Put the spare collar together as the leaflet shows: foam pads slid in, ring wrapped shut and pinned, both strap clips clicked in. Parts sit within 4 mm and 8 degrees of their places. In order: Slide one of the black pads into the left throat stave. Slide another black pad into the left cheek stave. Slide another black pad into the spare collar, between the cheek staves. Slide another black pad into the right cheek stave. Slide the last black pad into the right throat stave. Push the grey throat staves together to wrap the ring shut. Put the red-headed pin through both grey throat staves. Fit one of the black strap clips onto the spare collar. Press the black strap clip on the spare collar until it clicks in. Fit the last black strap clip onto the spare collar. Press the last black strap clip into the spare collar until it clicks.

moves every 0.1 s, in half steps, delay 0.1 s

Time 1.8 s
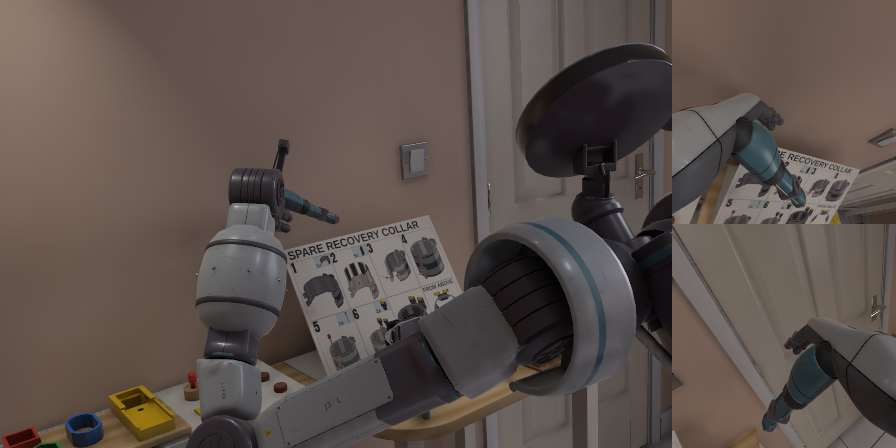C512 R645557681423560521516487598119t521486652i530630654m506630655e763567570 L481569604566547559571489430119t521513652i530370654m506370654e452634485

hold
B496499502
B486498506
B472496511
B458494516
B448492520
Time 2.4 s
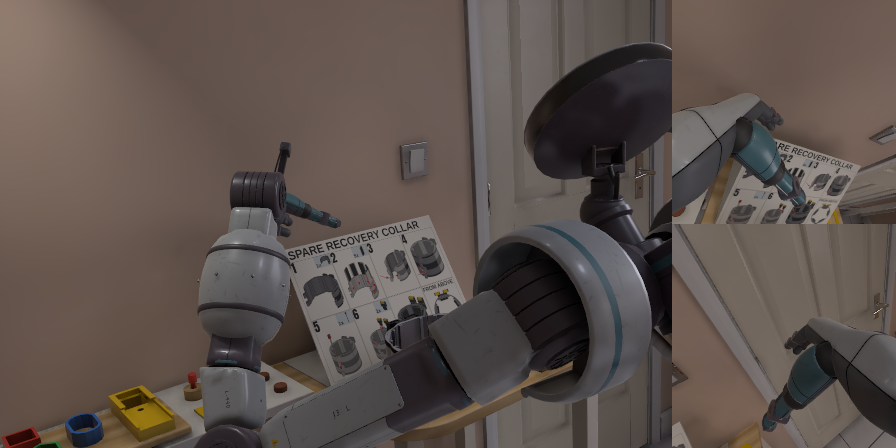C512 R645558674422560518513487598119t521486652i530630654m506630655e767567565 L483569592564547561573488432119t521513652i530370654m506370654e459634472

B442491522
B440490523
B441491522
B447492521
B456493517
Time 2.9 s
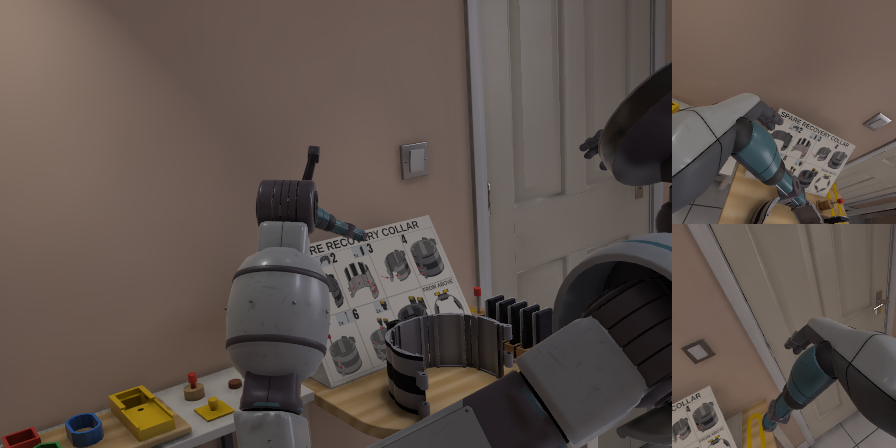C512 R649557649421560512505487599119t521486652i530630654m506630655e779567552 L494568554558547566578489439119t521513652i530370654m506370654e479634433

B467495513
B481497507
hold
hold
hold
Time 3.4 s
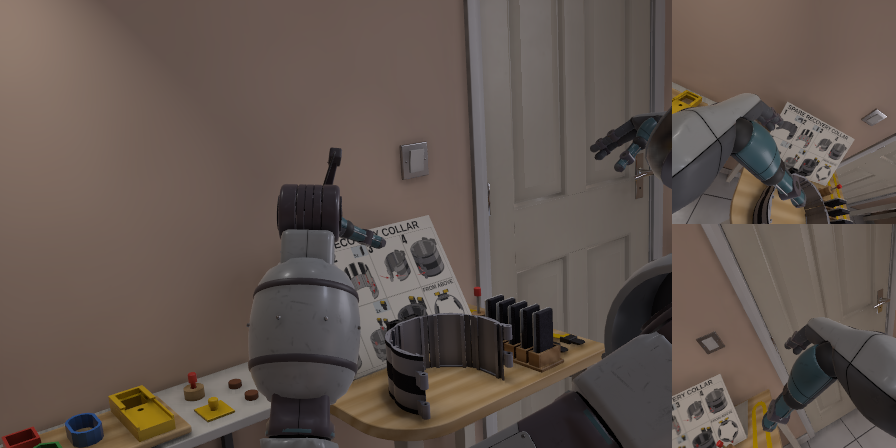C512 R650557643421560510503487599119t521486652i530630654m506630655e782567549 L498569544557547568580489441119t521514652i530370654m506370654e486634422

hold
hold
hold
hold
hold
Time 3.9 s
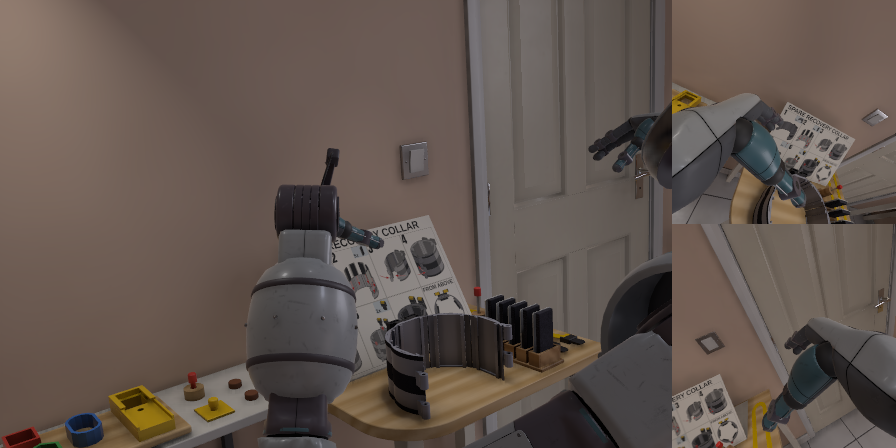C512 R650557643421560510503487599119t521486652i530630654m506630655e782567549 L498569544557547567580489441119t521514652i530370654m506370654e486634423

hold
hold
E503497
E512487
E521478
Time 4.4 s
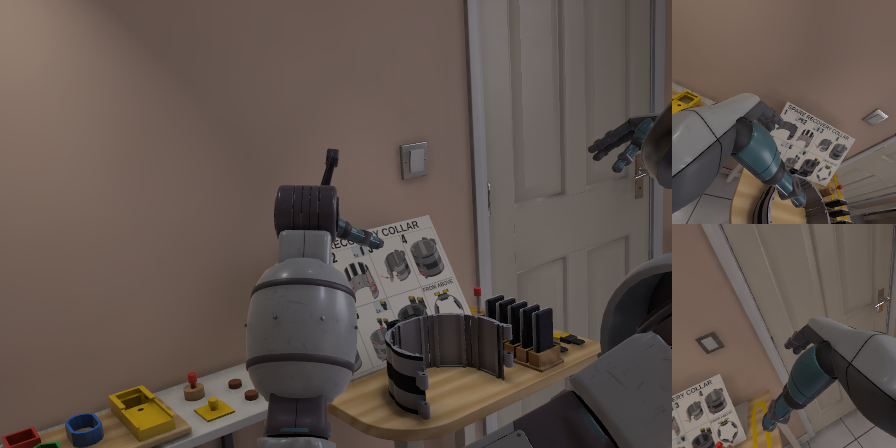C512 R650557643421560510503487599119t521486652i530630654m506630655e782567549 L497569544557547567580489441119t521514652i530370654m506370654e486634422

E520479
hold
hold
hold
hold
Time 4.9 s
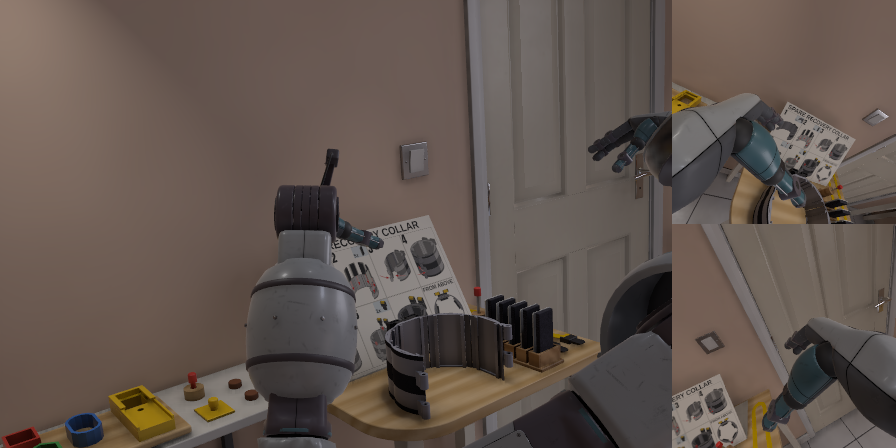C512 R650557643421560510503487599119t521486652i530630654m506630655e782567549 L497569544557547567580488441119t521514652i530370654m506370654e486634422

hold
hold
hold
hold
Ri501500500m501500500
Ri503500500m502500500
Ri503500500m503500500
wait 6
R497500498499500502500
R491500495497498505500
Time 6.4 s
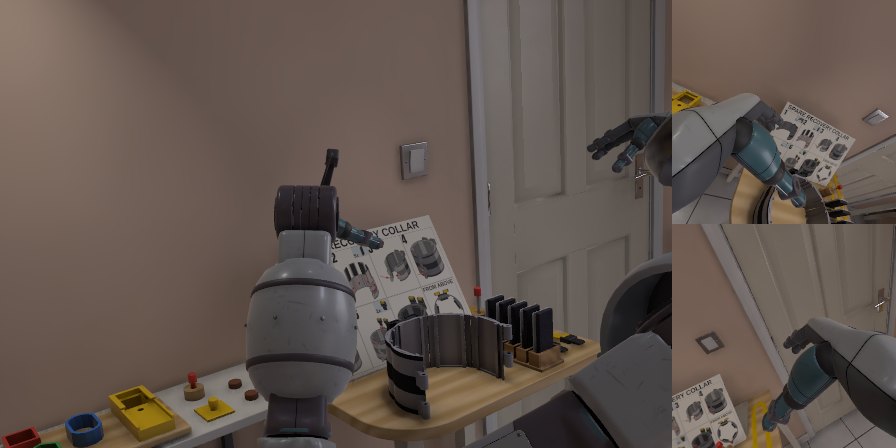C512 R650557643420560510503487599119t521486652i533629654m509630655e782567549 L497569544557547567580488441119t521514652i530370654m506370654e486634422

R486498492493496508500
R483498490490496510500
R477496487488494514500
R474496485486492517500
R471492482484492521500
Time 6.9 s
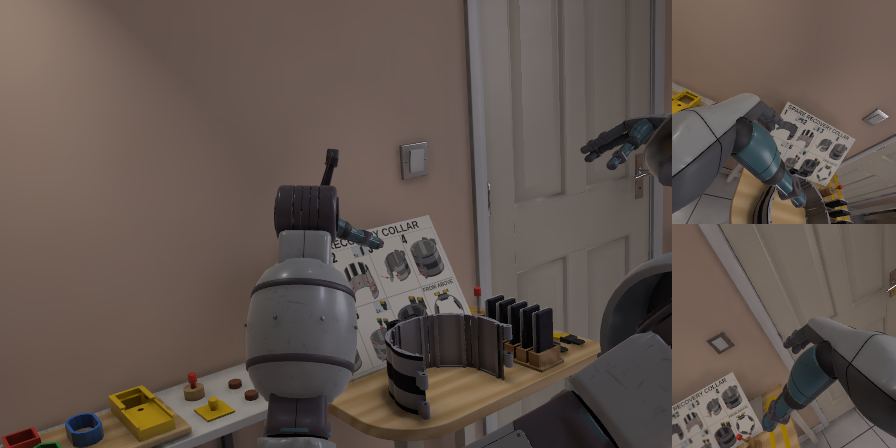C512 R644556639414551501499497600119t521486652i533629654m509630655e781568551 L497569544557547567580488441119t521514652i530370654m506370654e486634422

R466490479482492524500
R463488477479490525500
R463486477475490527500
R463480477472490530500
R461474476470490533500
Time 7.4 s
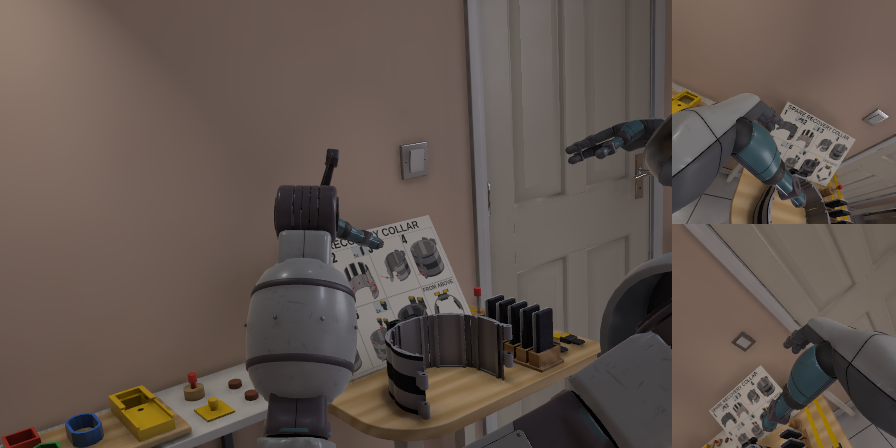C512 R635552633406530486490514599119t521486652i533629654m509630655e780570553 L497569544557547567580488441119t521514652i530370654m506370654e486634422

R461472476467488534500
R463470477464488535500
R463466479461488538500
R466462483458490538500
R469460490455490539500
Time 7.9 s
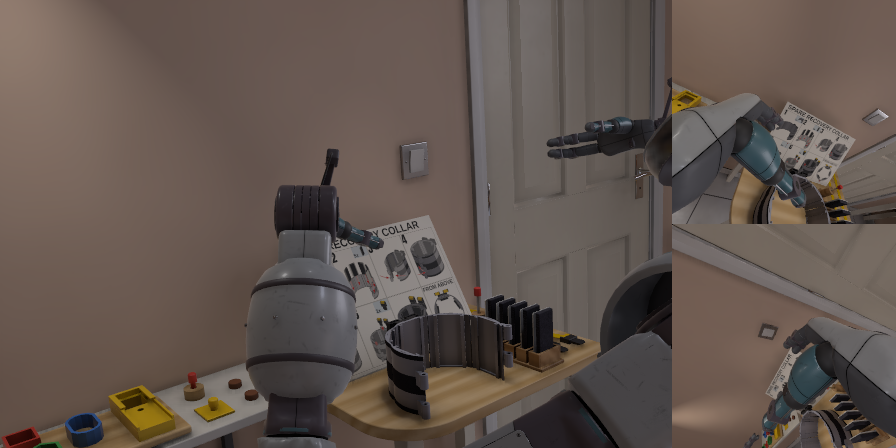C512 R625542627404491473472540587119t521486652i533629654m509630655e776574559 L497569544557547567580488441119t521514652i530370654m506370654e486634423

R472460493452490540500
R474462501448490540500
R475462507446490539500
R477464512444490538500
R478470520440492537500e475510527 Le500500500
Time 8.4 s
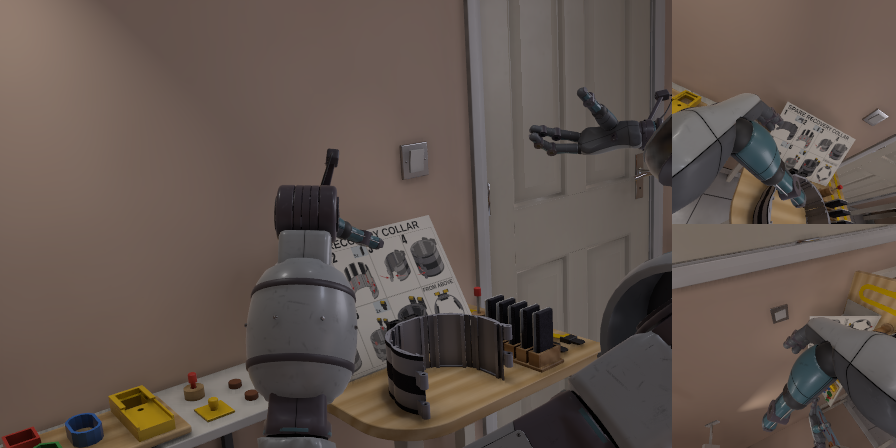C512 R617528627420442483444561555119t521486652i533629654m509630655e770580568 L497569544557547567580489441119t521514652i530370654m506370654e486634423

R480478528438492536500e476506526
R478480536427492540500e471506532
R475494541429492533500e472508530
R475506541432494528500e474506527
R472516542430494527500
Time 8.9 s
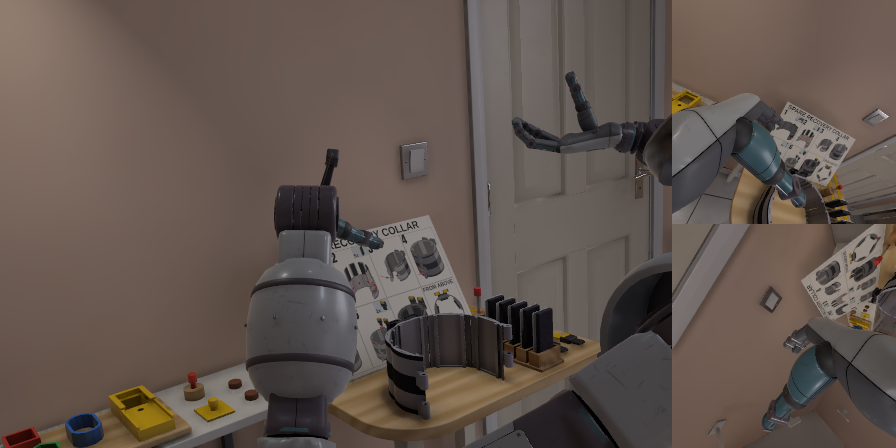C512 R613523637441422518423562516119t521486652i533629654m509630655e764581574 L497569544557547567580488441119t521514652i530370654m506370654e486633422

R470528541429494524500e469506526
R465540538428494522500e468506528
R458556538419494521500
R453562531422496516500
R454566520428496510500
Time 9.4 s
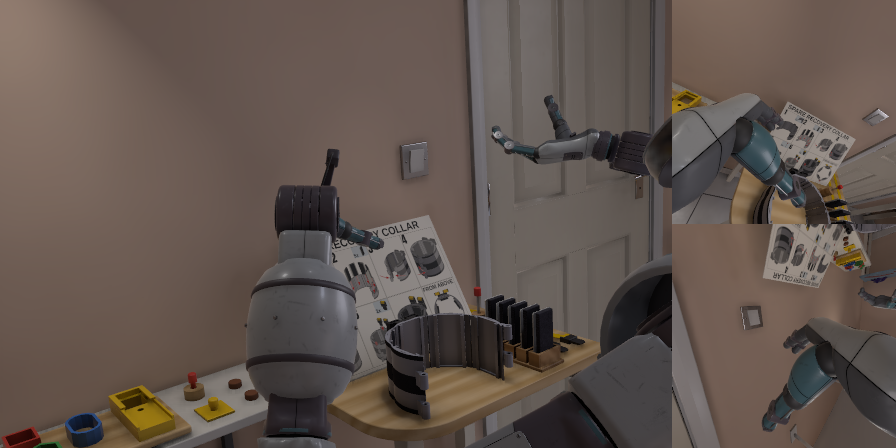C512 R603536650455443568411538473119t521486652i533629654m509630655e754583583 L497569544557547567580488441119t521514652i530370654m506370654e486634423

R456568510429496508500
R458570502431498505500
R462566495433498501500
R465564485436500499500
R469562478438500495500
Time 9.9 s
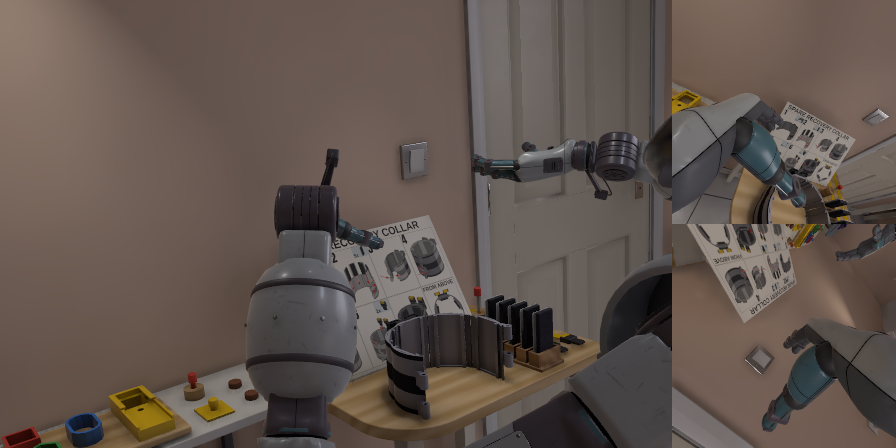C512 R593554652455487588411513457119t521486652i533629654m509630655e747581587 L497569544557547567580488441119t521514652i530370654m506370654e486634423

R470562467440500492500
R474562460443500491500
R475558451446498490500e477478512
R480554445448498487500e480476512
R485548441451498486500e480480512
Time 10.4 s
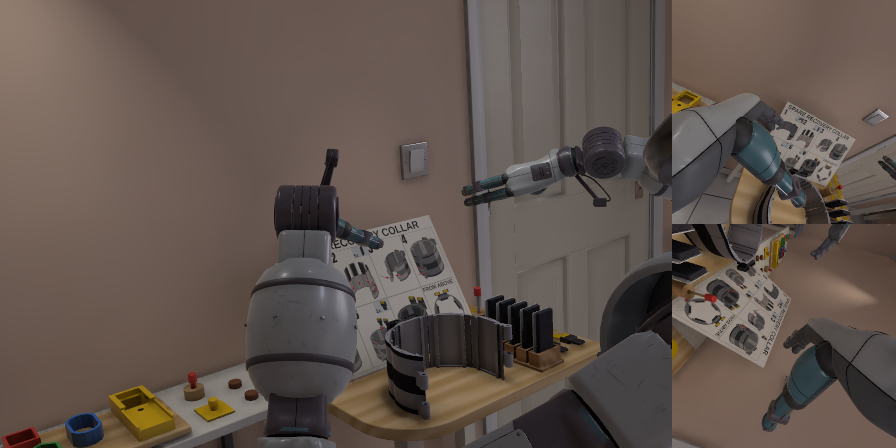C512 R586573641456537582411496455119t521486652i533629654m509630655e741577591 L497568544557547567580489441119t521514652i530370654m506370654e486633422

R489550439451498484500e480486512
R490538440456498484500e481480510
R496534438459496484500e479478509
R498528437463496484500e482478508
R502526439466498483500e486480508
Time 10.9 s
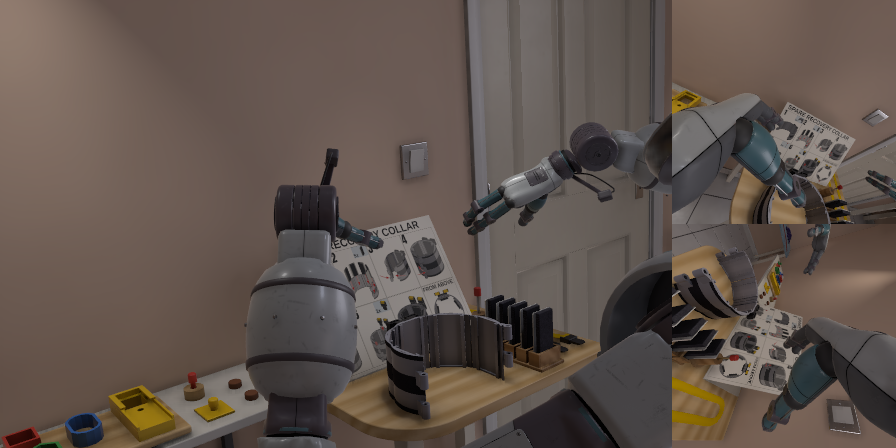C512 R584587621464574556411490456119t521486652i533629654m509630655e735571594 L497568544557547567580489441119t521514652i530370654m506370654e486633422

R504522445468498484500e483486509
R503516449472496484500e485486503
R506514453476496486500e486484504
R508510457477498487500e489486503
R508506461481498489500e489490503
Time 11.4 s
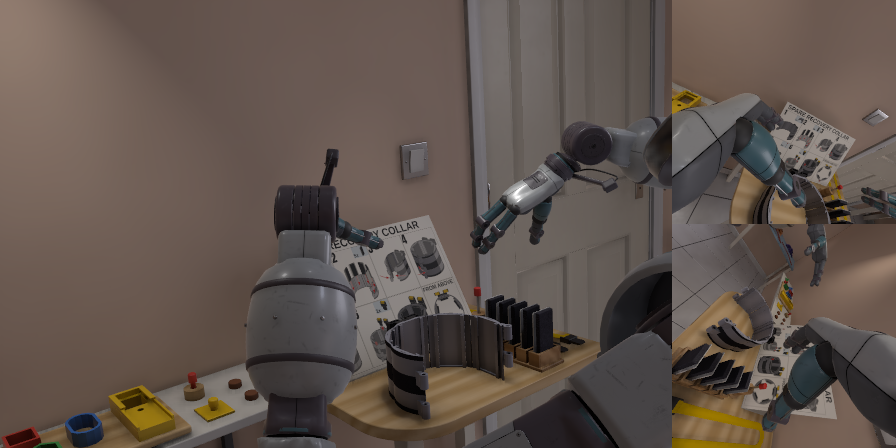C512 R586592606474590535411491456119t521486652i533629654m509630655e732567596 L497569544557547567580488441119t521514652i530370654m506370654e486634422

R507506467483498490500e489492503
R504506472486498492500e492492502
R505504480490498494500
R503500486493498496500
R502500492
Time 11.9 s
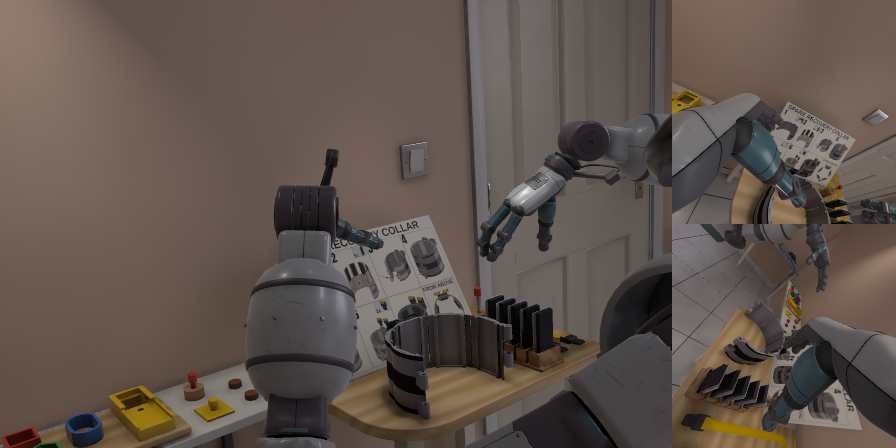C512 R587593599479595524411492456119t521486652i533629654m509630655e730566596 L497569544557547567580488441119t521514652i530370654m506370654e486634423

R499500497499500497500
R500502500
hold
hold
R498502503497510501500t500501500i501496501m500499500
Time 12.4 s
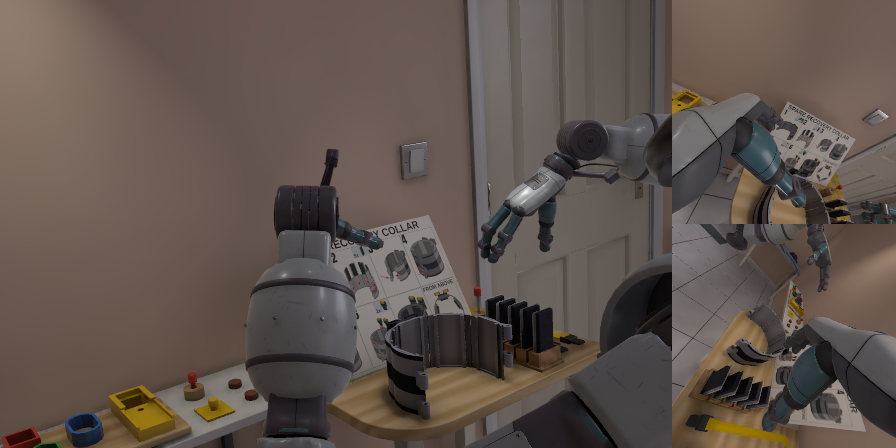C512 R587593599480595524411493456119t521486652i533629654m509630655e730565596 L497569544557547567580488441119t521514652i530370654m506370654e486634423

R493508508494524499500t500504501i501492501m500495500
R487518515491542495500t500507501i500490500m500492500
R481526521490556494500t500510501i500490500m500490500e481480505
R479528525487566495500t500511500i500491500m500490500e475478507
R479528525486570497500t500510500i500490500m500489500e467478509
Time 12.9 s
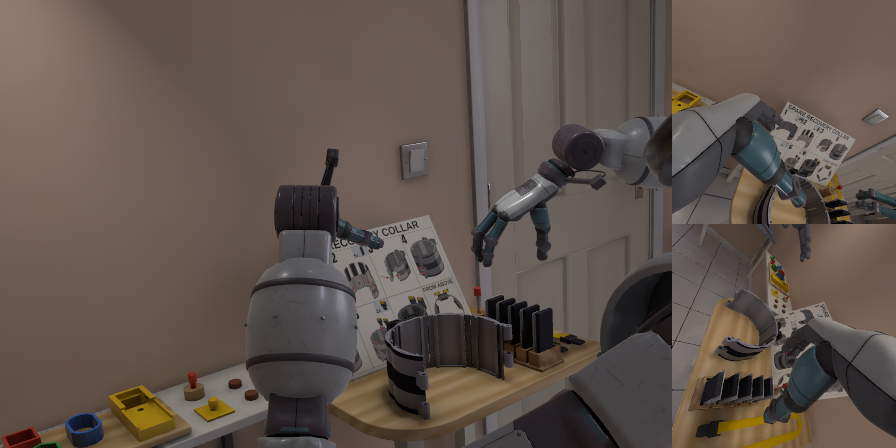C512 R584598603494598520400494496098t522498653i534615655m509619654e726562597 L497568544557547567580489441119t521514652i530370654m506370654e486633422

R481530526485570498500t500510500i500490500m500489500
R480528528486570501500t500510500i500490500m500489500
R482530529487570502500t500511500i500490500m500490500
R483530527486570504500t500511500i500489500m500490500e458492513
R484534525488568505500t500511500i500489500m500489500e456490512
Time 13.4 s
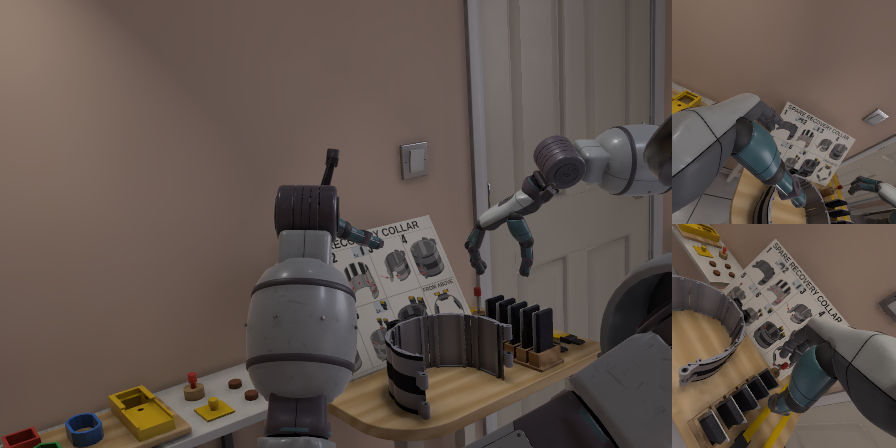C512 R580607610502600505419498559065t522514653i534598655m509601655e715560601 L497569544557547567580488441119t521514652i530370654m506370654e486633422

R485536523490562506500t500510500i500489500m500489500
R489540515495542504500t500509500i500489500m500489500
R495538509499520502500t500509500i500489500m500490500
R499524502500506500500t500509500i500490500m500489500
Rt500510500i500495500m500489500
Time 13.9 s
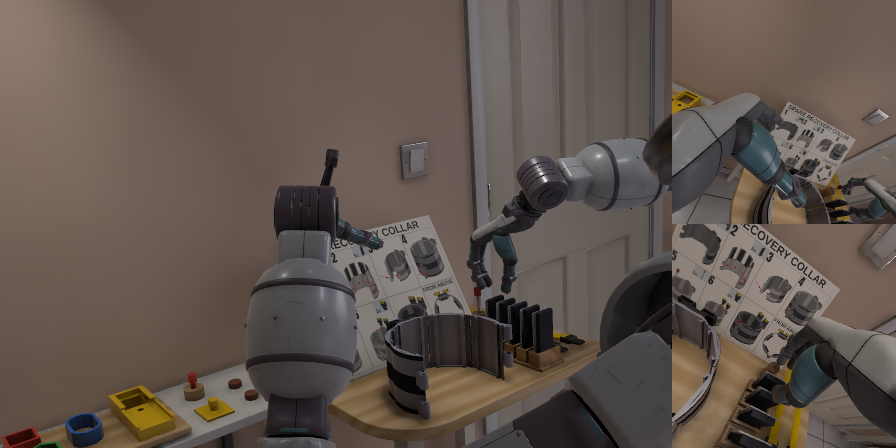C512 R577616613500600500442500582032t522529653i534580655m509584655e709562603 L497569544557547567580488441119t521514652i530370654m506370654e486633422

Rt500510500i500496500m500495500
Rt499500500i500498500
Rt501510497i499493498m500494498
Rt500502500i500499500m500498500
Rt500504499i500498499m500498499 L503500504501502503500
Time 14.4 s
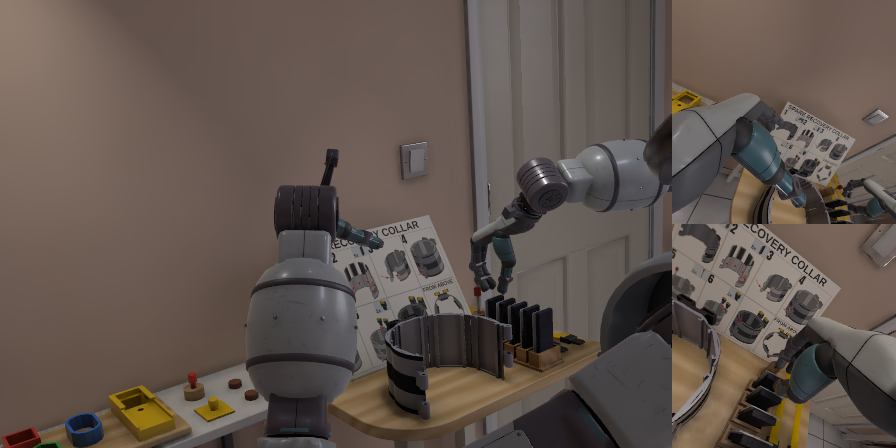C512 R577616613500600500442500582013t522541652i533573654m509575654e709561603 L497569544557547567580488441119t521514652i530370654m506370654e486633422

Rt501513496i499495498m500494497 L508500507500506509500e495490502
Rt499500501i500502501m500501501 L514502512497512514500e489480499
Rt500501500i500501500m500500501 L520502518496516519500e485472498
Rt499493503i501505502m500504502 L522504522498520524500e484466496
Rt500496501 L523508524498522529500e483460493
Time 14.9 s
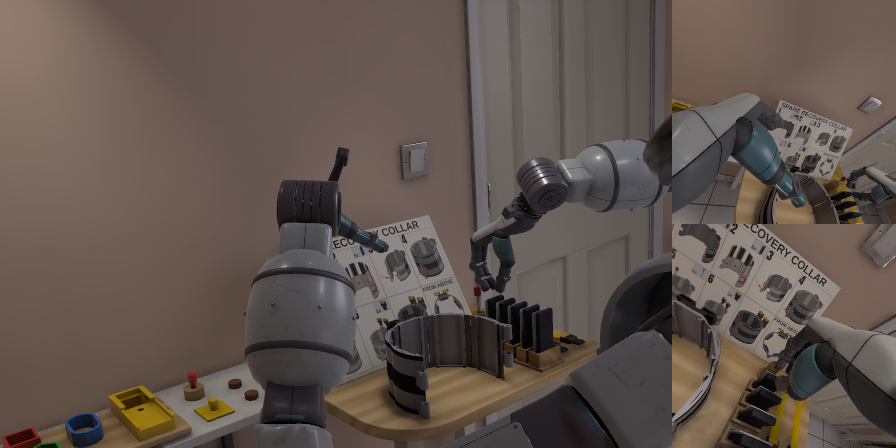C512 R578616613500600500442500582011t522543652i533574654m509574654e709562603 L502570548557557559573499432119t521514652i530370654m506370654e483628422

Ri500502501 L523510524498526533500e482454492
L521516523498528536500e482448487
L517520523499530538500e483446486
L512524520498532540500e483440481
L504530518498530540500e484440475
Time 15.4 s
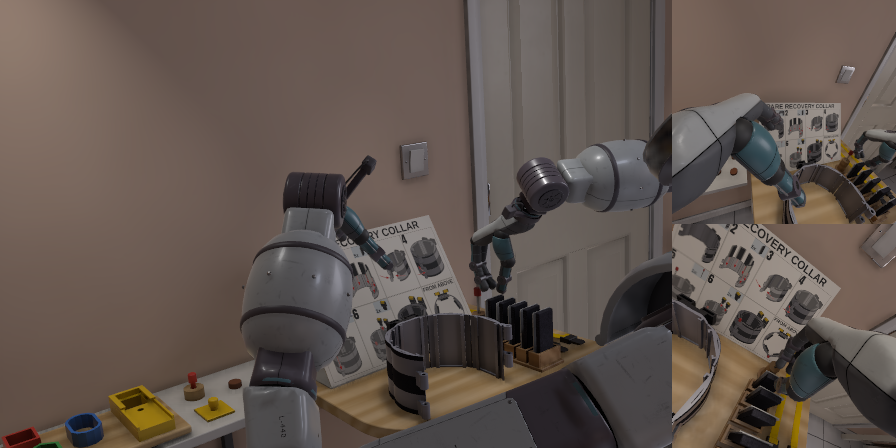C512 R578616613500600500442500581016t521540653i533576655m509576654e709562603 L507575554547577543549518415119t521514652i530370654m506370654e478613420

L492534514500530541500e486438472
L483536509501530539500e489440466
L473536503501528539500e493442464
L465538497502526538500e496444461
L458538493501522535500e498448462
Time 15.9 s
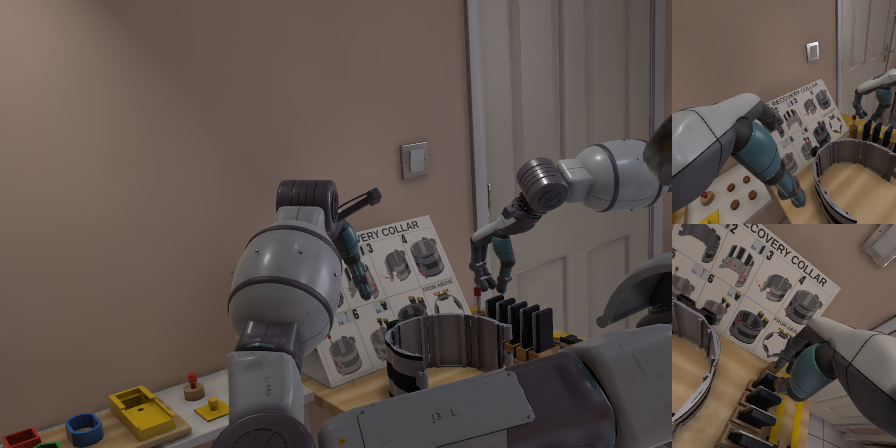C512 R578615613500600500442500581016t521540653i533576655m509576654e709561603 L501586556526591533515530406119t521514652i530370654m506370654e476597412

L453538490502520533500e500452459
L448536487503518531500e502458460
L447534484503514527500e505464459
L448530482502512524500e505470466
L451526482502510522500e506472469
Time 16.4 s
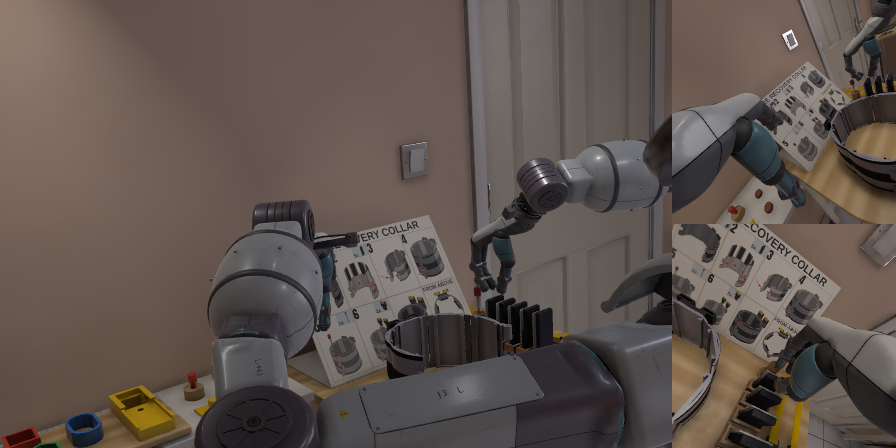C512 R577615613500600500442500581016t521540653i533576655m509576654e709562603 L486595552505594533491533406119t521514652i530370654m506370654e476587401

L457524483501508519500e505480475
L464518487503506515500e505486480
L470514488502504513500e505490480
L478508490502504508500e504490484
L490506494500502504500
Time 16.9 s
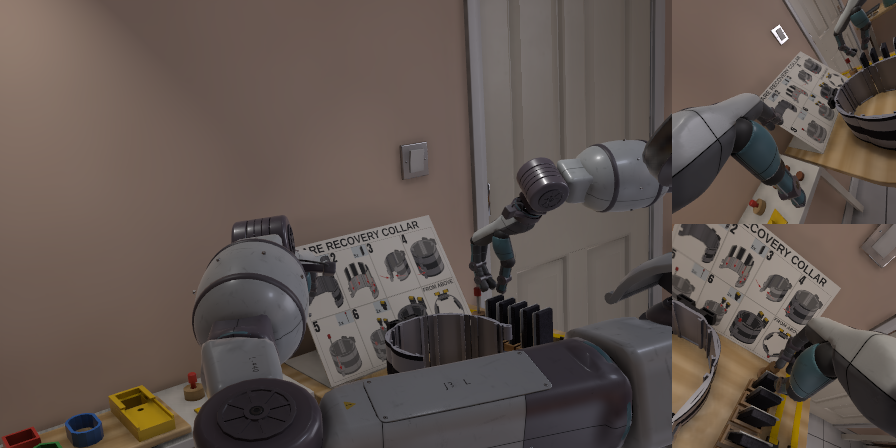C512 R578616613500600500442500581016t521540653i533576655m509576654e709562603 L477600549494593535481533408119t521514652i530370654m506370654e478583396

hold
hold
L500500500
hold
R500500500
R499504502
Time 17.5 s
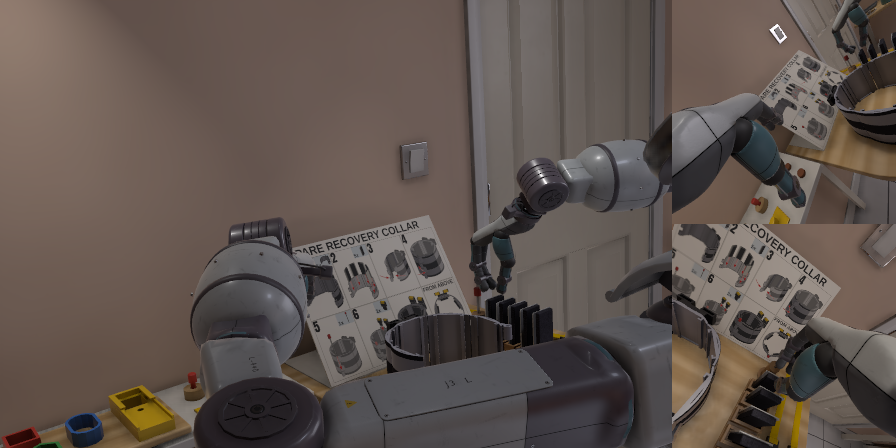C512 R578616613500600500442500581016t521540653i533576655m509576654e709562603 L476600548493594535481533407119t521514652i530370654m506370654e478583395

R499510502
R499512502
R500512500
R500512500
R500512500
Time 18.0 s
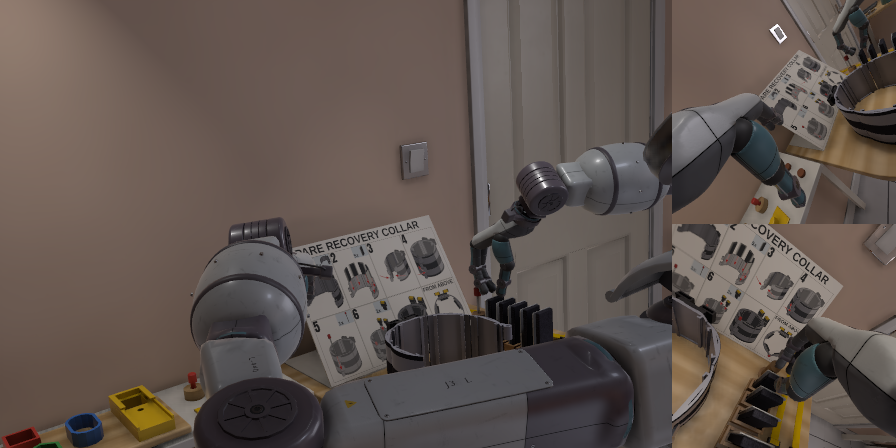C512 R577618613500600500442500581016t521540653i533576655m509576654e709563603 L476600548493594535481533407119t521514652i530370654m506370654e478583396

R500512500
R500512500
R500512500e503498499
R500512500
R498510499
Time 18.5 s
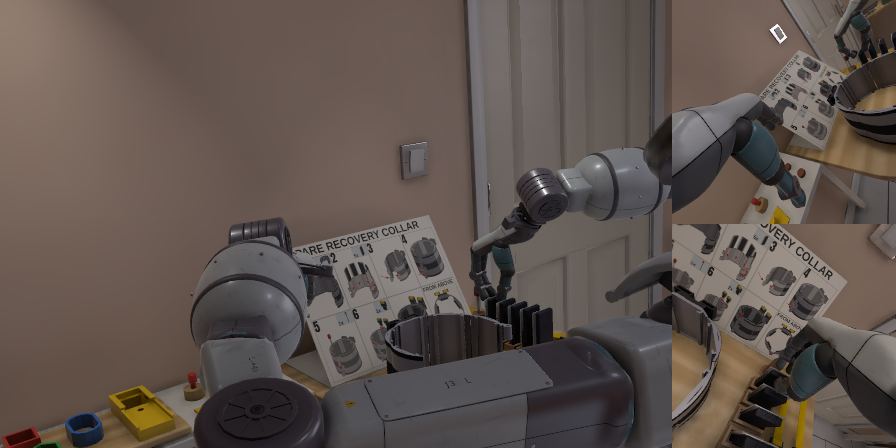C512 R577622613500600500442500582016t521540653i533576655m509576654e709564603 L476600548493594534481533407119t521514652i530370654m506370654e478583396

R498506499
R500504500
hold
hold
Rm501501500
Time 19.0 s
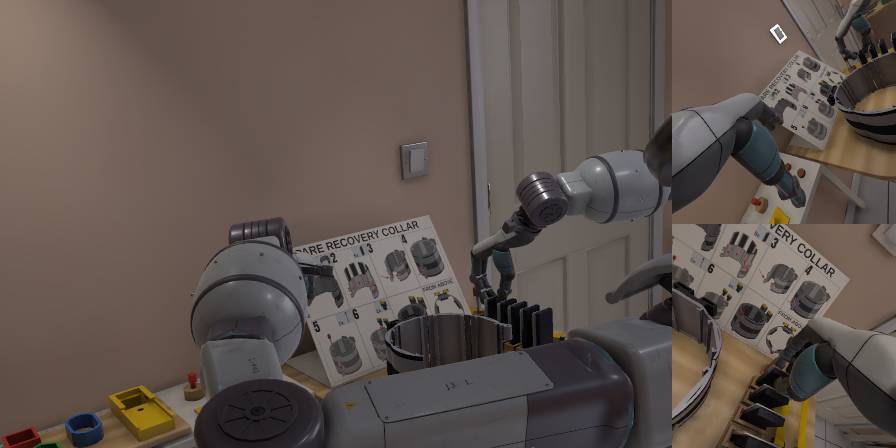C512 R577623613500600500442500582015t521540653i533576655m509575654e709564604 L476600548493594535481533407119t521514652i530370654m506370654e478583396

Rt500501500i500498499m501500500
Rt500504500i500494499m500496500
Rt500505500i500495500m500496500
Ri500496500m500495500
Rt500502500i500500499m500499500
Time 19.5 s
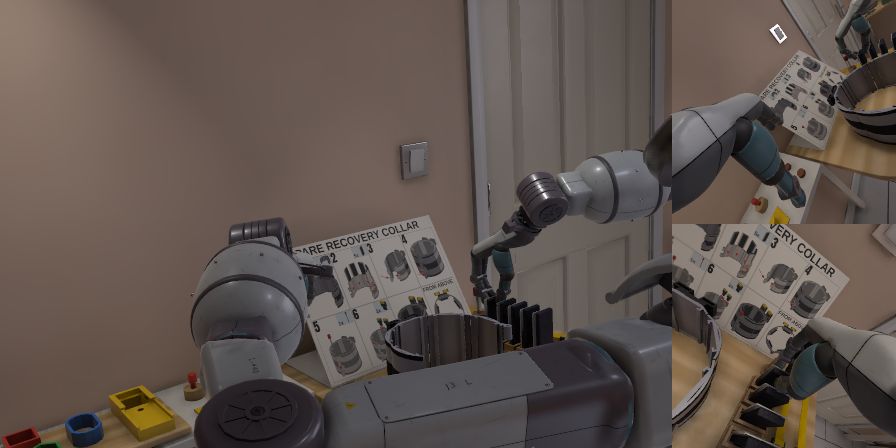C512 R577623613500600500442500582010t521542654i533572655m509572655e708564604 L476600548493594535481533407119t521514652i530370654m506370654e478583396

Rt501509497i499497498m499497498
Rt502516495i499494498m499495497
Rt502517494i499492498m499493497
Ri499491497m500492496
R500496500t501516495
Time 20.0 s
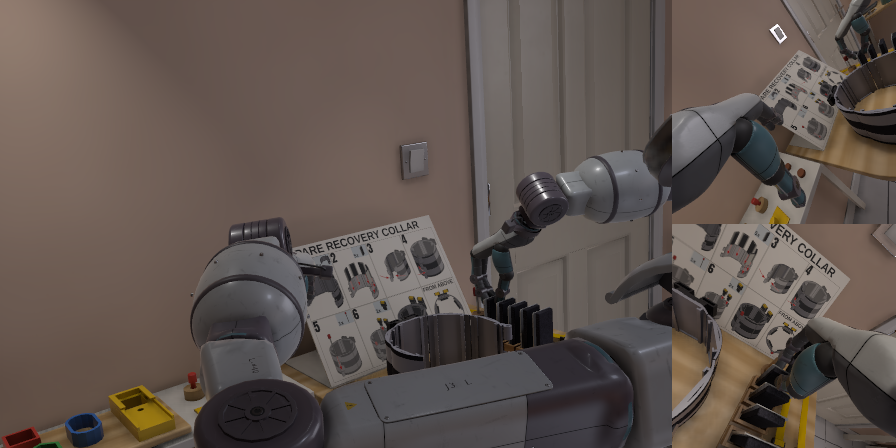C512 R577623613500600500442500581007t522544653i534572654m509572654e708564604 L476600548493594535481533407119t521514652i530370654m506370654e478583396

R500492500
R500482500m499492497
R500470500
R500450500
R500434500e498468495
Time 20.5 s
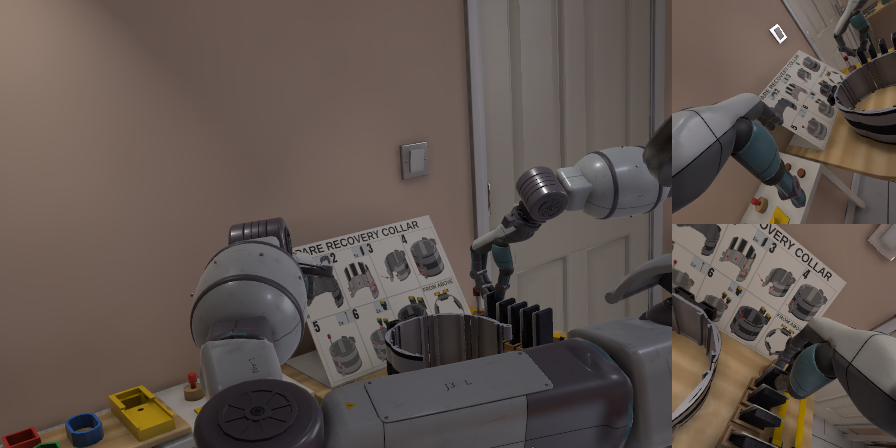C512 R577618613500600500442500581007t522544653i534571654m509572654e709562603 L476600549493594535481533407119t521514652i530370654m506370654e478583396

R500414500e499458493
R499398497e498456492
R487404481505488503500e497466494
R471422461515474506500e496474495
R456450436523458508500e492482498
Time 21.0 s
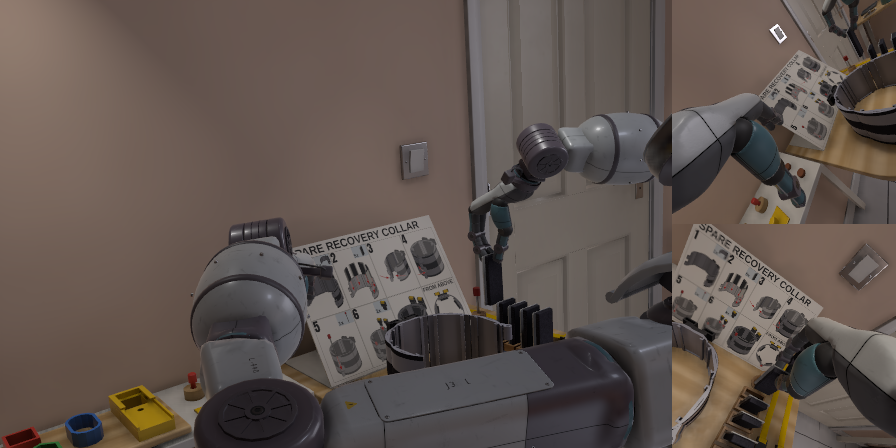C512 R575594611498600503437496578007t522544653i534571654m509572654e708552601 L476600548493594535481533407119t521514652i530370654m506370654e478583396

R445476419526448510500e489500503
R437492412528442511500e483508506
R434498410527438508500e475504507
R431498406525436505500e461502508
R429498405521436500500e451498509
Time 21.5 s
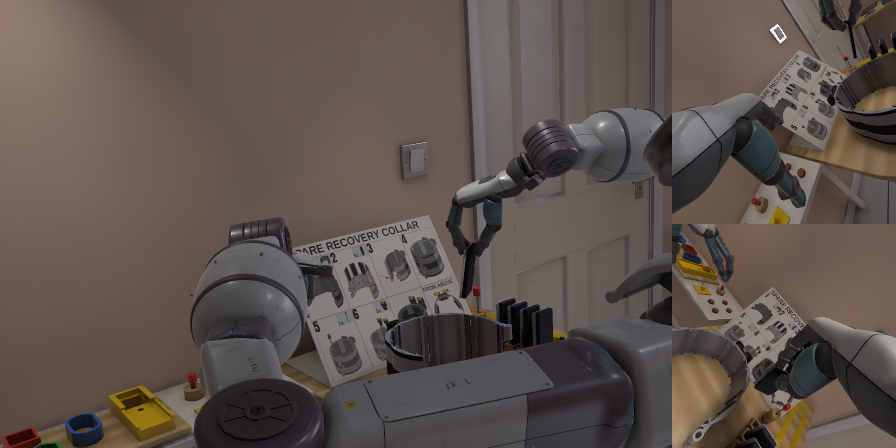C512 R561588592485596522411477540007t522544653i534571654m509572654e703551602 L476600548493594534481533407119t521514652i530370654m506370654e478583396

R428500407515436494500e436492508
R427502406510436490500e424484505
R426504408504436484500
R425504410502436480500
R426508415498438478500
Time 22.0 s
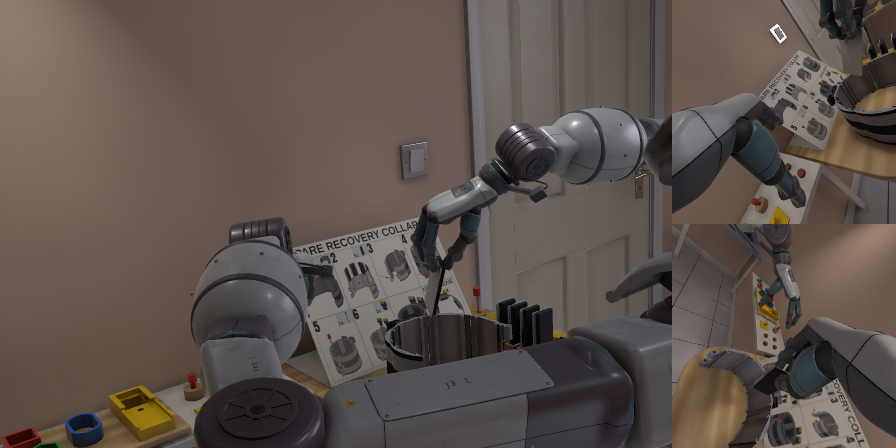C512 R539588564479595523405485474007t522544653i534571654m509572654e677548604 L476600548493594534481533407119t521514652i530370654m506370654e478583396

R431510422495442476500e376512492
R452516443494458483500e410516493
R474524469496476491500
R492518489
R499508497
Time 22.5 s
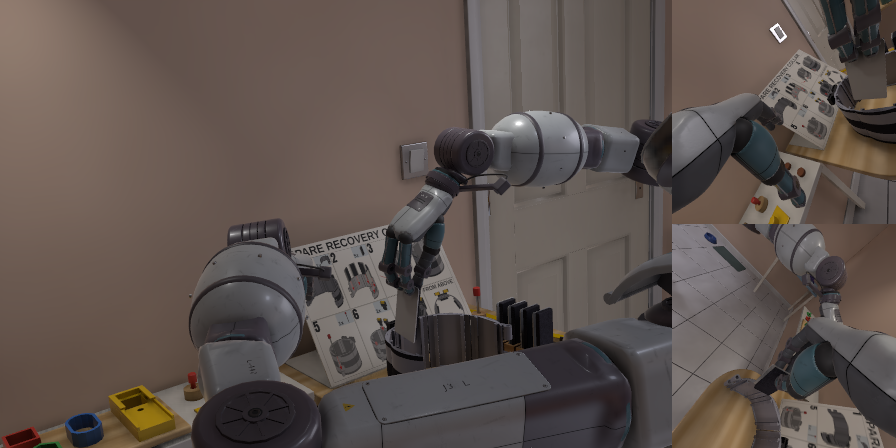C512 R527592549486598514420497440007t522544653i534571654m509572654e657551602 L476600548493594534481533407119t521514652i530370654m506370654e478583396

R500500500499500502500
R500502500
hold
R501504503
R501508503500498500500
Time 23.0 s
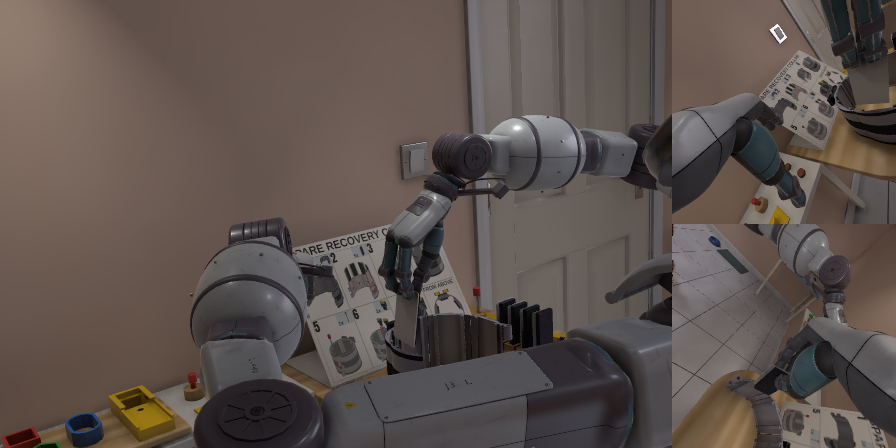C512 R527593549486598513420496440007t522544653i534571654m509572654e657552603 L476600548493594535481533407119t521514652i530370654m506370654e478583396

R501510503
R499512502
R499512502
R498510499
R495506497
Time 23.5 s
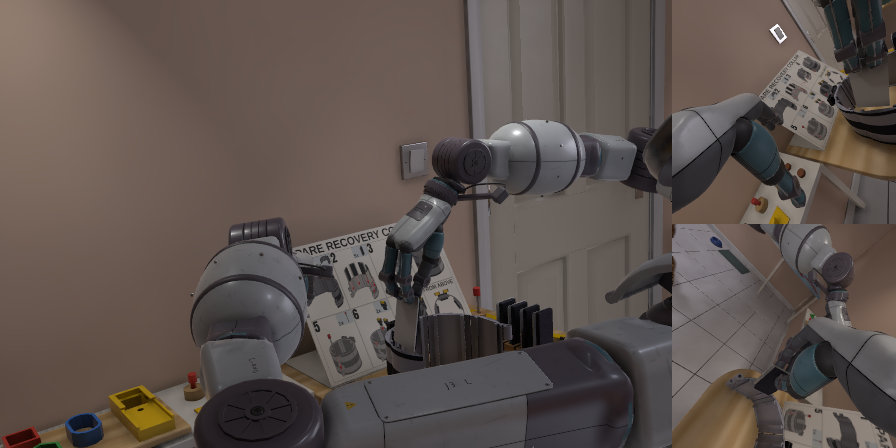C512 R527596549486598513420496439007t522544653i534571654m509572654e657554603 L476600548493594535481533407119t521514652i530370654m506370654e478583396

R494502494
R499500493
R507500492
R508500493
R503500499497500498500
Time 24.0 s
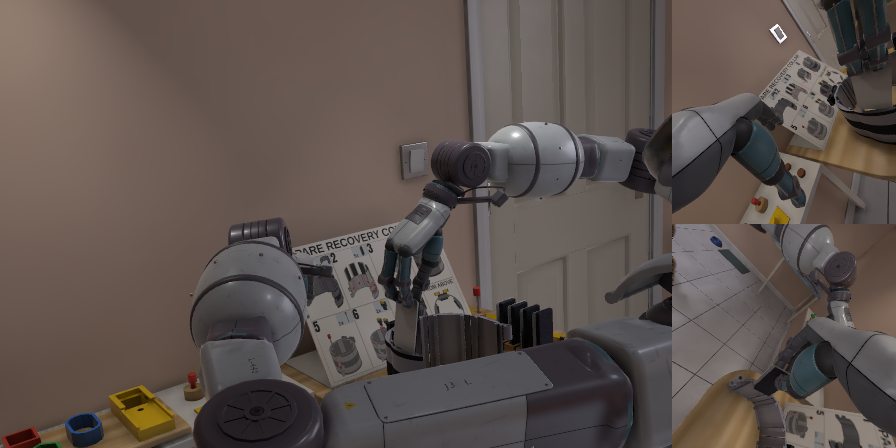C512 R527596548486598513420496439007t522544653i534571654m509572654e657554603 L476600548493594535481533407119t521514652i530370654m506370654e478583396

R497504505494500494500
R492506509492498493500e489504499
R491506509492498493500e489504499
R492504509491500495500
R492504509490502494500
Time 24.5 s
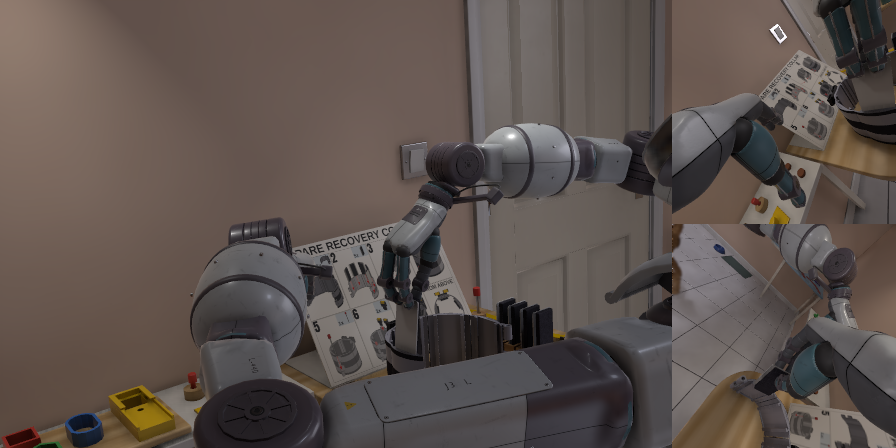C512 R526598549490599507421497439007t522544653i534571654m509572654e655556603 L476600548493594534481533407119t521514652i530370654m506370654e478583396

R493502512491500492500
R494504510492500493500
R492506509494500494500
R493506508494500494500
R496502507495500497500
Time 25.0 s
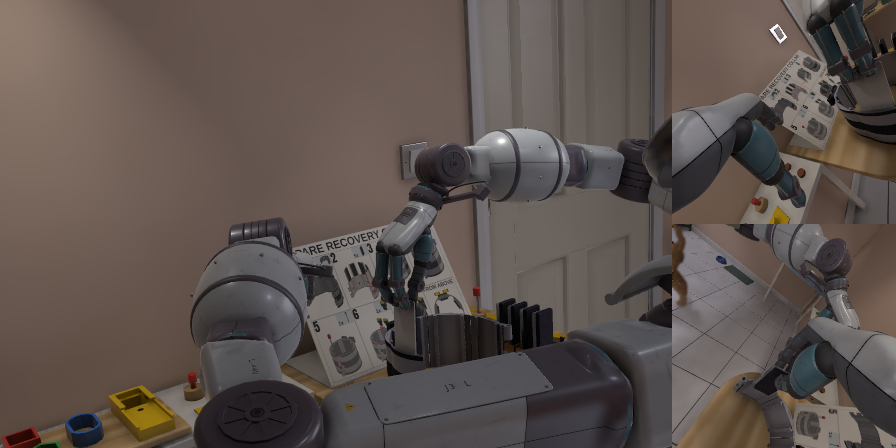C512 R524599551496600500420496440007t522544653i534571654m509572654e652559603 L476600548493594534481533407119t521514652i530370654m506370654e478583396

R499500502
hold
hold
R500510500
R499522502
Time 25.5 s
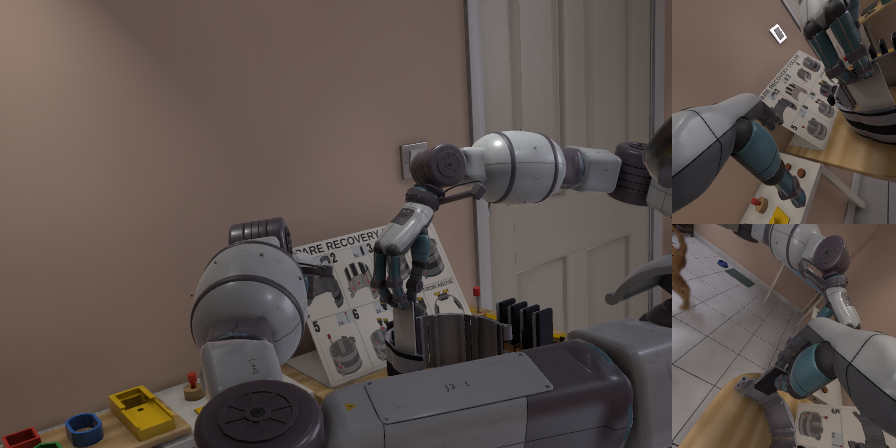C512 R524599552497600498420496440007t522544653i534571654m509572654e651561603 L476600548493594535481533407119t521514652i530370654m506370654e478583396

R499540502500502500500e501516503
R500554500e501518503
R500560500e503522504
R500562500500502500500
R499548502
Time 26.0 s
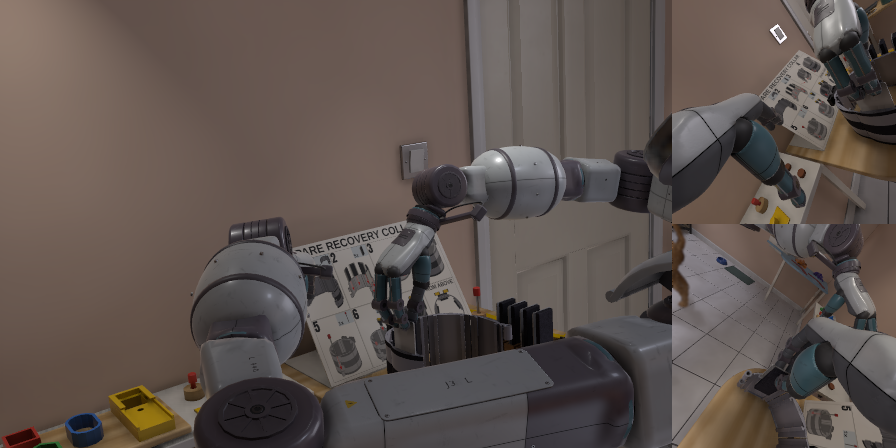C512 R524612552497600498420496441007t522544653i534571654m509572654e652566604 L476600548493594535481533407119t521514652i530370654m506370654e478583396

R500536500
R500522500t502517494m499492496
R500510500
hold
hold
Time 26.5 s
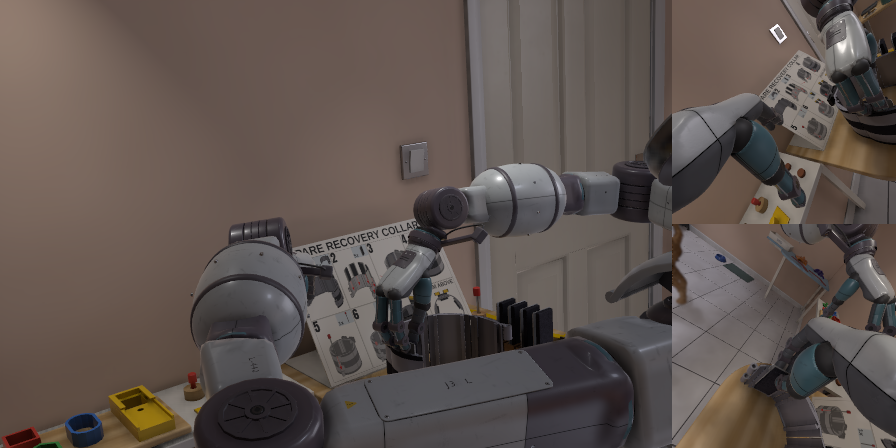C512 R524619552497600498419496441007t522544653i534571654m509572654e652570605 L476600548493594535481533407119t521514652i530370654m506370654e478583396

Rt502512496i499494498m500494497
Rt501504499i499498499m500498499
Rt500499500i500501500m500501500
hold
Ri500501500m500501500
Rt500499500i500501500
Rt500498500i500502500m500502500
hold
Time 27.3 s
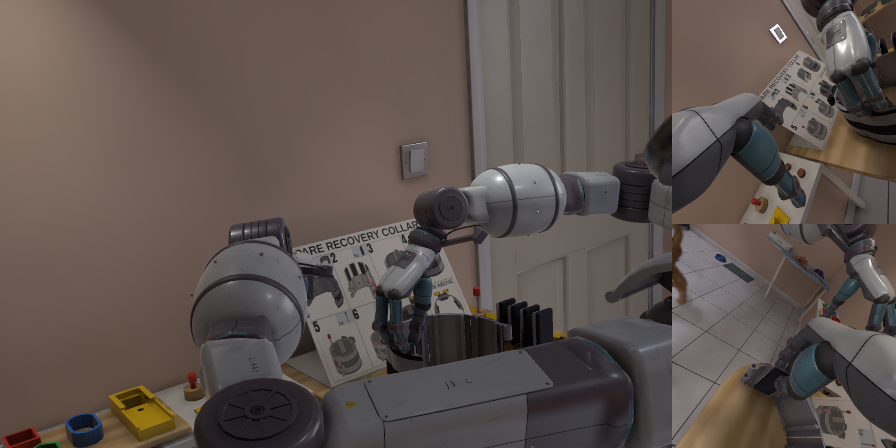C512 R524619552497600498419496441013t521541653i534574654m509574654e652569605 L476600548493594535481533407119t521514652i530370654m506370654e478583396

hold
Ri500501500m500501500
R500496500
R500482500
R505466503502504501500e512472500
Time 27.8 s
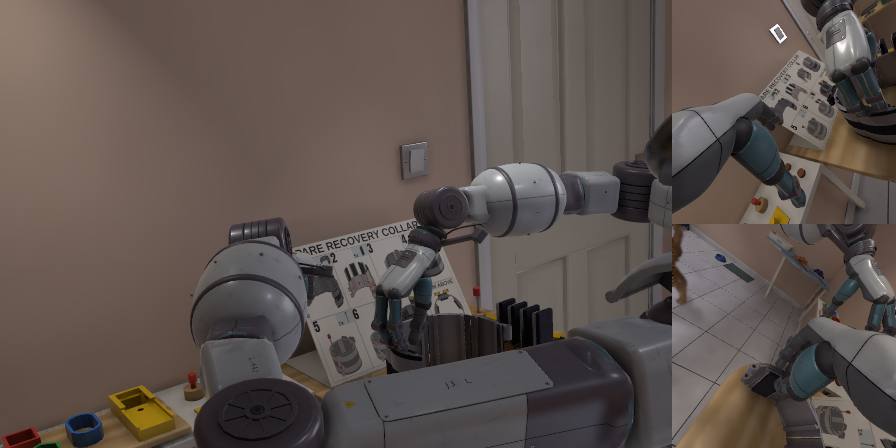C512 R524618552497600498419496441015t521540653i534575654m509576654e652569605 L476600548493594535481533407119t521514652i530370654m506370654e478583396

R528458520504520509500
R552460543508536518500
R571474561510550526500
R581490568508558530500e648474505
R586498571505562528500
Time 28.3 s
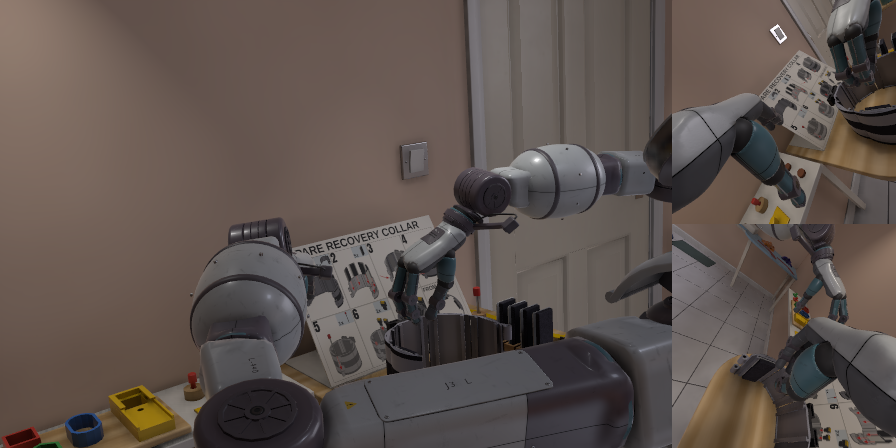C512 R537609565481598509405484472015t521540653i534576654m509576654e679560606 L477600549493594535481533408119t521514652i530370654m506370654e478583396

R585498573501564523500
R585498577496564516500
R583500581492566509500e587522492
R582504583488566500500e566506489
R580502582483566493500e550500489
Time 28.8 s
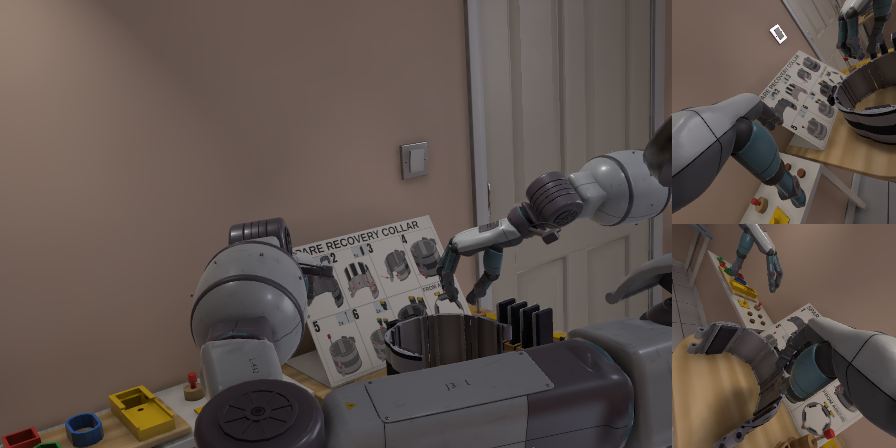C512 R560609586476596517409472531015t521540653i534576654m509576654e707565604 L477600549493594535481533407119t521514652i530370654m506370654e478583396

R577502580477564487500e531494490
R573506578474562481500e520486493
R568512575473558478500e509484496
R560520566476550477500e501488498
R536524543485532485500
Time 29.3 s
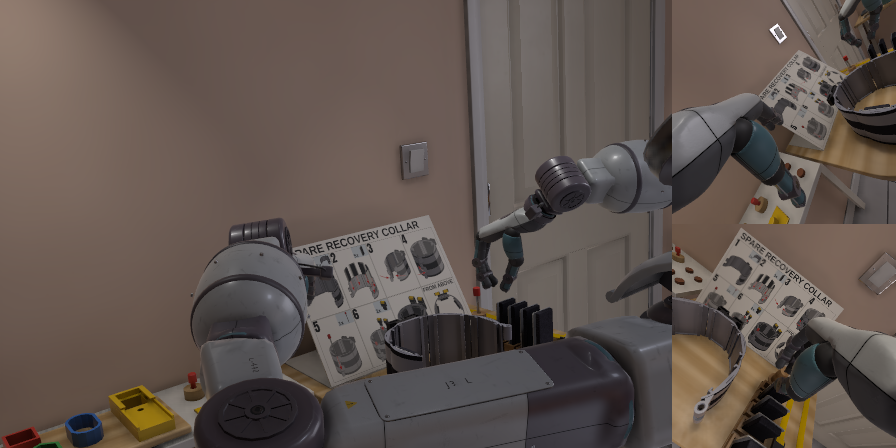C512 R580612605496600503437495578015t521540653i534576654m509576654e714563602 L476600549493594535481533408119t521514652i530370654m506370654e478583395

R514532517493514492500
R503520504
hold
R500500500501500498500
hold
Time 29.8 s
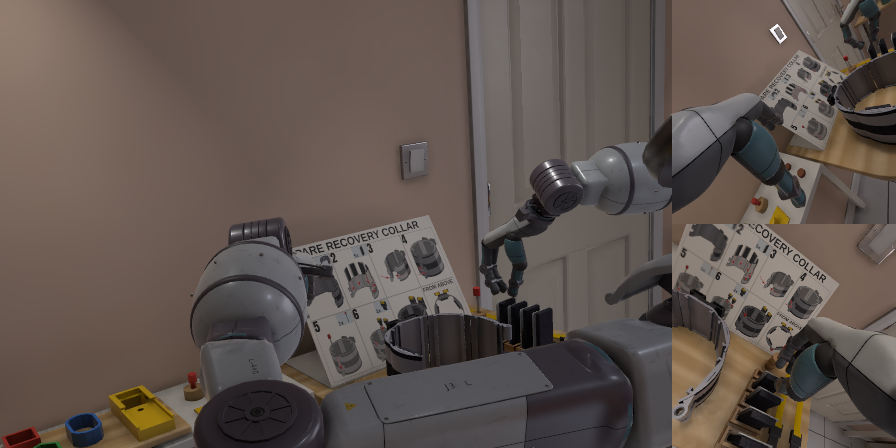C512 R582616607499600500442500582015t521540653i534576654m509576654e713564602 L476600548493594535481533407119t521514652i530370654m506370654e478583396

R498502499
R498508499
R498514499
R498522499
R501530498
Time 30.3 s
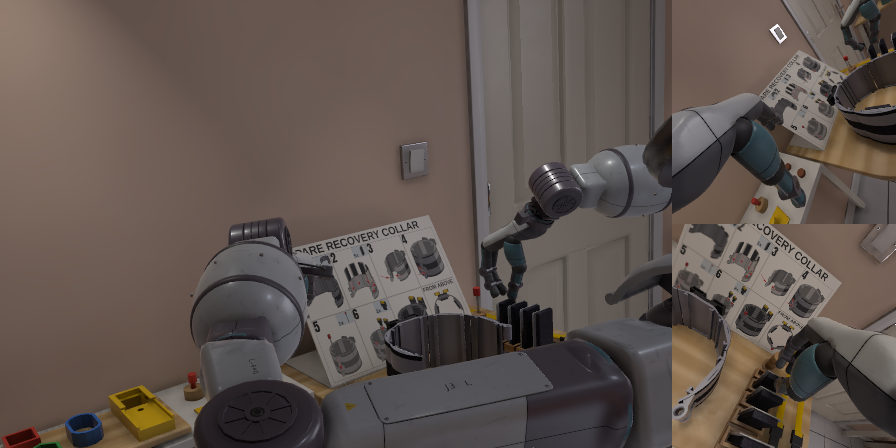C512 R582619607500600500442500581015t521540653i534576654m509576654e712565603 L476600548493594535481533407119t521514652i530370654m506370654e478583396

R500526500
R500518500
R500508500
hold
hold
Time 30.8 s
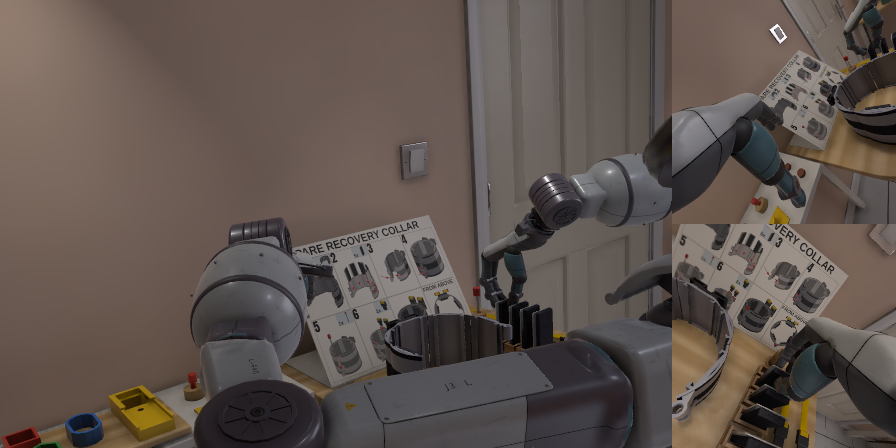C512 R582623607500600500442500581015t521540653i534576654m509576654e712567603 L476600548493594535481533407119t521514652i530370654m506370654e478583396

Rt500503500i500498500m500496500
Rt500504500i500496500m500495500
Rt500504500m500495500
Rt500499500i500496500m500499500
Rt500504499i499499500m500498499
Rt501511497i499497499m499495498
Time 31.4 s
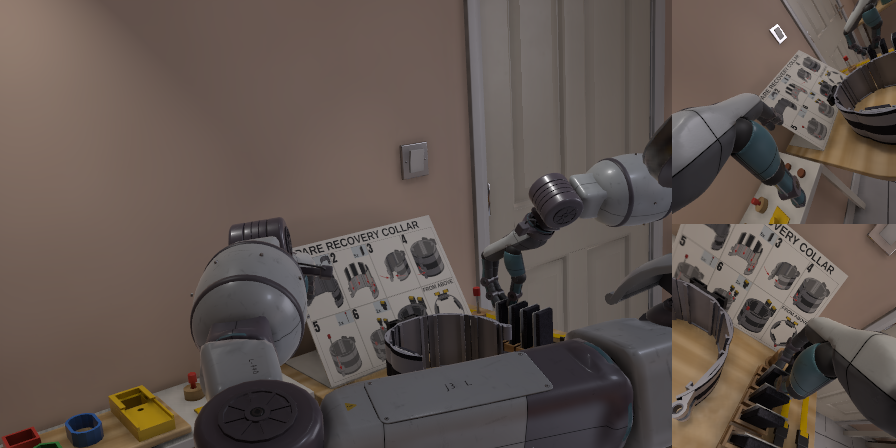C512 R582623607500600500442500581010t521541653i534572655m509572655e712567603 L476600548493594535481533407119t521514652i530370654m506370654e478583396

Rt502518494i499495497m499493496
Rt502517494i499493497m499492496
R500498500t501517494i499492497m499491496
R500494500t501516495
R500484500
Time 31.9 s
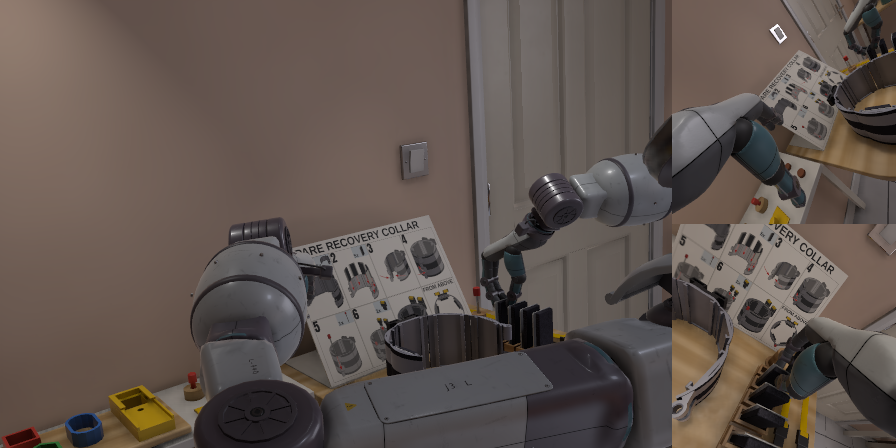C512 R582623607500600500442500581007t522544653i534573654m509571654e712567603 L476600548493594535481533407119t521514652i530370654m506370654e478583396

R500472500e498484499
R500456500e497476496
R500436500e500470496
R501418498e498466495
R501398498e495456493
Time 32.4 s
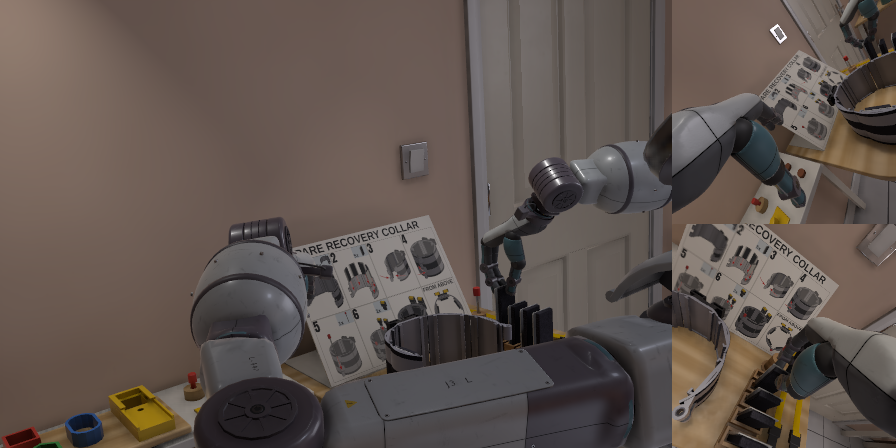C512 R582613607500600500442500582007t522544653i534572654m508571654e713563602 L476600548493594534481533407119t521514652i530370654m506370654e478583396

R485398489505496503500e487456495
R461416471514486508500e473462499
R435446452524476511500
R412472439529470514500
R402492434527466513500e431492512
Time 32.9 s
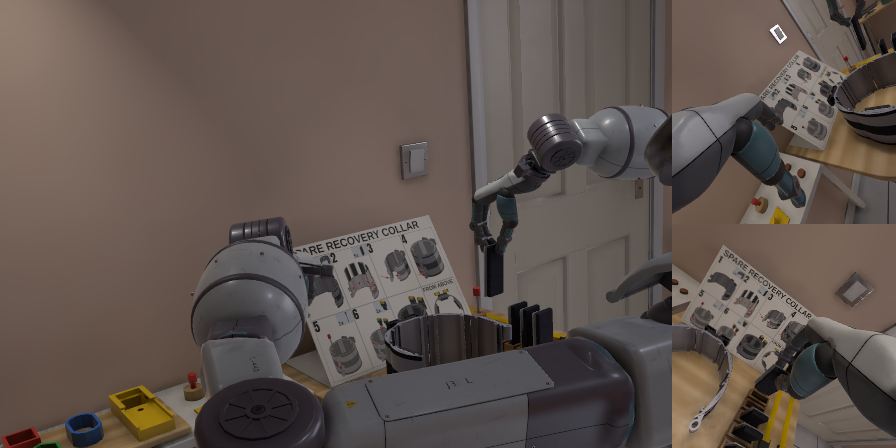C512 R572589600492599512433486573007t522544653i534572654m508571654e704553602 L476600548493594535481533407119t521514652i530370654m506370654e478583396

R400498433525464509500e423490510
R400496433519464504500e415488508
R397500433513466498500e406486504
R396502437506466490500e395482499
R394504436501464482500e388478492
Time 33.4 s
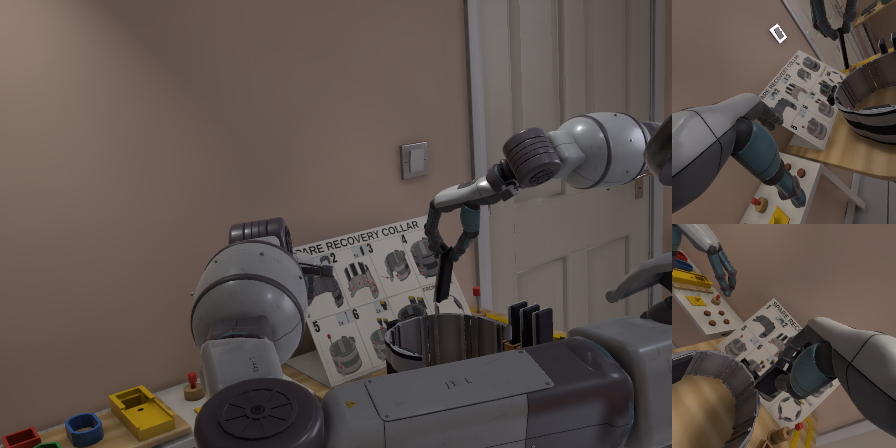C512 R547588584483595525416473547007t522544653i534572654m508571654e685549604 L476600548493594534481533407119t521514652i530370654m506370654e478583396

R396506437498464476500e380480485
R401508440495466472500e377484479
R421516453493472475500e399494480
R451522473494484485500e441500487
R481522489
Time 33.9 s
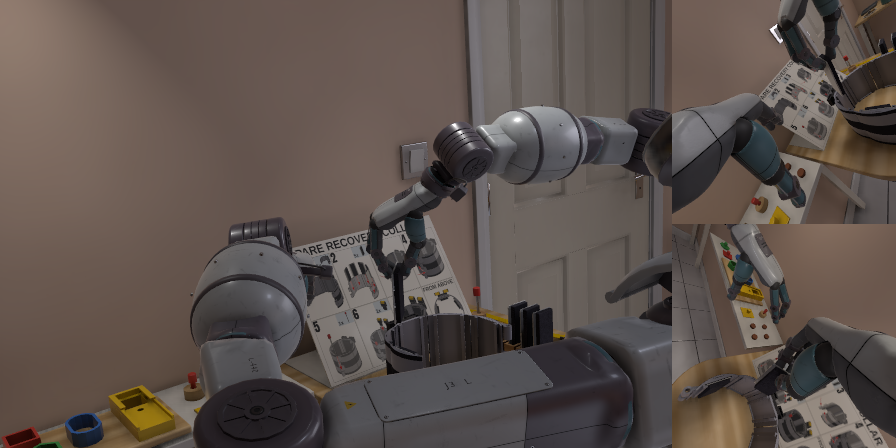C512 R521590568498598520402494519007t522544653i534572654m508571654e654544600 L476600548493594534481533407119t521514652i530370654m506370654e478583396

R498510499500498500500
hold
hold
R498500499499500502500
hold
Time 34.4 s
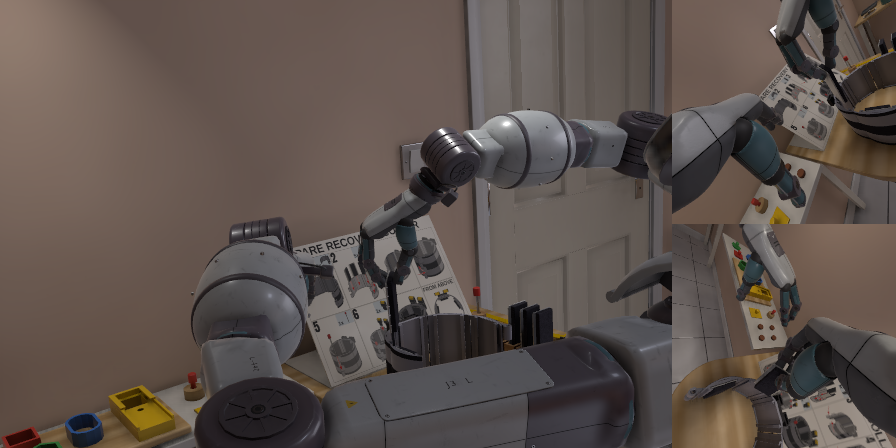C512 R519593567500598519401497516007t522544653i534572654m508571654e650545599 L476600548493594535481533407119t521514652i530370654m506370654e478583396

hold
R502504501500498500500
R500508500503494499500
R500510500503492499500
R497512501
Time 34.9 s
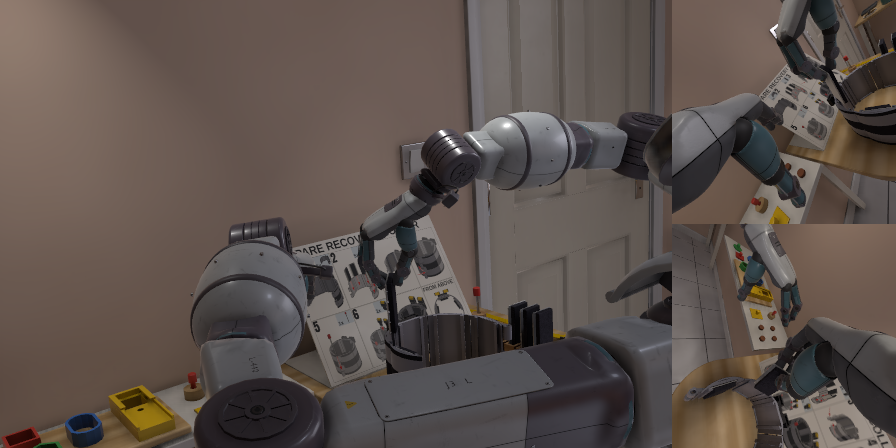C512 R519594567499598520401496513007t522544653i534572654m508571654e651546599 L476600548493594535481533407119t521514652i530370654m506370654e478583396

R499512502
R497510501
R496506500502500501500
R494502499t500516495m500492497
R496500495
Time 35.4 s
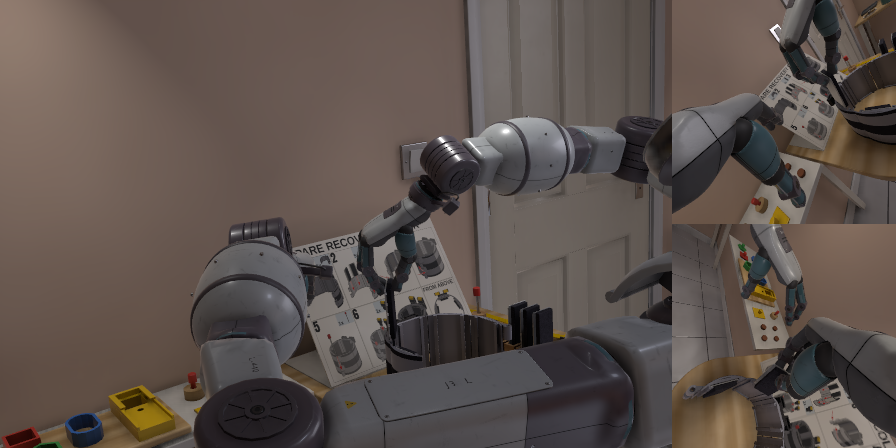C512 R518596567499598521401496512007t522544653i534572654m509571654e650547600 L476600548493594535481533407119t521514652i530370654m506370654e478583396

R498498492
R499500490
R499502497496500500500
R502504505492500502500
R502506513489500503500
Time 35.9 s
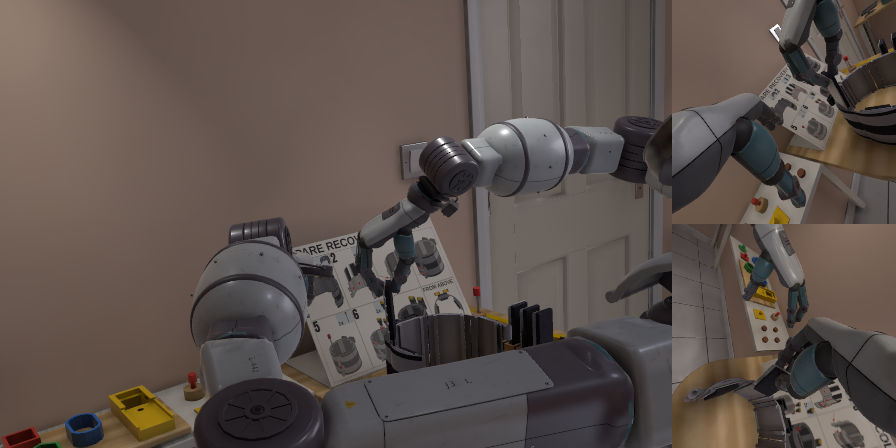C512 R517596566499598520401496512007t521544653i534572654m509572655e649548600 L476600548493594535481533407119t521514652i530370654m506370654e478583396

R502506513487500502500
R502504513488500500500
R503504511490500501500
R501502510489500503500
R502504513489500503500e513510505
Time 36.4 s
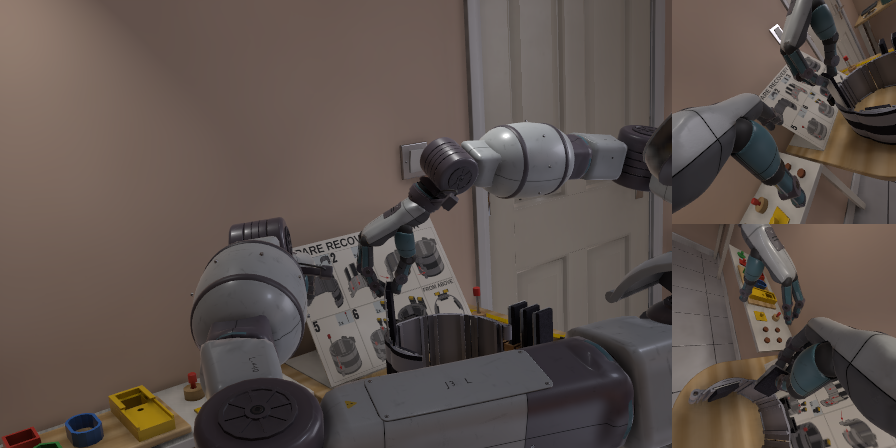C512 R518598569497600509401496512007t521544653i534572654m509572655e653553602 L476600548493594535481533407119t521514652i530370654m506370654e478583396

R504506514490500501500
R503506511490500501500
R501504507
hold
hold
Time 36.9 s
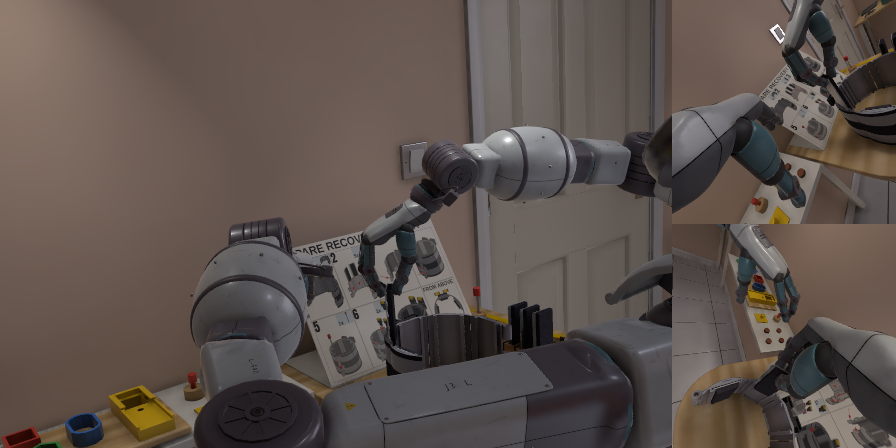C512 R518599571496600502401495513007t521544653i534572654m509572655e656556603 L476600549493594535481533407119t521514652i530370654m506370654e478583396

R501508498
R500522500
R500540500
R500554500500502500500
R502562501e502528505
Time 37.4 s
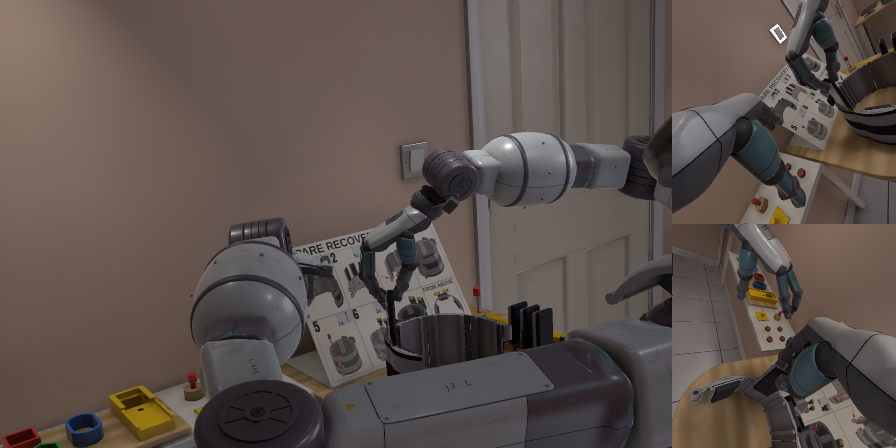C512 R519605571496600502401496513007t521544653i534572654m509572655e656560604 L476600548493594535481533407119t521514652i530370654m506370654e478583396

R501560503501502503500e504524505
R502550501
R500534500
R500522500500502500500
R500512500
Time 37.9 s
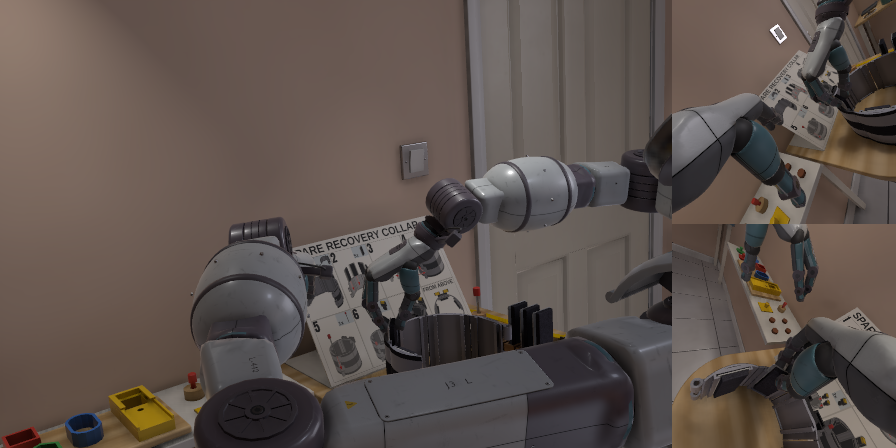C512 R519617571495600502401494514007t521544653i534572654m509572655e656565605 L476600548493594535481533407119t521514652i530370654m506370654e478583396

R500504500
Rt501516495m499491496
hold
hold
Rt501512496i498494498m499493496
Rt500504499i499498499m500498499
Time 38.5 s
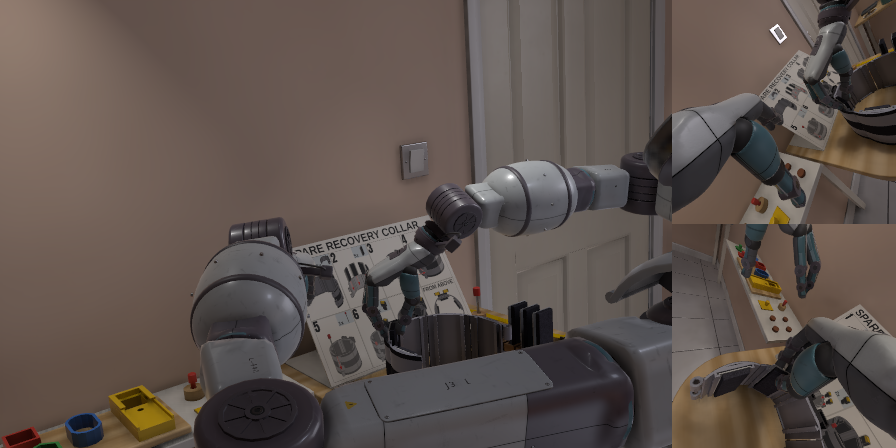C512 R519619571495600502401494515007t521544653i534572654m509572655e656566605 L476600548493594535481533407119t521514652i530370654m506370654e478583396

Rt500499500i501500500m500501500
Ri501501500
Rm500501500
Rt500499500i500501500m500501500
Rt500498500i500502500m500502500
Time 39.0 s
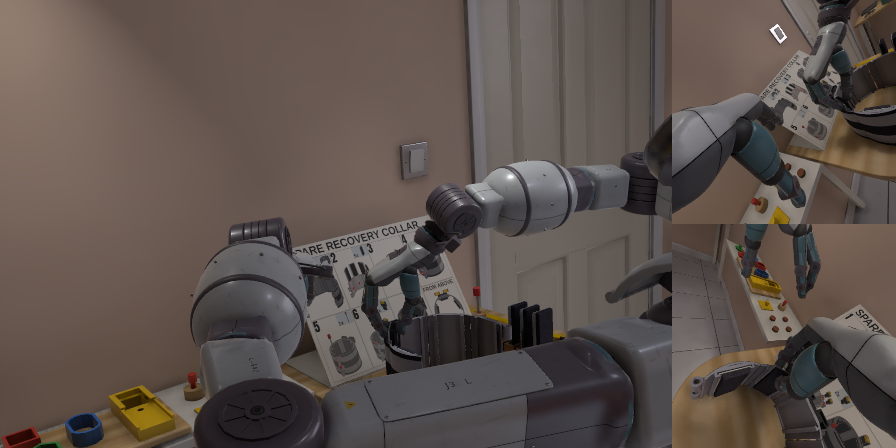C512 R519619571495600502401494515011t521542653i534574654m509574655e656566605 L476600548493594535481533407119t521514652i530370654m506370654e478583396

hold
Rm500502500
hold
R500496500i499500500
R500480500
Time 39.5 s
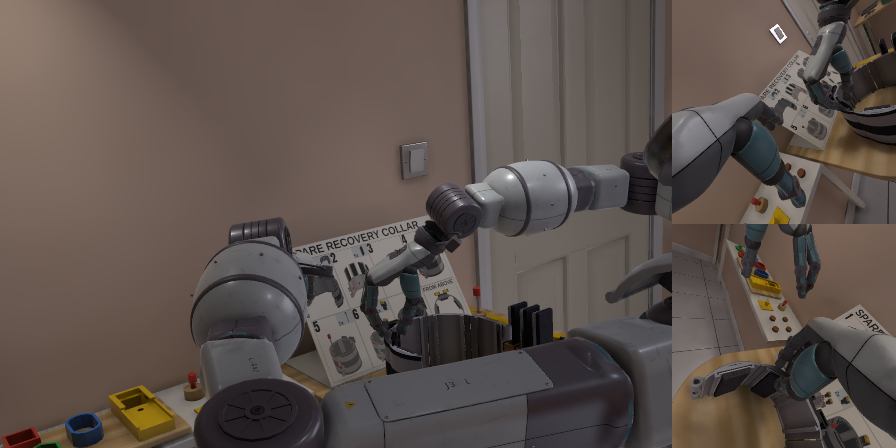C512 R519619571495600502401494515015t521540653i534576654m509576655e656566605 L476600548493594535481533407119t521514652i530370654m506370654e478583396

R506466501501502503500
R536458513505512512500t500499500e552480506
R572460527511522522500
R600472538515530527500
R612490542512536527500e628526510
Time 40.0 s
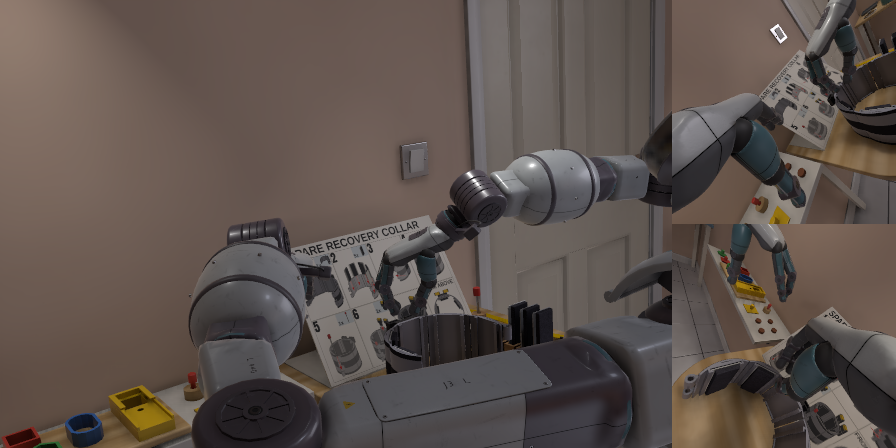C512 R531609576482598511406480528016t521540653i533576654m509576655e673564607 L476600548494594535481533408119t521514652i530370654m506370654e478582395

R613500545508538523500e623524502
R613504545504538514500i500501500e612520496
R612502546498538503500e599512491
R609502547490538494500e583500487
R607502551481538485500e573488484 Le500494500
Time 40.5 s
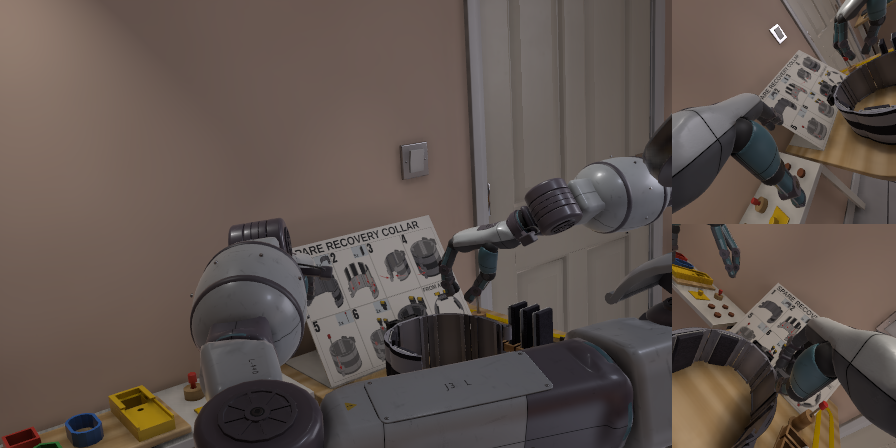C512 R561609589477595519424470558016t521540653i533576654m509576655e703568605 L476600548493594535481533408119t521514652i530370654m506370654e478583395

R607508551476536477500e564484483
R601514550472536473500e552486485 Le500496500
R587518544472532473500e538490489
R555528529481520480500e519500495 Le500504500
R523532513491508491500e505506498
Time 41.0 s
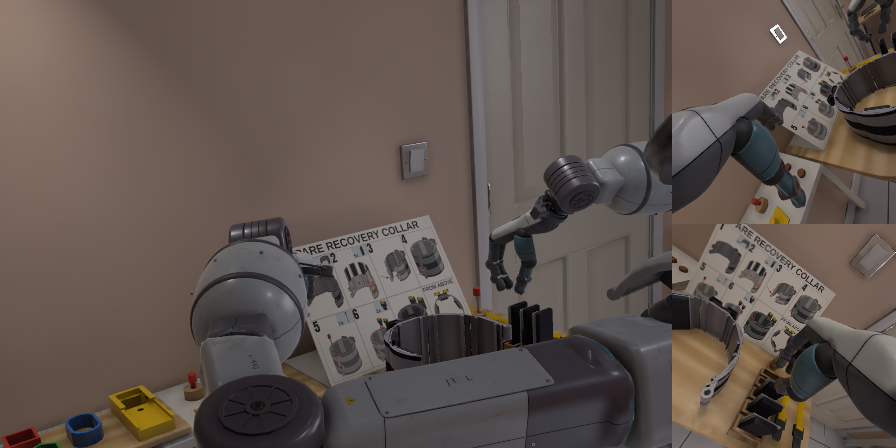C512 R586613600498600501441498581016t521540653i533577654m509576655e716566602 L476600548493594535481533408119t521514652i530370654m506370654e478582395

R505524503
hold
L500498500
hold
hold
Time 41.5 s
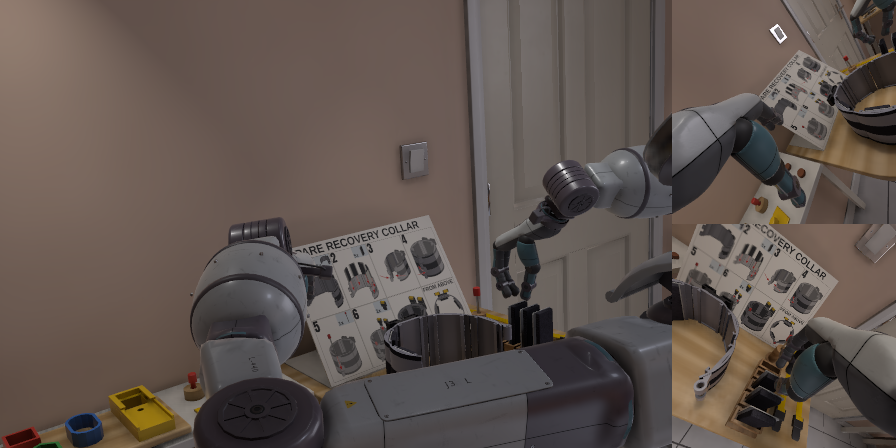C512 R587616600499600500442500581016t521540653i533577654m509576655e716567602 L476600548493594535481533407119t521514652i530370654m506370654e478583396

R497506501
R497514501
R498524499
R500530500
R500526500
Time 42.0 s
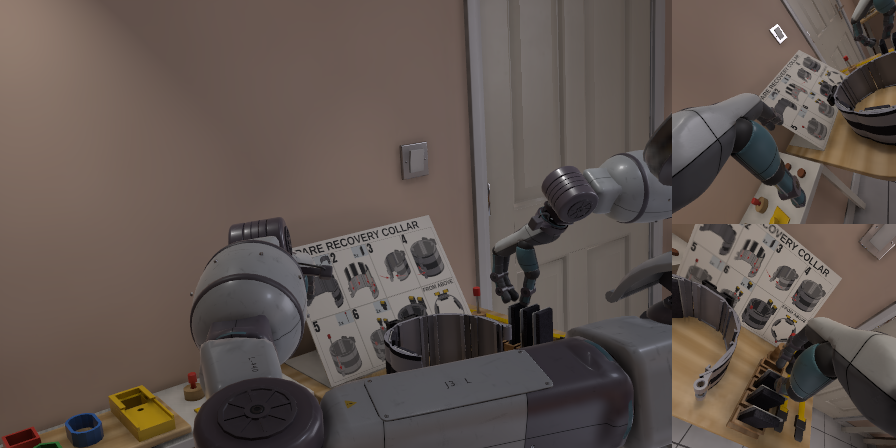C512 R586621600500600500442500581016t521540653i533577654m509576655e716569602 L476600549493594535481533407119t521514652i530370654m506370654e478583396

R500516500
R501508498
hold
R500500500
hold
Rt500501500m500497499
Rt500504500i500496500m500494499
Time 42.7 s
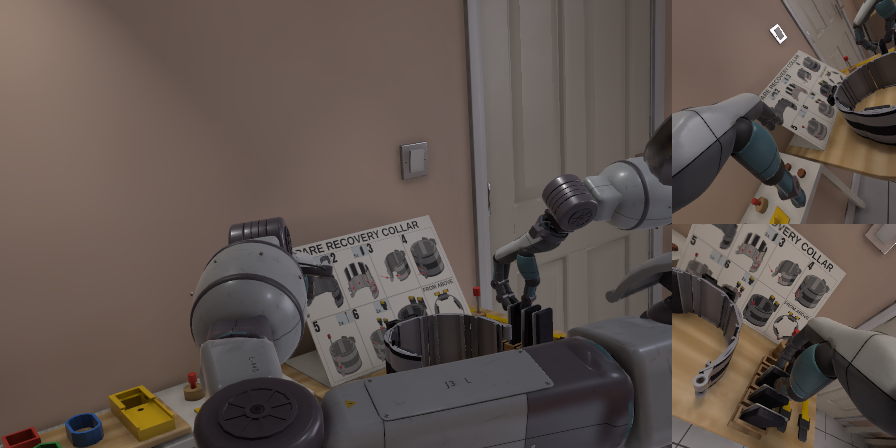C512 R587623600500600500442500581016t521540653i533577654m509576655e716570602 L476600549493594535481533407119t521514652i530370654m506370654e478583396

hold
Rt500504500i500496500m500495500
Rt500499500i500496500m500501500
Rt501504499i500499500m500499499
Rt501511497i499497499m499496498
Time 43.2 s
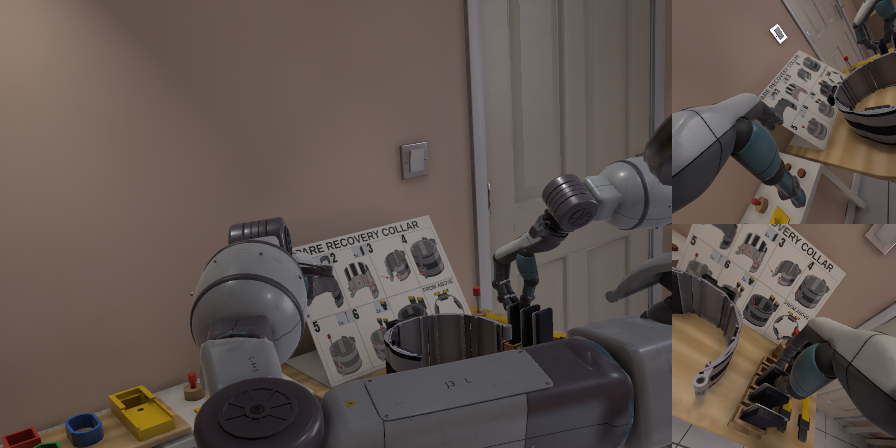C512 R587623600500600500442500581011t521541653i534572655m509572655e716570602 L476600549493594535481533407119t521514652i530370654m506370654e478583396

Rt502517495i499495498m499492497
Rt502517494i499493497m499492496
R500496500t502517494i499492497m500491496
R500490500
R500476500
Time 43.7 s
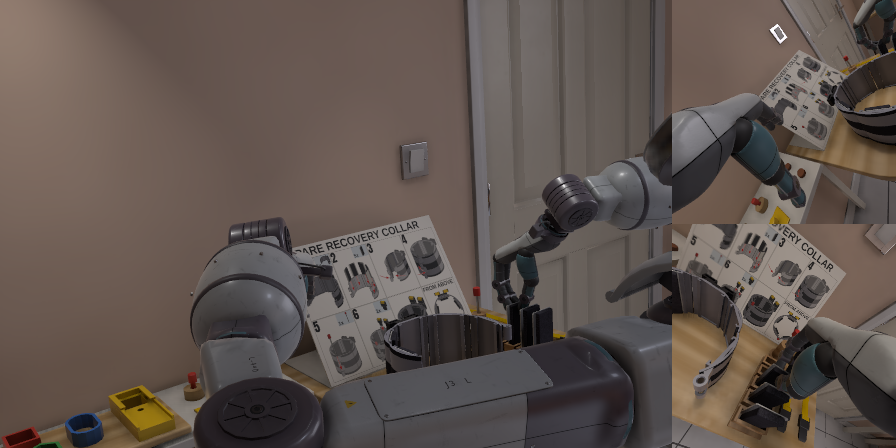C512 R587622600500600500442500581007t521544653i534572654m509571654e716570602 L476600549493594535481533407119t521514652i530370654m506370654e478583396

R500460500t501516495
R500438500e498468499
R501416498e496458495 Le500496500
R500394500e494452494
R492388498501502503500e486456497
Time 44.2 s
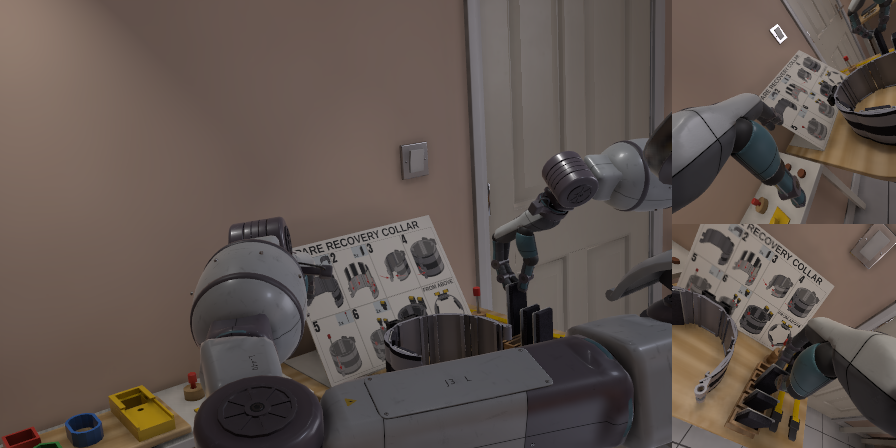C512 R586609600499600500442499581007t521544653i534572654m510571654e716564601 L476600549493594535481533407119t521514652i530370654m506370654e478582396

R457408487511502518500e474464501
R418444479521500532500
R391474473521498537500
R380490472511498534500e416508519
R375498473497498521500e398502518
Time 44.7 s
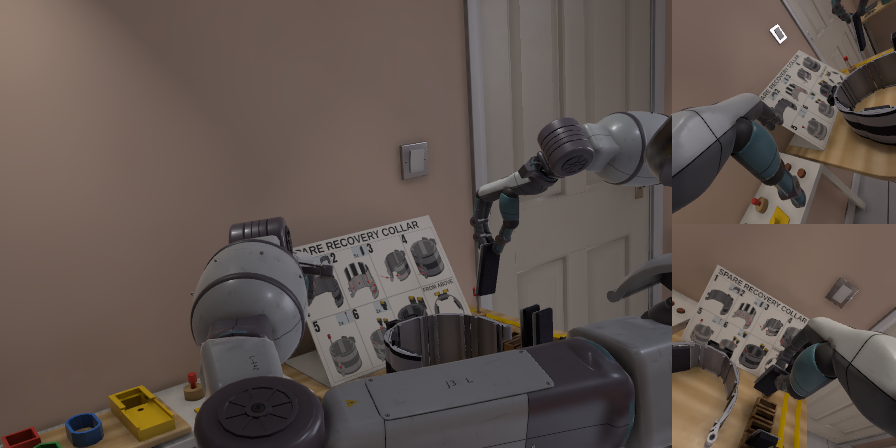C512 R567588596478597512445478580007t521544653i534572654m510571654e701558604 L476600548493594534481533407119t521514652i530370654m506370654e478582395

R373502477486498508500e382498514
R374508480476500493500e368488506
R384512483472500484500e370486498
R420520487478500486500e406496496
R460528494489500491500e451506498
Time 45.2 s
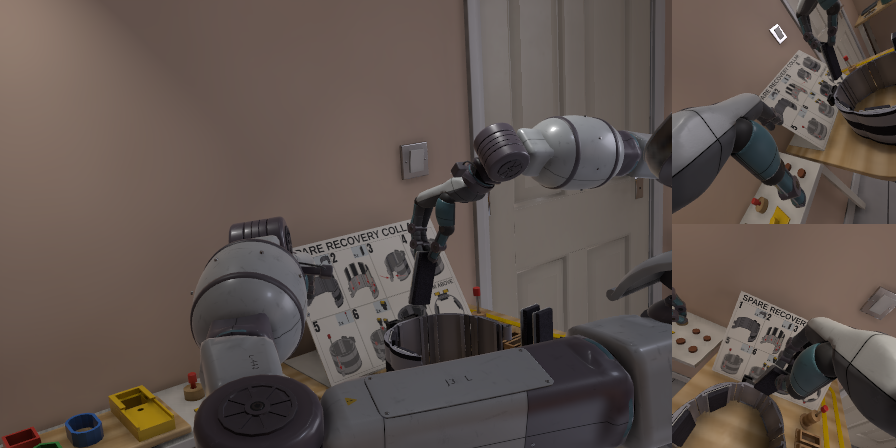C512 R538589590478598497445490583007t521544653i534572654m510571654e674555605 L476600549493594534481533407119t521514652i530370654m506370654e478582396

R489518499497500498500
R500504500
hold
hold
hold
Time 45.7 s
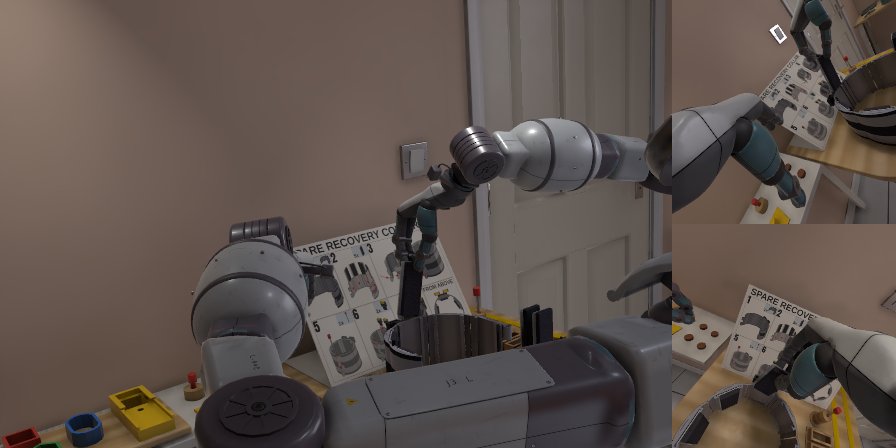C512 R533593589482598492444497583007t521544653i534572654m510571654e668556605 L477600549493594535481533407119t521514652i530370654m506370654e478582396

hold
R500502500
R500506500502498501500
R498510499503498499500
R500512500
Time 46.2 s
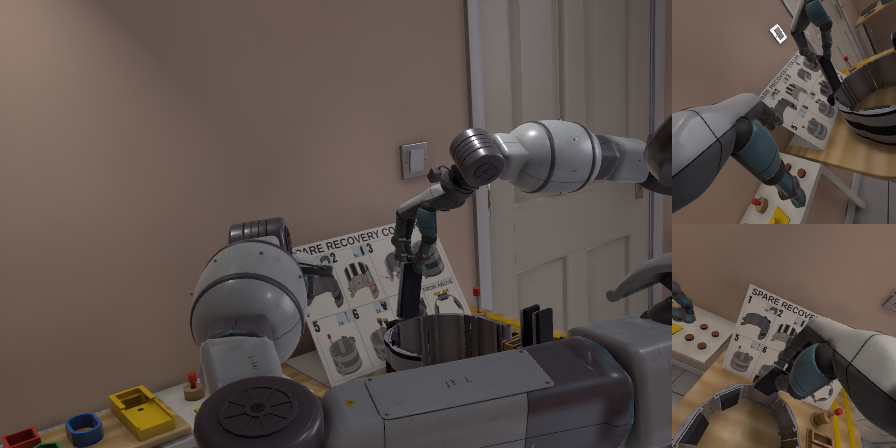C512 R533594589482598493444496582007t521544653i534572654m510571654e668557605 L476600549493594535481533407119t521514652i530370654m506370654e478582395

R499512502
R498510503
R497506505
R499502506
R503500506
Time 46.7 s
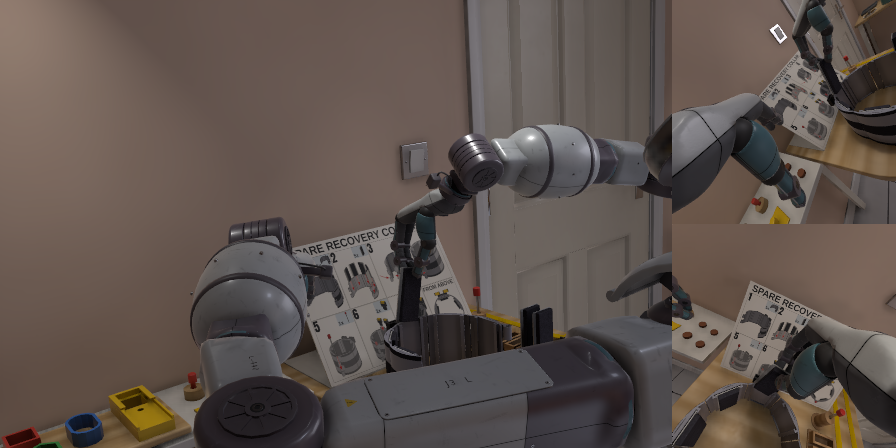C512 R532596590483598493444496582007t521544653i534572654m510571654e667558605 L476600549493594535481533407119t521514652i530370654m506370654e478582395

R509500505
R510500503
R500502500502500497500
R491504495505500491500
R489506491506500490500
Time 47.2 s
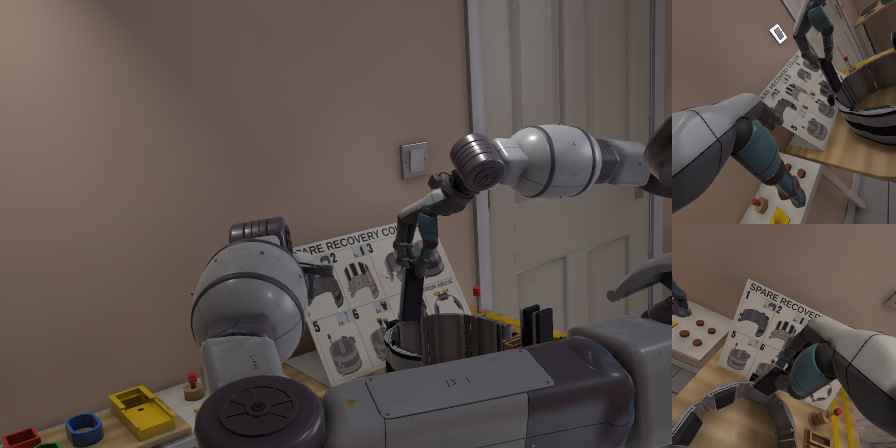C512 R533596591485599494444496582007t521544653i534572654m510571654e666557605 L477600549493594534481533407119t521514652i530370654m506370654e478582396

R489506491508500491500
R490504494507500492500
R490502494505500491500
R491502492505500491500
R490504490507500492500
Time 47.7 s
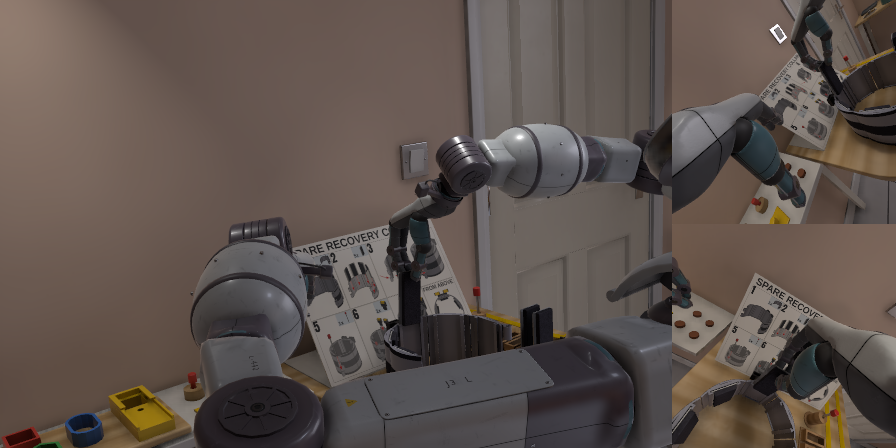C512 R531598589493600499443497582007t521544653i534572654m510571654e661555604 L476600549493594534481533407119t521514652i530370654m506370654e478582396

R491506492507500492500
R492506493505500491500e479486493
Re487490495
R498500499
hold
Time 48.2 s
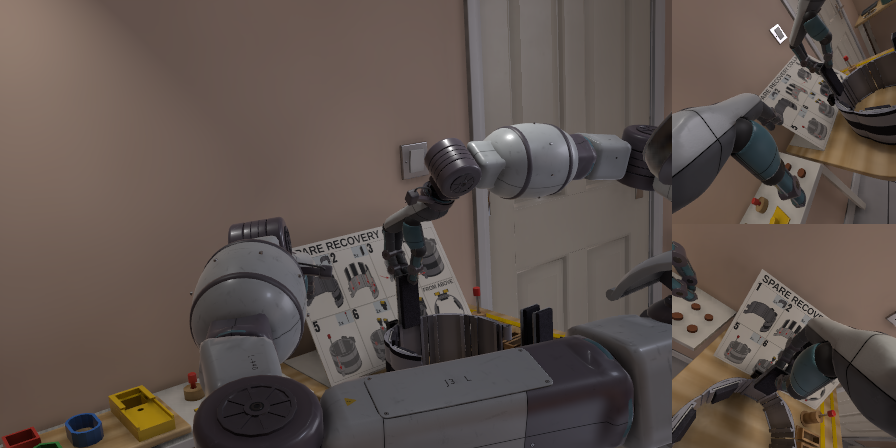C512 R529599588499600503443497582007t521544653i534572654m510571654e655552602 L476600548493594535481533407119t521514652i530370654m506370654e478582395

hold
R500510500
R500522500
R500540500
R500554500e500520504
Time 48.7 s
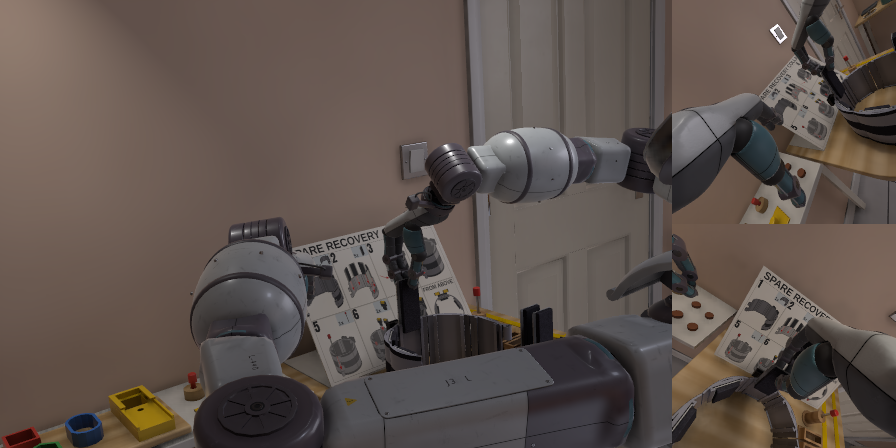C512 R529603588499600503443497582007t521544653i534572654m510571654e655555603 L476600548493594535481533407119t521514652i530370654m506370654e478582395

R500562500e502522505
R500558500
R501550498
R500536500502500501500
R501522498
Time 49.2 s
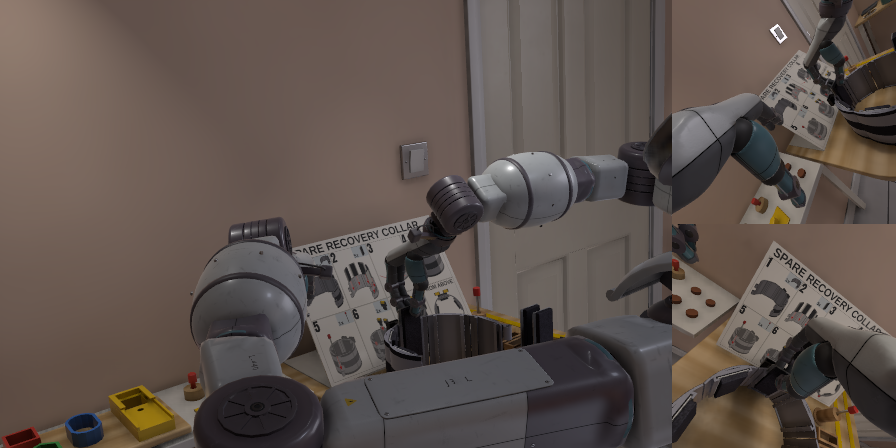C512 R529617588499600504443496582007t521544653i534572654m510571654e654561604 L476600549493594535481533407119t521514652i530370654m506370654e478582395

R500510500
R500502500
hold
hold
Rt501508498i499496499m499495498
Rt500501500i500499500m500499500
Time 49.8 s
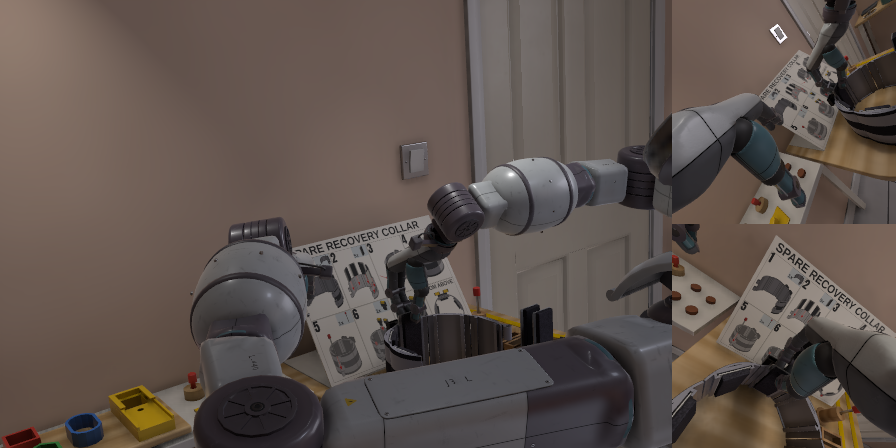C512 R529619588499600504443496582008t521544653i534572654m510571654e654562604 L476600549493594535481533407119t521514652i530370654m506370654e478582395

Rt500499500i500501500m500501500
hold
Rt500500499i500501500m500501500
Rt500499500i500502500m500501500
Rm500502500
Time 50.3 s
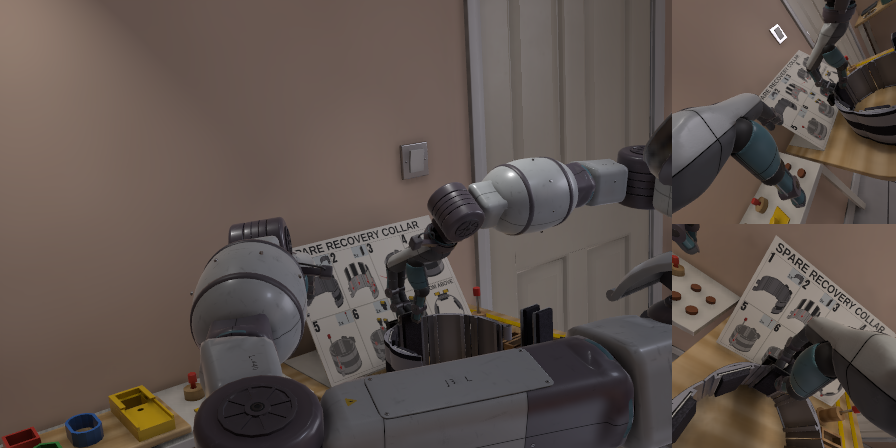C512 R529619588499600504443496582012t521541653i534574654m510573655e654562604 L476600549493594535481533407119t521514652i530370654m506370654e478582395

Rt500499500
Rm500502500
hold
R500488500i500501500
R500472500e502480497 Le500498500
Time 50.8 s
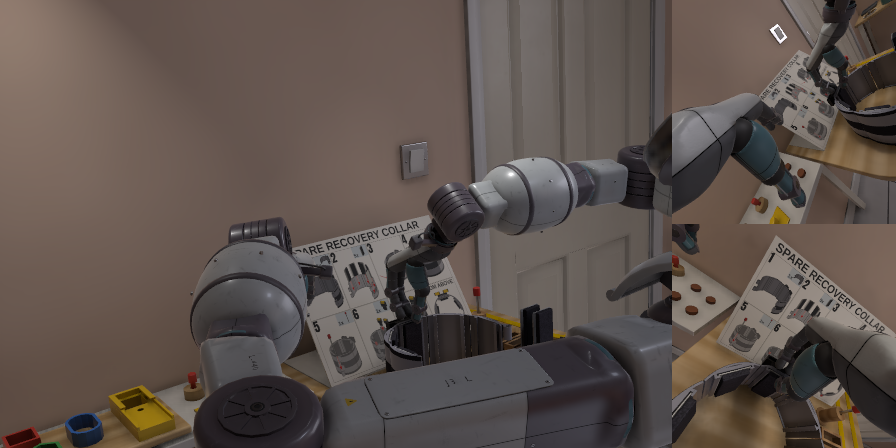C512 R529618588499600504443496582014t521540653i534575654m510576655e654562604 L476600549493594535481533407119t521514652i530370654m506370654e478582395

R512460500503486502500t500499500m499501500
R529458498508464507500
R547468499512446511500
R556484499514434512500e625518515
R558496498515430511500
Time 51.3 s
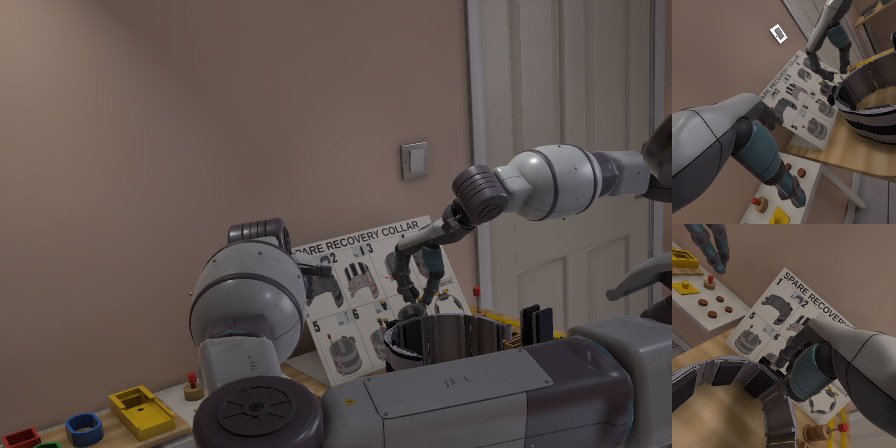C512 R537609587490599510418486556016t521540653i534576654m509577655e674561607 L476600549493594535481533408119t521514652i530370654m506370654e478582395

R557500497517430507500
R555500496518430505500e608520496
R554500498519432504500e594508491
R554500498519434499500e579494489
R549504498516438495500e560492488 Le500498500
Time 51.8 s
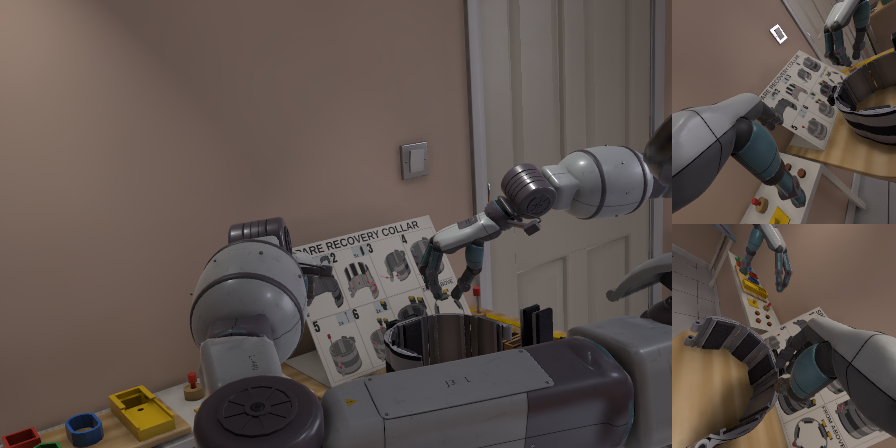C512 R551609587478596518403479493016t521539653i534576654m509577655e700564605 L476600548493594535481533407119t521514652i530370654m506370654e478582395

R544498499516442495500e545500493
R545502498517442491500e531522497
R547502499516440488500e512548502
R548502500515436485500e502550505 Le500508500
R553504500514432483500
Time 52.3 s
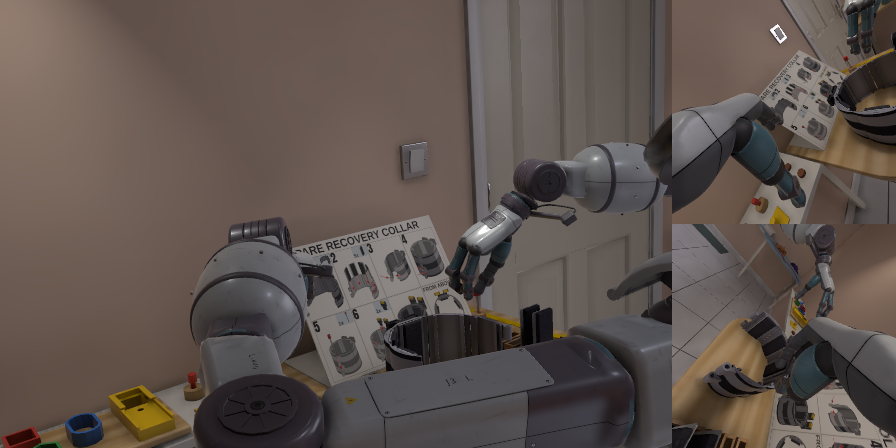C512 R562608586474594520417489445016t521539653i534576654m509577655e707568604 L476600548493594535481533408119t521514652i530370654m506370654e478582395

R553502500512432479500
R551502499511432476500
R551502499509430475500e461494508
R551502499507430474500e457488508
R550502501503430474500e452488508
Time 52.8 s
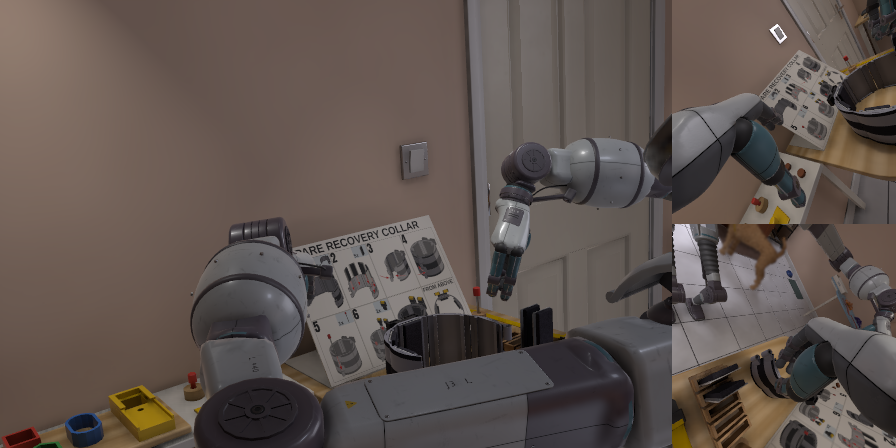C512 R578609586480597515472510404016t521539653i534576654m509577655e701572606 L476600549493594534481533407119t521514652i530370654m506370654e478583396

R548504500501430473500e450484507
R548504500499430474500e451480505
R548504500496430475500e451490505
R547506501494432478500e454498504
R545514502491436479500e465482501
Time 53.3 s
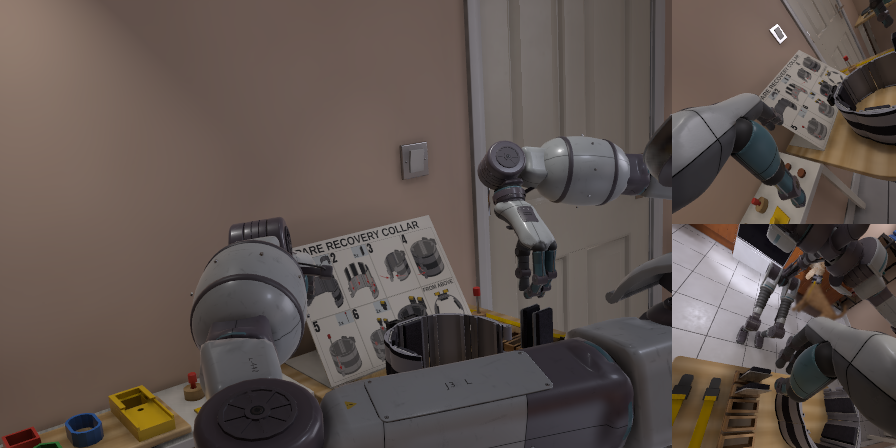C512 R592610586493600504537507407016t521539653i534576654m509577655e690570607 L476600548493594534481533407119t521514652i530370654m506370654e478583396

R532522500493452484500e476466498
R516532500497476489500e485478498
R507526499500490496500
hold
R502502501501500498500
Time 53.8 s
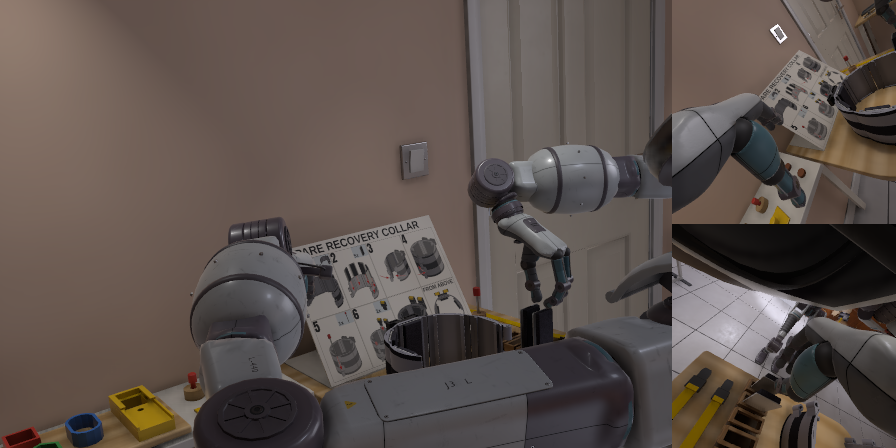C512 R597615586499600500558500419016t521539653i534576654m509577655e687566607 L476600548493594535481533407119t521514652i530370654m506370654e478583396

R500500500
hold
R498506499
R499512502
R499522502
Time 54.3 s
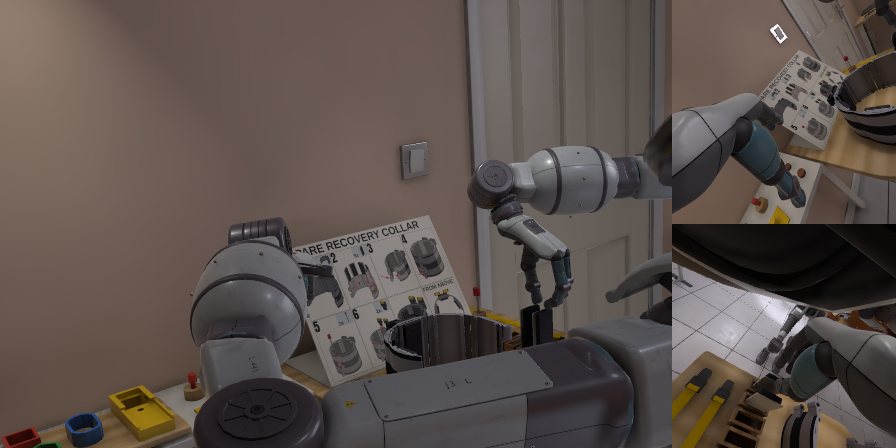C512 R597617586500600500558500418016t521539653i534576654m509577655e686567607 L476600548493594535481533407119t521514652i530370654m506370654e478583396

R499530502
R500528500
R500520500
R500512500
hold
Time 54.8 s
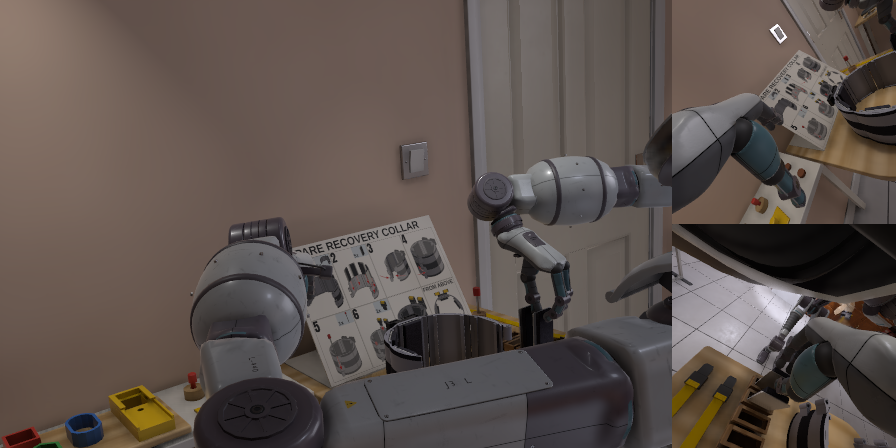C512 R597623586500600500558500418016t521539653i534576654m509577655e686570608 L476600549493594535481533407119t521514652i530370654m506370654e478583396

hold
Rm500499500
Rt500503500i500496500m500495500
Rt500504500
Ri500495500m500495499
Rt500499500i500495500m500494499
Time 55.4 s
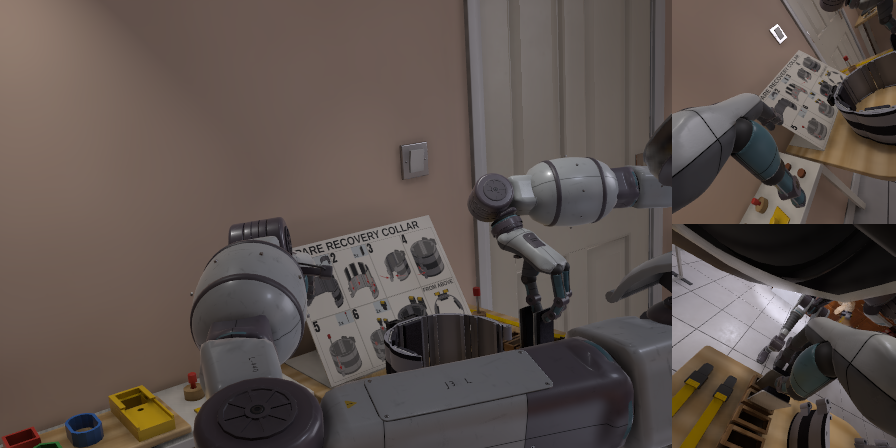C512 R597623586500600500558500418011t521542653i534573655m509573655e686570608 L476600549493594535481533407119t521514652i530370654m506370654e478583396

Rt501504499i499498499m500498499
Rt502512497i499497498m500496498
Rt502519494i498495498m500495497
Ri499493498m499493497
R500496500i499491497m499492496
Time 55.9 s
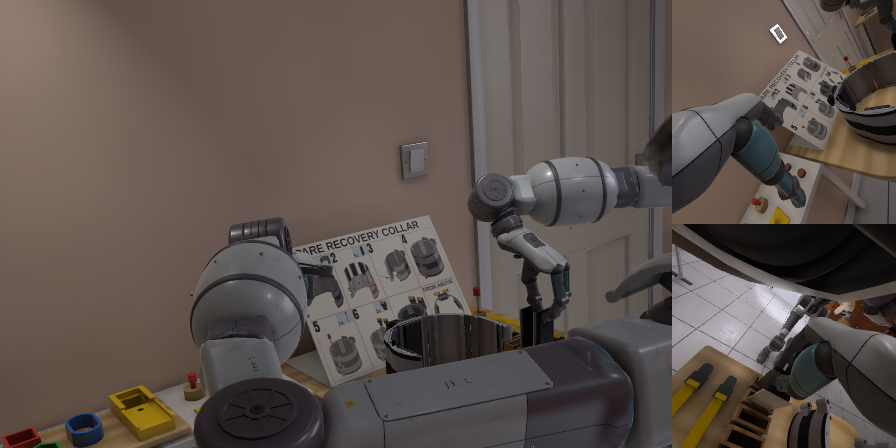C512 R597623586500600500558500418007t522544653i533572655m509571654e686570608 L476600549493594535481533407119t521514652i530370654m506370654e478583396

R500492500
R500482500e501484498
R500470500i498492497
R501450498
R501432498e497468496
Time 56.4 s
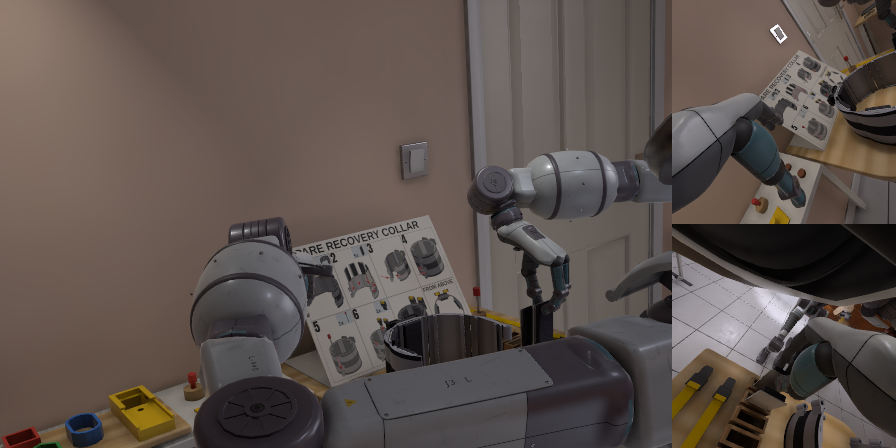C512 R597616586500600500558500418007t521544653i534571654m509571654e686567607 L476600549493594535481533407119t521514652i530370654m506370654e478582396

R500412500e497458496
R500396500e495454493
R483402502504510509500e498454492
R458422502512524523500e505458491
R432450503515538534500e510476494
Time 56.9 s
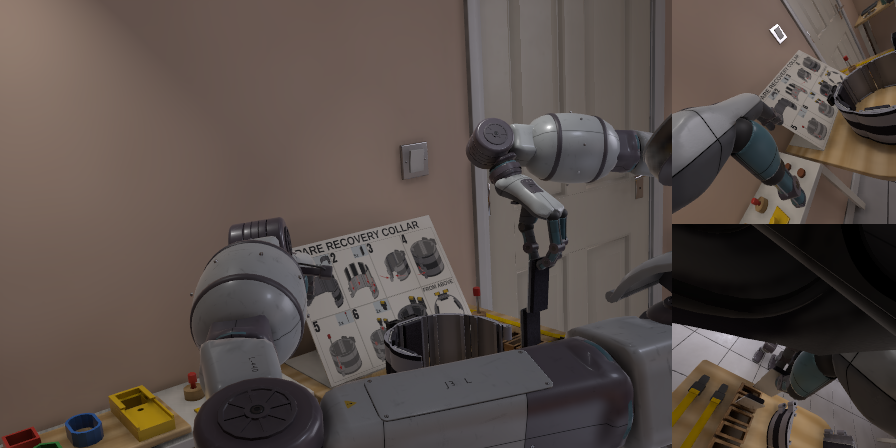C512 R592592586492600505550508414007t521544653i534571654m509571654e686555605 L476600549493594535481533408119t521514652i530370654m506370654e478582396

R412476506511548541500e515492497
R396492510498554536500e499508502
R386498514484556525500e475514504
R384508515474554510500e449520506
R389510514468552496500e432516503
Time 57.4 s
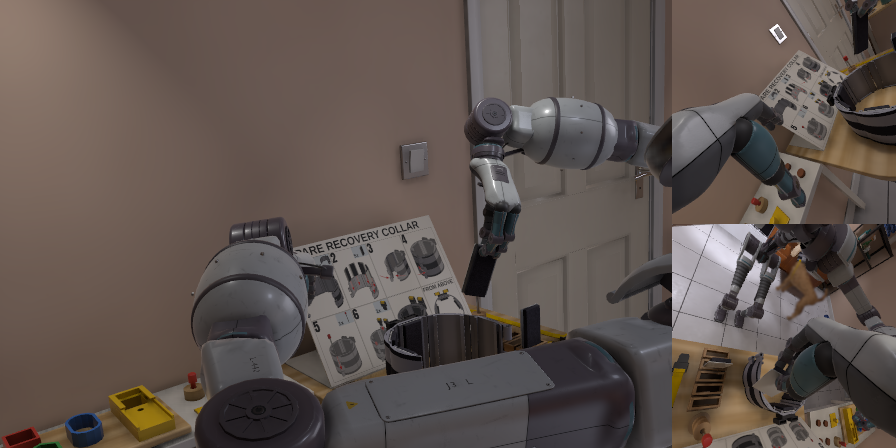C512 R564588589474596510502510401007t521544653i534571654m509571654e680555606 L477600549493594534481533407119t521514652i530370654m506370654e478583396

R419520510473538492500e442514502
R455530507485522494500
R482522504494510499500
hold
hold
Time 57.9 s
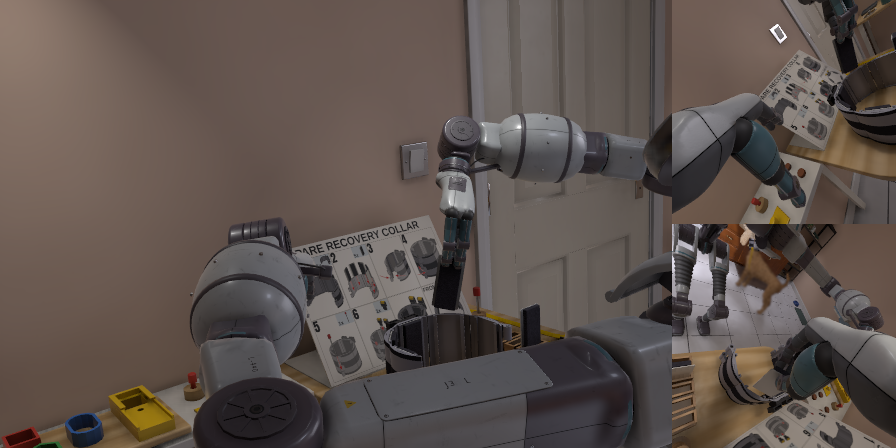C512 R552593590481598501482497402007t521544653i534571654m509571654e671558606 L476600549493594534481533407119t521514652i530370654m506370654e478582396

R500502500
hold
hold
R500502500
R500506500
R499510502
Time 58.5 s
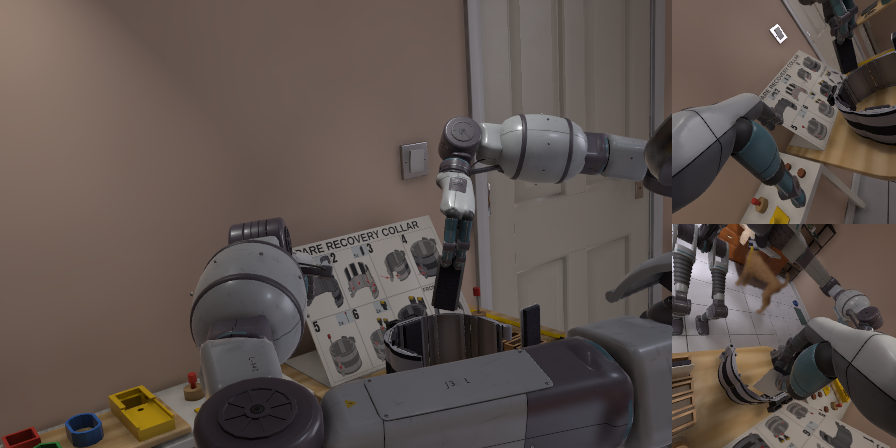C512 R552593590480598501482497402007t521544653i534571654m509571654e671559606 L476600549493594535481533407119t521514652i530370654m506370654e478582396

R497512501498500499500
R497510501
R499510502
R501510503
R503508504
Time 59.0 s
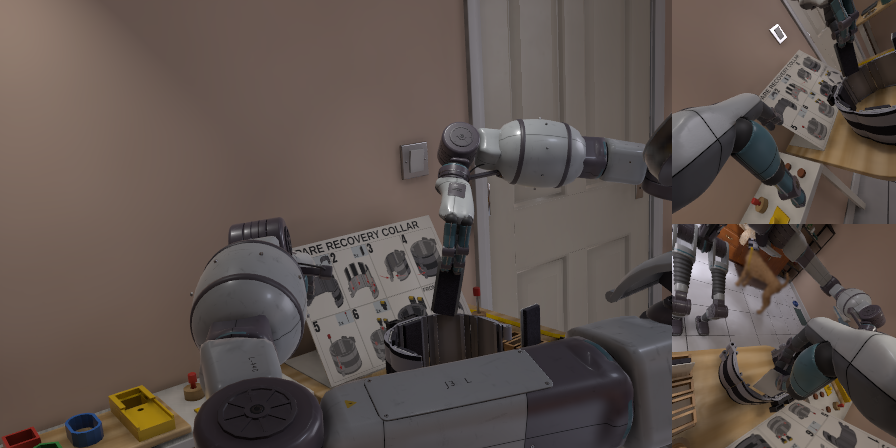C512 R552596591481598500482497402007t521544653i534571654m509571654e671561606 L476600549493594535481533407119t521514652i530370654m506370654e478582396

R503502506
R507500504t500516495m500493497
R509500500
R509500496
R504502497500500496500
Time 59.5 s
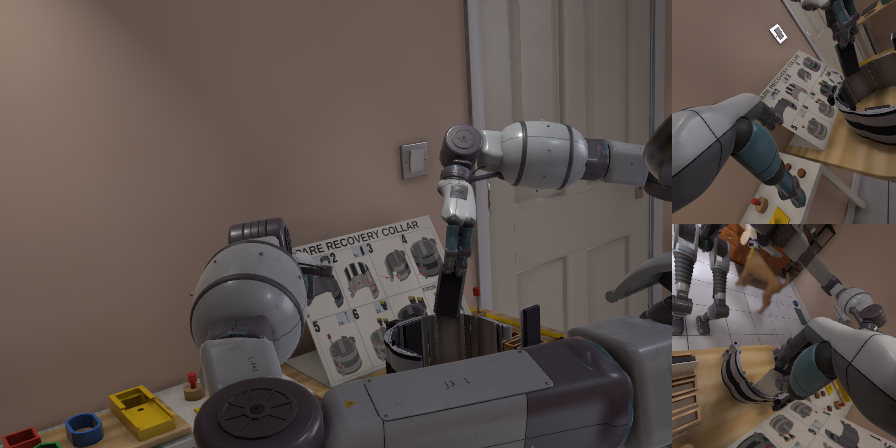C512 R554597591480598500482497402007t521544653i533571654m510571654e673561606 L476600549493594535481533407119t521514652i530370654m506370654e478582396

R495504502500500491500
R487506502499500490500e471490498
R486506501497500489500e470490497
R487504502497500489500e468494496
R487502502499500490500e468494496
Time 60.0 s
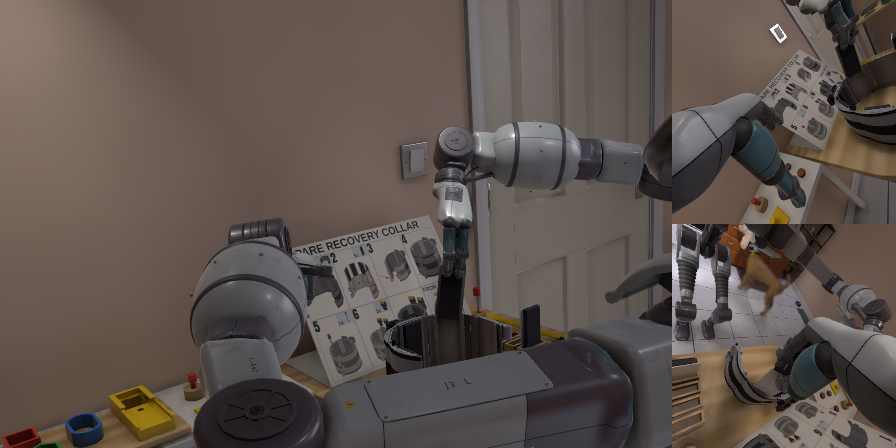C512 R552598591488599499482497402007t521544653i533571654m510571654e666559606 L476600549493594534481533407119t521514652i530370654m506370654e478583396

R487504502500500488500e470494492
R487504502499500490500e469494494
R488506500499500490500
R488506500499500490500
hold
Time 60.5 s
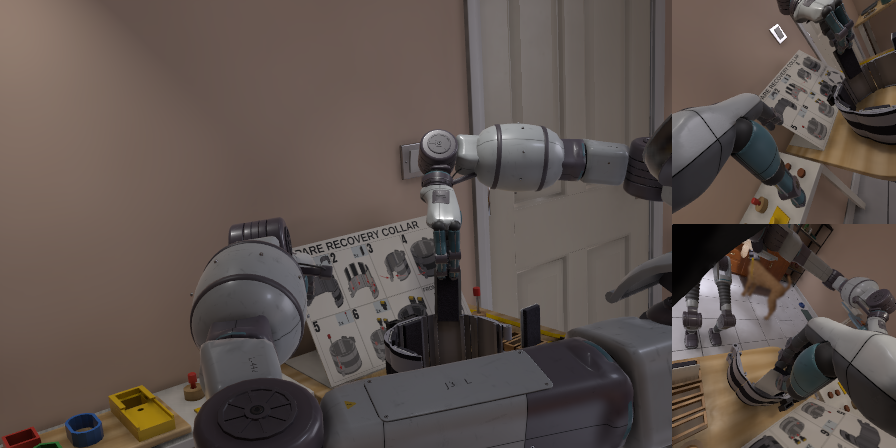C512 R549599592498600497482497402007t521544653i533571654m510571654e658558604 L476600549493594534481533407119t521514652i530370654m506370654e478583396

hold
hold
R500508500
R500522500
R499540502
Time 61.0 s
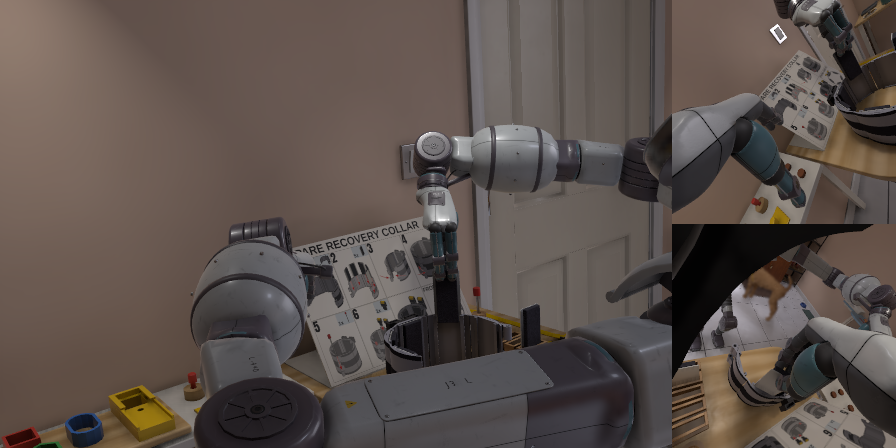C512 R549601592499600497481497402007t521544653i533571654m510571654e657560604 L476600548493594535481533407119t521514652i530370654m506370654e478583396

R499552502e500522504
R498560499498500499500e503524504
R498558499e503526504
R500550500e503526504
R499532502e499512502
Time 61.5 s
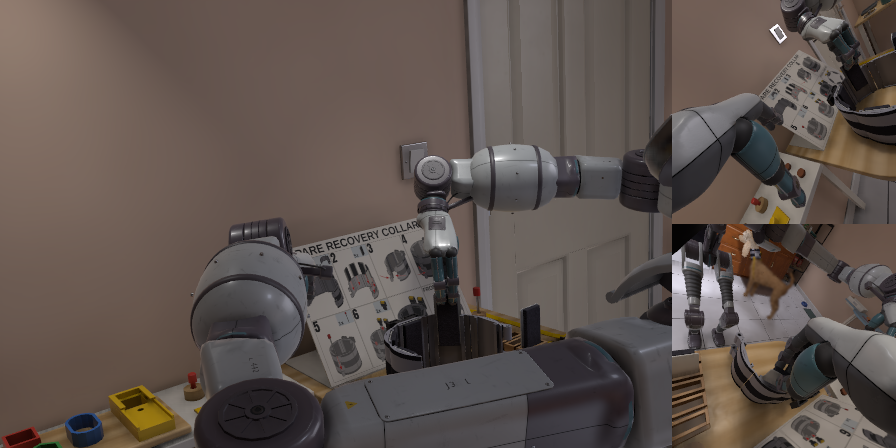C512 R548615592500600496481496402007t521544653i533571654m510571654e658566605 L476600549493594535481533407119t521514652i530370654m506370654e478582396

R500520500
R500510500
R500506500t502516495m499492497
hold
hold
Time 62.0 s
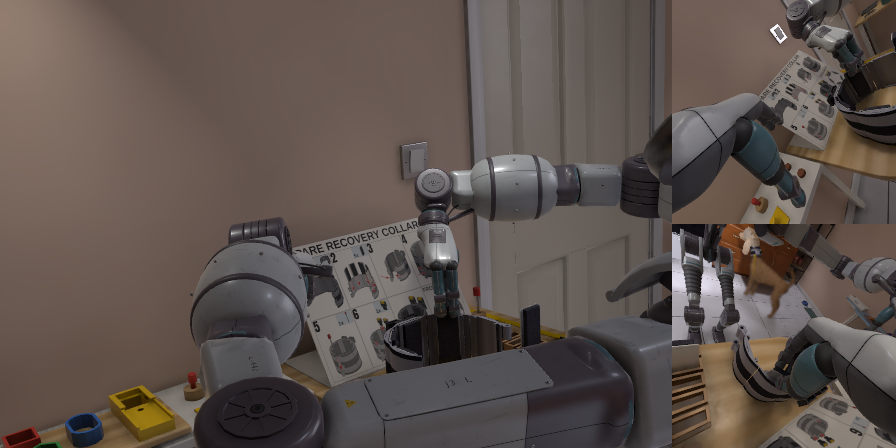C512 R548619592500600496481496402007t521544653i533571654m509571655e658568606 L476600549493594535481533407119t521514652i530370654m506370654e478582396

hold
Rt501508498i500496499m499496498
R500498500t500501500i500499500m500499500
Rt500499500i500501500m500501500
hold
Rt500500499i500501500m500501500
Rt500499500i500501500m500501500
Ri500502500m500502500
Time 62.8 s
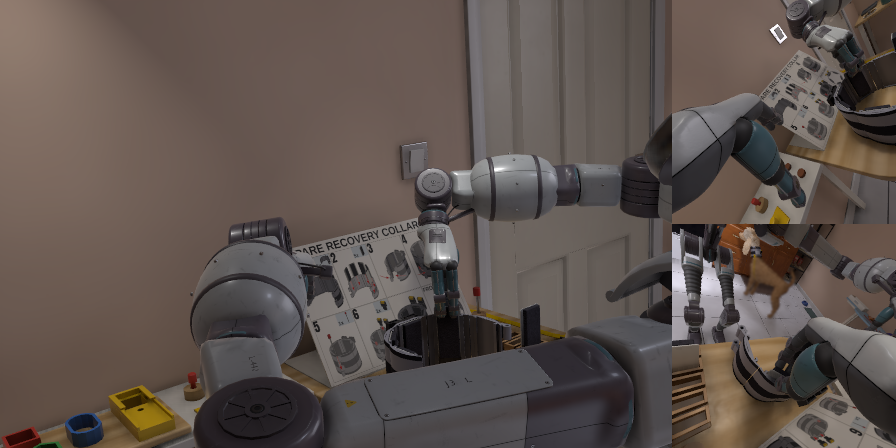C512 R548619592500600496481496402011t521541653i534573655m509573655e658567606 L476600549493594535481533407119t521514652i530370654m506370654e478582396

Rt500499500
Rm500503500
Ri500501500
R500490500i500501500
R500472500
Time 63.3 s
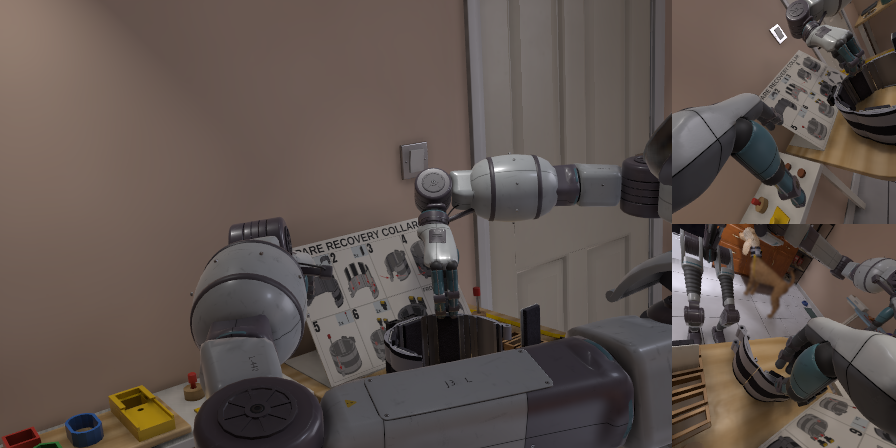C512 R548619592500600496481496402015t521540653i534575654m509576655e658567606 L476600549493594535481533407119t521514652i530370654m506370654e478582396

R517458498508492507500
R548456497521476521500e563468506
R583464496531460527500e595470507
R608482496536450522500e607478505
R615494500527444508500e587484501
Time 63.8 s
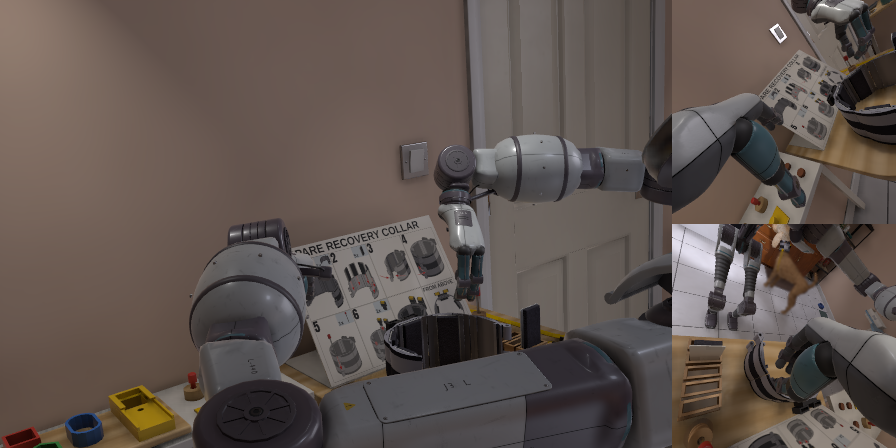C512 R560609592485598512502512401015t521540653i534576654m509577655e670562606 L476600549494594535481533408119t521514652i530370654m506370654e478583396

R617504504512438486500m500500499e551492499
R606508507494440469500e516502500
R589514509479448463500e489508503
R564526508477462467500e479496500 Le500498500
R532534504487480479500e480488498
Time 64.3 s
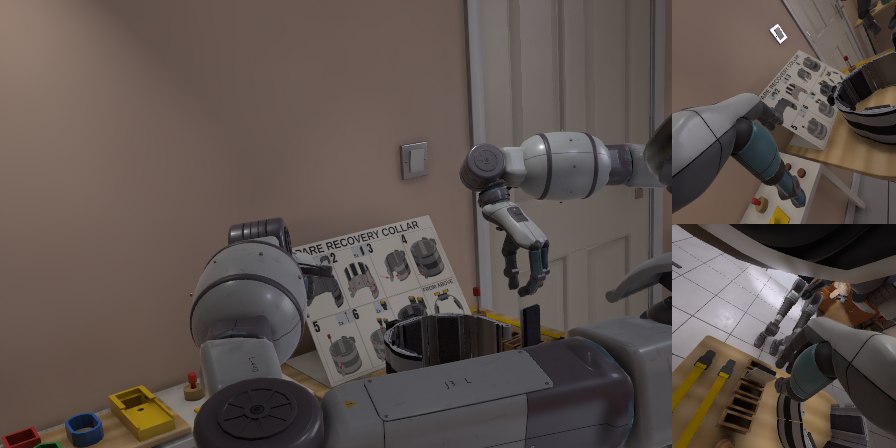C512 R590612593495600502555505417015t521540653i534576655m509577654e682560607 L476600549493594535481533407119t521514652i530370654m506370654e478582395

R511530501494492490500e487496499
hold
R500504500
hold
hold
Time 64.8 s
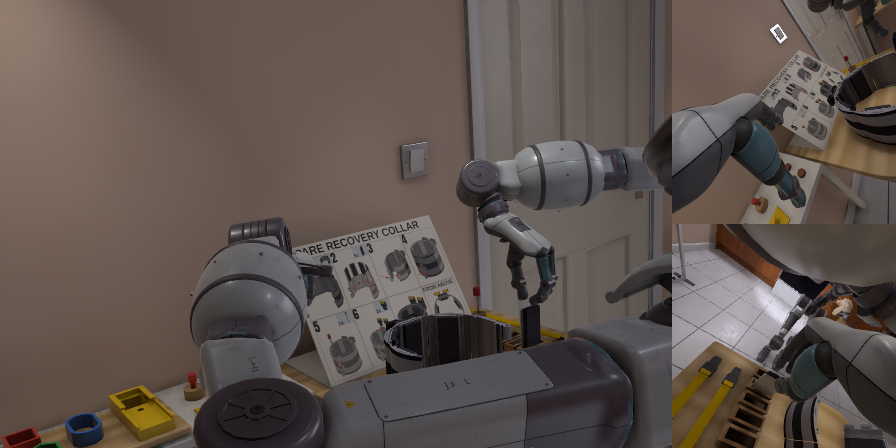C512 R592616593500600500558500419015t521540653i534576655m509577654e681560606 L476600549493594535481533407119t521514652i530370654m506370654e478583396

R500506500
R501514503
R501524503
R500530500
R500526500
R500516500
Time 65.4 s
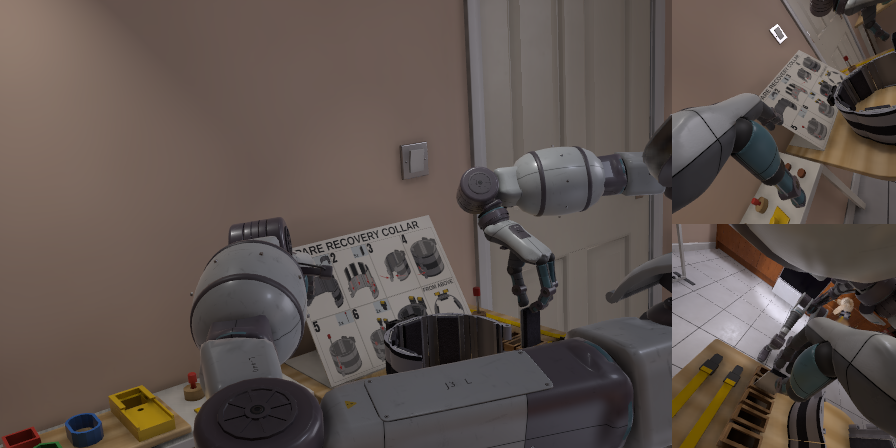C512 R592621593500600500558500419015t521540653i534576655m509577654e681562607 L476600549493594535481533407119t521514652i530370654m506370654e478583396

R500508500
hold
hold
hold
Rt500502500i500497500m500497500
Rt500503500i500495500m500496500
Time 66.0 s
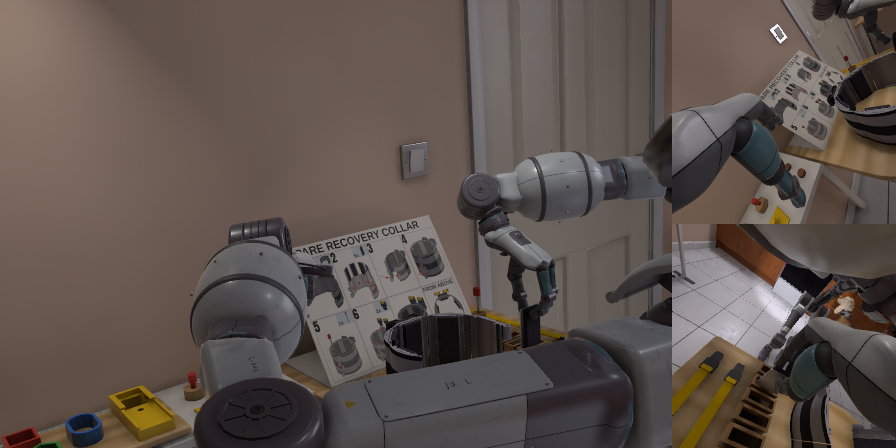C512 R592623593500600500558500419014t521541653i534575655m509576654e681564607 L476600549493594535481533407119t521514652i530370654m506370654e478583396

Ri500495500m500496500
Rt500500501i500495500m500495501
Ri500499500m499500500
Rt501507498i499497499m499499499
Rt502515495i498495497m499496497
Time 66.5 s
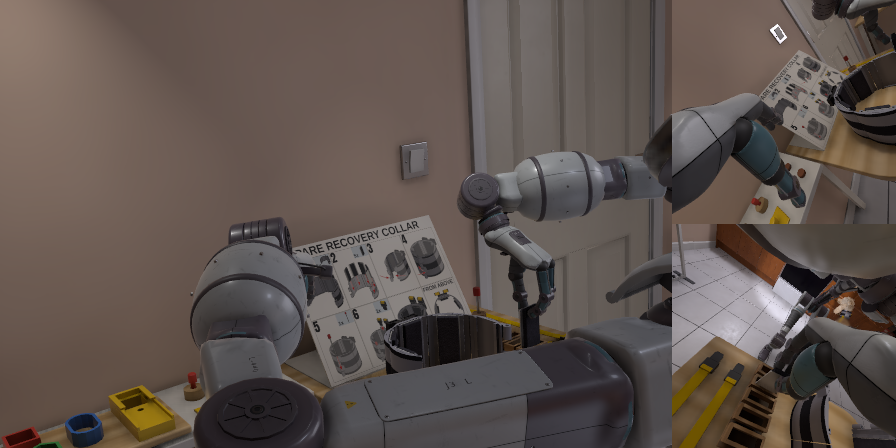C512 R592623593500600500558500419010t521541653i534571655m509573654e681564607 L476600548493594535481533407119t521514652i530370654m506370654e478583396

Rt502518494i498492497m500493497
R500498500t502515495m500493497
R500494500t502515495i499491497m500492497
R500482500e501488498
R500468500e499480497
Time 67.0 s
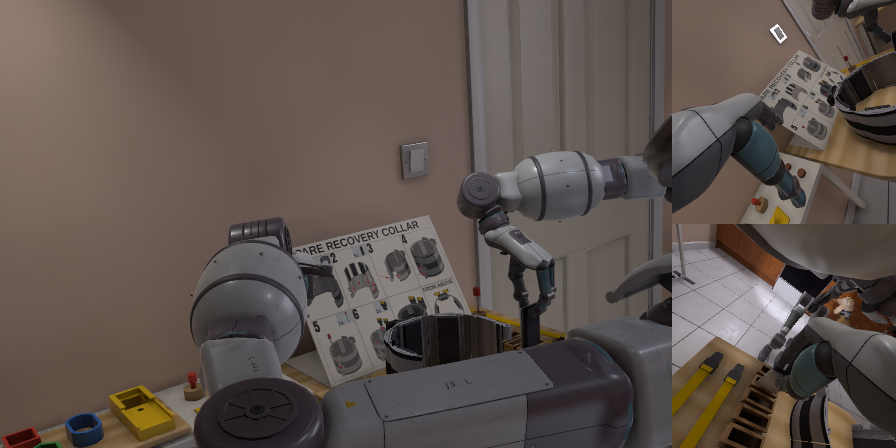C512 R592621593500600500558500419007t521544653i534571655m509572654e681563607 L476600549493594535481533407119t521514652i530370654m506370654e478583396

R500450500e503472495
R500430500e501466494
R500406500e498460492
R498386499502502501500e497450489
R495400493505516507500e513456489
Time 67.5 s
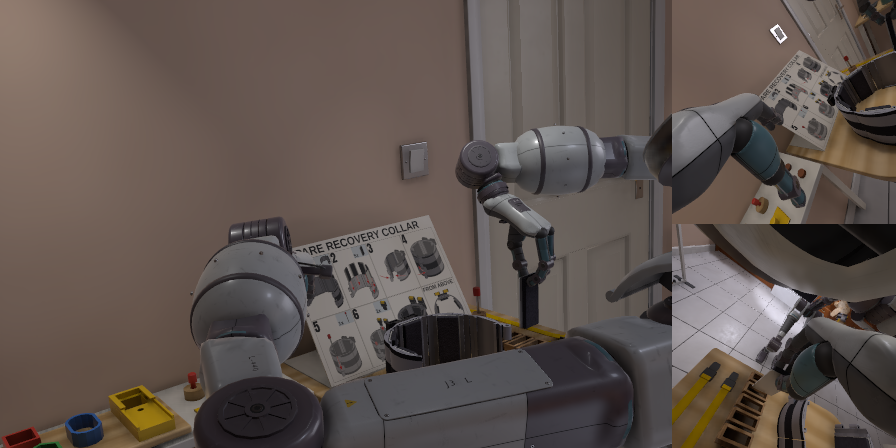C512 R592600593499600500557501418007t521544653i534571654m509572654e681553605 L476600549494594534481533407119t521514652i530370654m506370654e478582396

R482428483510538519500e538464489
R476464477510556526500e562482491
R472480477509564533500e576492492
R470492476504566534500e580504492
R466496474499566534500e580514492
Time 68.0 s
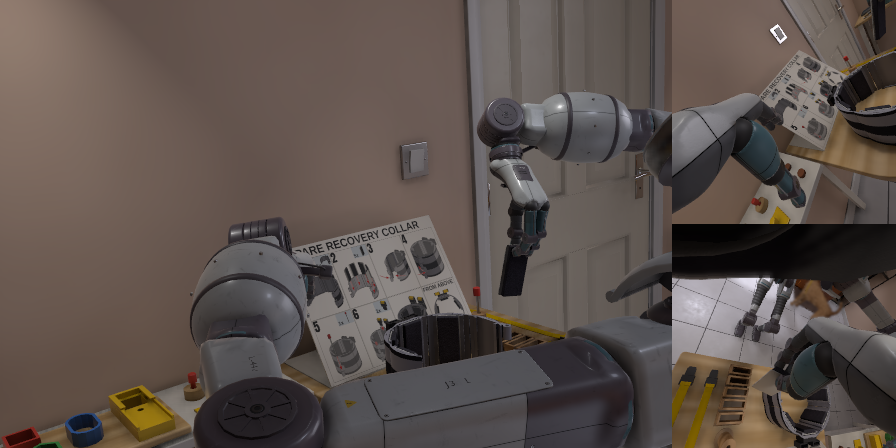C512 R585589589482597513517516403007t521544653i534571654m509572654e692547603 L476600549494594535481533408119t521514652i530370654m506370654e478582396

R464498475492566530500e571516492
R462500474485568526500e558512491
R461502476480570519500e547502490
R461504476478570511500e530496492
R460506478477568503500e508500498
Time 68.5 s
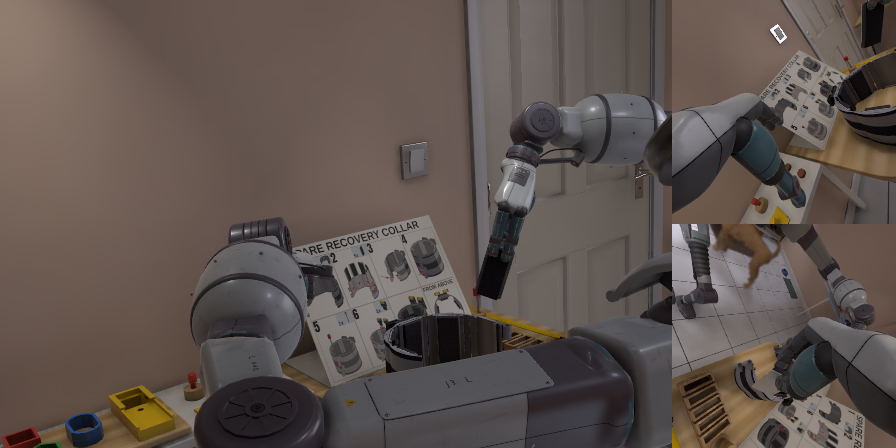C512 R574588582474595519447503415007t521544653i534571654m509572654e708548600 L476600549493594535481533407119t521514652i530370654m506370654e478582396

R459508479478566494500e490494501
R464518482482554492500e484486500
R476526489490534494500e487496502
R490524494495518497500e495508504
R497512498e503510504
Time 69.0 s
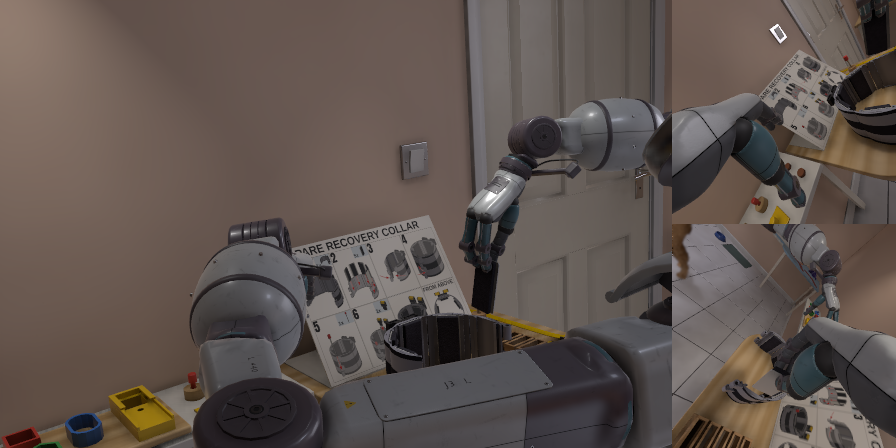C512 R567592578487598515418498443007t521544653i534571654m509572654e705546600 L476600548493594535481533407119t521514652i530370654m506370654e478582396

R500504500
hold
hold
R500504500499502502500
R500508500501504503500
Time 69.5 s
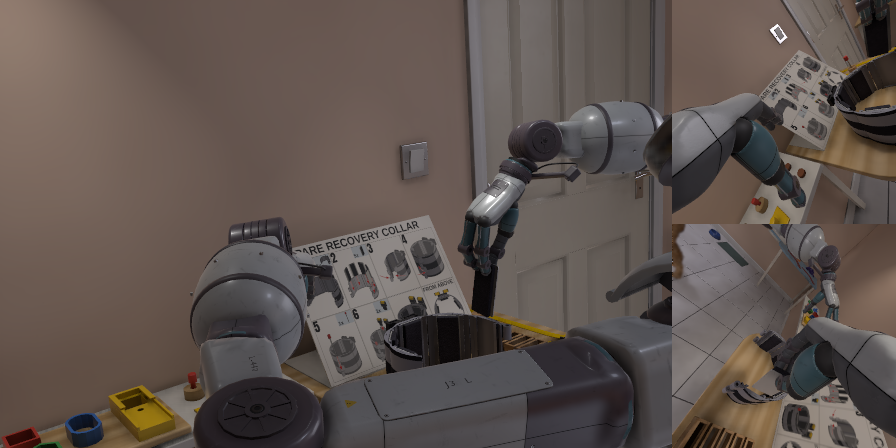C512 R566593578487598514417497445007t521544653i534571654m509572654e705547601 L476600548493594535481533407119t521514652i530370654m506370654e478582396

R502510501502506501500
R503510499502506501500
R500512500
R502512501
R503510502
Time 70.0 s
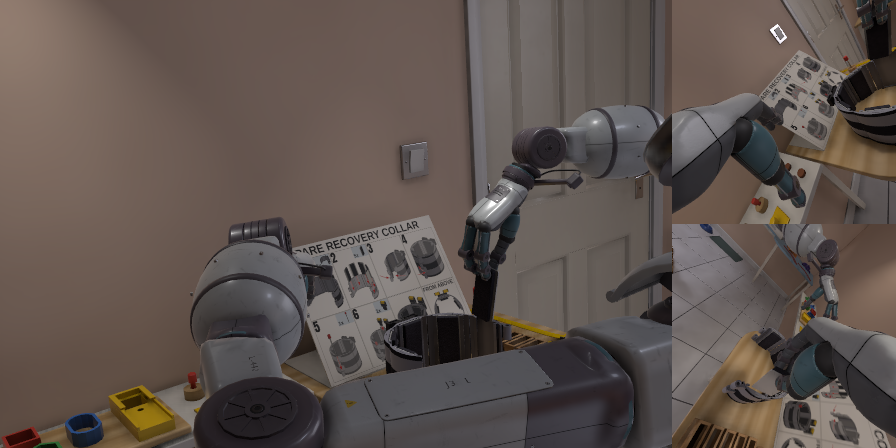C512 R567596578486598516415496448007t521544653i534571654m509572654e706548601 L476600548493594535481533407119t521514652i530370654m506370654e478582396

R505506503
R506502501
R506500497
R507498492
R504500493498500499500
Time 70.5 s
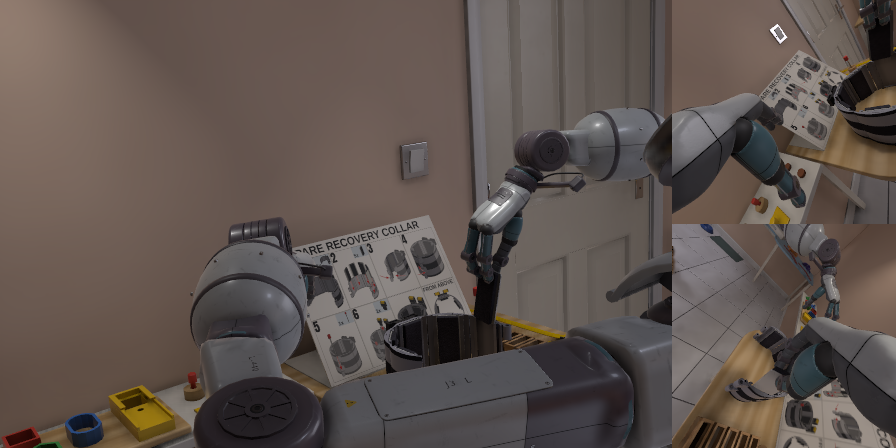C512 R568597577486598516415496448007t521544653i534571654m509572654e708549600 L476600549493594535481533407119t521514652i530370654m506370654e478582396

R500502500495500497500
R496506507492500493500
R492506509491500492500e482498504
R491506511491500495500
R492504509491500495500
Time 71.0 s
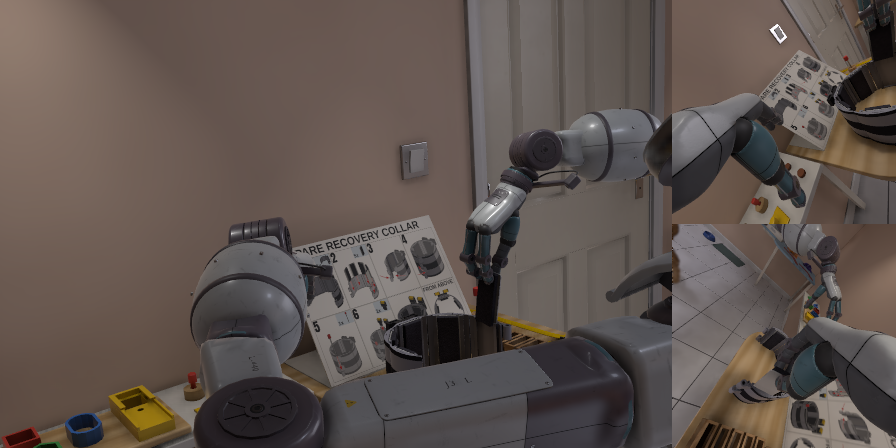C512 R567598579490599509415496448007t521544653i534571654m509572654e705549601 L476600549493594534481533407119t521514652i530370654m506370654e478582396

R494504510491500492500
R491502511491500492500
R491504511491500495500
R493506508493500496500
R494506506495500497500
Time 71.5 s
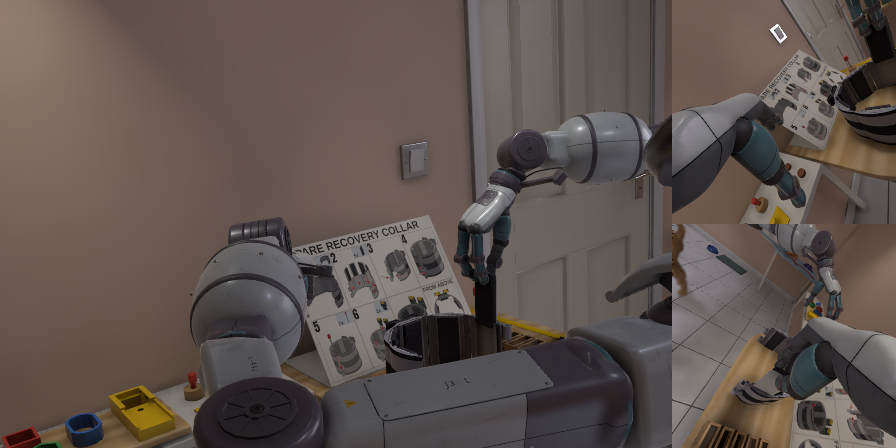C512 R566599581495600502415497448007t521544653i534571654m509572654e701551603 L476600549493594534481533407119t521514652i530370654m506370654e478582396

R496502503497500498500
R499500502
hold
hold
R500508500
R500520500e500500500
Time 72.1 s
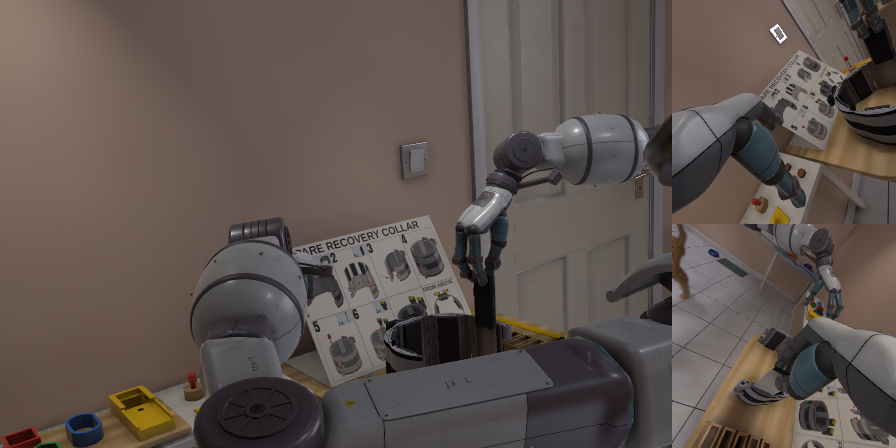C512 R565600581496600499415497448007t521544653i534571654m509572654e700552603 L476600548493594535481533407119t521514652i530370654m506370654e478582396

R500540500
R498552499501500498500
R497560501501498498500
R497558501e495518504
R500548500
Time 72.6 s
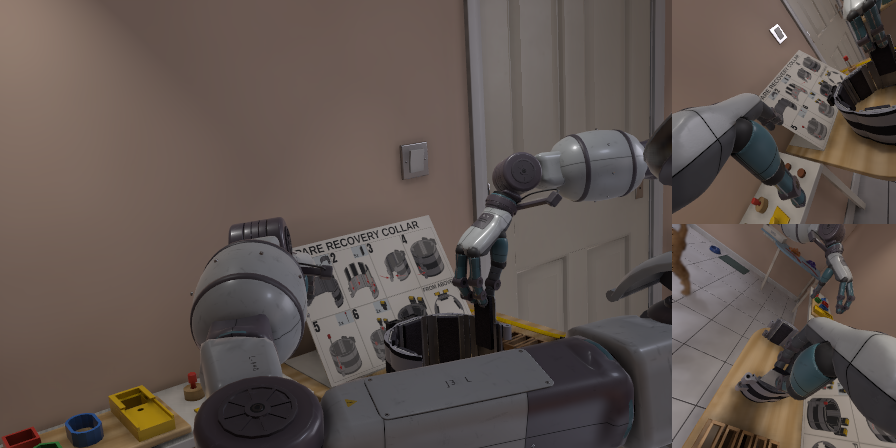C512 R565614581497600500415498447007t521544653i534571654m509572654e699556604 L476600549493594534481533407119t521514652i530370654m506370654e478582396

R501532498t500515495m499492496
R501518498
R500510500
R500504500
R500502500
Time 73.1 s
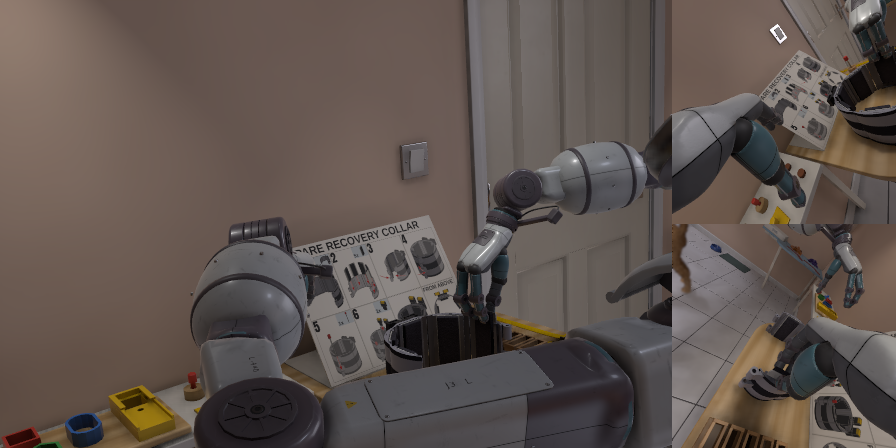C512 R565619581497600500415498447007t521544653i534571654m509572654e699559605 L476600549493594535481533407119t521514652i530370654m506370654e478583396

hold
hold
Rt501512496i498494498m499494497 L511504504497498496500
Rt500504499i499498499m500498499 L524508511496494491500
R500498500t500499500i501500500m500501500 L541514521493490484500
R500496500i501501500 L558520528489488478500
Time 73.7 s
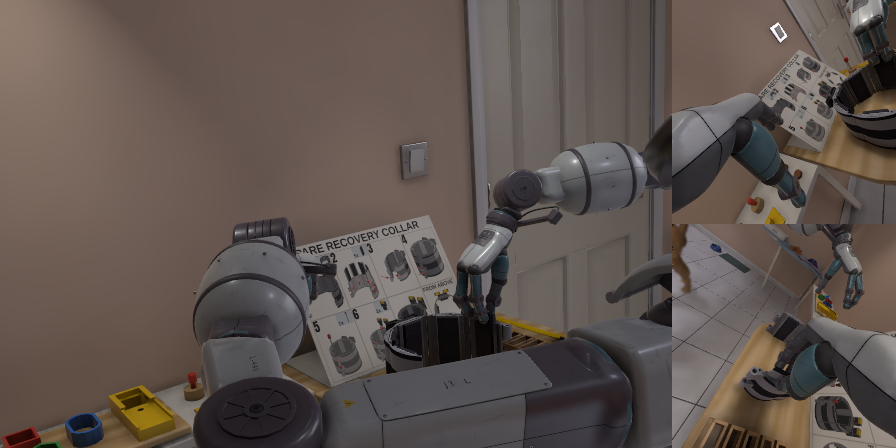C512 R565619581497600500415498447009t521543653i534571654m509572654e699559605 L480601550497595532485532406119t521514652i530370654m506370654e477583398

R500490500i500501500m500501500 L569522532487486474500
R499480502t500499500i500501500m500501500 L569524532488484473500e492500539
R496468507496510500500t500497500i500503500m500503500 L569524532491484472500e494500540
R496464511491522500500t500493500i500508500m500507500 L570524530492486470500e495504538
R495476518487536499500t501490500i499511500m500510500 L569526527493486471500
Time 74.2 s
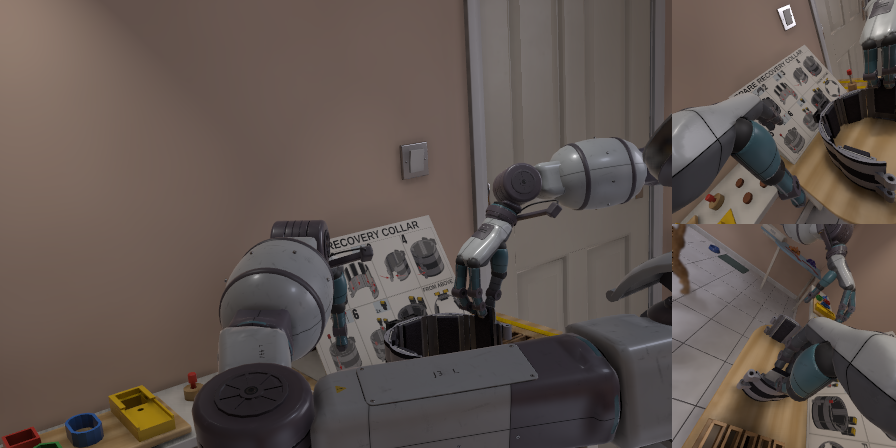C512 R564614582497600498412497452015t521539653i535574655m509576654e700556604 L499608558517596523505522403119t521514652i530370654m506370654e475584409

R492492523484546500500t501489500i499512500m500511500 L563522526494486474500
R490500526481548501500t500489500i500511500m500511500e520488493 L546516521495490481500
R491502525482548504500t500489500i500511500m500511500e524482490 L527510513498494487500
R491502525484550505500t500489500i500511500m500511500e528484491 L511506504
R492502523484550507500t500488500i500511500m500510500e526482490 L504500500
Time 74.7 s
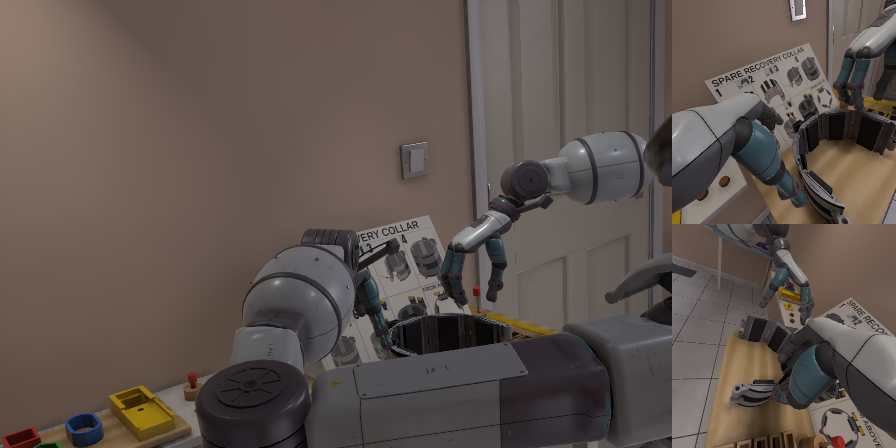C512 R562612587494599485401492488046t521524653i534591655m509591654e704553602 L512612563532592521518516403119t521514652i530370654m506370654e474586415

R494502522483548509500t500488500i500511500m500510500e528488491
R494504522485548510500t500489500i500511500m500510500e528506495
R493504524487548511500t500489500i500510500m500511500
R493508521489544512500t500489500i500510500m500511500
R495508513492532509500t500489500i500510500m500511500
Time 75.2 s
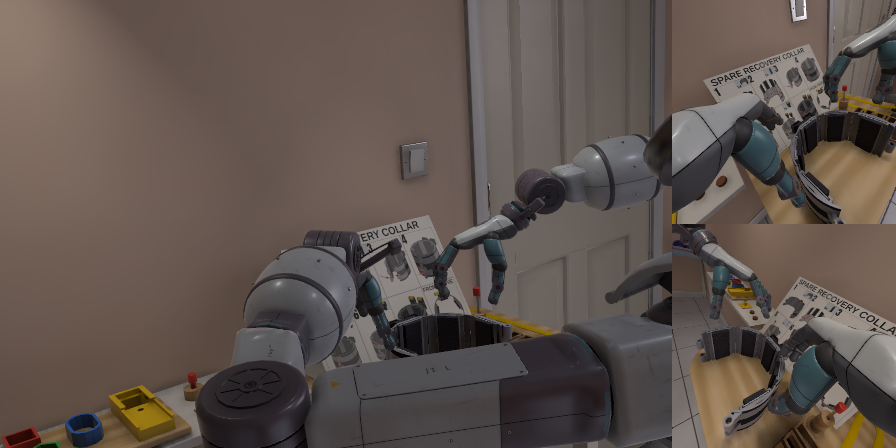C512 R559613594475594476409486539085t521505653i534610655m509610654e711551600 L513612563533592521518516403119t521514652i530370654m506370654e474586415

R498508508494520506500t500489500i500511500m500511500
R500508504498510503500t501490500i500511500m500511500
Rt501491499i500510499m500510500
Rm500507500
hold
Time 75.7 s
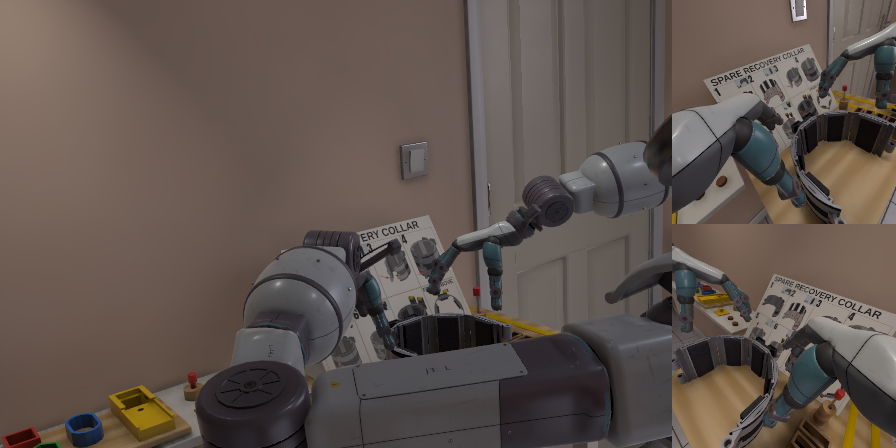C512 R559614595468592477416484551118t521489653i534628654m509627655e712552600 L513612563533592521518516403119t521514652i530370654m506370654e474586415

L500502500
R498508499 L503508499
R497518498500498500500 L504518500
R497534498e491508504 L504534500
R498546499e493512505 L503548499500502500500
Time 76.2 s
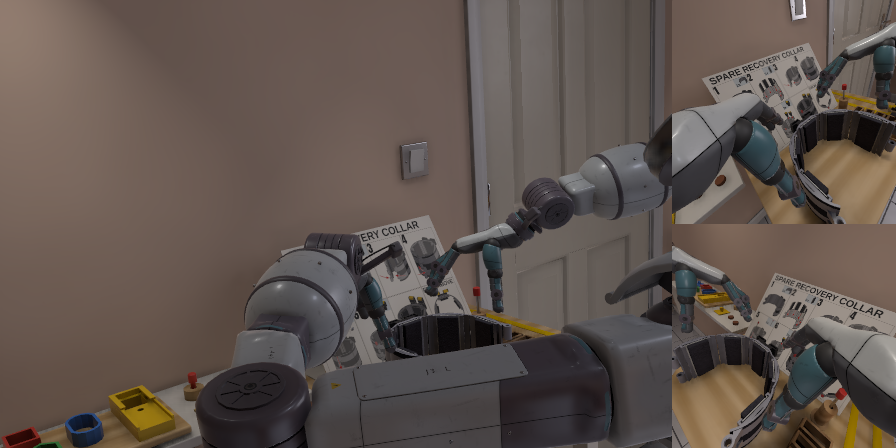C512 R558617595468592477415484550119t522486652i534629654m509630655e711553601 L513615563533592521518516403119t521514652i530370654m506370654e474587415

R500554500e492522507 L501554498
R500550500e492524507 L500550500
R502538501 L500538500
R500524500500498500500 L502524501
R491510495 L509510505
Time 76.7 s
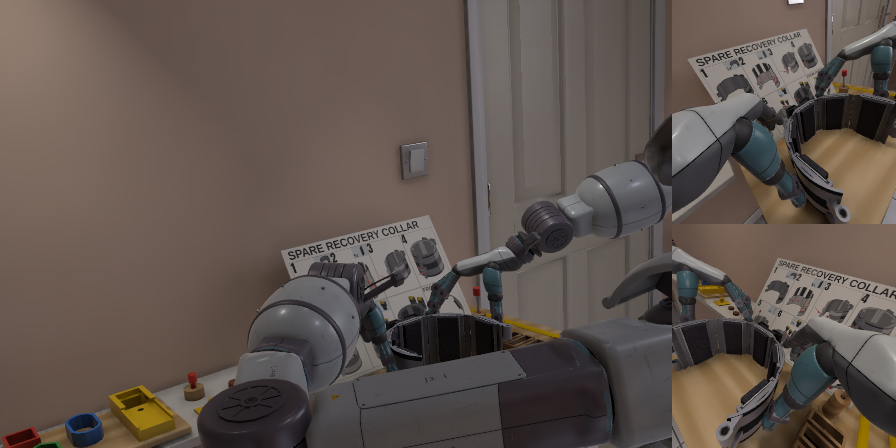C512 R558629595469592477415484550119t522486652i534629654m509630655e710558602 L513627563533592521517516403119t521514652i530370654m506370654e475591414

R485502489 L516504509
R489500487501508498500 L515500506500494500500e499496506
R495500484500518500500 L516500500500484500500e499492497
R497500480500526500500 L521498496500474500500
R495500476500532500500 L524498498500470500500
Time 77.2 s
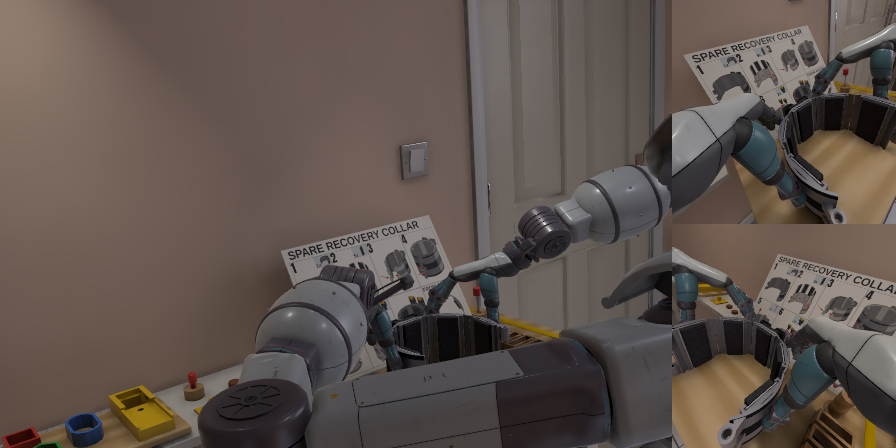C512 R556629592468592478418484554119t522486652i534629654m509630655e707560603 L516628564532592523523516404119t521514652i530370654m506370654e475591415

R489498475500536500500 L527500501499466502500
R484500475500538500500e455508511 L527502506499464502500
R482502479500536500500e443500512 L529500509500464500500
R480500478502532501500e440498510 L528500511500466500500
R480500482502526501500 L523500513499474502500e499506547
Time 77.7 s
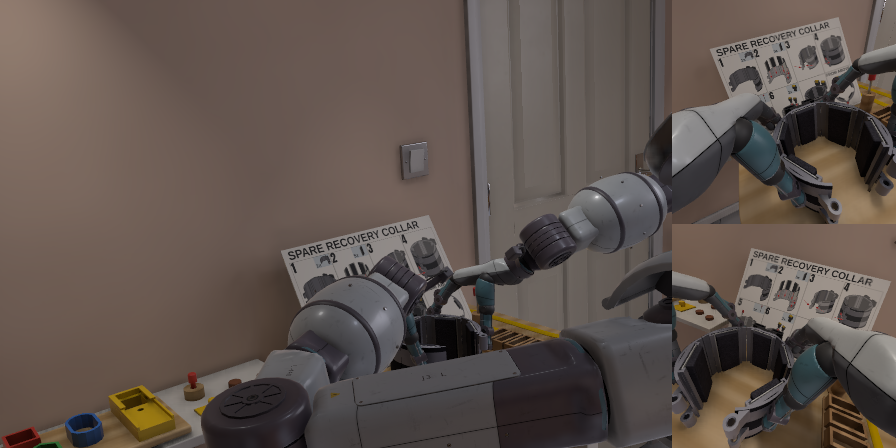C512 R552630586462592490442485580119t522486652i534630654m509630655e695563606 L524628566523592532554516418119t521514652i530370654m506370654e474594423

R482498487501518498500 L517500514499484502500e499496538
R485498494 L511500513e502498529
R490502497 L507502508
R493502501 L503500506
R494502499500498500500t500501500
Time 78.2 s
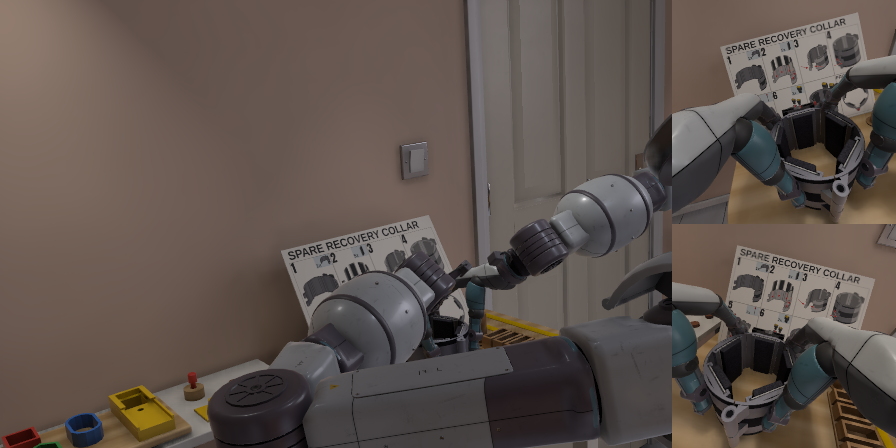C512 R549629584461592495451484586119t521485652i533630653m509630655e688562607 L527628569519592534563516424119t521514652i529370653m506370654e474594429

L503502504
Li502501501
Li502502501
Rt502502501 Lt502498501
Ri501498501
Rt502503501
R503500502t501507502i501499500m500497500 L498500499i502502501
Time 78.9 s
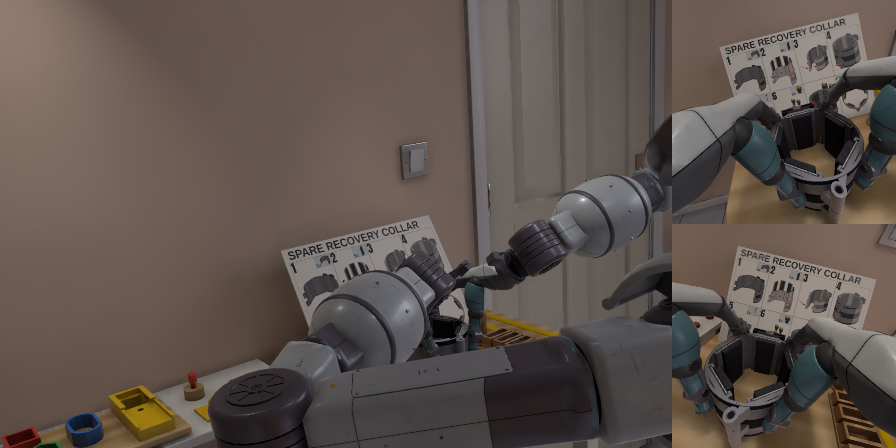C512 R548629584461592495451484585119t520485651i533631653m509630655e688562607 L527627569519592535563516424119t521515651i529370653m506370654e474594429

R513494510t501506502m500494500 L491494492t502497501
R522476517m500491500 L480484487
R528450520m500490500 L471466482t500501500
R523428515500498500500m500489500e539464488 L470450481499504502500i499499500
R514416512501494498500t500499500m500489500e533454486 L472442484499512506500t499501500
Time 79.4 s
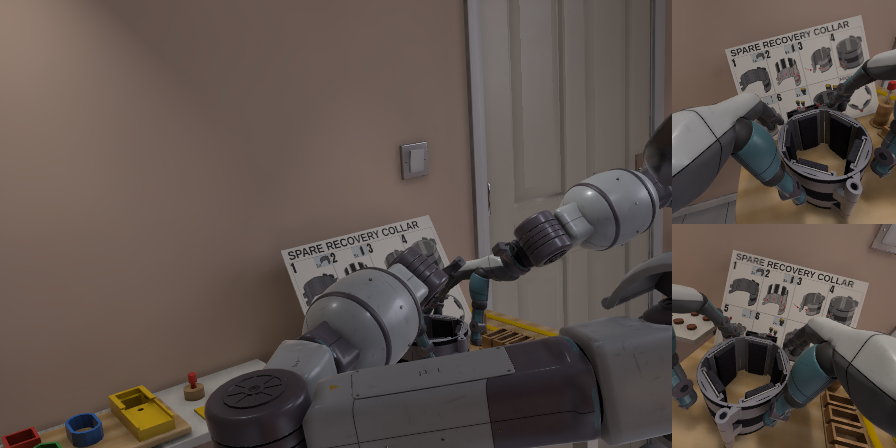C512 R552624587461592494450484585113t521491653i534630653m509620655e695561606 L523624567519592534562516423119t522513652i531372654m506370654e474592425

R507428516503482495500m500489500e533460486 L469452490499522511500
R509462528503464490500m500490500e544480488 L457474487496532519500
R515490538504452489500m500490500e545496489 L451494484494540522500
R517500544505448491500m500490500e543498489 L448498482498544524500
R516498541507446492500m500489500 L449498481501544523500
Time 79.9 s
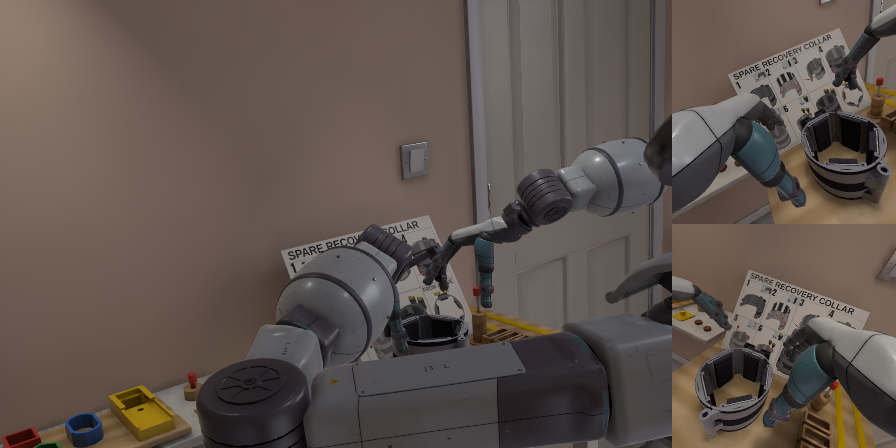C512 R556610593469594489431486571106t521490653i534630653m509603655e705553602 L513615562513595528540520411119t521514652i530373654m506370654e474586416

R515498538508448493500m500489500 L448498478503542523500
R513498537507452495500t500501500i500498501m500493500 L449498481504540521500
R512498539507452495500t500509502i499491502m500499499 L449500481507540520500
R514500540510450494500t500502500i500494501m500498500e493552512 L449500481509542521500
R515498538511448497500t500503500i500494500m500496500e488556514 L450500479509540521500e506500473
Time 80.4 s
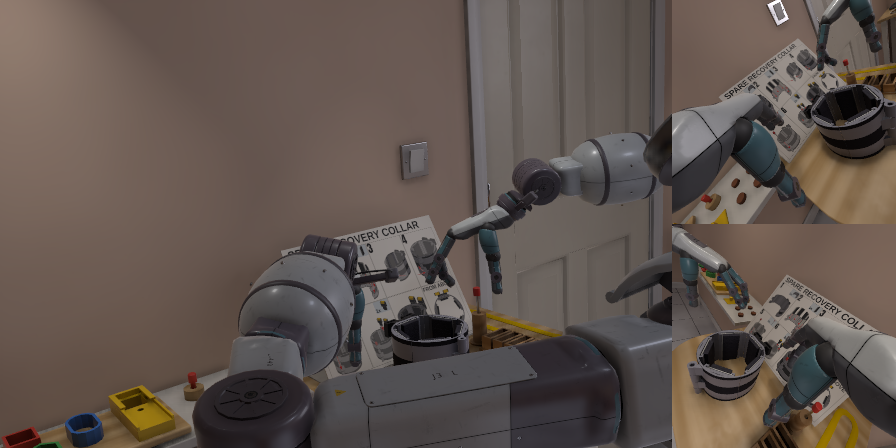C512 R561609604483597485404487525092t521495654i534624655m509590654e709559603 L497614556503596528493528404119t521514652i530373654m506370654e476585403

R516502537511446497500t500504499i500494499e481542513 L453502481508538518500e505500480
R516498537511446497500t500508500i500491500e474530510 L467500486508528514500
R516500537511448497500t500510500i500490500e469526510 L480502491505518507500
R515500538512448500500t500511500i500490500e465522510 L490500497503508504500
R518500538512448500500t500510500i500490500e463518509 L498500499
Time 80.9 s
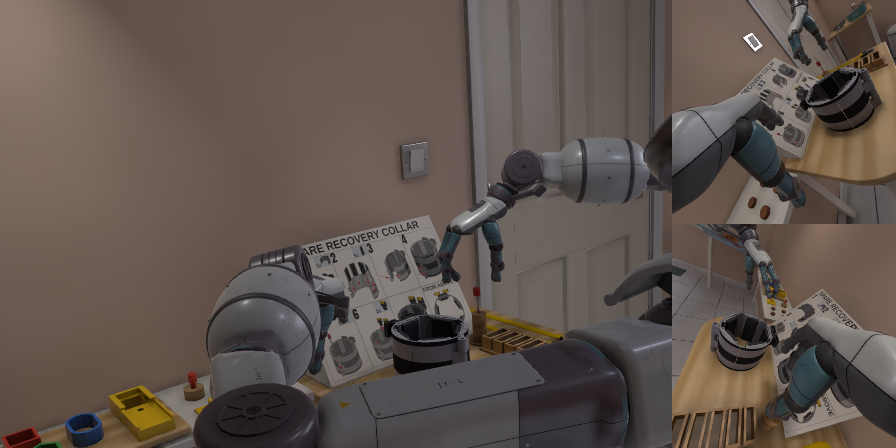C512 R565609614491599488403489481076t521503654i534613655m509586654e704567605 L488614553499594534466532412119t521514652i530373654m506370654e477586400

R518502538511448501500t500510500i500490500e461514508
R515502531511454501500t500510500i500490500e461514508
R509512521507470499500t500511500i500489500e472510505
R505518512505484498500t500511500i500489500
R502510505503492499500t500511500i500490500
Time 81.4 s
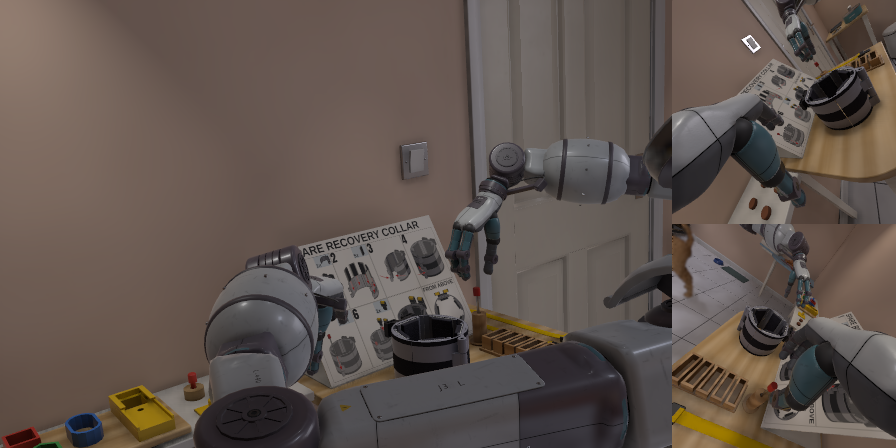C512 R569610623492600494420490441049t521521654i534594655m509586654e695571607 L488614553499594535465532412119t521514652i530373654m506370654e477586400

Rt500505499i500498500m500497499
Rt501511497i499495499m500494498
Rt500501500i500498500m500501500
Rt500501500i500498500m500501501
Rt500506499i500496499m500498500
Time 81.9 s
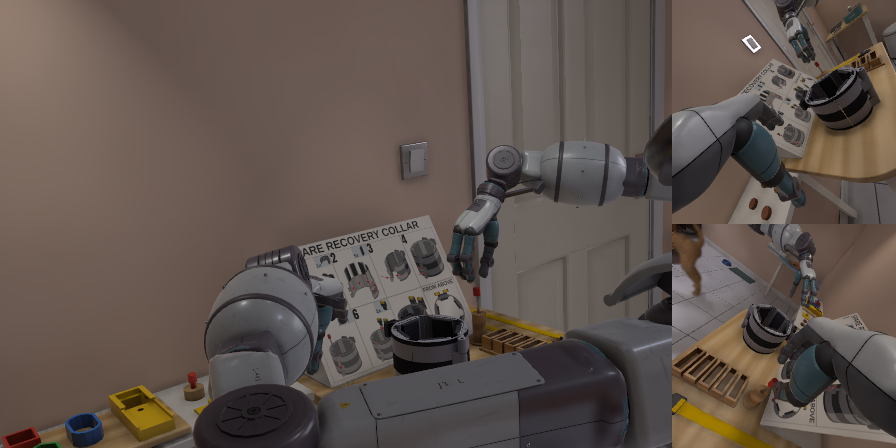C512 R569611623493600494421491439033t522531653i533586654m509584654e695572607 L488614553499594535465532412119t521514652i530373654m506370654e477586400

Rt500499500i501500500m500501500
Ri500501501
Ri500502501m500503501
hold
hold
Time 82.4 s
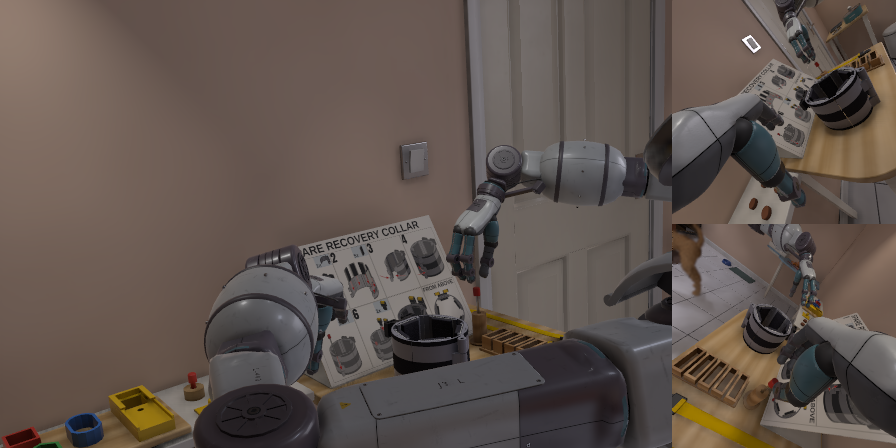C512 R569611623493600495421491439035t522530653i533586655m509585655e695572607 L488614553499594535465532412119t521514652i530373654m506370654e477586400

R500508500
R500518500
R502532501
R500538500
R500534500
R500522500
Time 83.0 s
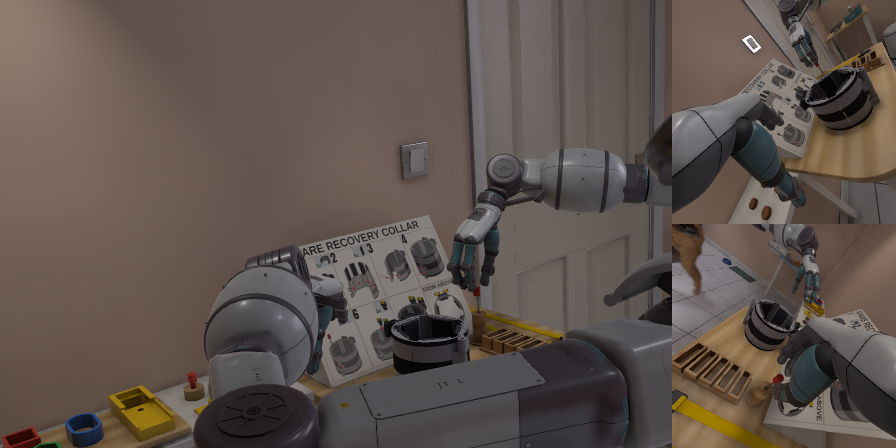C512 R569617623493600494421491439035t522530653i533586655m509586655e695575607 L488614553499594535465532412119t521514652i530373654m506370654e477586400

R500510500
R500502500
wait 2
Ri500498500m500499500
Rt500503501i500495500m500495500
Rt500504501i500494500m500495500
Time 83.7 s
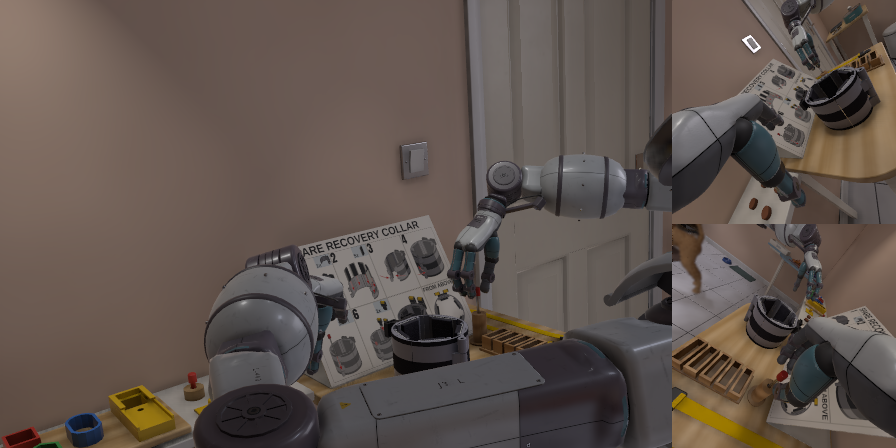C512 R569620623493600494421491439035t522530653i533585655m509585655e695576607 L488614553499594535465532412119t521514652i530373654m506370654e477586400

Rt500504500i500494500m500495500
Rt500505500i500494500m500495500
Rt500505500i500494500m500495500
Rt500505500i500494500m500495500
Rt500505500i500494500m500495500
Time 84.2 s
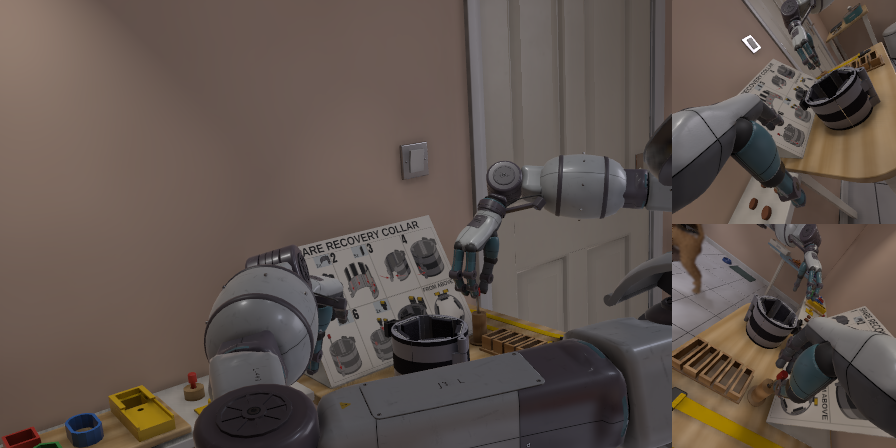C512 R569620623493600495421491439018t522537653i534575655m509576655e695576607 L488614553499594535465532412119t521514652i530373654m506370654e477586400

Rt499505500i500494500m500495500
Rt499500500i500494500m500494500
Ri500494500m500494500
Ri500498499m500494499
Rt501508498i499497498m500499498
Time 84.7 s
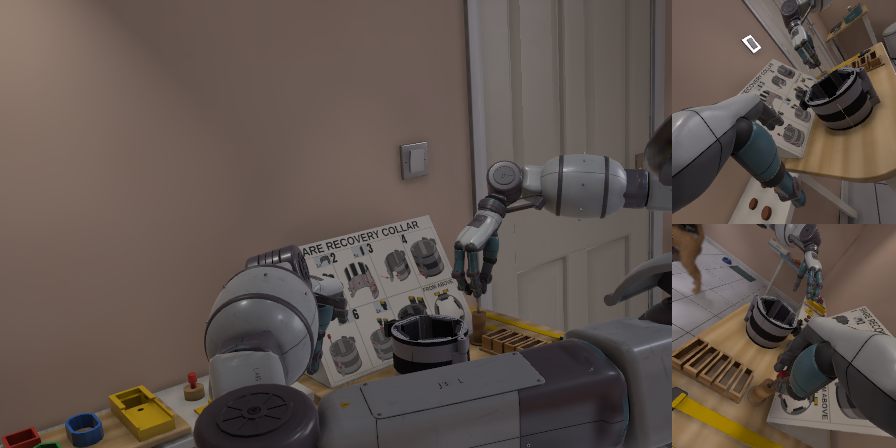C512 R569620623493600495421491439008t521538654i534566656m509568655e695576607 L488614553499594535465532412119t521514652i530373654m506370654e477586400

Rt501515496i499496498m499498498
Rt501516496i499495498m499497498
R500496500
R498492499t501514496i498493498m500495498
R498482499t501515495i498492497e501484498
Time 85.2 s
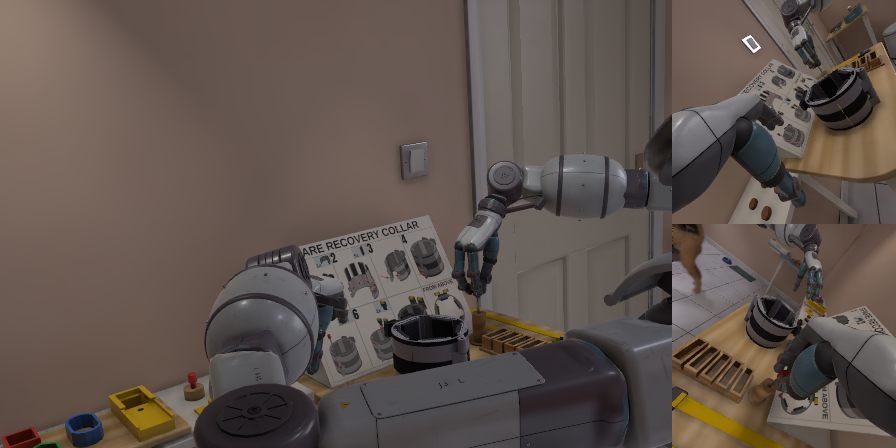C512 R570620623493600494421491439004t521542653i534566655m509568654e695576607 L488614553499594535465532412119t521514652i530373654m506370654e477586400

R498472499m500494497 L498500499
R498456499
R500448500
R500430500
R500422500e495464497
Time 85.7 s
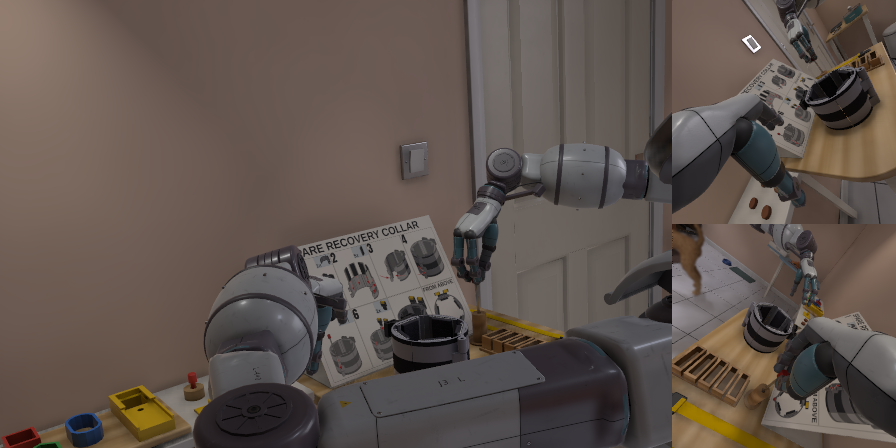C512 R569609623493600495421491439004t521542653i534566655m509568654e694571607 L488614553499594535465532412119t521514652i530373654m506370654e477585400

R500420500e493458496
R501422498
R500440500
R502464501
R500482500
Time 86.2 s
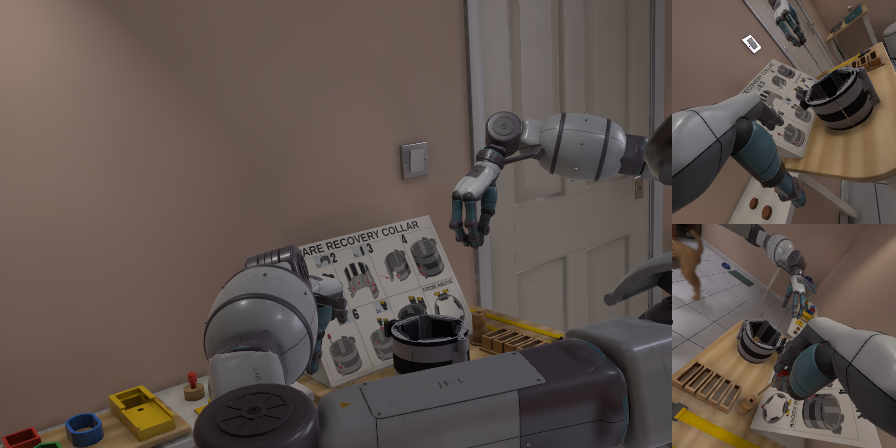C512 R569590623493600495421491439004t521542653i534566655m509568654e692563606 L488614553499594535465532412119t521514652i530373654m506370654e477586400

R500494500
hold
hold
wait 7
R495496484500506500500
R488492464500514500500
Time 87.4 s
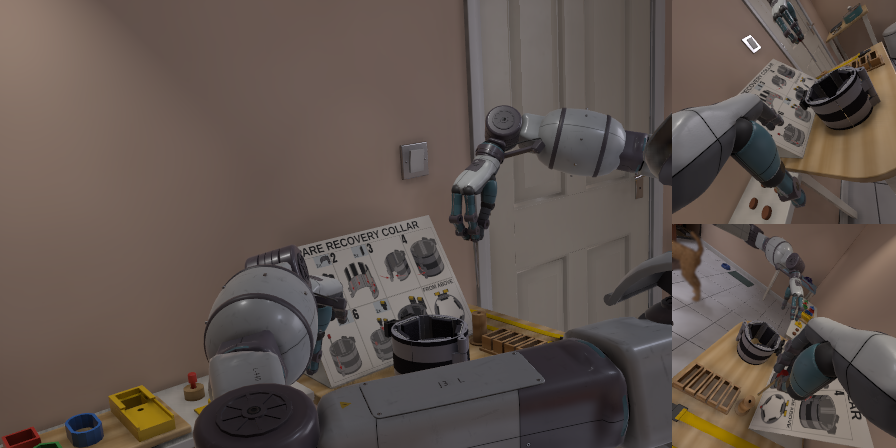C512 R569589623493600495421491439004t521542653i534566655m509568654e692563606 L488614553499594535465532412119t521514652i530373654m506370654e477586400

R481484432502524501500e534480492
R474480407501534503500e541468488
R471478392501540503500e535462487
R469484388501542503500e528458486
R465486386503542504500e518448485
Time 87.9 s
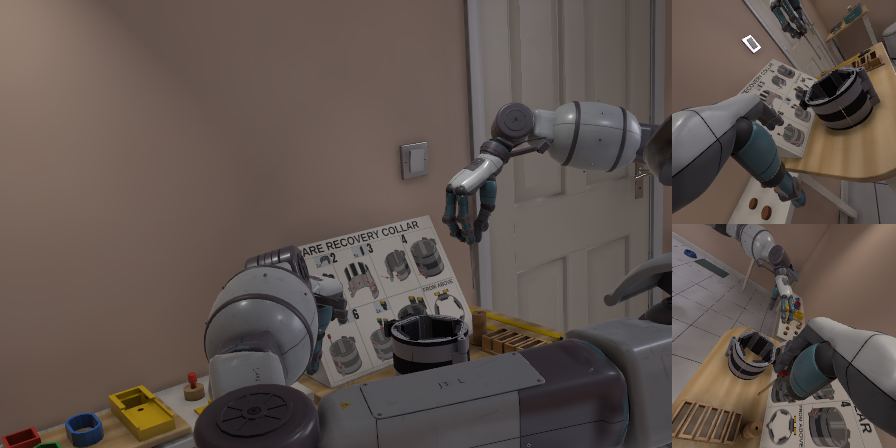C512 R563585601492600498407491464004t521542653i534566655m509568654e700554603 L488614553499594535465532412119t521514652i530373654m506370654e477586400

R466492385502542505500e503440483
R465496382500542504500e487432481
R466500385501542503500e469432482
R468510390501540503500e448464494
R471518404501536503500e436500508
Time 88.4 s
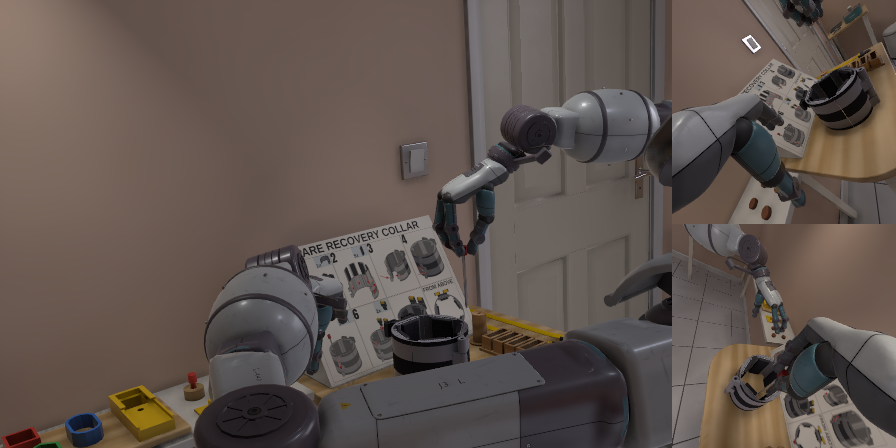C512 R554584571490599503401490502004t521542653i534566655m509568654e694539600 L488614553499594535465532412119t521514652i530373654m506370654e477586400

R482528442501522503500e450518511
R491532479e475516507
R499522497500502500500
hold
hold
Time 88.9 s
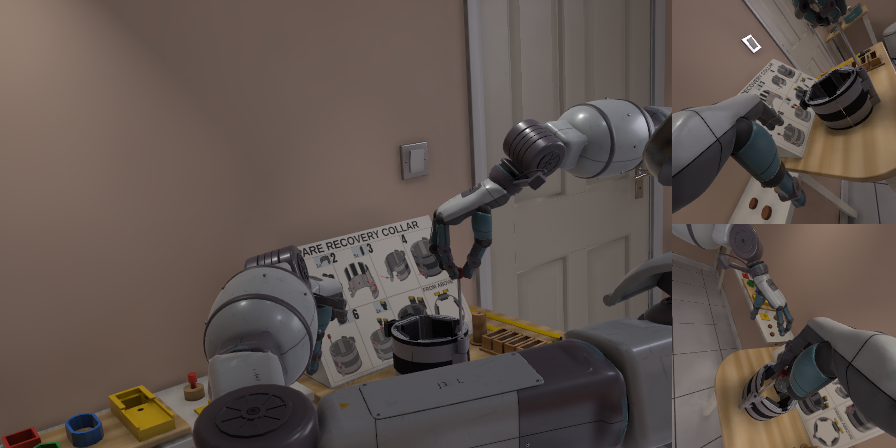C512 R551590561489599505402489516004t521542653i534566655m509568654e687541601 L488614553499594535465532412119t521514652i530373654m506370654e477586400

hold
hold
hold
hold
Rt502515496i498492497
hold
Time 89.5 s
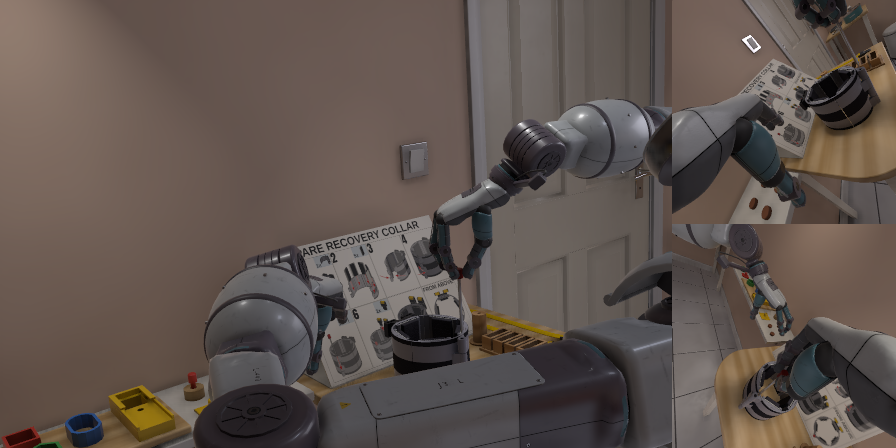C512 R550590560489599505402489516004t521542653i534566655m509568654e687541601 L488614553499594535465532412119t521514652i530373654m506370654e477586400

hold
hold
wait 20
R502500501499500502500
R503504502496500503500
R503506502495500502500
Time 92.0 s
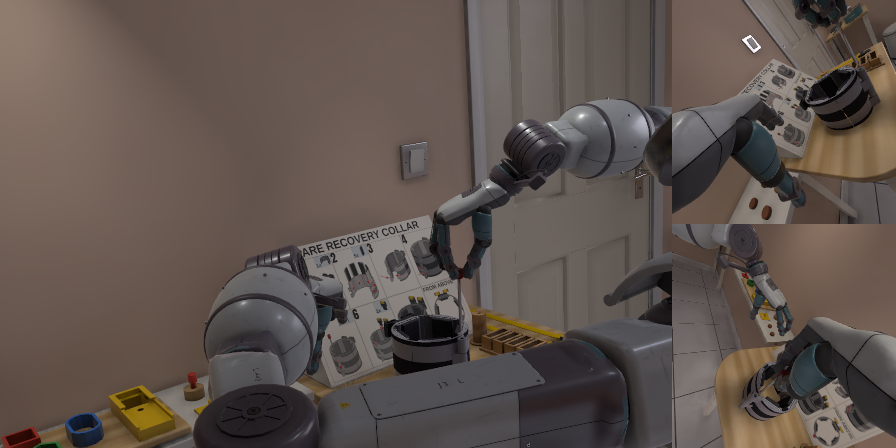C512 R550590560489599505402488516004t521543653i534566655m509568654e688542601 L488614553499594535465532412119t521514652i530373654m506370654e477586400

hold
R500506500
R500510500
R500512500
R500512500
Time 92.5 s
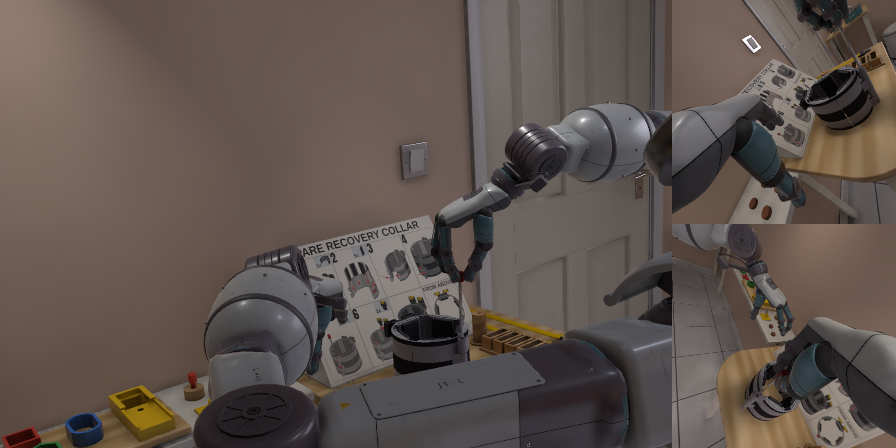C512 R551592560488599503402488516004t521543653i534566655m509568654e689544602 L488614553499594535465532412119t521514652i530373654m506370654e477586400

R500512500
R500510500
R500510500
R500512500
R500512500
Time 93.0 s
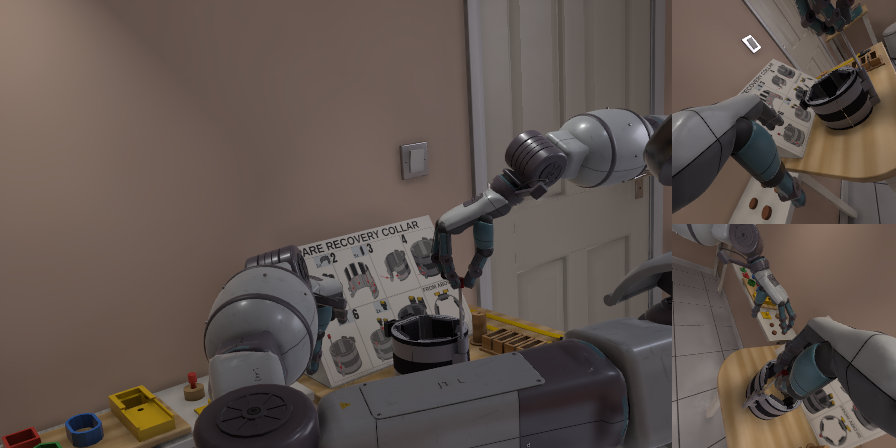C512 R551595561488599503402488516004t521543653i534566655m509568654e688545603 L488614553499594535465532412119t521514652i530373654m506370654e477586400

R500510500t503516495m499495498
R500510500
R500512500
R500512500
R500510500
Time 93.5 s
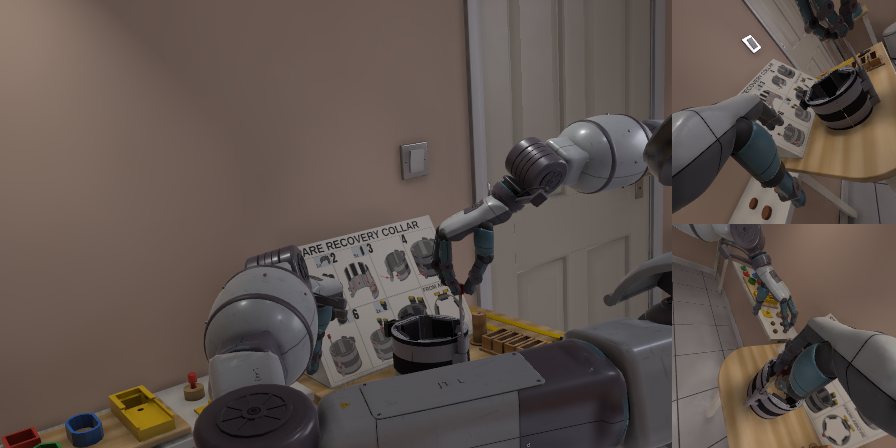C512 R551598560488599503402488516003t522543653i534566655m508568654e688547603 L488614553499594535465532412119t521514652i530373654m506370654e477586400

R500506500
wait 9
Rt502515495i497491496
hold
hold
hold
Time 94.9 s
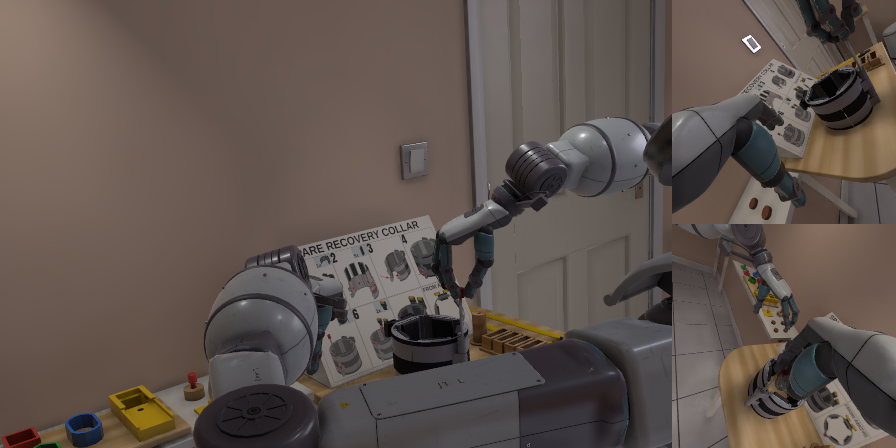C512 R551599560488599503402488516003t522543653i534566654m508568654e688548603 L488614553499594535465532412119t521514652i530373654m506370654e477586400

hold
R500508500e501494498
R500518500e500500500
R500532500
R500546500
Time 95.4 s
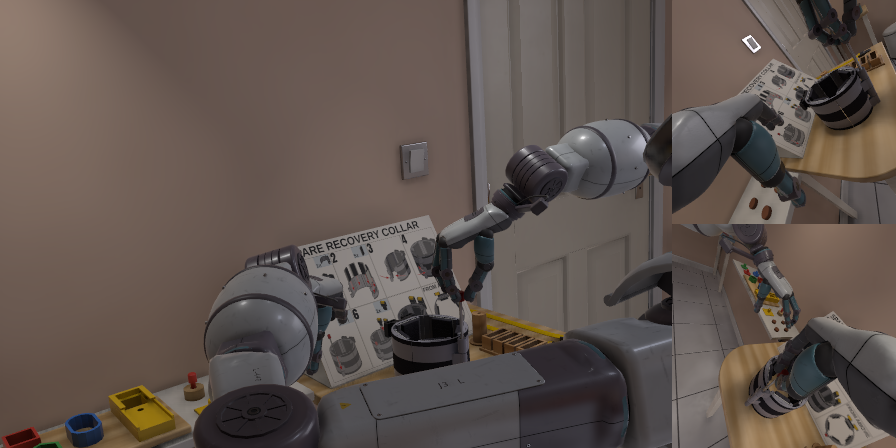C512 R551603560488599503402488516003t522543653i534566654m508568654e688549604 L488614553499594535465532412119t521514652i530373654m506370654e477586400

R500552500
R500554500
R500546500e497520505
R501538498t501514496i498491497
R499524497
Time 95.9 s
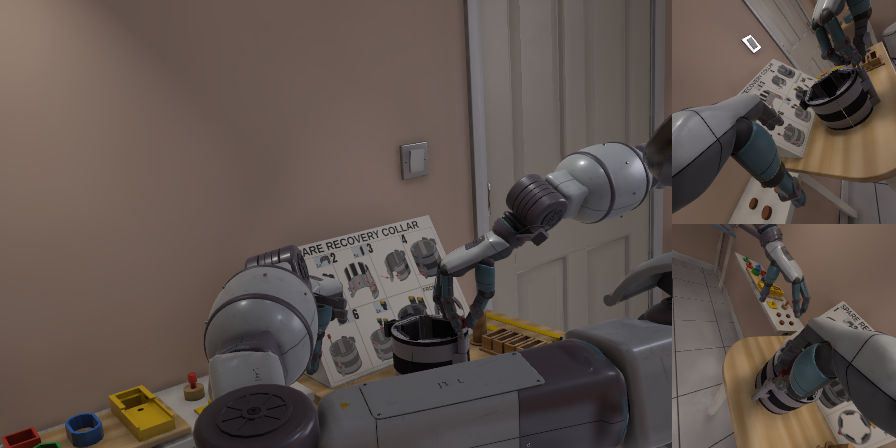C512 R551616560488599503402488516003t522543653i534566655m508568654e687555605 L488614553499594535465532412119t521514652i530373654m506370654e477586400

R498514499
hold
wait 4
Rt501511496i498493497m500496498
Rt500504499i499498499m500499499
Rt500499500i500501500m500501500
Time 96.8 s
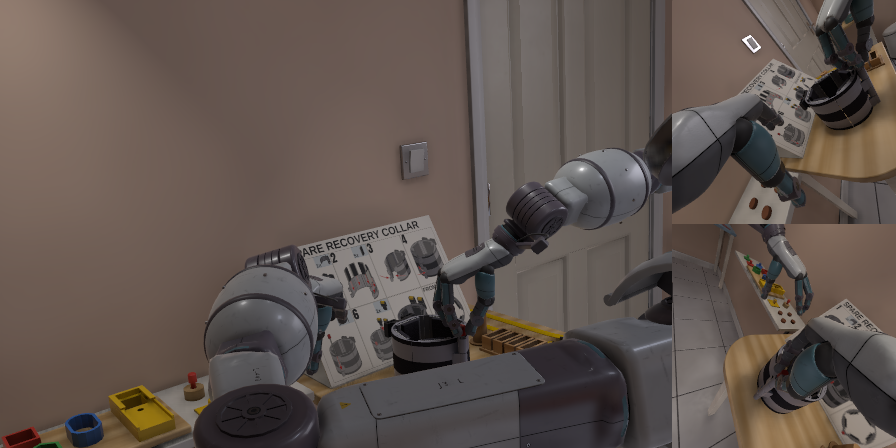C512 R551618560488599503402488516004t521543653i534566655m508568654e686556606 L488614553499594535465532412119t521514652i530373654m506370654e477586400

hold
Rt500499500i500501500m500501500
Rm500501500
Rt500497500i500503500m500503500
Rt500493500i500509500m500509500
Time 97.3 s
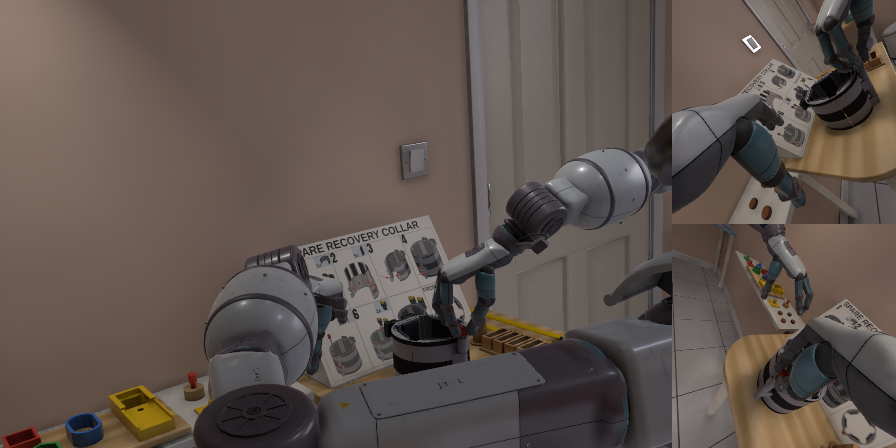C512 R551618560488599503402488516008t521541653i534568655m508570654e686556606 L488614553499594535465532412119t521514652i530373654m506370654e477586400

Rt500491500i499514499m500512500
Rt500490500i500514500m501512500
Ri500509500
Rt501498500
hold
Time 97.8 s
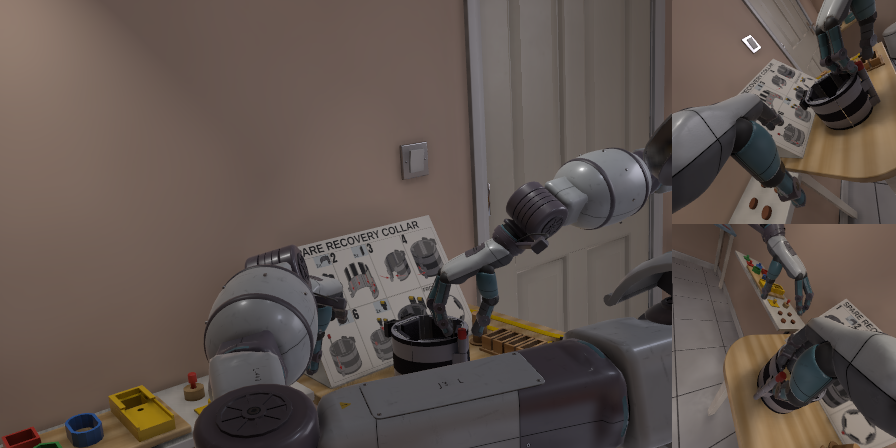C512 R551618560488599503402488516036t521529653i534585655m509585654e686556606 L488614553499594535465532412119t521514652i530373654m506370654e477586400

Rt500501500
Rt500501500
hold
R500498500
R502490501
R502478501
R502460501
R507446504e514470492
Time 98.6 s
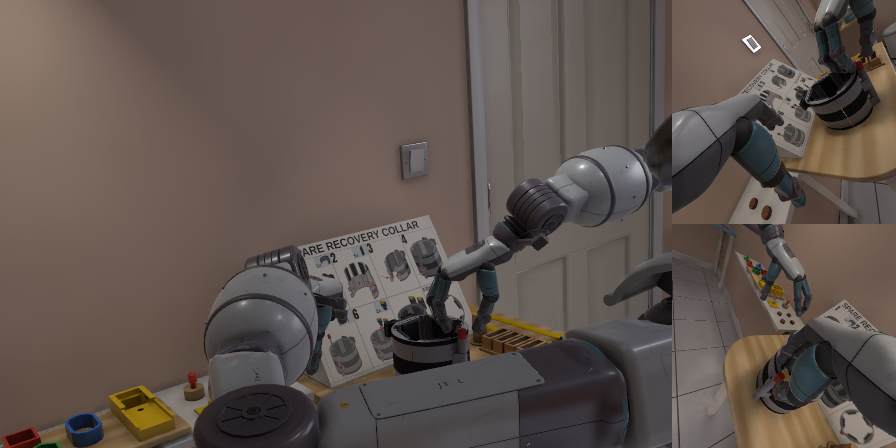C512 R551614560488599503402488516035t521530653i534586655m509585654e687554605 L488614553499594535465532412119t521514652i530373654m506370654e477586400

R518448513e528472491
R529458521e542482491
R528472520
R520484513
R508494507
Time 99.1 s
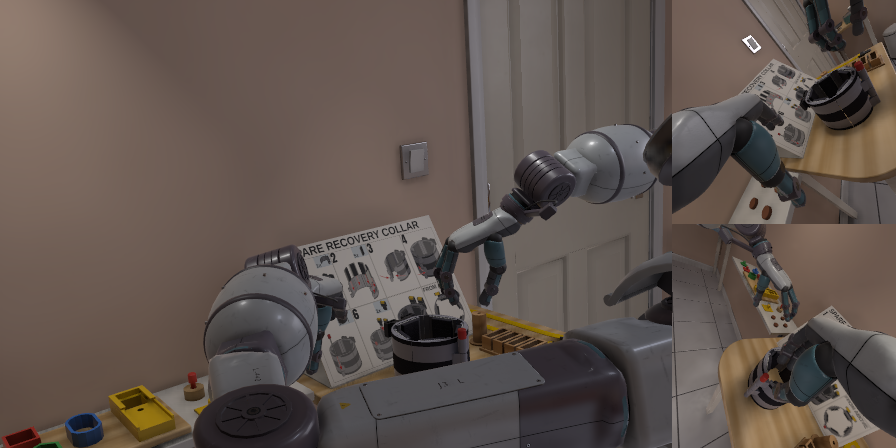C512 R557603564488599503402488516035t521530653i534586655m509585654e696550603 L488614553499594535465532412119t521514652i530373654m506370654e477586400

hold
hold
hold
hold
Rt500499500i500502500
Rt499491502i498512503m499490494
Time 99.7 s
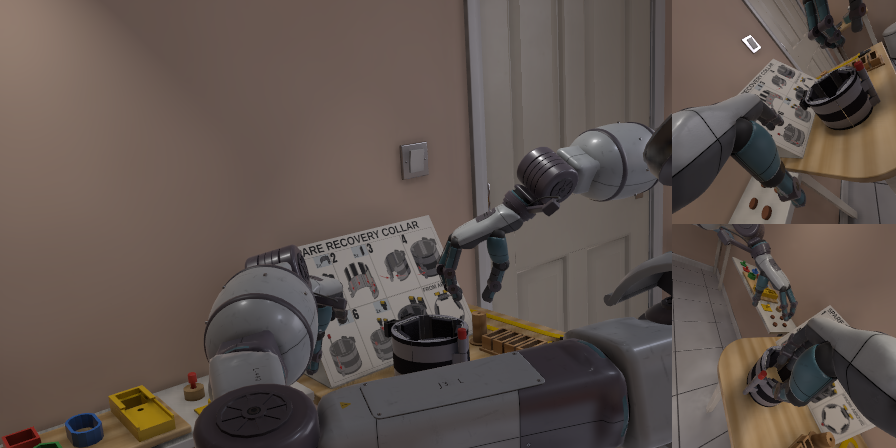C512 R557603565488599503402488516035t521530653i534586655m509585654e696550603 L488614553499594535465532412119t521514652i530373654m506370654e477586400

Rt500476502i496527502m498477476
Rt500465500i494534499m499470453
Rt501467497i491529496m500481454
Ri492516496m501493471
Rm501498489
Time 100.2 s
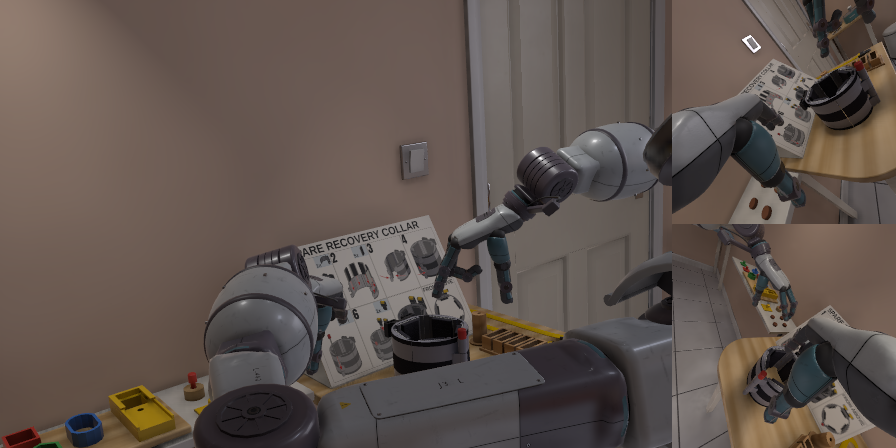C512 R557603565488599503402488516081t522489653i524628654m508553600e696550603 L488614553499594535465532412119t521514652i530373654m506370654e477586400

Rt500497499i498502499m501500494
Rm500502495
Rt500503501i500497501m500502497
R508502507497496501500t500508501i500490502
R521506519494492499500t500511501i500487502
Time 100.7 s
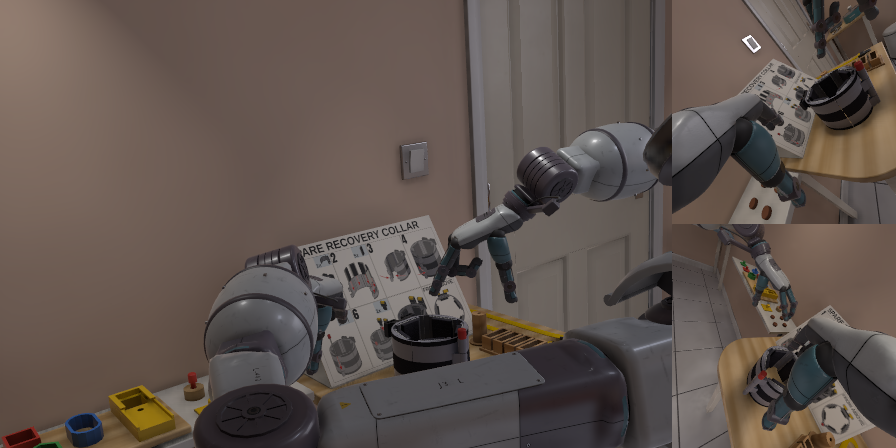C512 R557603565488599502402488515079t522490653i522625654m508554593e697551603 L488614553499594535465532412119t521514652i530373654m506370654e477586400

R546516540488484498500t500511500i500487500
R570526562479474497500t499510500i499490500
R588532577472466496500t499510500i499490500e599570487
R593532584471464495500t500510500i500490496e583566487
R591532583473464492500t500510496i501489490e557560488
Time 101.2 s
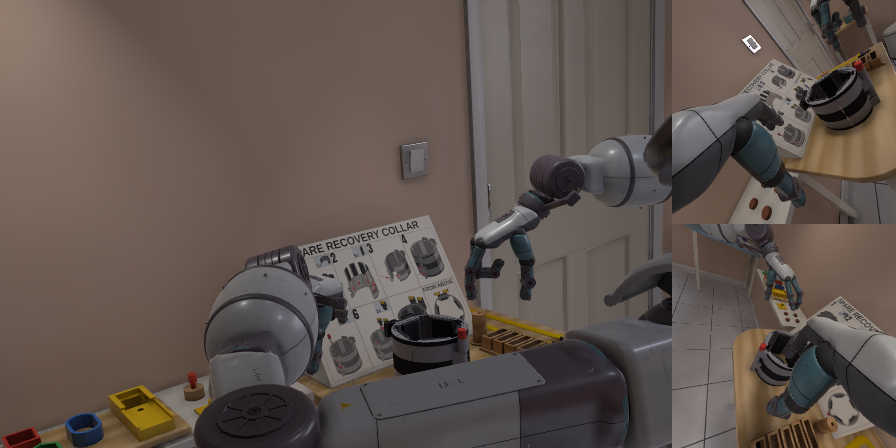C512 R576609581493598481401492493051t521508653i521604654m509555593e719566601 L488614553498594535465532412119t521514652i530373654m506370654e477586400

R589534582472462489500t501511489i502491485e533552494
R590534580471462486500t502510484i503492485e512544500
R589534582472462484500t502507487i501497492e495534504
R589536582475462484500t501505490i501496496e482524508
R588534579476462482500t501506495i501497499e471518511
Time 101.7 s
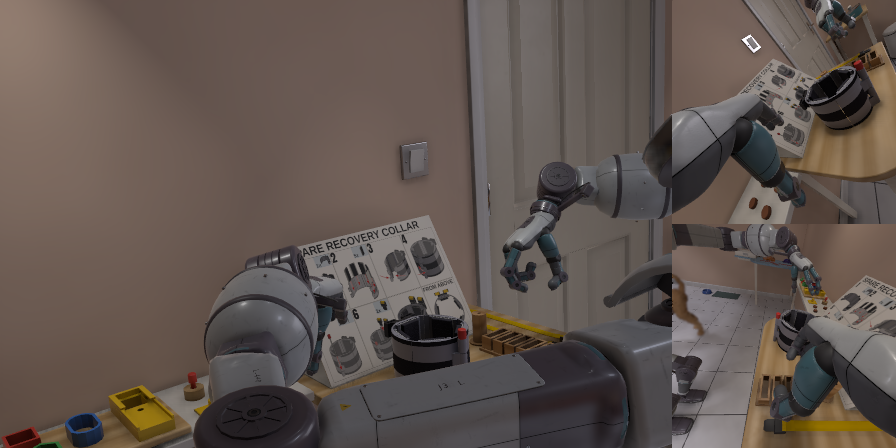C512 R601618601513590459408496462030t524523636i524592636m509555593e722576600 L488614553498594535465532412119t521514652i530373654m506370654e477586400

R582548571479466481500t500502500i500498500m500500499e463520513
R567564560483470481500t500499500i500499500m500499500e457524515
R544586541489478487500t500501499i500499500m500499500e464530512
R520604518t500501500i500497499m500500499e475536509
R505594503t501506498i501493498m500500496e486532504
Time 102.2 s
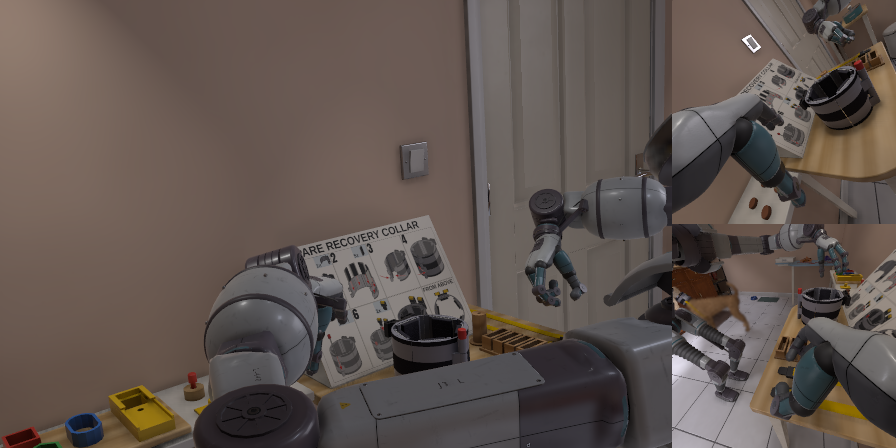C512 R617637614532582452418499443025t524526634i525589635m509554593e715584603 L488614553498594535465532412119t521514652i530373654m506370654e477586400

R501566498t500502500i500499500m500501500e492522502
R498532499t500500499i500503501m500500502
R500512500t500498500
R500502500t500499500
hold
hold
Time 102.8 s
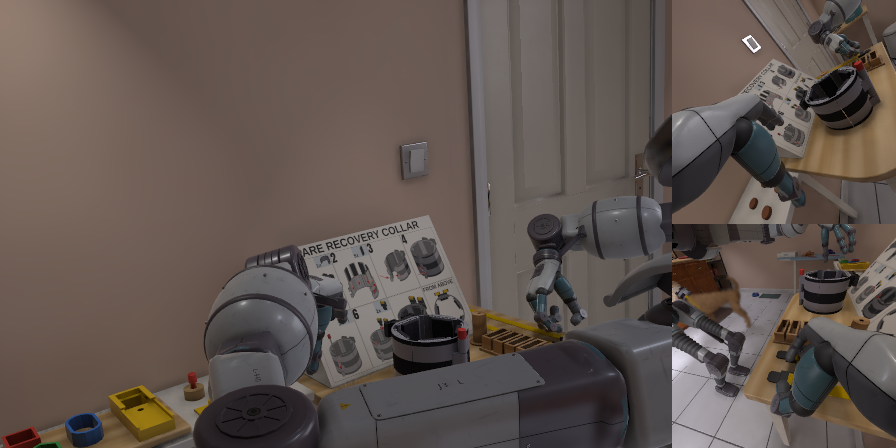C512 R617646614532582453418500443024t524527633i525589635m509554593e714587603 L488614553499594535465532412119t521514652i530373654m506370654e477586400

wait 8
R502504501
R502508501500498500500
R502516501500496500500
R503524502500496500500
R505526503
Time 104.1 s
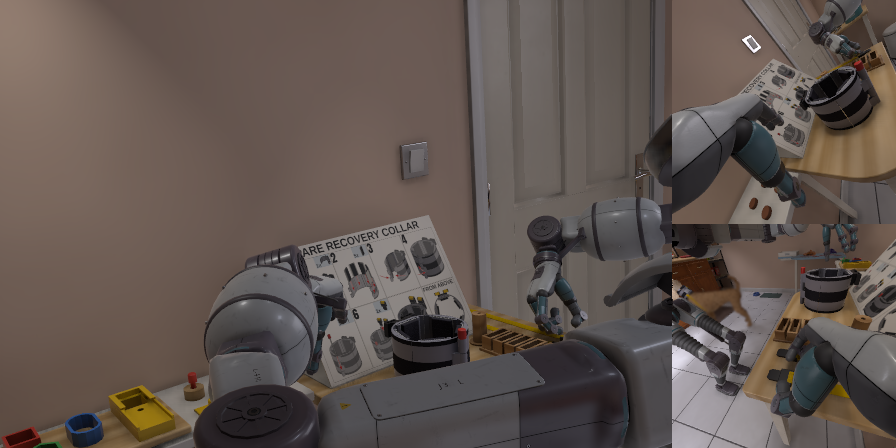C512 R618648614533582453419500441024t524527633i525589635m509554593e713589603 L488614553499594535465532412119t521514652i530373654m506370654e477586400

R507522504
R513512510
R517504514
R516504512i499499500
R511504509
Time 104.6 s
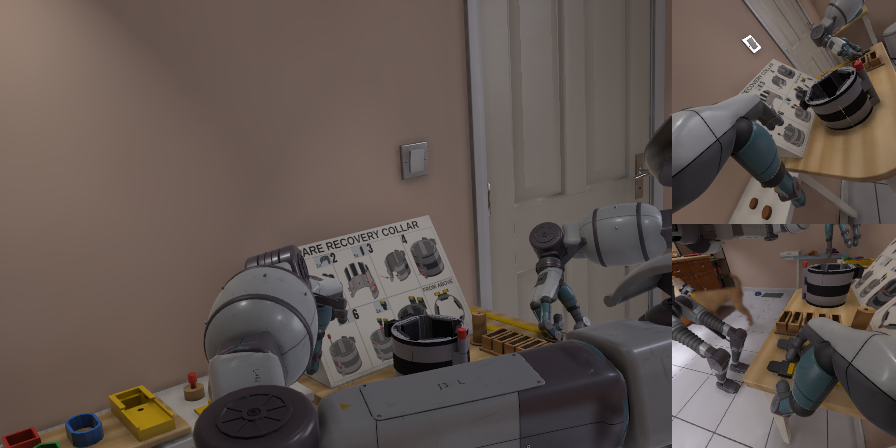C512 R620652616533582453419499441024t524527633i525590635m509554593e714590603 L488614553499594535465532412119t521514652i530373654m506370654e477586400

hold
hold
hold
hold
hold
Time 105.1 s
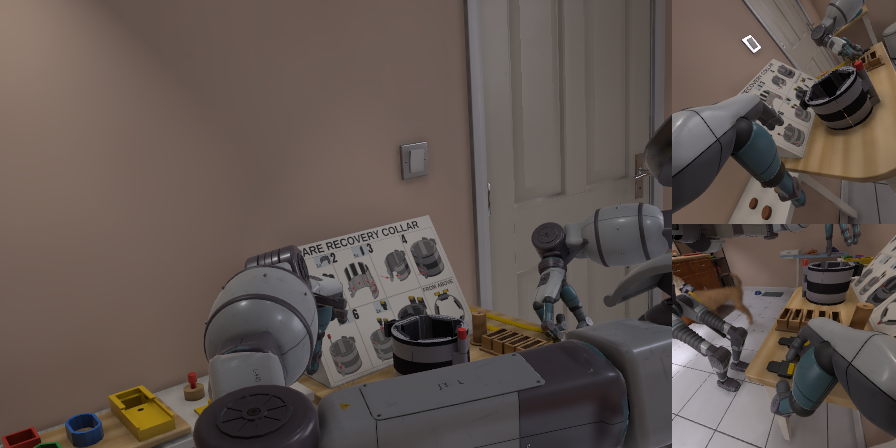C512 R622652617533582454419500441024t524527633i525589635m509554593e714590603 L488614553499594535465532412119t521514652i530373654m506370654e477586400

hold
hold
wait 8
R497500498
R495500497500502500500
R495504497
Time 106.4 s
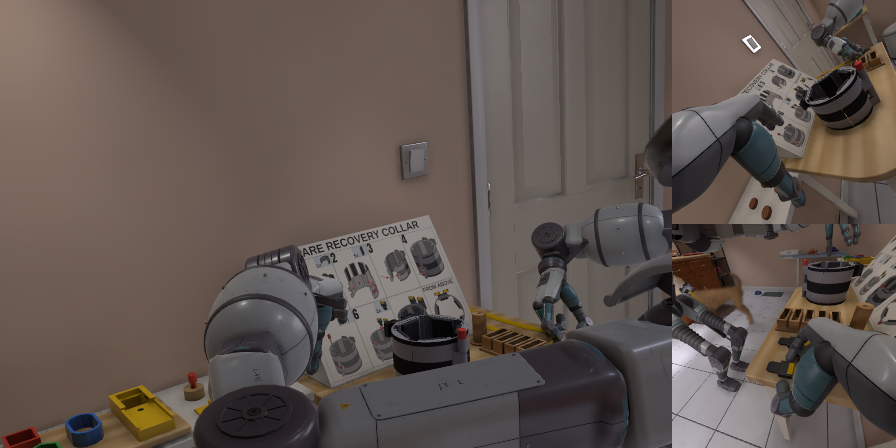C512 R621652617533582454419500441024t524527633i525589635m509554593e714590603 L488614553499594535465532412119t521514652i530373654m506370654e477586400

R498508499
R500512500
R500500500
hold
hold
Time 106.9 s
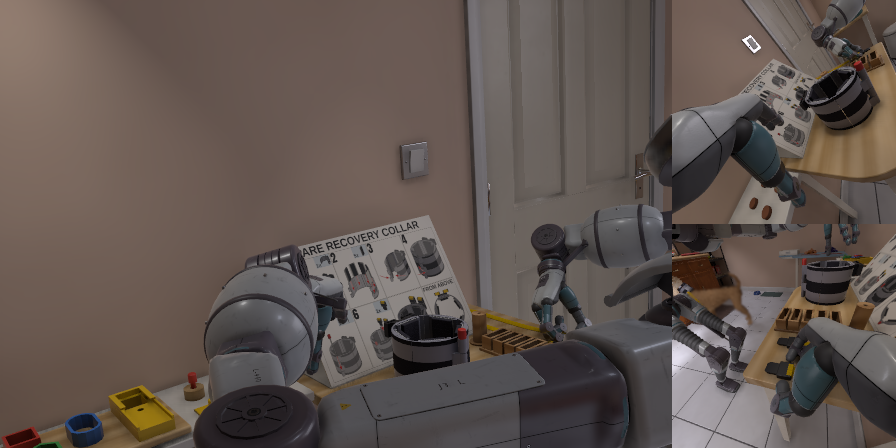C512 R621653617533582453419500442024t524527633i525589635m509554593e714591603 L488614553499594535465532412119t521514652i530373654m506370654e477586400

hold
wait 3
Rt500502500i500498500
Rt500505500i501495500
hold
Ri501495500
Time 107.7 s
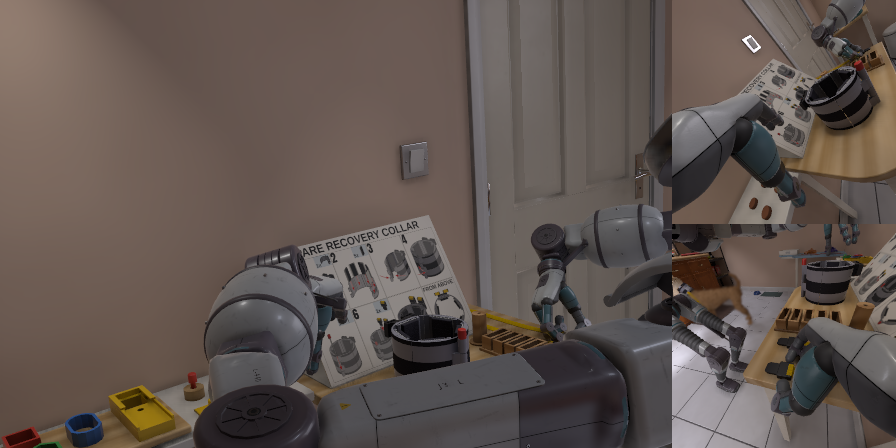C512 R621653617533582453419500442019t524530633i525586635m509554593e714591603 L488614553499594535465532412119t521514652i530373654m506370654e477586400

Rt500502500i501495500
Ri500495500
Rt499502500i500495500
Rt500504499i500495498m500500499
Rt501514495i502486493m500500496
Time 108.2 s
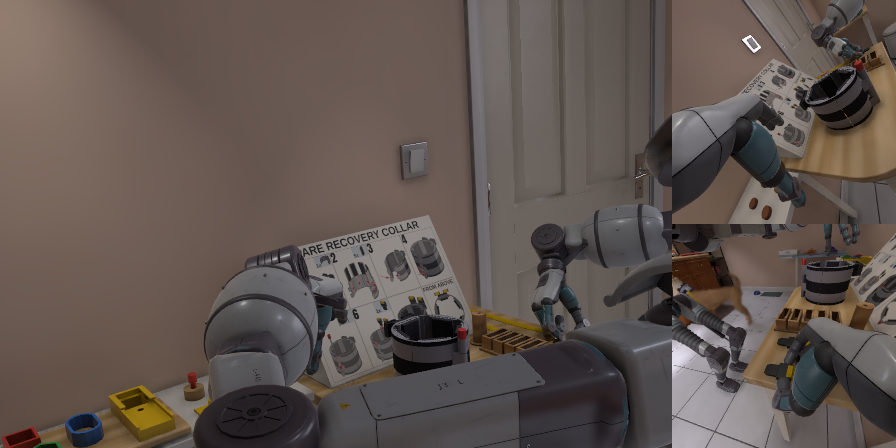C512 R621653617533582453419500442013t524533633i526580636m509554593e714591603 L488614553499594535465532412119t521514652i530373654m506370654e477586400

Rt503523489i505478487
Rt503524489i505477487m500500496
R500496500t502522490i502478488m500500496
R500490500t501518493i499481491m500500496
R500482500t502515495i503484493m500500496
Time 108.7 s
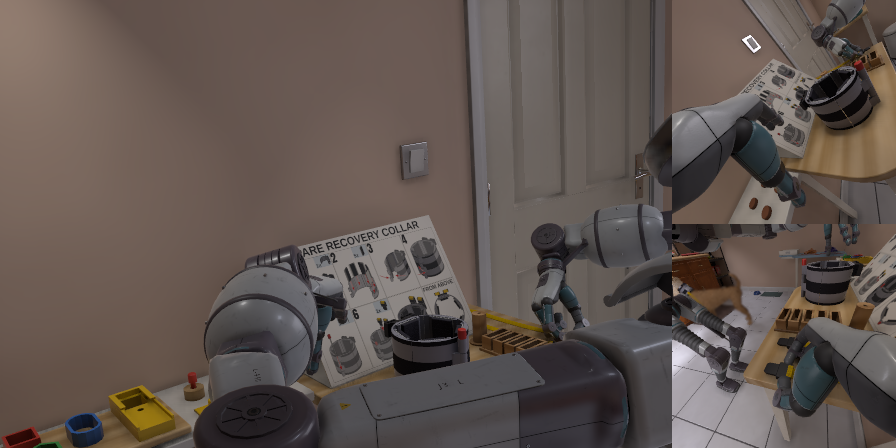C512 R621652617533582453419500442011t524535633i526579636m509554586e714591603 L488614553499594535465532412119t521514652i530373654m506370654e477586400

R500472500t501512495i502487494m500500496
R500458500m500500496
R500452500
R500460500m500501497
R500474500e499484502
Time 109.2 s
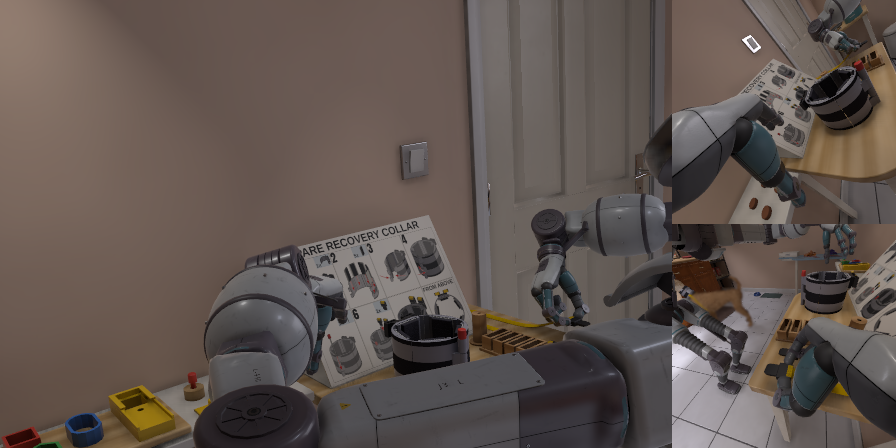C512 R621643617533582453419500442012t524535633i526579636m509554581e715588603 L488614553499594535465532412119t521514652i530373654m506370654e477586400

R500488500
hold
R501500498
hold
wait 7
R500482500
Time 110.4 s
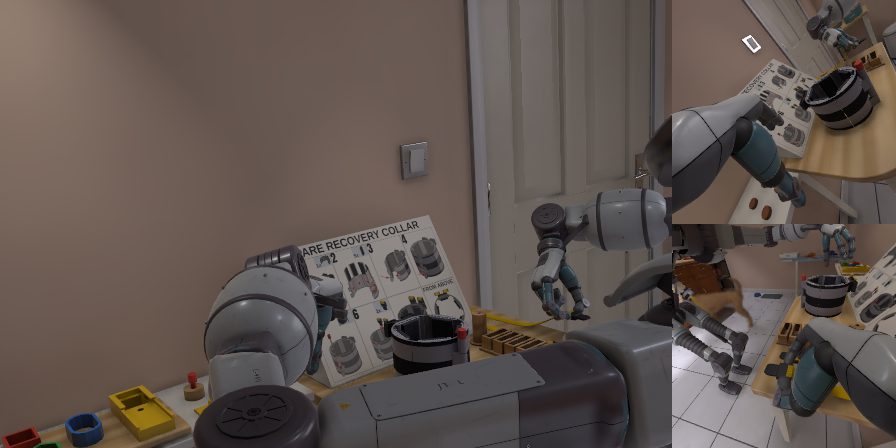C512 R621640617533582453419500442012t524535633i526579636m509555579e716586603 L488614553499594535465532412119t521514652i530373654m506370654e477586400

R496462503502500501500
R476438510510500506500
R455424518518500513500e486466504
R432426528527500522500e478462506
R417438534534500526500
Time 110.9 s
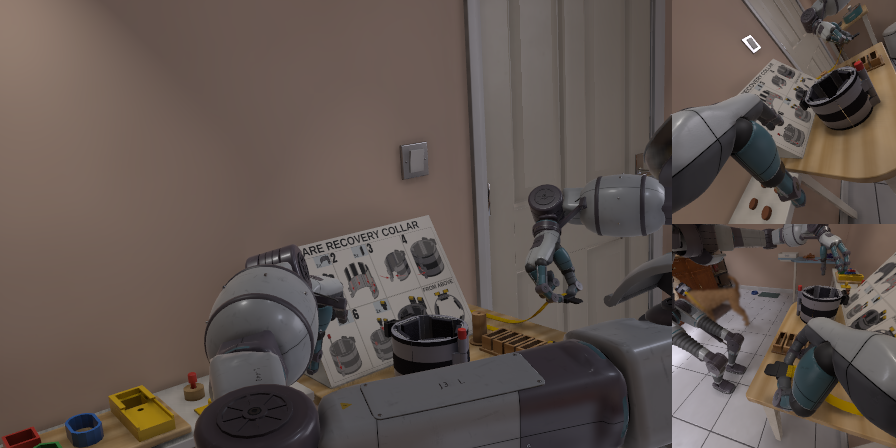C512 R614626620527588461419500442012t524535633i526579636m509555579e713580604 L488614553499594535465532412119t521514652i530373654m506370654e477586400

R410442537537500528500t502513495i503485493
R409442536538502530500t502516494i503483491
R409444536540502531500t502519492i504481489e477472503
R410446537541500530500t502521491i504478488e472472505
R409444536541500530500t503524489i505476486e476478502
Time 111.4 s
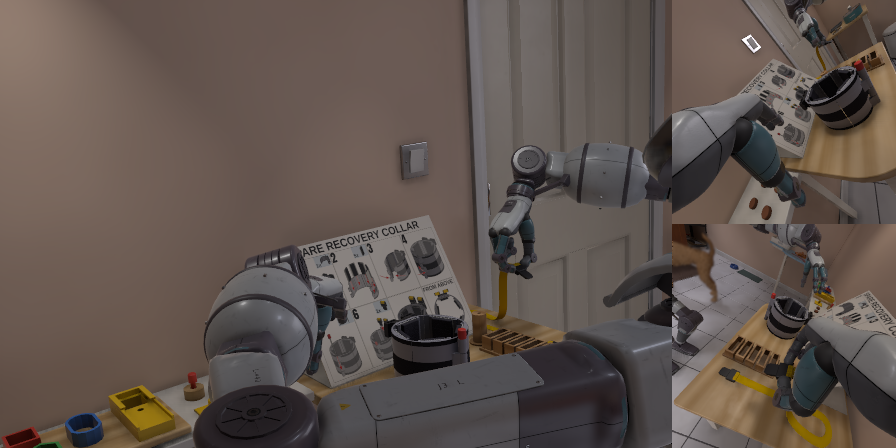C512 R589612631503600494419499442012t524535633i526579636m509555579e704573606 L488614553499594535465532412119t521514652i530373654m506370654e477586400

R406450528540500531500t503526487i505474484e475486504
R404460499540500531500e488486500
R404476467538502530500i505474484e496494500
R402480445538500530500t503526488e496494500
R405490433538500530500
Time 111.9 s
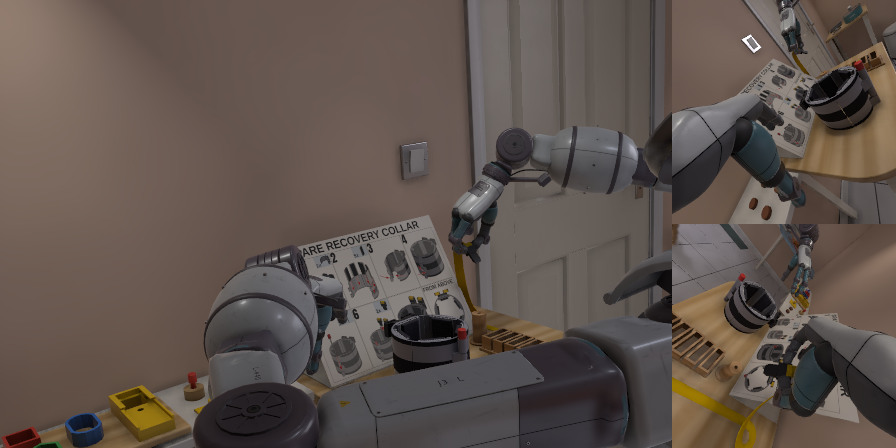C512 R562600633477593529419498442012t524535633i526579636m509555579e699569606 L488614553499594535465532412119t521514652i530373654m506370654e477585400

R410500424536500529500
R416512416533500528500e485500503
R422526410530500524500
R428534407528500523500
R435540411527498522500
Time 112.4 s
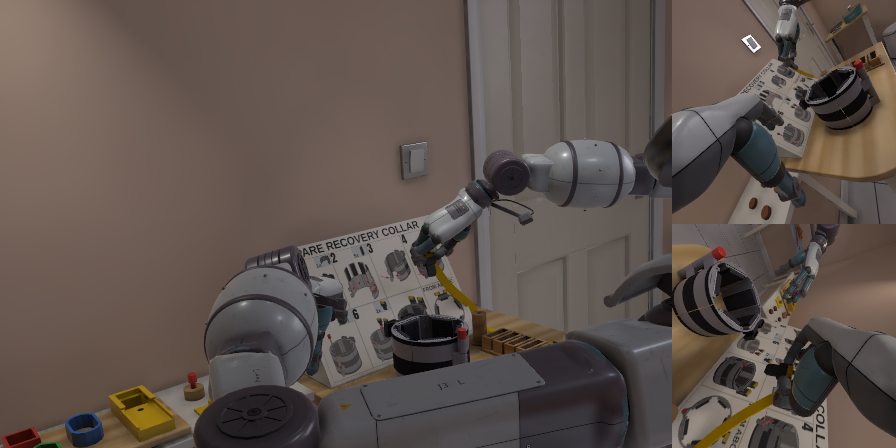C512 R540601615460575553419498441012t524535633i526579636m509555579e694569607 L488614553499594535465532412119t521514652i530373654m506370654e477586400

R446548421523498520500
R465546448514498512500
R485540478506500506500
R497522494
Rt503523490i505477487m500501499
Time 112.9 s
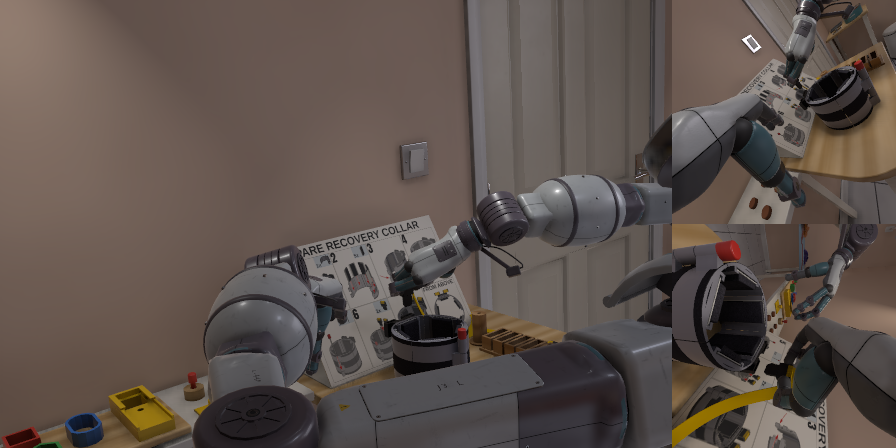C512 R528612599451559564420497441012t524535633i526579636m509555579e684580608 L488614553499594535465532412119t521514652i530373654m506370654e477586400

Rt502519492i504480489m500501497
R500502500500498500500t502515494i503484492
Rt502512495i503487493
Rm500500501
hold
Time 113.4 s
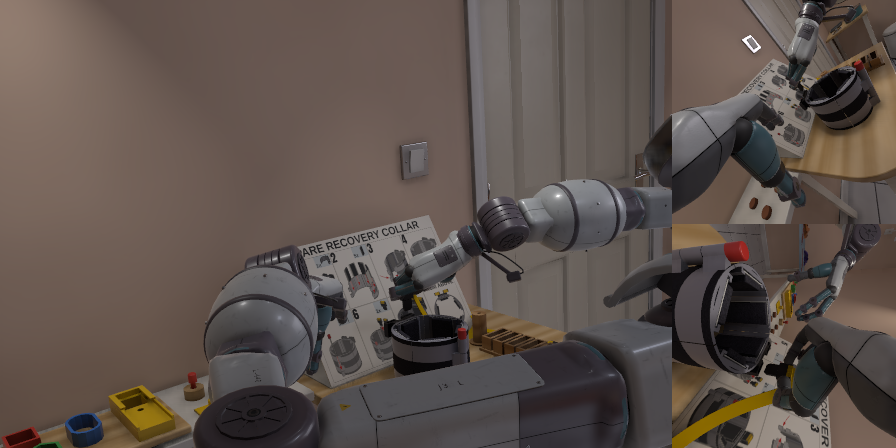C512 R528612599450559563420497440012t525535633i527579636m509556576e684580608 L488614553499594535465532412119t521514652i530373654m506370654e477586400

hold
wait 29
R499502502
R498506503500498500500
R498510503501496498500e498492499
R498512503e500494500
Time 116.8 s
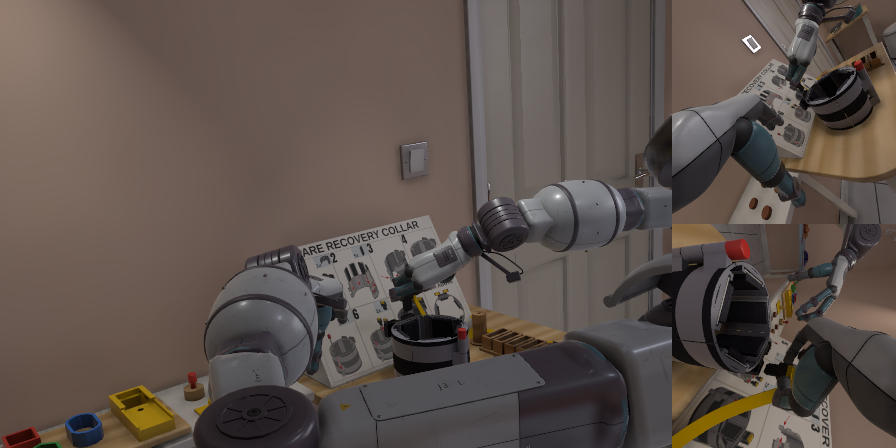C512 R527613599449559563421497439012t525535633i527579636m509556578e685580608 L488614553499594535465532412119t521514652i530373654m506370654e477586400

R498512499
R501510498
R501502498
R504502497
hold
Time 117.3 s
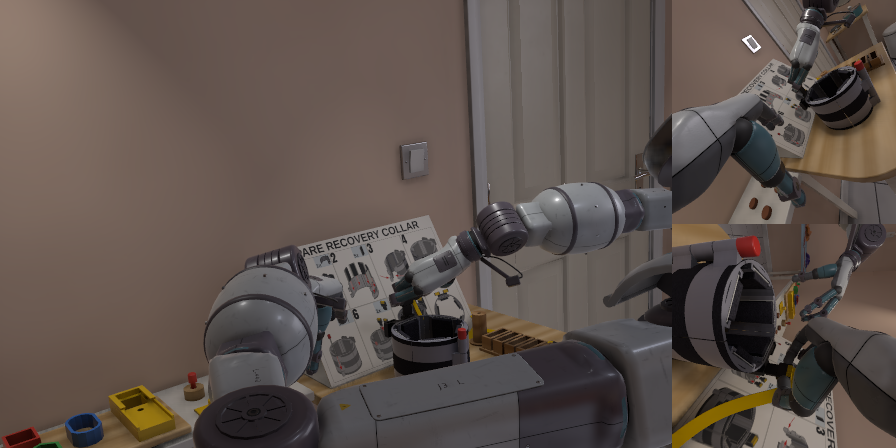C512 R527615599449559563421498438012t525535633i527579636m509556578e685580608 L488614553499594535465532412119t521514652i530373654m506370654e477586400

R501504498
R500508500
R500510500
R499512502
R499512502
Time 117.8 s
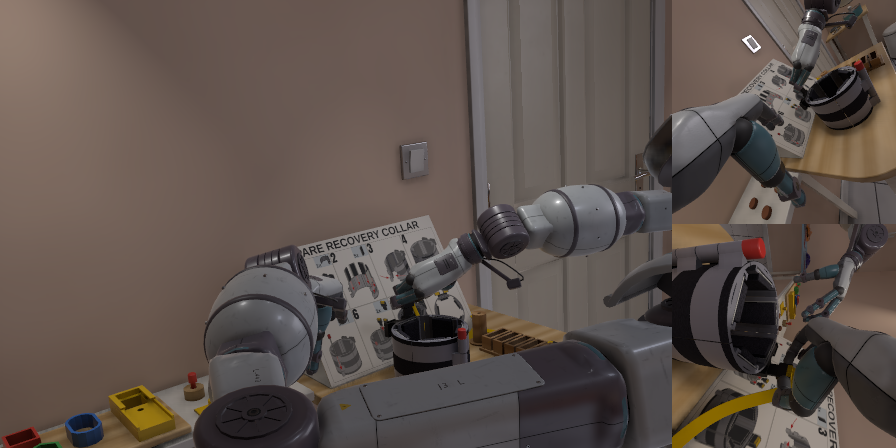C512 R528617599449559563421498438013t525535633i527579636m509556578e685581608 L488614553499594535465532412119t521514652i530373654m506370654e477586400

R499508502
hold
R500500500
hold
hold
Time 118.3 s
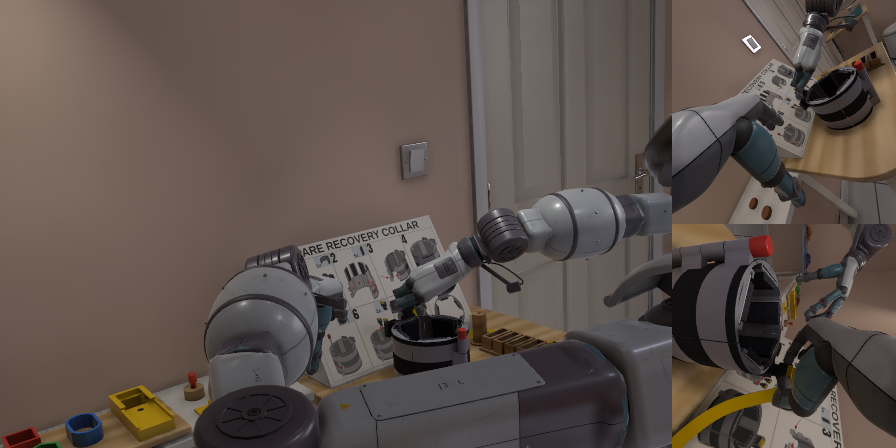C512 R527619599449559563421498438013t525535633i527579636m509556578e685582608 L488614553499594535465532412119t521514652i530373654m506370654e477586400

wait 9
R500502500
R500504500
R499508502
R499512502
R502514501
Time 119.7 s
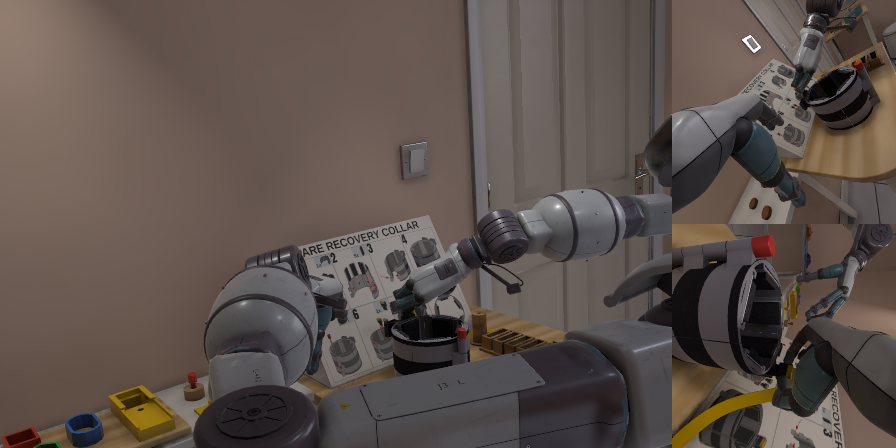C512 R527619599449559563421498438013t525535633i527579636m509556578e685583608 L488614553499594535465532412119t521514652i530373654m506370654e477586400

R502516501
R502518501t502513496i502485493m500500501
R499522502t502515494i502483491
R499522502t503518493i503480490
R501522503t503521491i504478489
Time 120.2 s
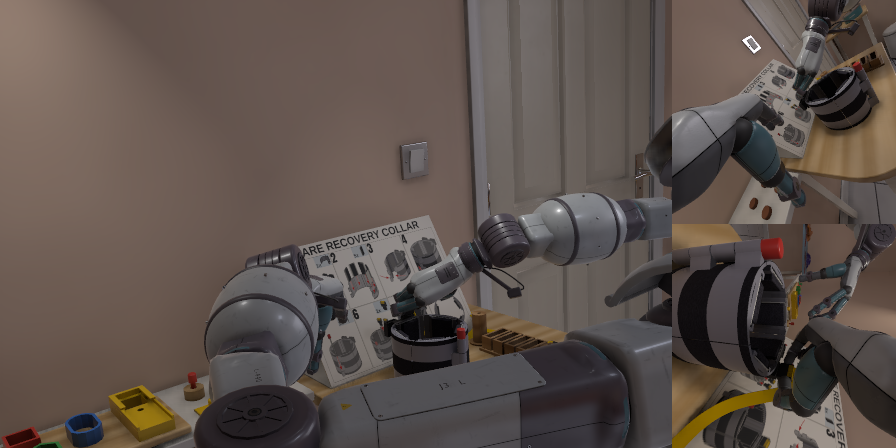C512 R528621599449558563421497438012t523535633i526580635m509556578e685585608 L488613552498594535465532412119t521514652i530373654m506370654e477586400

Rt504524489i505476487
Rt504526488i505474485
R498522503
Ri505474485
hold
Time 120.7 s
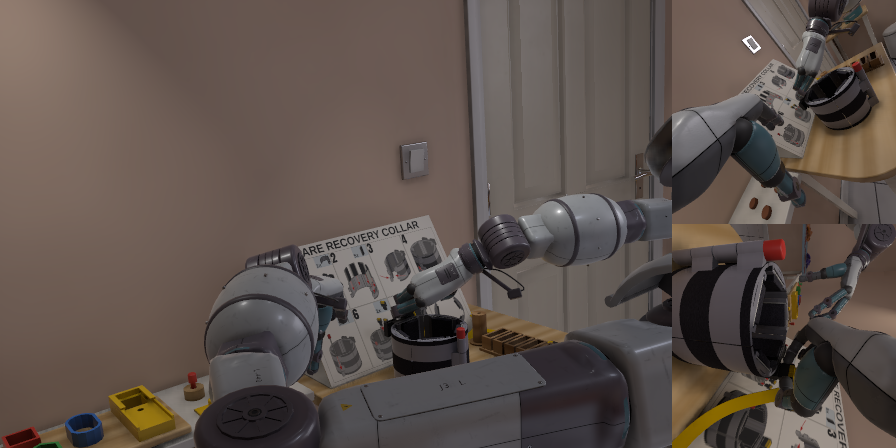C512 R528621599449558563421497438012t522536633i528580636m509556578e685585608 L488614552498594535465532412119t521514652i530373654m506370654e477586400

hold
R500522504
R500524504
R500528504
R500532504
R500532504
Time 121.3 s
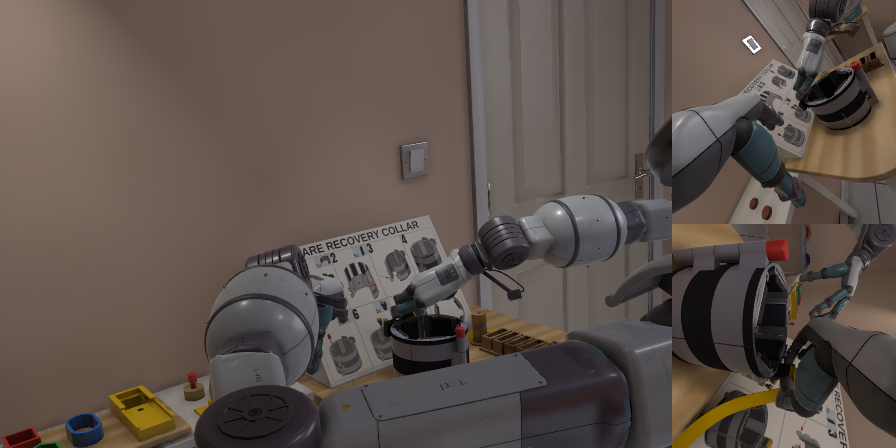C512 R528622599448558563421497438012t520536632i526580636m509556578e685586608 L488613552498594535465532412119t521514652i530373654m506370654e477586400

R498534503
hold
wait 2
R500526504t505517493i503482491
R500522504t501504499i500495499
R499518502t500499500i500500501
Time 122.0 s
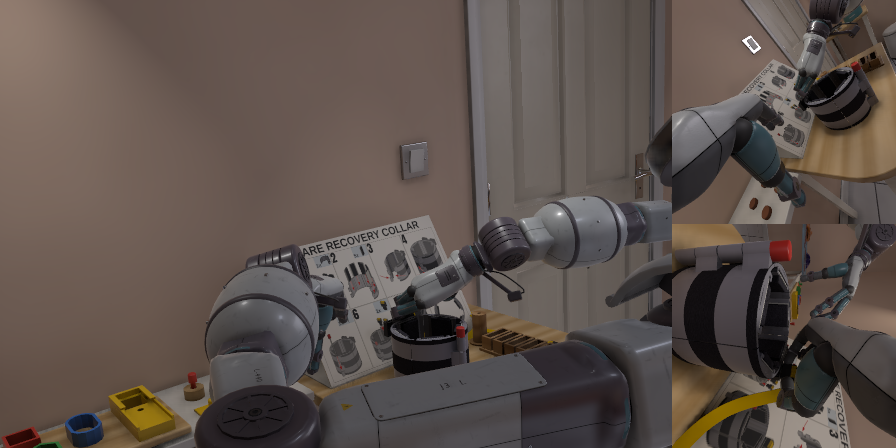C512 R528623599449559563421497438012t519536632i526580636m509556578e685586608 L488614552498594535465532412119t521514652i530373654m506370654e477586400

R499512502i501500500
R499506502t501498500i500501500
R499504502i500501500
Rt501496500i500504500
Rt503494501i500507500m500499505
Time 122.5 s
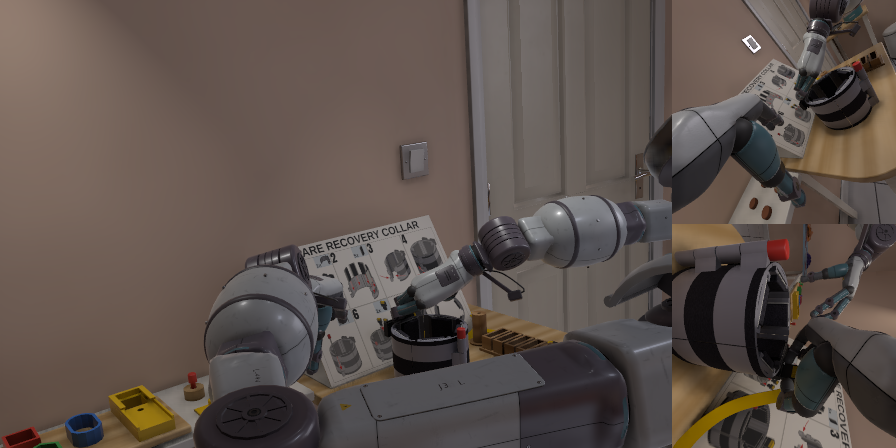C512 R528623599449559563421497438016t519533632i526582635m509556578e685586608 L488614553499594535465532412119t521514652i530373654m506370654e477586400

Rt504495501i499507500m500498509
R500502500t504499501i499505500m500498509
Ri499503500m500500507
R498494499t501503500i500498500m500500506e502488501
R498478499t501505500i501495500
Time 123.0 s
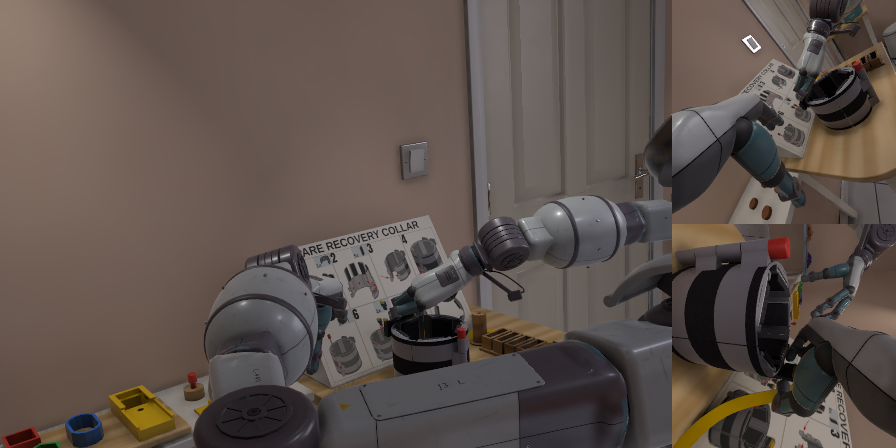C512 R528623599449559563421498438021t524530633i525589635m509554591e685585608 L488614553499594535465532412119t521514652i530373654m506370654e477586400

R500460500
R501456498i500495500
R500462500t500501500i500495500
R499482502t500501500i501495500
R499496506t500502500i501495500
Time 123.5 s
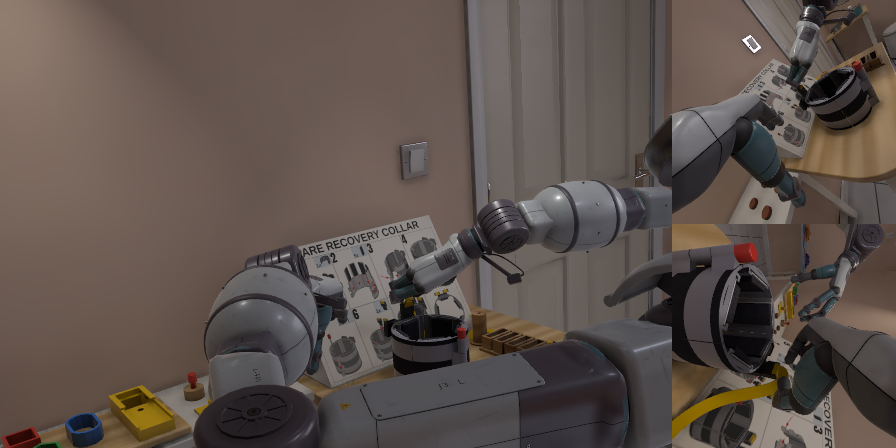C512 R528613599449559563421498438012t524534633i526580635m509554593e685579608 L488614553499594535465532412119t521514652i530373654m506370654e477586400

R499502506t500503500i501495500
R499502506t500503500i500495500
R500502504t500503500i500495500
R500500504t500503499i500495500
Rt500504499
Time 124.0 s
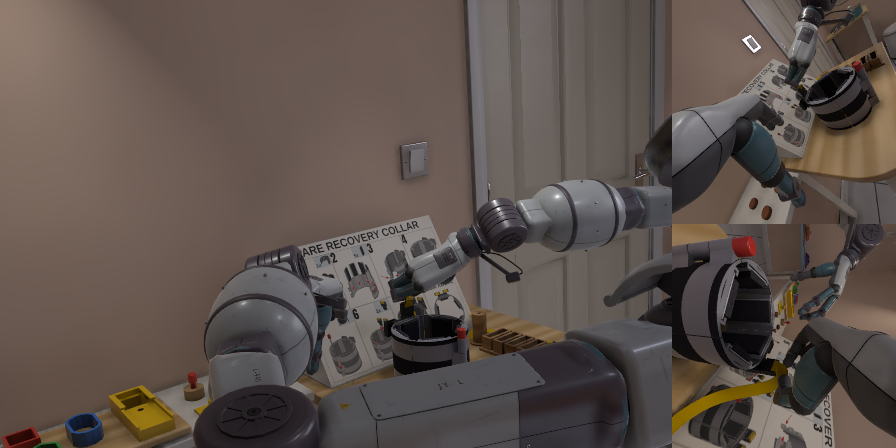C512 R528614601449559563421498438005t524538634i527573635m509554593e685579608 L488614553499594535465532412119t521514652i530373654m506370654e477586400

Rt500504500
Rt500504500
Rt500504500
Rt500500499i500499500
Rt500504498i501495498m500500498
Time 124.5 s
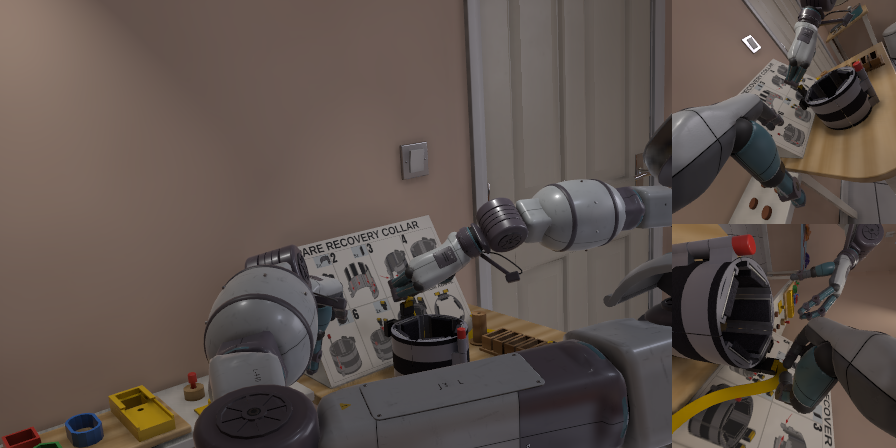C512 R527614601449559563421498438000t524544633i527571635m509554593e685579608 L488614553499594535465532412119t521514652i530373654m506370654e477586400

Rt500502500i500501500m500500501
Rt500502500i500499499m500501500
Rt500500501i500503501m500500501
Ri500501501
hold
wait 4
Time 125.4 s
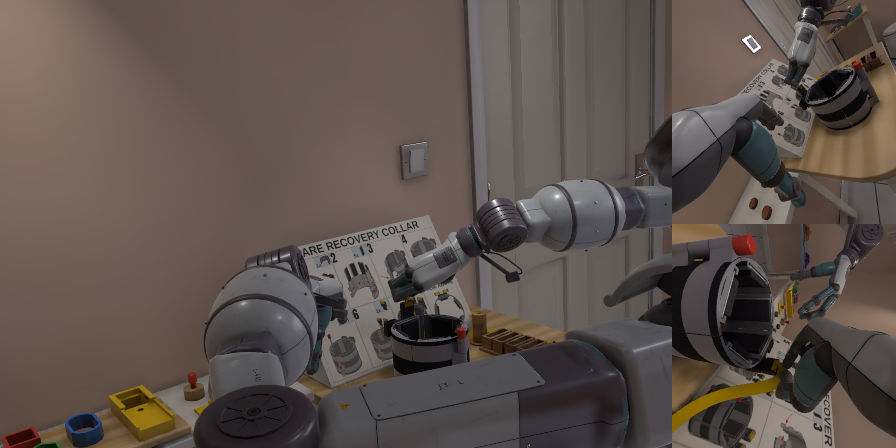C512 R527614601449559563421498438000t524546633i527571636m509554593e685579608 L488614553499594535465532412119t521514652i530373654m506370654e477586400

R500502500
R500506500
R499510502
R498514503
R498518503
R498520503
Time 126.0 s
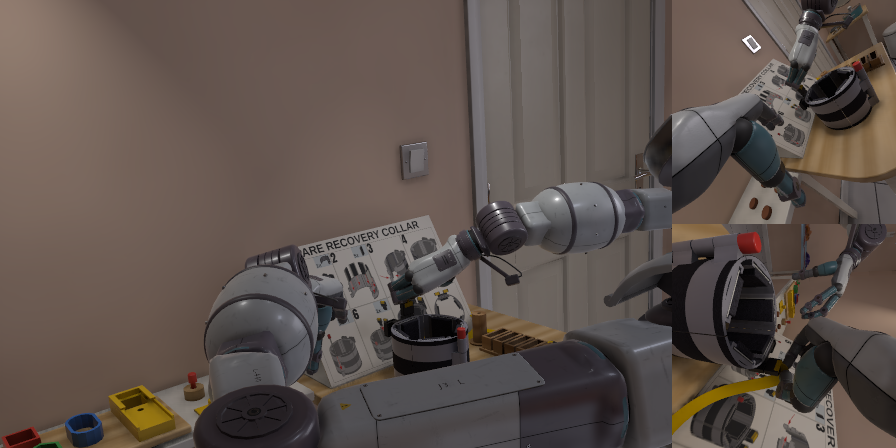C512 R527615601449559563421497438000t524546633i527570635m509554593e685581608 L488614553499594535465532412119t521514652i530373654m506370654e477586400

R498524503
R499530506i500501501
R499532506
R500534504
Rt500501500i500500501
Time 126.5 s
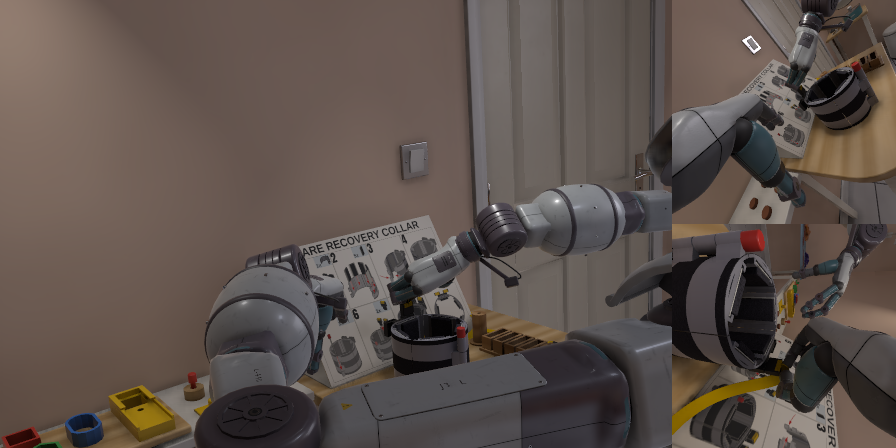C512 R527616601448558563421497438000t524546633i527571634m509554593e685582608 L488613552498594535465532412119t521514652i530373654m506370654e477586400

Rt500504499i500497500m500500497
Rt501507497i501494498m500499496
Rt501507497i501493498m500500496
Rt501503498i501495499m500500496
Ri501496500m500500496
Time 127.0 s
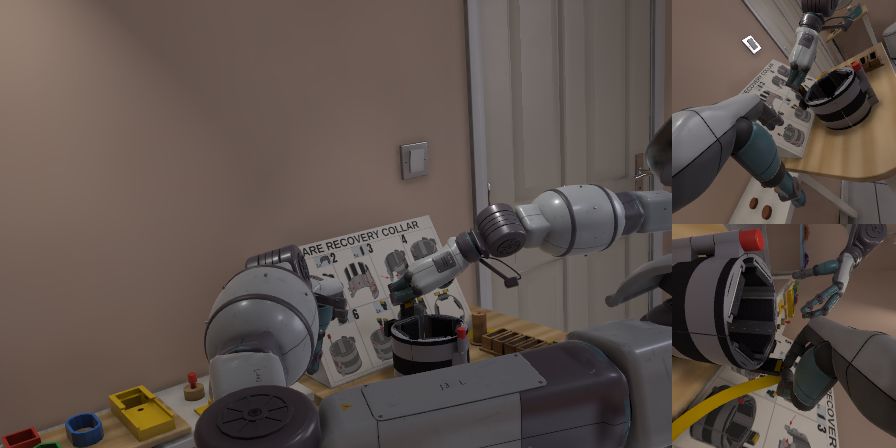C512 R527616601448558563421497438000t524549632i527570633m509554588e685582608 L488613552498594535465532412119t521514652i530373654m506370654e477586400

Rt501502499m500500496
R503520504m500500496
R503506502m500500496e504488500
R503500502i500496500m500500496
R502500501t500502499
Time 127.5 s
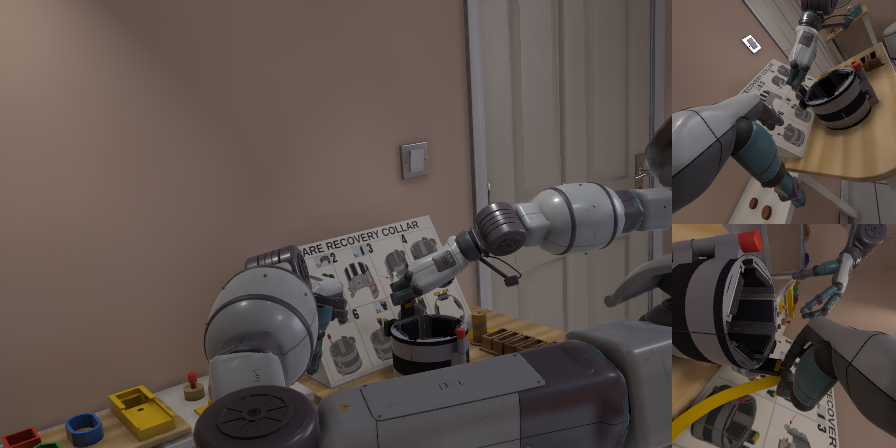C512 R527616601449559563421497438000t525549632i528569634m509554582e685580608 L488614553499594535465532412119t521514652i530373654m506370654e477586400

Ri500498500m500501498
Rt500501500i500499500m500501500
R500500500m500501502
Ri500500501m500500504
R500498500t500493508i498507509m500499504
R500494500t500467521i495532520m500499507
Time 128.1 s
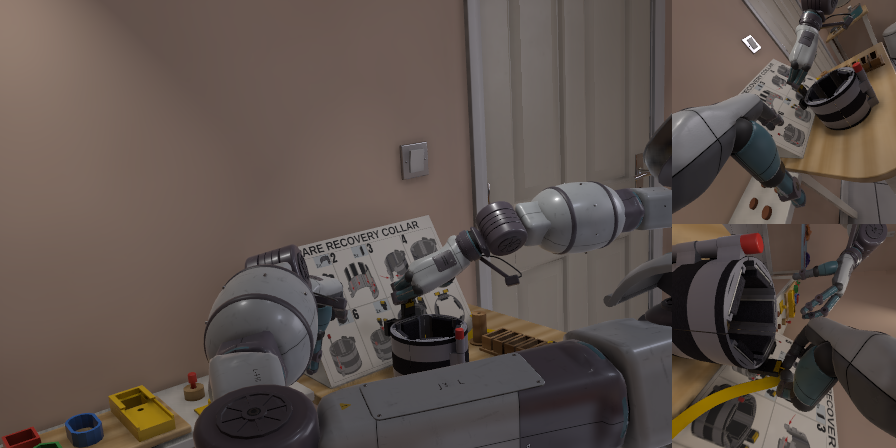C512 R527615601449559563421498438000t524547633i527569635m509555583e685580608 L488614553499594535465532412119t521514652i530373654m506370654e477586400

R500492500t497447519i495549518m500500509
R501492498t500450508i497545506
R507482492t498471498
R512470486i500512497
R520450477m500500501
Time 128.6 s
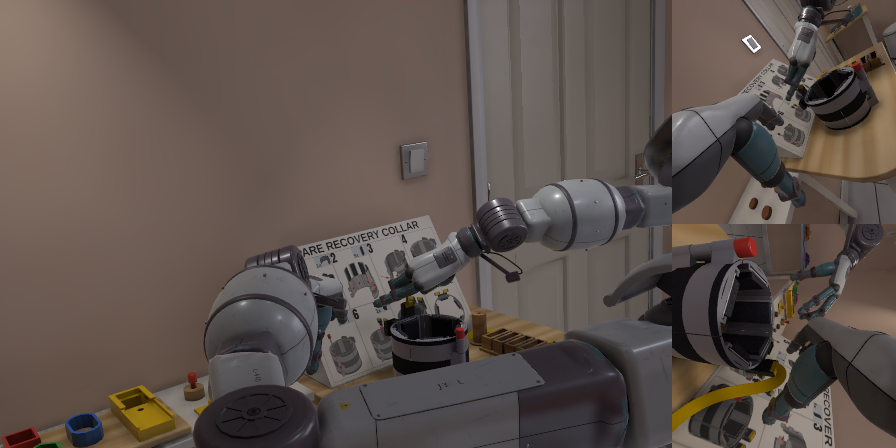C512 R528613601449559563421498438079t523490653i521624654m509555592e685578608 L488614553499594535465532412119t521514652i530373654m506370654e477586400

R528436470497500498500
R553442484485500489500t500499500
R584464506471502479500
R604480524461504471500e577456486
R609490531456504468500e572474486
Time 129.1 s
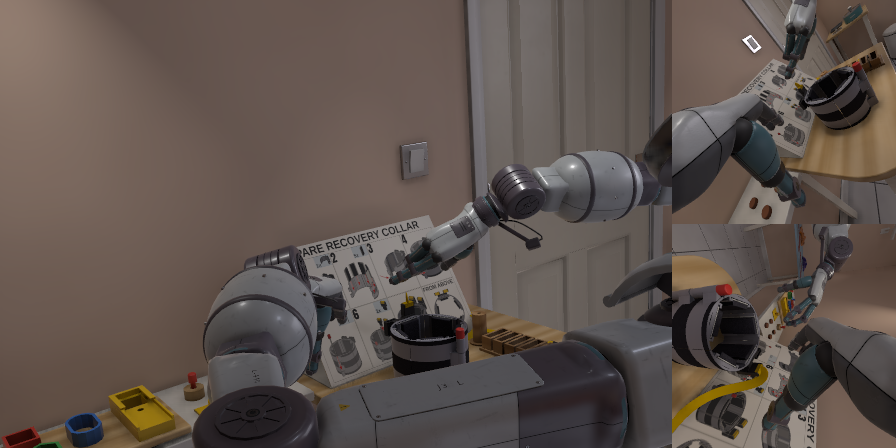C512 R543600597456572554420497440086t521486652i521630653m509554593e699566606 L488614553499594535465532412119t521514652i530373654m506370654e477586400

R608494533454504467500e564494488
R606496532454504467500e554502489
R606496532454504467500e547508490
R608498533454504467500e540508490
R605516534454502467500e534514492
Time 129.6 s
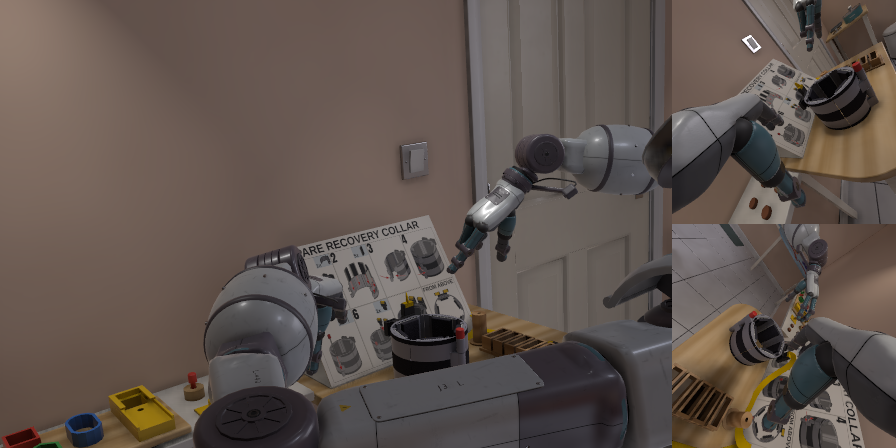C512 R573599604481596521417496444086t522486652i522630653m509554593e714567602 L488614553499594535465532412119t521514652i530373654m506370654e477586400

R600534533458502469500e529518493
R594554532459504470500e527522492
R588566531461504471500e524526495
R587570528465504473500e522528494
R588580527464504471500e515538497
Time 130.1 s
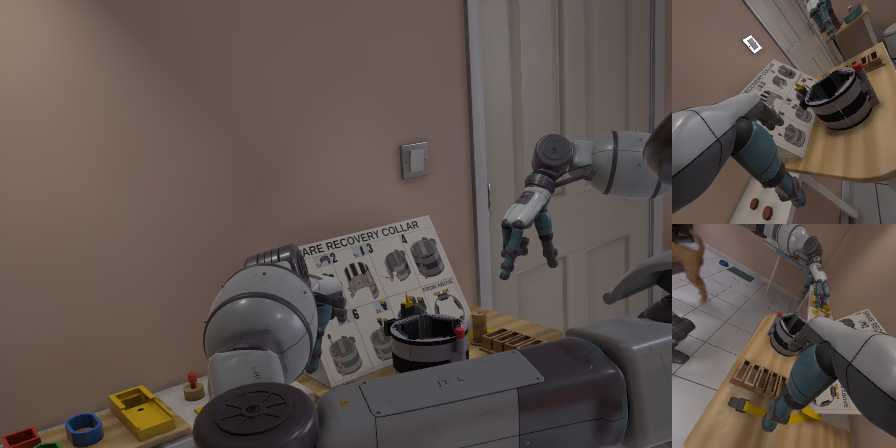C512 R600611610506598484415497448086t522486652i522630653m509554593e722574600 L488614553499594535465532412119t521514652i530373654m506370654e477586400

R583574528466502474500e511526497
R578588525468502475500e508534498
R549590518479502484500e503532499
R523602508e500534500
R503584502e497526501
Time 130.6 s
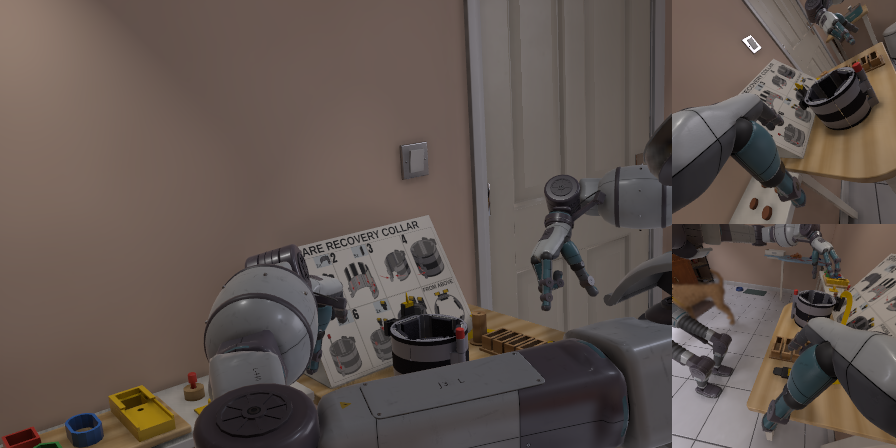C512 R619632614523588459413499450086t522486652i522630653m509554593e724582600 L488614553498594535465532412119t521514652i530373654m506370654e477586400

R500556500e497516501
R500528500501500498500
hold
hold
hold
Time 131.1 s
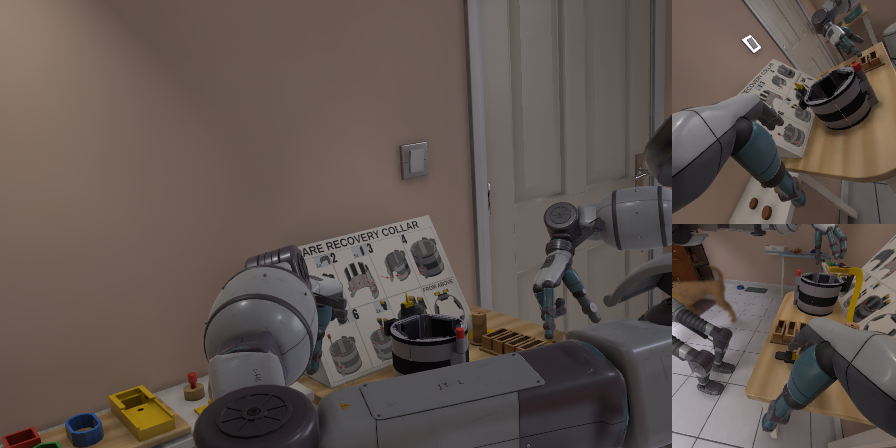C512 R619643614524588459413501450086t522486652i522630653m509554593e724585600 L488614553499594535465532412119t521514652i530373654m506370654e477586400

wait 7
R500502500
R500506500
R500510500
R500510500
R501510498
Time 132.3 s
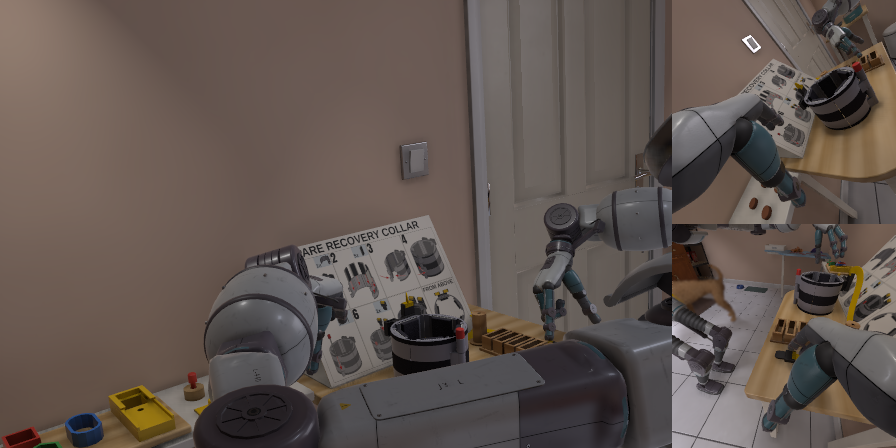C512 R619644614524588459413501450086t522486652i522630653m509554593e724585600 L488614553499594535465532412119t521514652i530373654m506370654e477586400

R501512498
R500512500
R500512500
R500512500
R500500500i500499500
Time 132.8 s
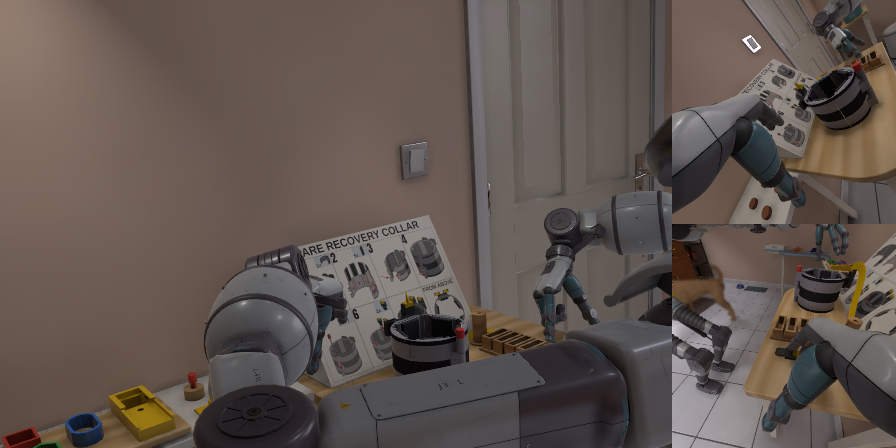C512 R619647614524588459413500450086t522486652i522630653m509554593e724586600 L488614553499594535465532412119t521514652i530373654m506370654e477586400

Ri499499500
hold
R500500500
Ri499499501
hold
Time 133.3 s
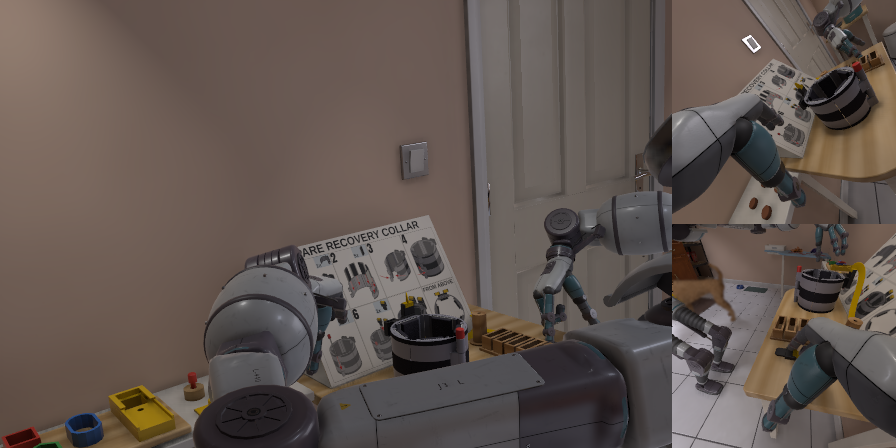C512 R619646614524588459413500450086t522486652i522630652m509554593e724586600 L488614553499594535465532412119t521514652i530373654m506370654e477586400

Ri499498501
R500502500
R500506500
R503506502
R508506507
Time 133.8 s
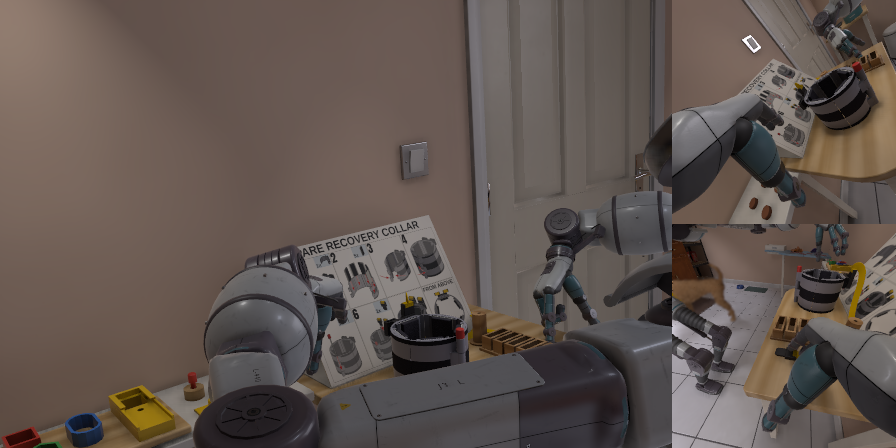C512 R619647614523588459413500450086t522486652i522630653m509554593e724587600 L488614553499594535465532412119t521514652i530373654m506370654e477586400

R516504512
R526504519
R535502524i499496501
R538500526i499495501
R531492522
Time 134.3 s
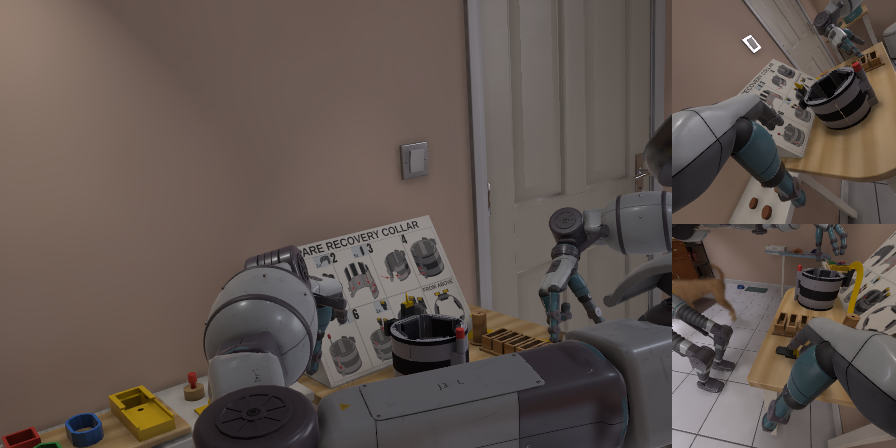C512 R625647618523588459413500450086t522486652i521631652m509554593e727587599 L488614553499594535465532412119t521514652i530373654m506370654e477586400

R515478511i500496501e505486498
R503468504i500499501
R500472500i501502500
R500486500
hold
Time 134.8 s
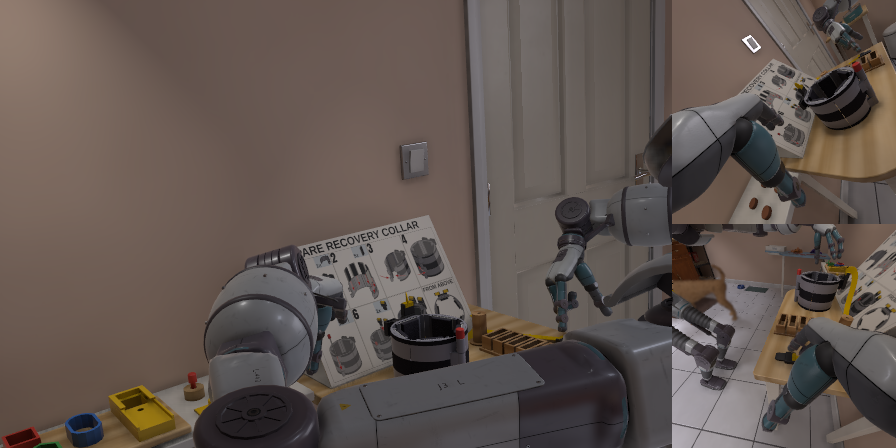C512 R628641620524588460413501450085t522486652i522628653m509554593e728584598 L488614553499594535465532412119t521514652i530373654m506370654e477586400

hold
R500500500
hold
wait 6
R498500499t500501500i500499500
R495500497498498499500t500504501i500496501
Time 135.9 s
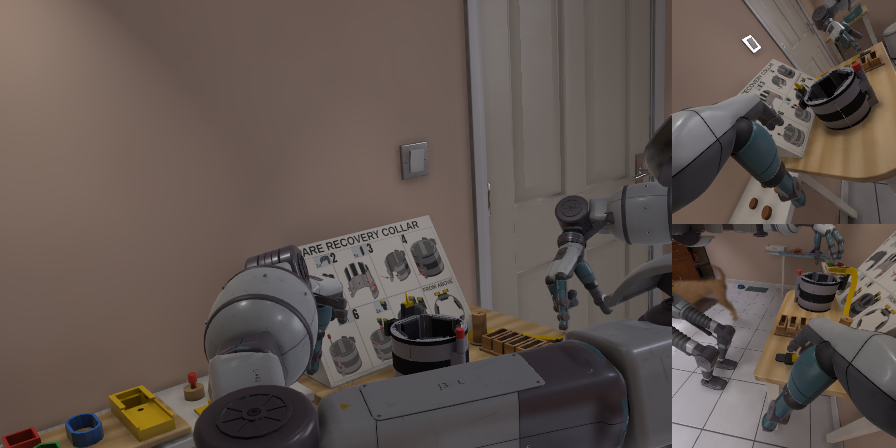C512 R628641620524588459413501450083t522487652i522625654m509554593e728584598 L488614553499594535465532412119t521514652i530373654m506370654e477586400

R488500493497496498500t500507501i500493500
R484500491497494498500t500509501i499494499
R483500490497494498500t499510501i499492499
R481500489497496498500t500510500i500491499
R481500489497496498500t500511500i500490500
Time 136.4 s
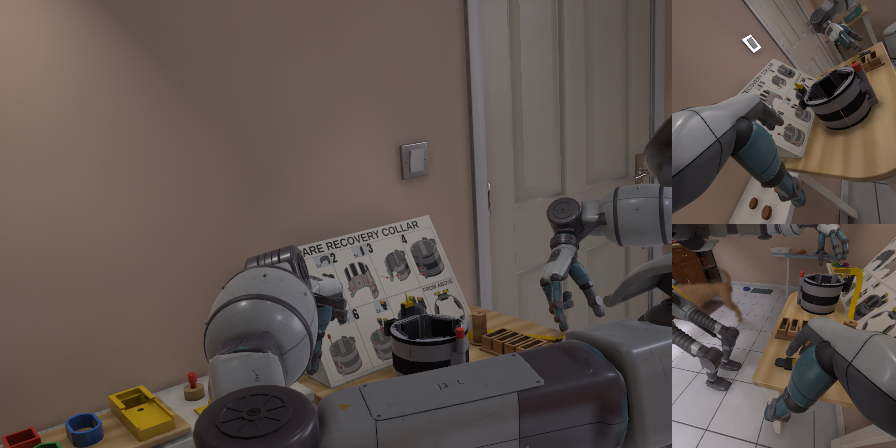C512 R625641618527587458415501447065t521498654i521613655m509554593e724585600 L488614553499594535465532412119t521514652i530373654m506370654e477586400

R481500489497494498500t500510499i500490495
R481502489497494498500t500509499i501490490
R483504490495494497500t500509493i502491485e475496509
R482504492495494497500t502511485i503492486
R482506492497496498500t502510482i501497492
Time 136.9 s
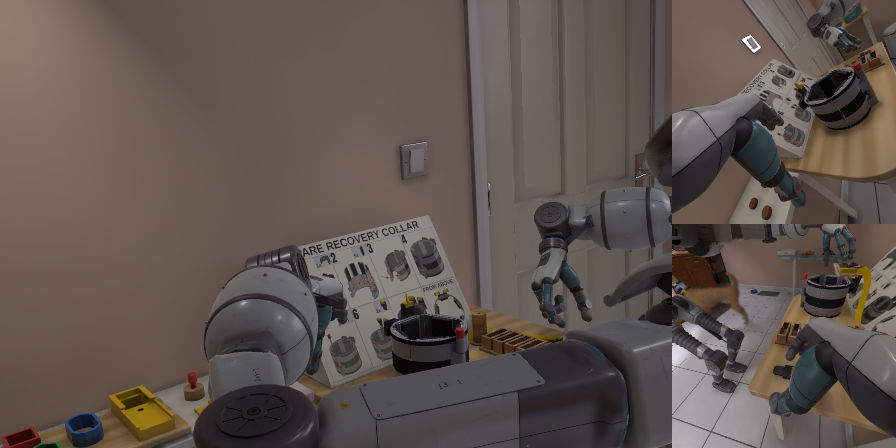C512 R619641615531584456419500442035t523518646i524593638m509554593e716585603 L488614553498594535465532412119t521514652i530373654m506370654e477586400

R483510490497496498500t501505489i501496497
R483510490497496498500t500504494
R484512491498496499500t500504498
R488514493498496499500
R490514494498496499500t500499501i500497499
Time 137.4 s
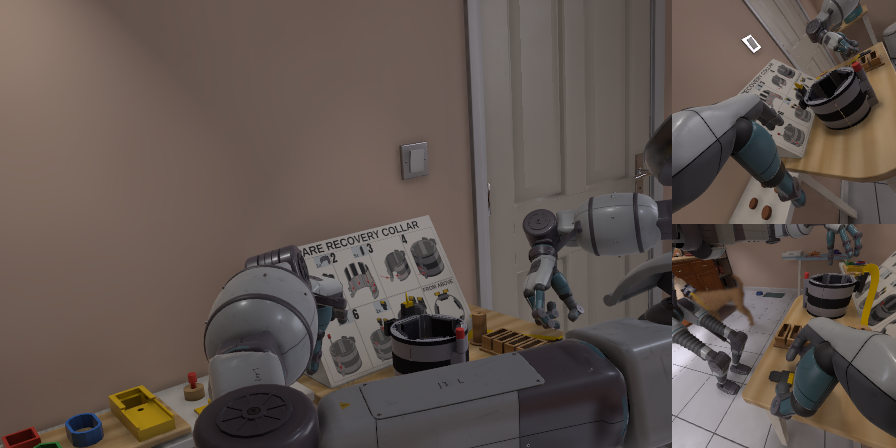C512 R615644613534583455421500439025t524526633i525590635m509554593e711587604 L488614553499594535465532412119t521514652i530373654m506370654e477586400

R493516496t501504500i501493498m500500497
R497512498t500501500i500501500m499500500
R498508499i499503500m500500501
Ri499503501
R500502500
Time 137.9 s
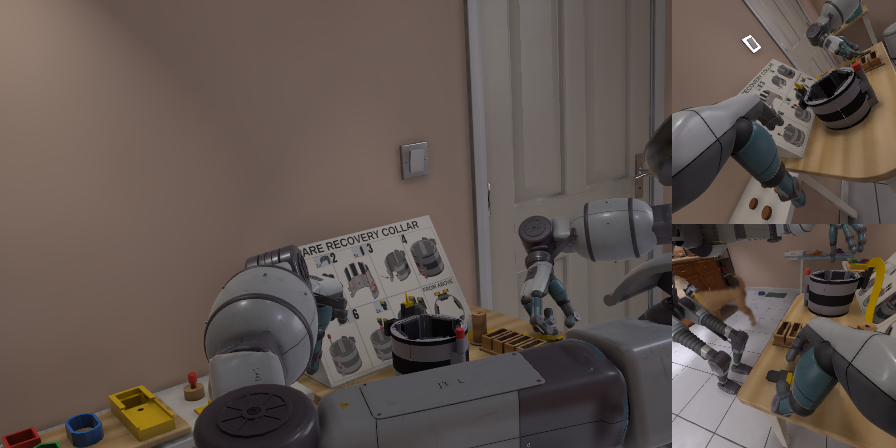C512 R614647612535582455421500438024t524528634i525589635m508554593e710589604 L488614553499594535465532412119t521514652i530373654m506370654e477586400

hold
R500500500498500499500
hold
hold
hold
R500500500
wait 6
R500504500
R500508500500498500500
R500510500
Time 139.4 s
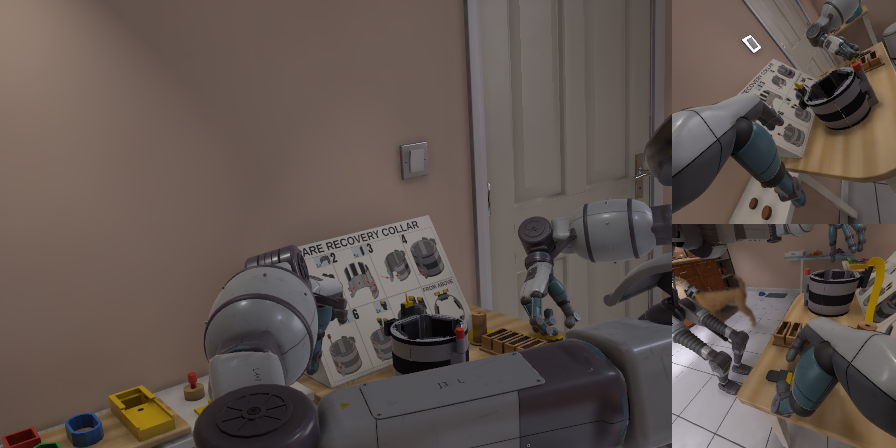C512 R614647612535582455421500438024t524527634i525589635m509555593e709589604 L488614553499594535465532412119t521514652i530373654m506370654e477586400

R499510502
R499512502
R500512500
R500512500500498500500e497496501
R500510500
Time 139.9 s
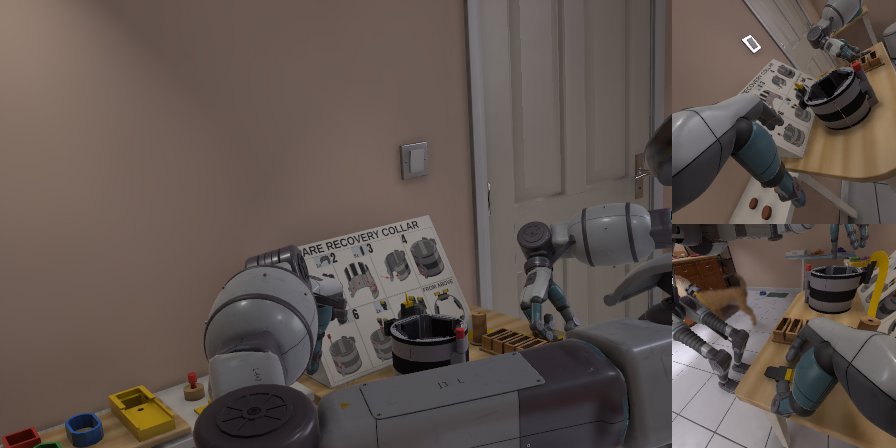C512 R614650613536582455422500437024t524527634i525589635m509555593e708590605 L488614553499594535465532412119t521514652i530373654m506370654e477586400

R500510500
R500512500
R500512500
R500512500
R500500500
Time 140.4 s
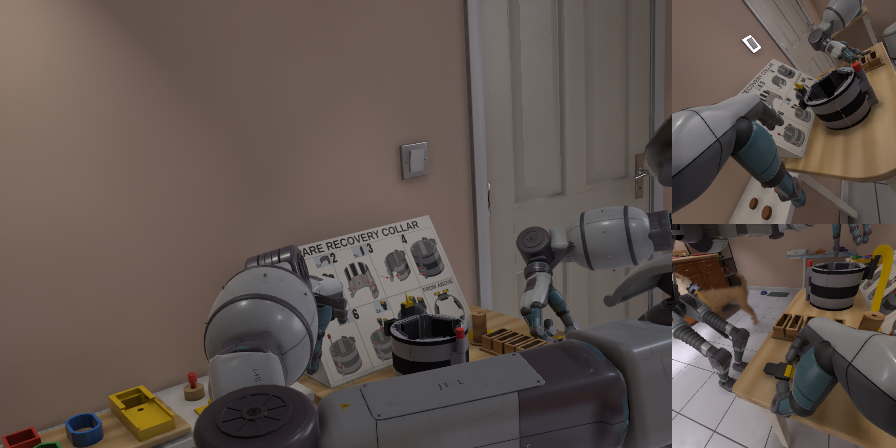C512 R614653613536582455423500437024t524527633i525589635m509555593e708591605 L488614553499594535465532412119t521514652i530373654m506370654e477586400

Ri500501500
hold
hold
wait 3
Rt500503500i500497500
Rt500505500i500495500
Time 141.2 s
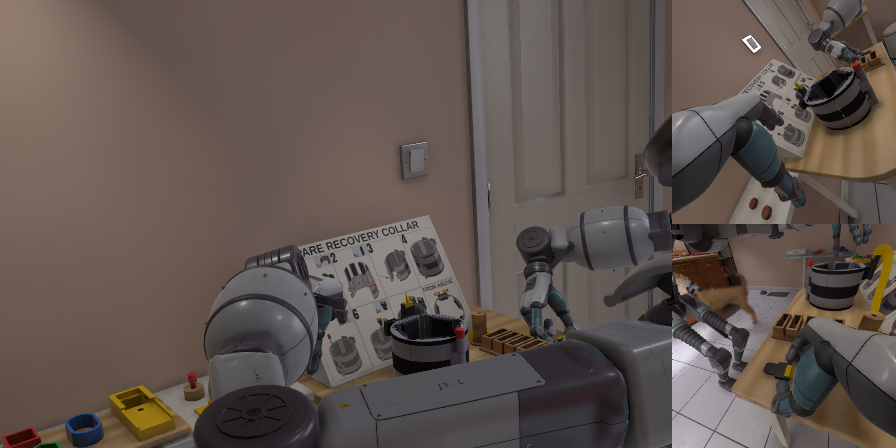C512 R614653613536582455423500437024t524527633i525590635m509555593e708591605 L488614553499594535465532412119t521514652i530373654m506370654e477586400

Ri501495500
Ri501495500
R500500500i501495500
Rt500502500i501495500
Rt500503500i500495500
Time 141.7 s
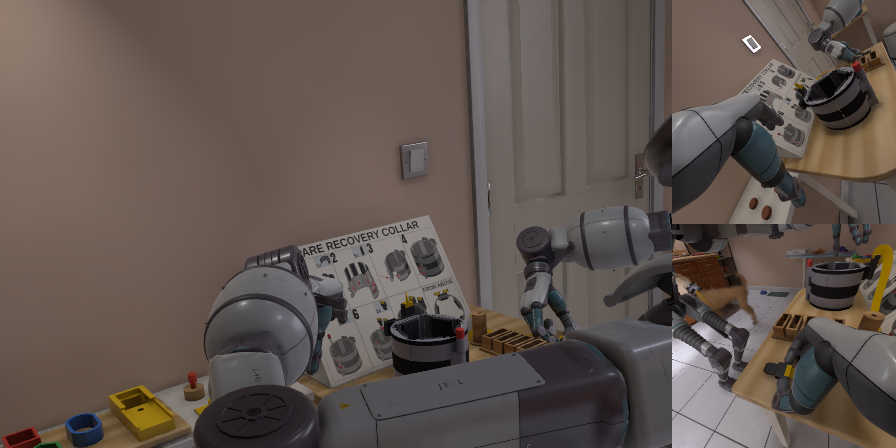C512 R614653613536582455423500437015t524532633i526581635m509555593e708591605 L488614553499594535465532412119t521514652i530373654m506370654e477586400

Rt500501499i500498499m500500499
Rt501509496i502491495m500500497
Rt502517493i503484492m500499496
R500498500t502519492i503483491m500500496
R500496500t502520492i503481491m500500496
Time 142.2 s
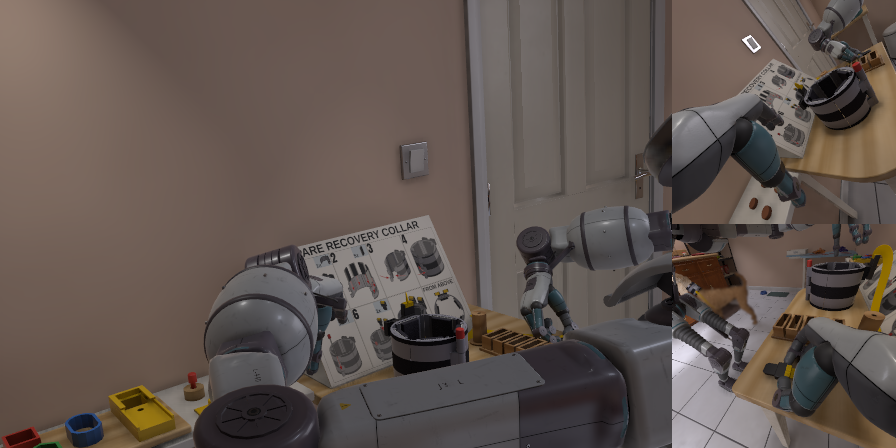C512 R614653613536582455423500437012t525534633i527579635m509554590e708591605 L488614553499594535465532412119t521514652i530373654m506370654e477586400

R500488500t501516494i503483493m500500496
R500478500t501512496i503487495m500500496
R500468500t501508497i502490496m500500496
R500456500m500500496
R500454500m500500496
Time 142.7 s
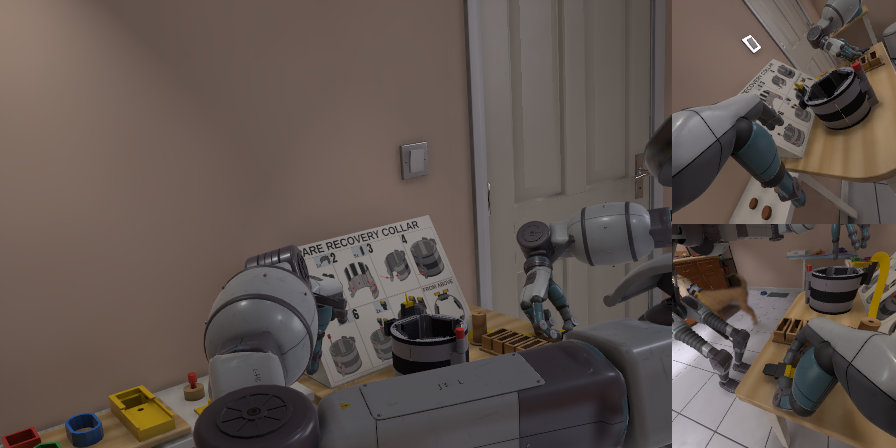C512 R614648613536582455422500437012t524535633i527579635m509554584e708589605 L488614553499594535465532412119t521514652i530373654m506370654e477586400

R501464498e502480501
R501478498m500501498
hold
hold
hold
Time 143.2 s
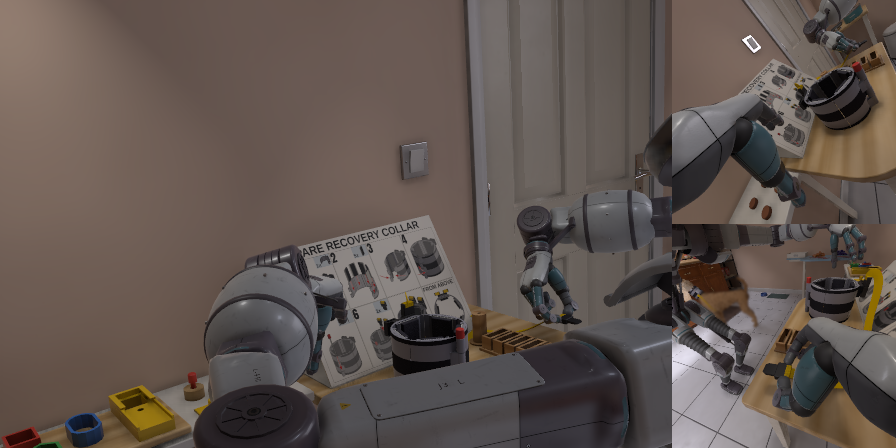C512 R614640612536582455422500437012t524535633i526579635m509555579e709586605 L488614553499594535465532412119t521514652i530373654m506370654e477586400

hold
hold
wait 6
R500482500
R496462503502500501500
R480436512509500508500
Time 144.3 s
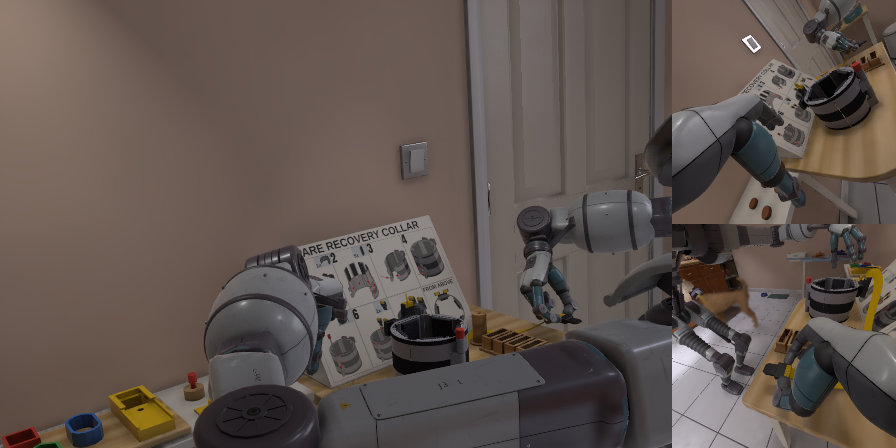C512 R614638613536582455422500437012t525535633i526579635m509555579e709585605 L488614553499594535465532412119t521514652i530373654m506370654e477586400

R460422521519500515500e489462503
R439422535528502523500e485458503
R425432543537502528500e479462504
R421438547538502530500t501509497i502489495e480468503
R419440546540502531500t501511496i502487494e480472503
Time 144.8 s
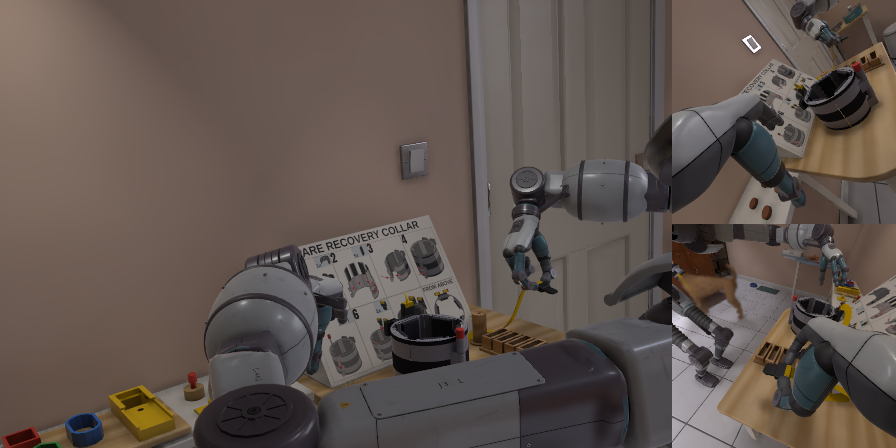C512 R599620622520595476422500437012t525535633i526579635m509555579e704575606 L488614553499594535465532412119t521514652i530373654m506370654e477586400

R419440546540502531500t501514495i502485493e477474503
R420442545541502532500t502516494i503484492e486478501
R417442541540502534500t502518493i504482491e486480501
R414446530540500534500t502520491i504480489e486484501
R410462493541500532500t502519492e496492500
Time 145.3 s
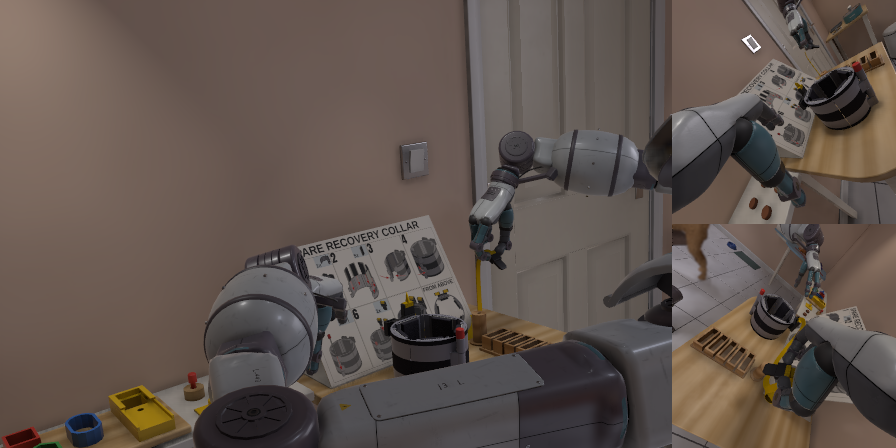C512 R578605634494599508421500439012t524535633i528579636m509555579e700570606 L488614553499594535465532412119t521514652i530373654m506370654e477586400

R405480456540502531500e500498500
R404486435538502530500e496494500
R406490427534502528500e490496501
R409496421531500527500e480496503
R413508417526500524500e469494503
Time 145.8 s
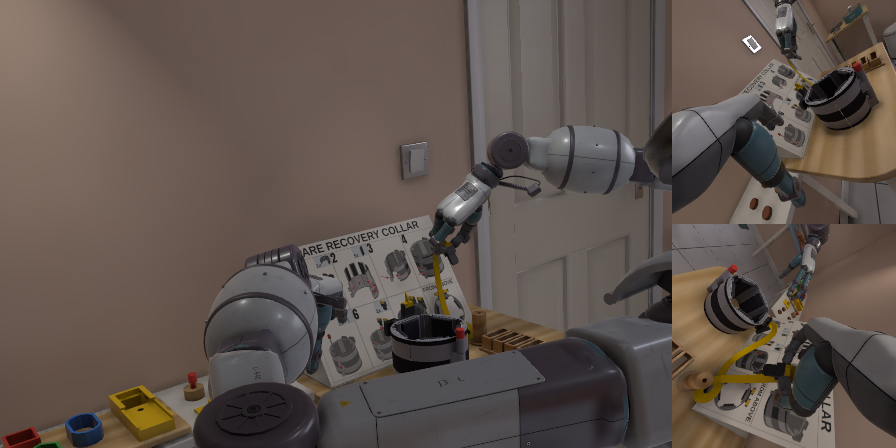C512 R549598624468584544420500440011t524535633i529579636m509555579e695567607 L488614552499594535465532412119t521514652i530373654m506370654e477587400

R415504414522500522500e460488503
R421512408521500519500
R421514408522500517500
R423518413521500516500
R438542431515498515500t504519492
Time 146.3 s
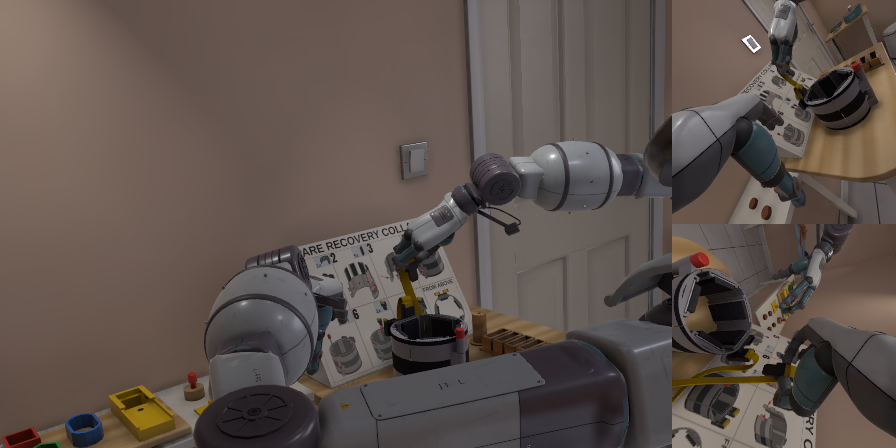C512 R527598601455566560420500440011t524535633i529579636m509555579e679567608 L488614553499594535465532412119t521514652i530373654m506370654e477586400

R457562450510498510500
R480562475506500506500e476546502
R493546492e495526502
R501524498
hold
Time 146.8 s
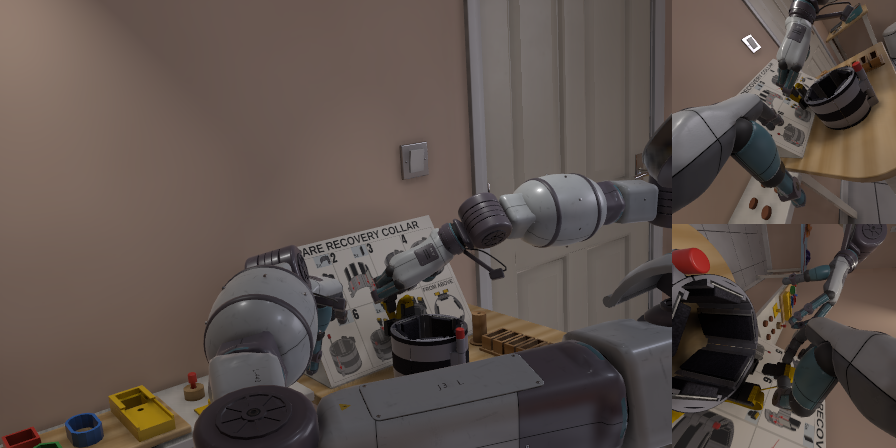C512 R518610593451559564420499440012t525535633i530579636m509555579e673576608 L488614553499594535465532412119t521514652i530373654m506370654e477586400

hold
hold
hold
hold
hold
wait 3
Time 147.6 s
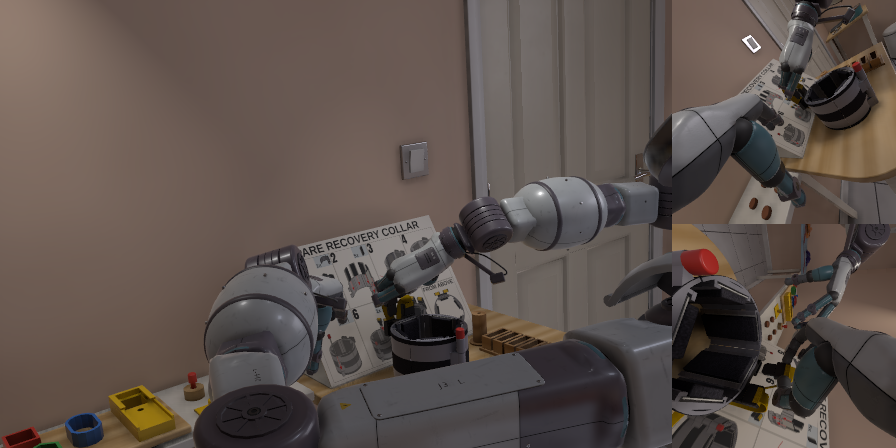C512 R518611592451559564420499440012t525535633i530579636m509555579e673576608 L488614553499594535465532412119t521514652i530373654m506370654e477586400

hold
hold
hold
Rt504519492
hold
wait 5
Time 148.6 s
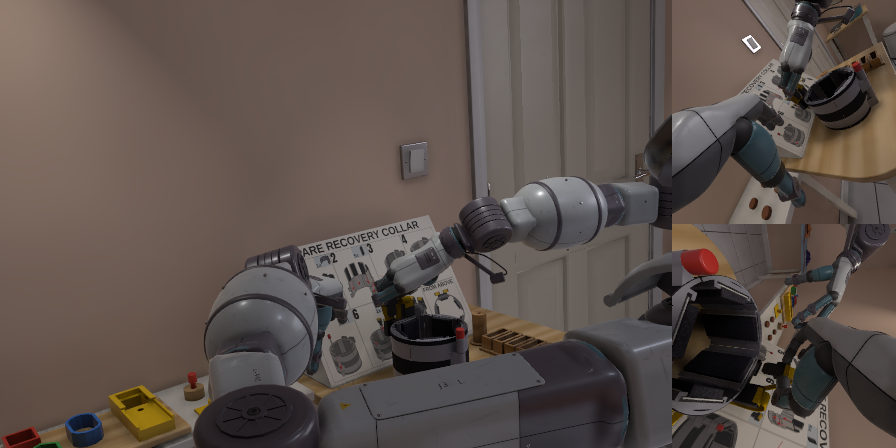C512 R518611592451559564420499440012t526535633i530579635m509555579e673576608 L488614553499594535465532412119t521514652i530373654m506370654e477586400

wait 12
Rt504519493
hold
R499502502
R498506503501498503500
R499508506502498505500
R500510504
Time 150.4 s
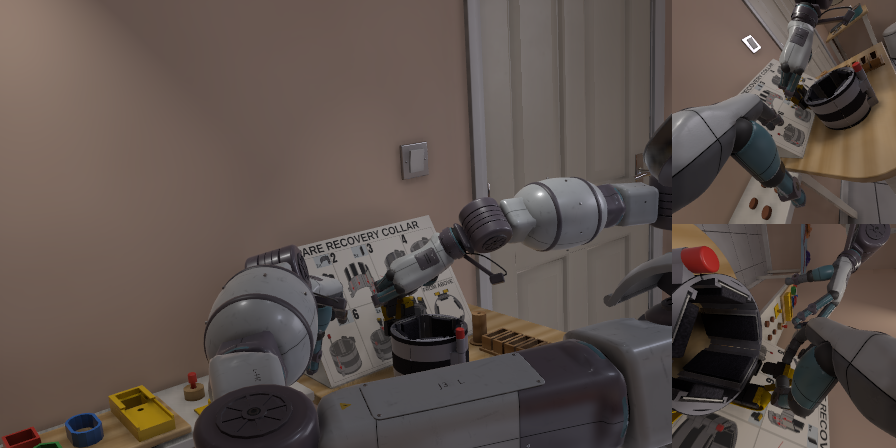C512 R518612593450558564421498439012t527535633i530579635m509555579e674578608 L488614553499594535465532412119t521514652i530373654m506370654e477586400

R499512502
R498510499
R501504498
R502500497
R505500496
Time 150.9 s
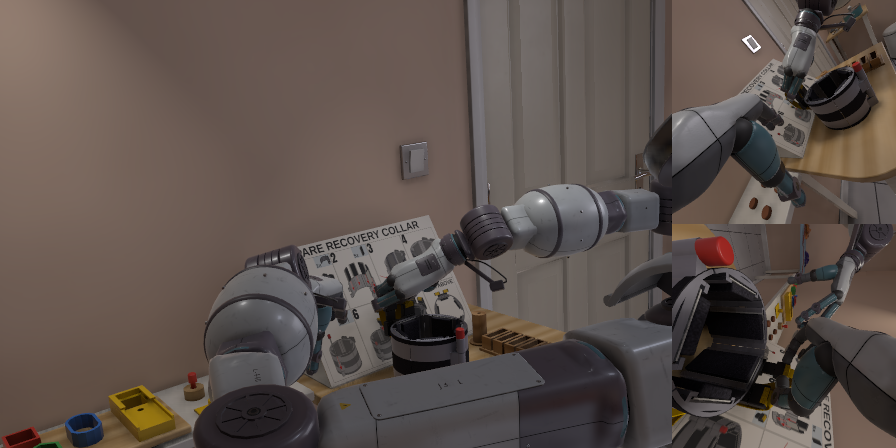C512 R518614593449558564421497439012t527535633i530579635m509555579e674580608 L488614553499594535465532412119t521514652i530373654m506370654e477586400

R502504497
R500508500
R498510503
hold
Rt499521490i500479489
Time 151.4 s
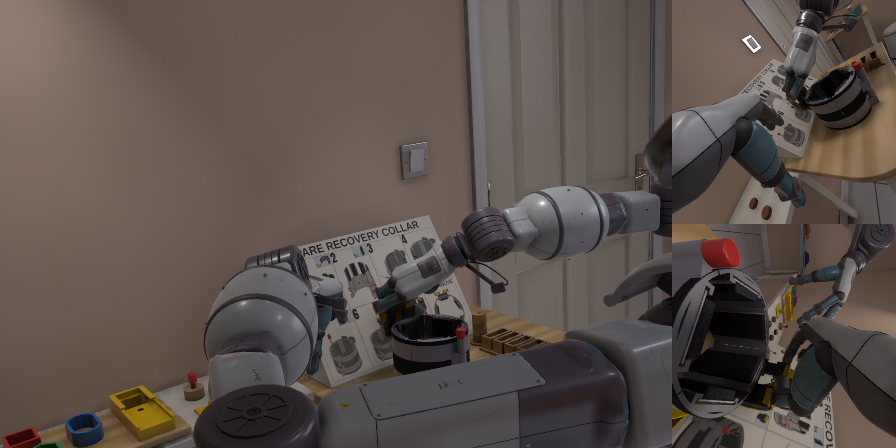C512 R518615593449558564421497439012t527535633i529579635m509555579e674581608 L488614553499594535465532412119t521514652i530373654m506370654e477586400

hold
hold
hold
Rt501518492i504482491m500501499
Rt500514495i503486494m500501497
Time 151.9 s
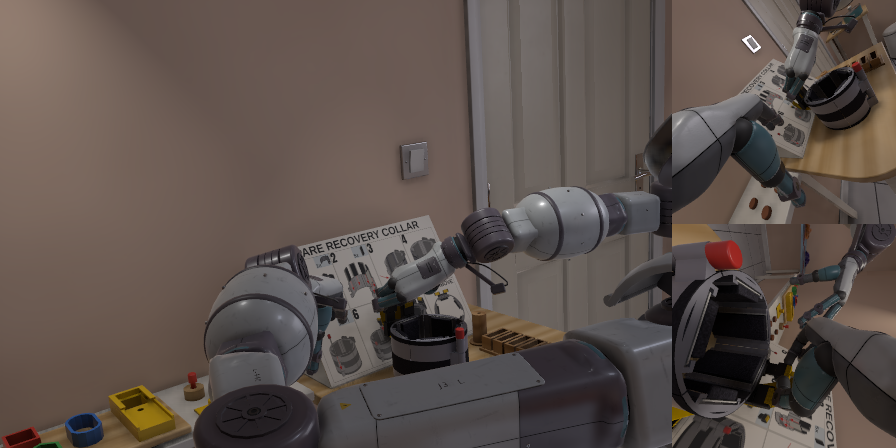C512 R518616593449558564421497439012t525535633i526579636m509555579e674581608 L488614553499594535465532412119t521514652i530373654m506370654e477586400

Rt500510496i502489495m500501498
hold
Rm500500501
hold
hold
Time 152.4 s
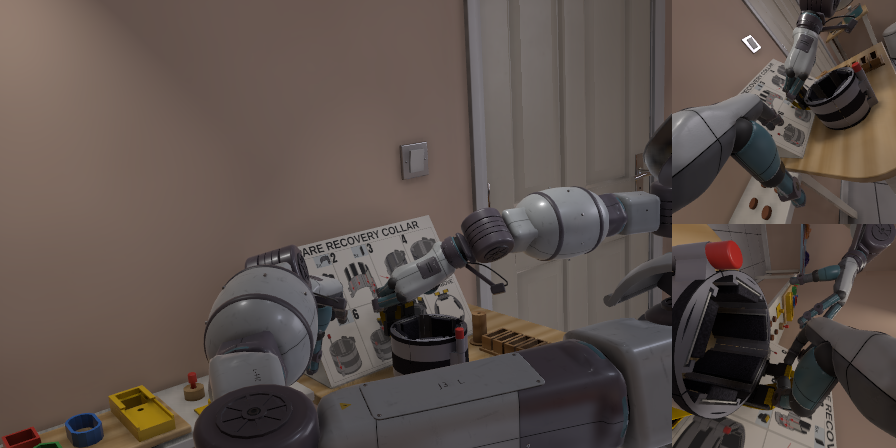C512 R518616593449558564421497439013t525535633i526579636m509557578e674581608 L488614553499594535465532412119t521514652i530373654m506370654e477586400

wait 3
Rm500499501
Rt500508497i501491496m500499503
Rt500502499i501499498m500498508
Rt499496501i499506499m500499511
Rt499495501i499507499m500500508
Rt500495501i499506500m500500507
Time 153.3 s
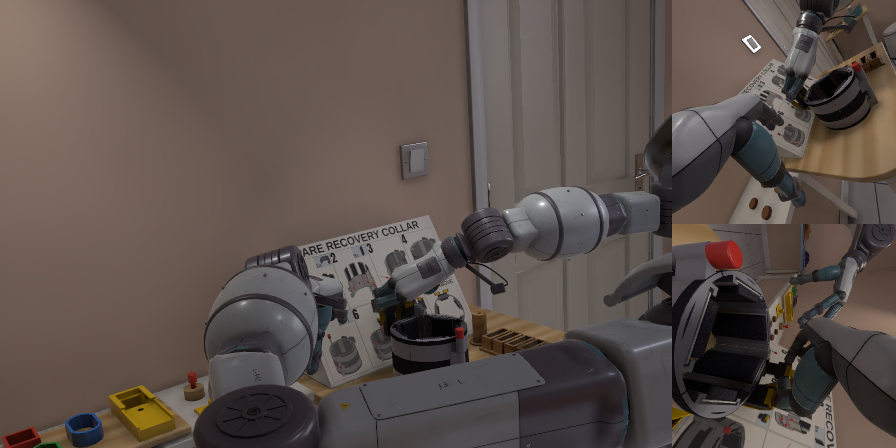C512 R518616593449558564421497439017t524532634i525584635m509554589e674581608 L488614553499594535465532412119t521514652i530373654m506370654e477586400

Rt500497499i500503500
Rt500498499
Ri500499500
R500500500
R500498500
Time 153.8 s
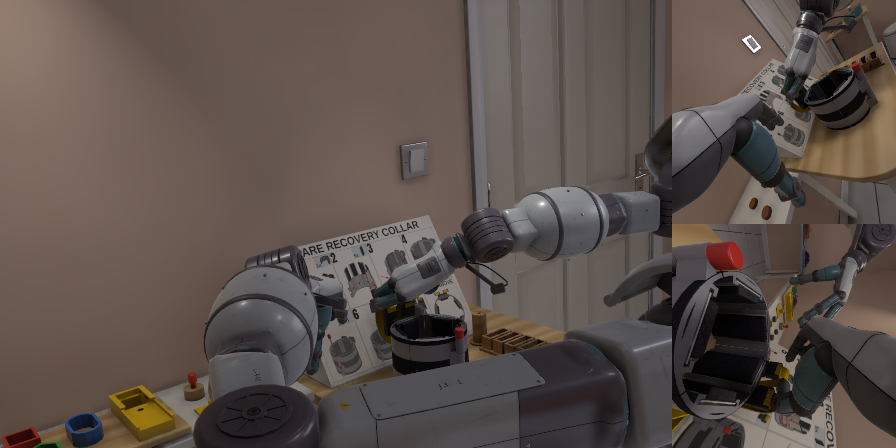C512 R518616593449558564421497439021t524529633i525587635m509554593e674581608 L488614553499594535465532412119t521514652i530373654m506370654e477586400

hold
hold
Rt500501500
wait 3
R500496500t500501500i500499500
R500492500t500505500i500496500
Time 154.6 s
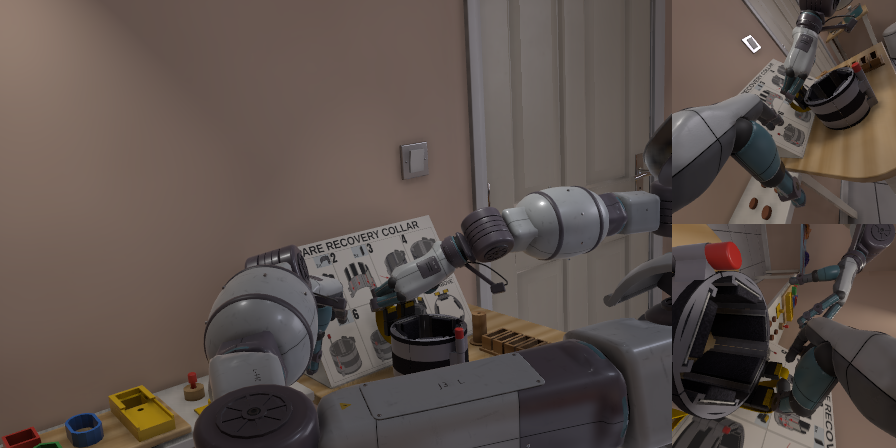C512 R518615593449558564421497439020t524530633i525586635m509554593e674580608 L488614553499594535465532412119t521514652i530373654m506370654e477586400

R500490500i500496500
R500492500i500496500
R499494502t500502500i500496500
R498498503i500496500
R498500503t500502500i500496500
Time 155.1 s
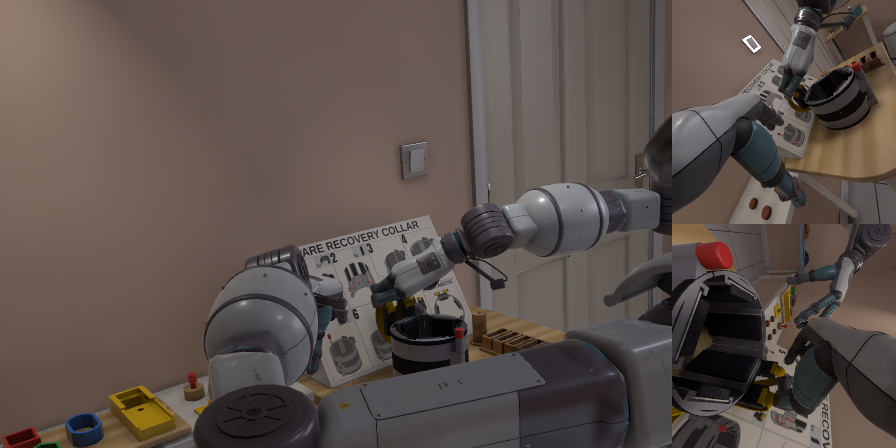C512 R518613594449558564421497439011t524535633i526580635m509554593e674579608 L488614553499594535465532412119t521514652i530373654m506370654e477586400

R500502504t500503500i500496500
Rt500503500i500496500
R500500504t500503500i500496500
R499500502t500503500i500495500
Rt500503500
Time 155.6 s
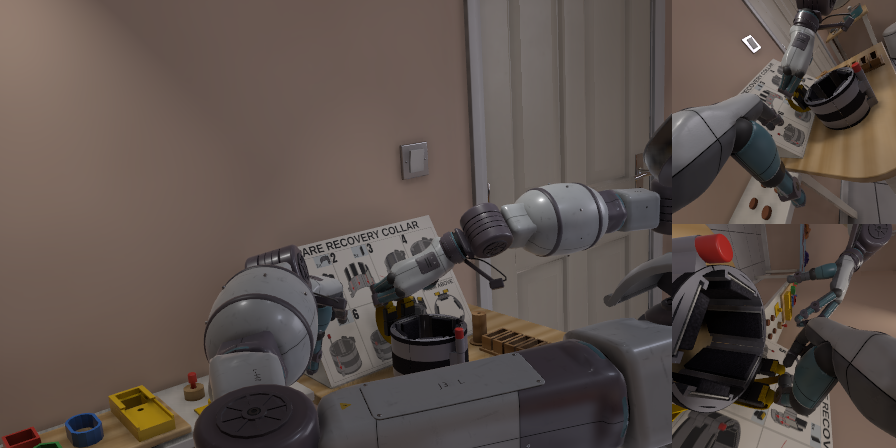C512 R518613594449558564421497439004t524539633i527573635m509554593e674579608 L488614553499594535465532412119t521514652i530373654m506370654e477586400

Rt500504500i500498500
Rt500504500
Rt500504500
Rt500501499i500497499m500500499
Rt501504497i501494497m500500497
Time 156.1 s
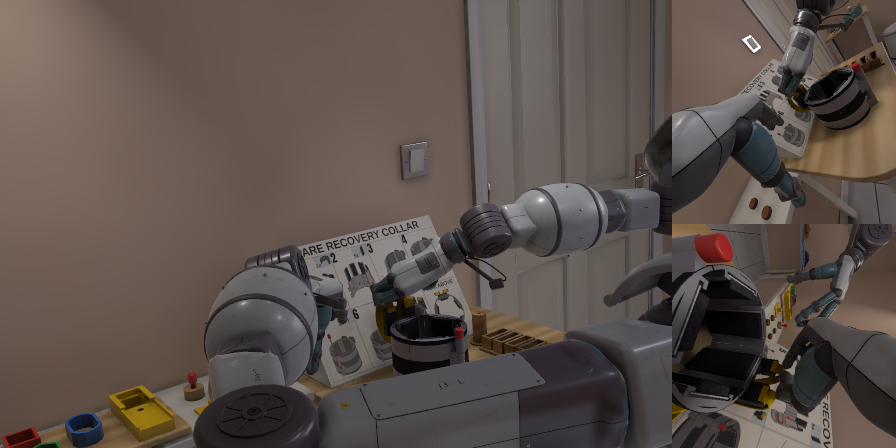C512 R518614594449558564421497439000t524544633i527571635m509554593e674579608 L488614553499594535465532412119t521514652i530373654m506370654e477586400

Rt500499500i500500501m499500500
Rt500500501m500500501
hold
Rt500501501i500501500
Rt500501500
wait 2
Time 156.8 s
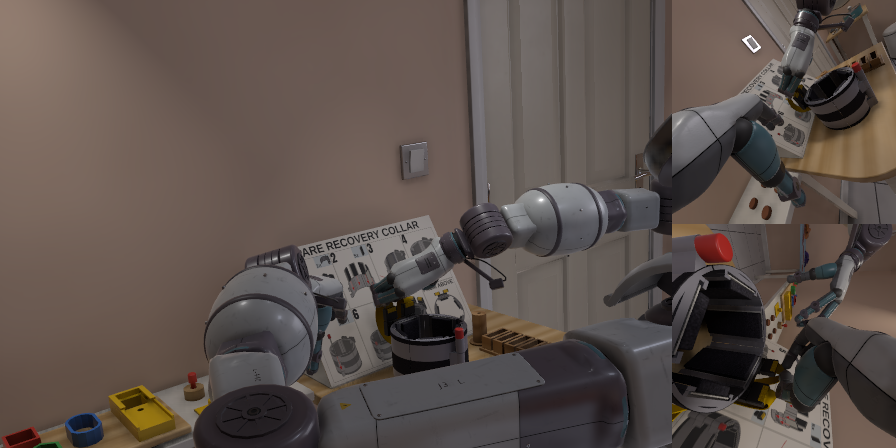C512 R518614594449558564421497439000t524546633i527570635m509554592e674579608 L488614553499594535465532412119t521514652i530373654m506370654e477586400

hold
R500502500
R499506502
R499510502
R501514503
R501516503
R500516504
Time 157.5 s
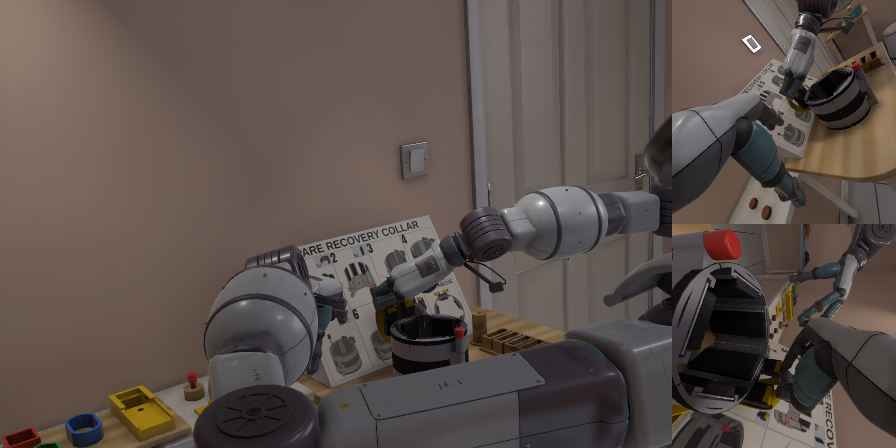C512 R518615595449557564421497439000t524546633i527571635m509554592e674581608 L488614553499594535465532412119t521514652i530373654m506370654e477586400

R500522504
R500528504
R499530506i500500501
R499530506
Ri500500501
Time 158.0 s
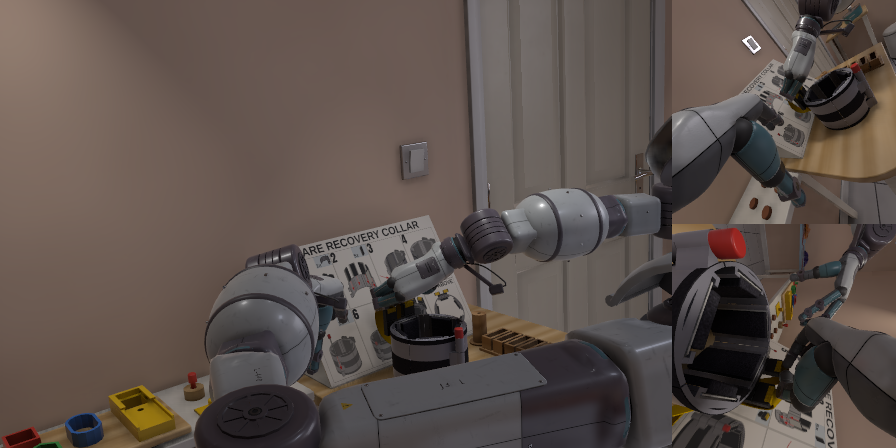C512 R518616595448557564421497439000t524546633i527572635m509554592e674582608 L488613552498594535465532412119t521514652i530373654m506370654e477586400

Rt500503499i500498500m500500499
Rt501505498i501496499m500499496
Rt501507497i501494498
Rt501505498m500500496
Rt501503498i501495499m500500496
hold
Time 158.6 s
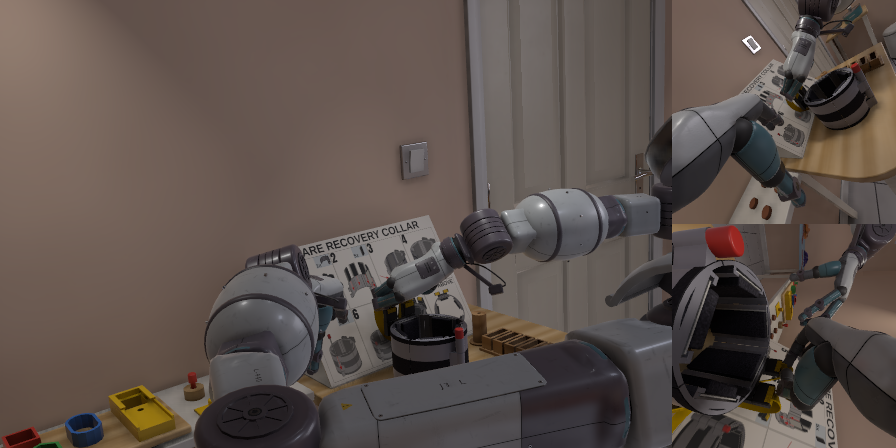C512 R518616595448557564421496439000t524549632i527571634m509554587e674582608 L488613552498594535465532412119t521514652i530373654m506370654e477586400

R503518504t500499501i500499501
R503500502t499487507i498510507m500500503e500486500
R506486497t498474510i496520508m500501507
R508474491t497475509i496524508
R513456480t497478505i497517505
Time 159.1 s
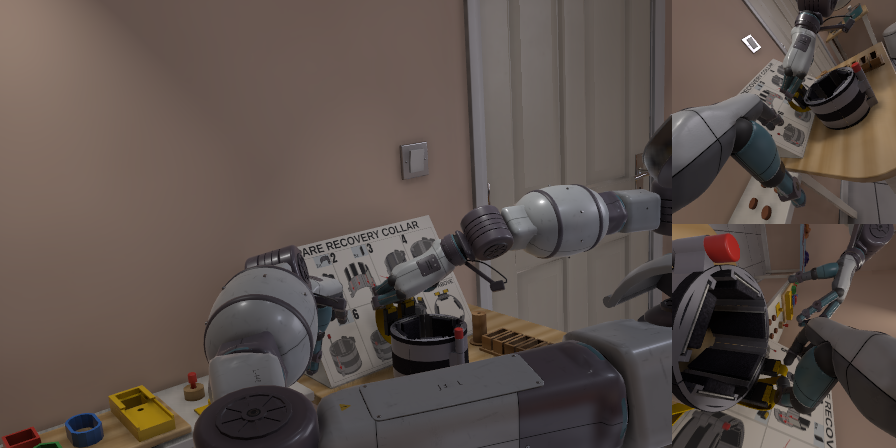C512 R519613594449558564421497439025t522527642i524590642m509554591e675579608 L488614553499594535465532412119t521514652i530373654m506370654e477586400

R522438469t498490502
R532426467497502501500t499497501e520454497
R539424476493504501500t500501500
R550436501484510500500t502501500
R560456529473516499500t502500499
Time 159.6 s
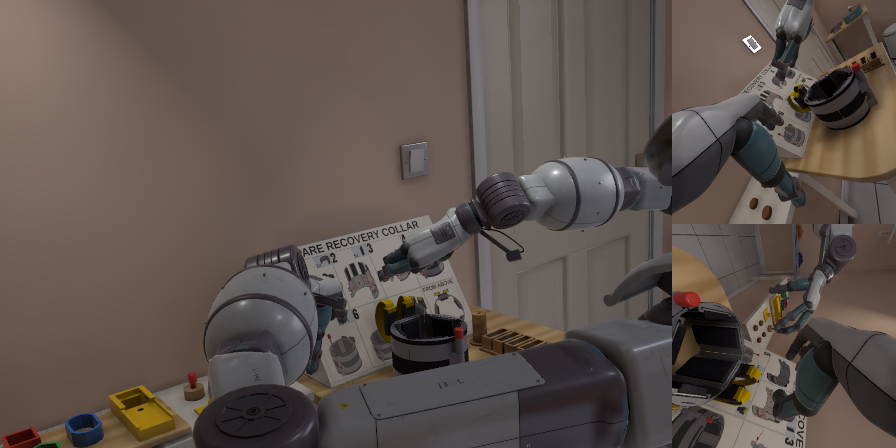C512 R528595588451561562418493442038t521518644i522598645m509554592e682569608 L488614552499594535465532412119t521514652i530373654m506370654e477586400

R566468551466520499500
R569472557465522501500e573494493
R570474555465522501500e572492490
R569472553466522499500e566492489
R566472551468522500500e561498489
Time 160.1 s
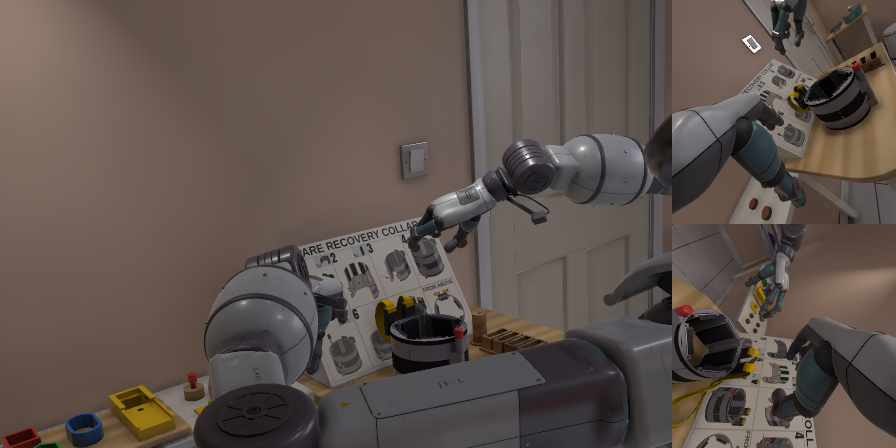C512 R547588602462579548409478464038t522518643i522598645m509554592e701568606 L488614553499594535465532412119t521514652i530373654m506370654e477586400

R563474551469522501500e560500488
R552478543475518500500e545496489
R535486527482510499500
R517494514491506500500
hold
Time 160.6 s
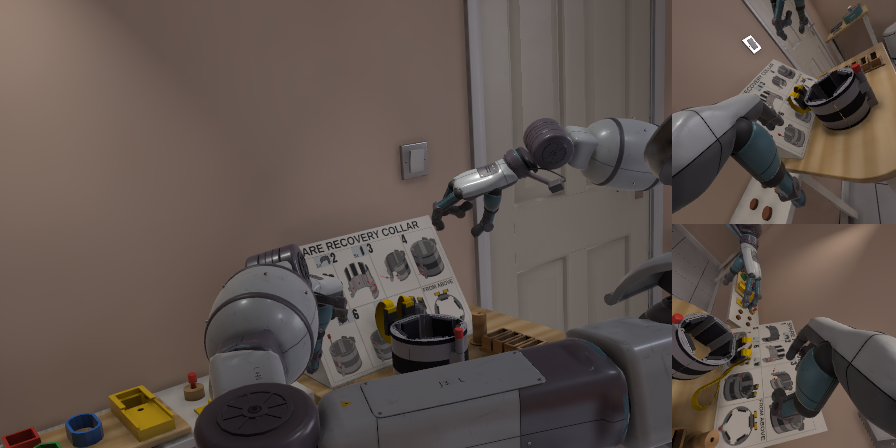C512 R559583610467587536406472482038t522518643i522598645m509554592e712568603 L488614553499594535465532412119t521514652i530373654m506370654e477586400

R499500502
R500500500500500500500
hold
R500500500
hold
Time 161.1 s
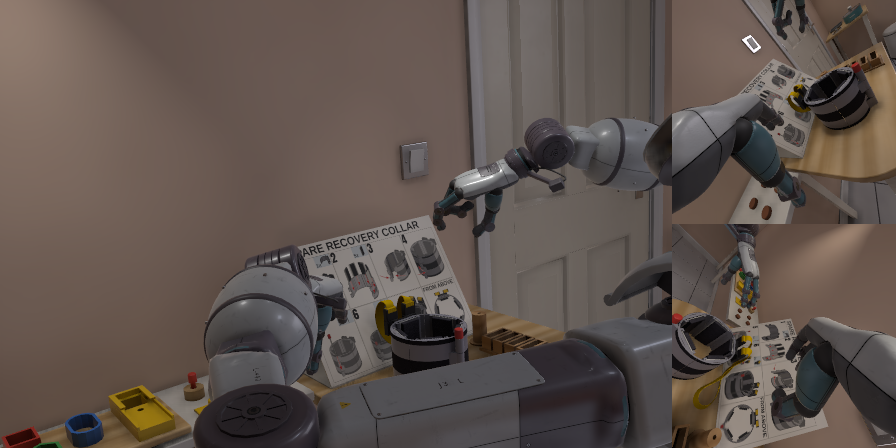C512 R559583611467587536406472482038t522518643i522598645m509554592e712568603 L488614553499594535465532412119t521514652i530373654m506370654e477586400

hold
hold
hold
hold
hold
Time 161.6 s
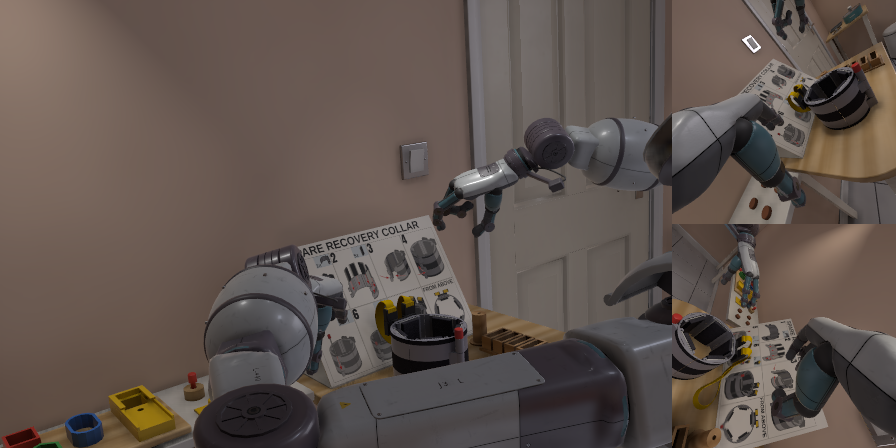C512 R559583611467587536406472482038t522518643i522598645m509554592e712568603 L488614553499594535465532412119t521514652i530373654m506370654e477586400

hold
hold
hold
hold
hold
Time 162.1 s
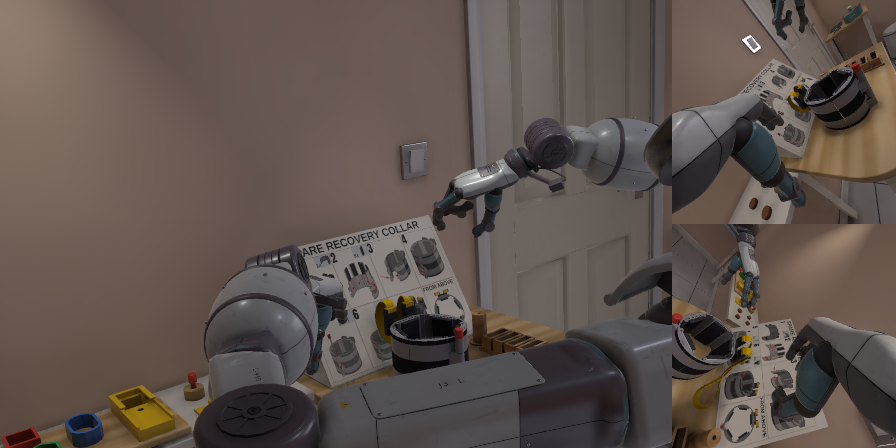C512 R559583611467587536406472482038t522518643i522598645m509554592e712568603 L488614553499594535465532412119t521514652i530373654m506370654e477586400

done
